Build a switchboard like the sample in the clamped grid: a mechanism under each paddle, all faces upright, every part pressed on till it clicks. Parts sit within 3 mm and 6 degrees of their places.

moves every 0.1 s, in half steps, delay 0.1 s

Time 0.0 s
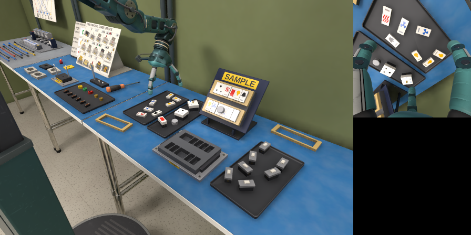C533 R481607488500600500552500585148t500416653i573542653m427542653e455524453

hold
R502494502504490504500
R506486504508474512500
R504484500509458520500
R498484494511444526500
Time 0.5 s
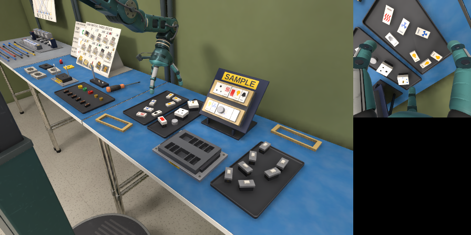C533 R481605489492600504538500593148t500416653i573542653m427542653e457522453

R494490486509432526500
R491492484509424524500
R489492484509418518500
R487494484510416512500
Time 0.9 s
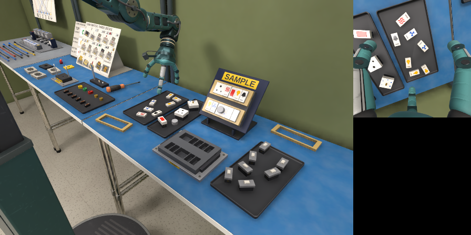C533 R479603486473596502486495599148t500416653i573542653m427542653e455526451

R485496484510416504500
R485498484510418498500
R485498484512418490500
R486498486516420485500
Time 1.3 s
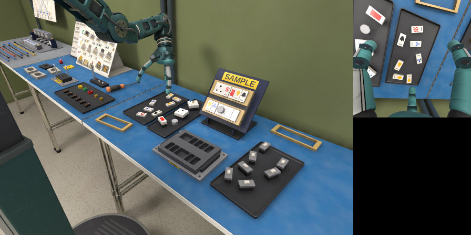C533 R476602482478597493428488568148t500416653i573542653m427542653e444540443

R485498484519424479500
R485498482517430477500
R485500482515440476500
R485500482513452480500
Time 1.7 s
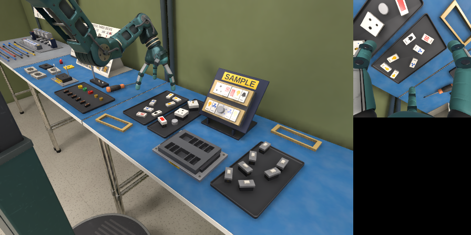C533 R474602479494600497405496531148t500416653i573542653m427542653e431553428

R488502486508470488500
hold
hold
hold
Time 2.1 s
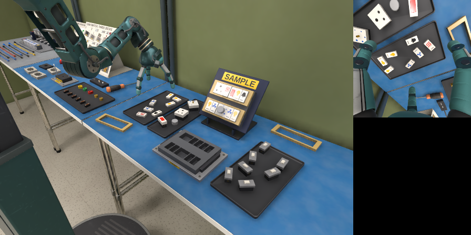C533 R473602477500600500402500517148t500416653i573542653m427542653e427556422

R500500500500500500500
R500500500
R500512498e500512498
R500528500e500528500
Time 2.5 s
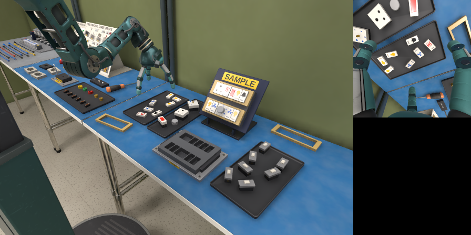C533 R473603477500600500402500517148t500416653i573542653m427542653e427557422

R500540500e500542500
R500540502e500544500
R500530500e500534500
R500514500
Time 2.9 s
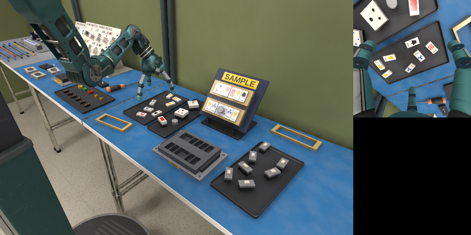C533 R473610477500600500402500517148t500416653i573542653m427542653e427565422

hold
hold
hold
hold
R500500500 B500500498
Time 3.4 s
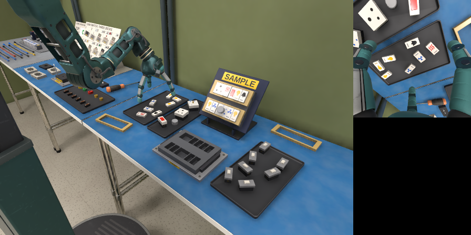C533 R473611477500600500402500517148t500416653i573542653m427542653e427565422

B499500494
B498500487
B497500480
B497500473
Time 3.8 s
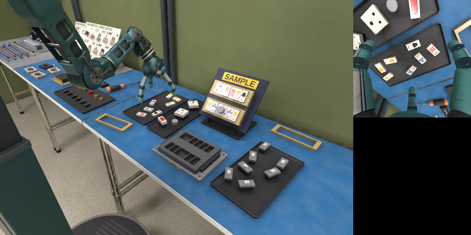C533 R476611474500600500402500521148t500416653i573542653m427542653e428565420

B496500466
R502500498 B495500460
B494500454
B494500449
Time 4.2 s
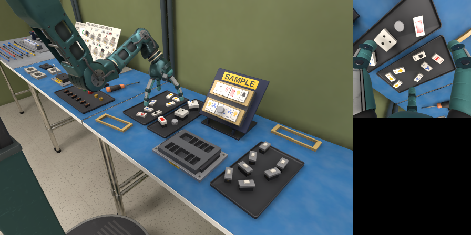C533 R485611464500600500405500531148t500416653i573542653m427542653e432565416

B493500444
B492500439
B492501433
B491501428
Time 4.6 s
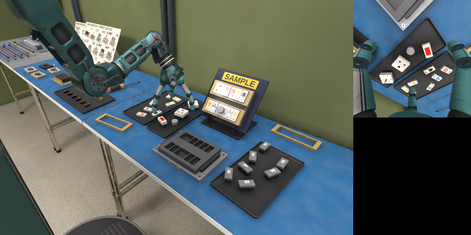C533 R497611446500600500412500547148t500416653i573542653m427542653e436565408

B491501425
B490501422
R500500498 B490501419
R500500500500502500500 B489501416
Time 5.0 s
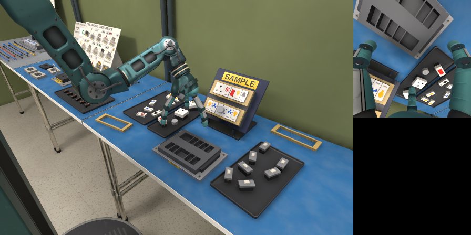C533 R508611416500600500427500568148t500416653i573542653m427542653e439565397

R500500500 B489501414
B489501412
B489501411
B489501410
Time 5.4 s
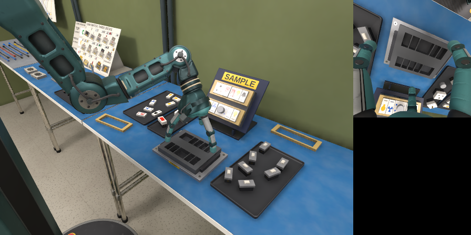C533 R511611389500600500444500583148t500416653i573542653m427542653e440565384

B489501411
B489501411
B489501412
B489501413
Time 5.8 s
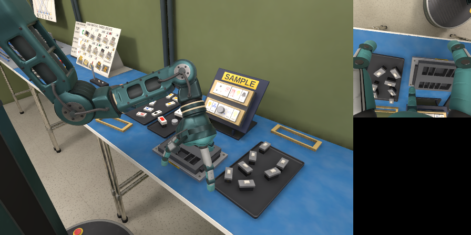C533 R508611358500600500467500594148t500416653i573542653m427542653e438565370

B489501415
B490501418
B490501420
B491501424
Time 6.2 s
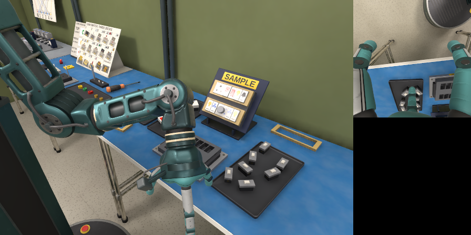C533 R497611330500600500490500600148t500416653i573542653m427542653e432565359

B491501428
B492501433
B492501437
B493501442
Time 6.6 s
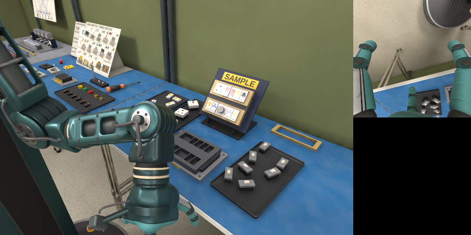C533 R482611307500600500512500599148t500416653i573542653m427542653e426565351

B493501447
B494501453
R500500502 B495501459
B496501466
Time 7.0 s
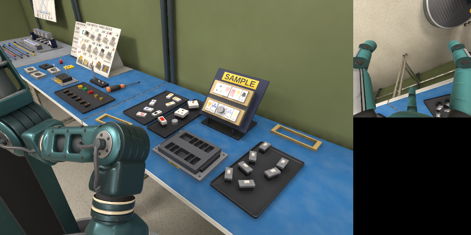C533 R472611297500600500524500597148t500416653i573542653m427542653e420565346

R502500502 B497501472
B497501478
B498501484
R502500500500498500500 B499501491
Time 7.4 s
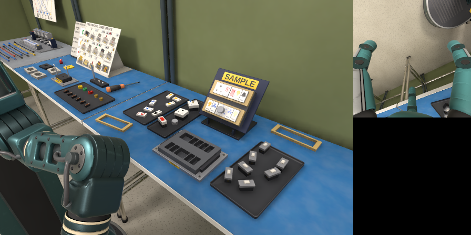C533 R466611292500600500531500595148t500416653i573542653m427542653e417565344

B502501499
B507501510
B516501524
R504502500 B526501537
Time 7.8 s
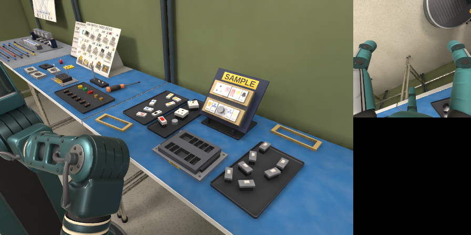C533 R470610293500600500527500596148t500416653i573542653m427542653e421565344

B534502546
B541502555
B546503564
R502500502 B550503571
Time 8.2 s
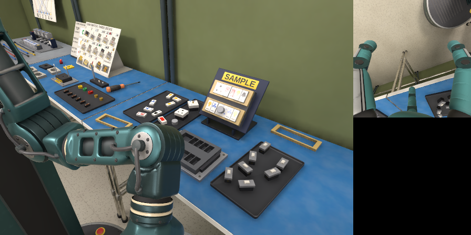C533 R500611302500600500508500600148t500416653i573542653m427542653e438565342

B552504576
B552504576
B551504576
B548503570
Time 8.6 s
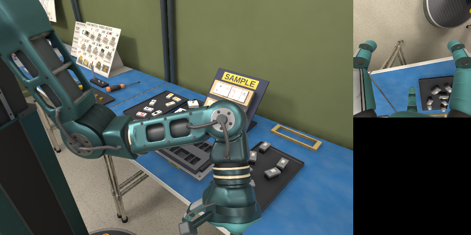C533 R528611318500600500488500599148t500416653i573542653m427542653e462565345

B543503564
B537502555
R496498500 B530502544
B522501530
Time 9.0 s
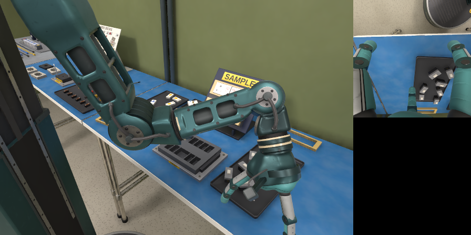C533 R550611337499600500470500595148t500416653i573542653m427542653e479565351

R496498498 B513501516
R496498496
hold
hold
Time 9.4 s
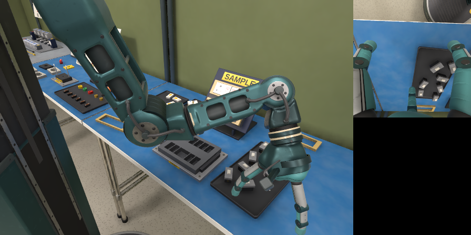C533 R552611337500600500469500595148t500416653i573542653m427542653e482565352

hold
hold
hold
hold
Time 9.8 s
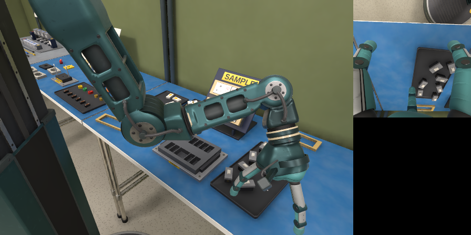C533 R552611338500600500469500595148t500416653i573542653m427542653e482565352

hold
hold
R495492520500496500500
R493488546500486500500
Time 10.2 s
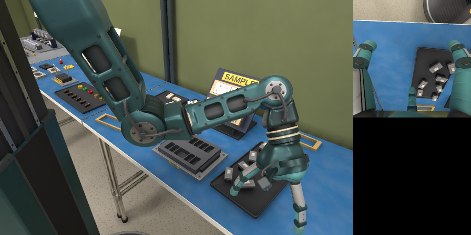C533 R552610339500600500468500595148t500416653i573542653m427542653e482565352

R485490580500462500500
R481498605500440500500
R476514613500424500500
R479532605500422500500
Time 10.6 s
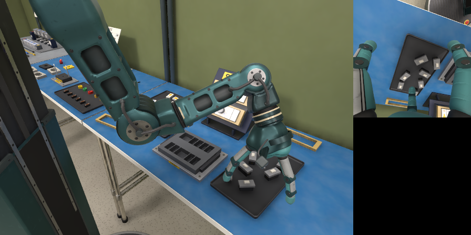C533 R548611361500600499430500571148t500416653i573542653m427542653e475567356

R486546572502438500500
R493550536502458500500
R498534512502478500500
hold
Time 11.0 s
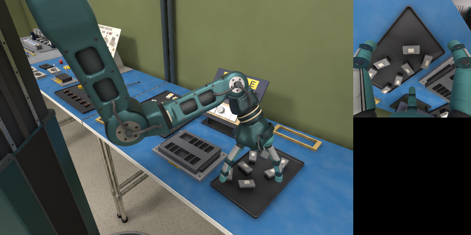C533 R546619368499600499414500550148t500416653i573542653m427542653e469569357

hold
hold
hold
Rt500505500i496498500m504498500
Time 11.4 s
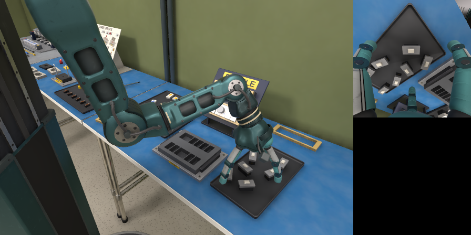C533 R546619369500600500413500550148t500416653i573542653m427542653e469569356

Rt500511503i487493503m513493503
Rt500521505i479488505m523487506
Rt500521504i479488504m523487504
Rt500516502i483490501m523487502
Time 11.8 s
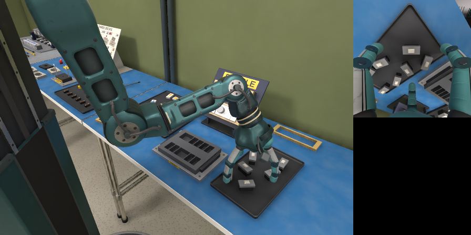C533 R546619368500600500413500550109t500435657i554531657m447531657e469569356

Rt500510500i489493499m523487499
Rt500509499i491495498m522487497
Rt500509498i492495497m522487495
Rt500511496i493496497m521488493
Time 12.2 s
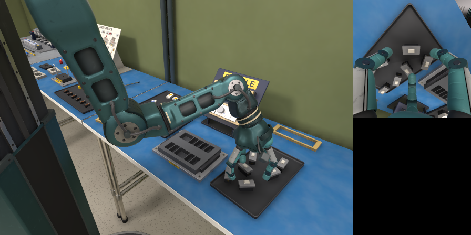C533 R546619368500600500413500550064t500450656i539523654m477513654e469569356

Rt500511496i494497497m520488491
Rm520489489
Rt500503499m518489488
R502502500m517490486
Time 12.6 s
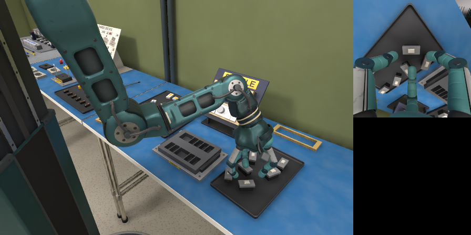C533 R546619369500600500413500550039t500459653i535520652m498501643e469569356

R502516500m514492487
R502528498
R502536498
R502538500
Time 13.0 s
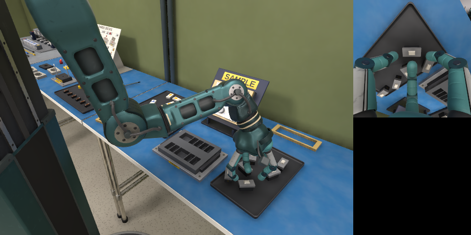C533 R547625368500600500413500550046t500459653i535520652m511494631e469569356

R500532500502500498500
R498522500
R498512500
hold
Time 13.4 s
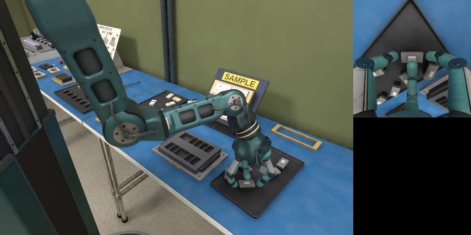C533 R547629368500600501414500550046t500459653i535520652m511493631e469569356

hold
hold
Rt500508500i494496501
hold
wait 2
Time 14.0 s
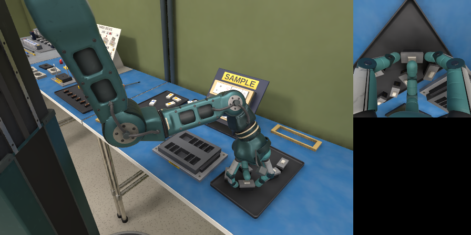C533 R547629368500600501413500550038t500466653i530518653m511493631e469569356

Ri498499499
Rt500503499i496498498
Rt500504499i495497498
Rt500505498i495497498
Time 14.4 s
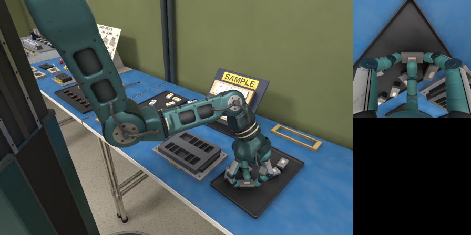C533 R547629368500600501413500550036t500467652i529517652m511493631e469569356

Rt500505498
Rt500506498i495497499
hold
hold
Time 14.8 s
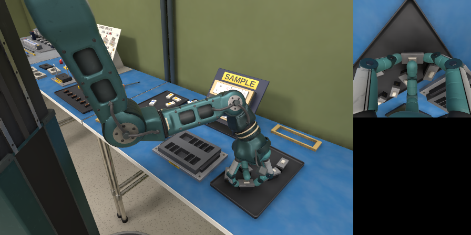C533 R547629368500600501413500550036t500468652i529517652m511493631e469569356

R500496500
R500492500
R500490500
R500488500
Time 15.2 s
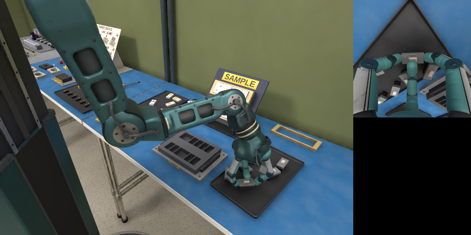C533 R547627368500600501413500550036t500468652i530517653m511493631e469569356

R498480500500498500500
R496472502500492500500
R490460512500482500500
R479450525500474500500
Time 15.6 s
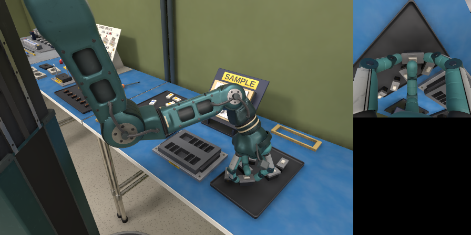C533 R546622369501600501411500545036t500469652i530517653m511493631e467569356

R456452553500466500500
R435462580500460500500
R421480598500454502500
R419492603500454502500
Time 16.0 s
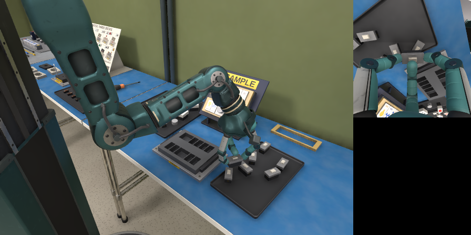C533 R532614387501600500401501514036t500469652i530517653m511493630e460570355

R417500605502454502500
R417502603502456502500
R423504598502458502500
R429504590502464502500
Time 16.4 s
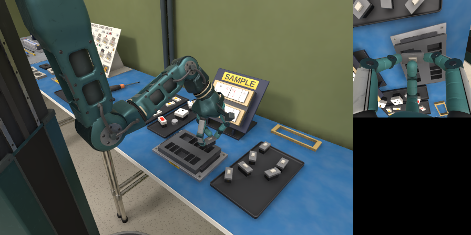C533 R516614407500600500401500484036t500469652i530517653m511493630e456571355

R444510570502472502500
R462512551502482502500
R481510525
hold
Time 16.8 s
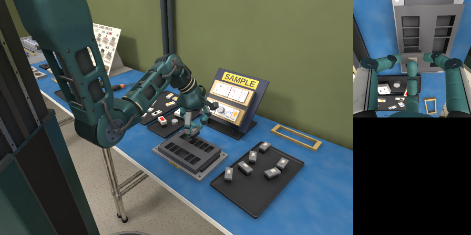C533 R509616416500600501404500473036t500469652i530517653m511493630e456570357

R500502500
R500500500
R500502500
R502512500
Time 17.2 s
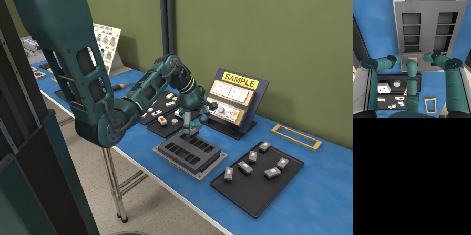C533 R509616416499600501404500473036t500469652i530517653m511493630e456570357

R506524500500504502500
R504526500
R502522500
R500522500
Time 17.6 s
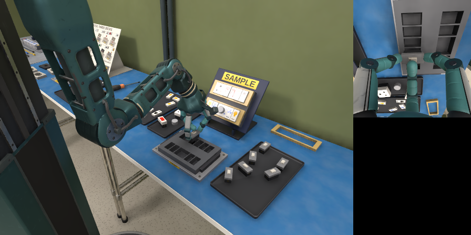C533 R510621416498600501403499475036t500469652i530517653m511493630e457570357

R500522500
R500520500
R500516500
R500510500
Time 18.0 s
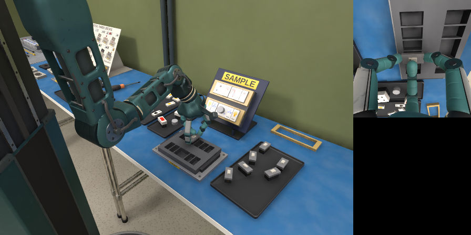C533 R510625416498600501403499475036t500469652i530517653m511493630e456570357

hold
hold
hold
Rt500490500i508505500
Rt500485500i513507500
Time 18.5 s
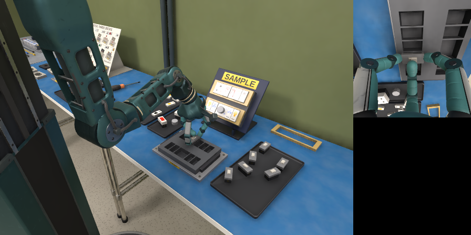C533 R510625416498600501403499475037t500467652i531518653m511493630e456570357

Rt500482499i514508499
Rt500496500i505503499
Rt500504501i497498500
Rt500507501i494496500
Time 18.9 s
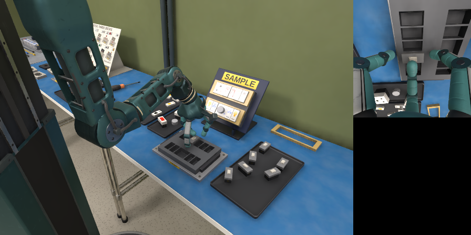C533 R510625416498600501403499475055t500454651i541524652m511493630e456570357

hold
Ri497498500
hold
hold
R500482502498498498500
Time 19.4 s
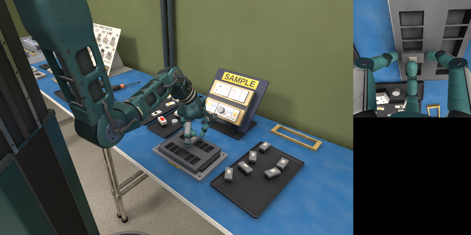C533 R510625416498600501403499475047t500459652i535520652m511493630e456570357

R504466506498496498500
R519472529500494498500
R533494547
R525520539500498500500
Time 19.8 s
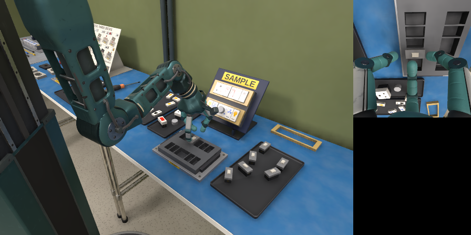C533 R513621421500600500404500472046t500459652i535520652m511493630e460570362

R509534518
R500526502
R498522498i498499503
Ri496498504
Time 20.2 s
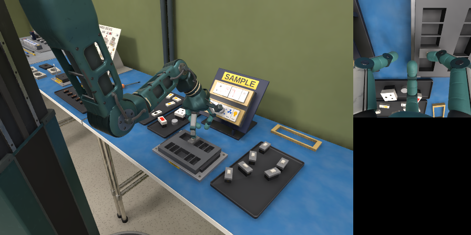C533 R515623424500600499404500472047t500459652i535520650m511493630e462569365

Ri493496504
R502518500i492495504
R510500492502500500500
R527484481498500500500i493496503
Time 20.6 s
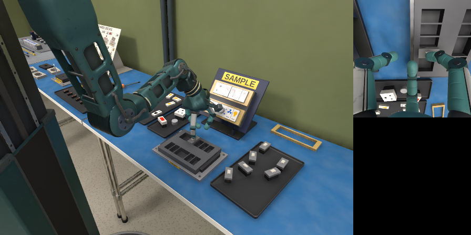C533 R515622423500600498404499472045t500459652i534519653m511493630e462569365

R557480458494502498500i498499501
R578482434490506500500i504502499
R591490419486510500500i506504498
R601496413486510500500
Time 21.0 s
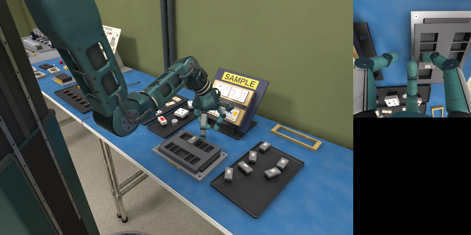C533 R529619411499600491403497476043t500459652i531518654m511493630e467568365

R609502415486510502500i504502499
R612504424490510502500
R618502450498506498500
R617498480504502494500
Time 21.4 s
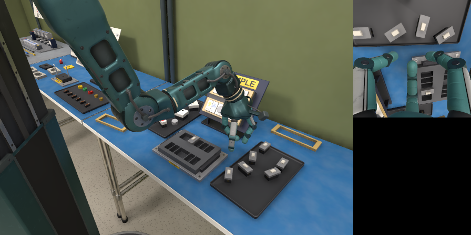C533 R549620396497599484402494482046t500459652i535520653m511493630e480564367

R599496527514496494500
R574500564520492495500
R548506572520492497500
R528510559516494499500
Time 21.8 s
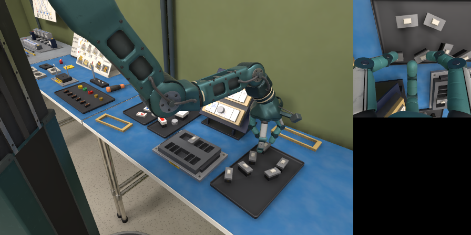C533 R568620402500600494402498479046t500459652i535520653m511493630e494557372

R513508534510498500500
hold
R500500502502500498500
hold
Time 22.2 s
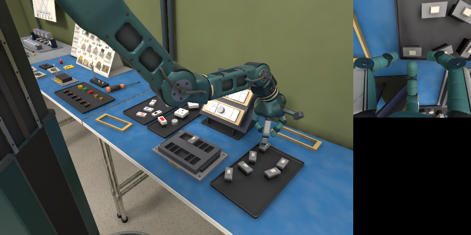C533 R571621408499600500403499477046t500459652i535520653m511493630e496555374

hold
R498518500
R498534498500498500500
R498538498
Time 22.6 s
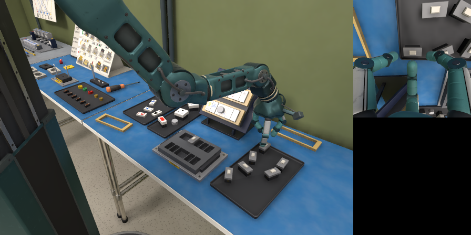C533 R571623408500600500403500477046t500459652i535520653m511493630e496555374

R500530500
R500518500
hold
hold
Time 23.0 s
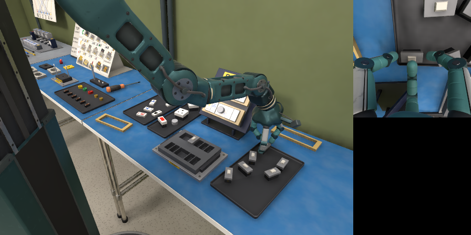C533 R571629408500600500403500476046t500459652i535520653m511493630e497554374

hold
Rt500508501i493496500
hold
Rt500506500
hold
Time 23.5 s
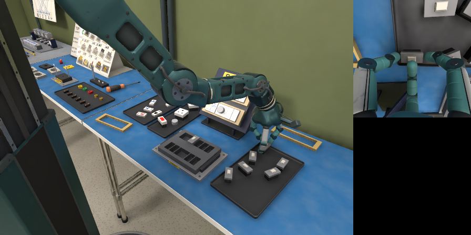C533 R571629408500600500403500476038t500466653i530517653m511493630e497554374

Rt500502499i498499499
Rt500503499i497498499
Rt500504498i496498498
Rt500505498
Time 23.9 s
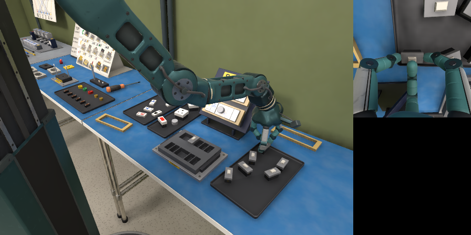C533 R571629408500600500403500476037t500467652i529517653m511493630e497554374

Rt500506498i495497498
hold
hold
R500496500
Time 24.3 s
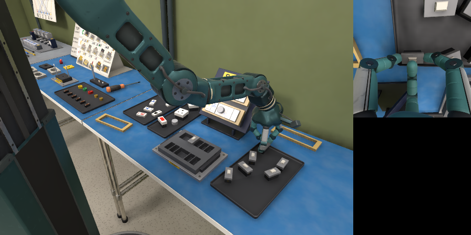C533 R571629408500600500403500476036t500468652i529517652m511493630e497554374

R500492500
R500488500
R500486500
R500476500
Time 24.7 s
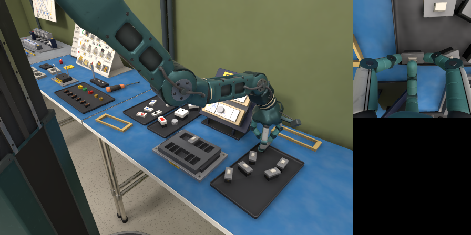C533 R571626408500600500403500476036t500468652i529517652m511493630e496555374

R498466500
R496444500
R488426500
R456416501500498500500
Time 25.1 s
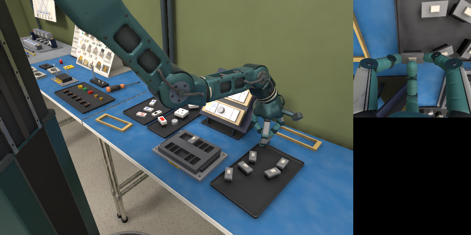C533 R570618408500600500403500476036t500468652i529517652m511493630e494557373

R418420499
R382448498500498502500
R366476500
R358498500498498504500
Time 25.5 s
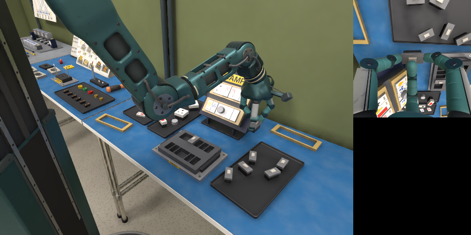C533 R552604408501600501403501475036t500468652i529517652m511493630e478565368

R360508500
R372530498498498504500
R392550499500498502500
R430560500500498502500
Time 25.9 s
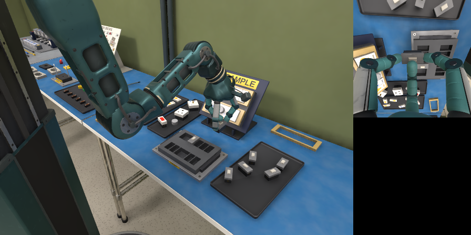C533 R522609408500600500403500474036t500468652i529517652m511493630e460570359

R466554499
R490536500
hold
hold
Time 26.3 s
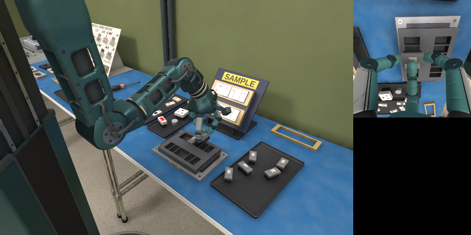C533 R518617408499600500404499473036t500468652i529517652m511493630e457570356

hold
hold
hold
R500510500
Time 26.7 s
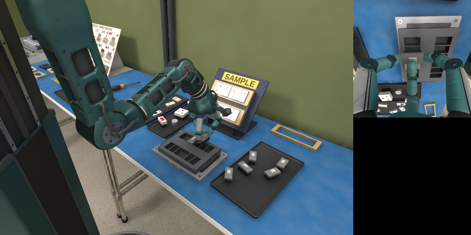C533 R518617408499600500404499473036t500468652i529517652m511493630e457570356

R500518502498500502500
R500524500
R500522500
R500522498
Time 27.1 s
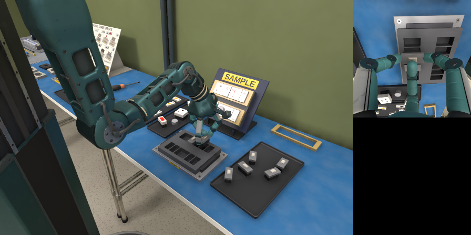C533 R518621408498600499404498473036t500468652i529517652m511493630e457570356

R500520500
R500518500
R500518500
hold
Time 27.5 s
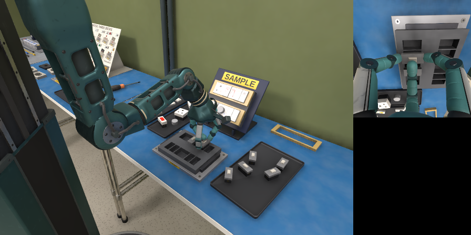C533 R518624408498600499404498473036t500468652i529517652m511493630e457570356

R500504500
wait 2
Rt500490500i508505500
Rt500485500i513507500
Rt500482499i515508499
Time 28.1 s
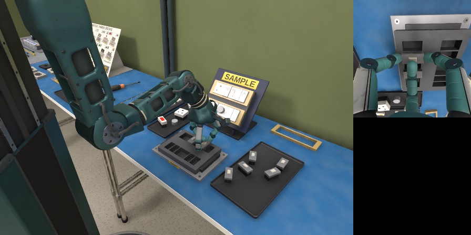C533 R518626408498600499404498473041t500464652i532519652m511493630e457570356

Rt500495500i505503500
Rt500504501i497498500
Rt500507501i493496500
Rt500505501
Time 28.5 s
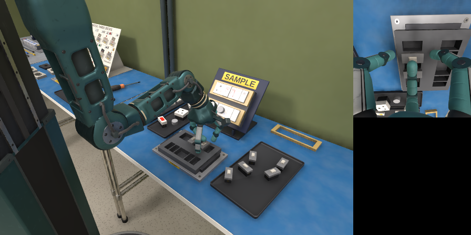C533 R518625408498600499404498473051t500456652i539523652m511493630e457570356

Ri497498500
hold
hold
hold
R500480502500498498500
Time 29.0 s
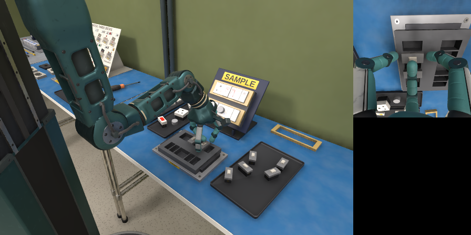C533 R518625408498600499404498473046t500459653i535520652m511493630e457570356

R502464506
R517472527502498498500
R533494545
R527518537500498500500
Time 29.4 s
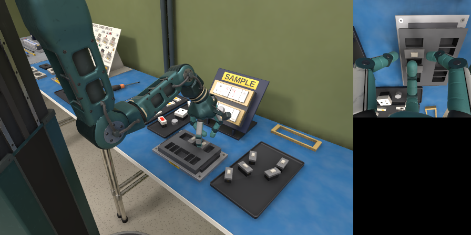C533 R520621412500600500404500472046t500460653i535520652m511493630e460570360

R511534516
R500528502
Ri499500503
Ri497498504
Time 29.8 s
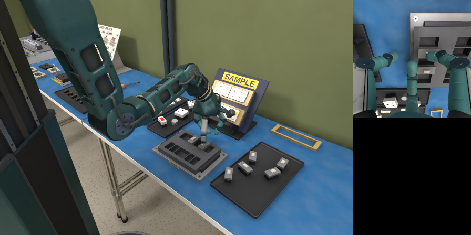C533 R523623415500600499404500471046t500460653i535520650m511493630e462569362

Ri494496504
R500516500i492495504
R508498494504500500500
R520480485502504500500i494497504
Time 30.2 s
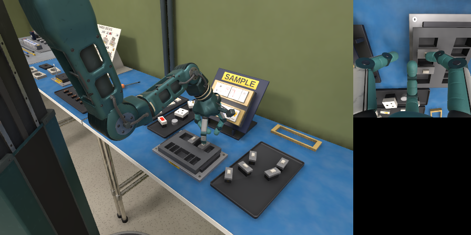C533 R523622415500600497404499472044t500460653i533519653m511493630e463569362

R551478462502510498500i499499502
R576484440504518498500i505503499
R592494423504524498500i506503498
R599496419502526500500i505503498
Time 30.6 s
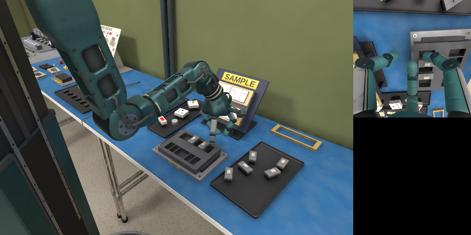C533 R534619406500600499402500480043t500459653i531518655m511493630e467569362

R603498417500528500500
R601500419500530498500i502501499
R596502425500528498500
R586504431500524498500
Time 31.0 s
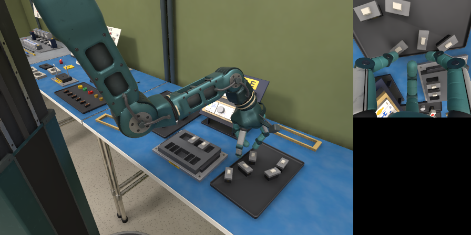C533 R557619387499600500400499503046t500460653i535520653m511493630e479566362

R566508446500518498500
R543510463500512498500
R523506483498506498500
R508502494
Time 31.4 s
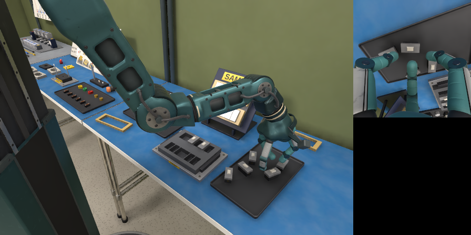C533 R567621378500600501401500512046t500460653i535520653m511493630e487563361

hold
R500500500500500500500
R500500500
R504502498502500496500
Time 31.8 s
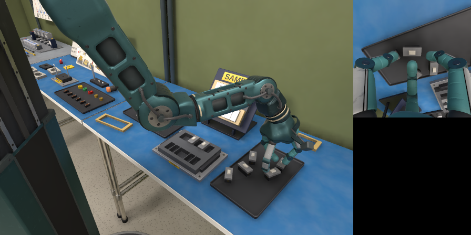C533 R568621378500600500401500513046t500460653i535520653m511493630e487563361

R522508497513500472500
R540512491522500447500
R534512491522500447500
R520510495517500459500
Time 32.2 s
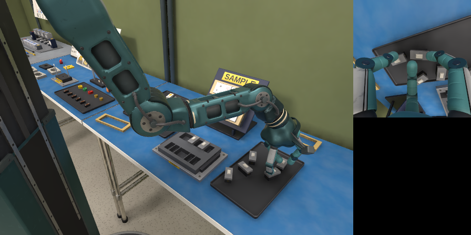C533 R575623377527596511404525514046t500460653i535520653m511493630e478566357

R508518498511500478500
R502528500
R502522500
R500512502
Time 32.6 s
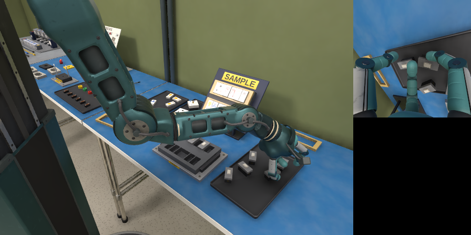C533 R576627377536592515407533515046t500460653i535520653m511493630e476567356

R496504510
R491502518
R489500522
R489500524
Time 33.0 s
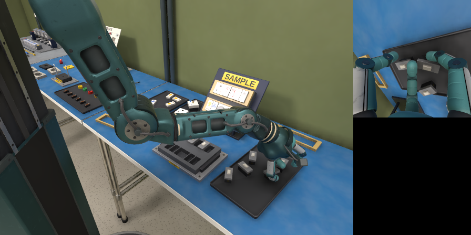C533 R575627380536592515407533515046t500460653i535520653m511493630e475567357

R489500526
R489502526
R489500526i499500500
R491498522
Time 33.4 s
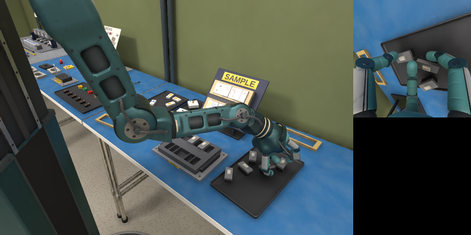C533 R572628385536592515407533515046t500460653i535520653m511493630e474568358

R496484514
R496472504498500504500
R482468501487502528500
R466474507478500551500
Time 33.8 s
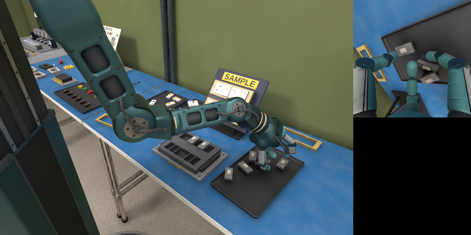C533 R571624387533593514406531515046t500460653i535520653m511493630e475567359

R464482511478498553500
R472494507483498541500
R486498502489500524500
hold
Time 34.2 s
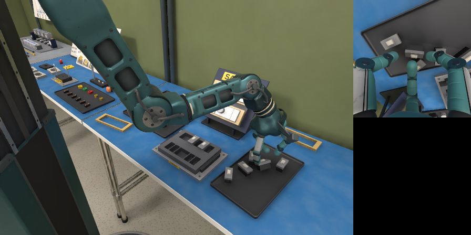C533 R564621388502600501401502513046t500460653i535520653m511493630e485563364

hold
hold
R500500500
hold
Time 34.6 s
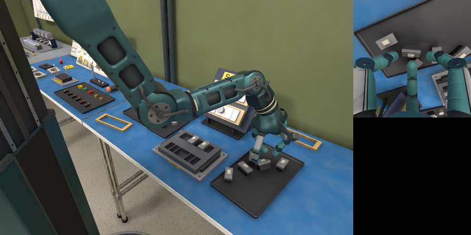C533 R563621388500600500401500513046t500460653i535520653m511493630e485563365

R500496504492502498500
R500490510478506491500
R500496514466510487500
R498512512460512485500
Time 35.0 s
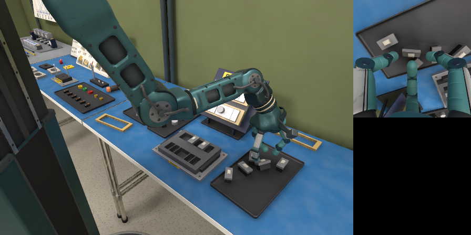C533 R564620389503599490401505516046t500460653i535520653m511493630e485562369

R500518508468508487500
R500510504484504493500
hold
hold
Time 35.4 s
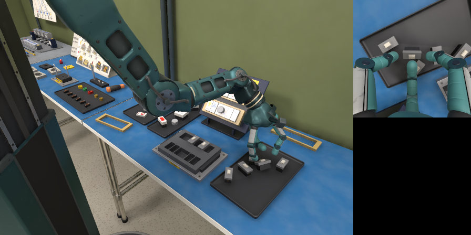C533 R564622390509596472403515519046t500460653i535520653m511493630e487560373

R500500498500500500500
hold
hold
R500510500
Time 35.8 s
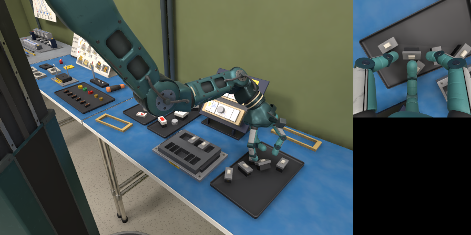C533 R564622390509596472403515519046t500460653i535520653m511493630e487560373

R500522500498500500500
R498528498
R498528500
R500522500
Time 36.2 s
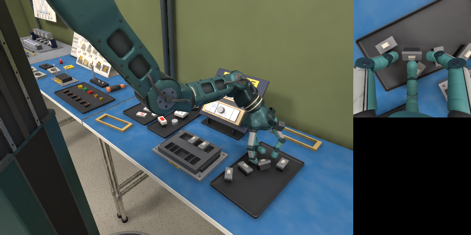C533 R563627389509595471403515519046t500460653i535520653m511493630e487560374

R502516502
R500510500
R500506500
hold
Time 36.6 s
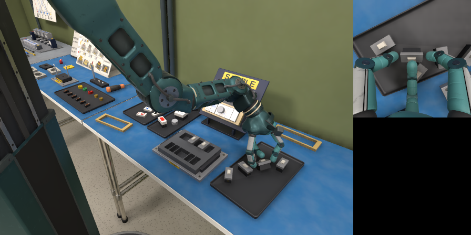C533 R564630390509595471403515519046t500460653i535520653m511493630e488559374

hold
hold
Rt500507500i494496500
hold
Rt500506500
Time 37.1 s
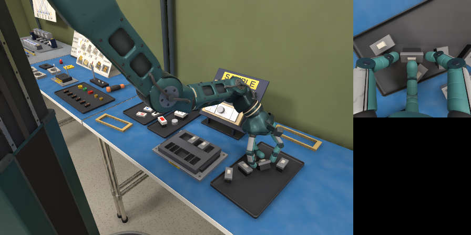C533 R564630390509595471403515519039t500465653i531518653m511493630e488559375

hold
Rt500502500i498499500
Rt500504499i497498500
Rt500505498
Rt500506498i496498499
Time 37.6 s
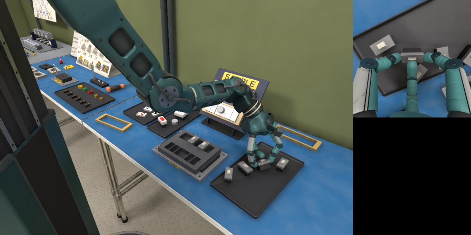C533 R564630390509595471403515519037t500467653i529517653m511493630e488559375

Rt500505498i495497498
Ri494497497
hold
hold
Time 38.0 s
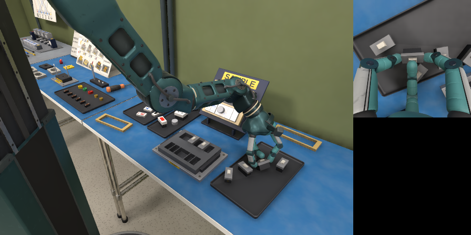C533 R564630390509595471403515519036t500468652i529517652m511493630e488559375

R500496500
R500490500
R500484500
R500478500
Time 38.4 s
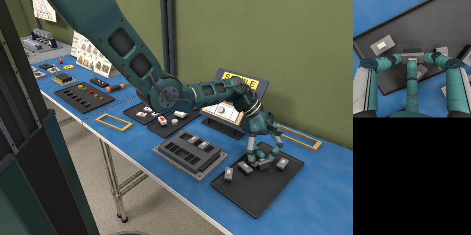C533 R564629390509595471403515519036t500468652i529517652m511493630e488559374

R500474500
R498470500
R496462502500498502500
R488454504504496504500
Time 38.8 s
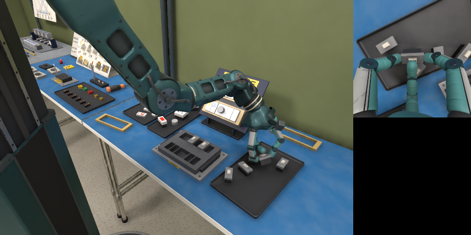C533 R563623390509595471403515519036t500468652i529517652m511493630e486560373

R464454511512490510500
R435462520519482517500
R417474525525474523500
R413484527529468525500
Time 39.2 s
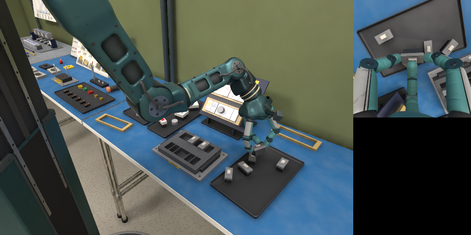C533 R552614394502599484400503508036t500468652i529517652m511493630e478565368

R413492525533466525500
R413496525537466523500
R413500525535468521500
R415502525533472517500
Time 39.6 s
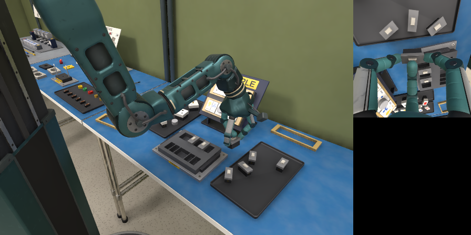C533 R536613399489599505402490486036t500468652i529517652m511493630e468569360

R429506522526480513500
R447510516518488509500
R474508509510494504500
hold
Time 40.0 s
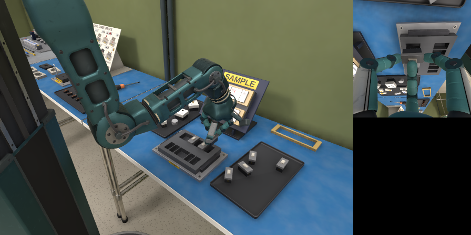C533 R522614404481596518405487471036t500468652i529517652m511493630e461570356

hold
R500500500500500502500
hold
hold
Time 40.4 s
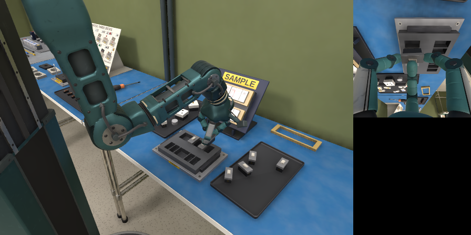C533 R522614404480596519406486470036t500468652i529517652m511493630e461570356

R502518500498504500500
R504534502494506500500
R502534502496506502500
R502526500
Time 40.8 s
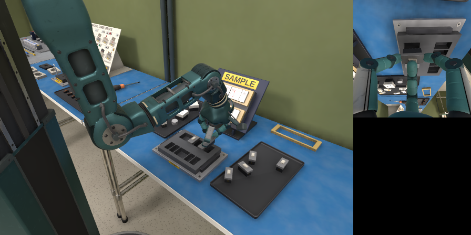C533 R522618404480596517405485473036t500468652i529517652m511493630e461570356

R500522500
R500520500
R500516500
R500514500
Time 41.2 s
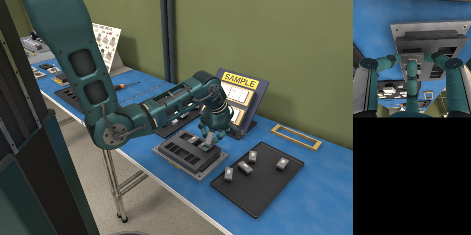C533 R522623404480596518405485474036t500468652i529517652m511493630e461570356

R500508500
R500504500
hold
hold
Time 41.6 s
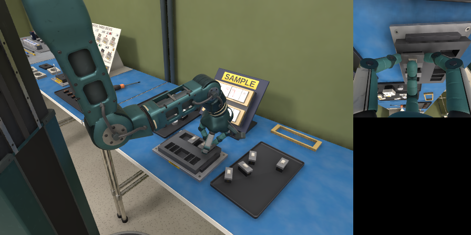C533 R522624404480596518405485474036t500468652i529517652m511493630e461570356

Rt500490500i508505500
Rt500485500i513507500
Rt500481500i515508499
Ri512507499
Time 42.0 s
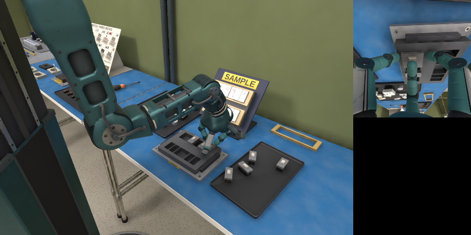C533 R522624404480596518405485474051t500455651i538522652m511493630e461570356

Rt500503501i506504500
Rt500510500i498499501
Rt500511500i491495502
Rt500506500
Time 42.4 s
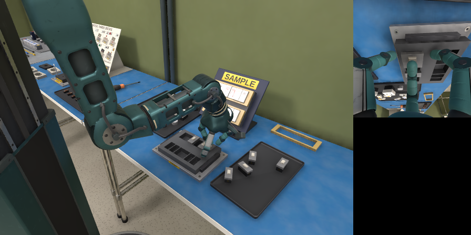C533 R522624404480596517405484474050t500460652i541524652m511493630e461570356

Rt500503500
Rt500503500
Rt500505499
Rt500507498
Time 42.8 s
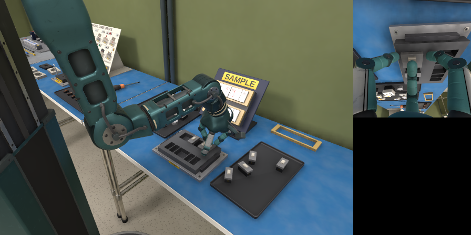C533 R522624404480596517405485474044t500463652i535520653m511493630e461570356

R500498502500498498500
R498482502496498492500
R500468508492496486500t500499500
R515474528490496486500t500494502
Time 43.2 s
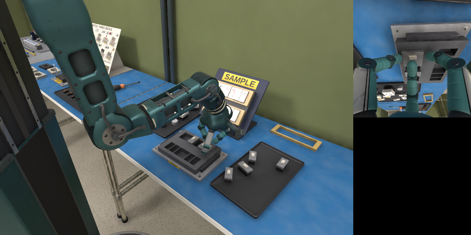C533 R523620405486598513404490472040t500467650i534520653m511493630e460570356

R525492539492496490500t500493502
R519500527t500495501
Rt500497501
hold
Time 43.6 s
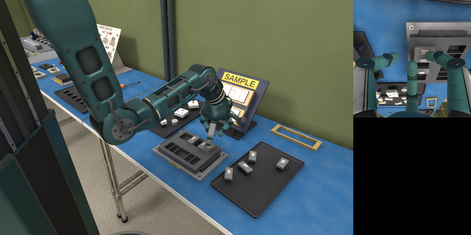C533 R526620410488599510404492472045t500460652i534520653m511493630e463570359

hold
R502502504500500498500 B500500500
R506508508498498496500
R506520508
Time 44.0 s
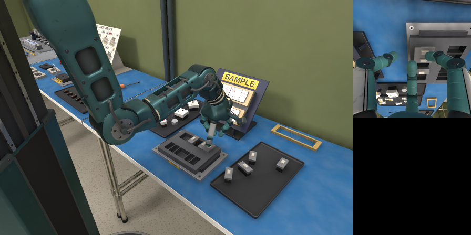C533 R526621410490599510404493471045t500460653i534520653m511493630e463570359

R502528504
R498526500
hold
hold
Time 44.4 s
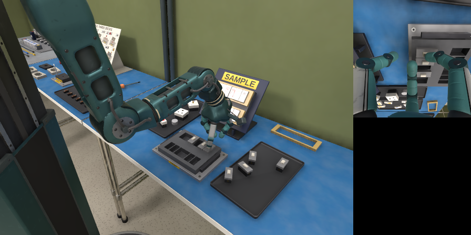C533 R527622410491599508404494471044t500460653i532519650m511493630e464569360

hold
R506498494502504500500
R515480482500508500500
R525478471498526500500
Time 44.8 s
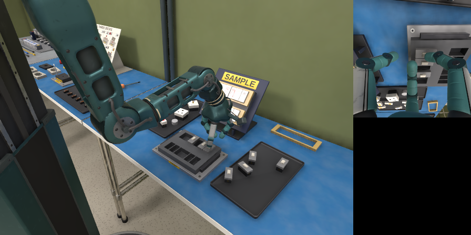C533 R528621408491599507404493474045t500460653i534519653m511493630e464570360

R531484465496548500500
R533494463494566500500
R535498465492576500500
R537500467490584502500
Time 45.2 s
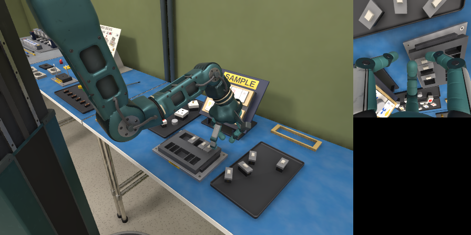C533 R535619401493600507402492517045t500460653i534520653m511493630e468569362

R537500467490590502500
R537500465490594500500
R535500463490594498500
R535500465490592498500
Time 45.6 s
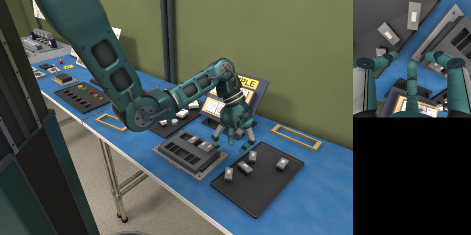C533 R543619393497600503439496579045t500460653i534520653m511493630e477565368

R535500465492588498500
R537500465494580498500
R535504465496572498500
R533508469496554498500
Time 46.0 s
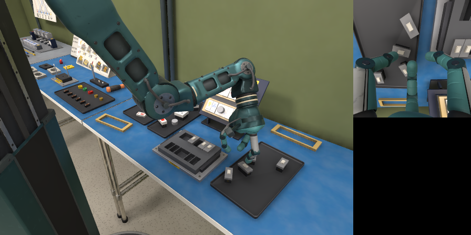C533 R549619386500600501485499599045t500460653i534520653m511493630e489560371

R527510471498534500500
R517506483500516500500
R506502494500506500500
hold
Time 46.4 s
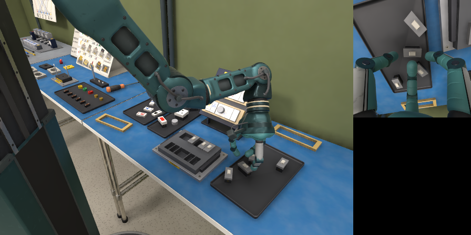C533 R553621382500600500501500600045t500460653i534520653m511493630e494557371

hold
R500518504
R500534506
R500538504
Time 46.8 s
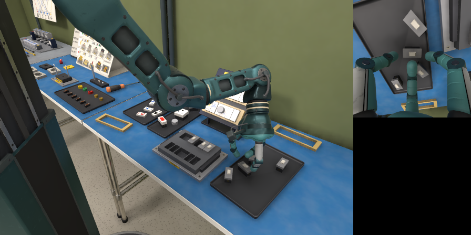C533 R553625383500600500501500600045t500460653i534520653m511493630e495556372

R502530502
R500518500
hold
hold
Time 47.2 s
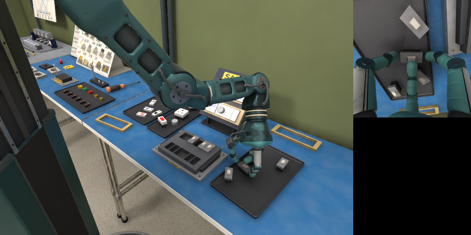C533 R553628383500600500501500600045t500460653i534520653m511493630e496555372

hold
Rt500507500i495497500
hold
hold
hold
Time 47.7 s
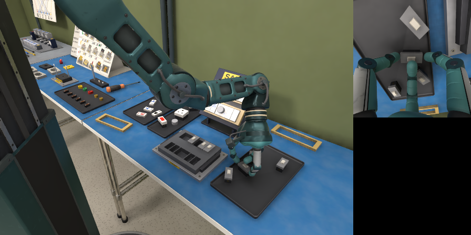C533 R553628383500600500501500600038t500465653i530517653m511493630e496555372

Rt500502499i498499499
Rt500504499i497498499
Rt500505498i496498499
Rt500506498
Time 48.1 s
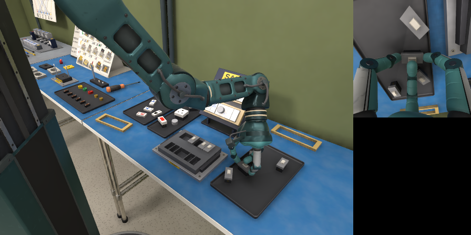C533 R553628383500600500501500600036t500467652i529517653m511493630e496555372

Ri495497499
Ri494497498
hold
hold
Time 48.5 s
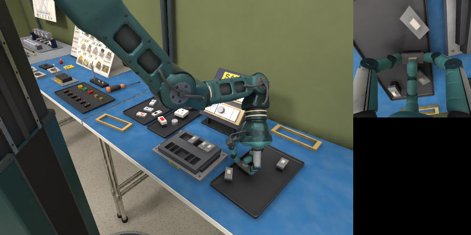C533 R553628383500600500501500600036t500468652i529517653m511493630e496555372

R500496500
R500492500
R498490500
R498486500500498500500
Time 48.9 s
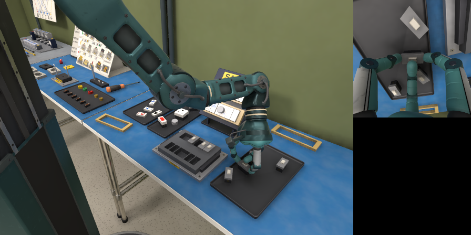C533 R553627383500600500501500600036t500468652i529517652m511493630e496556372

R498478500500492500500
R496470504500484500500
R482458511500466500500
R459452521500450500500
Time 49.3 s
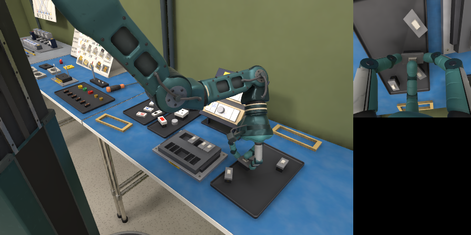C533 R552621384500600500489500599036t500468652i529517652m511493630e491558371

R431458534500434500500
R409472543500424500500
R395486545500416502500
R391494545500412502500
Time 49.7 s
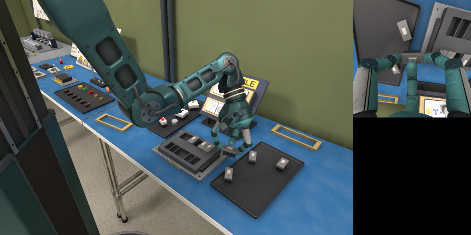C533 R535615392500600500441500581036t500468652i529517652m511493630e473567367

R391500545500410502500
R391502545500410502500
R391502543502412502500
R391500541502418502500
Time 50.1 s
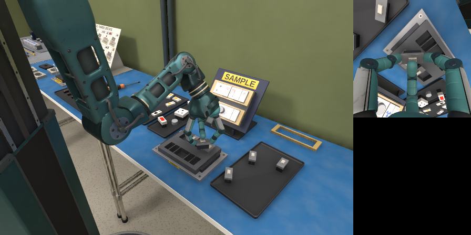C533 R510614402500600499403500522036t500468652i529517652m511493630e456570356

R393502539502426502500
R399504537502434502500
R419510529502448502500
R441514522502464504500
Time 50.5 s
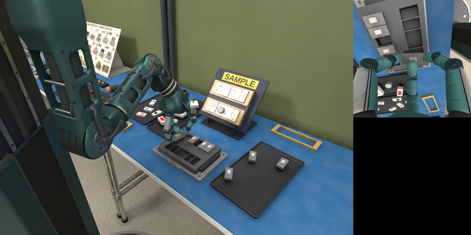C533 R491615409500600499402500480036t500468652i529517652m511493630e450571346

R468510513502482504500
hold
hold
hold
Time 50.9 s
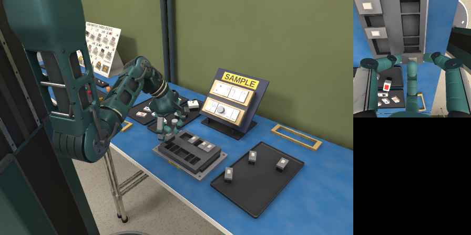C533 R488616410499600499403499475036t500468652i529517652m511493630e450571345

R500510500
R500520502
R502524500500500502500
R502522500
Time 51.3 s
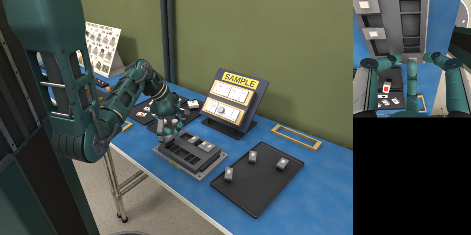C533 R488620410498600499403498475036t500468652i529517652m511493630e450571345

R500522500
R500522500
R500520500
R500516500
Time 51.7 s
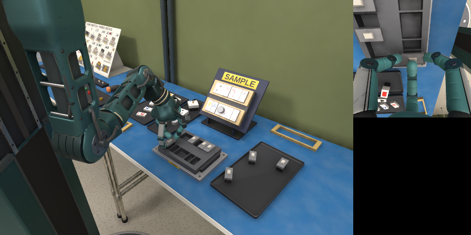C533 R488624410498600499403498475036t500468652i529517652m511493630e450571344

R500510500
hold
hold
hold
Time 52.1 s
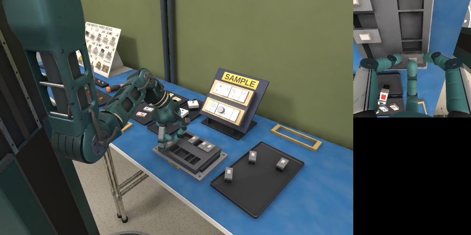C533 R488625410498600499403498475036t500468652i529517652m511493630e450571344

Rt500490500i508505500
Rt500485500i513507500
Rt500482499i515509499
Rt500496500i505503500
Rt500504501i497498500
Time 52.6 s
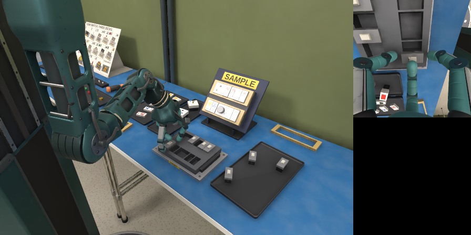C533 R488625410498600499403498475056t500452651i542524652m511493630e450571344

Rt500507501i493496501
Ri495497500
Rt500502500
hold
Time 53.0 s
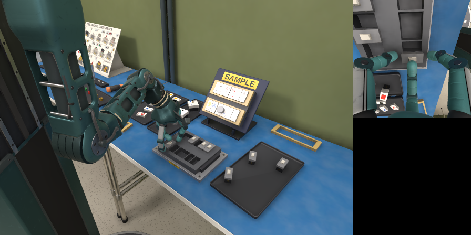C533 R488625410498600499403498475047t500459652i536521652m511493630e450571344

hold
R498480498500498498500
R492466494502496496500
R469474477502494496500
R449494460
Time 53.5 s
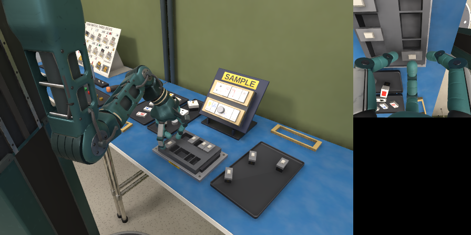C533 R487621410500600500404500473047t500459652i536521652m511493630e449570341

R459518469500498500500
R484534488
R498528498
R498522498
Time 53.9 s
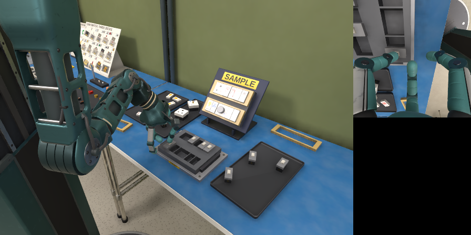C533 R481623405502600502404502472045t500461651i536521652m511493630e449569335

Rt500499502
Rt500498503
R496514498t500498504
R502492498500506504500t500498504
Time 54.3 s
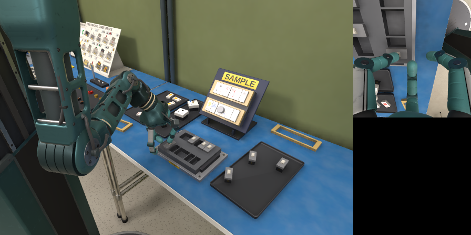C533 R481623405503600502404504472045t500462652i536521652m511493630e449569335

R510468500504516500500t500499503
R526456499506528498500t500501500
R536460493504538498500t500500498
R546474487502550500500
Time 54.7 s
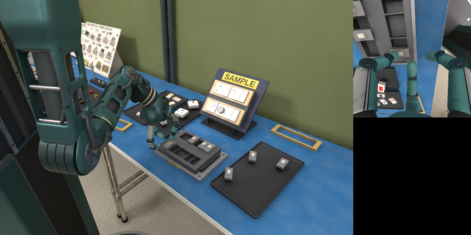C533 R486616404505600505401506490046t500461654i536521652m511493630e448570336

R550484488504558500500
R554490488506566500500
R556496488508570500500
R556498488514574500500
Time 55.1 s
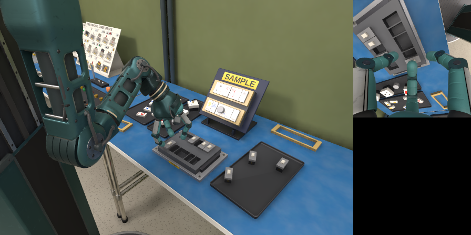C533 R495614402507600506404505529046t500460653i536521652m511493630e449571345

R554500486518578501500
R552500486522580499500
R554500486526582497500
R552502486532584495500
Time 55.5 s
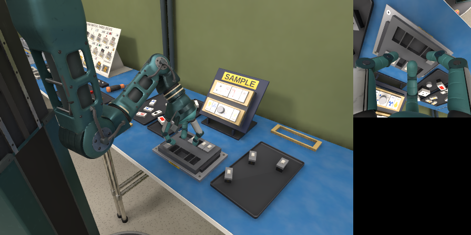C533 R508614399514598517440495580046t500460653i536521652m511493630e452571351

R552502486536586493500
R552502488538586491500
R554500488540588491500
R552500488542590493500
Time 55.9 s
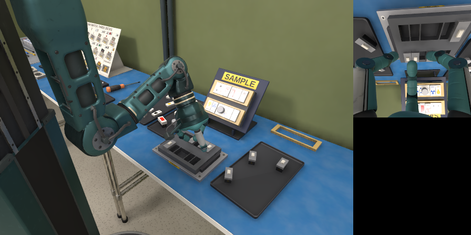C533 R520614396534590529496471596046t500460653i536521652m511493630e453571352

R552502488544592493500
R554502488544594497500
R554500488542596501500
R554500490540598505500
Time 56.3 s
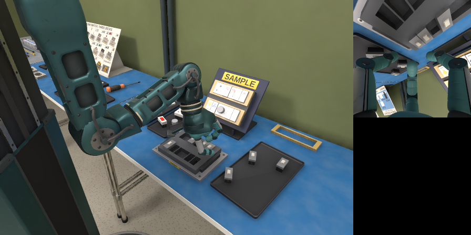C533 R530614394553581527546447571046t500460653i536521652m511493630e456571353

R554500492536596509500
R556500492534596513500
R556498490531596517500
R556498490527592521500
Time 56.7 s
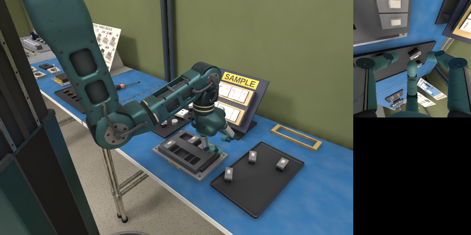C533 R541614392559580507580440510046t500460653i536521652m511493630e466569358

R558498488523590523500
R558496488521588523500
R556496488519586521500
R556498490519582517500
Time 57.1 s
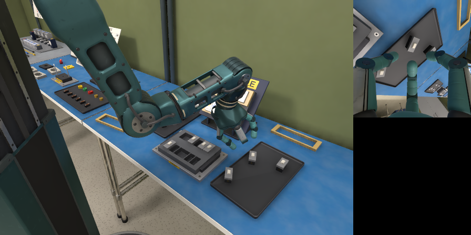C533 R553614389544589487574456449046t500460653i536521652m511493630e482564363

R556498488520580515500
R556498488518578511500
R558498488518574507500
R556500488516568503500
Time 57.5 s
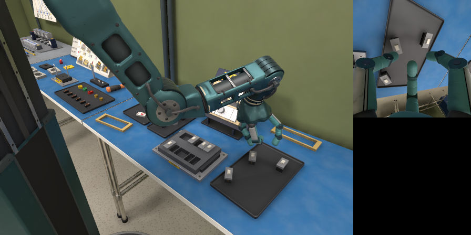C533 R566614386523595479531473409046t500460653i536521652m511493630e495558363

R556502486516564499500
R556504488514558492500
R556504488512550490500
R548506488508538488500
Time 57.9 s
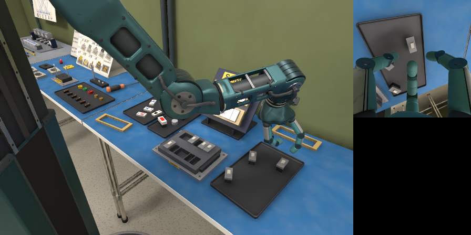C533 R577614383517597481490482402046t500460653i536521652m511493630e501554362

R540508489506528486500
R522508495504516490500
R508502498
hold
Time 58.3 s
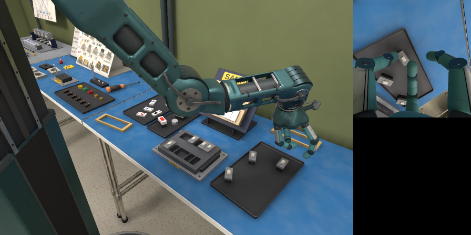C533 R583616382519596482475487404046t500460653i536521652m511493630e503553361

hold
Ri491495500m493504509
Ri491495503m483510515
Ri480488493m483510514
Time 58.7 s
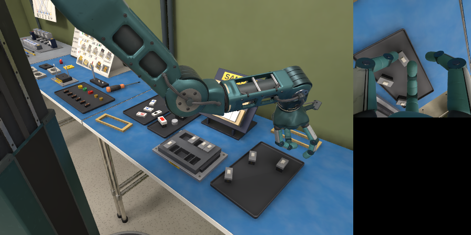C533 R583615382520596482476487404034t500460653i529517654m502499641e502554361

Ri480488492m483510511
R500500500i480489491m484509508
Ri483490490m484509506
Ri484491489m485509503
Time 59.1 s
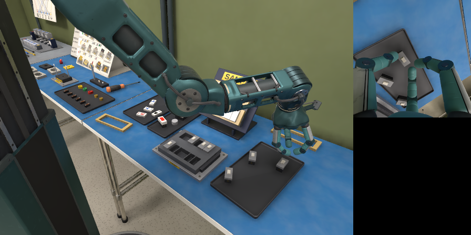C533 R583616382520596482476487404027t500460653i507504644m485509650e502554361

Ri485491489m485508502
Ri487492490m485509501
hold
hold
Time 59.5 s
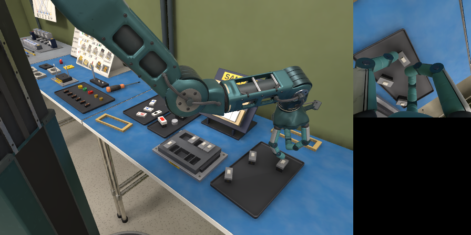C533 R583615382520596482476487404042t500460653i491495632m468518652e502554361

Rm497502500
R500502500
R502518500
R502534500
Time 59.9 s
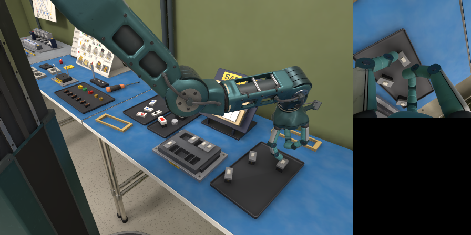C533 R583617382520596482476487404045t500460653i489494630m465520652e503553361

R500546498
R500546498
R500538500
R500526500
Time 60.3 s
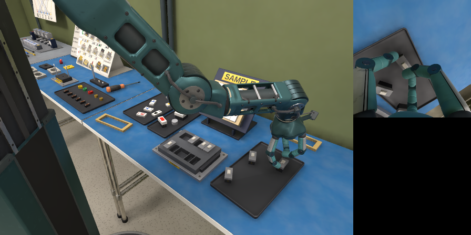C533 R583626381520596481476486404045t500460653i489494630m465520652e505552362

R500514500
hold
hold
hold
Rt500507500m506496500
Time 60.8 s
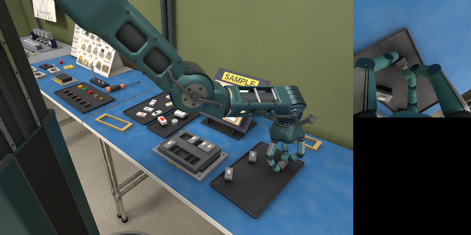C533 R583628381520596482476487404045t500460653i489494630m465520652e505551362

hold
hold
hold
Rt500502499m502499500
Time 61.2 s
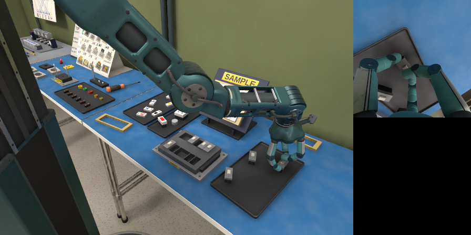C533 R583628381520596482476487404037t500466653i489494630m470517652e505551362

Rt500503498m503498500
Rt500505498m504498500
Rt500505498m505497500
Rt500505498m506497499
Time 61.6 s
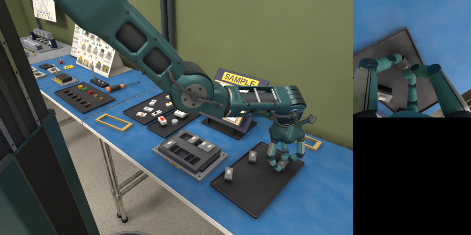C533 R583628381520596482476487404036t500468652i489494630m470517653e505551362

Rt500505499m507496499
hold
R500500500
hold
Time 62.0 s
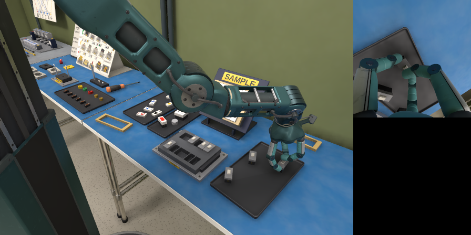C533 R583627381520596482476487404035t500468652i489494630m471517654e505551362

R500498500
R500494500
R500490500
R500486500
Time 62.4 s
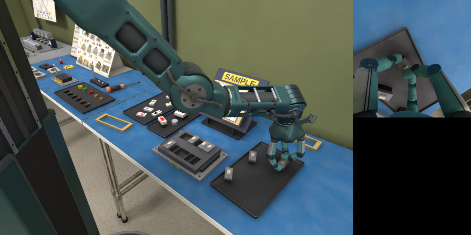C533 R583626381520596482476487404035t500468652i489494630m471517654e505552362

R498480500
R496472502
R484460503
R468452507
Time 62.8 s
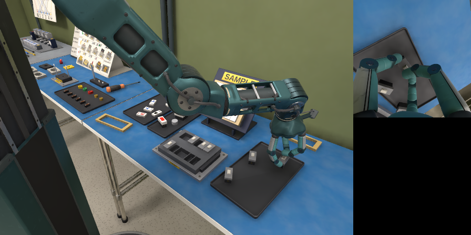C533 R582621382520596482476487404035t500468652i489494630m471517654e502554361

R434456514498500502500
R401466523
R379482528
R373494530
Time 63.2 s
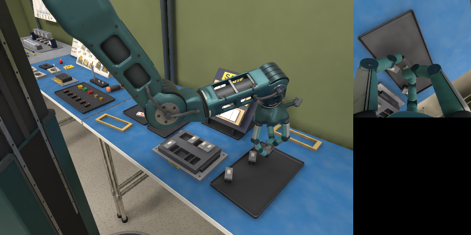C533 R561613387520596481476486404035t500468652i489494630m471517654e485563361

R369500530
R369502530498500504500
R371502530
R371502530
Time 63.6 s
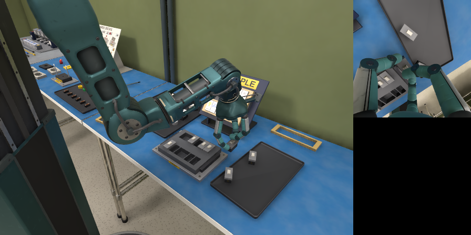C533 R534613393519596480476485404035t500468652i489494630m471517654e465570357

R371502528
R371502528500500502500
R379502526
R391504525500500504500
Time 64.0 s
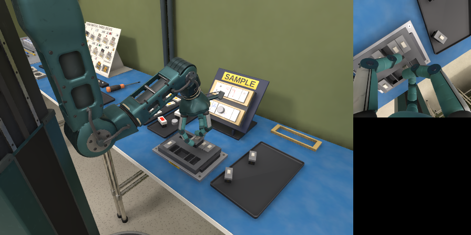C533 R508613399519596480476485404035t500468652i489494630m471517654e450571348

R415510519
R442512514
R472510507
hold
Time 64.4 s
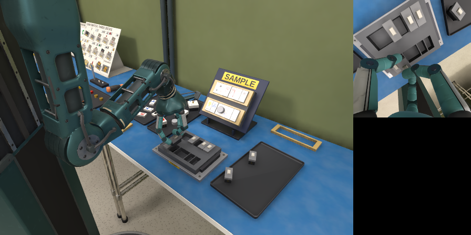C533 R497615402517596480476484404035t500468652i489494630m471517654e447570343

hold
R500500500
hold
R500508502498500502500
R500518502496502504500
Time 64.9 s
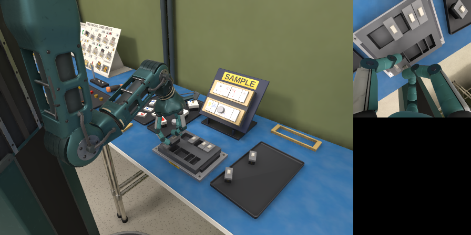C533 R497616402517596480476484404035t500468652i489494630m471517654e447570343

R502524502
R502522500
R500522500
R498520498
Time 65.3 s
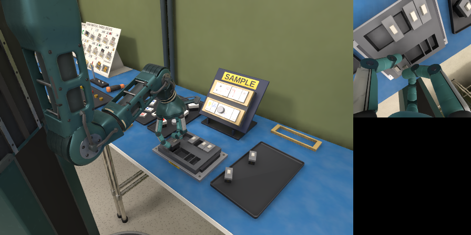C533 R497621402515596478476482405035t500468652i489494630m471517654e447570344

R500518500
R500514500
R500508500
hold
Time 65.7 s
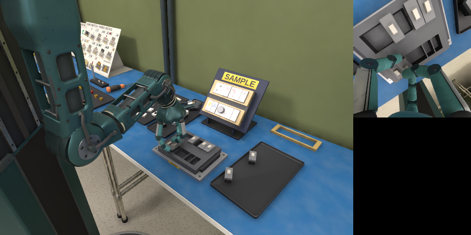C533 R497624402515596478476482405035t500468652i489494630m471517654e447570343

R500500500
hold
Rt500493500m494504500
Rt500488500m489506500
Rt500484499m485508499
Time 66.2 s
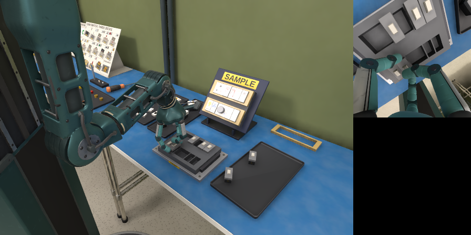C533 R497624402515596478476482405039t500465652i489494630m469518654e447570343

Rt500494500m494503499
Rt500501501m502499500
Rt500510501m506497500
Rt500515501m505497500
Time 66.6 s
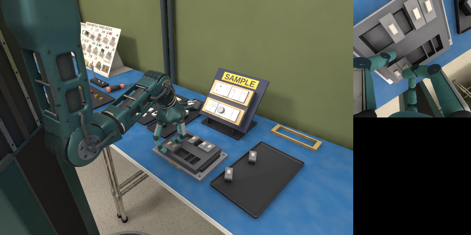C533 R497624402515596478476482405050t500457652i489494630m462522653e447570343

Rt500514500
Rt500501500
Rt500491499
Rt500484498
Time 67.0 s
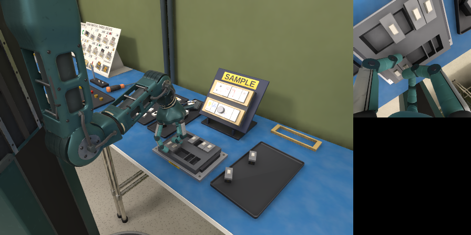C533 R497624402515596478476482405041t500467653i489494630m465520653e447570343

Rt500490499
hold
R500498500502500502500t500503501
R502486496514500510500t500508501
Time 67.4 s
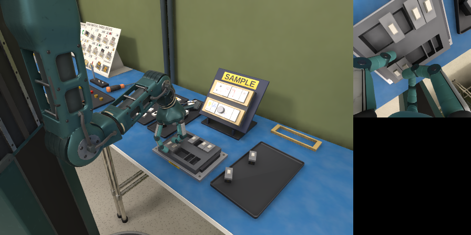C533 R497624402515596478476482405048t500455652i489494630m465520653e447570343

R500474486527500519500t500507501
R483480459531500521500t500502500m500500499
R468500441525500519500t500498500
R471522455514502510500
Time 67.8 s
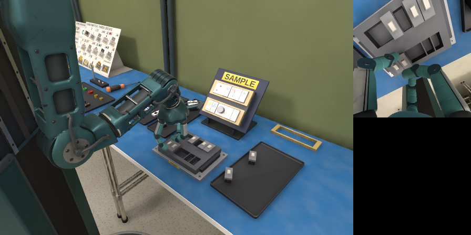C533 R495620397503600496477496403044t500461653i489494630m465520653e437569339

R489534484506502504500
R498528498
Rt500497501
R498520496t500496502
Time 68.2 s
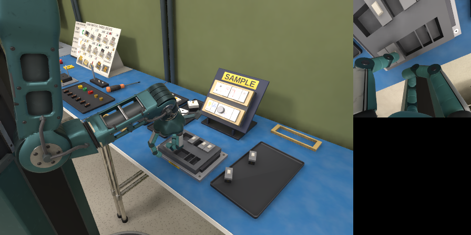C533 R493623394501600503476503403044t500462651i489494630m465520652e433568338

Rt500495503
R498514496t500495504
R504488496494498502500
R516462501498496500500t500497502
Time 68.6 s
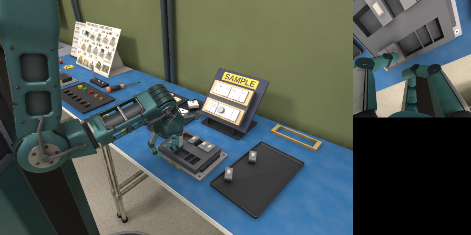C533 R492622393501600503477503403046t500459654i489494630m465520652e433568338

R556452504500492500500t500501499
R592462501498486500500
R618482498496482500500t500501499
R630492496496478500500
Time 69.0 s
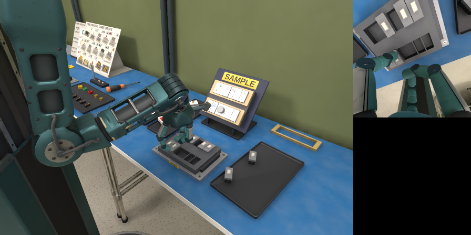C533 R505615394501600503484504401045t500460653i489494630m465520652e447571348

R634498496496476500500
R634498498498474500500
R632500498498476500500
R630500496498476500500
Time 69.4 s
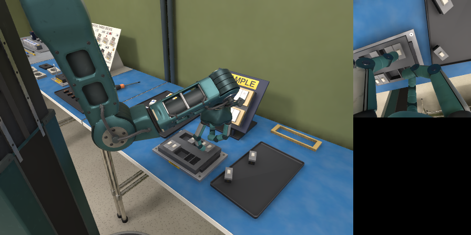C533 R536615393500600501503501400045t500460653i489494630m465520652e474568357

R624500496498478500500
R612502498498480500500
R586508497498486500500
R558512498500490498500
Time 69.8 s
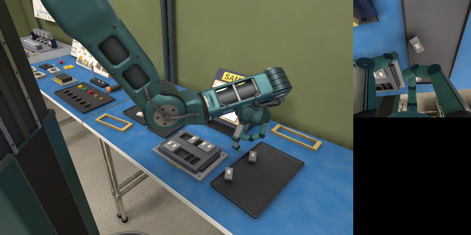C533 R560615392499600500518500402045t500460653i489494630m465520652e498556360

R528510499
R508504500500498498500
hold
hold
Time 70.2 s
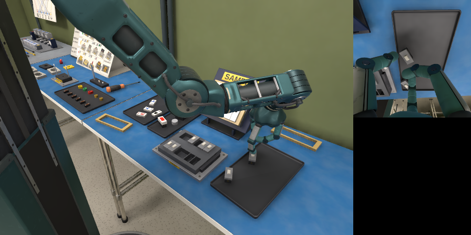C533 R563617392500600500520500402045t500460653i489494630m465520652e502554361

R500518500500502500500
R502536500
R500546500500502500500
R500544500
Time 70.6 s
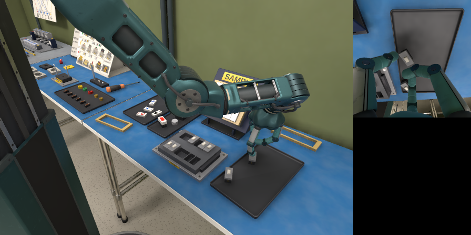C533 R563621392500600500519500402045t500460653i489494630m465520652e503553361

R500538500
R500526500
R500514500
hold
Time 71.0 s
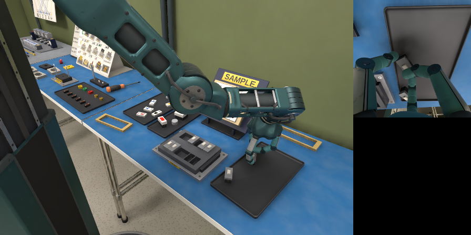C533 R563629392500600500519500402045t500460653i489494630m465520652e505552361

hold
hold
Rt500507500m506496500
hold
hold
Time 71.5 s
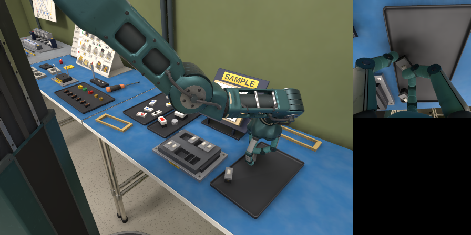C533 R563628392500600500519500402039t500465653i489494630m469518652e505552361

hold
Rt500502499m502499500
Rt500504498m503498500
Rt500505498m504498500
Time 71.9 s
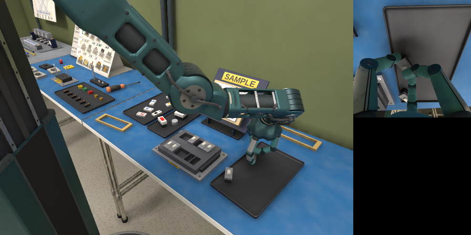C533 R563628392500600500519500402037t500466653i489494630m470517653e505552361

Rt500506498m505497500
hold
Rm506496498
hold
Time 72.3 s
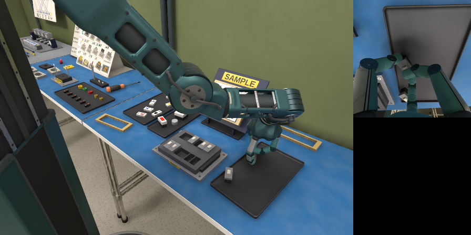C533 R563628392500600500519500402036t500468652i489494630m470517654e505552361

hold
R500496500
R500492500
R500488500
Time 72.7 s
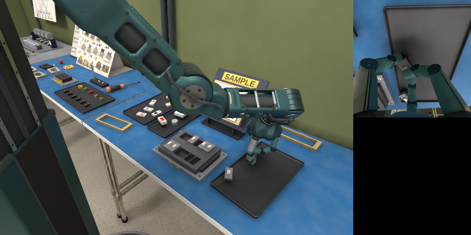C533 R563628392500600500519500402035t500468652i489494630m471517653e504552361

R498486500
R496478500500502500500
R494468500500506500500
R478456499500512502500
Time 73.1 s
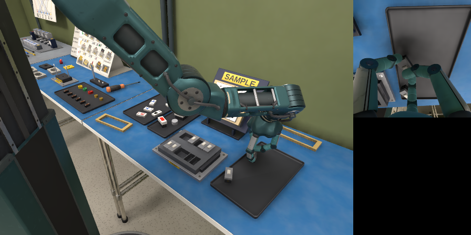C533 R563624392500600500518500402035t500468652i489494630m471517653e502554361

R454450497498518502500
R416458495498522502500
R386472494498524502500
R364488494498524502500
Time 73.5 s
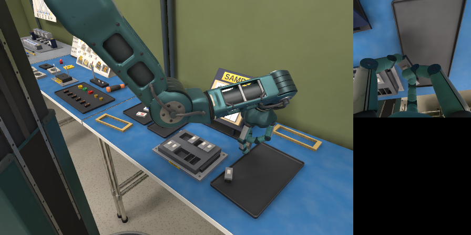C533 R551615391500600499505499400035t500468652i489494630m471517653e484564358

R360496494498524502500
R364502494500524502500
R374504494500522502500
R400510495498518502500
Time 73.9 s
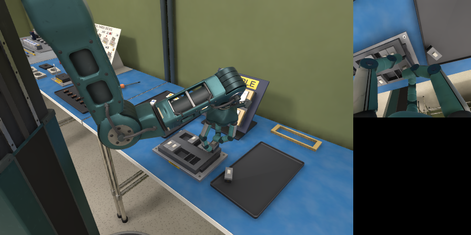C533 R523614390499600499488499401035t500468652i489494630m471517653e457571352

R430512498498512502500
R464510499
R488506500
R500502500
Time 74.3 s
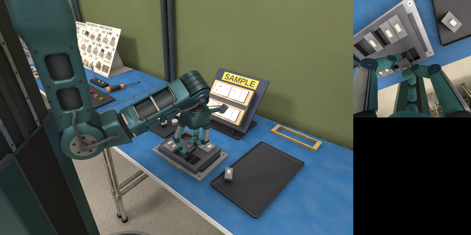C533 R510616389498600498480498402035t500468652i489494630m471517653e448571349

hold
hold
R500508500500502502500
R500520500
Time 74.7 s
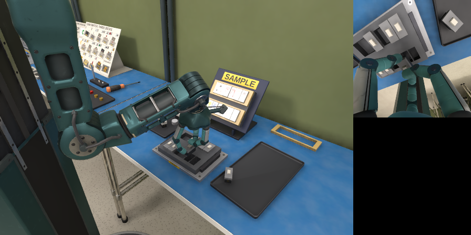C533 R510616389498600498480498402035t500468652i489494630m471517653e448571349

R500524500500502502500
R500524500
R500522500
R498520500
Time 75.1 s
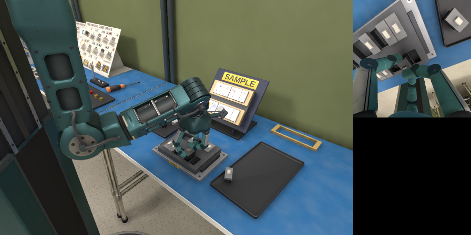C533 R510621389496600498479497402035t500468652i489494630m471517653e448571349

R498520500
R500518500
hold
R500504500
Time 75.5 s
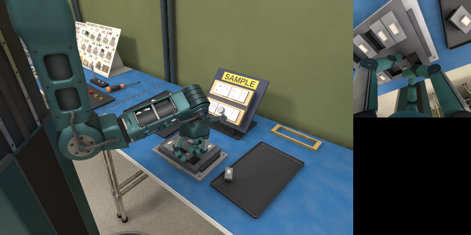C533 R510625389496600498479497402035t500468652i489494630m471517653e447571349

hold
hold
Rt500493500m494503500
Rt500488500m490506500
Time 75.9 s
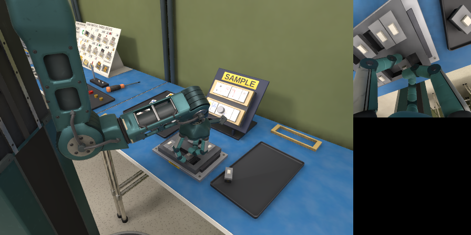C533 R510625389497600498479497402036t500468652i489494630m471517653e447571349

Rt500485499m486508499
Rt500494500m494503500
Rt500501501m501499500
Rt500505501m505497500
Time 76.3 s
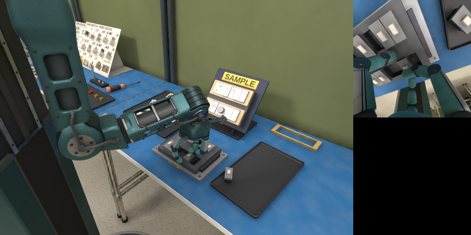C533 R510625389497600498479497402053t500455651i489494630m460523653e447571349

hold
hold
hold
hold
R498480498500502498500
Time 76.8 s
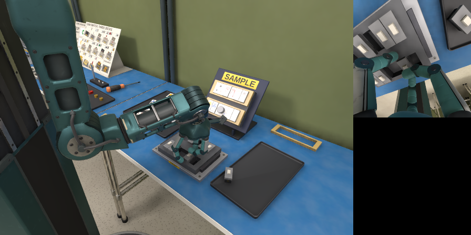C533 R510625389497600498479497402046t500459652i489494630m464521653e447571349

R494464492502504496500
R477472469502504496500
R466494449502502496500
R471520459
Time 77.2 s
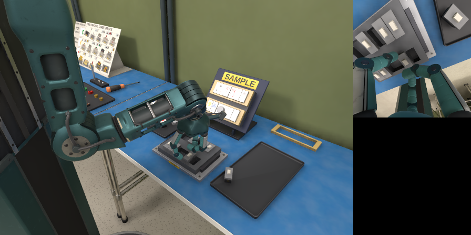C533 R507620385499600499477499403046t500459652i489494630m464521653e440570347

R489534482
R500528498500500500500
Rt500499502
Rt500499503
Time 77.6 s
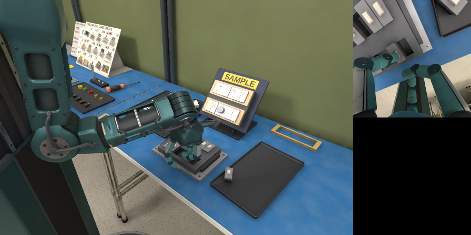C533 R505623382501600503477503403045t500461651i489494630m464521653e437569347

Rt500498504
R500514496
R502492496494500502500
R510468498498496500500t500498501
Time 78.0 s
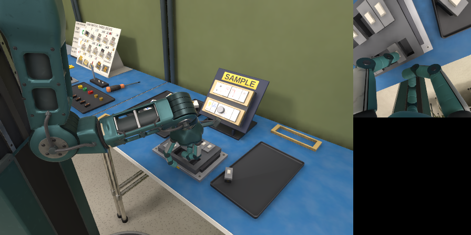C533 R505623382501600503477504403045t500461653i489494630m464521653e437569347

R540456495498484500500t500499499
R573460484496472500500
R599476477496464502500
R611490473496460502500t500500499
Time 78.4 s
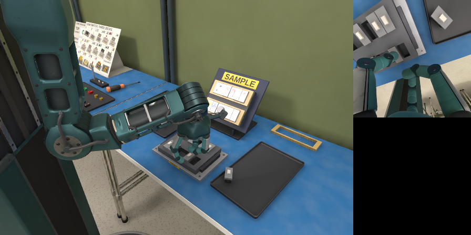C533 R518615379501600502494502400046t500459653i489494630m464521653e452571351

R607500473496458502500
R595504477498460500500
R571506482498470500500
R546508487498482500500
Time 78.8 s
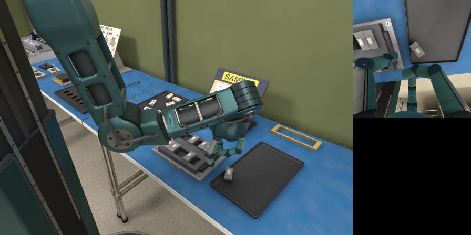C533 R536615375500600501520501402046t500460652i489494630m464521653e476567352

R522508495498492500500
hold
hold
hold
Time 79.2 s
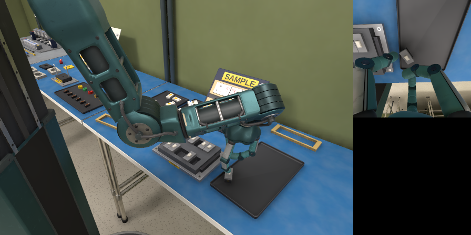C533 R540617373500600500525500403046t500460652i489494630m464521653e479566352

R500518500500498500500
R500536500500496500500
R500546500
R500544500
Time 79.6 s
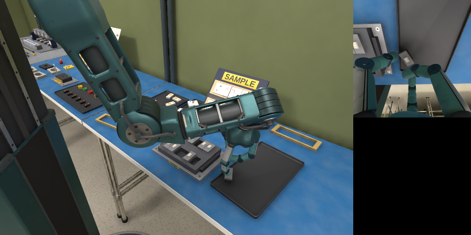C533 R540622374500600500527500404046t500460652i489494630m464521653e479566352

R500538500
R500526500
R500514500
hold
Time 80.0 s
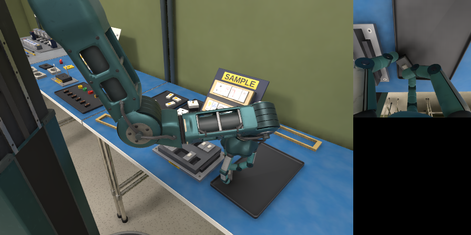C533 R540628374500600500527500404046t500460652i489494630m464521653e479566352

hold
hold
Rt500507500m507496500
hold
hold
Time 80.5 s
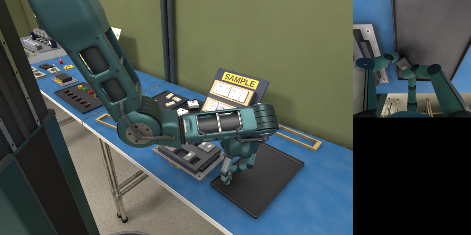C533 R540628373500600500527500404039t500465652i489494630m469518653e479566352

hold
Rt500502500m502499500
Rt500504500m503498499
Rt500505500m504498499
Rt500506499m505497498
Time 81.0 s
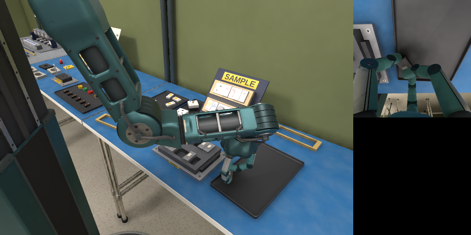C533 R540628374500600500527500404036t500467653i489494630m470517653e479566352

Rt500506498m506497498
Rt500505497m507496498
hold
hold
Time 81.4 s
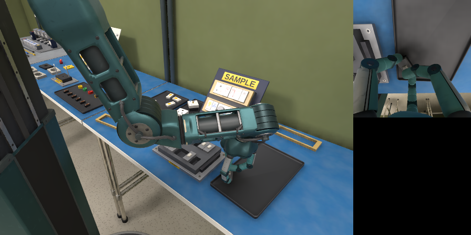C533 R540628373500600500527500404035t500468652i489494630m471517653e479566352

R500498500
R500494500
R500490500
R500486500
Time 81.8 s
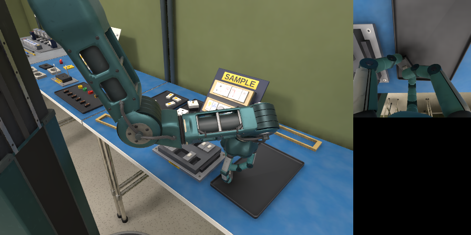C533 R540627373500600500527500404035t500468651i489494630m471517653e479566352

R498482500500502500500
R496476500500506500500
R492464502500516500500
R482454507500526500500
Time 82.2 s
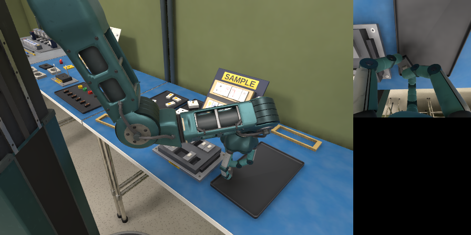C533 R539621374500600500519500402035t500468651i489494630m471517653e477567352

R451454520500536500500
R423462536500540502500
R407478543500542502500
R407494543500538500500
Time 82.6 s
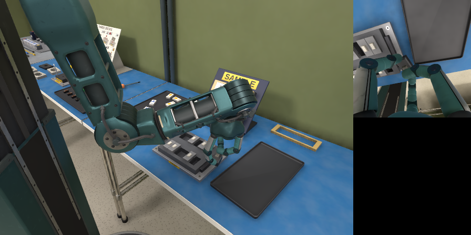C533 R524614381499600500491500400035t500468651i489494630m471517653e462570352

R425508534500530500500
R449514522500518500500
R476510511500510500500
hold
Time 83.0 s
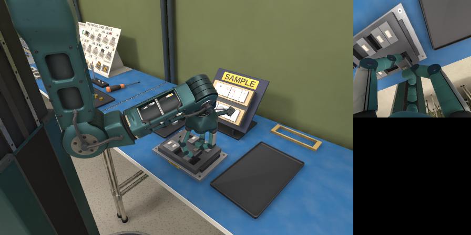C533 R514616385500600499479499402035t500468651i489494630m471517653e449571350

R500500502502500500500
hold
R500500500
R500502500500500502500
R502510500498500504500
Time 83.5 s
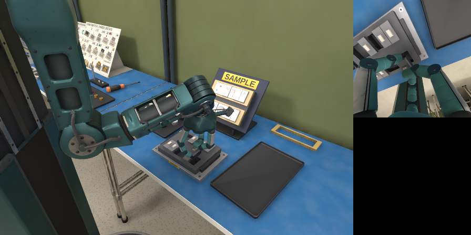C533 R514616385499600500479500402035t500468651i489494630m471517653e449571350

R502520500498500506500
R502524500
R500524500
R498522500
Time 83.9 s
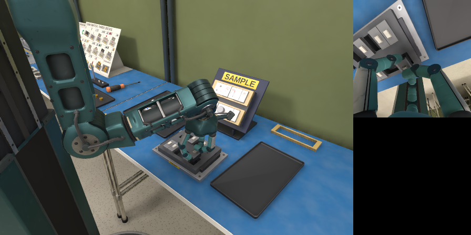C533 R515620386497600499479498402035t500468651i489494630m471517653e450571350

R498520500
R500520500
R500518500
hold
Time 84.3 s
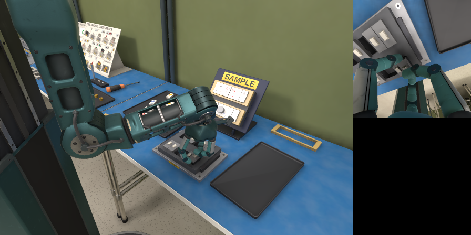C533 R514625386497600499479498402035t500468651i489494630m471517653e449571350

hold
hold
Rt500490500m492505500
Rt500485500m487507500
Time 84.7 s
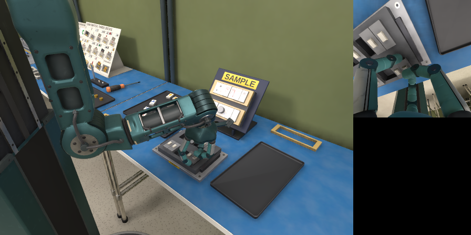C533 R514625386497600499479498402036t500468651i489494630m471517653e449571350

Rt500482499m485508499
Rt500495500m495503500
Rt500504501m503498500
Rt500507501m506496500
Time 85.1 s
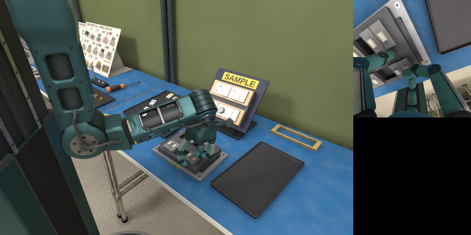C533 R514625386497600499479498402053t500455651i489494630m460523652e449571350

Rt500505501m505497500
hold
hold
hold
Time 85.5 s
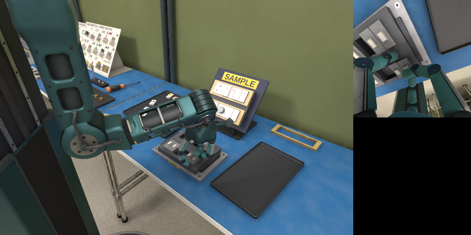C533 R514625385497600499479498402046t500459652i489494630m465520652e449571350

hold
R498482498500502498500
R494466492500502496500
R479472469502502496500
R466494451502502496500
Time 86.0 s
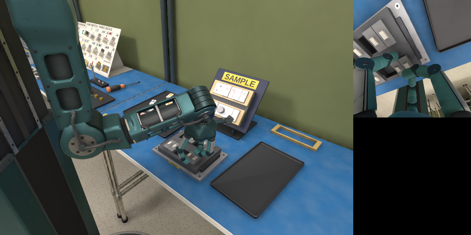C533 R514621384499600499478499402046t500459652i489494630m465520652e446571349

R471520459
R487534482
R500526498
hold
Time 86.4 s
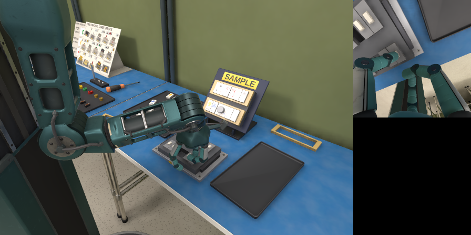C533 R509623378501600502477502403046t500460651i489494630m465520652e440570349

Rt500500502
Rt500500503
R498514496t500501503
R496486502496498502500t500501503
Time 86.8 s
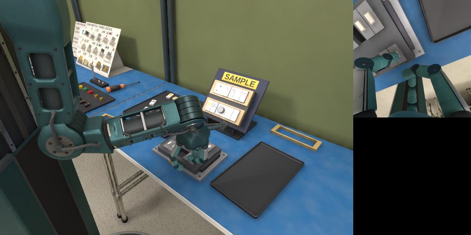C533 R509623379502600504478504403045t500461652i489494630m465520652e440570349

R493458518498490502500t500502501
R484448558498474500500t500501499
R471458595496458498500t500498499
R458478621498446498500t500497499
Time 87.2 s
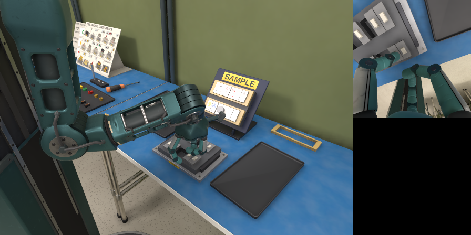C533 R507616386501600503490503401044t500463653i489494630m465520652e443570347

R456492631498438500500
R454500635498434502500
R456500637500430502500
R456500637500428502500
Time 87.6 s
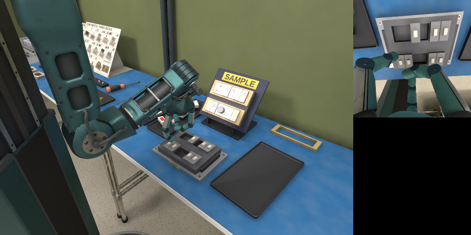C533 R498614412501600500533500406046t500460653i489494630m465520652e457571355

R456498635500430502500
R456500629500436502500
R458502619502444502500
R467506595502456502500
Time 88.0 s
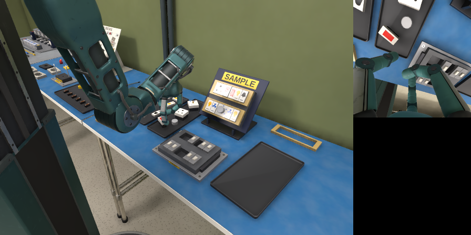C533 R489614439501600499573499432046t500460652i489494630m465520652e467566375

R478510565502470502500
R489508532502484502500
hold
R500500500
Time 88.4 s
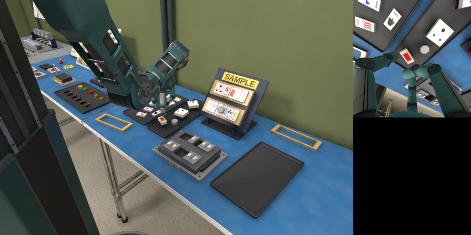C533 R485616451500600500584500447046t500460652i489494630m465520652e469562383

hold
R502504500
R504518502500502500500
R506534502
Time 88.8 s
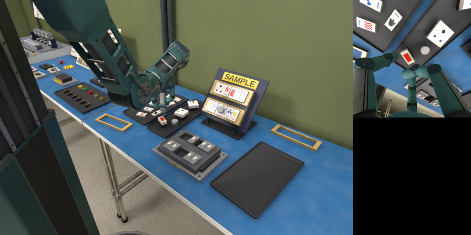C533 R485616451500600500584500446046t500460652i489494630m465520652e469562383

R504544500500502500500
R502546500
R500538500
R500526500
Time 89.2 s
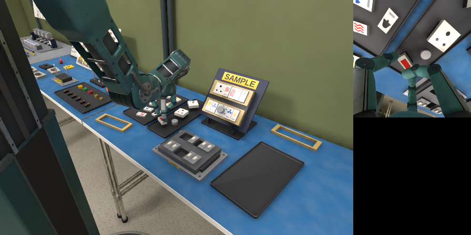C533 R486625451500600500584500445046t500460652i489494630m465520652e470562384

R500514500
hold
hold
hold
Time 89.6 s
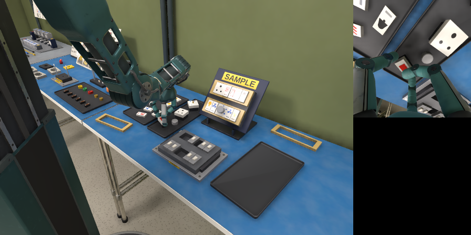C533 R486628451500600500584500445046t500460652i489494630m465520652e470562384

Rt500507500m507496500
hold
hold
hold
Rt500502500m502499500
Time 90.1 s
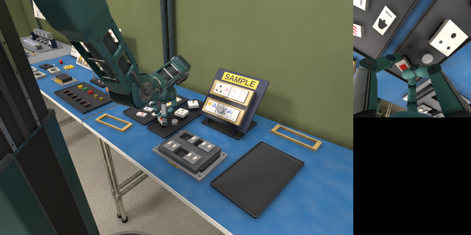C533 R486628451500600500584500445037t500466653i489494630m470517653e470562384

Rt500504499m503498500
Rt500506499m504498500
Rt500506498m505497500
Rt500506498m505497499
Rt500506497m506496498
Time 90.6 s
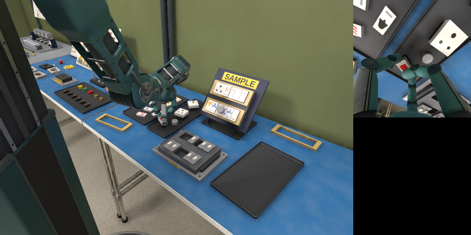C533 R486628451500600500584500445035t500469652i489494630m470517653e470562384

hold
hold
R500496500
R500492500
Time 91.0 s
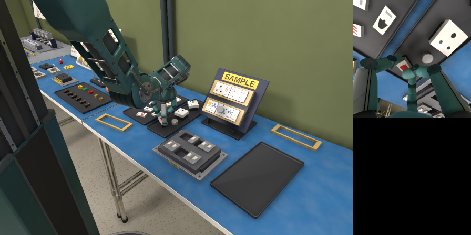C533 R486627451500600500584500445035t500469651i489494630m470517653e470562384

R500488500
R500486500500502500500
R502478498500508500500
R504470492500516500500
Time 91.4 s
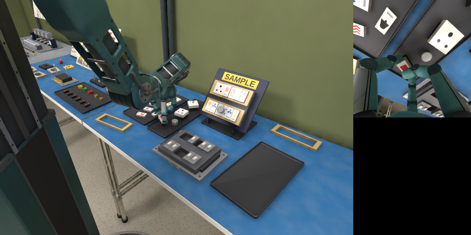C533 R486623451500600500582500442035t500469651i489494630m470517653e469562383

R517456477498534500500
R533448457498552502500
R558456428498568502500
R577474402498576500500
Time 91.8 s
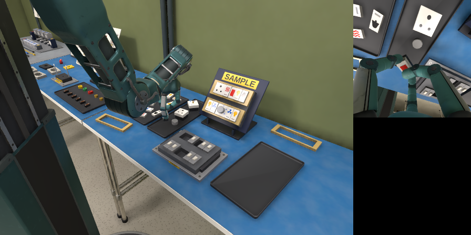C533 R495614440499600499553500415035t500469651i489494630m470517653e468566374

R588488387498578500500
R588498385498578500500
R585502391498574500500
R577506400496566498500
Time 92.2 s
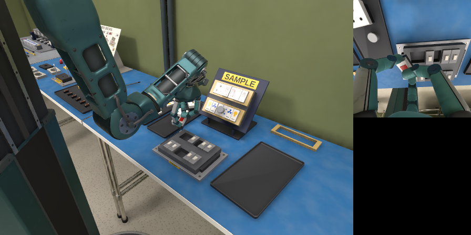C533 R510613420498600500508500400035t500469651i489494630m470517653e464569360

R560510422496550498500
R542514445496534498500
R523510471498518498500
hold
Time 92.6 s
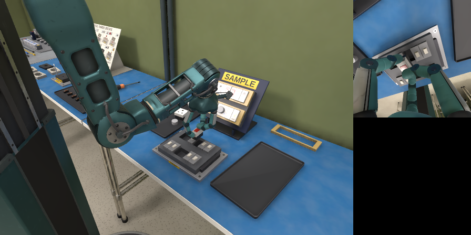C533 R519615407498600499481499402035t500469651i489494630m470517653e462570357

hold
hold
R502510502498498502500
R504520502496498506500
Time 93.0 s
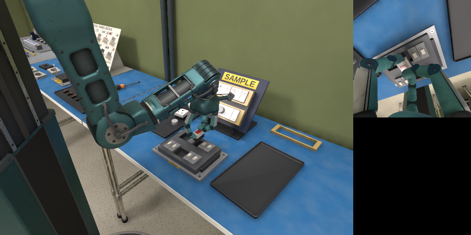C533 R519617407497600498481497402035t500469651i489494630m470517653e462570357

R504524500
R502522500
R498522500
R498520500
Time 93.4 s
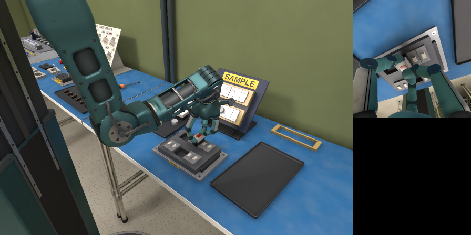C533 R520621407496600497481496402035t500469651i489494630m470517653e463570357

R500520500
R500520500
hold
R500504500
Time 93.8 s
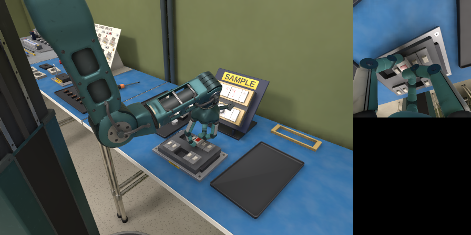C533 R520625407496600497482496402035t500469651i489494630m470517653e463570357

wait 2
Rt500490500m494503500
Rt500485500m491505500
Rt500482500m489506500
Rt500496501m496502500
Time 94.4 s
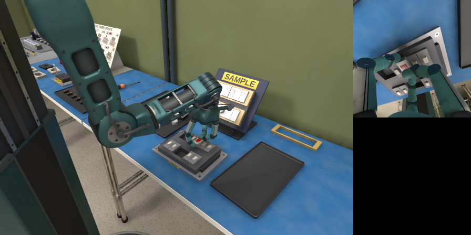C533 R520625407496600497482496402050t500456651i489494630m463521653e463570357

Rt500504501m501499500
Rm504498499
hold
hold
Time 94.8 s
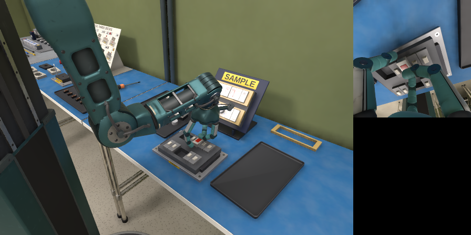C533 R520625407496600497482496402046t500459652i489494630m464521653e463570357

hold
R502482500502502498500
R506466502504506494500
R525472519504508494500
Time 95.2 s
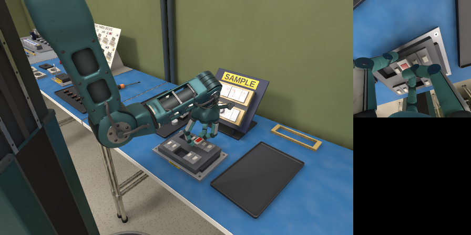C533 R520621407498600499480498402046t500460652i489494630m465520652e462570357

R541494535502506496500
R535518529
R516534512500500498500
R502528502
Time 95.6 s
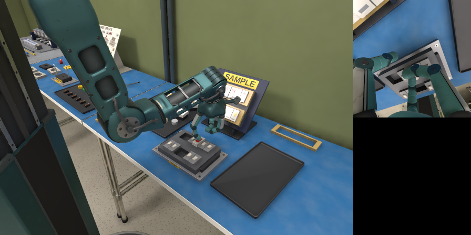C533 R527622412499600499477499403047t500460652i489494630m464521650e467569360

Rm501499503
Rm504498504
Rm507496504
R502516500m508495504
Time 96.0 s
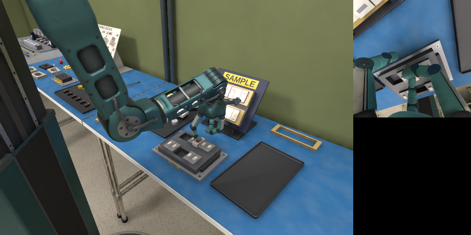C533 R526622412498600499477499403045t500459652i489494630m465520652e468569361

R498490502t500501500m509495503
R490462510500500496500t500502500m507496503
R465452537500498496500t500501500m501499500
R438458564498496496500t500499501m495503499
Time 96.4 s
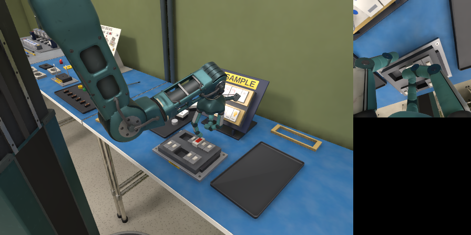C533 R524616416499600499478499403039t500461652i489494630m472516655e467569361

R415476581496494494500m493504498
R409488591496494492500t500499500
R407498595496494492500
R411500599496492494500
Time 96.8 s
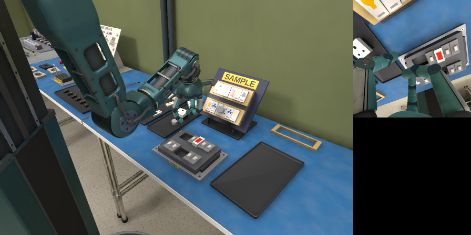C533 R506613434504600496482497402045t500459652i489494630m466520653e463569366

R421500604496492494500
R439500606496494494500
R491500594496494494500
R542502571498494496500
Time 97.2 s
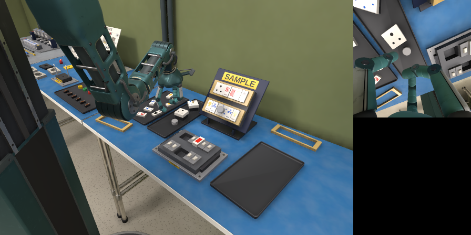C533 R496613456510599492487493401046t500460652i489494630m465520653e464565381

R563508546500496498500
R553512524500498498500
R532508507
R510502502
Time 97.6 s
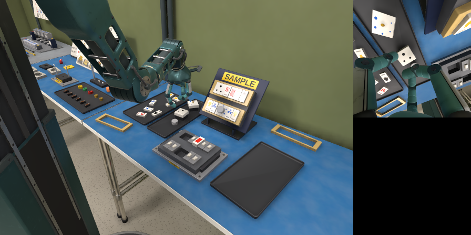C533 R505615461511599491488493401046t500460652i489494630m465520653e469560389

hold
hold
R500518498
R502536498500498500500
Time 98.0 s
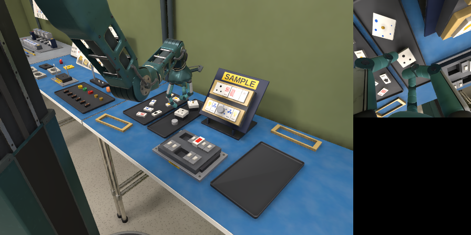C533 R505616461511599492488493401046t500460652i489494630m465520653e469560388

R502548498
R502546500
R500538500
R500526500
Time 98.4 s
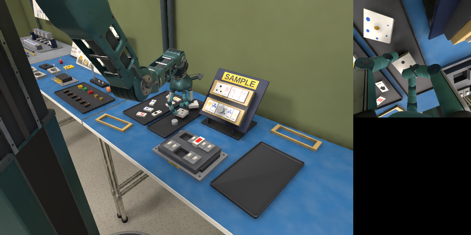C533 R505626461511599491489493401046t500460652i489494630m465520653e470560389

R500514500
hold
hold
hold
Rt500507500m506496500
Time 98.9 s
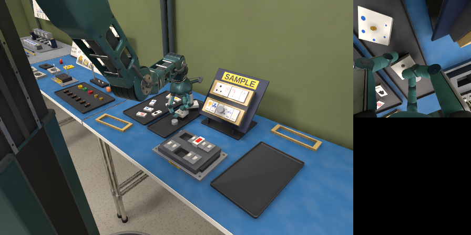C533 R505627461511599492489493401046t500460652i489494630m465520653e470560389

hold
Rt500506500
hold
Rt500502500m502499499
Rt500504500m503498499
Rt500505499m504498499
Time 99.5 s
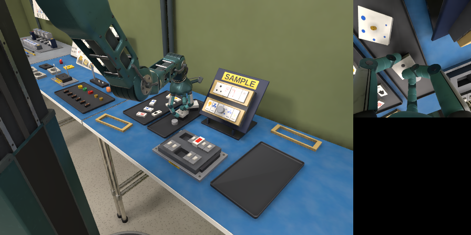C533 R505627461511599492489493401037t500466653i489494630m470517653e470560389

Rt500506499m505497499
Rt500506498
Rm506496499
hold
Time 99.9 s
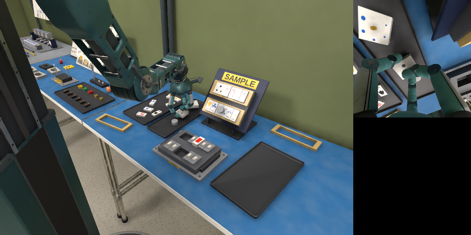C533 R505627461511599492489493401036t500468652i489494630m470517653e470560389

hold
R500496500
R500494500
R500490500
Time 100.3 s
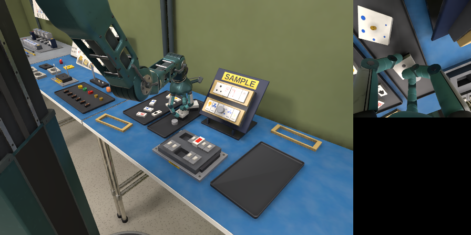C533 R505627461511599492489493401035t500469652i489494630m470517653e470560389

R500486500
R500480500
R500472500
R500456500
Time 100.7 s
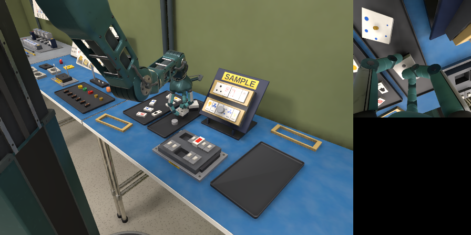C533 R505623461511599492489493401035t500469652i489494630m470517653e469560388

R500440494
R503420474500502500500
R506412446498506500500
R509432412498506500500
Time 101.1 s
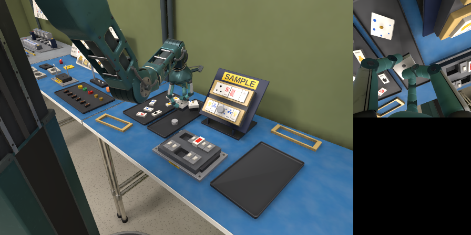C533 R506607456512599492488493401035t500469652i489494630m470517653e469562385

R512462384498506502500
R512488368498508502500
R512504368498508500500
R510530384498506500500
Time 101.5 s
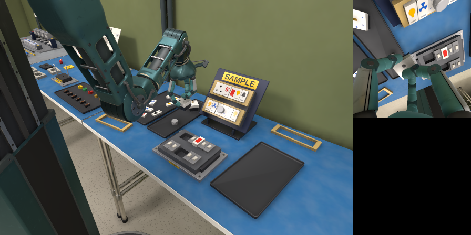C533 R508603431511599491483493402035t500469652i489494630m470517653e464568368

R507552406498506500500
R504560442
R503552472498502500500
R502530492498502500500
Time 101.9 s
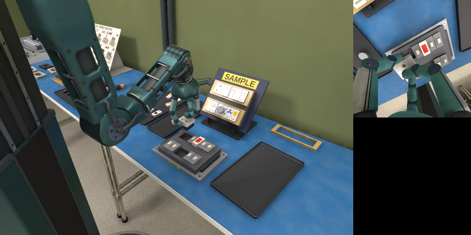C533 R509613417510599491480493402035t500469652i489494630m470517653e457570357

R500512498
hold
hold
R500508500
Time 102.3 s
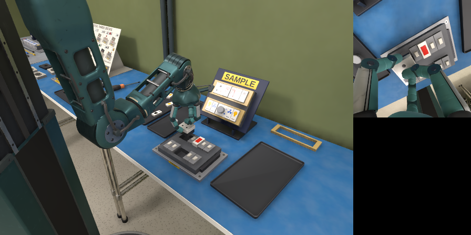C533 R509615417510599490479492402035t500469652i489494630m470517653e457570357

R500518500498498502500
R500522500
R502522502
R500522500
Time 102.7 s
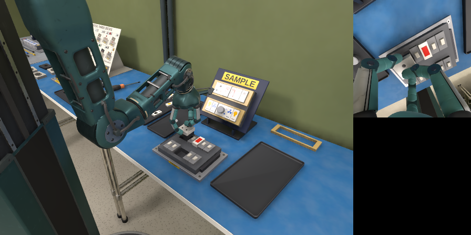C533 R509618417510599489480491402035t500469652i489494630m470517653e457570357

R500522500
R500520500
R500518500
R500512500
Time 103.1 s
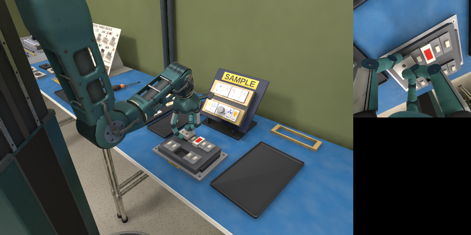C533 R509623417510599489480491402035t500469652i489494630m470517653e457570356

hold
hold
hold
Rt500488500m492505500
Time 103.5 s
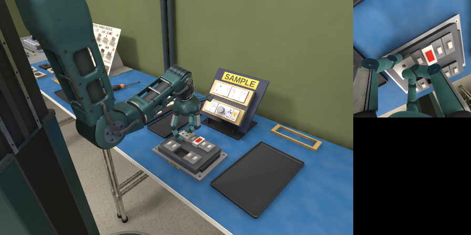C533 R509624417510599489480491402035t500469652i489494630m470517653e457570356

Rt500481499m487507499
Rt500478498m485508499
Rt500495500m495503500
Rt500506501m503498500
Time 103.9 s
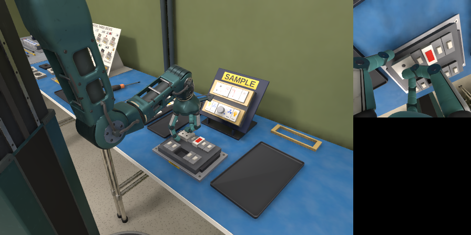C533 R509624417510599489480491402058t500449651i489494630m458524653e457570356

Rt500510501m507496500
Rt500507501
hold
hold
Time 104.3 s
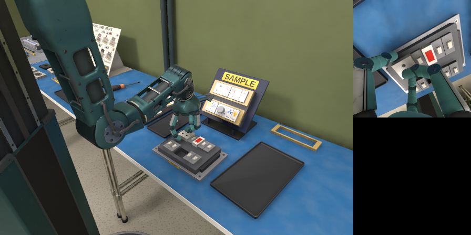C533 R509624417510599489480491402047t500459653i489494630m464521653e457570356

hold
hold
R500482500502504500500
R506468502502506498500
R527474519502504498500
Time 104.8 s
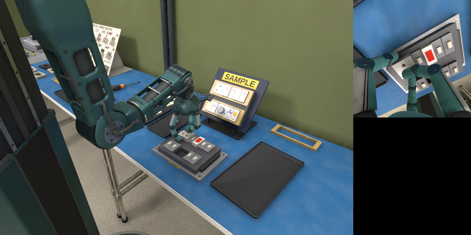C533 R509622417510599490479492403046t500459653i489494630m464521653e457570356

R545494535502504498500
R537518529
R516534512
R502528500
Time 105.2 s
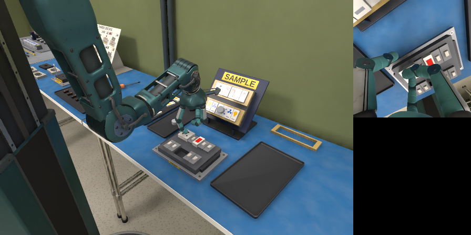C533 R516621423510599490476493403046t500459653i489494630m464521652e462569362

hold
Rm501499504
Rm504498504
R502516502m506497504
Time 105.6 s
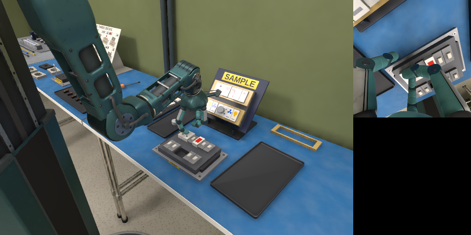C533 R515622422509599491477493403045t500460653i489494630m466520650e463569362

R494498508500498498500m507496504
R483480519500494498500m506497504
R463478547502482500500m500500502
R442486570502470504500m495503499
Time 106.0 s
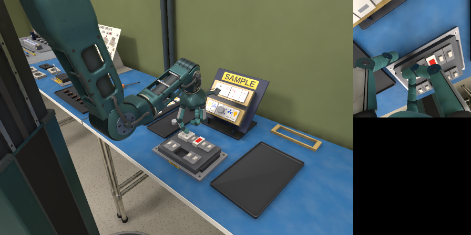C533 R513619425508599491480492402041t500460653i489494630m471517655e463569364

R425496584502458506500m494503498
R419496591502450506500
R419498595502446508500
R421500596504444510500
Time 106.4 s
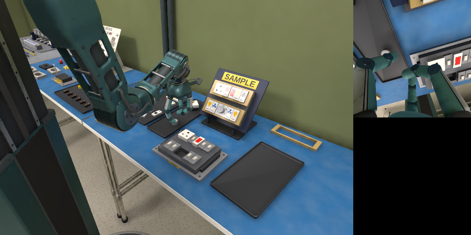C533 R498618443507600494511493401045t500459653i489494630m466520653e464567374

R421500596504442510500
R419500593504444508500
R425500588506448508500
R431502580506454508500
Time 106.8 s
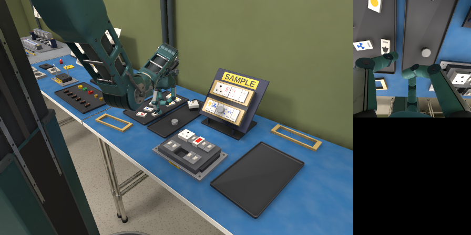C533 R480619465502600498553497415045t500459653i489494630m465520653e466560389

R448506562504466506500
R465510543504478504500
R485508520502490502500
R496502506
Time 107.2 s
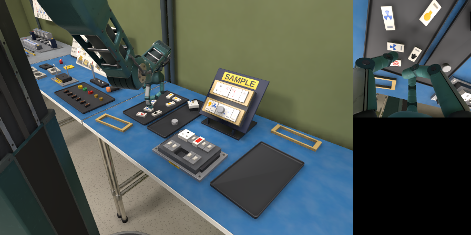C533 R472620475500600500567500426045t500459653i489494630m465520653e466555399

hold
R500500498
Rt500510500i506503509
Rt500514503i516509514
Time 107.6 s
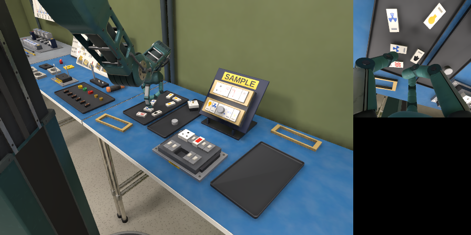C533 R471620475500600500568500426043t500462653i490494632m465520653e466555399

Rt500526495i517510514
Rt500528490i517510511
Rt500529487i517510509
Rt500524488i516509506
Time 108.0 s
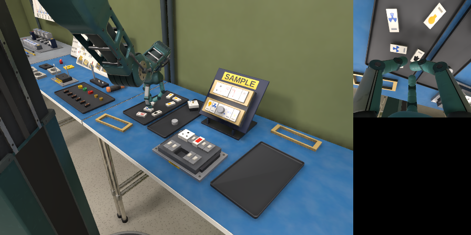C533 R471620475500600500568500426022t500490647i508504647m465520653e466555399

Rt500521489i515509504
Ri515509503
Ri515509501
hold
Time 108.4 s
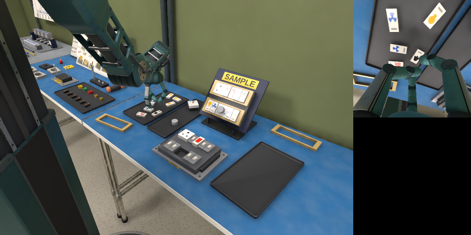C533 R471620475500600500568500426040t500515635i526515652m465520653e466555399

Rt500501497
Rt500501495i503502500
Rt500501496
R500502500t500501497
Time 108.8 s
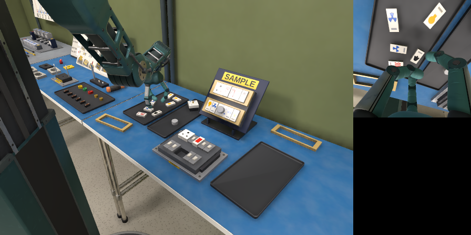C533 R471620475500600500568500426047t500516630i535520652m465520653e466555399

R502518500t500501498
R502534500
R502546500
R502546500t500500501
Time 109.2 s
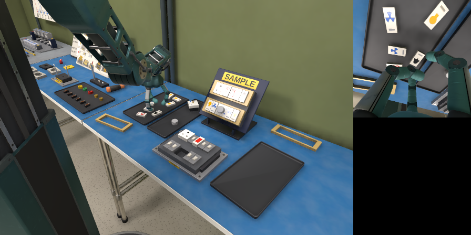C533 R472628475500600499568500426048t500517628i535520652m465520653e466553400

R502538500
R500526500
Rt500499501
R500504500t500499502
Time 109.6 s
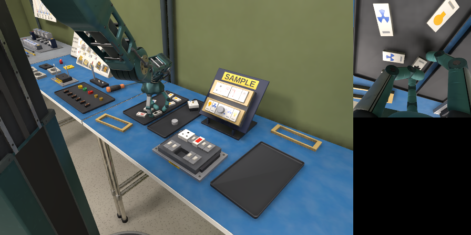C533 R472632475500600500568500426048t500517629i535520652m465520653e467552402

Rt500499501
Rt500501497
Rm499500499
hold
R500498500t500500499
hold
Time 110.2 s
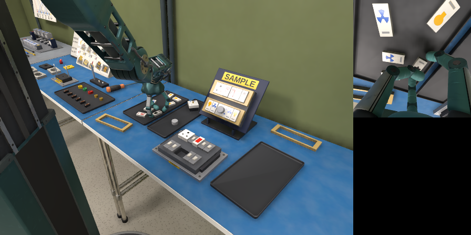C533 R472632475500600500568500426049t500517627i535520652m465520652e467552402

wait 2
Ri494496500m507496500
Rt500500501
hold
Rt500499501
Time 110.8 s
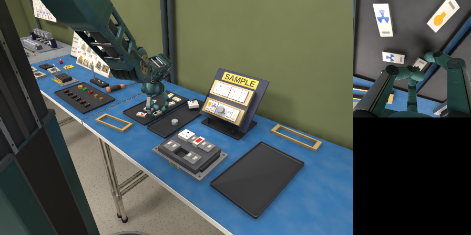C533 R472632475500600500568500426041t500517627i530517652m470517652e467552402

Rt500499501
Rt500499502i498499500m501499501
Rt500500502i497498500
Rm502499501
Rt500501498i496498500
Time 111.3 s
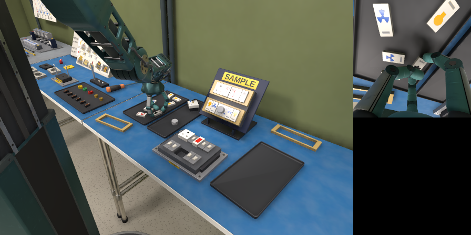C533 R472632475500600500568500426039t500517629i528516653m471517653e467552402

Rt500501497m503499499
hold
Rm503498497
Ri497498499
R500498500
R500492500
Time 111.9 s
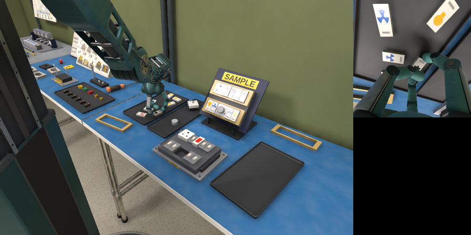C533 R472632475500600500568500426039t500517627i528516653m472516652e467552402

R500488500
R500484498500498500500
R500476494502488498500
R500464490506476496500
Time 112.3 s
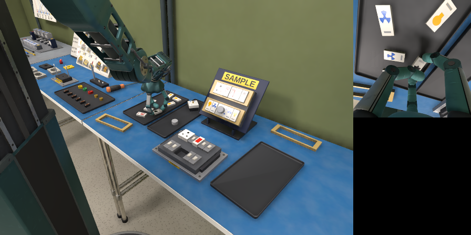C533 R472629475500600500569500427038t500517627i528516653m472516651e466553401

R505452482508462492500
R511448472508450488500
R521454455509440482500
R532464437509432476500
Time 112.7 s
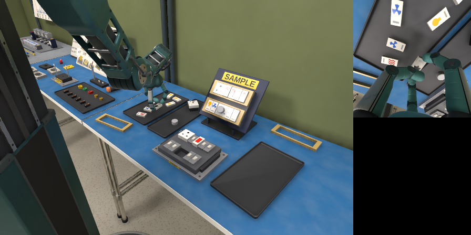C533 R474619469508599508589497455038t500517627i528516653m472516651e466558394

R540480423509424468500
R545494417509418462500
R547504413511414458500
R551508414511412456500
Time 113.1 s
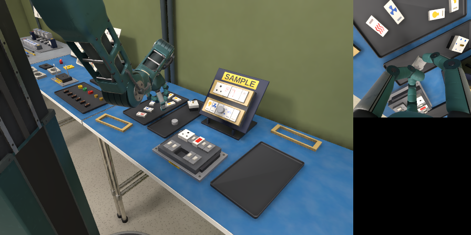C533 R482616455521595522597478502038t500517627i528516653m472516651e463565379

R555510416507410454500
R557510418503410454500
R561510420497406454500
R562506422489406454500
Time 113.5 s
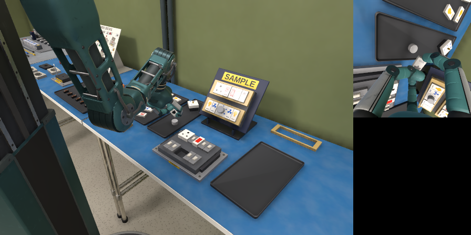C533 R495617437528584547559447560038t500517627i528516653m472516651e459570363

R564502424479406459500
R564498426469408465500
R566494430461410473500
R566492434455414479500
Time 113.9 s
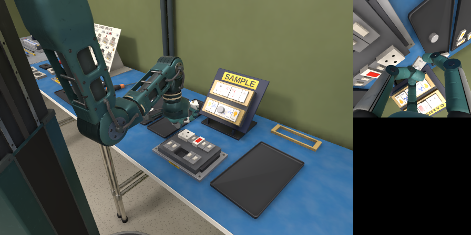C533 R506617423518586548503451587038t500517627i528516653m472516651e458570359

R566492438452420484500
R564494438450428490500
R562496440452436494500
R558498444456444497500
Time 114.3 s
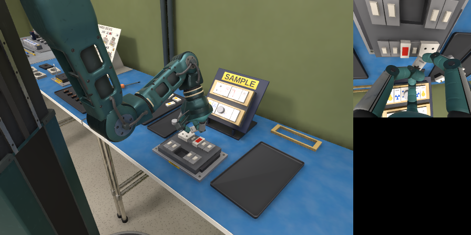C533 R518616409504597524451481585038t500517627i528516653m472516651e464569363

R550504452462454499500
R539508461470466501500
R523506477484480499500
hold
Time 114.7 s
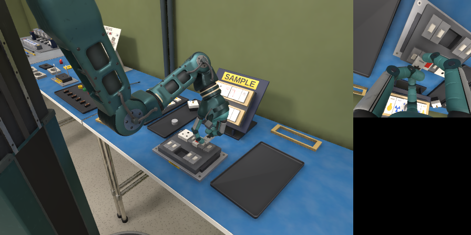C533 R527617399500600501428499569038t500517627i528516653m472516651e468568365

hold
hold
R498510502496500502500
R496520504492500504500
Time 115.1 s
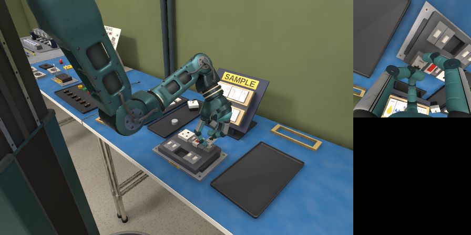C533 R527617399500600499427500568038t500517627i528516653m472516651e467568366

R498522504494500504500
R500516502
R500512500
R500510500
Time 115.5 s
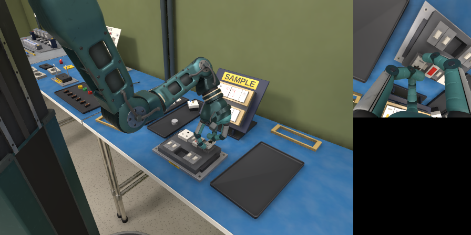C533 R527621399498600497427501568038t500517627i528516653m472516651e468568367

R500508498
hold
R500500500
hold
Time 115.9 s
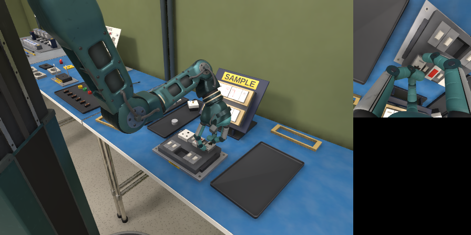C533 R527622399498600497427501568038t500517627i528516653m472516651e468568367

Rt500500499i508505500m492504500
Ri514508499m487508499
Ri514508499m486508499
Ri505503499m495503500
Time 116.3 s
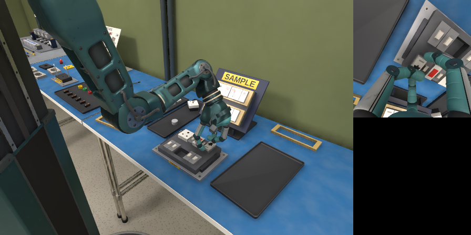C533 R527622399498600497427501568055t500517626i539523653m461522651e468568367

Rt500500501i497498500m502499501
Rm505497501
Ri496497500m505497501
Rt500499501
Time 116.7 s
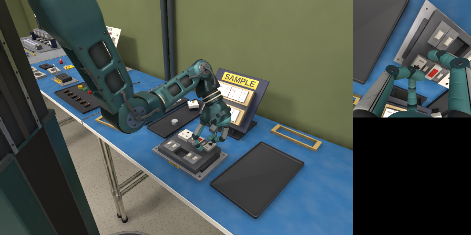C533 R527622399498600497427501568052t500517627i537521652m463522652e468568367

Rt500499502
hold
Rt500500502
Rt500500502
hold
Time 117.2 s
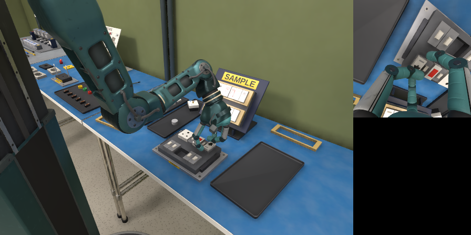C533 R527622399498600497427501568049t500516630i536521652m465520652e468568367

R500498500t500500498
R500490500502502500500
R506484504504502498500t500500497
R527488521504502496500
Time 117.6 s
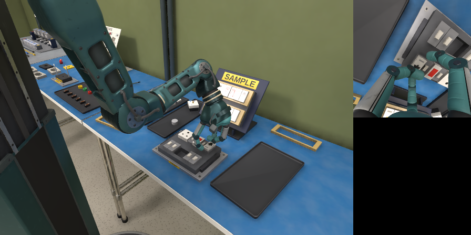C533 R527621399498600498427500568049t500517628i536521652m465520652e468568367

R547498535
R539518529
R516532512502500500500
R500526500
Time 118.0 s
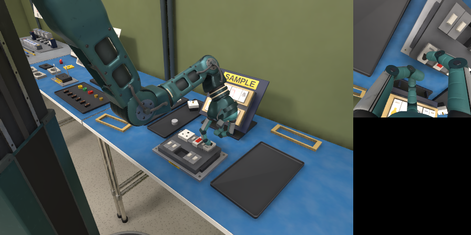C533 R534622405499600499427500569049t500517627i536521651m465520652e474565372

Rt500500501i498499503
Ri496498504
Ri494496504
R500516502t500500501i493496503
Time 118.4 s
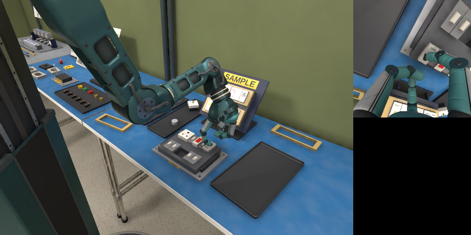C533 R534622404498600499427499569047t500517628i534520651m465520652e475565372

R492498512500496498500t500500502i493496504
R479480525500490498500i495497503
R456478555502474496500i500500503
R429486580502458498500t500500498i505503499
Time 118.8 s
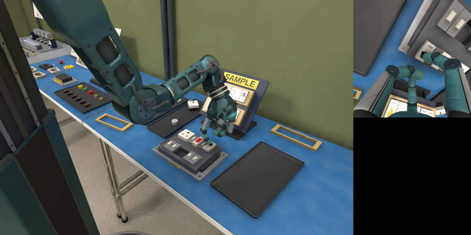C533 R531619408498600499424499565043t500517630i529517655m465520652e472566373

R413496595502446498500t500500497i506503498
R409498601502438500500
R411500603502430500500
R413500605502424500500
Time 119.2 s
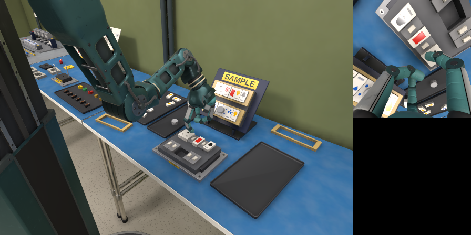C533 R514618428499600499405500530047t500517627i534520653m465520652e465566377

R411500605502422500500
R409500605502420502500
R409500605502420502500
R411498603502422500500t500500501
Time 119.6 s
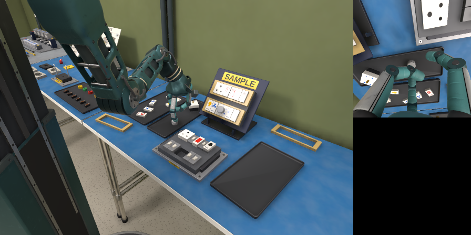C533 R495618450500600499403500474048t500517627i535520653m465520652e460564383

R411498605502424500500
R413500605502428502500t500500501
R417502601502434502500t500500501
R423502592504442500500t500500502
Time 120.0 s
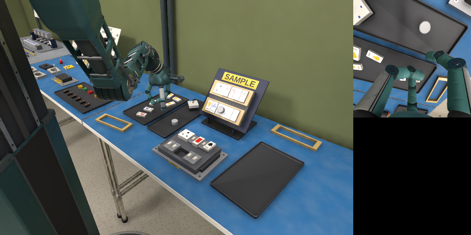C533 R475619474500600499434499425048t500517628i535520653m465520652e456558396

R440506570504458500500
R460510549502470502500
R481508525502484502500t500500498
Rt500500497
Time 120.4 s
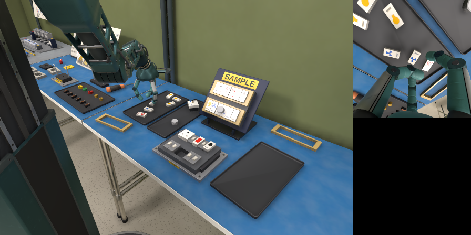C533 R465620485500600500453500412048t500517629i535520653m465520652e454552404

hold
hold
hold
hold
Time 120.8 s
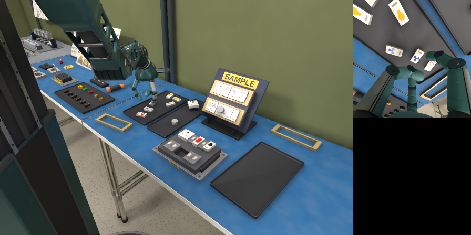C533 R466620485500600500453500412048t500517627i535520653m465520652e454552404

R502518500
R504536498
R504546498t500500501
R502544500
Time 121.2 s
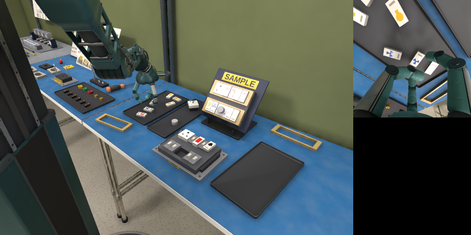C533 R466626485500600500453500412048t500517627i535520653m465520652e455551405

R500536502t500500501
R500526500t500500501
R500512500t500500502
R500506498
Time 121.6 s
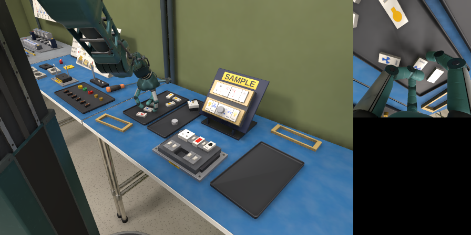C533 R466632485500600500453500412048t500517629i535520653m465520652e455548408

R500500500500500500500
Rt500500498
Rt500500497
Ri494496499m506496500
hold
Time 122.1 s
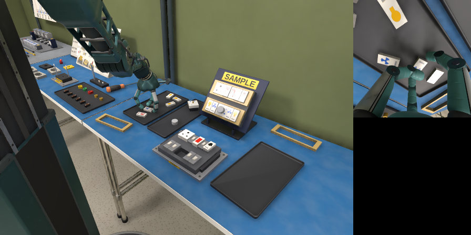C533 R466632485500600500453500412048t500517627i535520653m465520652e455548409

hold
Ri498499500
hold
Ri498499501m502499501
Rt500500501i497498500
Rm503498501
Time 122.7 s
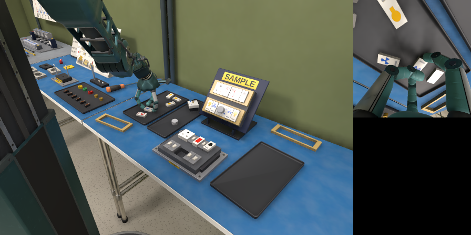C533 R466632485500600500453500412039t500517628i529517653m471517654e455548409

Rt500500501i496498499
Rt500500502m504498499
Rm504498498
Rt500499502i496498498m504498497
Rt500500501m503498497
hold
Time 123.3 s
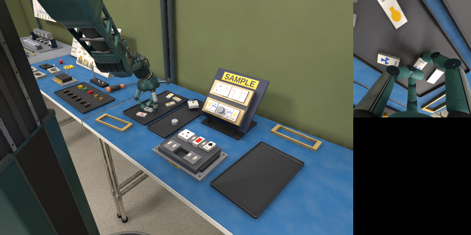C533 R466632485500600500453500412038t500516630i528516652m472516652e455548409

R500496500
R500492500
R500490500
R500486500
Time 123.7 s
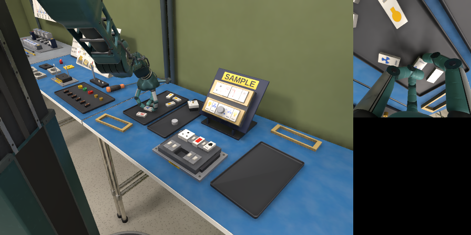C533 R466631485500600500453500412038t500517630i528516652m471517651e455549408

R500480498500504500500
R502472496500510500500
R506458488500524500500
R515446476500536500500
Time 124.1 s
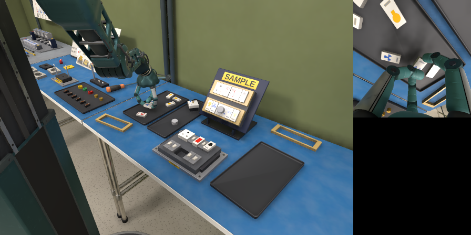C533 R467624483500600500443500418038t500517630i528516652m471517651e454552405

R530444445500546500500
R547450413498554500500
R558470388498560500500
R564488376498566500500
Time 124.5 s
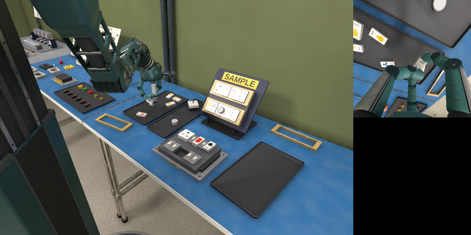C533 R475615468500600501419501441038t500517630i528516652m471517651e455560392

R564500370498568500500
R562500372498570500500
R562502370498572500500
R562502370498572500500
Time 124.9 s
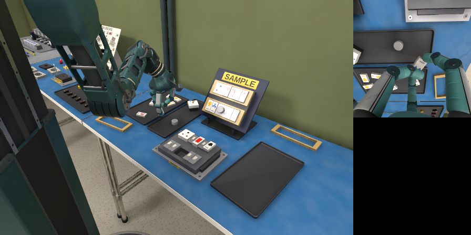C533 R489615438500600501400500493038t500517630i528516652m471517651e457567375

R560502370498570500500
R558502370496568500500
R558502370496564500500
R556502374498560498500
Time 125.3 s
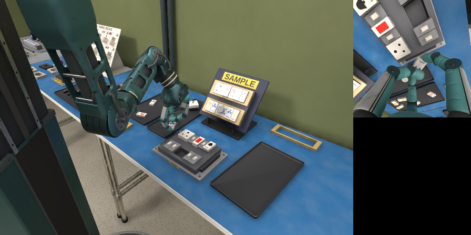C533 R499615415500600501406499534038t500517630i528516652m471517651e457570361

R552502380498556498500
R547504391498548500500
R537510415498538500500
R526514443498526500500
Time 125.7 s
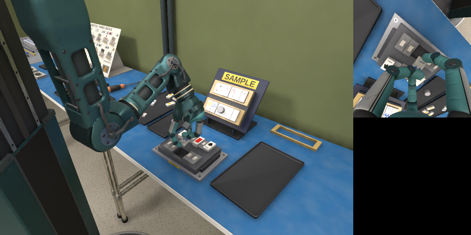C533 R509616391500600501425499566038t500517630i528516652m471517651e454571353

R513510470
R504504490498504498500
hold
R500500500498500500500
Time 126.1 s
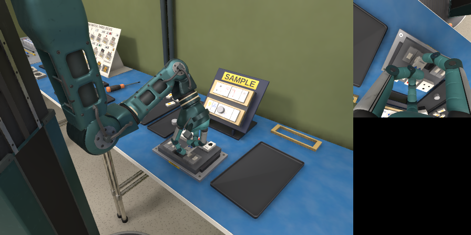C533 R510617389501600501427500568038t500517630i528516652m471517651e453571352

hold
hold
R500510500500502500500
R500520500498504502500
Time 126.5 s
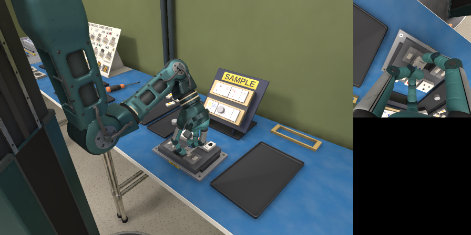C533 R510618389500600500427500569038t500517630i528516652m471517651e454571352

R500522500
R500516500
R500514500
R500512500
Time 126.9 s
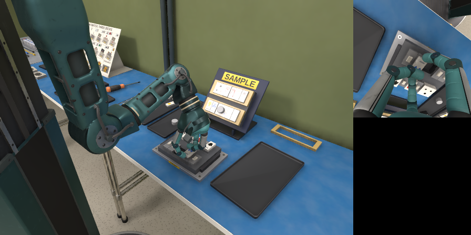C533 R510621389499600499428500570038t500517630i528516652m471517651e454571353

hold
hold
hold
Rt500500499i508504500m492504500
Ri514508499m487508499
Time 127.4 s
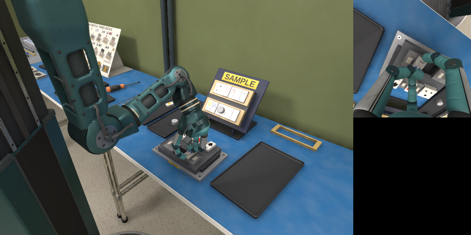C533 R510622389499600499428500570038t500517630i528516652m471517651e454571353

Rt500499500i514508499m486508499
Rt500499501i505503500m495503500
Ri498499501m502499502
Rt500501498i495497501m505497502
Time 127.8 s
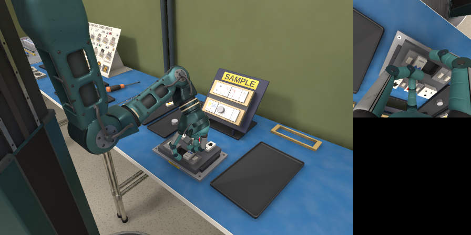C533 R510622389499600499428500570056t500516630i541523652m459524651e454571353

Rt500501497m505497501
Rt500501497i497498500
hold
hold
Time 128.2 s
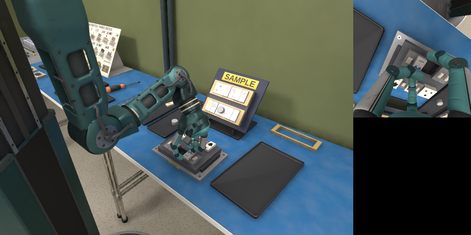C533 R510622389499600499428500570049t500517627i536521652m465520652e454571353

R498490498
R494480492502498500500
R479484469
R466498451t500500501
R471520459
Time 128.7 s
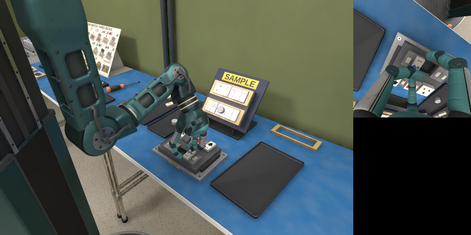C533 R506620384499600500428500569049t500517627i535520652m465520652e449571348

R487532484500500498500t500500501
R498526498t500499501
Rt500499502m499500502
Rt500499502m500500504
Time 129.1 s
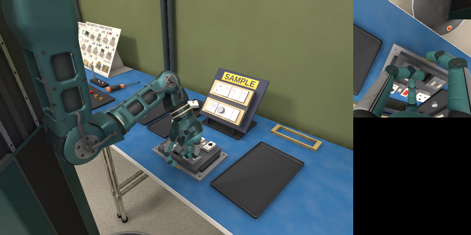C533 R505622382502600502427500569048t500517628i535520652m466520650e447570345

R498518496t500500501m502499504
R498514498t500501498m504498504
R494496508496496502500t500501497
R485478526498490500500m502499504
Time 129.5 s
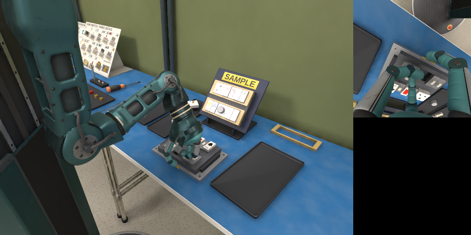C533 R504621383502600503427499568046t500517628i535520652m468518653e447570345

R470478561498474500500m497502503
R455484593498456500500m496502499
R443496610496442500500
R438498620498434500500
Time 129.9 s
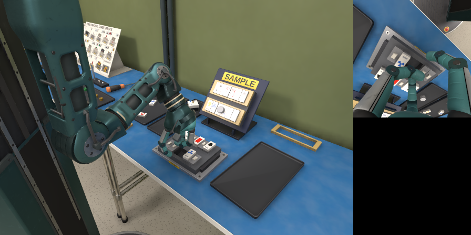C533 R498618396502600502414500551048t500517627i535520652m466519654e451571348

R438500622498426500500m499501499
R438500622500420500500t500500501
R438500622500416502500
R438500622500414502500t500499501
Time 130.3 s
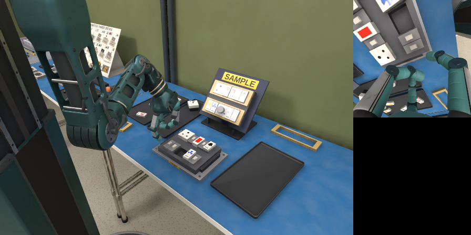C533 R484618424501600501400501492049t500517628i535520652m465520653e453570358

R438500622500414502500t500499501
R438500624500416500500t500499502
R438498624502420500500
R438498622502424502500t500500501
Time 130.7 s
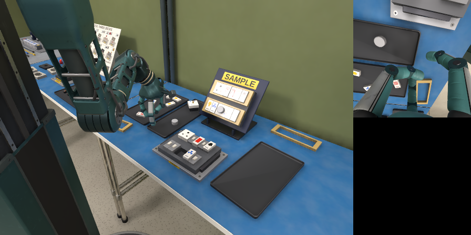C533 R473619446501600499418501443048t500516629i535520652m465520653e453568373

R442500616502430502500t500501498
R447502606502438502500t500501497
R459506583502452502500
R472510557502468502500
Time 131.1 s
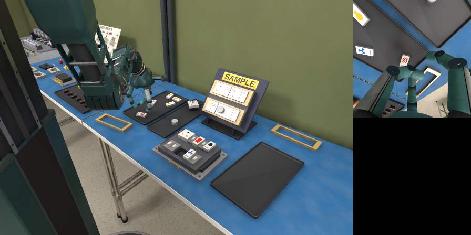C533 R461619469501600499453500412049t500517628i535520652m465520653e452562389

R487508530502484502500
hold
hold
R500500498502500500500
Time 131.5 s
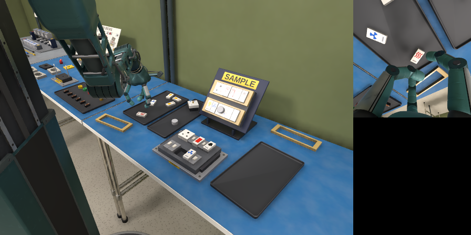C533 R458620474500600500462500407049t500517627i535520652m465520653e452560392

R500502500t500500501
R502518500
R504534498t500500501
R504544498t500499501
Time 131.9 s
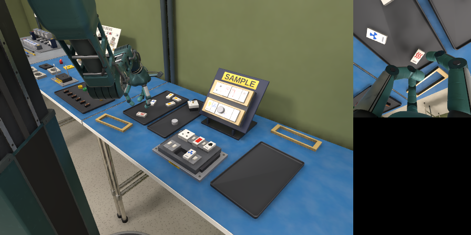C533 R459624474500600500462500407049t500517628i535520652m465520653e452560392

R502544498t500499502
R500536500
R500528498t500500501
R500514500t500501498
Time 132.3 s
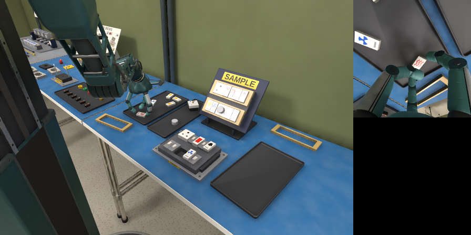C533 R459631474500600500462500407048t500516630i535520652m465520653e452560393

Rt500501497
hold
hold
Ri493496500m506496499
Rm506496500
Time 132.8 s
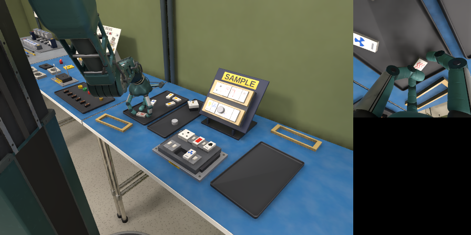C533 R459632474500600500462500407049t500517627i535520652m465520653e452559393

hold
hold
Rt500500501
Rm502499499
Rt500499502i498499500m503498499
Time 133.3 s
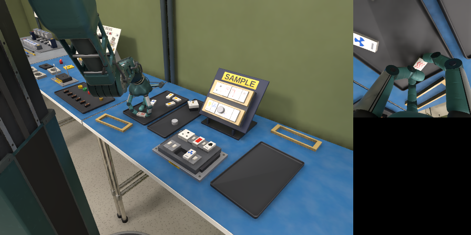C533 R459632474500600500462500407040t500517628i529517652m471517653e452560393

Rm504498498
Rt500499502i497498500m504498499
hold
hold
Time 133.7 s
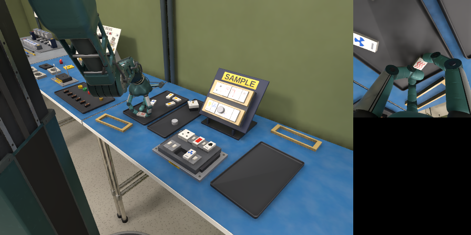C533 R459632474500600500462500407038t500516630i529517653m472516652e452559393

Rt500501498i496498499m503498500
Rt500501497i496498498
R500498500
R500494500
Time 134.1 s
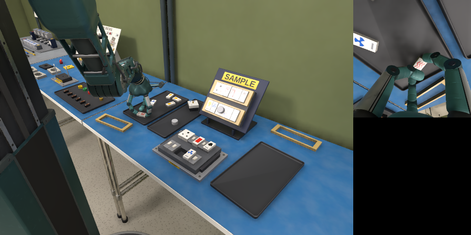C533 R459632474500600500462500407038t500517627i528516652m471517653e452560393

R500488500
R500484500500502500500
R502478498500508500500
R504470496498518500500
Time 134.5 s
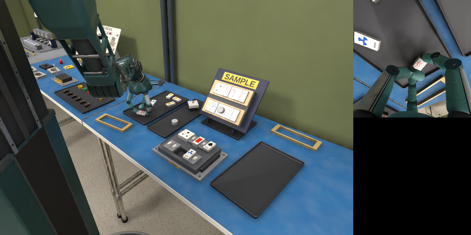C533 R459629474500600500460500408038t500517627i528516652m471517653e452560392

R510464494496530502500
R514460490494540504500
R523462483496550504500
R527464475496560504500
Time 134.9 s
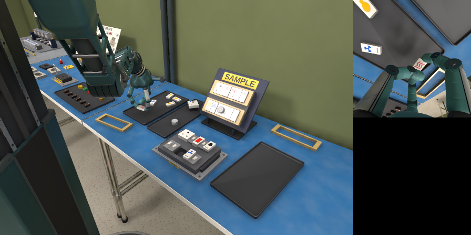C533 R462621472498600498437497423038t500517627i528516652m471517653e452560393

R533472465498570504500
R537476461500576504500
R539486455504582506500
R537490453508586508500
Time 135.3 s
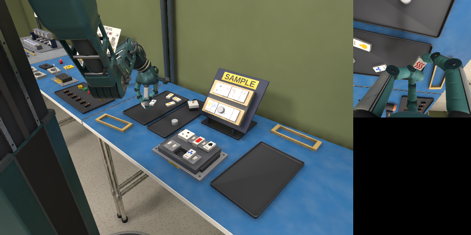C533 R470616463492600503404494473038t500517627i528516652m471517653e454561391

R536496451512590508500
R534500449514592510500
R532504449518594513500
R530504449522594513500
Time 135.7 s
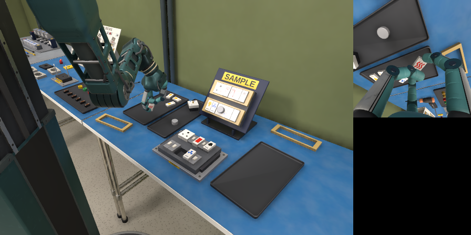C533 R476616454492598518405487529038t500517627i528516652m471517653e456564383

R528506449526594515500
R526506451527594517500
R521508455531594519500
R519508457531594521500
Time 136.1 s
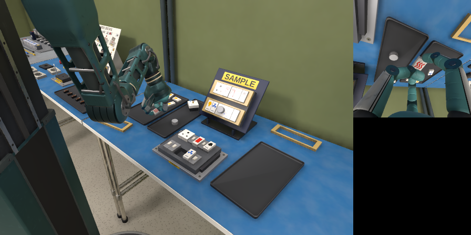C533 R481617444501591541446466577038t500517627i528516652m471517653e457568371

R517508459531594525500
R517506463529596527500
R517504467525598531500
R517502469519598533500
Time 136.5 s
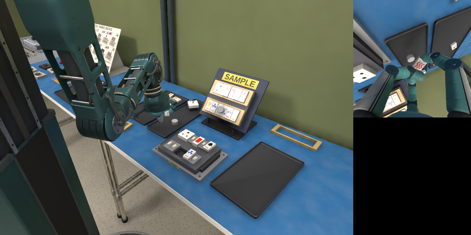C533 R485618437518583553512445582038t500517627i528516652m471517653e455570359

R519500473513598534500
R521498475509598538500
R523496477505594538500
R525494479503592538500
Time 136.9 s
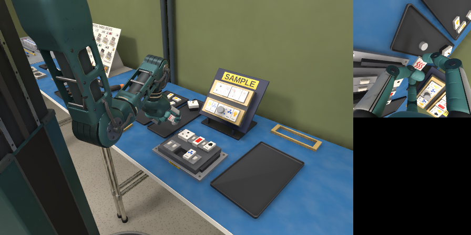C533 R490617430530587540579454541038t500517627i528516652m471517653e455570357

R529494481499588540500
R531494481495584540500
R533494479491578538500
R535492479489572536500
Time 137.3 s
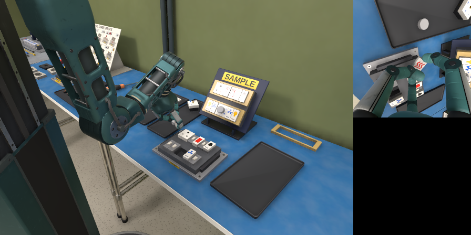C533 R495616426524594522597476494038t500517627i528516652m471517653e459570360

R539494477487566534500
R539496475489562532500
R539500473489556526500
R539502473491550522500
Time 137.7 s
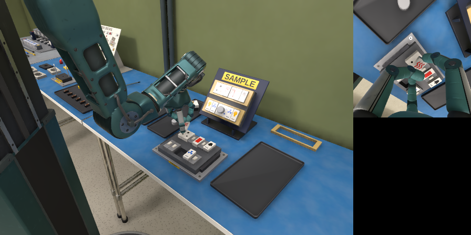C533 R503616421509599507588496453038t500517627i528516652m471517653e466569364

R537506475492542516500
R531508477494532512500
R516506487496518506500
R506502494
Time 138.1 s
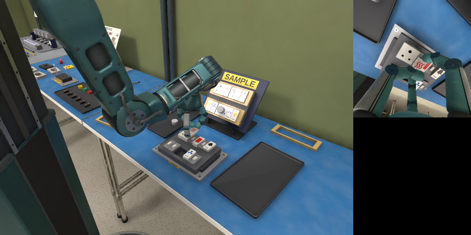C533 R508617416500600501575501434038t500517627i528516652m471517653e470568364

hold
hold
R504508502498504502500
R506516502496506504500
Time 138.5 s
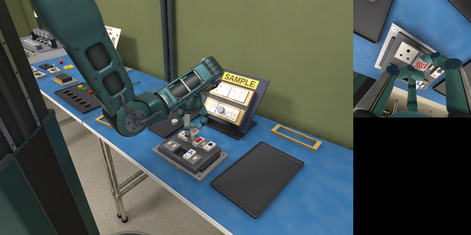C533 R509618416500600500574501433038t500517627i528516652m471517653e470568364

R506518502496506504500
R504516502
R502514502
R498512500
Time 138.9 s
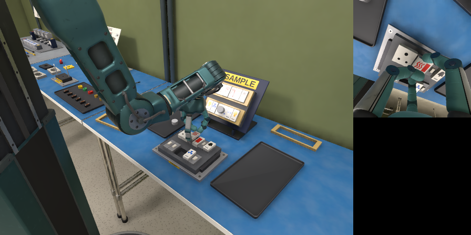C533 R510621416498600499572501431038t500517627i528516652m471517653e471567365

hold
hold
hold
Rt500500501i508504500m494504500
Rt500500502i514508500m489506500
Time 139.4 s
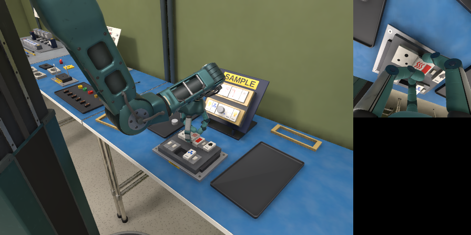C533 R509622416498600499572501431042t500517628i531518652m469518653e471567365

Ri514508499m486508499
Rt500499503i506503500m495503500
Rt500499501i498499500m502499500
Rt500500498i495497501m505497500
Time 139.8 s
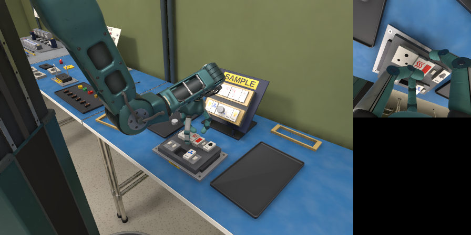C533 R509622416498600499572501431055t500516630i540523652m461522653e471567365

Ri495497501
Rt500501497
hold
hold
R502490500502500498500
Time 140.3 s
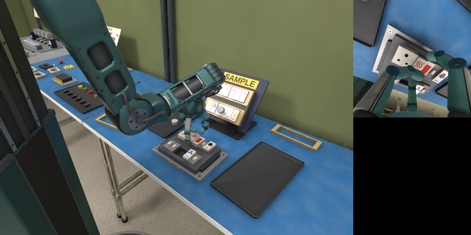C533 R509622416498600499572501431049t500517627i535520653m464521653e471567365

R506482506
R521486529502498498500t500500501
R534498549500498498500
R527518541500500498500
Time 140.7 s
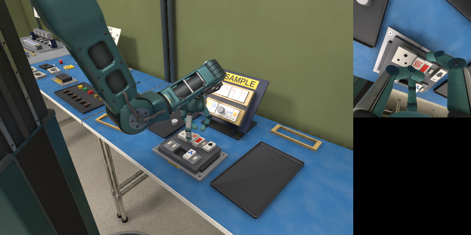C533 R512620420499600500573501431049t500517627i535520653m465520653e475566369

R511534516t500499502
R502528500
Rt500499502m502499502
Rt500500502m502499504
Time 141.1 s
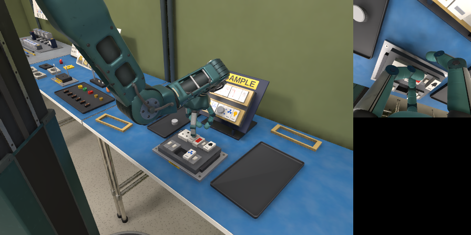C533 R515622423500600499572499431048t500517629i535520653m465520650e477564371

Rt500500501m504498504
R502514502t500501498m506497504
R500494500t500500497m507496504
R500470500502500498500t500500497m506497503
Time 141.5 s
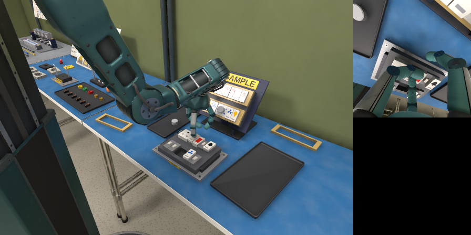C533 R515621423500600498572499431048t500517629i535520653m466520653e477565371

R500454500m502499501
R500450498m496502499
R498466496m495503498
R498486498
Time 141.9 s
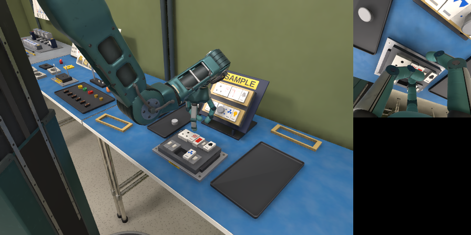C533 R515613423500600498572499431046t500517627i535520653m468519654e477565371

Rm497502499
Rt500500501
hold
hold
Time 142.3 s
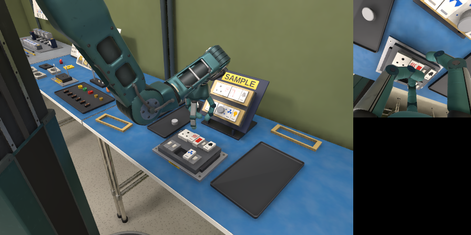C533 R515612423500600498572499431048t500517627i535520653m465520653e477565371

Rt500500502 B500500502
B499500506
B499500514
B498500522
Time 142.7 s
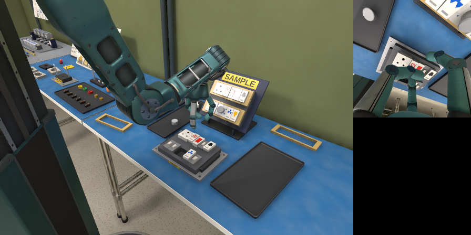C533 R513612425500600499573499432048t500517630i535520653m465520653e476565371

Rt500500498 B497500530
B496500537
R498500502t500500498 B496500544
B495500550
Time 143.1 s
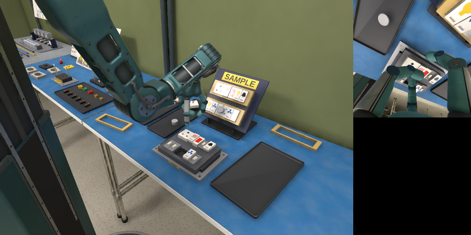C533 R506612431500600499579499438048t500517628i535520653m465520653e473565376

Rt500500499 B495500556
R498500500500498500500 B494500562
B493500568
Rt500500501 B493499572
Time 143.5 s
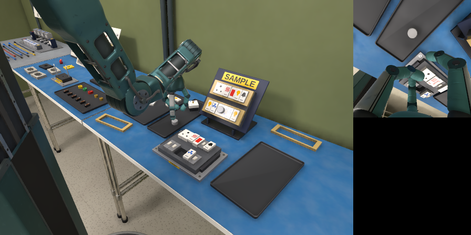C533 R489612443501600499588499453049t500517627i535520653m465520653e465565383

B493499576
B492499579
Rt500500502 B492499583
B492499585
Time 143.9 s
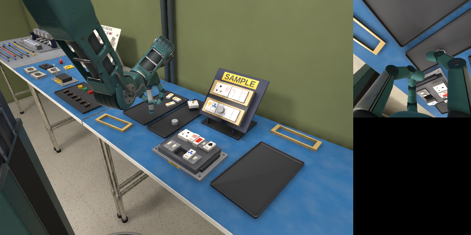C533 R464612453501600499597499474049t500517628i535520653m465520653e454565389

B492499587
Rt500499502 B491499588
Rt500500501 B491499589
Rt500500498 B491499589
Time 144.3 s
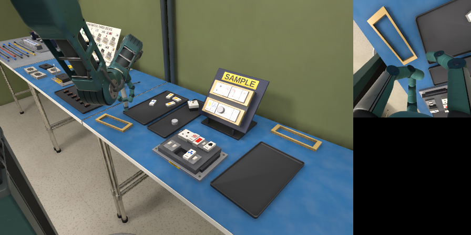C533 R434612457501600499600499499048t500516630i535520653m465520653e440565393

Rt500501497 B492499587
Rt500500497 B492499585
B492499583
Rt500500499 B492499579
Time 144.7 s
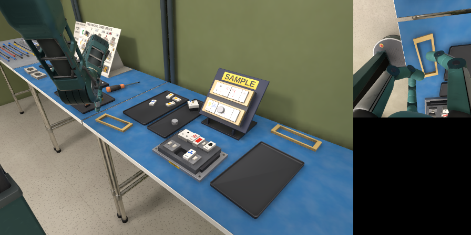C533 R401612453501600499596499527048t500517627i535520653m465520653e426565394

B493499576
B493499573
Rt500500501 B494499568
B494499562
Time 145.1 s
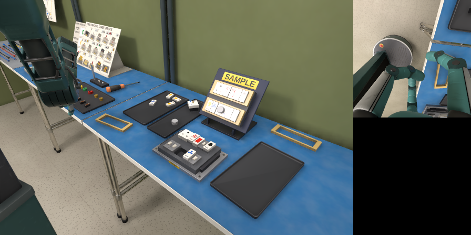C533 R380612446502600500590499544049t500517627i535520653m465520653e415565392

B495499556
Rt500500502 B495499551
B496499544
Rt500499502 B497499537
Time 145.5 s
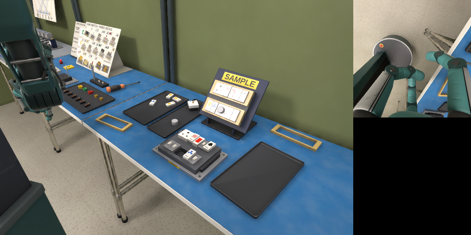C533 R363612436502600500582499558049t500517629i535520653m465520653e407565388

R502500502t500499502 B497499530
Rt500500501 B498499523
Rt500501498 B499499515
R502500500500502500500t500501497 B500499508
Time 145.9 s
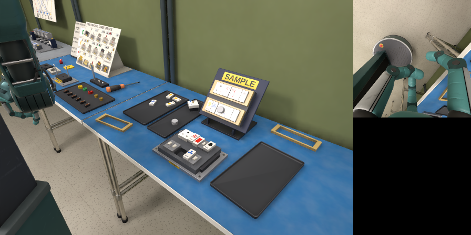C533 R355612430502600500576499565048t500517630i535520653m465520653e403565387

Rt500500497 B505500503
B518499500
Rt500500499 B534500500
B548500505
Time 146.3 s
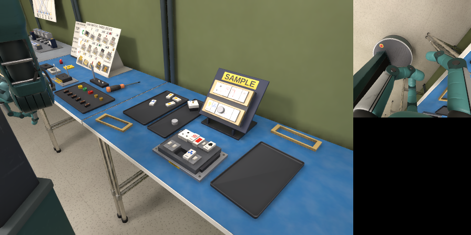C533 R357612436502600501577498563048t500517627i535520653m465520653e405565393

R502504512 B556500506
B559500503
Rt500500501 B556501504
B548501504
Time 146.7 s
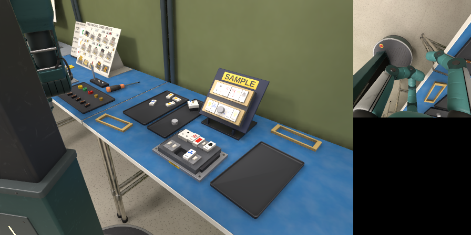C533 R361613458502600500577499563049t500517627i535520653m465520653e409565416

Rt500499502 B536501502
B519501501
Rt500499502
hold
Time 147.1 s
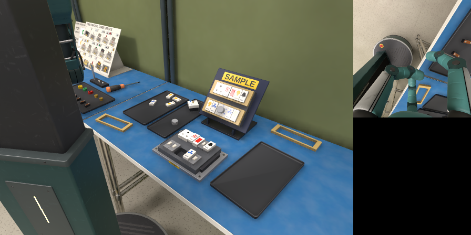C533 R362613470501600499577499564048t500516629i535520653m465520653e410565426

hold
Rt500501498
Rt500501497
hold
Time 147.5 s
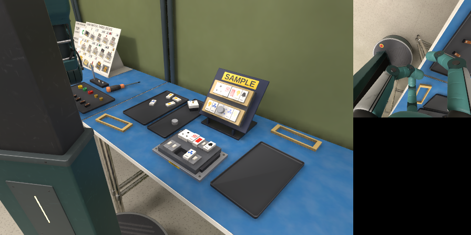C533 R362612469502600500577499564048t500517628i535520653m465520653e410565426

hold
hold
R504498498 B500500500
R522494503500506502500
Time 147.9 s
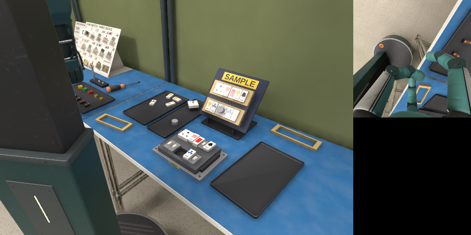C533 R363612469502600500577499564049t500517627i535520653m465520653e411565426

R548488508500512502500
R582490513500524500500t500500501
R612496514500534498500
R630500514500544498500
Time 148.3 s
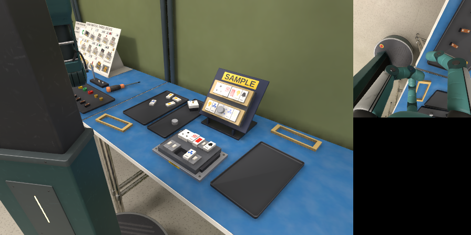C533 R375611471501600500584499554049t500517628i535520653m465520653e418567421

R638500514500550496500t500500502
R642500516498554496500t500499502
R641500518498556496500t500499502
R639500518498560496500
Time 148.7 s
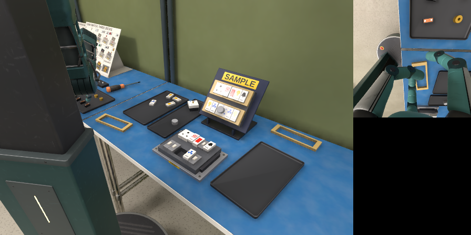C533 R407610474501600498599499516048t500516630i535520653m465520653e427569414

R642500516498562494500t500501498
R643500519498564496500t500501497
R641500518498564498500
R641500518498564498500
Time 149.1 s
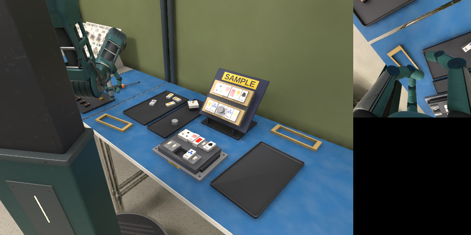C533 R436610477501600496596498472049t500517628i535520653m465520653e432569414

R643500521498566498500
R643500519498566500500
R643500519498564500500
R643500519500562500500
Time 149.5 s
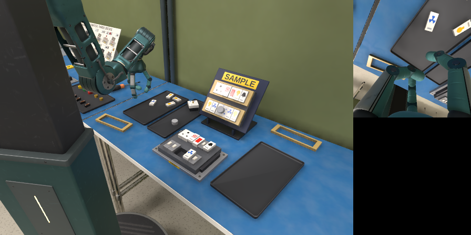C533 R465611481497600494573498432049t500517627i535520653m465520653e442567419

R643500519500560500500
R643500519502558498500t500500501
R643500521504556494500
R635504518506550492500t500499502
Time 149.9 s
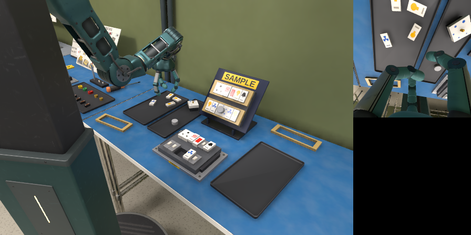C533 R490611484495600496544499410049t500517628i535520653m465520653e456562425

R622508516506542490500
R594518511504534492500t500499502
R560524508502524494500t500500501
R528518505500512496500t500501498
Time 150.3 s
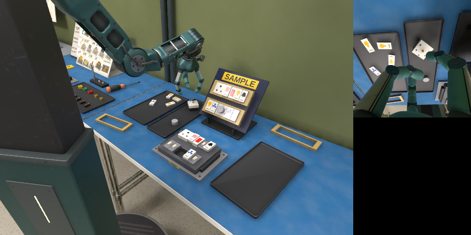C533 R514614486499600500515500401048t500516630i535520653m465520653e465557428

Rt500501497
hold
hold
R502506496500502498500
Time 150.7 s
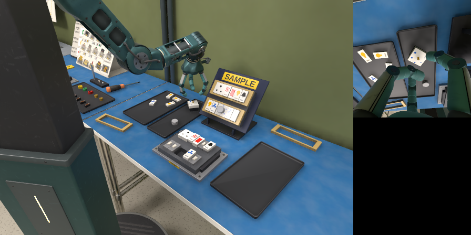C533 R515615486500600500514500401049t500517627i535520653m465520653e465556428

R504516492
R504532494500502500500
R502542498
R500548500t500500501
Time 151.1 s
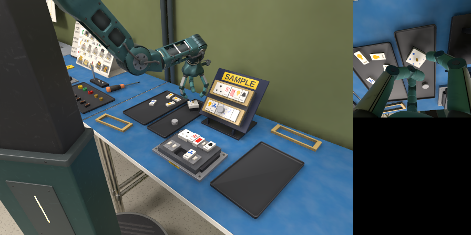C533 R515620485500600500513500401049t500517627i535520653m465520653e465556428

R500544500
R500528500
R498512500t500499502
hold
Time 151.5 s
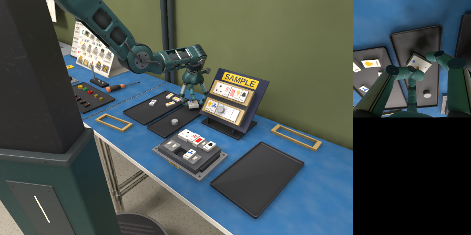C533 R516627485500600500513500401049t500517628i535520653m465520653e466556429

Rt500499502
Ri494496500m507496500
Rt500501498
Rt500501497
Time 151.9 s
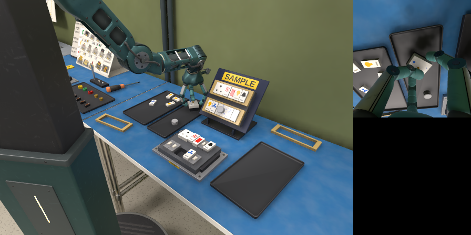C533 R515627485500600500513500401042t500516630i531518653m469518653e466556429

Rt500501497
Rm502499499
Ri498499499m503498498
Ri497498499m504498498
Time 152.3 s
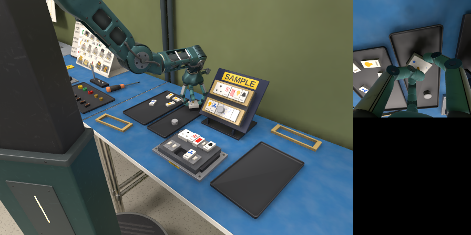C533 R515627485500600500513500401040t500517627i530517653m471517652e466556428

Ri496497498
Ri495497498m504498499
Rt500500501i494497498m503498500
hold
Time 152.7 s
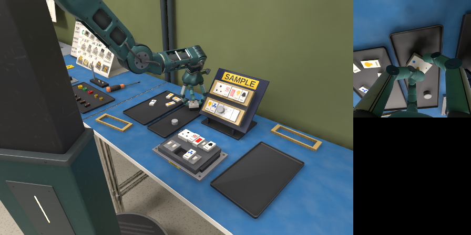C533 R515627485500600500513500401039t500517627i529517652m471517652e466556428

hold
R500496500
R500492500
R500488498
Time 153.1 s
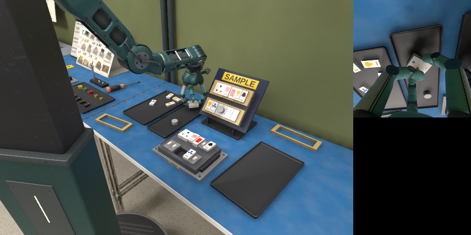C533 R515626485500600500513500401039t500517628i528516652m470517653e466556428

R498484498500498498500
R496476496500490496500
R490466496502480494500
R480458487502466490500
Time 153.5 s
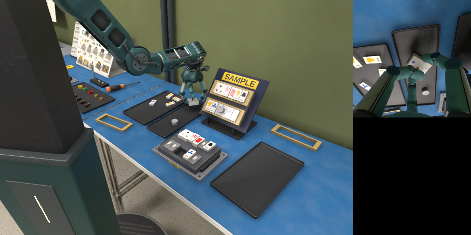C533 R515622485503600501520500402039t500517628i528516652m470517653e464557427

R469456477500454488500
R453464465497442484500
R443476454495434480500
R436488444493426474500
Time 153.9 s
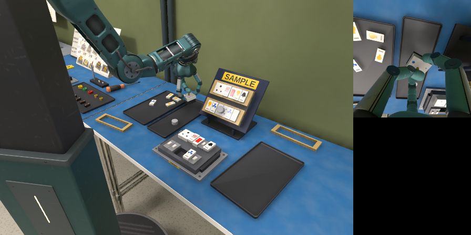C533 R506614478515599503555494417039t500517628i528516652m470517653e456563421

R434496440493420470500
R434504436493414464500
R440508432493410462500
R450510426493410458500
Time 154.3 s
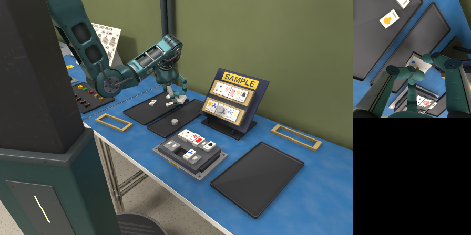C533 R494614465535593514588473462039t500517628i528516652m470517653e440569409

R462510421489410456500
R475508417483410455500
R485506415477408457500
R497504414471408463500
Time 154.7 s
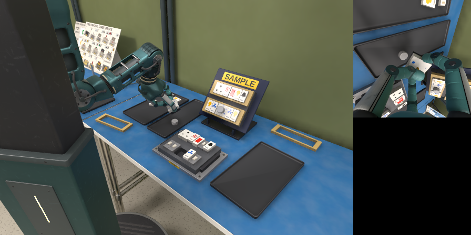C533 R488615449547582533580445524039t500517628i528516652m470517653e423571396

R507502414465408469500
R517498416459410477500
R525496421454412485500
R532494423454412491500
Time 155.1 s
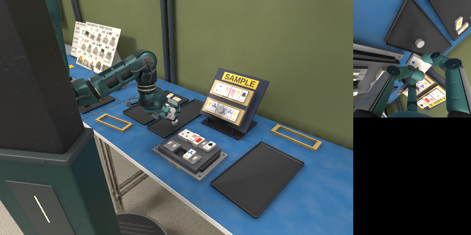C533 R490615430534586538529452583039t500517628i528516652m470517653e417570394

R536492427454414497500
R538492429456414501500
R538492431458416503500
R536494433460420503500
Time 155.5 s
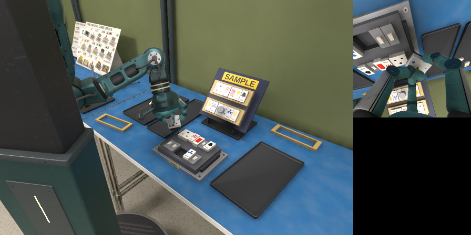C533 R497614415512596526473478594039t500517628i528516652m470517653e423571398

R536496435462426505500
R534498435466434505500
R530502437470444503500
R526506445476456503500
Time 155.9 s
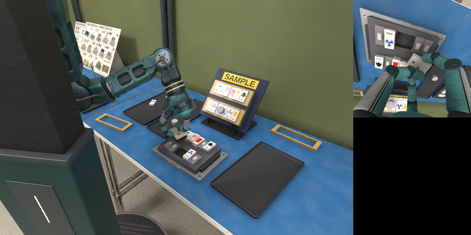C533 R502614402501600508438494578039t500517628i528516652m470517653e427571399

R519508457482468503500
R511506474490482502500
hold
hold
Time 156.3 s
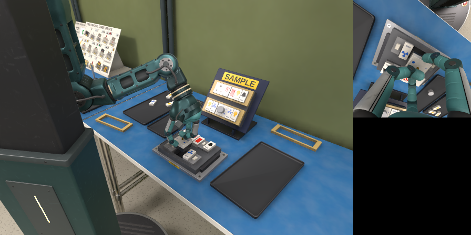C533 R504615396499600500427499568039t500517628i528516652m470517653e428571399

hold
R496508496502502496500
R494518492502504494500
R494522494
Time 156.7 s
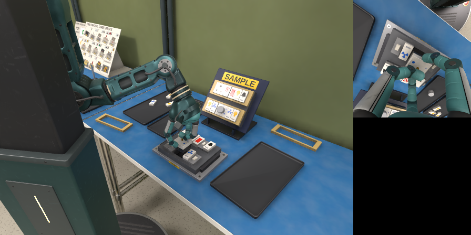C533 R504617395501600500428500569039t500517628i528516652m470517653e426571399

R498520498
R498522500
R500522500
R500522500
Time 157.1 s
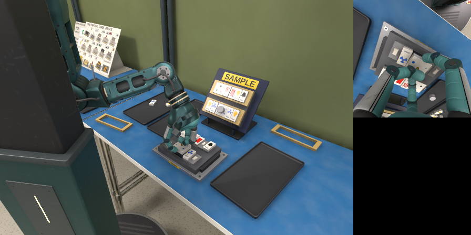C533 R503622395501600500428501569039t500517628i528516652m470517653e425571399

R500520498
hold
R500504500
R500500500
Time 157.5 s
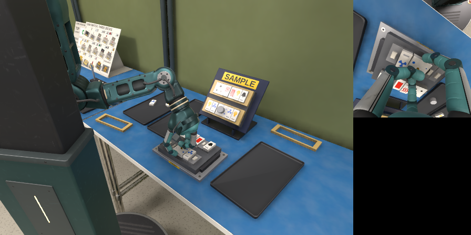C533 R503624395501600500428501569039t500517628i528516652m470517653e424571399

hold
Rt500499502i508504500m494504500
Rt500500499i514508500m489506500
Rt500500498i514508499m486508499
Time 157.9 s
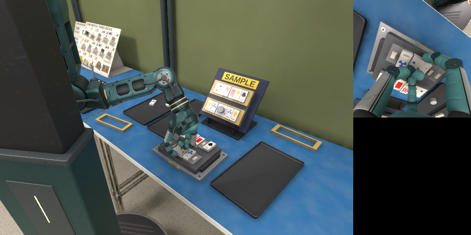C533 R503624395501600500428501569050t500517628i536521652m464521653e424571399

Ri506504500m495503500
Ri498499501m502499500
Ri495497501m506497500
hold
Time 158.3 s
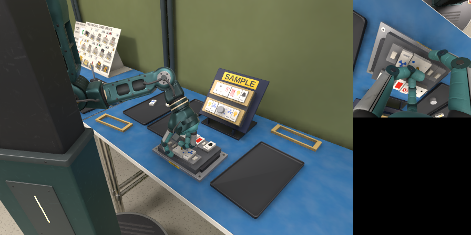C533 R503624395501600500428501569053t500517627i538522652m462522653e424571399

hold
Rt500500501
hold
Rt500500501
Rt500500501
Rt500499502
R500498500
R500486500t500499502
R498474496500500502500t500500501
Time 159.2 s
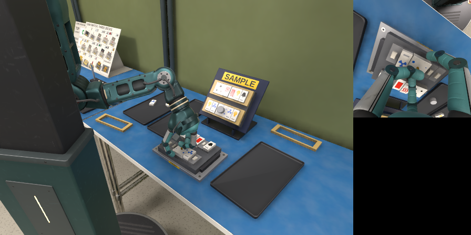C533 R503623395501600500428501569049t500516630i536521652m464521653e425571399

R491480482t500501498
R481496467498498502500t500501497
R485518474
R492532488
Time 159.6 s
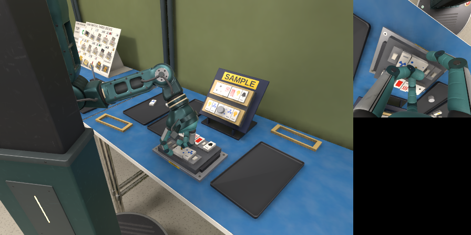C533 R501621391500600500427500569050t500517628i536521652m464521653e422571399

R498528498t500500499
Rm501499502
Rm501499504
Rt500500501m503498504
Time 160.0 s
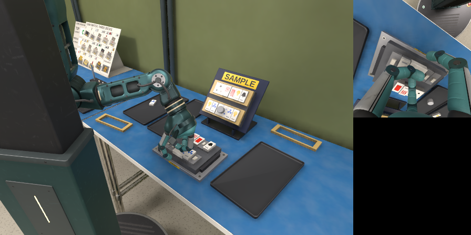C533 R501623391502600502427500568049t500517626i536521652m465520650e422570399

R498514498m505497504
R498492502496500502500m505497504
R498468514498496500500t500500501m504498503
R494464552498484498500t500499501m501500501
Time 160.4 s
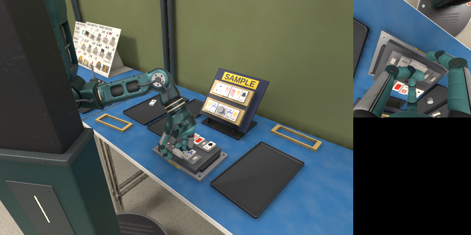C533 R501621391501600502427499568047t500517628i536521652m468518655e421571399

R487476590498468500500t500499502m497502499
R480492613496456500500t500499502m496502498
R482496623498448500500t500500501
R482500625500440502500t500501498m498501499
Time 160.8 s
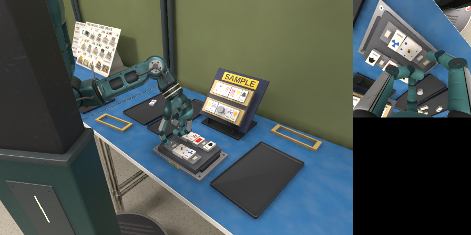C533 R498617409502600500413502549047t500516630i536521652m467519653e421570396

R484500626500438502500t500501497
R482502627500438502500
R482502627500438502500
R482512618502442502500
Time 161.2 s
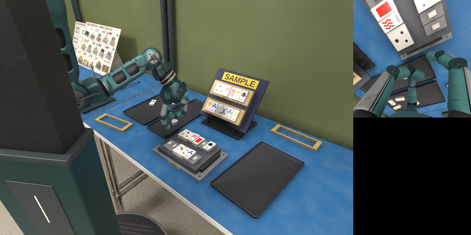C533 R495617435501600499400501507049t500517627i536521652m465520653e426571398

R487524604502448502500
R490534572502462502500
R495536540502476500500
R498526514502488500500t500500501
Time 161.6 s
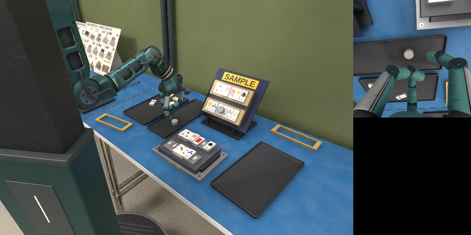C533 R492622453500600499403500475049t500517627i536521652m465520653e430571402

R500510504
Rt500500501
Rt500499501
Rt500496506m509495500
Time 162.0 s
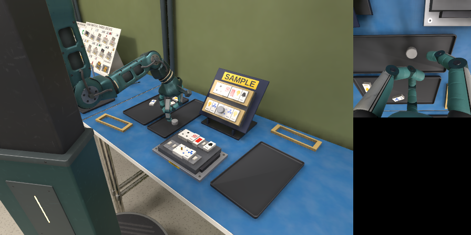C533 R492624454500600500404500472048t500517629i536521652m465520653e430571402

Rt500479518m509495503
Rt500484509m520488493
Rt500486504m520488492
Rt500486503m520488491
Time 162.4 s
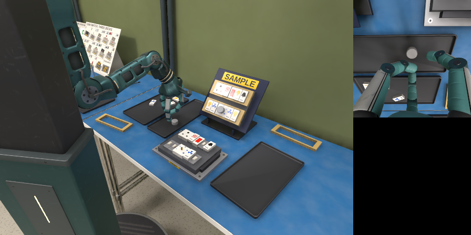C533 R492624454500600500404500472022t500498640i536521652m486508648e430571402

Rt500486502m518490488
Rt500486502m517490488
Rt500483503m516491487
Rt500475508m513492489
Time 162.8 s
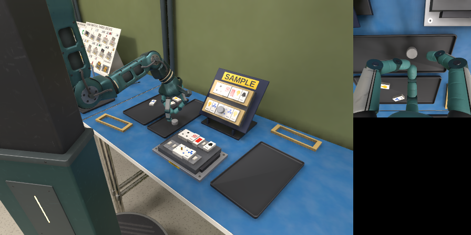C533 R492624454500600500404500472026t500482644i536521652m503498637e430571402

Rt500478509m508495494
hold
hold
R502510498
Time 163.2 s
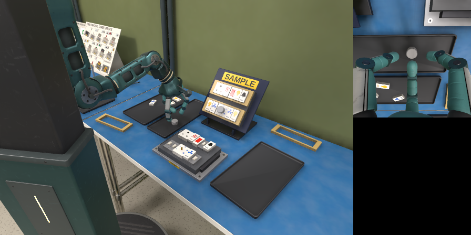C533 R492624454500600500404500472046t500460653i536521652m511493631e430571402

R502522498
R502530498
R500528500
R500524500
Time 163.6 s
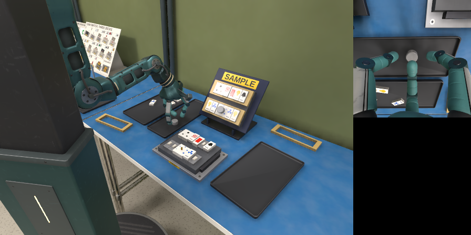C533 R493630454500600500404500472046t500460653i536521652m512493631e430571402

R500516500
R500508500
hold
hold
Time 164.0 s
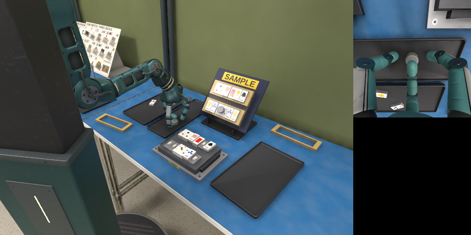C533 R493632454500600500404500472046t500460653i536521652m512493631e430571402

Rt500510500i491495500
Rt500519500i488493501
Ri487493501
Ri489494500
Ri493496499
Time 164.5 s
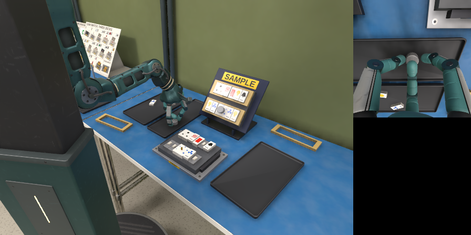C533 R493632454500600500404500472024t500478653i522513653m512493631e430571402

hold
Rt500501499i495497498
Rt500502498i493496497
Rt500503498i491495497
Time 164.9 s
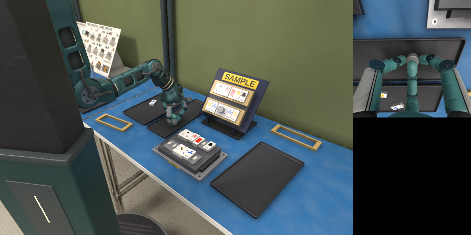C533 R493632454500600500404500472022t500477653i520511653m512493631e430571402

Rt500505498i491495497
Rt500507497
Rt500509497
hold
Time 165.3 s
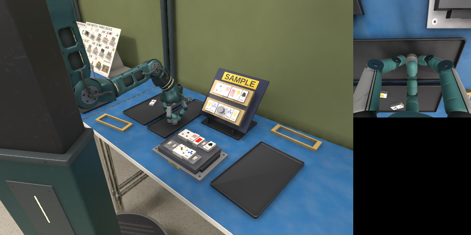C533 R493632454500600500404500472021t500477652i518510653m512493631e430571402

R500496500
R500492500
R500488500
R500484500500502500500
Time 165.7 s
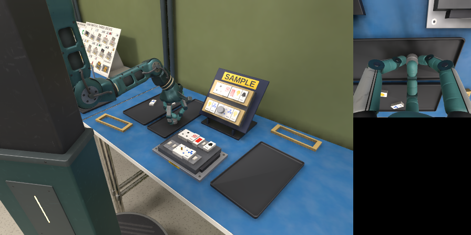C533 R493630454500600500404500472021t500478652i519511653m512493631e430571402

R500478500500508500500
R502470498500518500500
R504450488500536500500
R507436474500554500500
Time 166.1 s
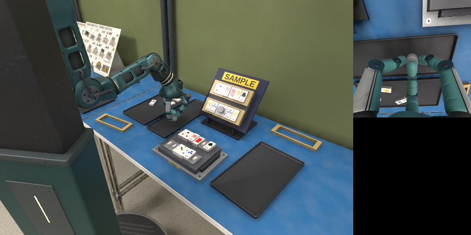C533 R493624453500600500401500486021t500478652i519511653m512493631e431571402

R512438444498570500500
R519452415498580500500
R521472395498584500500
R522490387498588500500
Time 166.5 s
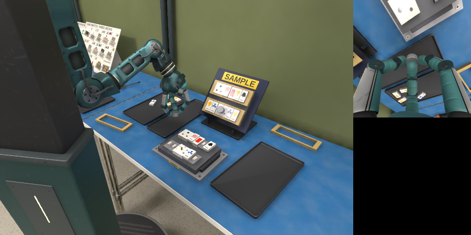C533 R496613438500600500408500538021t500478652i519511653m512493631e431571402

R520498383498588500500
R522500383498586500500
R520502383498580500500
R520504389498570500500
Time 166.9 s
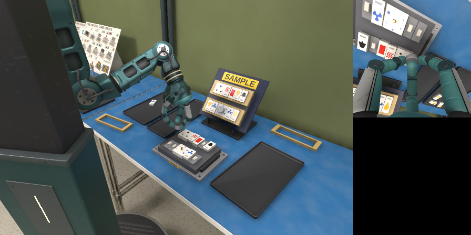C533 R500613411500600500451500587021t500478652i519511653m512493631e432571401

R515510408496552500500
R510512434496536500500
R505510464498520500500
hold
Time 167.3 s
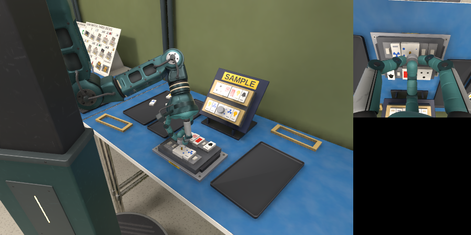C533 R502615399500600500472500596021t500478652i519511653m512493631e434570401

hold
hold
R500508500498498500500
R500516498
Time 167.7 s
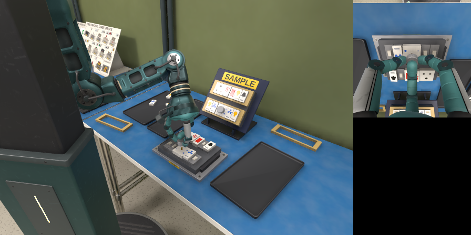C533 R502616399500600499472501596021t500478652i519511653m512493631e434570401

R500520498
R500518500
R500516500
R498514500
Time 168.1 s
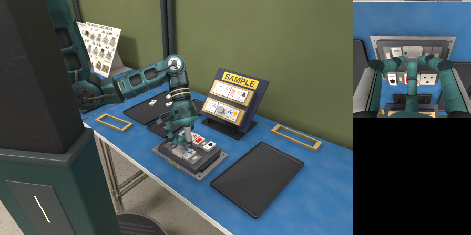C533 R502620399500600498471502596021t500478652i519511653m512493631e434571401

hold
R500502500
hold
hold
Rt500481500i512507500
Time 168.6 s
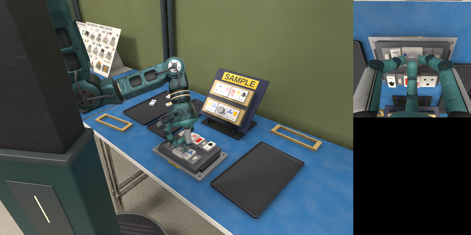C533 R502621399500600498471502596021t500478652i519511653m512493631e433571401

Rt500484498i511506499
Rt500485497i510506498
Rt500488499i513507499
Rt500495502i508505501
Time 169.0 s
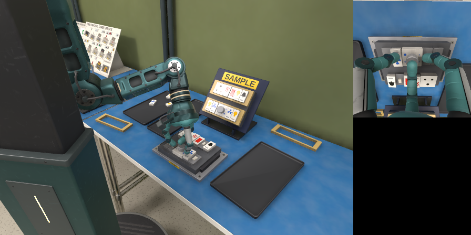C533 R502621399500600498471502596045t500458650i533519652m512493631e433571401

Rt500499502i505503501
hold
hold
hold
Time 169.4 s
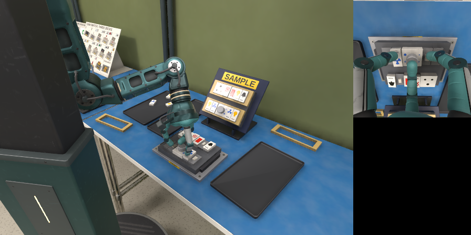C533 R502621399500600498471502596047t500459652i536521652m512493631e433571401

R500482502
R496468508502500500500
R483474533
R468494555
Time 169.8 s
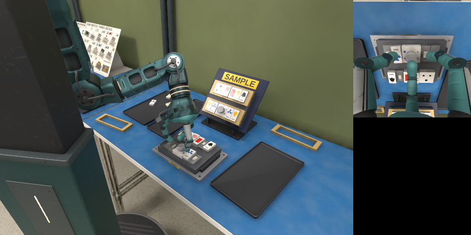C533 R501616402500600499471501596047t500459652i536521652m512493631e433571401

R475518543
R489534518
R500528502
R500520502504500502500t500501502
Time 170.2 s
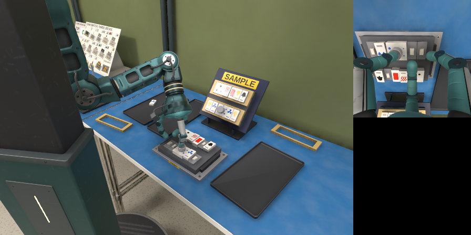C533 R498619407502600497472503596046t500460651i536521652m512493631e432571401

Rt500502503
Rt500502504
R500514506506500502500t500502504
R498494510510508494500t500503503
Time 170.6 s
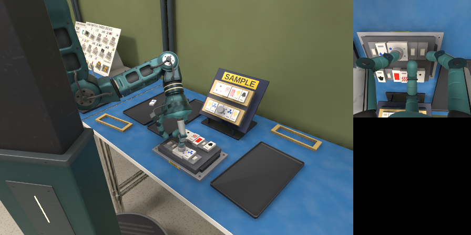C533 R498618407502600497472504596046t500461653i536521652m512493631e432571401

R493474516514518484500t500503500
R487468534525526479500t500503497
R478476553535530479500t500498498
R472488567543536479500t500496499
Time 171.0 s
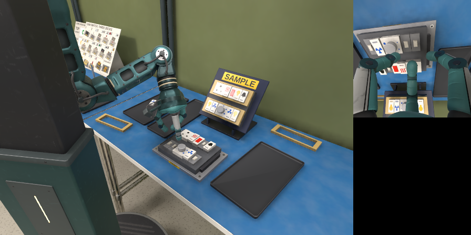C533 R496614415516598510488492599044t500463653i536521652m512493631e426571398

R472496571547544481500
R474500571550554486500
R476502573552564490500
R476502573552572498500
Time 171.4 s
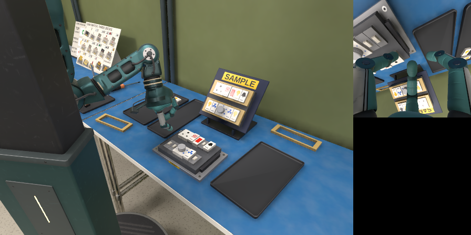C533 R490613432539586533527455585046t500460653i536521652m512493631e419570394

R474502575552578508500
R474502575549582518500
R476502575545586525500
R478500577537586533500
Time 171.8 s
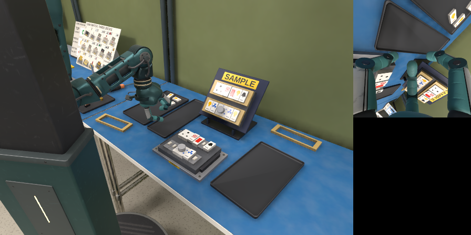C533 R486613445549580535567440544046t500460653i536521652m512493631e419570392

R479500579529586539500
R479500579521586545500
R479498579515586546500
R479496581509584544500
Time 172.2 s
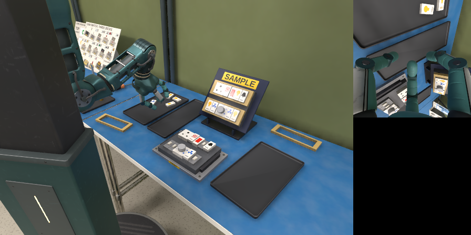C533 R481613461542589518591460484046t500460653i536521652m512493631e429571401

R479496579505584542500
R479498579505582540500
R481498579505580538500
R481500579505576534500
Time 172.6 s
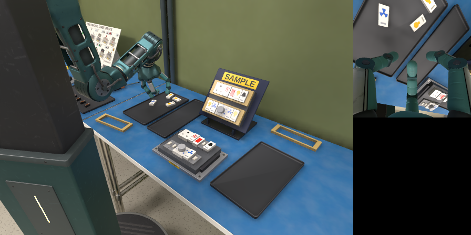C533 R476613476521598502574486434046t500460653i536521652m512493631e438569413

R481504579505572528500
R482512577507562522500
R482520569507554518500
R486530552506542512500
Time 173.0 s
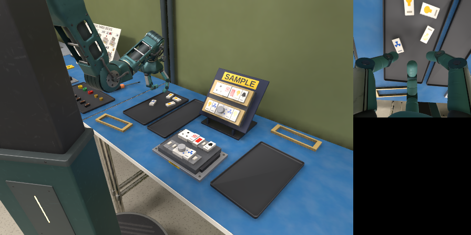C533 R472615492503600499538498407046t500460653i536521652m512493631e442567421

R493536534504532506500
R497526516502518500500
R500510506
hold
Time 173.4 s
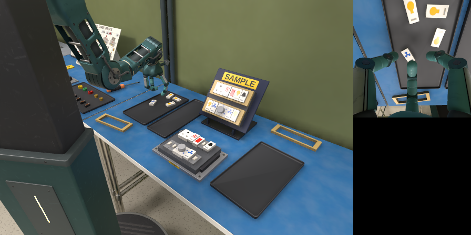C533 R471620496500600500524500403046t500460653i536521652m512493631e441566422

hold
R502500500500500500500i491495500m493504510
Ri491495503m483510515
Ri480488493m483510514
Ri480488492m484509510
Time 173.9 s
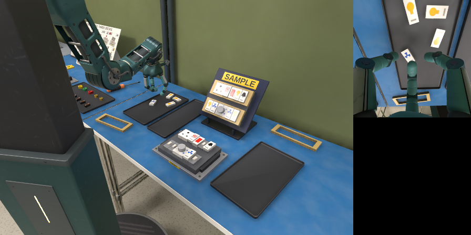C533 R471620496500600500523500403034t500460653i529517654m502499641e441566422

Ri480489491m484509507
Ri482490489m485509505
Ri484491489m485509504
Ri485491489m485509503
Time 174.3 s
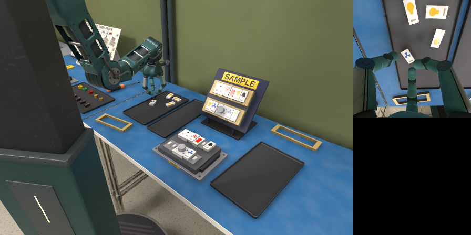C533 R471620496500600500524500403026t500460653i504502642m483510650e441566422

Ri487492491m485509502
Rm488507501
Ri495497496
hold
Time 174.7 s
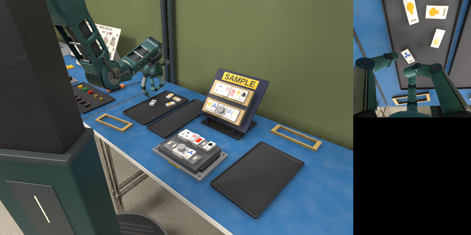C533 R471620496500600500524500403043t500460653i490494631m467519653e441566422

R500502500
R504516498500502500500
R508534496
R506546496
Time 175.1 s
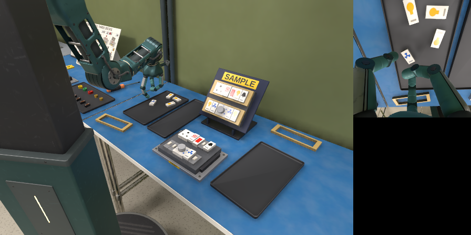C533 R471622496500600500523500403046t500460653i489493630m465520653e442566422

R502546500
R500538500
R498526500
R500514500
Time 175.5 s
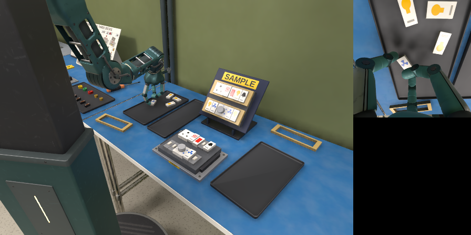C533 R472631496500600500523500403046t500460653i489493630m465520653e442566422

hold
hold
hold
Rt500507500m506496500
hold
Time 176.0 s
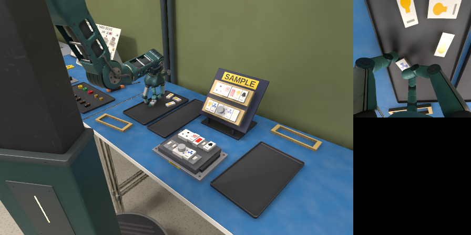C533 R472632496500600500523500403045t500460653i489493630m465520653e442566423

hold
hold
Rt500501500
Rt500503500m502499500
Rt500504499m503498499
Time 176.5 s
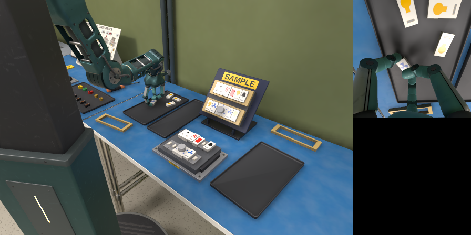C533 R472632496500600500523500403037t500466653i489493630m470517653e442566423

Rt500505498m504498499
Rm505497498
Rt500504498
Rt500503498m506497498
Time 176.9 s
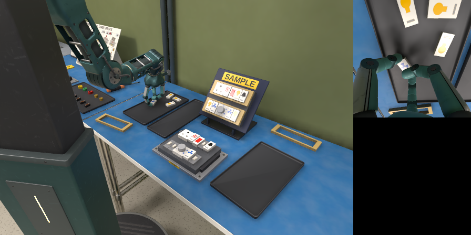C533 R472632496500600500523500403036t500468652i489493630m471517652e442566423

hold
hold
R500496500
R500492500
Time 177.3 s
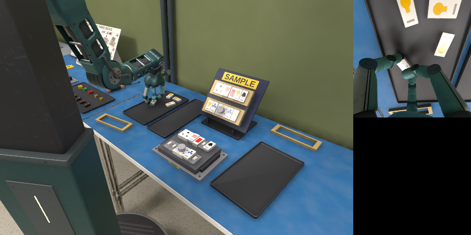C533 R472632496500600500523500403036t500468651i489493630m471517652e442566423

R500488500
R500484500
R500476498500502500500
R502466494500504500500
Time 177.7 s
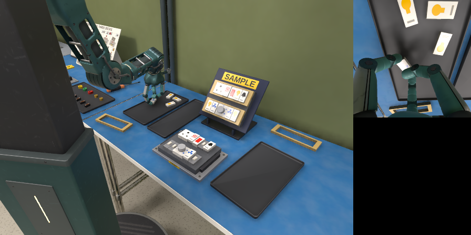C533 R472629496500600500522500403036t500468651i489493630m471517652e442566422

R507450478500508500500
R511438458500510500500
R523446421500514500500
R532464387498516502500
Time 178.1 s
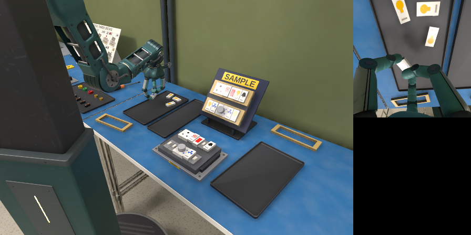C533 R474619490500600501517501401036t500468651i489493630m471517652e439568415

R536484365498518502500
R538494361498518500500
R540500361498518500500
R540502361498518500500
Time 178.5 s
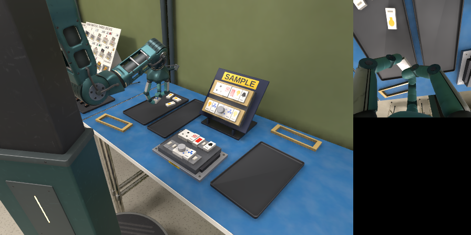C533 R481615463500600501504501400036t500468651i489493630m471517652e431571402

R538504361498518500500
R538502361498518500500
R540502359496518500500
R540502361496518500500
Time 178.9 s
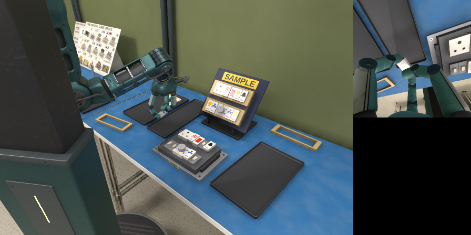C533 R489615434500600502491502400036t500468651i489493630m471517652e425571398

R538504367496516502500
R536506379498512502500
R527510403498510500500
R520512433
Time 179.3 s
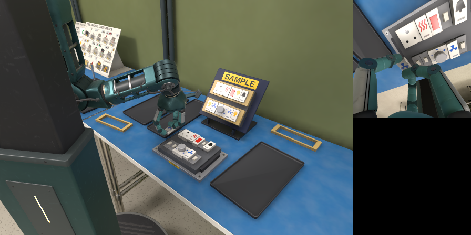C533 R496616408499600501481501402036t500468651i489493630m471517652e429571399

R511510464496504500500
hold
hold
hold
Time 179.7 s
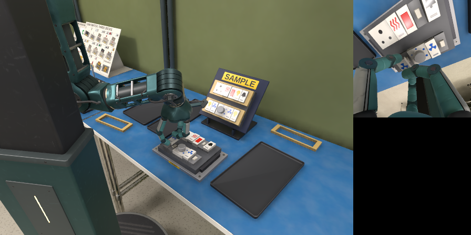C533 R498617401499600500478500402036t500468651i489493630m471517652e431571398

R502510498498502502500
R504518498
R504518498498502502500
R502516500
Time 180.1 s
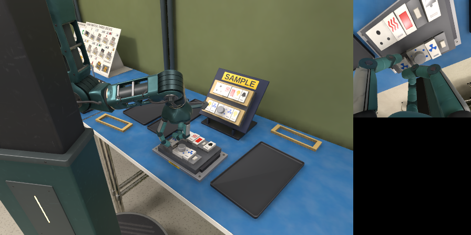C533 R498620401498600499477499403036t500468651i489493630m471517652e431571398

R500514500
R500512500
hold
hold
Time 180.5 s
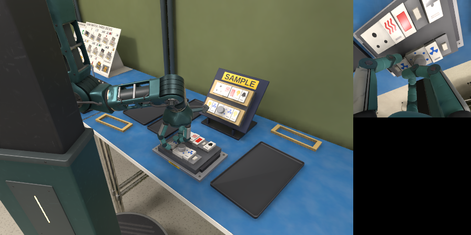C533 R498622401498600498477498403036t500468651i489493630m471517652e431571398

hold
Rt500490500m492505500
Rt500485500m487507500
Rt500483499m485508499
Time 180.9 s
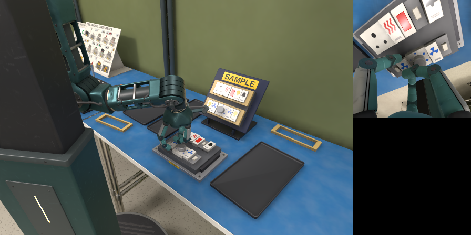C533 R498622401498600499477498403045t500460651i489493630m466520652e431571398

Rt500496501m496503500
Rt500504501m503498500
Rt500507502
hold
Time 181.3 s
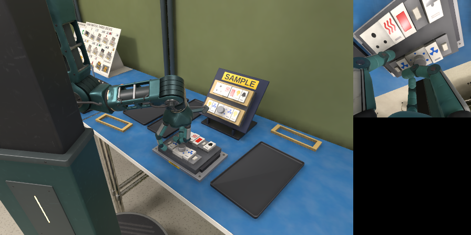C533 R498622401498600499477498403051t500456652i489493630m462522652e431571398

hold
Rt500501500m501499500
hold
hold
R498488500502500498500
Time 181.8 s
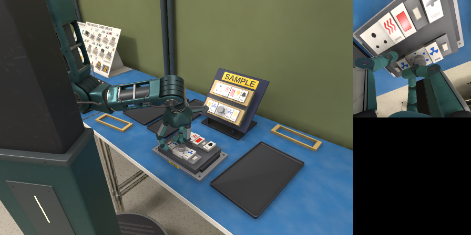C533 R498622401498600499477498403047t500459653i489493630m464521652e431571398

R494478494
R477484469502500496500
R462498449
R469520459
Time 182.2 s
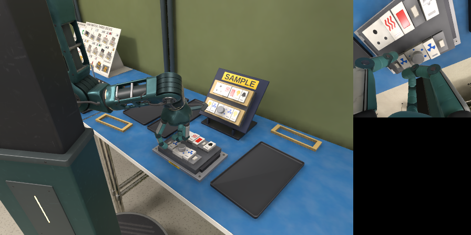C533 R495620397500600500477500403047t500459653i489493630m464521652e428571399

R489532484
R500526498
R500522498t500501501
R500520498
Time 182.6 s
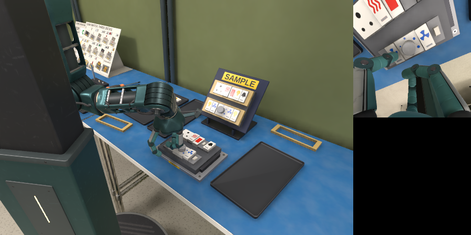C533 R493622394501600502477503403046t500460651i489493630m464521652e427571399

Rt500502502
R500516500t500502503
R500496512496500502500t500503503
R499478532498498500500t500504502
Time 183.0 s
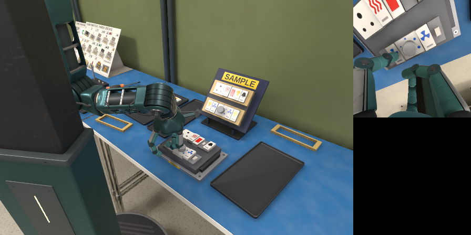C533 R493622394502600503477504403045t500461653i489493630m464521652e427571399

R500476570t500503500
R499486604498496500500t500498499
R496496626498494500500t500496499
R496498634500492500500t500495499
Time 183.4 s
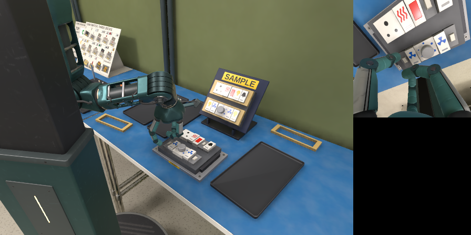C533 R492618413501600502480502402045t500462653i489493630m464521652e423571399

R498500638500492500500
R500500638502492500500
R500500638502492500500
R498498638502492500500
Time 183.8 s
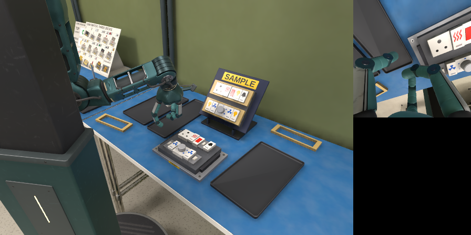C533 R492618438501600501485501401047t500459652i489493630m464521652e429571399

R498498638502492500500
R498498638502490500500
R500500638500490500500
R500500640500492500500
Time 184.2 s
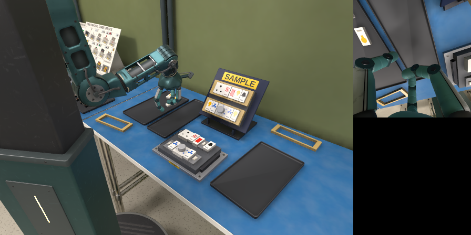C533 R492618466501600500492500400046t500459652i489493630m464521652e440569410

R500498638502492500500
R498498638502492500500
R498500632502494500500
R498502620502494500500
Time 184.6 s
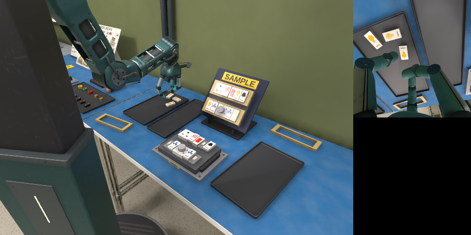C533 R492619497500600499498499400046t500459652i489493630m464521652e450563428

R499506592
R502508564502496500500
R501506532
hold
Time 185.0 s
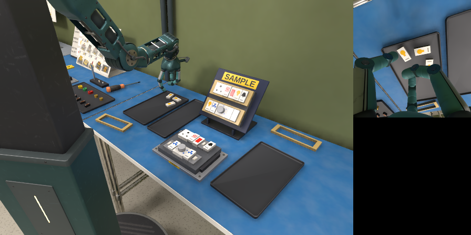C533 R492620512500600500501500400047t500459652i489493630m464521652e455555440

R500500500
hold
R502504498
R502516494500502500500
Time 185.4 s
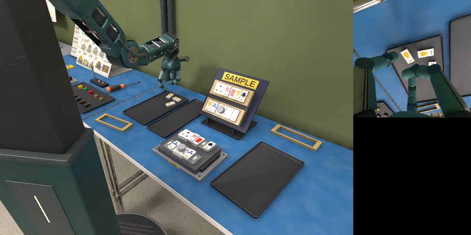C533 R491620512500600500501500400047t500459652i489493630m464521652e455556439

R502532488
R502540486
R502540492
R500530498
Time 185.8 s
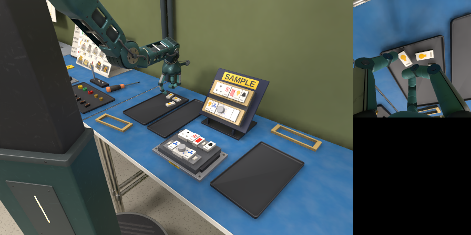C533 R492627509500600500500500400046t500459652i489493630m464521652e455556439

R500518500
R500510500
R500506498
R494502492
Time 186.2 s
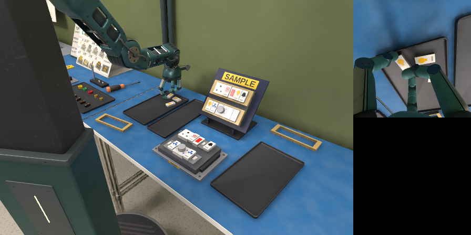C533 R492631509500600500500500400046t500459652i489493630m464521652e456555439

R491500484
R489500480
R489498482
R492492490
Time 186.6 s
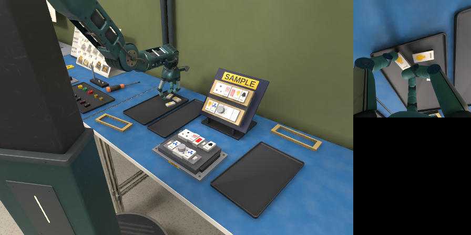C533 R490630506500600500500500400047t500459652i489493630m464521652e453559435

R498482498
R502458506
R500440510
R500452510
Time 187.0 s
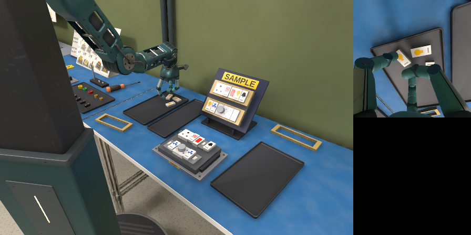C533 R490625506500600500500500400047t500459652i489493630m464521652e452559434

R500480508
hold
hold
hold
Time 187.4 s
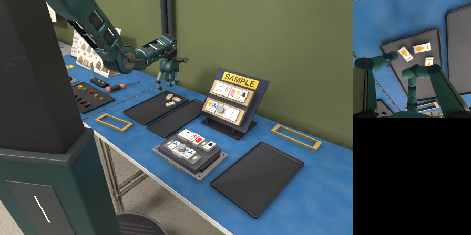C533 R490620507500600500500500400047t500459652i489493630m464521652e452559435

hold
R506506506500486500500
R512514512500474500500
R510520510500480500500
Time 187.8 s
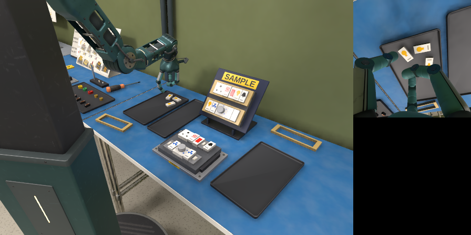C533 R491622509500600500509500400047t500459652i489493630m464521652e455557437

R504526504500492500500
R500536500
R498542498
R498536498
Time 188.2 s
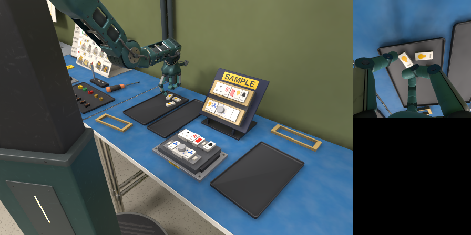C533 R491628509500600500513500401047t500459652i489493630m464521652e456555439

R500526500
R502514502
hold
hold
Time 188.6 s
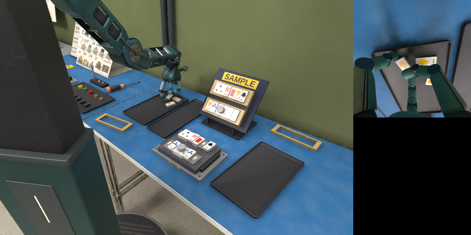C533 R491632509500600500512500401047t500459652i489493630m464521652e457554440

hold
Rt500508500m507496500
hold
hold
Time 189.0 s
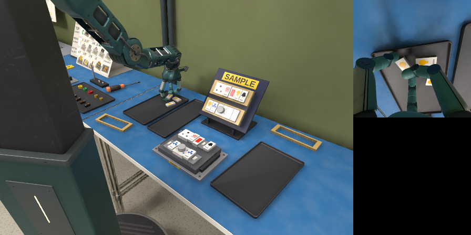C533 R491632509500600500512500401039t500465652i489493630m469518652e457554440

hold
Rm502499500
Rt500502500m503498501
Rt500504499m504498500
Rt500505499
Rt500505498m504498499
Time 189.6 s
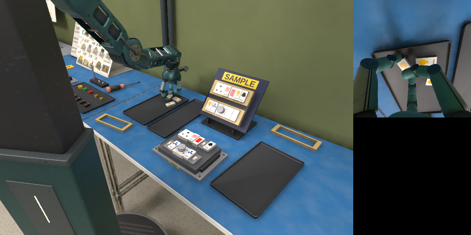C533 R491632509500600500512500401036t500468652i489493630m471517653e457554440

Rt500505498m504497498
hold
hold
R500496500
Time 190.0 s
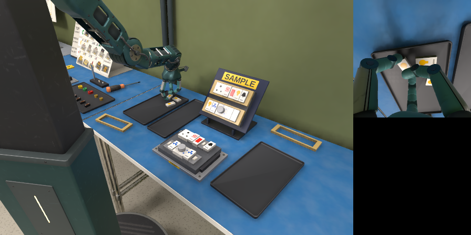C533 R491632509500600500512500401035t500469652i489493630m471517653e457554440

R500492500
R500488500
R500486500
R500478500
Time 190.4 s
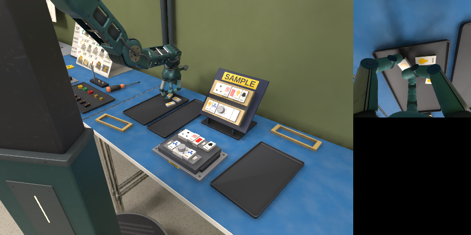C533 R491630509500600500512500401035t500469652i489493630m470517653e457555440

R500470498500502500500
R500456486500506500500
R501444470500508500500
R502444434500508500500
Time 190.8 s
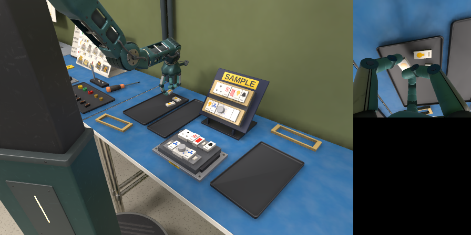C533 R492620505500600501509501400035t500469652i489493630m470517653e454558435

R503454400500508500500
R504474372498510502500
R504490364498512502500
R506500362498512502500
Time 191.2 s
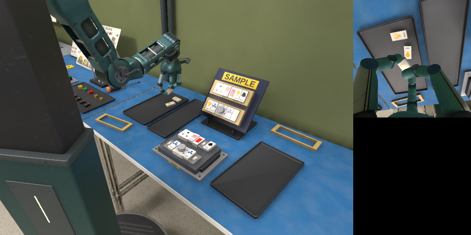C533 R492615483500600501502501400035t500469652i489493630m470517653e446566418

R504502364498512500500
R504502362498512500500
R504504362498512500500
R504502362498512500500
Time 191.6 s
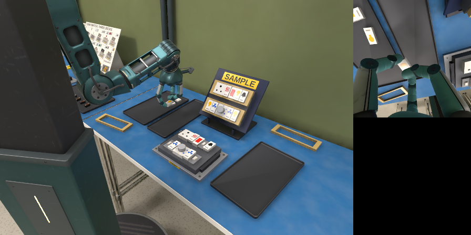C533 R493615451500600501492501400035t500469652i489493630m470517653e436570404

R504502362498512502500
R506502362498512502500
R506504364496512500500
R506504372496510500500
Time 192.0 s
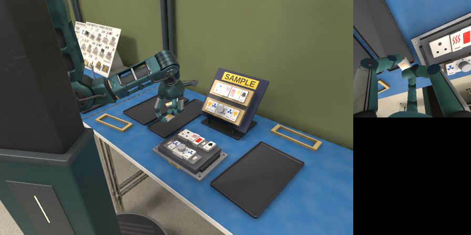C533 R493615423500600501484501401035t500469652i489493630m470517653e427571399

R504506382498508500500
R503510406498506500500
R502514436
R503510468
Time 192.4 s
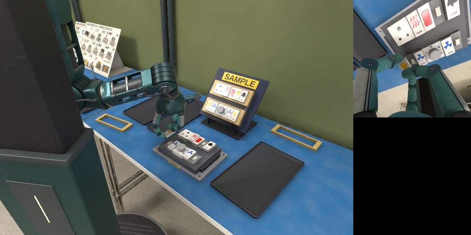C533 R494617407500600501480501402035t500469652i489493630m470517653e426571399

R502504488
hold
hold
R500510502498500502500
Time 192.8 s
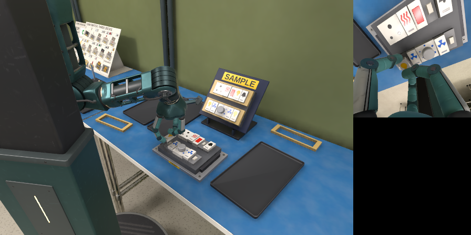C533 R494617405500600500480500402035t500469652i489493630m470517653e427571399

R500520502498500504500
R500522502
R502516500
R500514500
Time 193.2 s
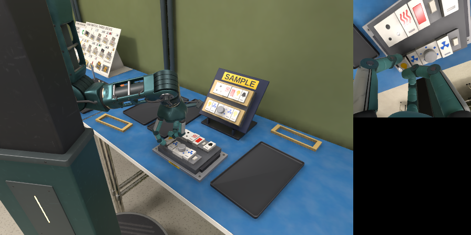C533 R494621405498600499480499402035t500469652i489493630m470517653e427571399

R500512500
hold
hold
hold
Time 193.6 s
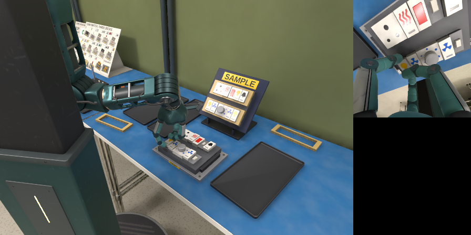C533 R494622405498600499480499402035t500469652i489493630m470517653e427571399

Rt500490500m492505500
Rt500485500m487507500
Rt500482499m485508499
Rt500496501m495503500
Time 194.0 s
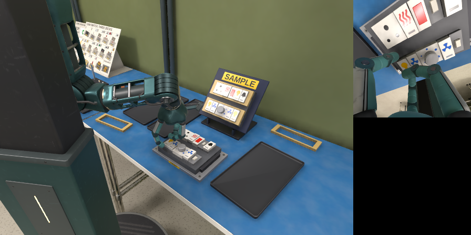C533 R494622405498600499480499402053t500455651i489493630m460523653e427571399

Rt500504501m503498500
Rt500507501m507496500
hold
hold
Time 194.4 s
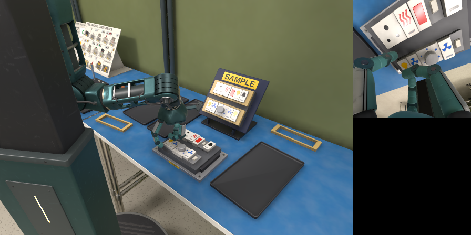C533 R494622405498600499480499402047t500459652i489493630m464521652e427571399

hold
hold
R498488498500502498500
R492478492502504498500
R477482469502506498500
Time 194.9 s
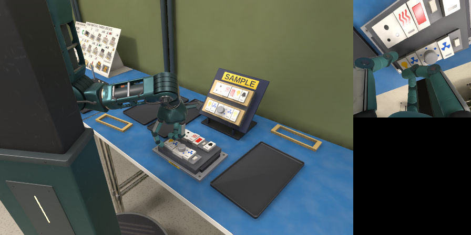C533 R493620404499600500478500402046t500459652i489493630m464521652e426571399

R464498449500506498500
R471520459
R487534484
R498528498
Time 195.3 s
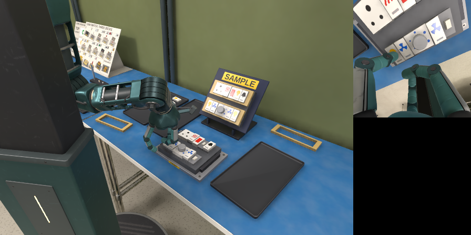C533 R489622398501600501477501403046t500460652i489493630m464521652e422570401

Rt500500501
R498520498496500504500t500501502
Rt500501503
R498516502t500502504
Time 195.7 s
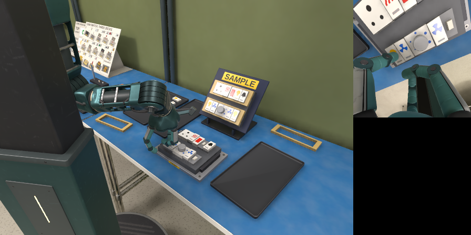C533 R489622398502600504477504403046t500461652i489493630m464521652e422570401

R499504518494500502500t500503504
R501492542498498500500t500504502
R503490580498494500500t500500499
R507492608496490500500t500496498
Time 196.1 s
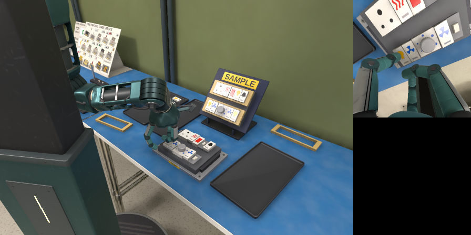C533 R489620406502600503478504402043t500465654i489493630m464521652e420571401

R504496626498486500500t500495498
R506498632500484500500t500495500
R506500636500482500500
R508500638500482500500
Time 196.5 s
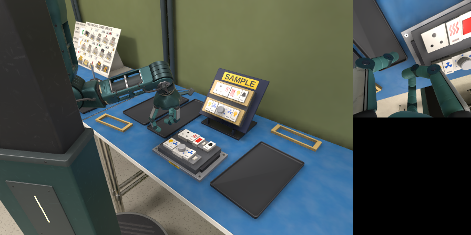C533 R491620432501600501489501401046t500460653i489493630m464521652e425571398

R508498638500480500500
R508498638502480500500
R506498638502480500500
R506498638502480502500
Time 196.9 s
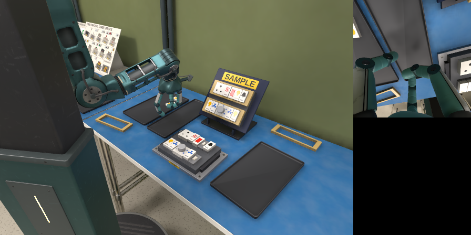C533 R492620464501600500505500400047t500459653i489493630m464521652e438570406

R508498636502482502500
R508500636502482500500
R506504630502484500500
R504508618500486500500
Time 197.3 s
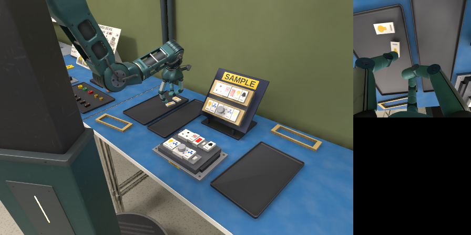C533 R494621488500600500516500401047t500459653i489493630m464521652e451564423

R503518588502490500500
R502524556502492500500
R501518524
R502504508
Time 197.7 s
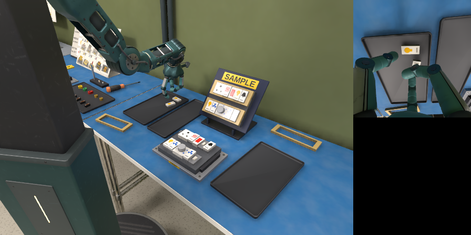C533 R494625501500600499521499402047t500459653i489493630m464521652e456558434

hold
hold
Ri506504509m509495500
Ri516510515m509495503
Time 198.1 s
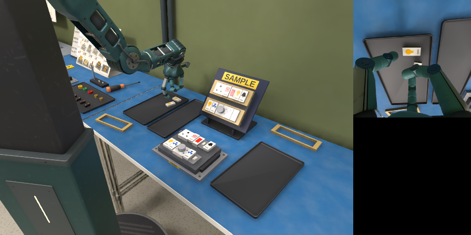C533 R494625501500600500521500402045t500459653i489494632m466520652e456558434

Ri517510514m520488493
Ri517510511m520488492
Ri516509508m520489491
Ri516509506m518490489
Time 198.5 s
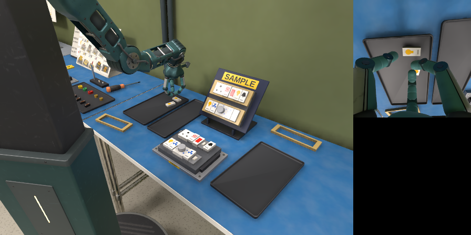C533 R494625501500600500521500402027t500459653i510506648m488507646e456558433

Ri515509504m516491489
Ri515508502m515491489
Ri515508502m513493491
Ri512507501
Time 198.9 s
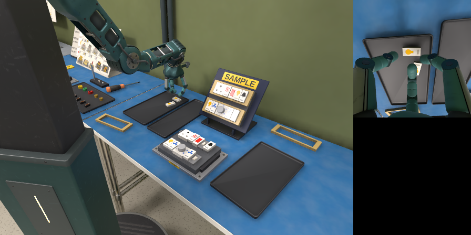C533 R494625501500600500521500402037t500459653i528516652m506496634e456558433

Rm505497496
hold
R500502500
R500512500
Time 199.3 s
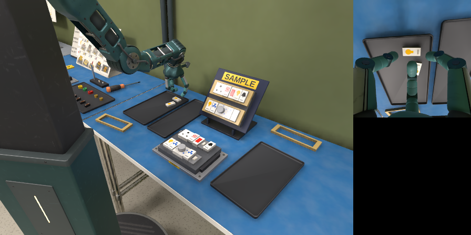C533 R494625501500600500521500402046t500459653i535520653m511494630e456558433

R500522500
R500528500
R500528502
R500522502
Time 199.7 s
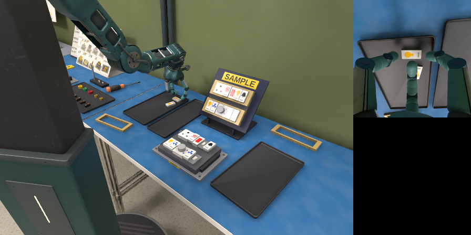C533 R494630501500600500521500402046t500459653i535520653m511493630e457557434

R500516500
hold
hold
R500500500
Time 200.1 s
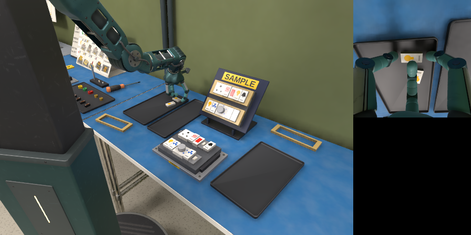C533 R494632501500600500521500402046t500459653i535520653m511493630e457557435

hold
Rt500508500i493496500
hold
hold
hold
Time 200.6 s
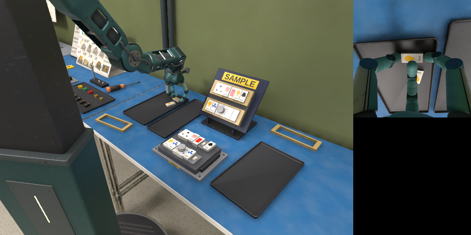C533 R494632501500600500521500402037t500466653i529517653m511493630e457557435

Rt500501499i498499499
Rt500502499
Rt500503498i497498498
Rt500504498
Rt500505499i497498499
Rt500505499i496498499
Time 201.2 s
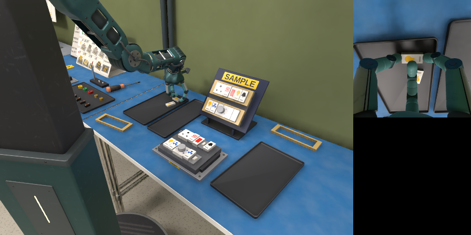C533 R494632501500600500521500402036t500468651i529517652m511493630e457557435

hold
hold
R500496500
R500494500
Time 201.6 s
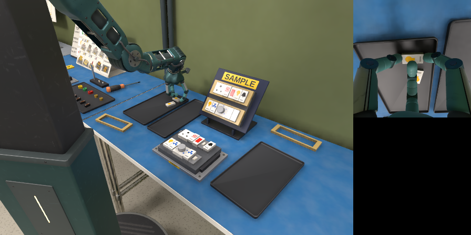C533 R494632501500600500521500402036t500468652i529517652m511493630e457557435

R500490500
R500486500
R500478500500504500500
R500470498500508500500
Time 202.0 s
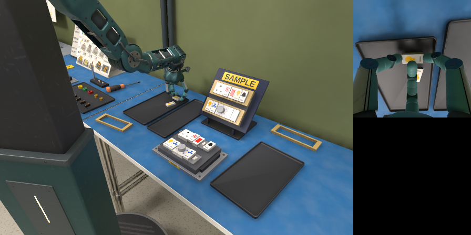C533 R494630501500600500521500402036t500468652i529517652m511493630e457558434

R500456488500518500500
R503444474500528500500
R506446438500534500500
R511456406500538500500
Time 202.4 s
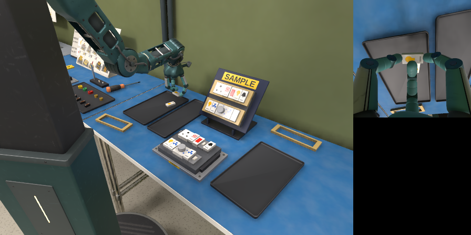C533 R495620498500600501506501400036t500468652i529517652m511493630e452562427

R514476382498542500500
R516490374498546500500
R516500372498548502500
R518502373498550502500
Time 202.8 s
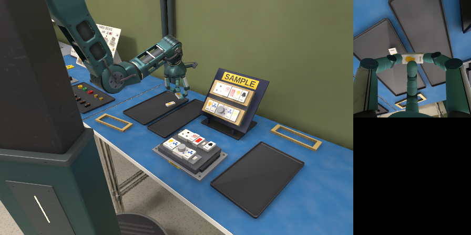C533 R498615473500600501476501403036t500468652i529517652m511493630e443569411

R518502373498552500500
R518502373498552500500
R518502371496552500500
R520502371496552500500
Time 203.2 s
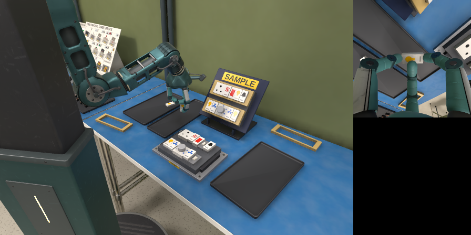C533 R501615447500600501442501418036t500468652i529517652m511493630e432571401

R522502371498550500500
R522502371498548500500
R522502371496546500500
R522504373496544500500
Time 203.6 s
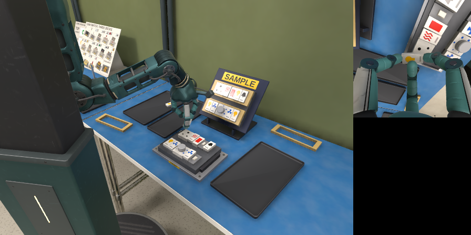C533 R505615421499600501417500444036t500468652i529517652m511493630e427571399

R522504377498540498500
R520506385498534498500
R515510410496526500500
R512512438496518500500
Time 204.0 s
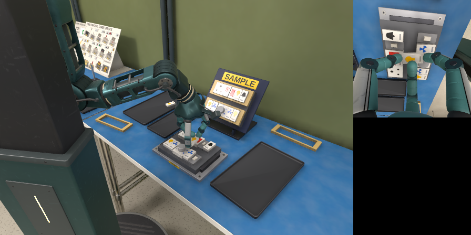C533 R508616396500600501405500468036t500468652i529517652m511493630e428571399

R507510468
R502504488498502500500
hold
hold
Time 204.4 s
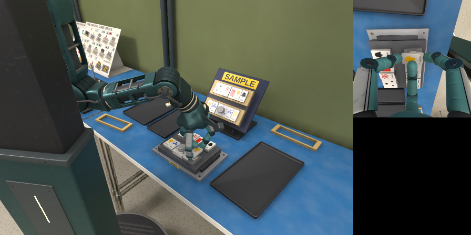C533 R510617390500600499404500473036t500468652i529517652m511493630e429571399

R498510500498502500500
R498518500
R498520500
R500516500
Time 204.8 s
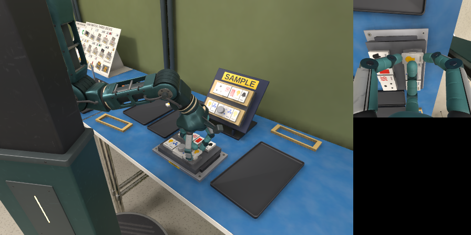C533 R509620390500600498403499474036t500468652i529517652m511493630e428571399

R500514500
R500512500
hold
hold
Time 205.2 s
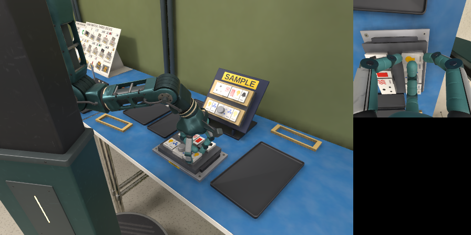C533 R509623390500600498403499474036t500468652i529517652m511493630e428571399

hold
Rt500490500i508505500
Rt500485500i513507500
Rt500482499i514508499
Rt500496500i504502500
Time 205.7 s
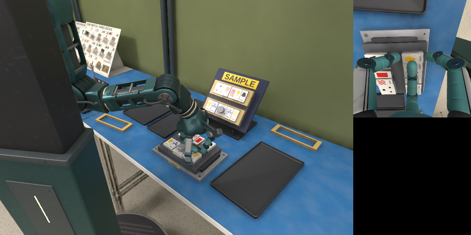C533 R509623390500600498403500474049t500457652i537522652m511493630e428571399

Rt500504501i497498500
Rt500507501i494497501
hold
hold
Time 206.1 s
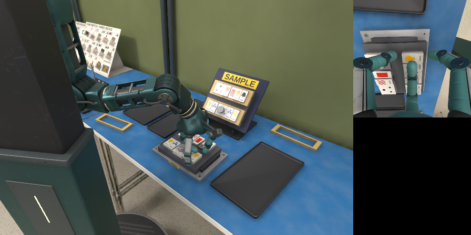C533 R509623390500600498403500474048t500458652i537521652m511493630e428571399

hold
hold
R498488498500498500500
R492478494502496500500i499500500
R469482477
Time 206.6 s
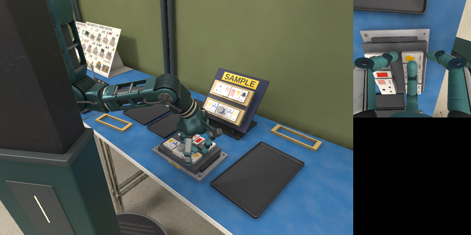C533 R509621390500600499404500473047t500459652i536521653m511493630e427571399

R449498462502498500500
R457520469
R480532487
R498526498
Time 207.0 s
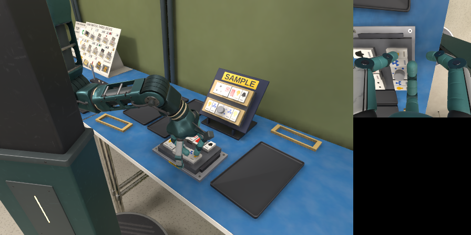C533 R502622385502600500404502472046t500459652i535520653m511493630e422570401

R496522500t500501501
Rt500501502
Rt500500503
R496514500t500500503
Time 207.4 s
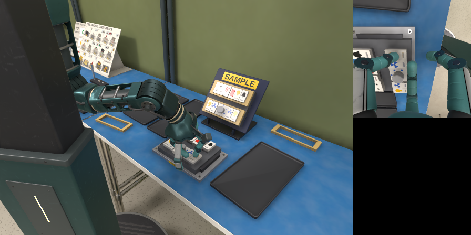C533 R502622385504600501404504472045t500462652i535520653m511493630e421570401

R496490504498498504500t500499503
R497464516500494502500t500499502
R496454554500482500500t500499500
R489466594498466500500t500499499
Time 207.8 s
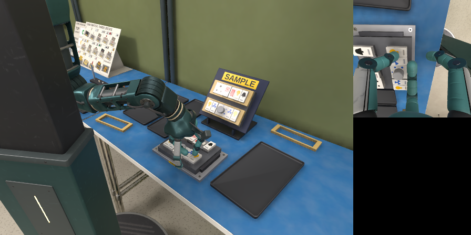C533 R502617387504600501405504469045t500460654i535520653m511493630e420571401

R482486621498454502500t500499498
R480496629498446502500
R482500633500440502500
R482500633500434502500
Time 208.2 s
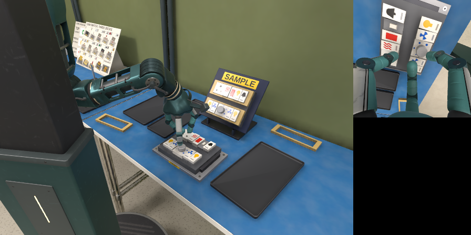C533 R498614415503600499424502435046t500460652i535520653m511493630e418570398

R484500634500430502500
R482500635502428502500
R482500637502426502500
R482498635502426502500
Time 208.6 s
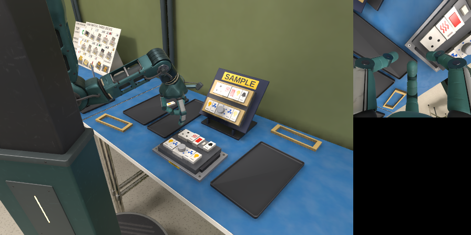C533 R495614439502600499459500409046t500460652i535520653m511493630e428571399

R482498635502426502500
R482500635502428502500
R482500635502432502500
R482500633502436502500
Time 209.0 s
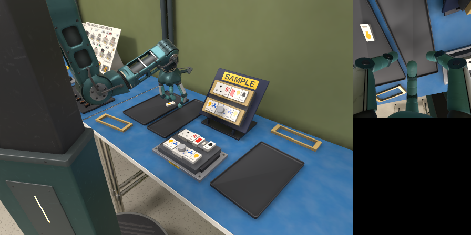C533 R491615467501600499510499401046t500460652i535520653m511493630e443569412

R482506627502442502500
R484514616502448502500
R489524582502462502500
R494530550502474502500
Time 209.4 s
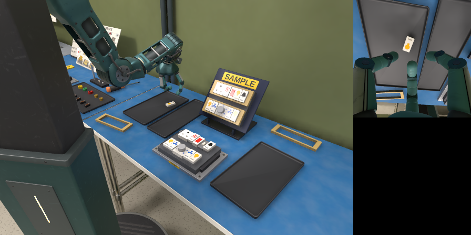C533 R488617491500600499548499412046t500460652i535520653m511493630e453562428

R497522520502486500500
hold
hold
hold
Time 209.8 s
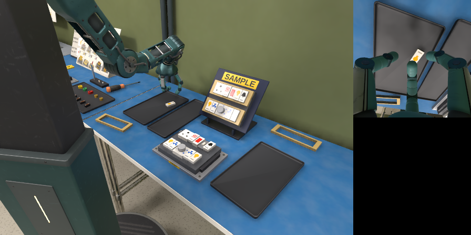C533 R487620496500600500555500417046t500460652i535520653m511493630e454560430

Rt500510500m494504509
Rt500513504m484509515
Rt500525496m483510515
Rt500528491m483510511
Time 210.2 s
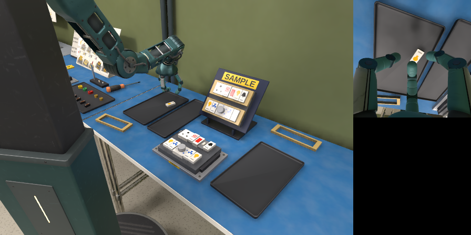C533 R487620496500600500555500417032t500470655i535520653m502499641e454560430

R500500500t500530487m484509508
Rt500524488m485509505
Rt500521489m485509504
Rt500513492m485508502
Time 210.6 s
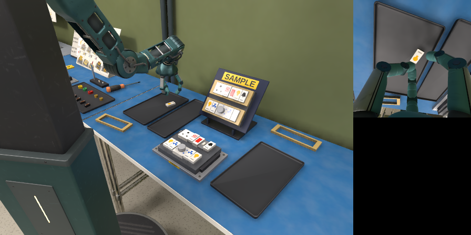C533 R487620496500600500555500417026t500505640i535520653m483510651e454560430

Rm485509502
Rm488507501
Rt500501497
Rt500502496
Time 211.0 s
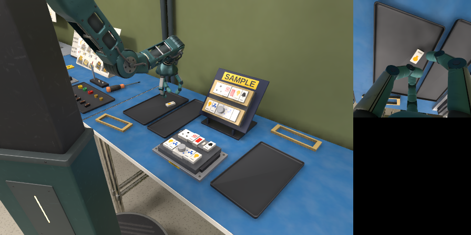C533 R487620496500600500555500417046t500515634i535520653m466519653e454560430

R500502500t500502496
R502518502t500501497
R504534502
R502544502
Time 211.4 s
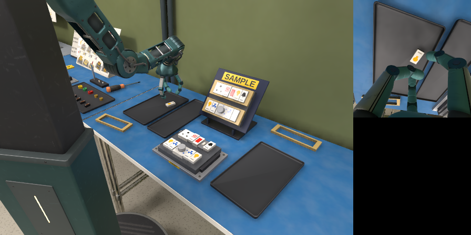C533 R487623496500600500555500417048t500517629i535520653m465520653e455560431

R500546500
R500538500t500500501
R500526500
R500514500
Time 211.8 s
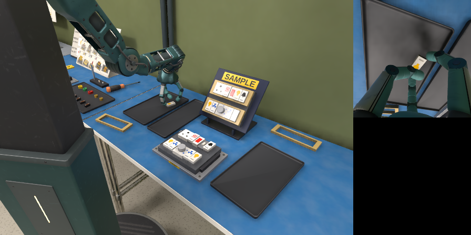C533 R488632496500600500555500417048t500517630i535520653m465520653e456559432

Rt500500498
Rt500500497
hold
Ri493496500m506496500
hold
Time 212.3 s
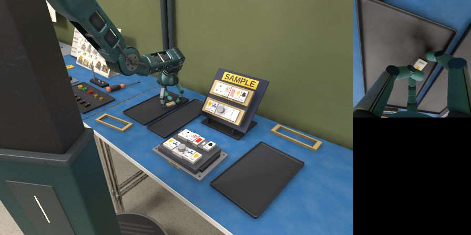C533 R488632496500600500555500417048t500517627i535520653m465520653e456559432

hold
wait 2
Rt500500501i498499499m503498499
Rm504498499
Rt500500501i497498498m504497498
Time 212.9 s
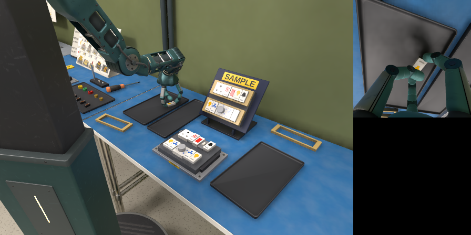C533 R488632496500600500555500417039t500517628i529517653m471517653e456559432

Rt500500501i497498499m504497498
Rt500500501
Rt500499502i496498500
hold
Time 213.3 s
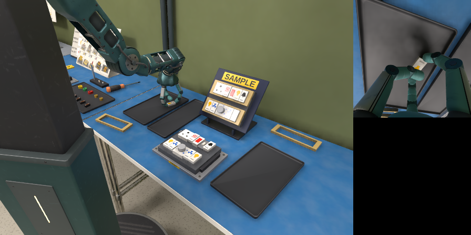C533 R488632496500600500555500417038t500517629i529517652m472516652e456559432

hold
R500496500
R500494500
R500490500
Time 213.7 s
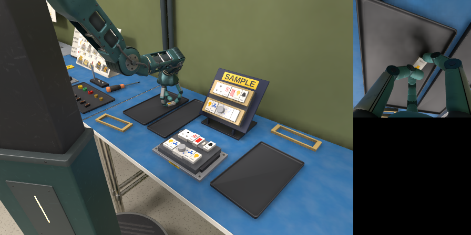C533 R488632496500600500555500417038t500516630i529517653m472516652e456559432

R500486500502498500500
R498476496504490496500
R496468492504478492500
R499458482504464486500
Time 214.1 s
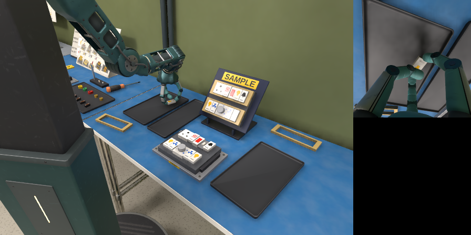C533 R487628495502600502559500419038t500516630i529517653m472516652e454561430

R503450472505452480500
R510454452503444474500
R514466434501438468500
R519482419499432462500
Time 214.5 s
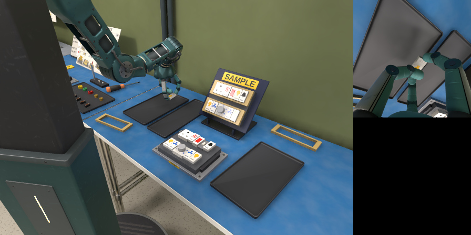C533 R489619488516598508583491445038t500516630i529517653m472516652e449564423

R521494413497428458500
R523502409493424456500
R527508409489420456500
R531510407485416456500
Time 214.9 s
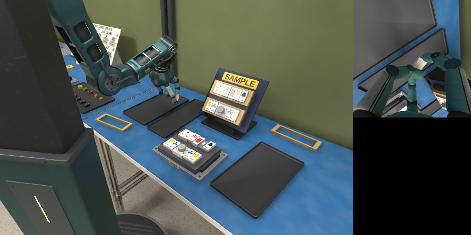C533 R494617471538590521593463493038t500516630i529517653m472516652e440569411

R533508407481414457500
R537504409473412463500
R539502411467410471500
R541498413461408479500
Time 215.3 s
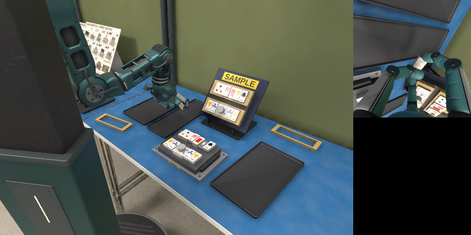C533 R501618452544583535565444551038t500516630i529517653m472516652e433570403

R541496415456408487500
R545494417456410495500
R545494419456412499500
R544494421458414503500
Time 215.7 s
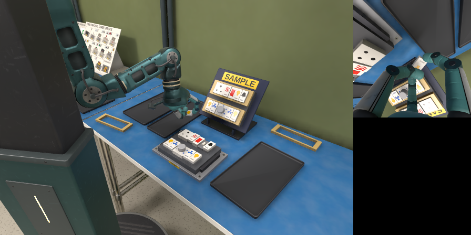C533 R509617433523591533506465593038t500516630i529517653m472516652e438570404

R544494425460416505500
R544496427462420507500
R542498427464426505500
R540500429468434503500
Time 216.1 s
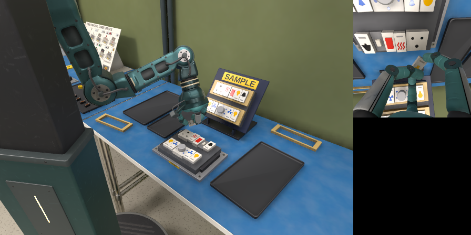C533 R517616417504599516453488588038t500516630i529517653m472516652e445569404

R536502431472444503500
R530506441478456501500
R522510453484468501500
R511508472492482500500
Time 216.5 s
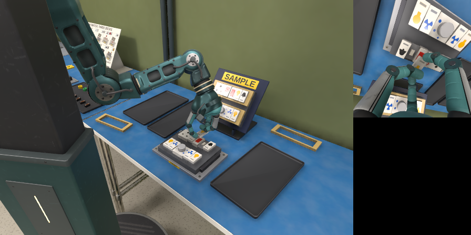C533 R522617406499600501429498570038t500516630i529517653m472516652e447568403

hold
hold
hold
R500508502498502502500
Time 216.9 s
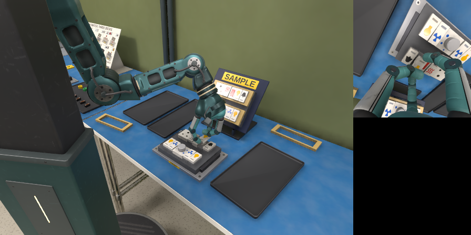C533 R523618403499600499425500566038t500516630i529517653m472516652e447569403

R500516502496500504500
R500518502
R500516502
R500514500
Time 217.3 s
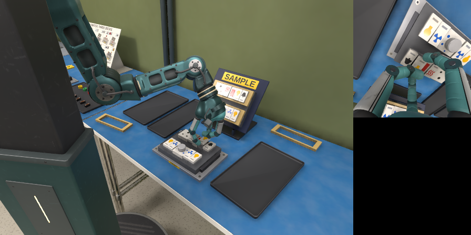C533 R523620403497600497425499566038t500516630i529517653m472516652e447568403

R500512500
hold
R500502500
hold
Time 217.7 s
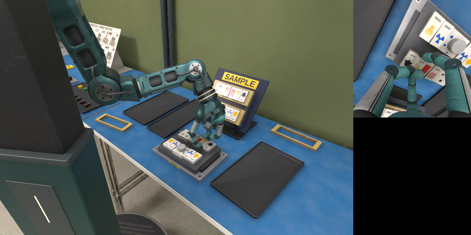C533 R523622403497600497425500566038t500516630i529517653m472516652e447568403

hold
Rt500501497i506504500m492504500
Ri511506500m486508500
Rt500501497i514508499m486508499
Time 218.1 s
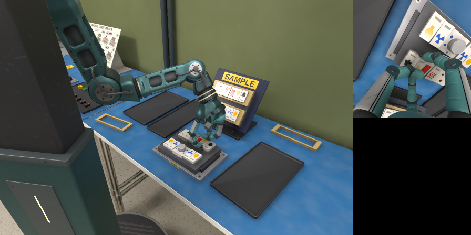C533 R523622403497600497425499567046t500517628i533519653m466519652e447568403

Ri505503500m494504500
Ri498499500m502499501
Ri495497500m505497501
hold
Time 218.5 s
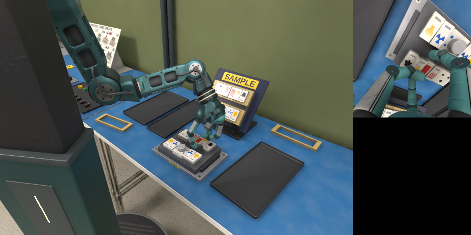C533 R523622403497600497425500567054t500517627i538522653m461523652e447568403

Rt500500501
hold
Rm501499500
Rt500500501
Rt500499502
R500498500
R500488500502502498500t500499502
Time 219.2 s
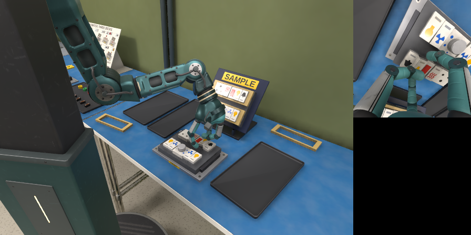C533 R523622403497600497425500567049t500516629i536521653m465520652e447568403

R506480504502504496500t500500501
R525484521502504496500t500501498
R545498535502504496500t500501497
R537518529
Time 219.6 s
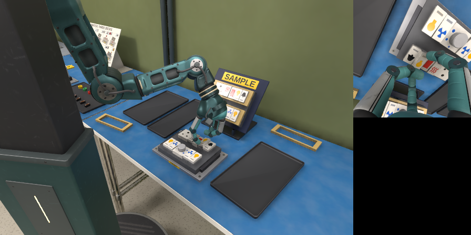C533 R528620407500600499427500568050t500517628i536521652m465520652e451567405

R516534512
R504534502502500498500t500500499i492495500
Ri487492502
Ri489494503
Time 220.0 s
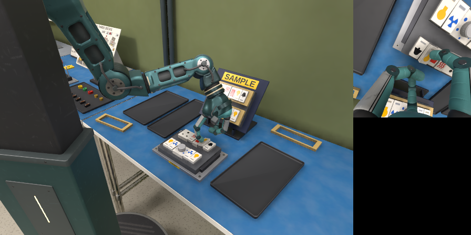C533 R529621408498600498428500569053t500517627i541523650m465520652e455566406

Rt500500501
R504524502
R500496500502500496500
R494466496500500496500t500499501i489494502
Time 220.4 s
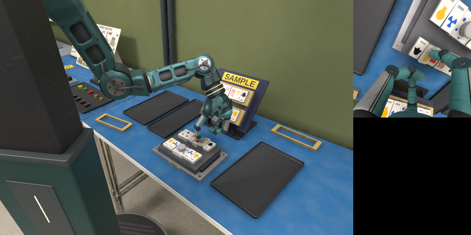C533 R529619408497600498428499569049t500517628i535520653m465520652e455566406

R481452481502500494500t500499502
R463462469504500494500
R461496469t500500502
R475520479502498498500
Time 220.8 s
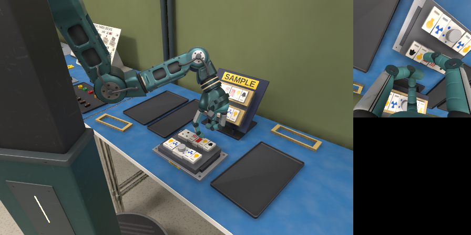C533 R524614404500600499428500569044t500516630i530517653m465520652e448568403

R490524494t500501498
R502512500t500501497
hold
hold
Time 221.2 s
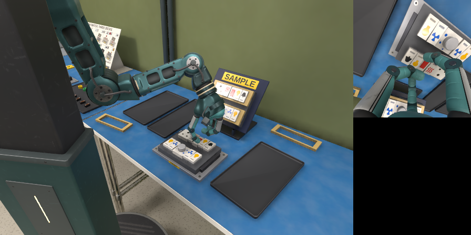C533 R523617403500600500427500569045t500517627i530517653m465520652e446569403

R498508500
R502516504500502498500
R521516521
R537512535
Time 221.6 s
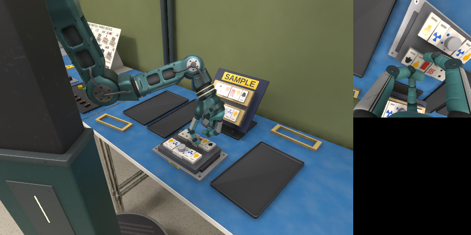C533 R524619404500600500428500569045t500517627i530517653m465520652e448568403

R531522529t500499501
R512534512
R498526502
Rt500500501
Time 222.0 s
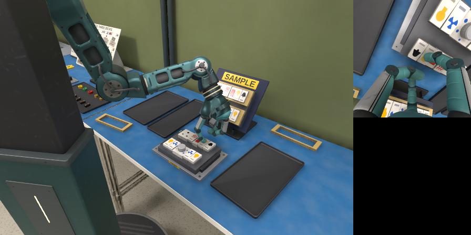C533 R528622408500600499428501569044t500517628i529517651m465520652e452567405

Rt500500501
Rt500500502
R500514502t500500501
R494490504t500500498
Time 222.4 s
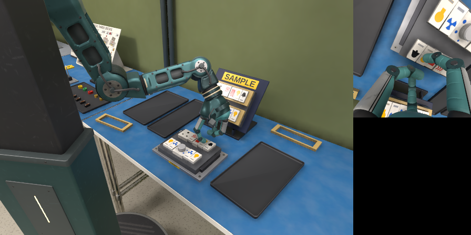C533 R528622408499600499428500569044t500516630i529517651m465520652e452567405

R480466509500498498500
R447462526500494498500i500500501
R411476545500488500500t500500498
R388492559500482500500t500500499
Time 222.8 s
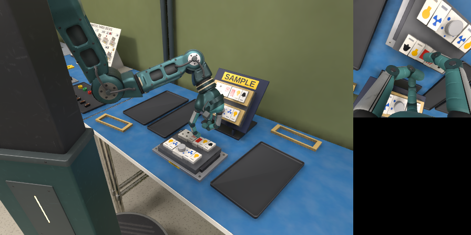C533 R519616413500600499425501566044t500517627i530517653m465520652e443569404

R382498564500478500500
R380500564502476500500
R382500564502476502500
R382500564502474502500t500500501
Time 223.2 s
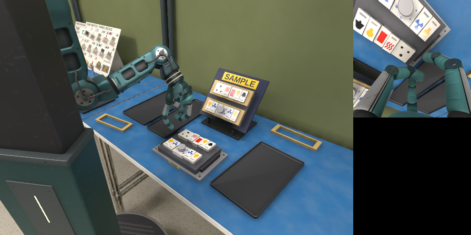C533 R491616428501600499414501551044t500517627i529517653m465520652e427571398

R382502564502472502500
R380502566502472502500t500500501
R380500566502472502500t500500501
R380500566502472504500t500500502
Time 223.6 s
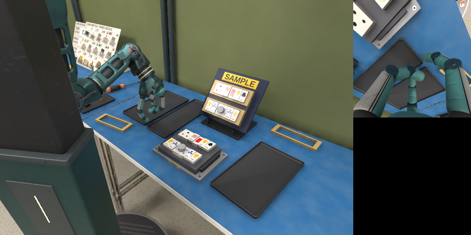C533 R470616440502600499406502535044t500517628i529517653m465520652e423570389

R380502564502472504500t500500502
R382502566502474504500
R382504566500476502500t500500498
R388518563500478502500
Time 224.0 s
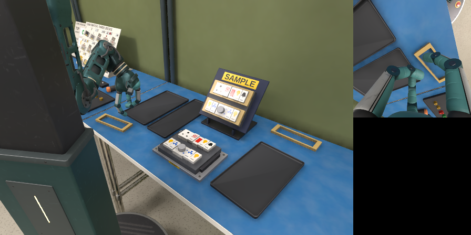C533 R443616455502600500401502515044t500517628i529517653m465520652e428570392

R404534553500480504500
R437546536500484504500t500500498
R465546519502490504500t500500499
R488530506
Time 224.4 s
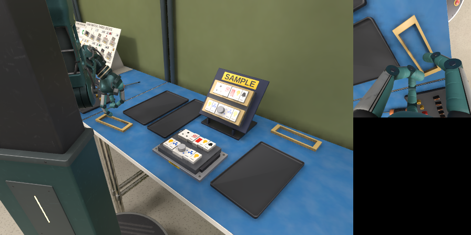C533 R431625462501600500400501505044t500517626i529517653m465520652e428571398

R496510500502498502500
Rt500500501
R500500502
Rt500497505i504503500m503498500
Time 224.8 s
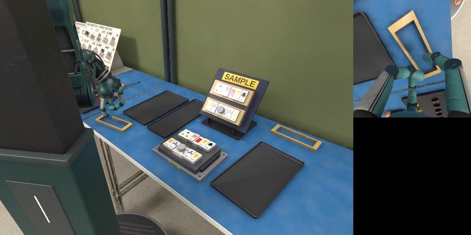C533 R431626462500600500400500505044t500517627i529517653m465520652e428571398

Rt500481517i521512501
Rt500483510
Rt500484507i520511499
Rt500484504i512507498
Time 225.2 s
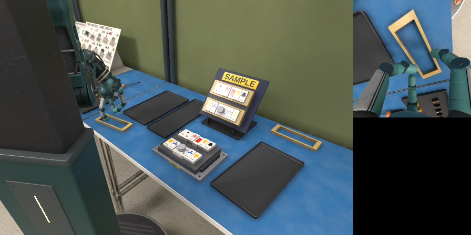C533 R431626462500600500400500505049t500498640i551529654m468519652e428571398

Rt500483505
Rt500486501
Rt500484502i502501500
Rt500482507
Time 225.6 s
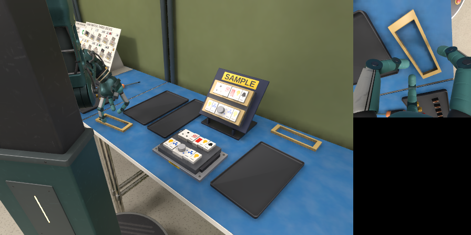C533 R431626462500600500400500505064t500481643i556532652m468519652e428571398

Rt500483509
Rt500489506
hold
hold
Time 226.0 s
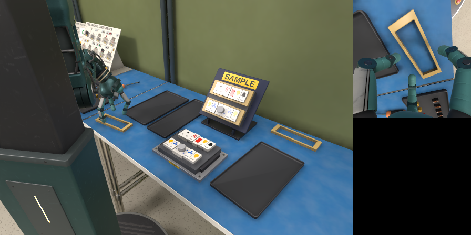C533 R431626462500600500400500505076t500464652i557533653m468519652e428571398

R502510500
R502522500
R502530500
R500530502
R500524502
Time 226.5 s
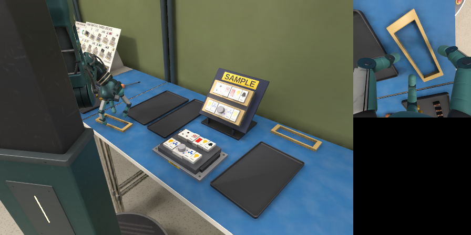C533 R432630462500600500400500505076t500463652i557533653m468519652e428571398

R500516500
R500508500
hold
hold
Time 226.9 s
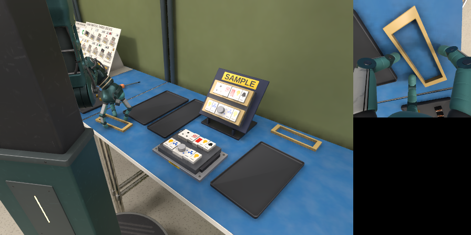C533 R432633462500600500400500505076t500463652i557533653m468519652e428571398

hold
Rt500509500i493496500m509495500
hold
hold
hold
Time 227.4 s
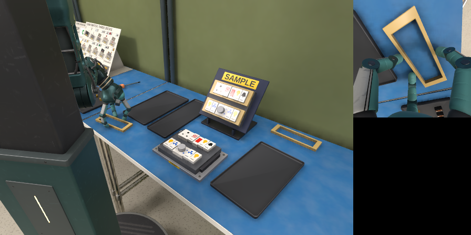C533 R431633462500600500400500505061t500471652i551530653m475514652e428571398

Rt500503500i497498500m502499500
Ri495497500m503498500
Rt500504501i494497500m504498500
Rt500504500i493496499m504497499
Ri492496499
Rt500503498i492495499
hold
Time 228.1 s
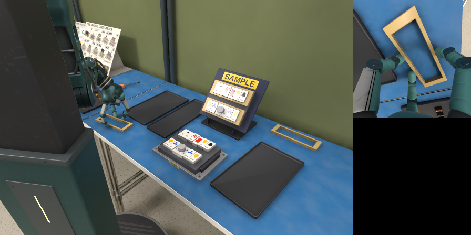C533 R432633462500600501400500505058t500474653i551529652m477514653e428571398

hold
R500496500
R500492500
R500490500
R500486500
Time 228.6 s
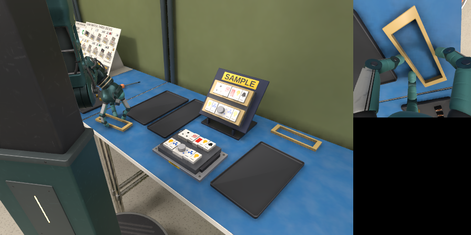C533 R431632462500600500400500505058t500473653i551529652m477513653e428571398

R500480500
R502472500500502500500
R508458496
R518444493500504500500
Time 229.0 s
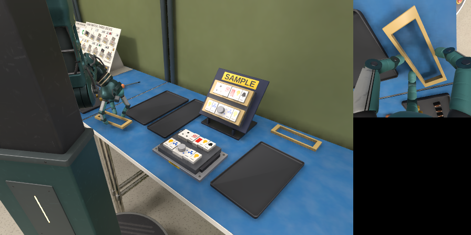C533 R432626462500600501400500506058t500473653i551529652m477513653e428571398

R545436477500504498500
R573438462500506500500
R598460447500506500500
R612482441500506500500
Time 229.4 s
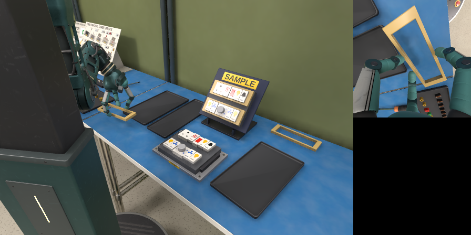C533 R443615456500600501400500509058t500473653i551529652m477513653e428570391

R618496438498506498500
R618500438498508498500
R618500438500508496500
R618500438500508496500
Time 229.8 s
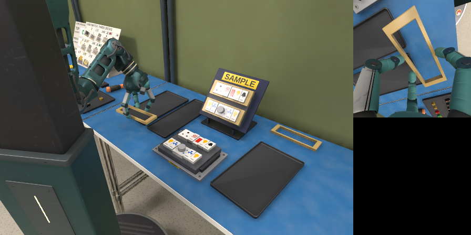C533 R467614443499600500401499514058t500473653i551529652m477513653e421570387

R620500438500506496500
R620502440500506498500
R620502440500506498500
R620500440498506498500
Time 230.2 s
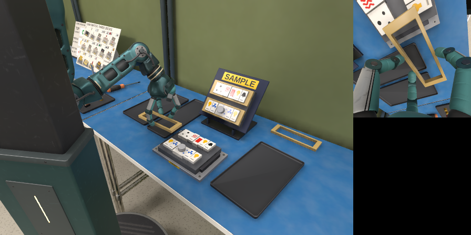C533 R491614430500600501402499519058t500473653i551529652m477513653e423571396

R614502442498506496500
R604504447500506496500
R579508458500504498500
R555512474
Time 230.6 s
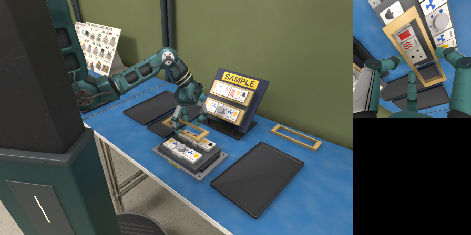C533 R513614418501600501403500523058t500473653i551529652m477513653e435570401

R528510487
hold
hold
hold
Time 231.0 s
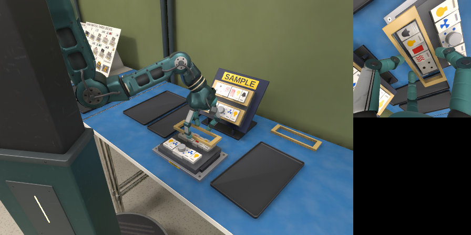C533 R518616416501600501403500523058t500473653i551529652m477513653e438570402

hold
R498508498506502494500
R496518496512502490500
R494518496514500488500
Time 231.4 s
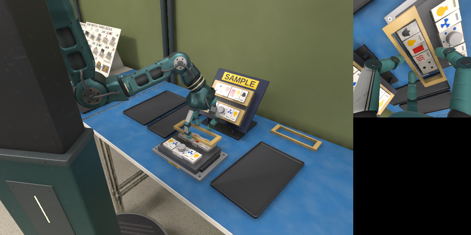C533 R518618415504600505403503524058t500473653i551529652m477513653e435570401

R494512496512500488500
R496510498508500492500
R500508498
R502506502
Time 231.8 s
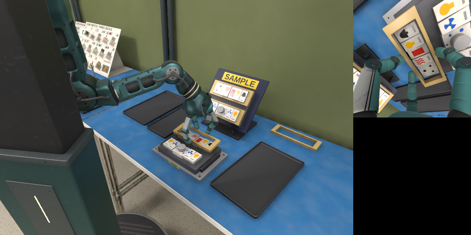C533 R517620415510599511403507524058t500473653i551529652m477513653e430571400

R504504504
hold
R500502500
R500504500
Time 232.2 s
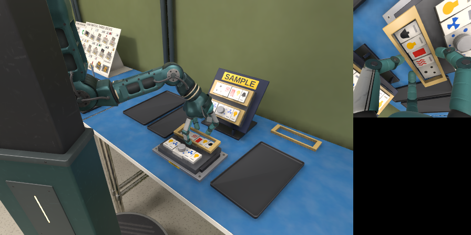C533 R518620415510599511403507524058t500474652i551529652m477513653e431571400

R502508500496500504500
R504512502488500512500
R504512504481500517500
R504506504486500514500
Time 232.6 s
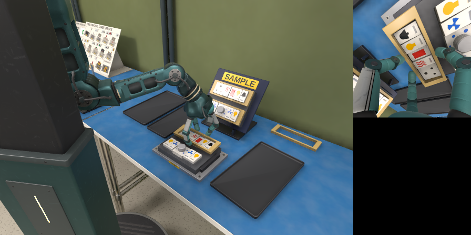C533 R518623416503600504403502523058t500474652i551529652m477513653e435570401

hold
hold
hold
hold
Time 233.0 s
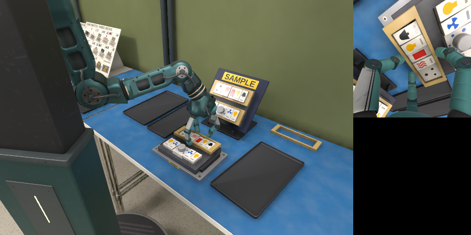C533 R518623416500600501403500524058t500474652i551529652m477513653e437570402

R500502500
R500506500
hold
hold
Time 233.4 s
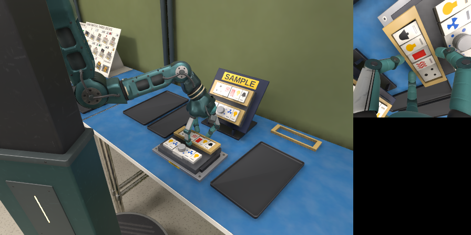C533 R518624416500600501403500523058t500474652i551529652m477513653e437570402

hold
Rt500476500i503502500m485509500
Rt500467502i505503500m478513503
Rt500467501i506503500m478513503
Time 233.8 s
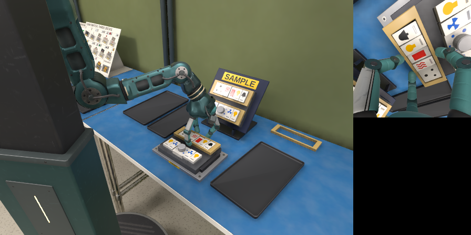C533 R518624416500600501403500524080t500454654i552530652m466520654e437570402

Rt500478500i502501500m478513500
Rt500484499m477513497
Rt500487499i498499500m479512496
Rt500489499m485509497
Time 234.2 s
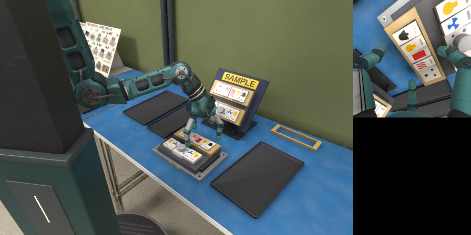C533 R518624416500600501403500524120t500429653i555532652m439535653e437570402

Rt500490499i499499501m490506498
Rt500491499m492504499
Rt500491499m493504499
Rt500491497m493504498
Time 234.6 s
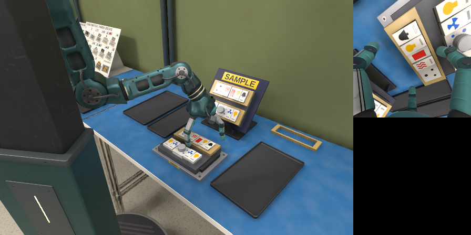C533 R518624416500600501403500524137t500416652i554531653m427542651e437570402

Rt500493497
R500496500t500496498m497502499
R498472498
R492450492498500502500
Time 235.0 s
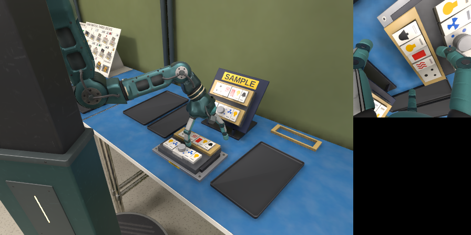C533 R518623416500600501403500524145t500409649i553531653m422545650e437570402

R465452463490500508500
R440472436484500513500
R442506440486500514500
R463532461490500510500
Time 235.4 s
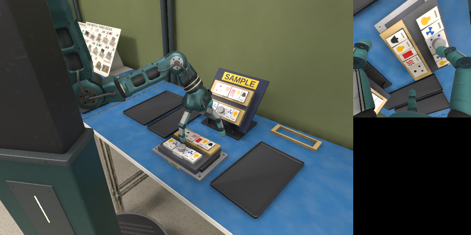C533 R510615407494600494403496524145t500409649i553531653m422545650e432571400

R483538481492500506500
R496530494
R500534500
R500540500
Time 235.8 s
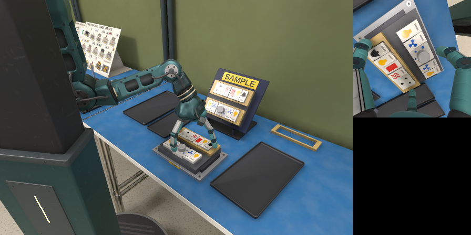C533 R507623403491599490403494524146t500409649i553531653m421546649e430571400

R496534500
R496526502m503498502
R496504504m506497503
R496482504t500501501m508496504
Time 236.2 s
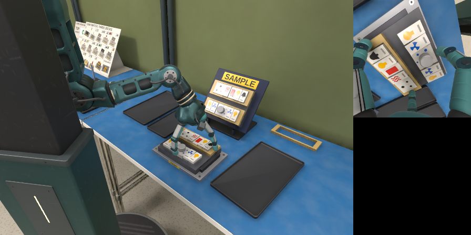C533 R506623403493599493403495524146t500408649i553531653m421546649e429571399

R498464502t500504503m508495505
R500452500t500503502m504497503
R498466498t500500499m498501499
R498486498500500502500m495503497
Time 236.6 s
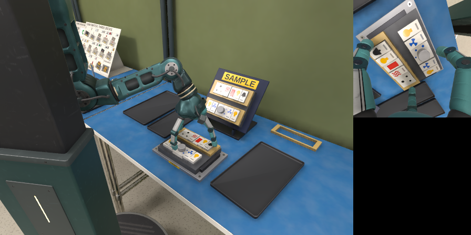C533 R506616404491599490403494524139t500412651i553531653m427542653e431571400

hold
Rt500499500
hold
hold
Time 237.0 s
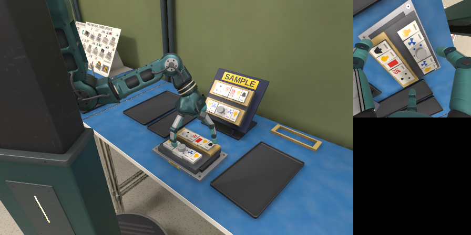C533 R506616403490599490403493524144t500410650i553531653m423545650e431571400

R498480500
R500464500
R502470502
hold
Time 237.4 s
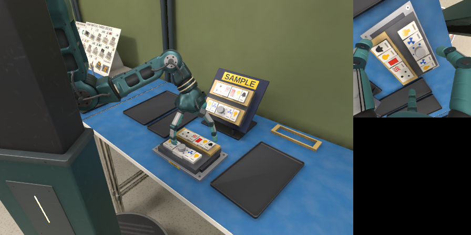C533 R506611403491599490403493524144t500410650i553531653m422545650e432571400

hold
hold
B500500499
B497500492
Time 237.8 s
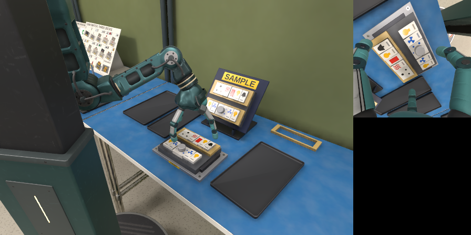C533 R506611403490599490403493524144t500410650i553531653m422545650e433571400

B492500477
B487500460
R500500494 B483501445
B479501435
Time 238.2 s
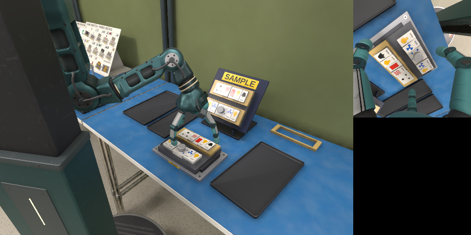C533 R507611391489599491406493533144t500410650i553531653m422545650e434571395

R500500496 B477502429
B476502427
B477502429
B479501437
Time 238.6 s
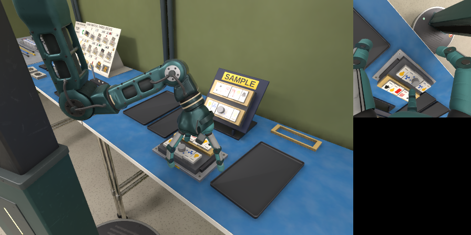C533 R506611367488599493414493550144t500410650i553531653m422545650e434571383

B483501447
B487501461
B492500477
R500500504 B499500490
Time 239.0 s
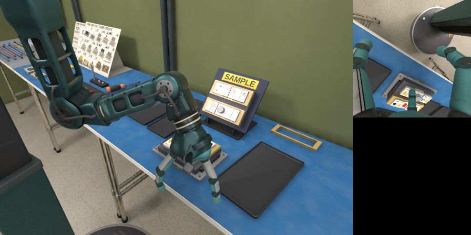C533 R501611349487599495422493562144t500410650i553531653m422545650e433571376

R500500506498500500500 B506500489
B514500477
R504500502 B522499461
B529499447
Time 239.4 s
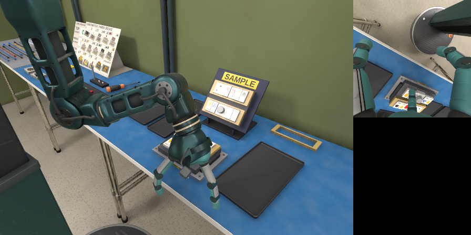C533 R503611348487599495426494566144t500410650i553531653m422545650e437571379

B534498438
B538498430
R500500498 B542497424
B544497421
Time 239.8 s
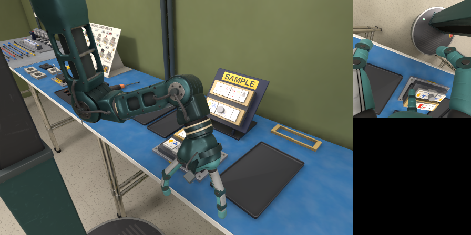C533 R508611344486599497437494578144t500410650i553531653m422545650e450571387

B545497420
B543497423
B541497426
B536497434
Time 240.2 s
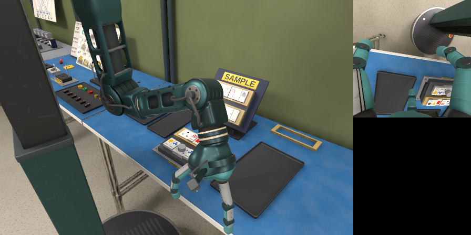C533 R514611338486599500457494590144t500410650i553531653m422545650e466571393

R498500500 B532498444
B525498456
B518499469
B510499483
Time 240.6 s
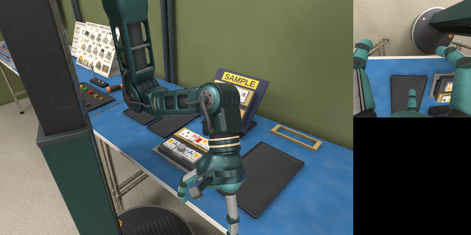C533 R517611333486599503471493595144t500410650i553531653m422545650e477571394

hold
R498500500
hold
hold
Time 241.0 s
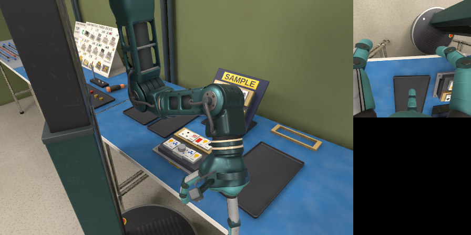C533 R517611332486599503473493596144t500410650i553531653m422545650e478571395

hold
R516494514502508498500
R529488529504516496500
R543488543504526492500
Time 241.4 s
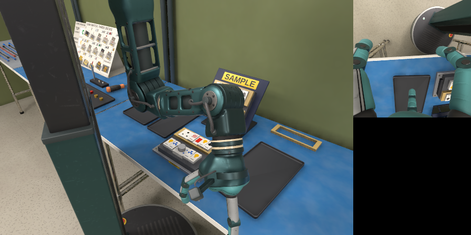C533 R519610334487599504476493597144t500410650i553531653m422545650e479571394

R550494554506536488500
R556498560509546482500
R556498560511556480500
R556500562511566476500
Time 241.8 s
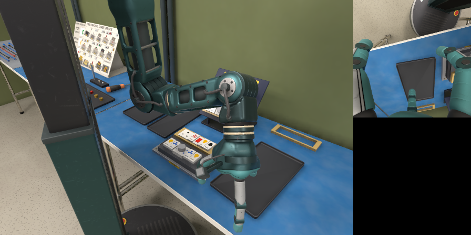C533 R532609347502599511508489599144t500410650i553531653m422545650e481570394

R556500562509574470500
R556502562511580466500
R556502560513582462500
R556502560517584461500
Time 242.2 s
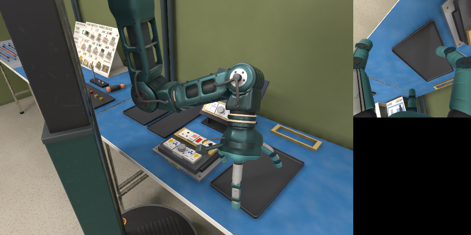C533 R543609358527596510550477584144t500410650i553531653m422545650e480571396

R556502562521584459500
R556502562527586459500
R556502562535588461500
R558502562541590467500
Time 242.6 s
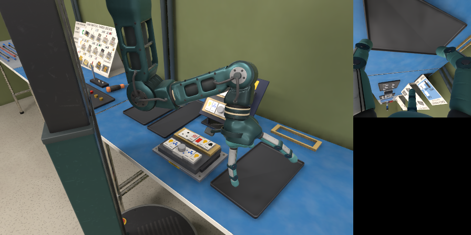C533 R555609370556583498577449537144t500410650i553531653m422545650e476571398

R560502562547590475500
R562500562552592488500
R564498562554592498500
R566498562554590510500
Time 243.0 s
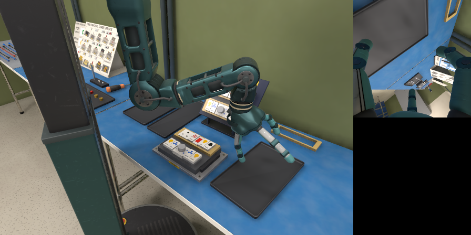C533 R569609384560578482568439458144t500410650i553531653m422545650e484570397

R564498562551588520500
R566496560547586525500
R566494560543586529500
R566494560539586529500
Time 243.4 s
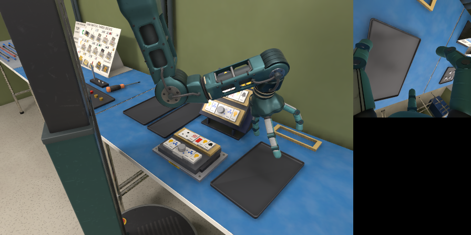C533 R580609395537591480538466414144t500410650i553531653m422545650e504566396

R566494560535584529500
R566498560531582525500
R566504558527580519500
R564516556524576513500
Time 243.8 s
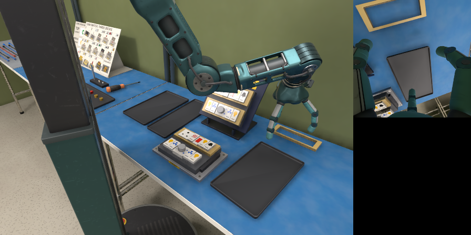C533 R592609408507599489485490402144t500410650i553531653m422545650e521557398

R560528552520570507500
R547544543514562502500
R535558531508554498500
R521562517502542496500
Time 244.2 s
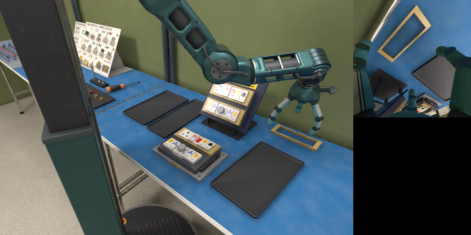C533 R602617418498600500442498419144t500410650i553531653m422545650e528552401

R512554506498532494500
R508532500498518494500
R504512498
hold
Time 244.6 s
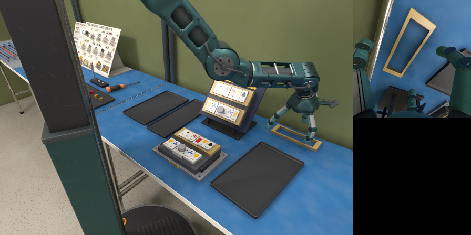C533 R604626420500600500427500431144t500410650i553531653m422545650e528552403

hold
hold
hold
Rt500509502i482489500m507496502
Ri480488500m518490506
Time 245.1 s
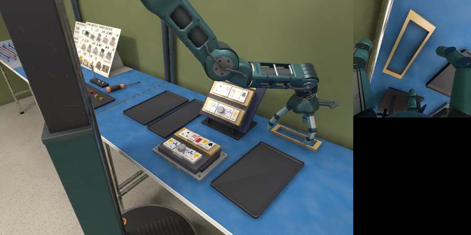C533 R605626420500600500428500431144t500410650i553531653m422545650e528552403

Rt500509502i482489499m523487507
Rt500508501m523487505
Rt500508501i496498500m520488503
Rt500509500m515491500
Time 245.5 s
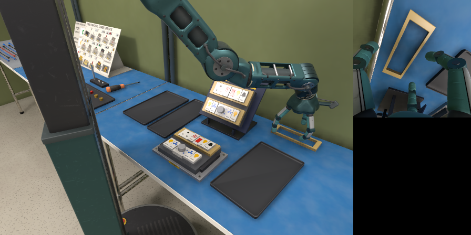C533 R605626420500600500428500431101t500423653i533519652m447531657e528552403

Rt500510499m511493498
Rm508495498
Rt500504500m507496497
Rm507496497
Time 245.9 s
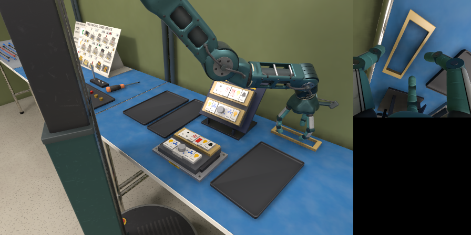C533 R605626420500600500428500431082t500434652i532518653m461522656e528552403

Rm506497497
hold
R500502500
R500512498
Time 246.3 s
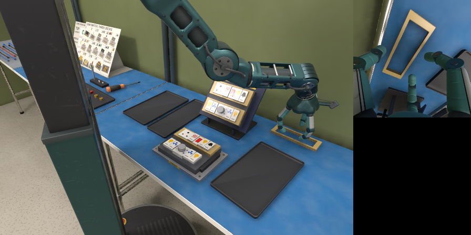C533 R605626420500600500428500431076t500434653i532518653m468519653e528552403

R502522496
R500528496
R502528498
R500524500
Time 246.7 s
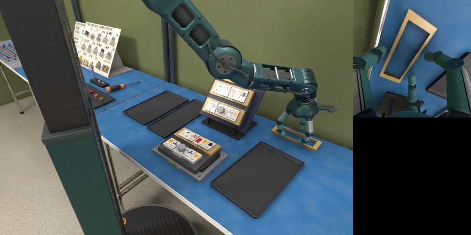C533 R605632419500600500428500431076t500434653i532518653m468518652e530550402

R500516500
hold
hold
hold
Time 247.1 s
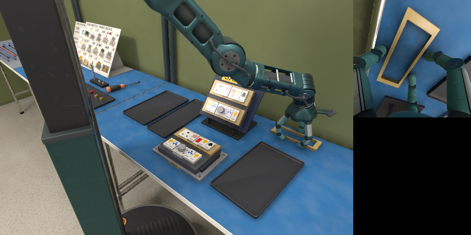C533 R605633419501600500428500431076t500434653i532518653m468518652e531549403

Rt500508500i492495500m508495500
hold
hold
Rt500503500
Rt500503500i497498500m503498500
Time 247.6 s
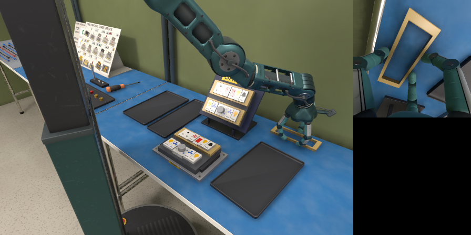C533 R605633419500600500428500431060t500441652i524514653m476514653e531549403

Rt500504500i496498499m504497500
Rt500505500i495497499m505497499
Rt500506499i495497497m506497498
Rt500507499i495497497
Rt500508500m505497497
R500500500
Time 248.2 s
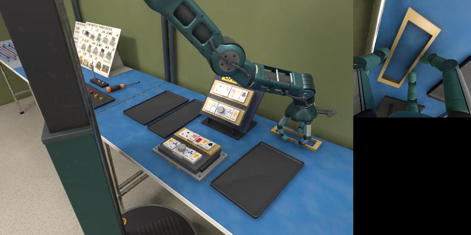C533 R605633419500600500428500431057t500442652i523513652m477513653e531549403

hold
hold
R500496500
R500492500
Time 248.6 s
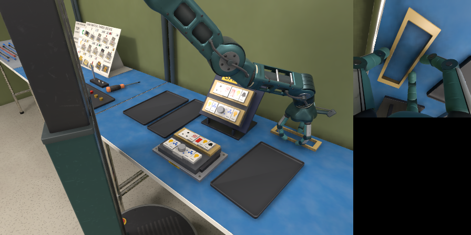C533 R605633419500600500428500431057t500442652i523513652m477513652e531549403

R500488500
R500484500
R500476500
R500464500
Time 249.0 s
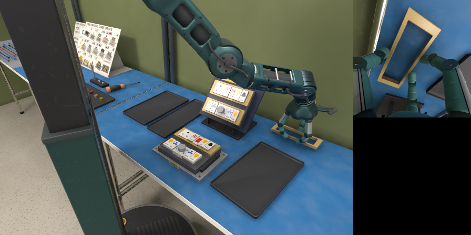C533 R605629419501600500428500431057t500442652i523513652m477513652e529551402

R500442500
R500418500
R498390500
R494370498
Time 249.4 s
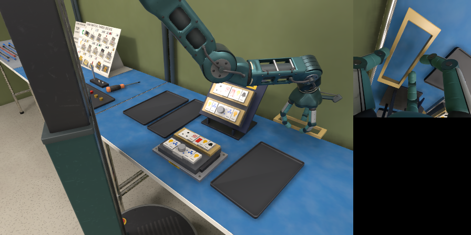C533 R605614419501600500428501431057t500442652i523513652m477513652e525554402

R492358498
R486358498
R474364497
R458376493
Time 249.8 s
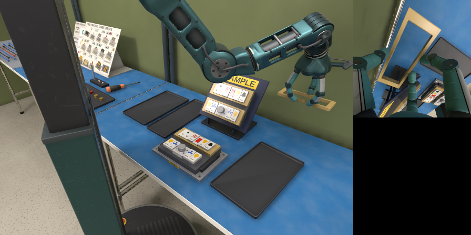C533 R600581419502600500428501431057t500442652i523513652m477513652e527553402

R438422490
R430470488
R450498492
hold
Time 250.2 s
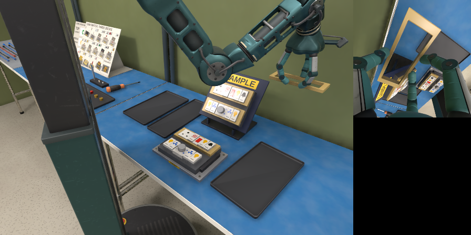C533 R589575417501600500427501431057t500442652i523513652m477513652e523556401

R500502500
hold
hold
hold
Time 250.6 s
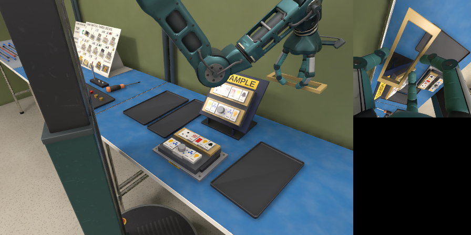C533 R589575417500600500428500431057t500442652i523513652m477513652e523556401

B499500503
B495500511
B489500524
R496498502 B482499535
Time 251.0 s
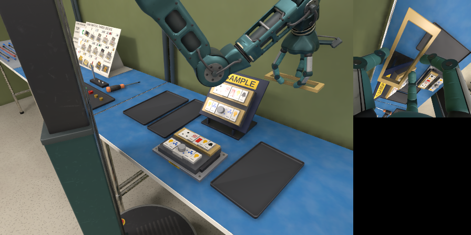C533 R587575421500600500430500428057t500442652i523513652m477513652e520556403

R494498502 B476499544
B472499551
R496498500 B468499558
B465498567
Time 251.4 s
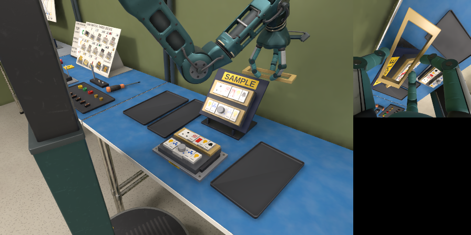C533 R566575440500600500445500416057t500442652i523513652m477513652e507556409

B463498572
R498498500 B463498575
B462498575
B464498574
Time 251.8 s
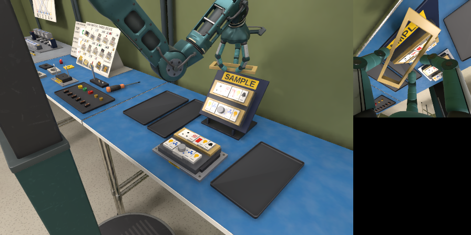C533 R541575455501600500463500407057t500442652i523513652m477513652e488556413

B466499570
B469499563
B473499556
R504502500 B478500547
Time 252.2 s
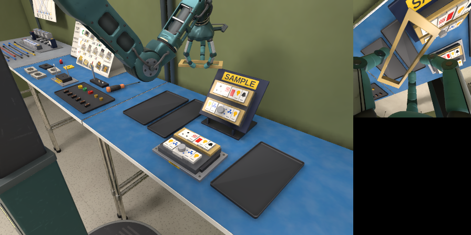C533 R513575465501600500483500401057t500442652i523513652m477513652e471556413

B483500535
B489500524
R504500500 B495500513
hold
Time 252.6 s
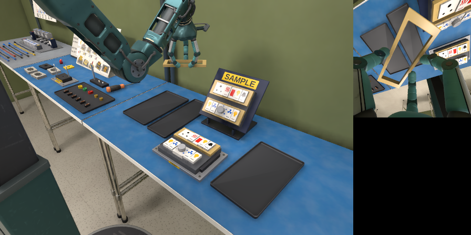C533 R506575465501600500488500401057t500442652i523513652m477513652e465556411

hold
hold
hold
hold
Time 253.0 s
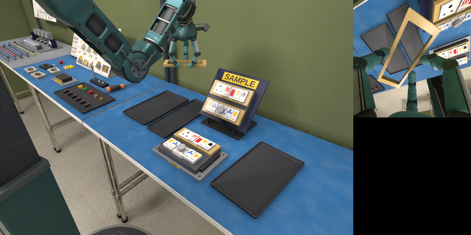C533 R506575466500600500488500401057t500442652i523513652m477513652e465556412

hold
hold
hold
R499508480500502500500
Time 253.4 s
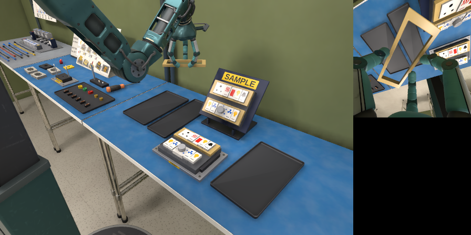C533 R506575466501600500489500401057t500442652i523513652m477513652e465556412

R495518456500504500500
R492532426500510500500
R491540406500516500500
R489546392500522500500
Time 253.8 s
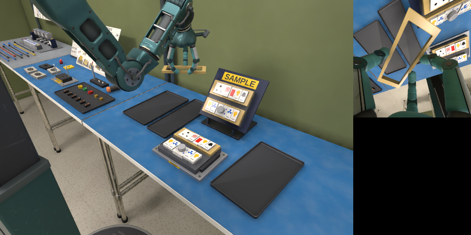C533 R504582450501600500480501402057t500442652i523513652m477513652e459562402

R490548386500526500500
R488550384498530502500
R488550386498532502500
R488552384498532500500
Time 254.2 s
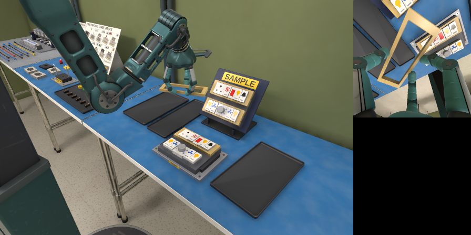C533 R502591429500600500462500407057t500442652i523513652m477513652e446569387

R488552384500532500500
R488552386498532500500
R489556390498530500500
R491564404498526500500
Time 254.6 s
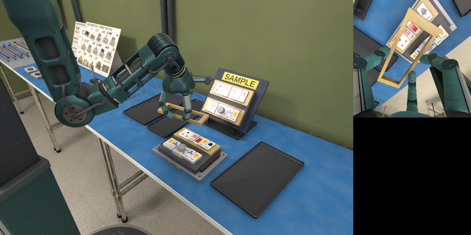C533 R499602405500600501442501418057t500442652i523513652m477513652e430571378

R492570424498524500500
R496564452498518498500
R497552476498512498500
R498530492
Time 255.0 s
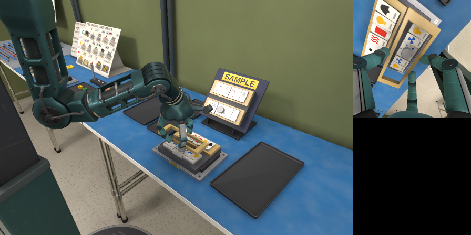C533 R498616394500600500431500427057t500442652i523513652m477513652e421570378

hold
hold
hold
R496512498504500494500
R494522494510502488500
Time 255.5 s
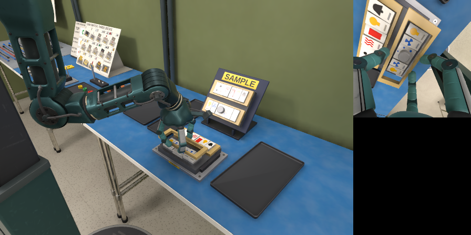C533 R498616394501600500431501427057t500442652i523513652m477513652e419570378

R492526494514502486500
R496518496514500486500
R498514498
R500510500504500496500
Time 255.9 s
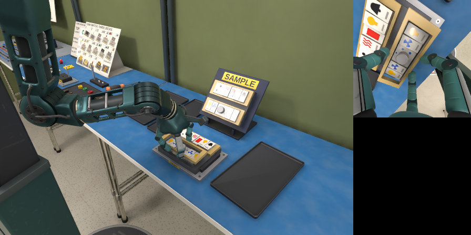C533 R497621393510599510432514428057t500442652i523513652m477513652e413569380

R502506502
R502502502
R502502502
R502504502
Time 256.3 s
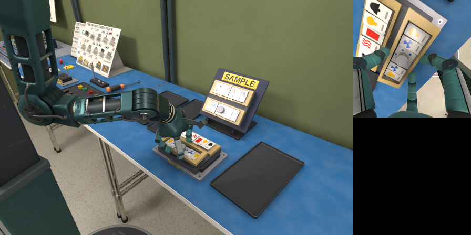C533 R497622393511599510432515429057t500442652i523513652m477513652e413569380

R502504502498500502500
R502504502496500504500
R504504504488500512500t500501501i501501502m499501501
R504502504481500517500i502501503m499501502
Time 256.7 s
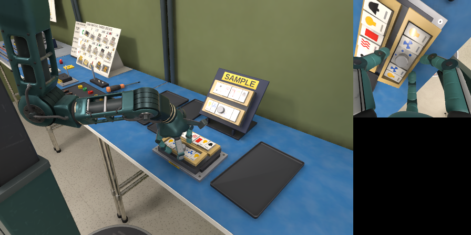C533 R497623393507600506431509428058t500442652i523513652m477514652e415570379

R504500502486500514500i503501503
Rt500503500
Rt500504499i500500499
Rt500505499i498499498m502499499
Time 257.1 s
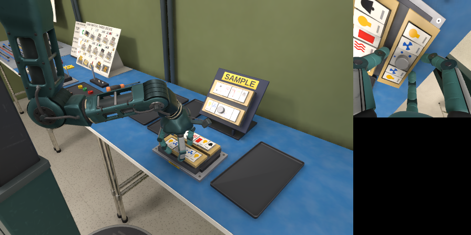C533 R498623393501600500431500428061t500441653i526515655m475514654e419570378

hold
R500502500
R500506500t500501500i497498498m501499498
Rt500501501i496498498m502499497
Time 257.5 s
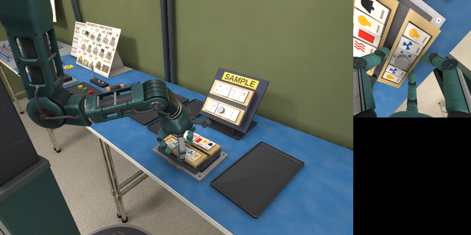C533 R498623393501600500431501428060t500442652i525515653m476514653e419570378

Ri495497497m503498497
Rt500503502i495497498
Rt500505501
Rt500498501i507504500m492505500
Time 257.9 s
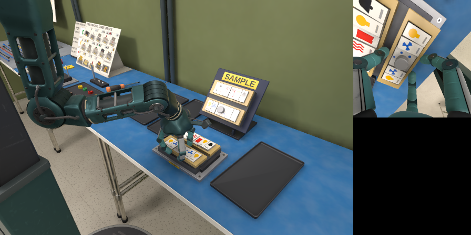C533 R497624393501600500431501428058t500441654i523513651m477513651e419570378

Rt500494499i518510502m482510502
Rt500490498i522513503m478512503
Rt500495499i522513502m478513502
Rt500496498i522513499m478513499
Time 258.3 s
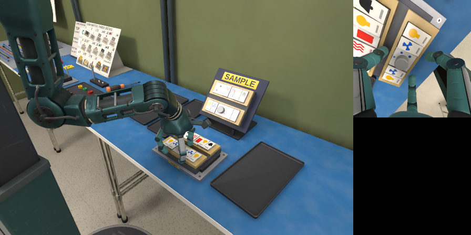C533 R497624393501600500431500428093t500437653i543525654m456525654e419570378

Ri521512498m480512498
Ri517510498m484509498
R502500502t500498500i512507498m489506499
Rt500497501i510505498m491505499
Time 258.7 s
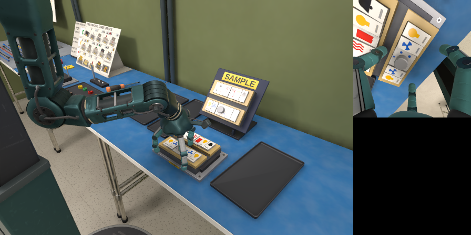C533 R497624393501600500431500428124t500437652i564537653m436537652e419570378

Rt500498502i508505499m492505499
Rt500498503i507504499m492505499
Ri507504498m492504498
Rt500501501
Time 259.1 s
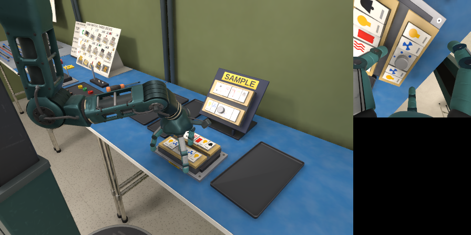C533 R498623393501600500431501428139t500437654i574543651m426543651e419570378

R500500502t500501499
R504480504500500500500t500501499i501501500
R510458510504500496500
R533458533510500490500
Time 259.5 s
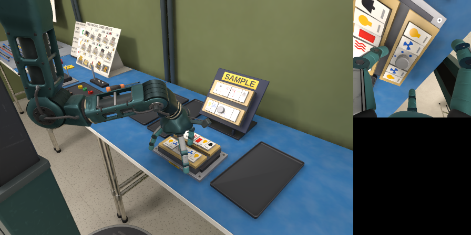C533 R498621394502600501431502428144t500439654i578545650m422545650e419570378

R550476556516498487500
R550502556516498487500
R537520539512500490500
R517526521506500494500
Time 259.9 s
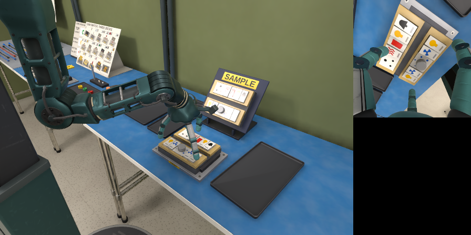C533 R507618404510599511432515428144t500439654i578545650m422545650e425571378

R506524506
R498532500
R498540500
R498534500
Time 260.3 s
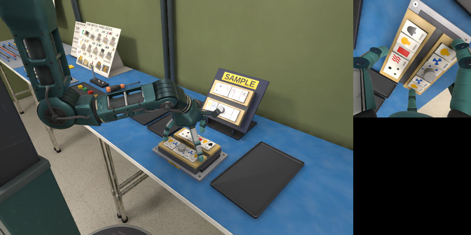C533 R509622406512599512432517429145t500439654i578545650m421546649e425570378

R494528500m502499502
R494508502i500500501m503498504
R492486502i501501500m506497505
R494466500m506497504
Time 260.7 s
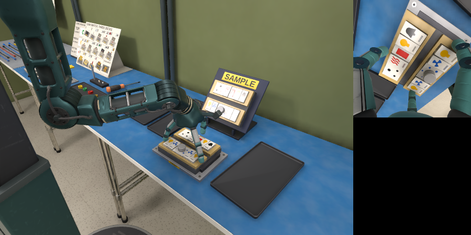C533 R509622406510599511432515428145t500439654i578545650m421545650e426571378

R498454498
R498466498m499501498
Rm496502497
Ri499500500
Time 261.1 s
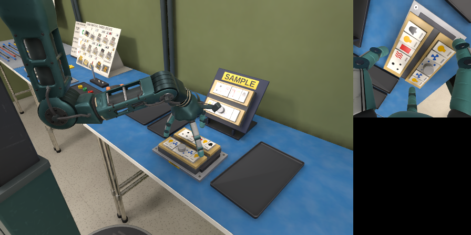C533 R509615405512599512432517428142t500439654i579546650m426543652e425571378

hold
hold
hold
R498468500498494502500t500481500i495497503m505497502
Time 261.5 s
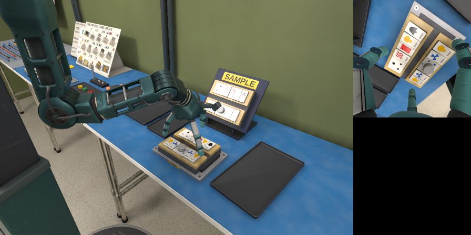C533 R509615406512599512432517428144t500439654i578545650m422545650e425571378

R494438500494488504500t500477498
R474418491490482506500t500481498
R447420482488480508500
R421440471488480510500
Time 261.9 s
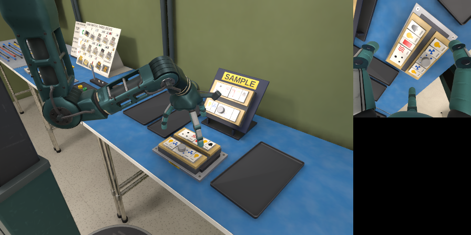C533 R505603404508599508439512422148t500417653i573542653m427542652e428571378

R407462467488480510500
R417478471490480510500
R437486480492484510500
R466494489496490508500
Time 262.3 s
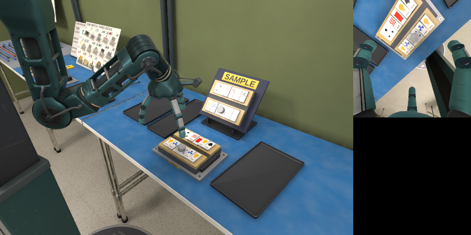C533 R488595398502600501450502413148t500415652i573542653m427542652e420570378

R488500496498496504500
hold
R500500500
hold
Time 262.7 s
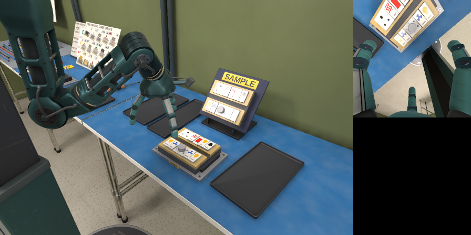C533 R485595397500600500452500412148t500415652i573542653m427542652e420570378

hold
hold
hold
hold
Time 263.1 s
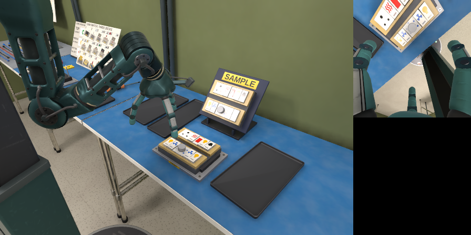C533 R485595397500600500452500412148t500415652i573542653m427542652e420570378

hold
hold
hold
hold
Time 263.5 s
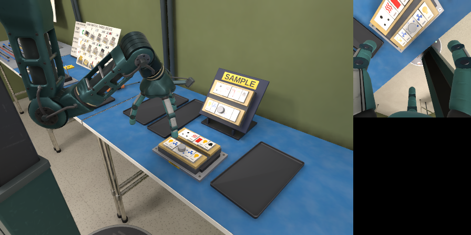C533 R485595397500600500452500412148t500415652i573542653m427542652e420570378

hold
hold
hold
hold
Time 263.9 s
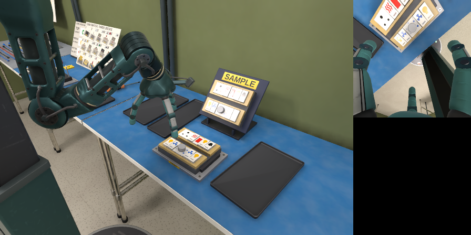C533 R485595397500600500452500412148t500415652i573542653m427542652e420570378

done
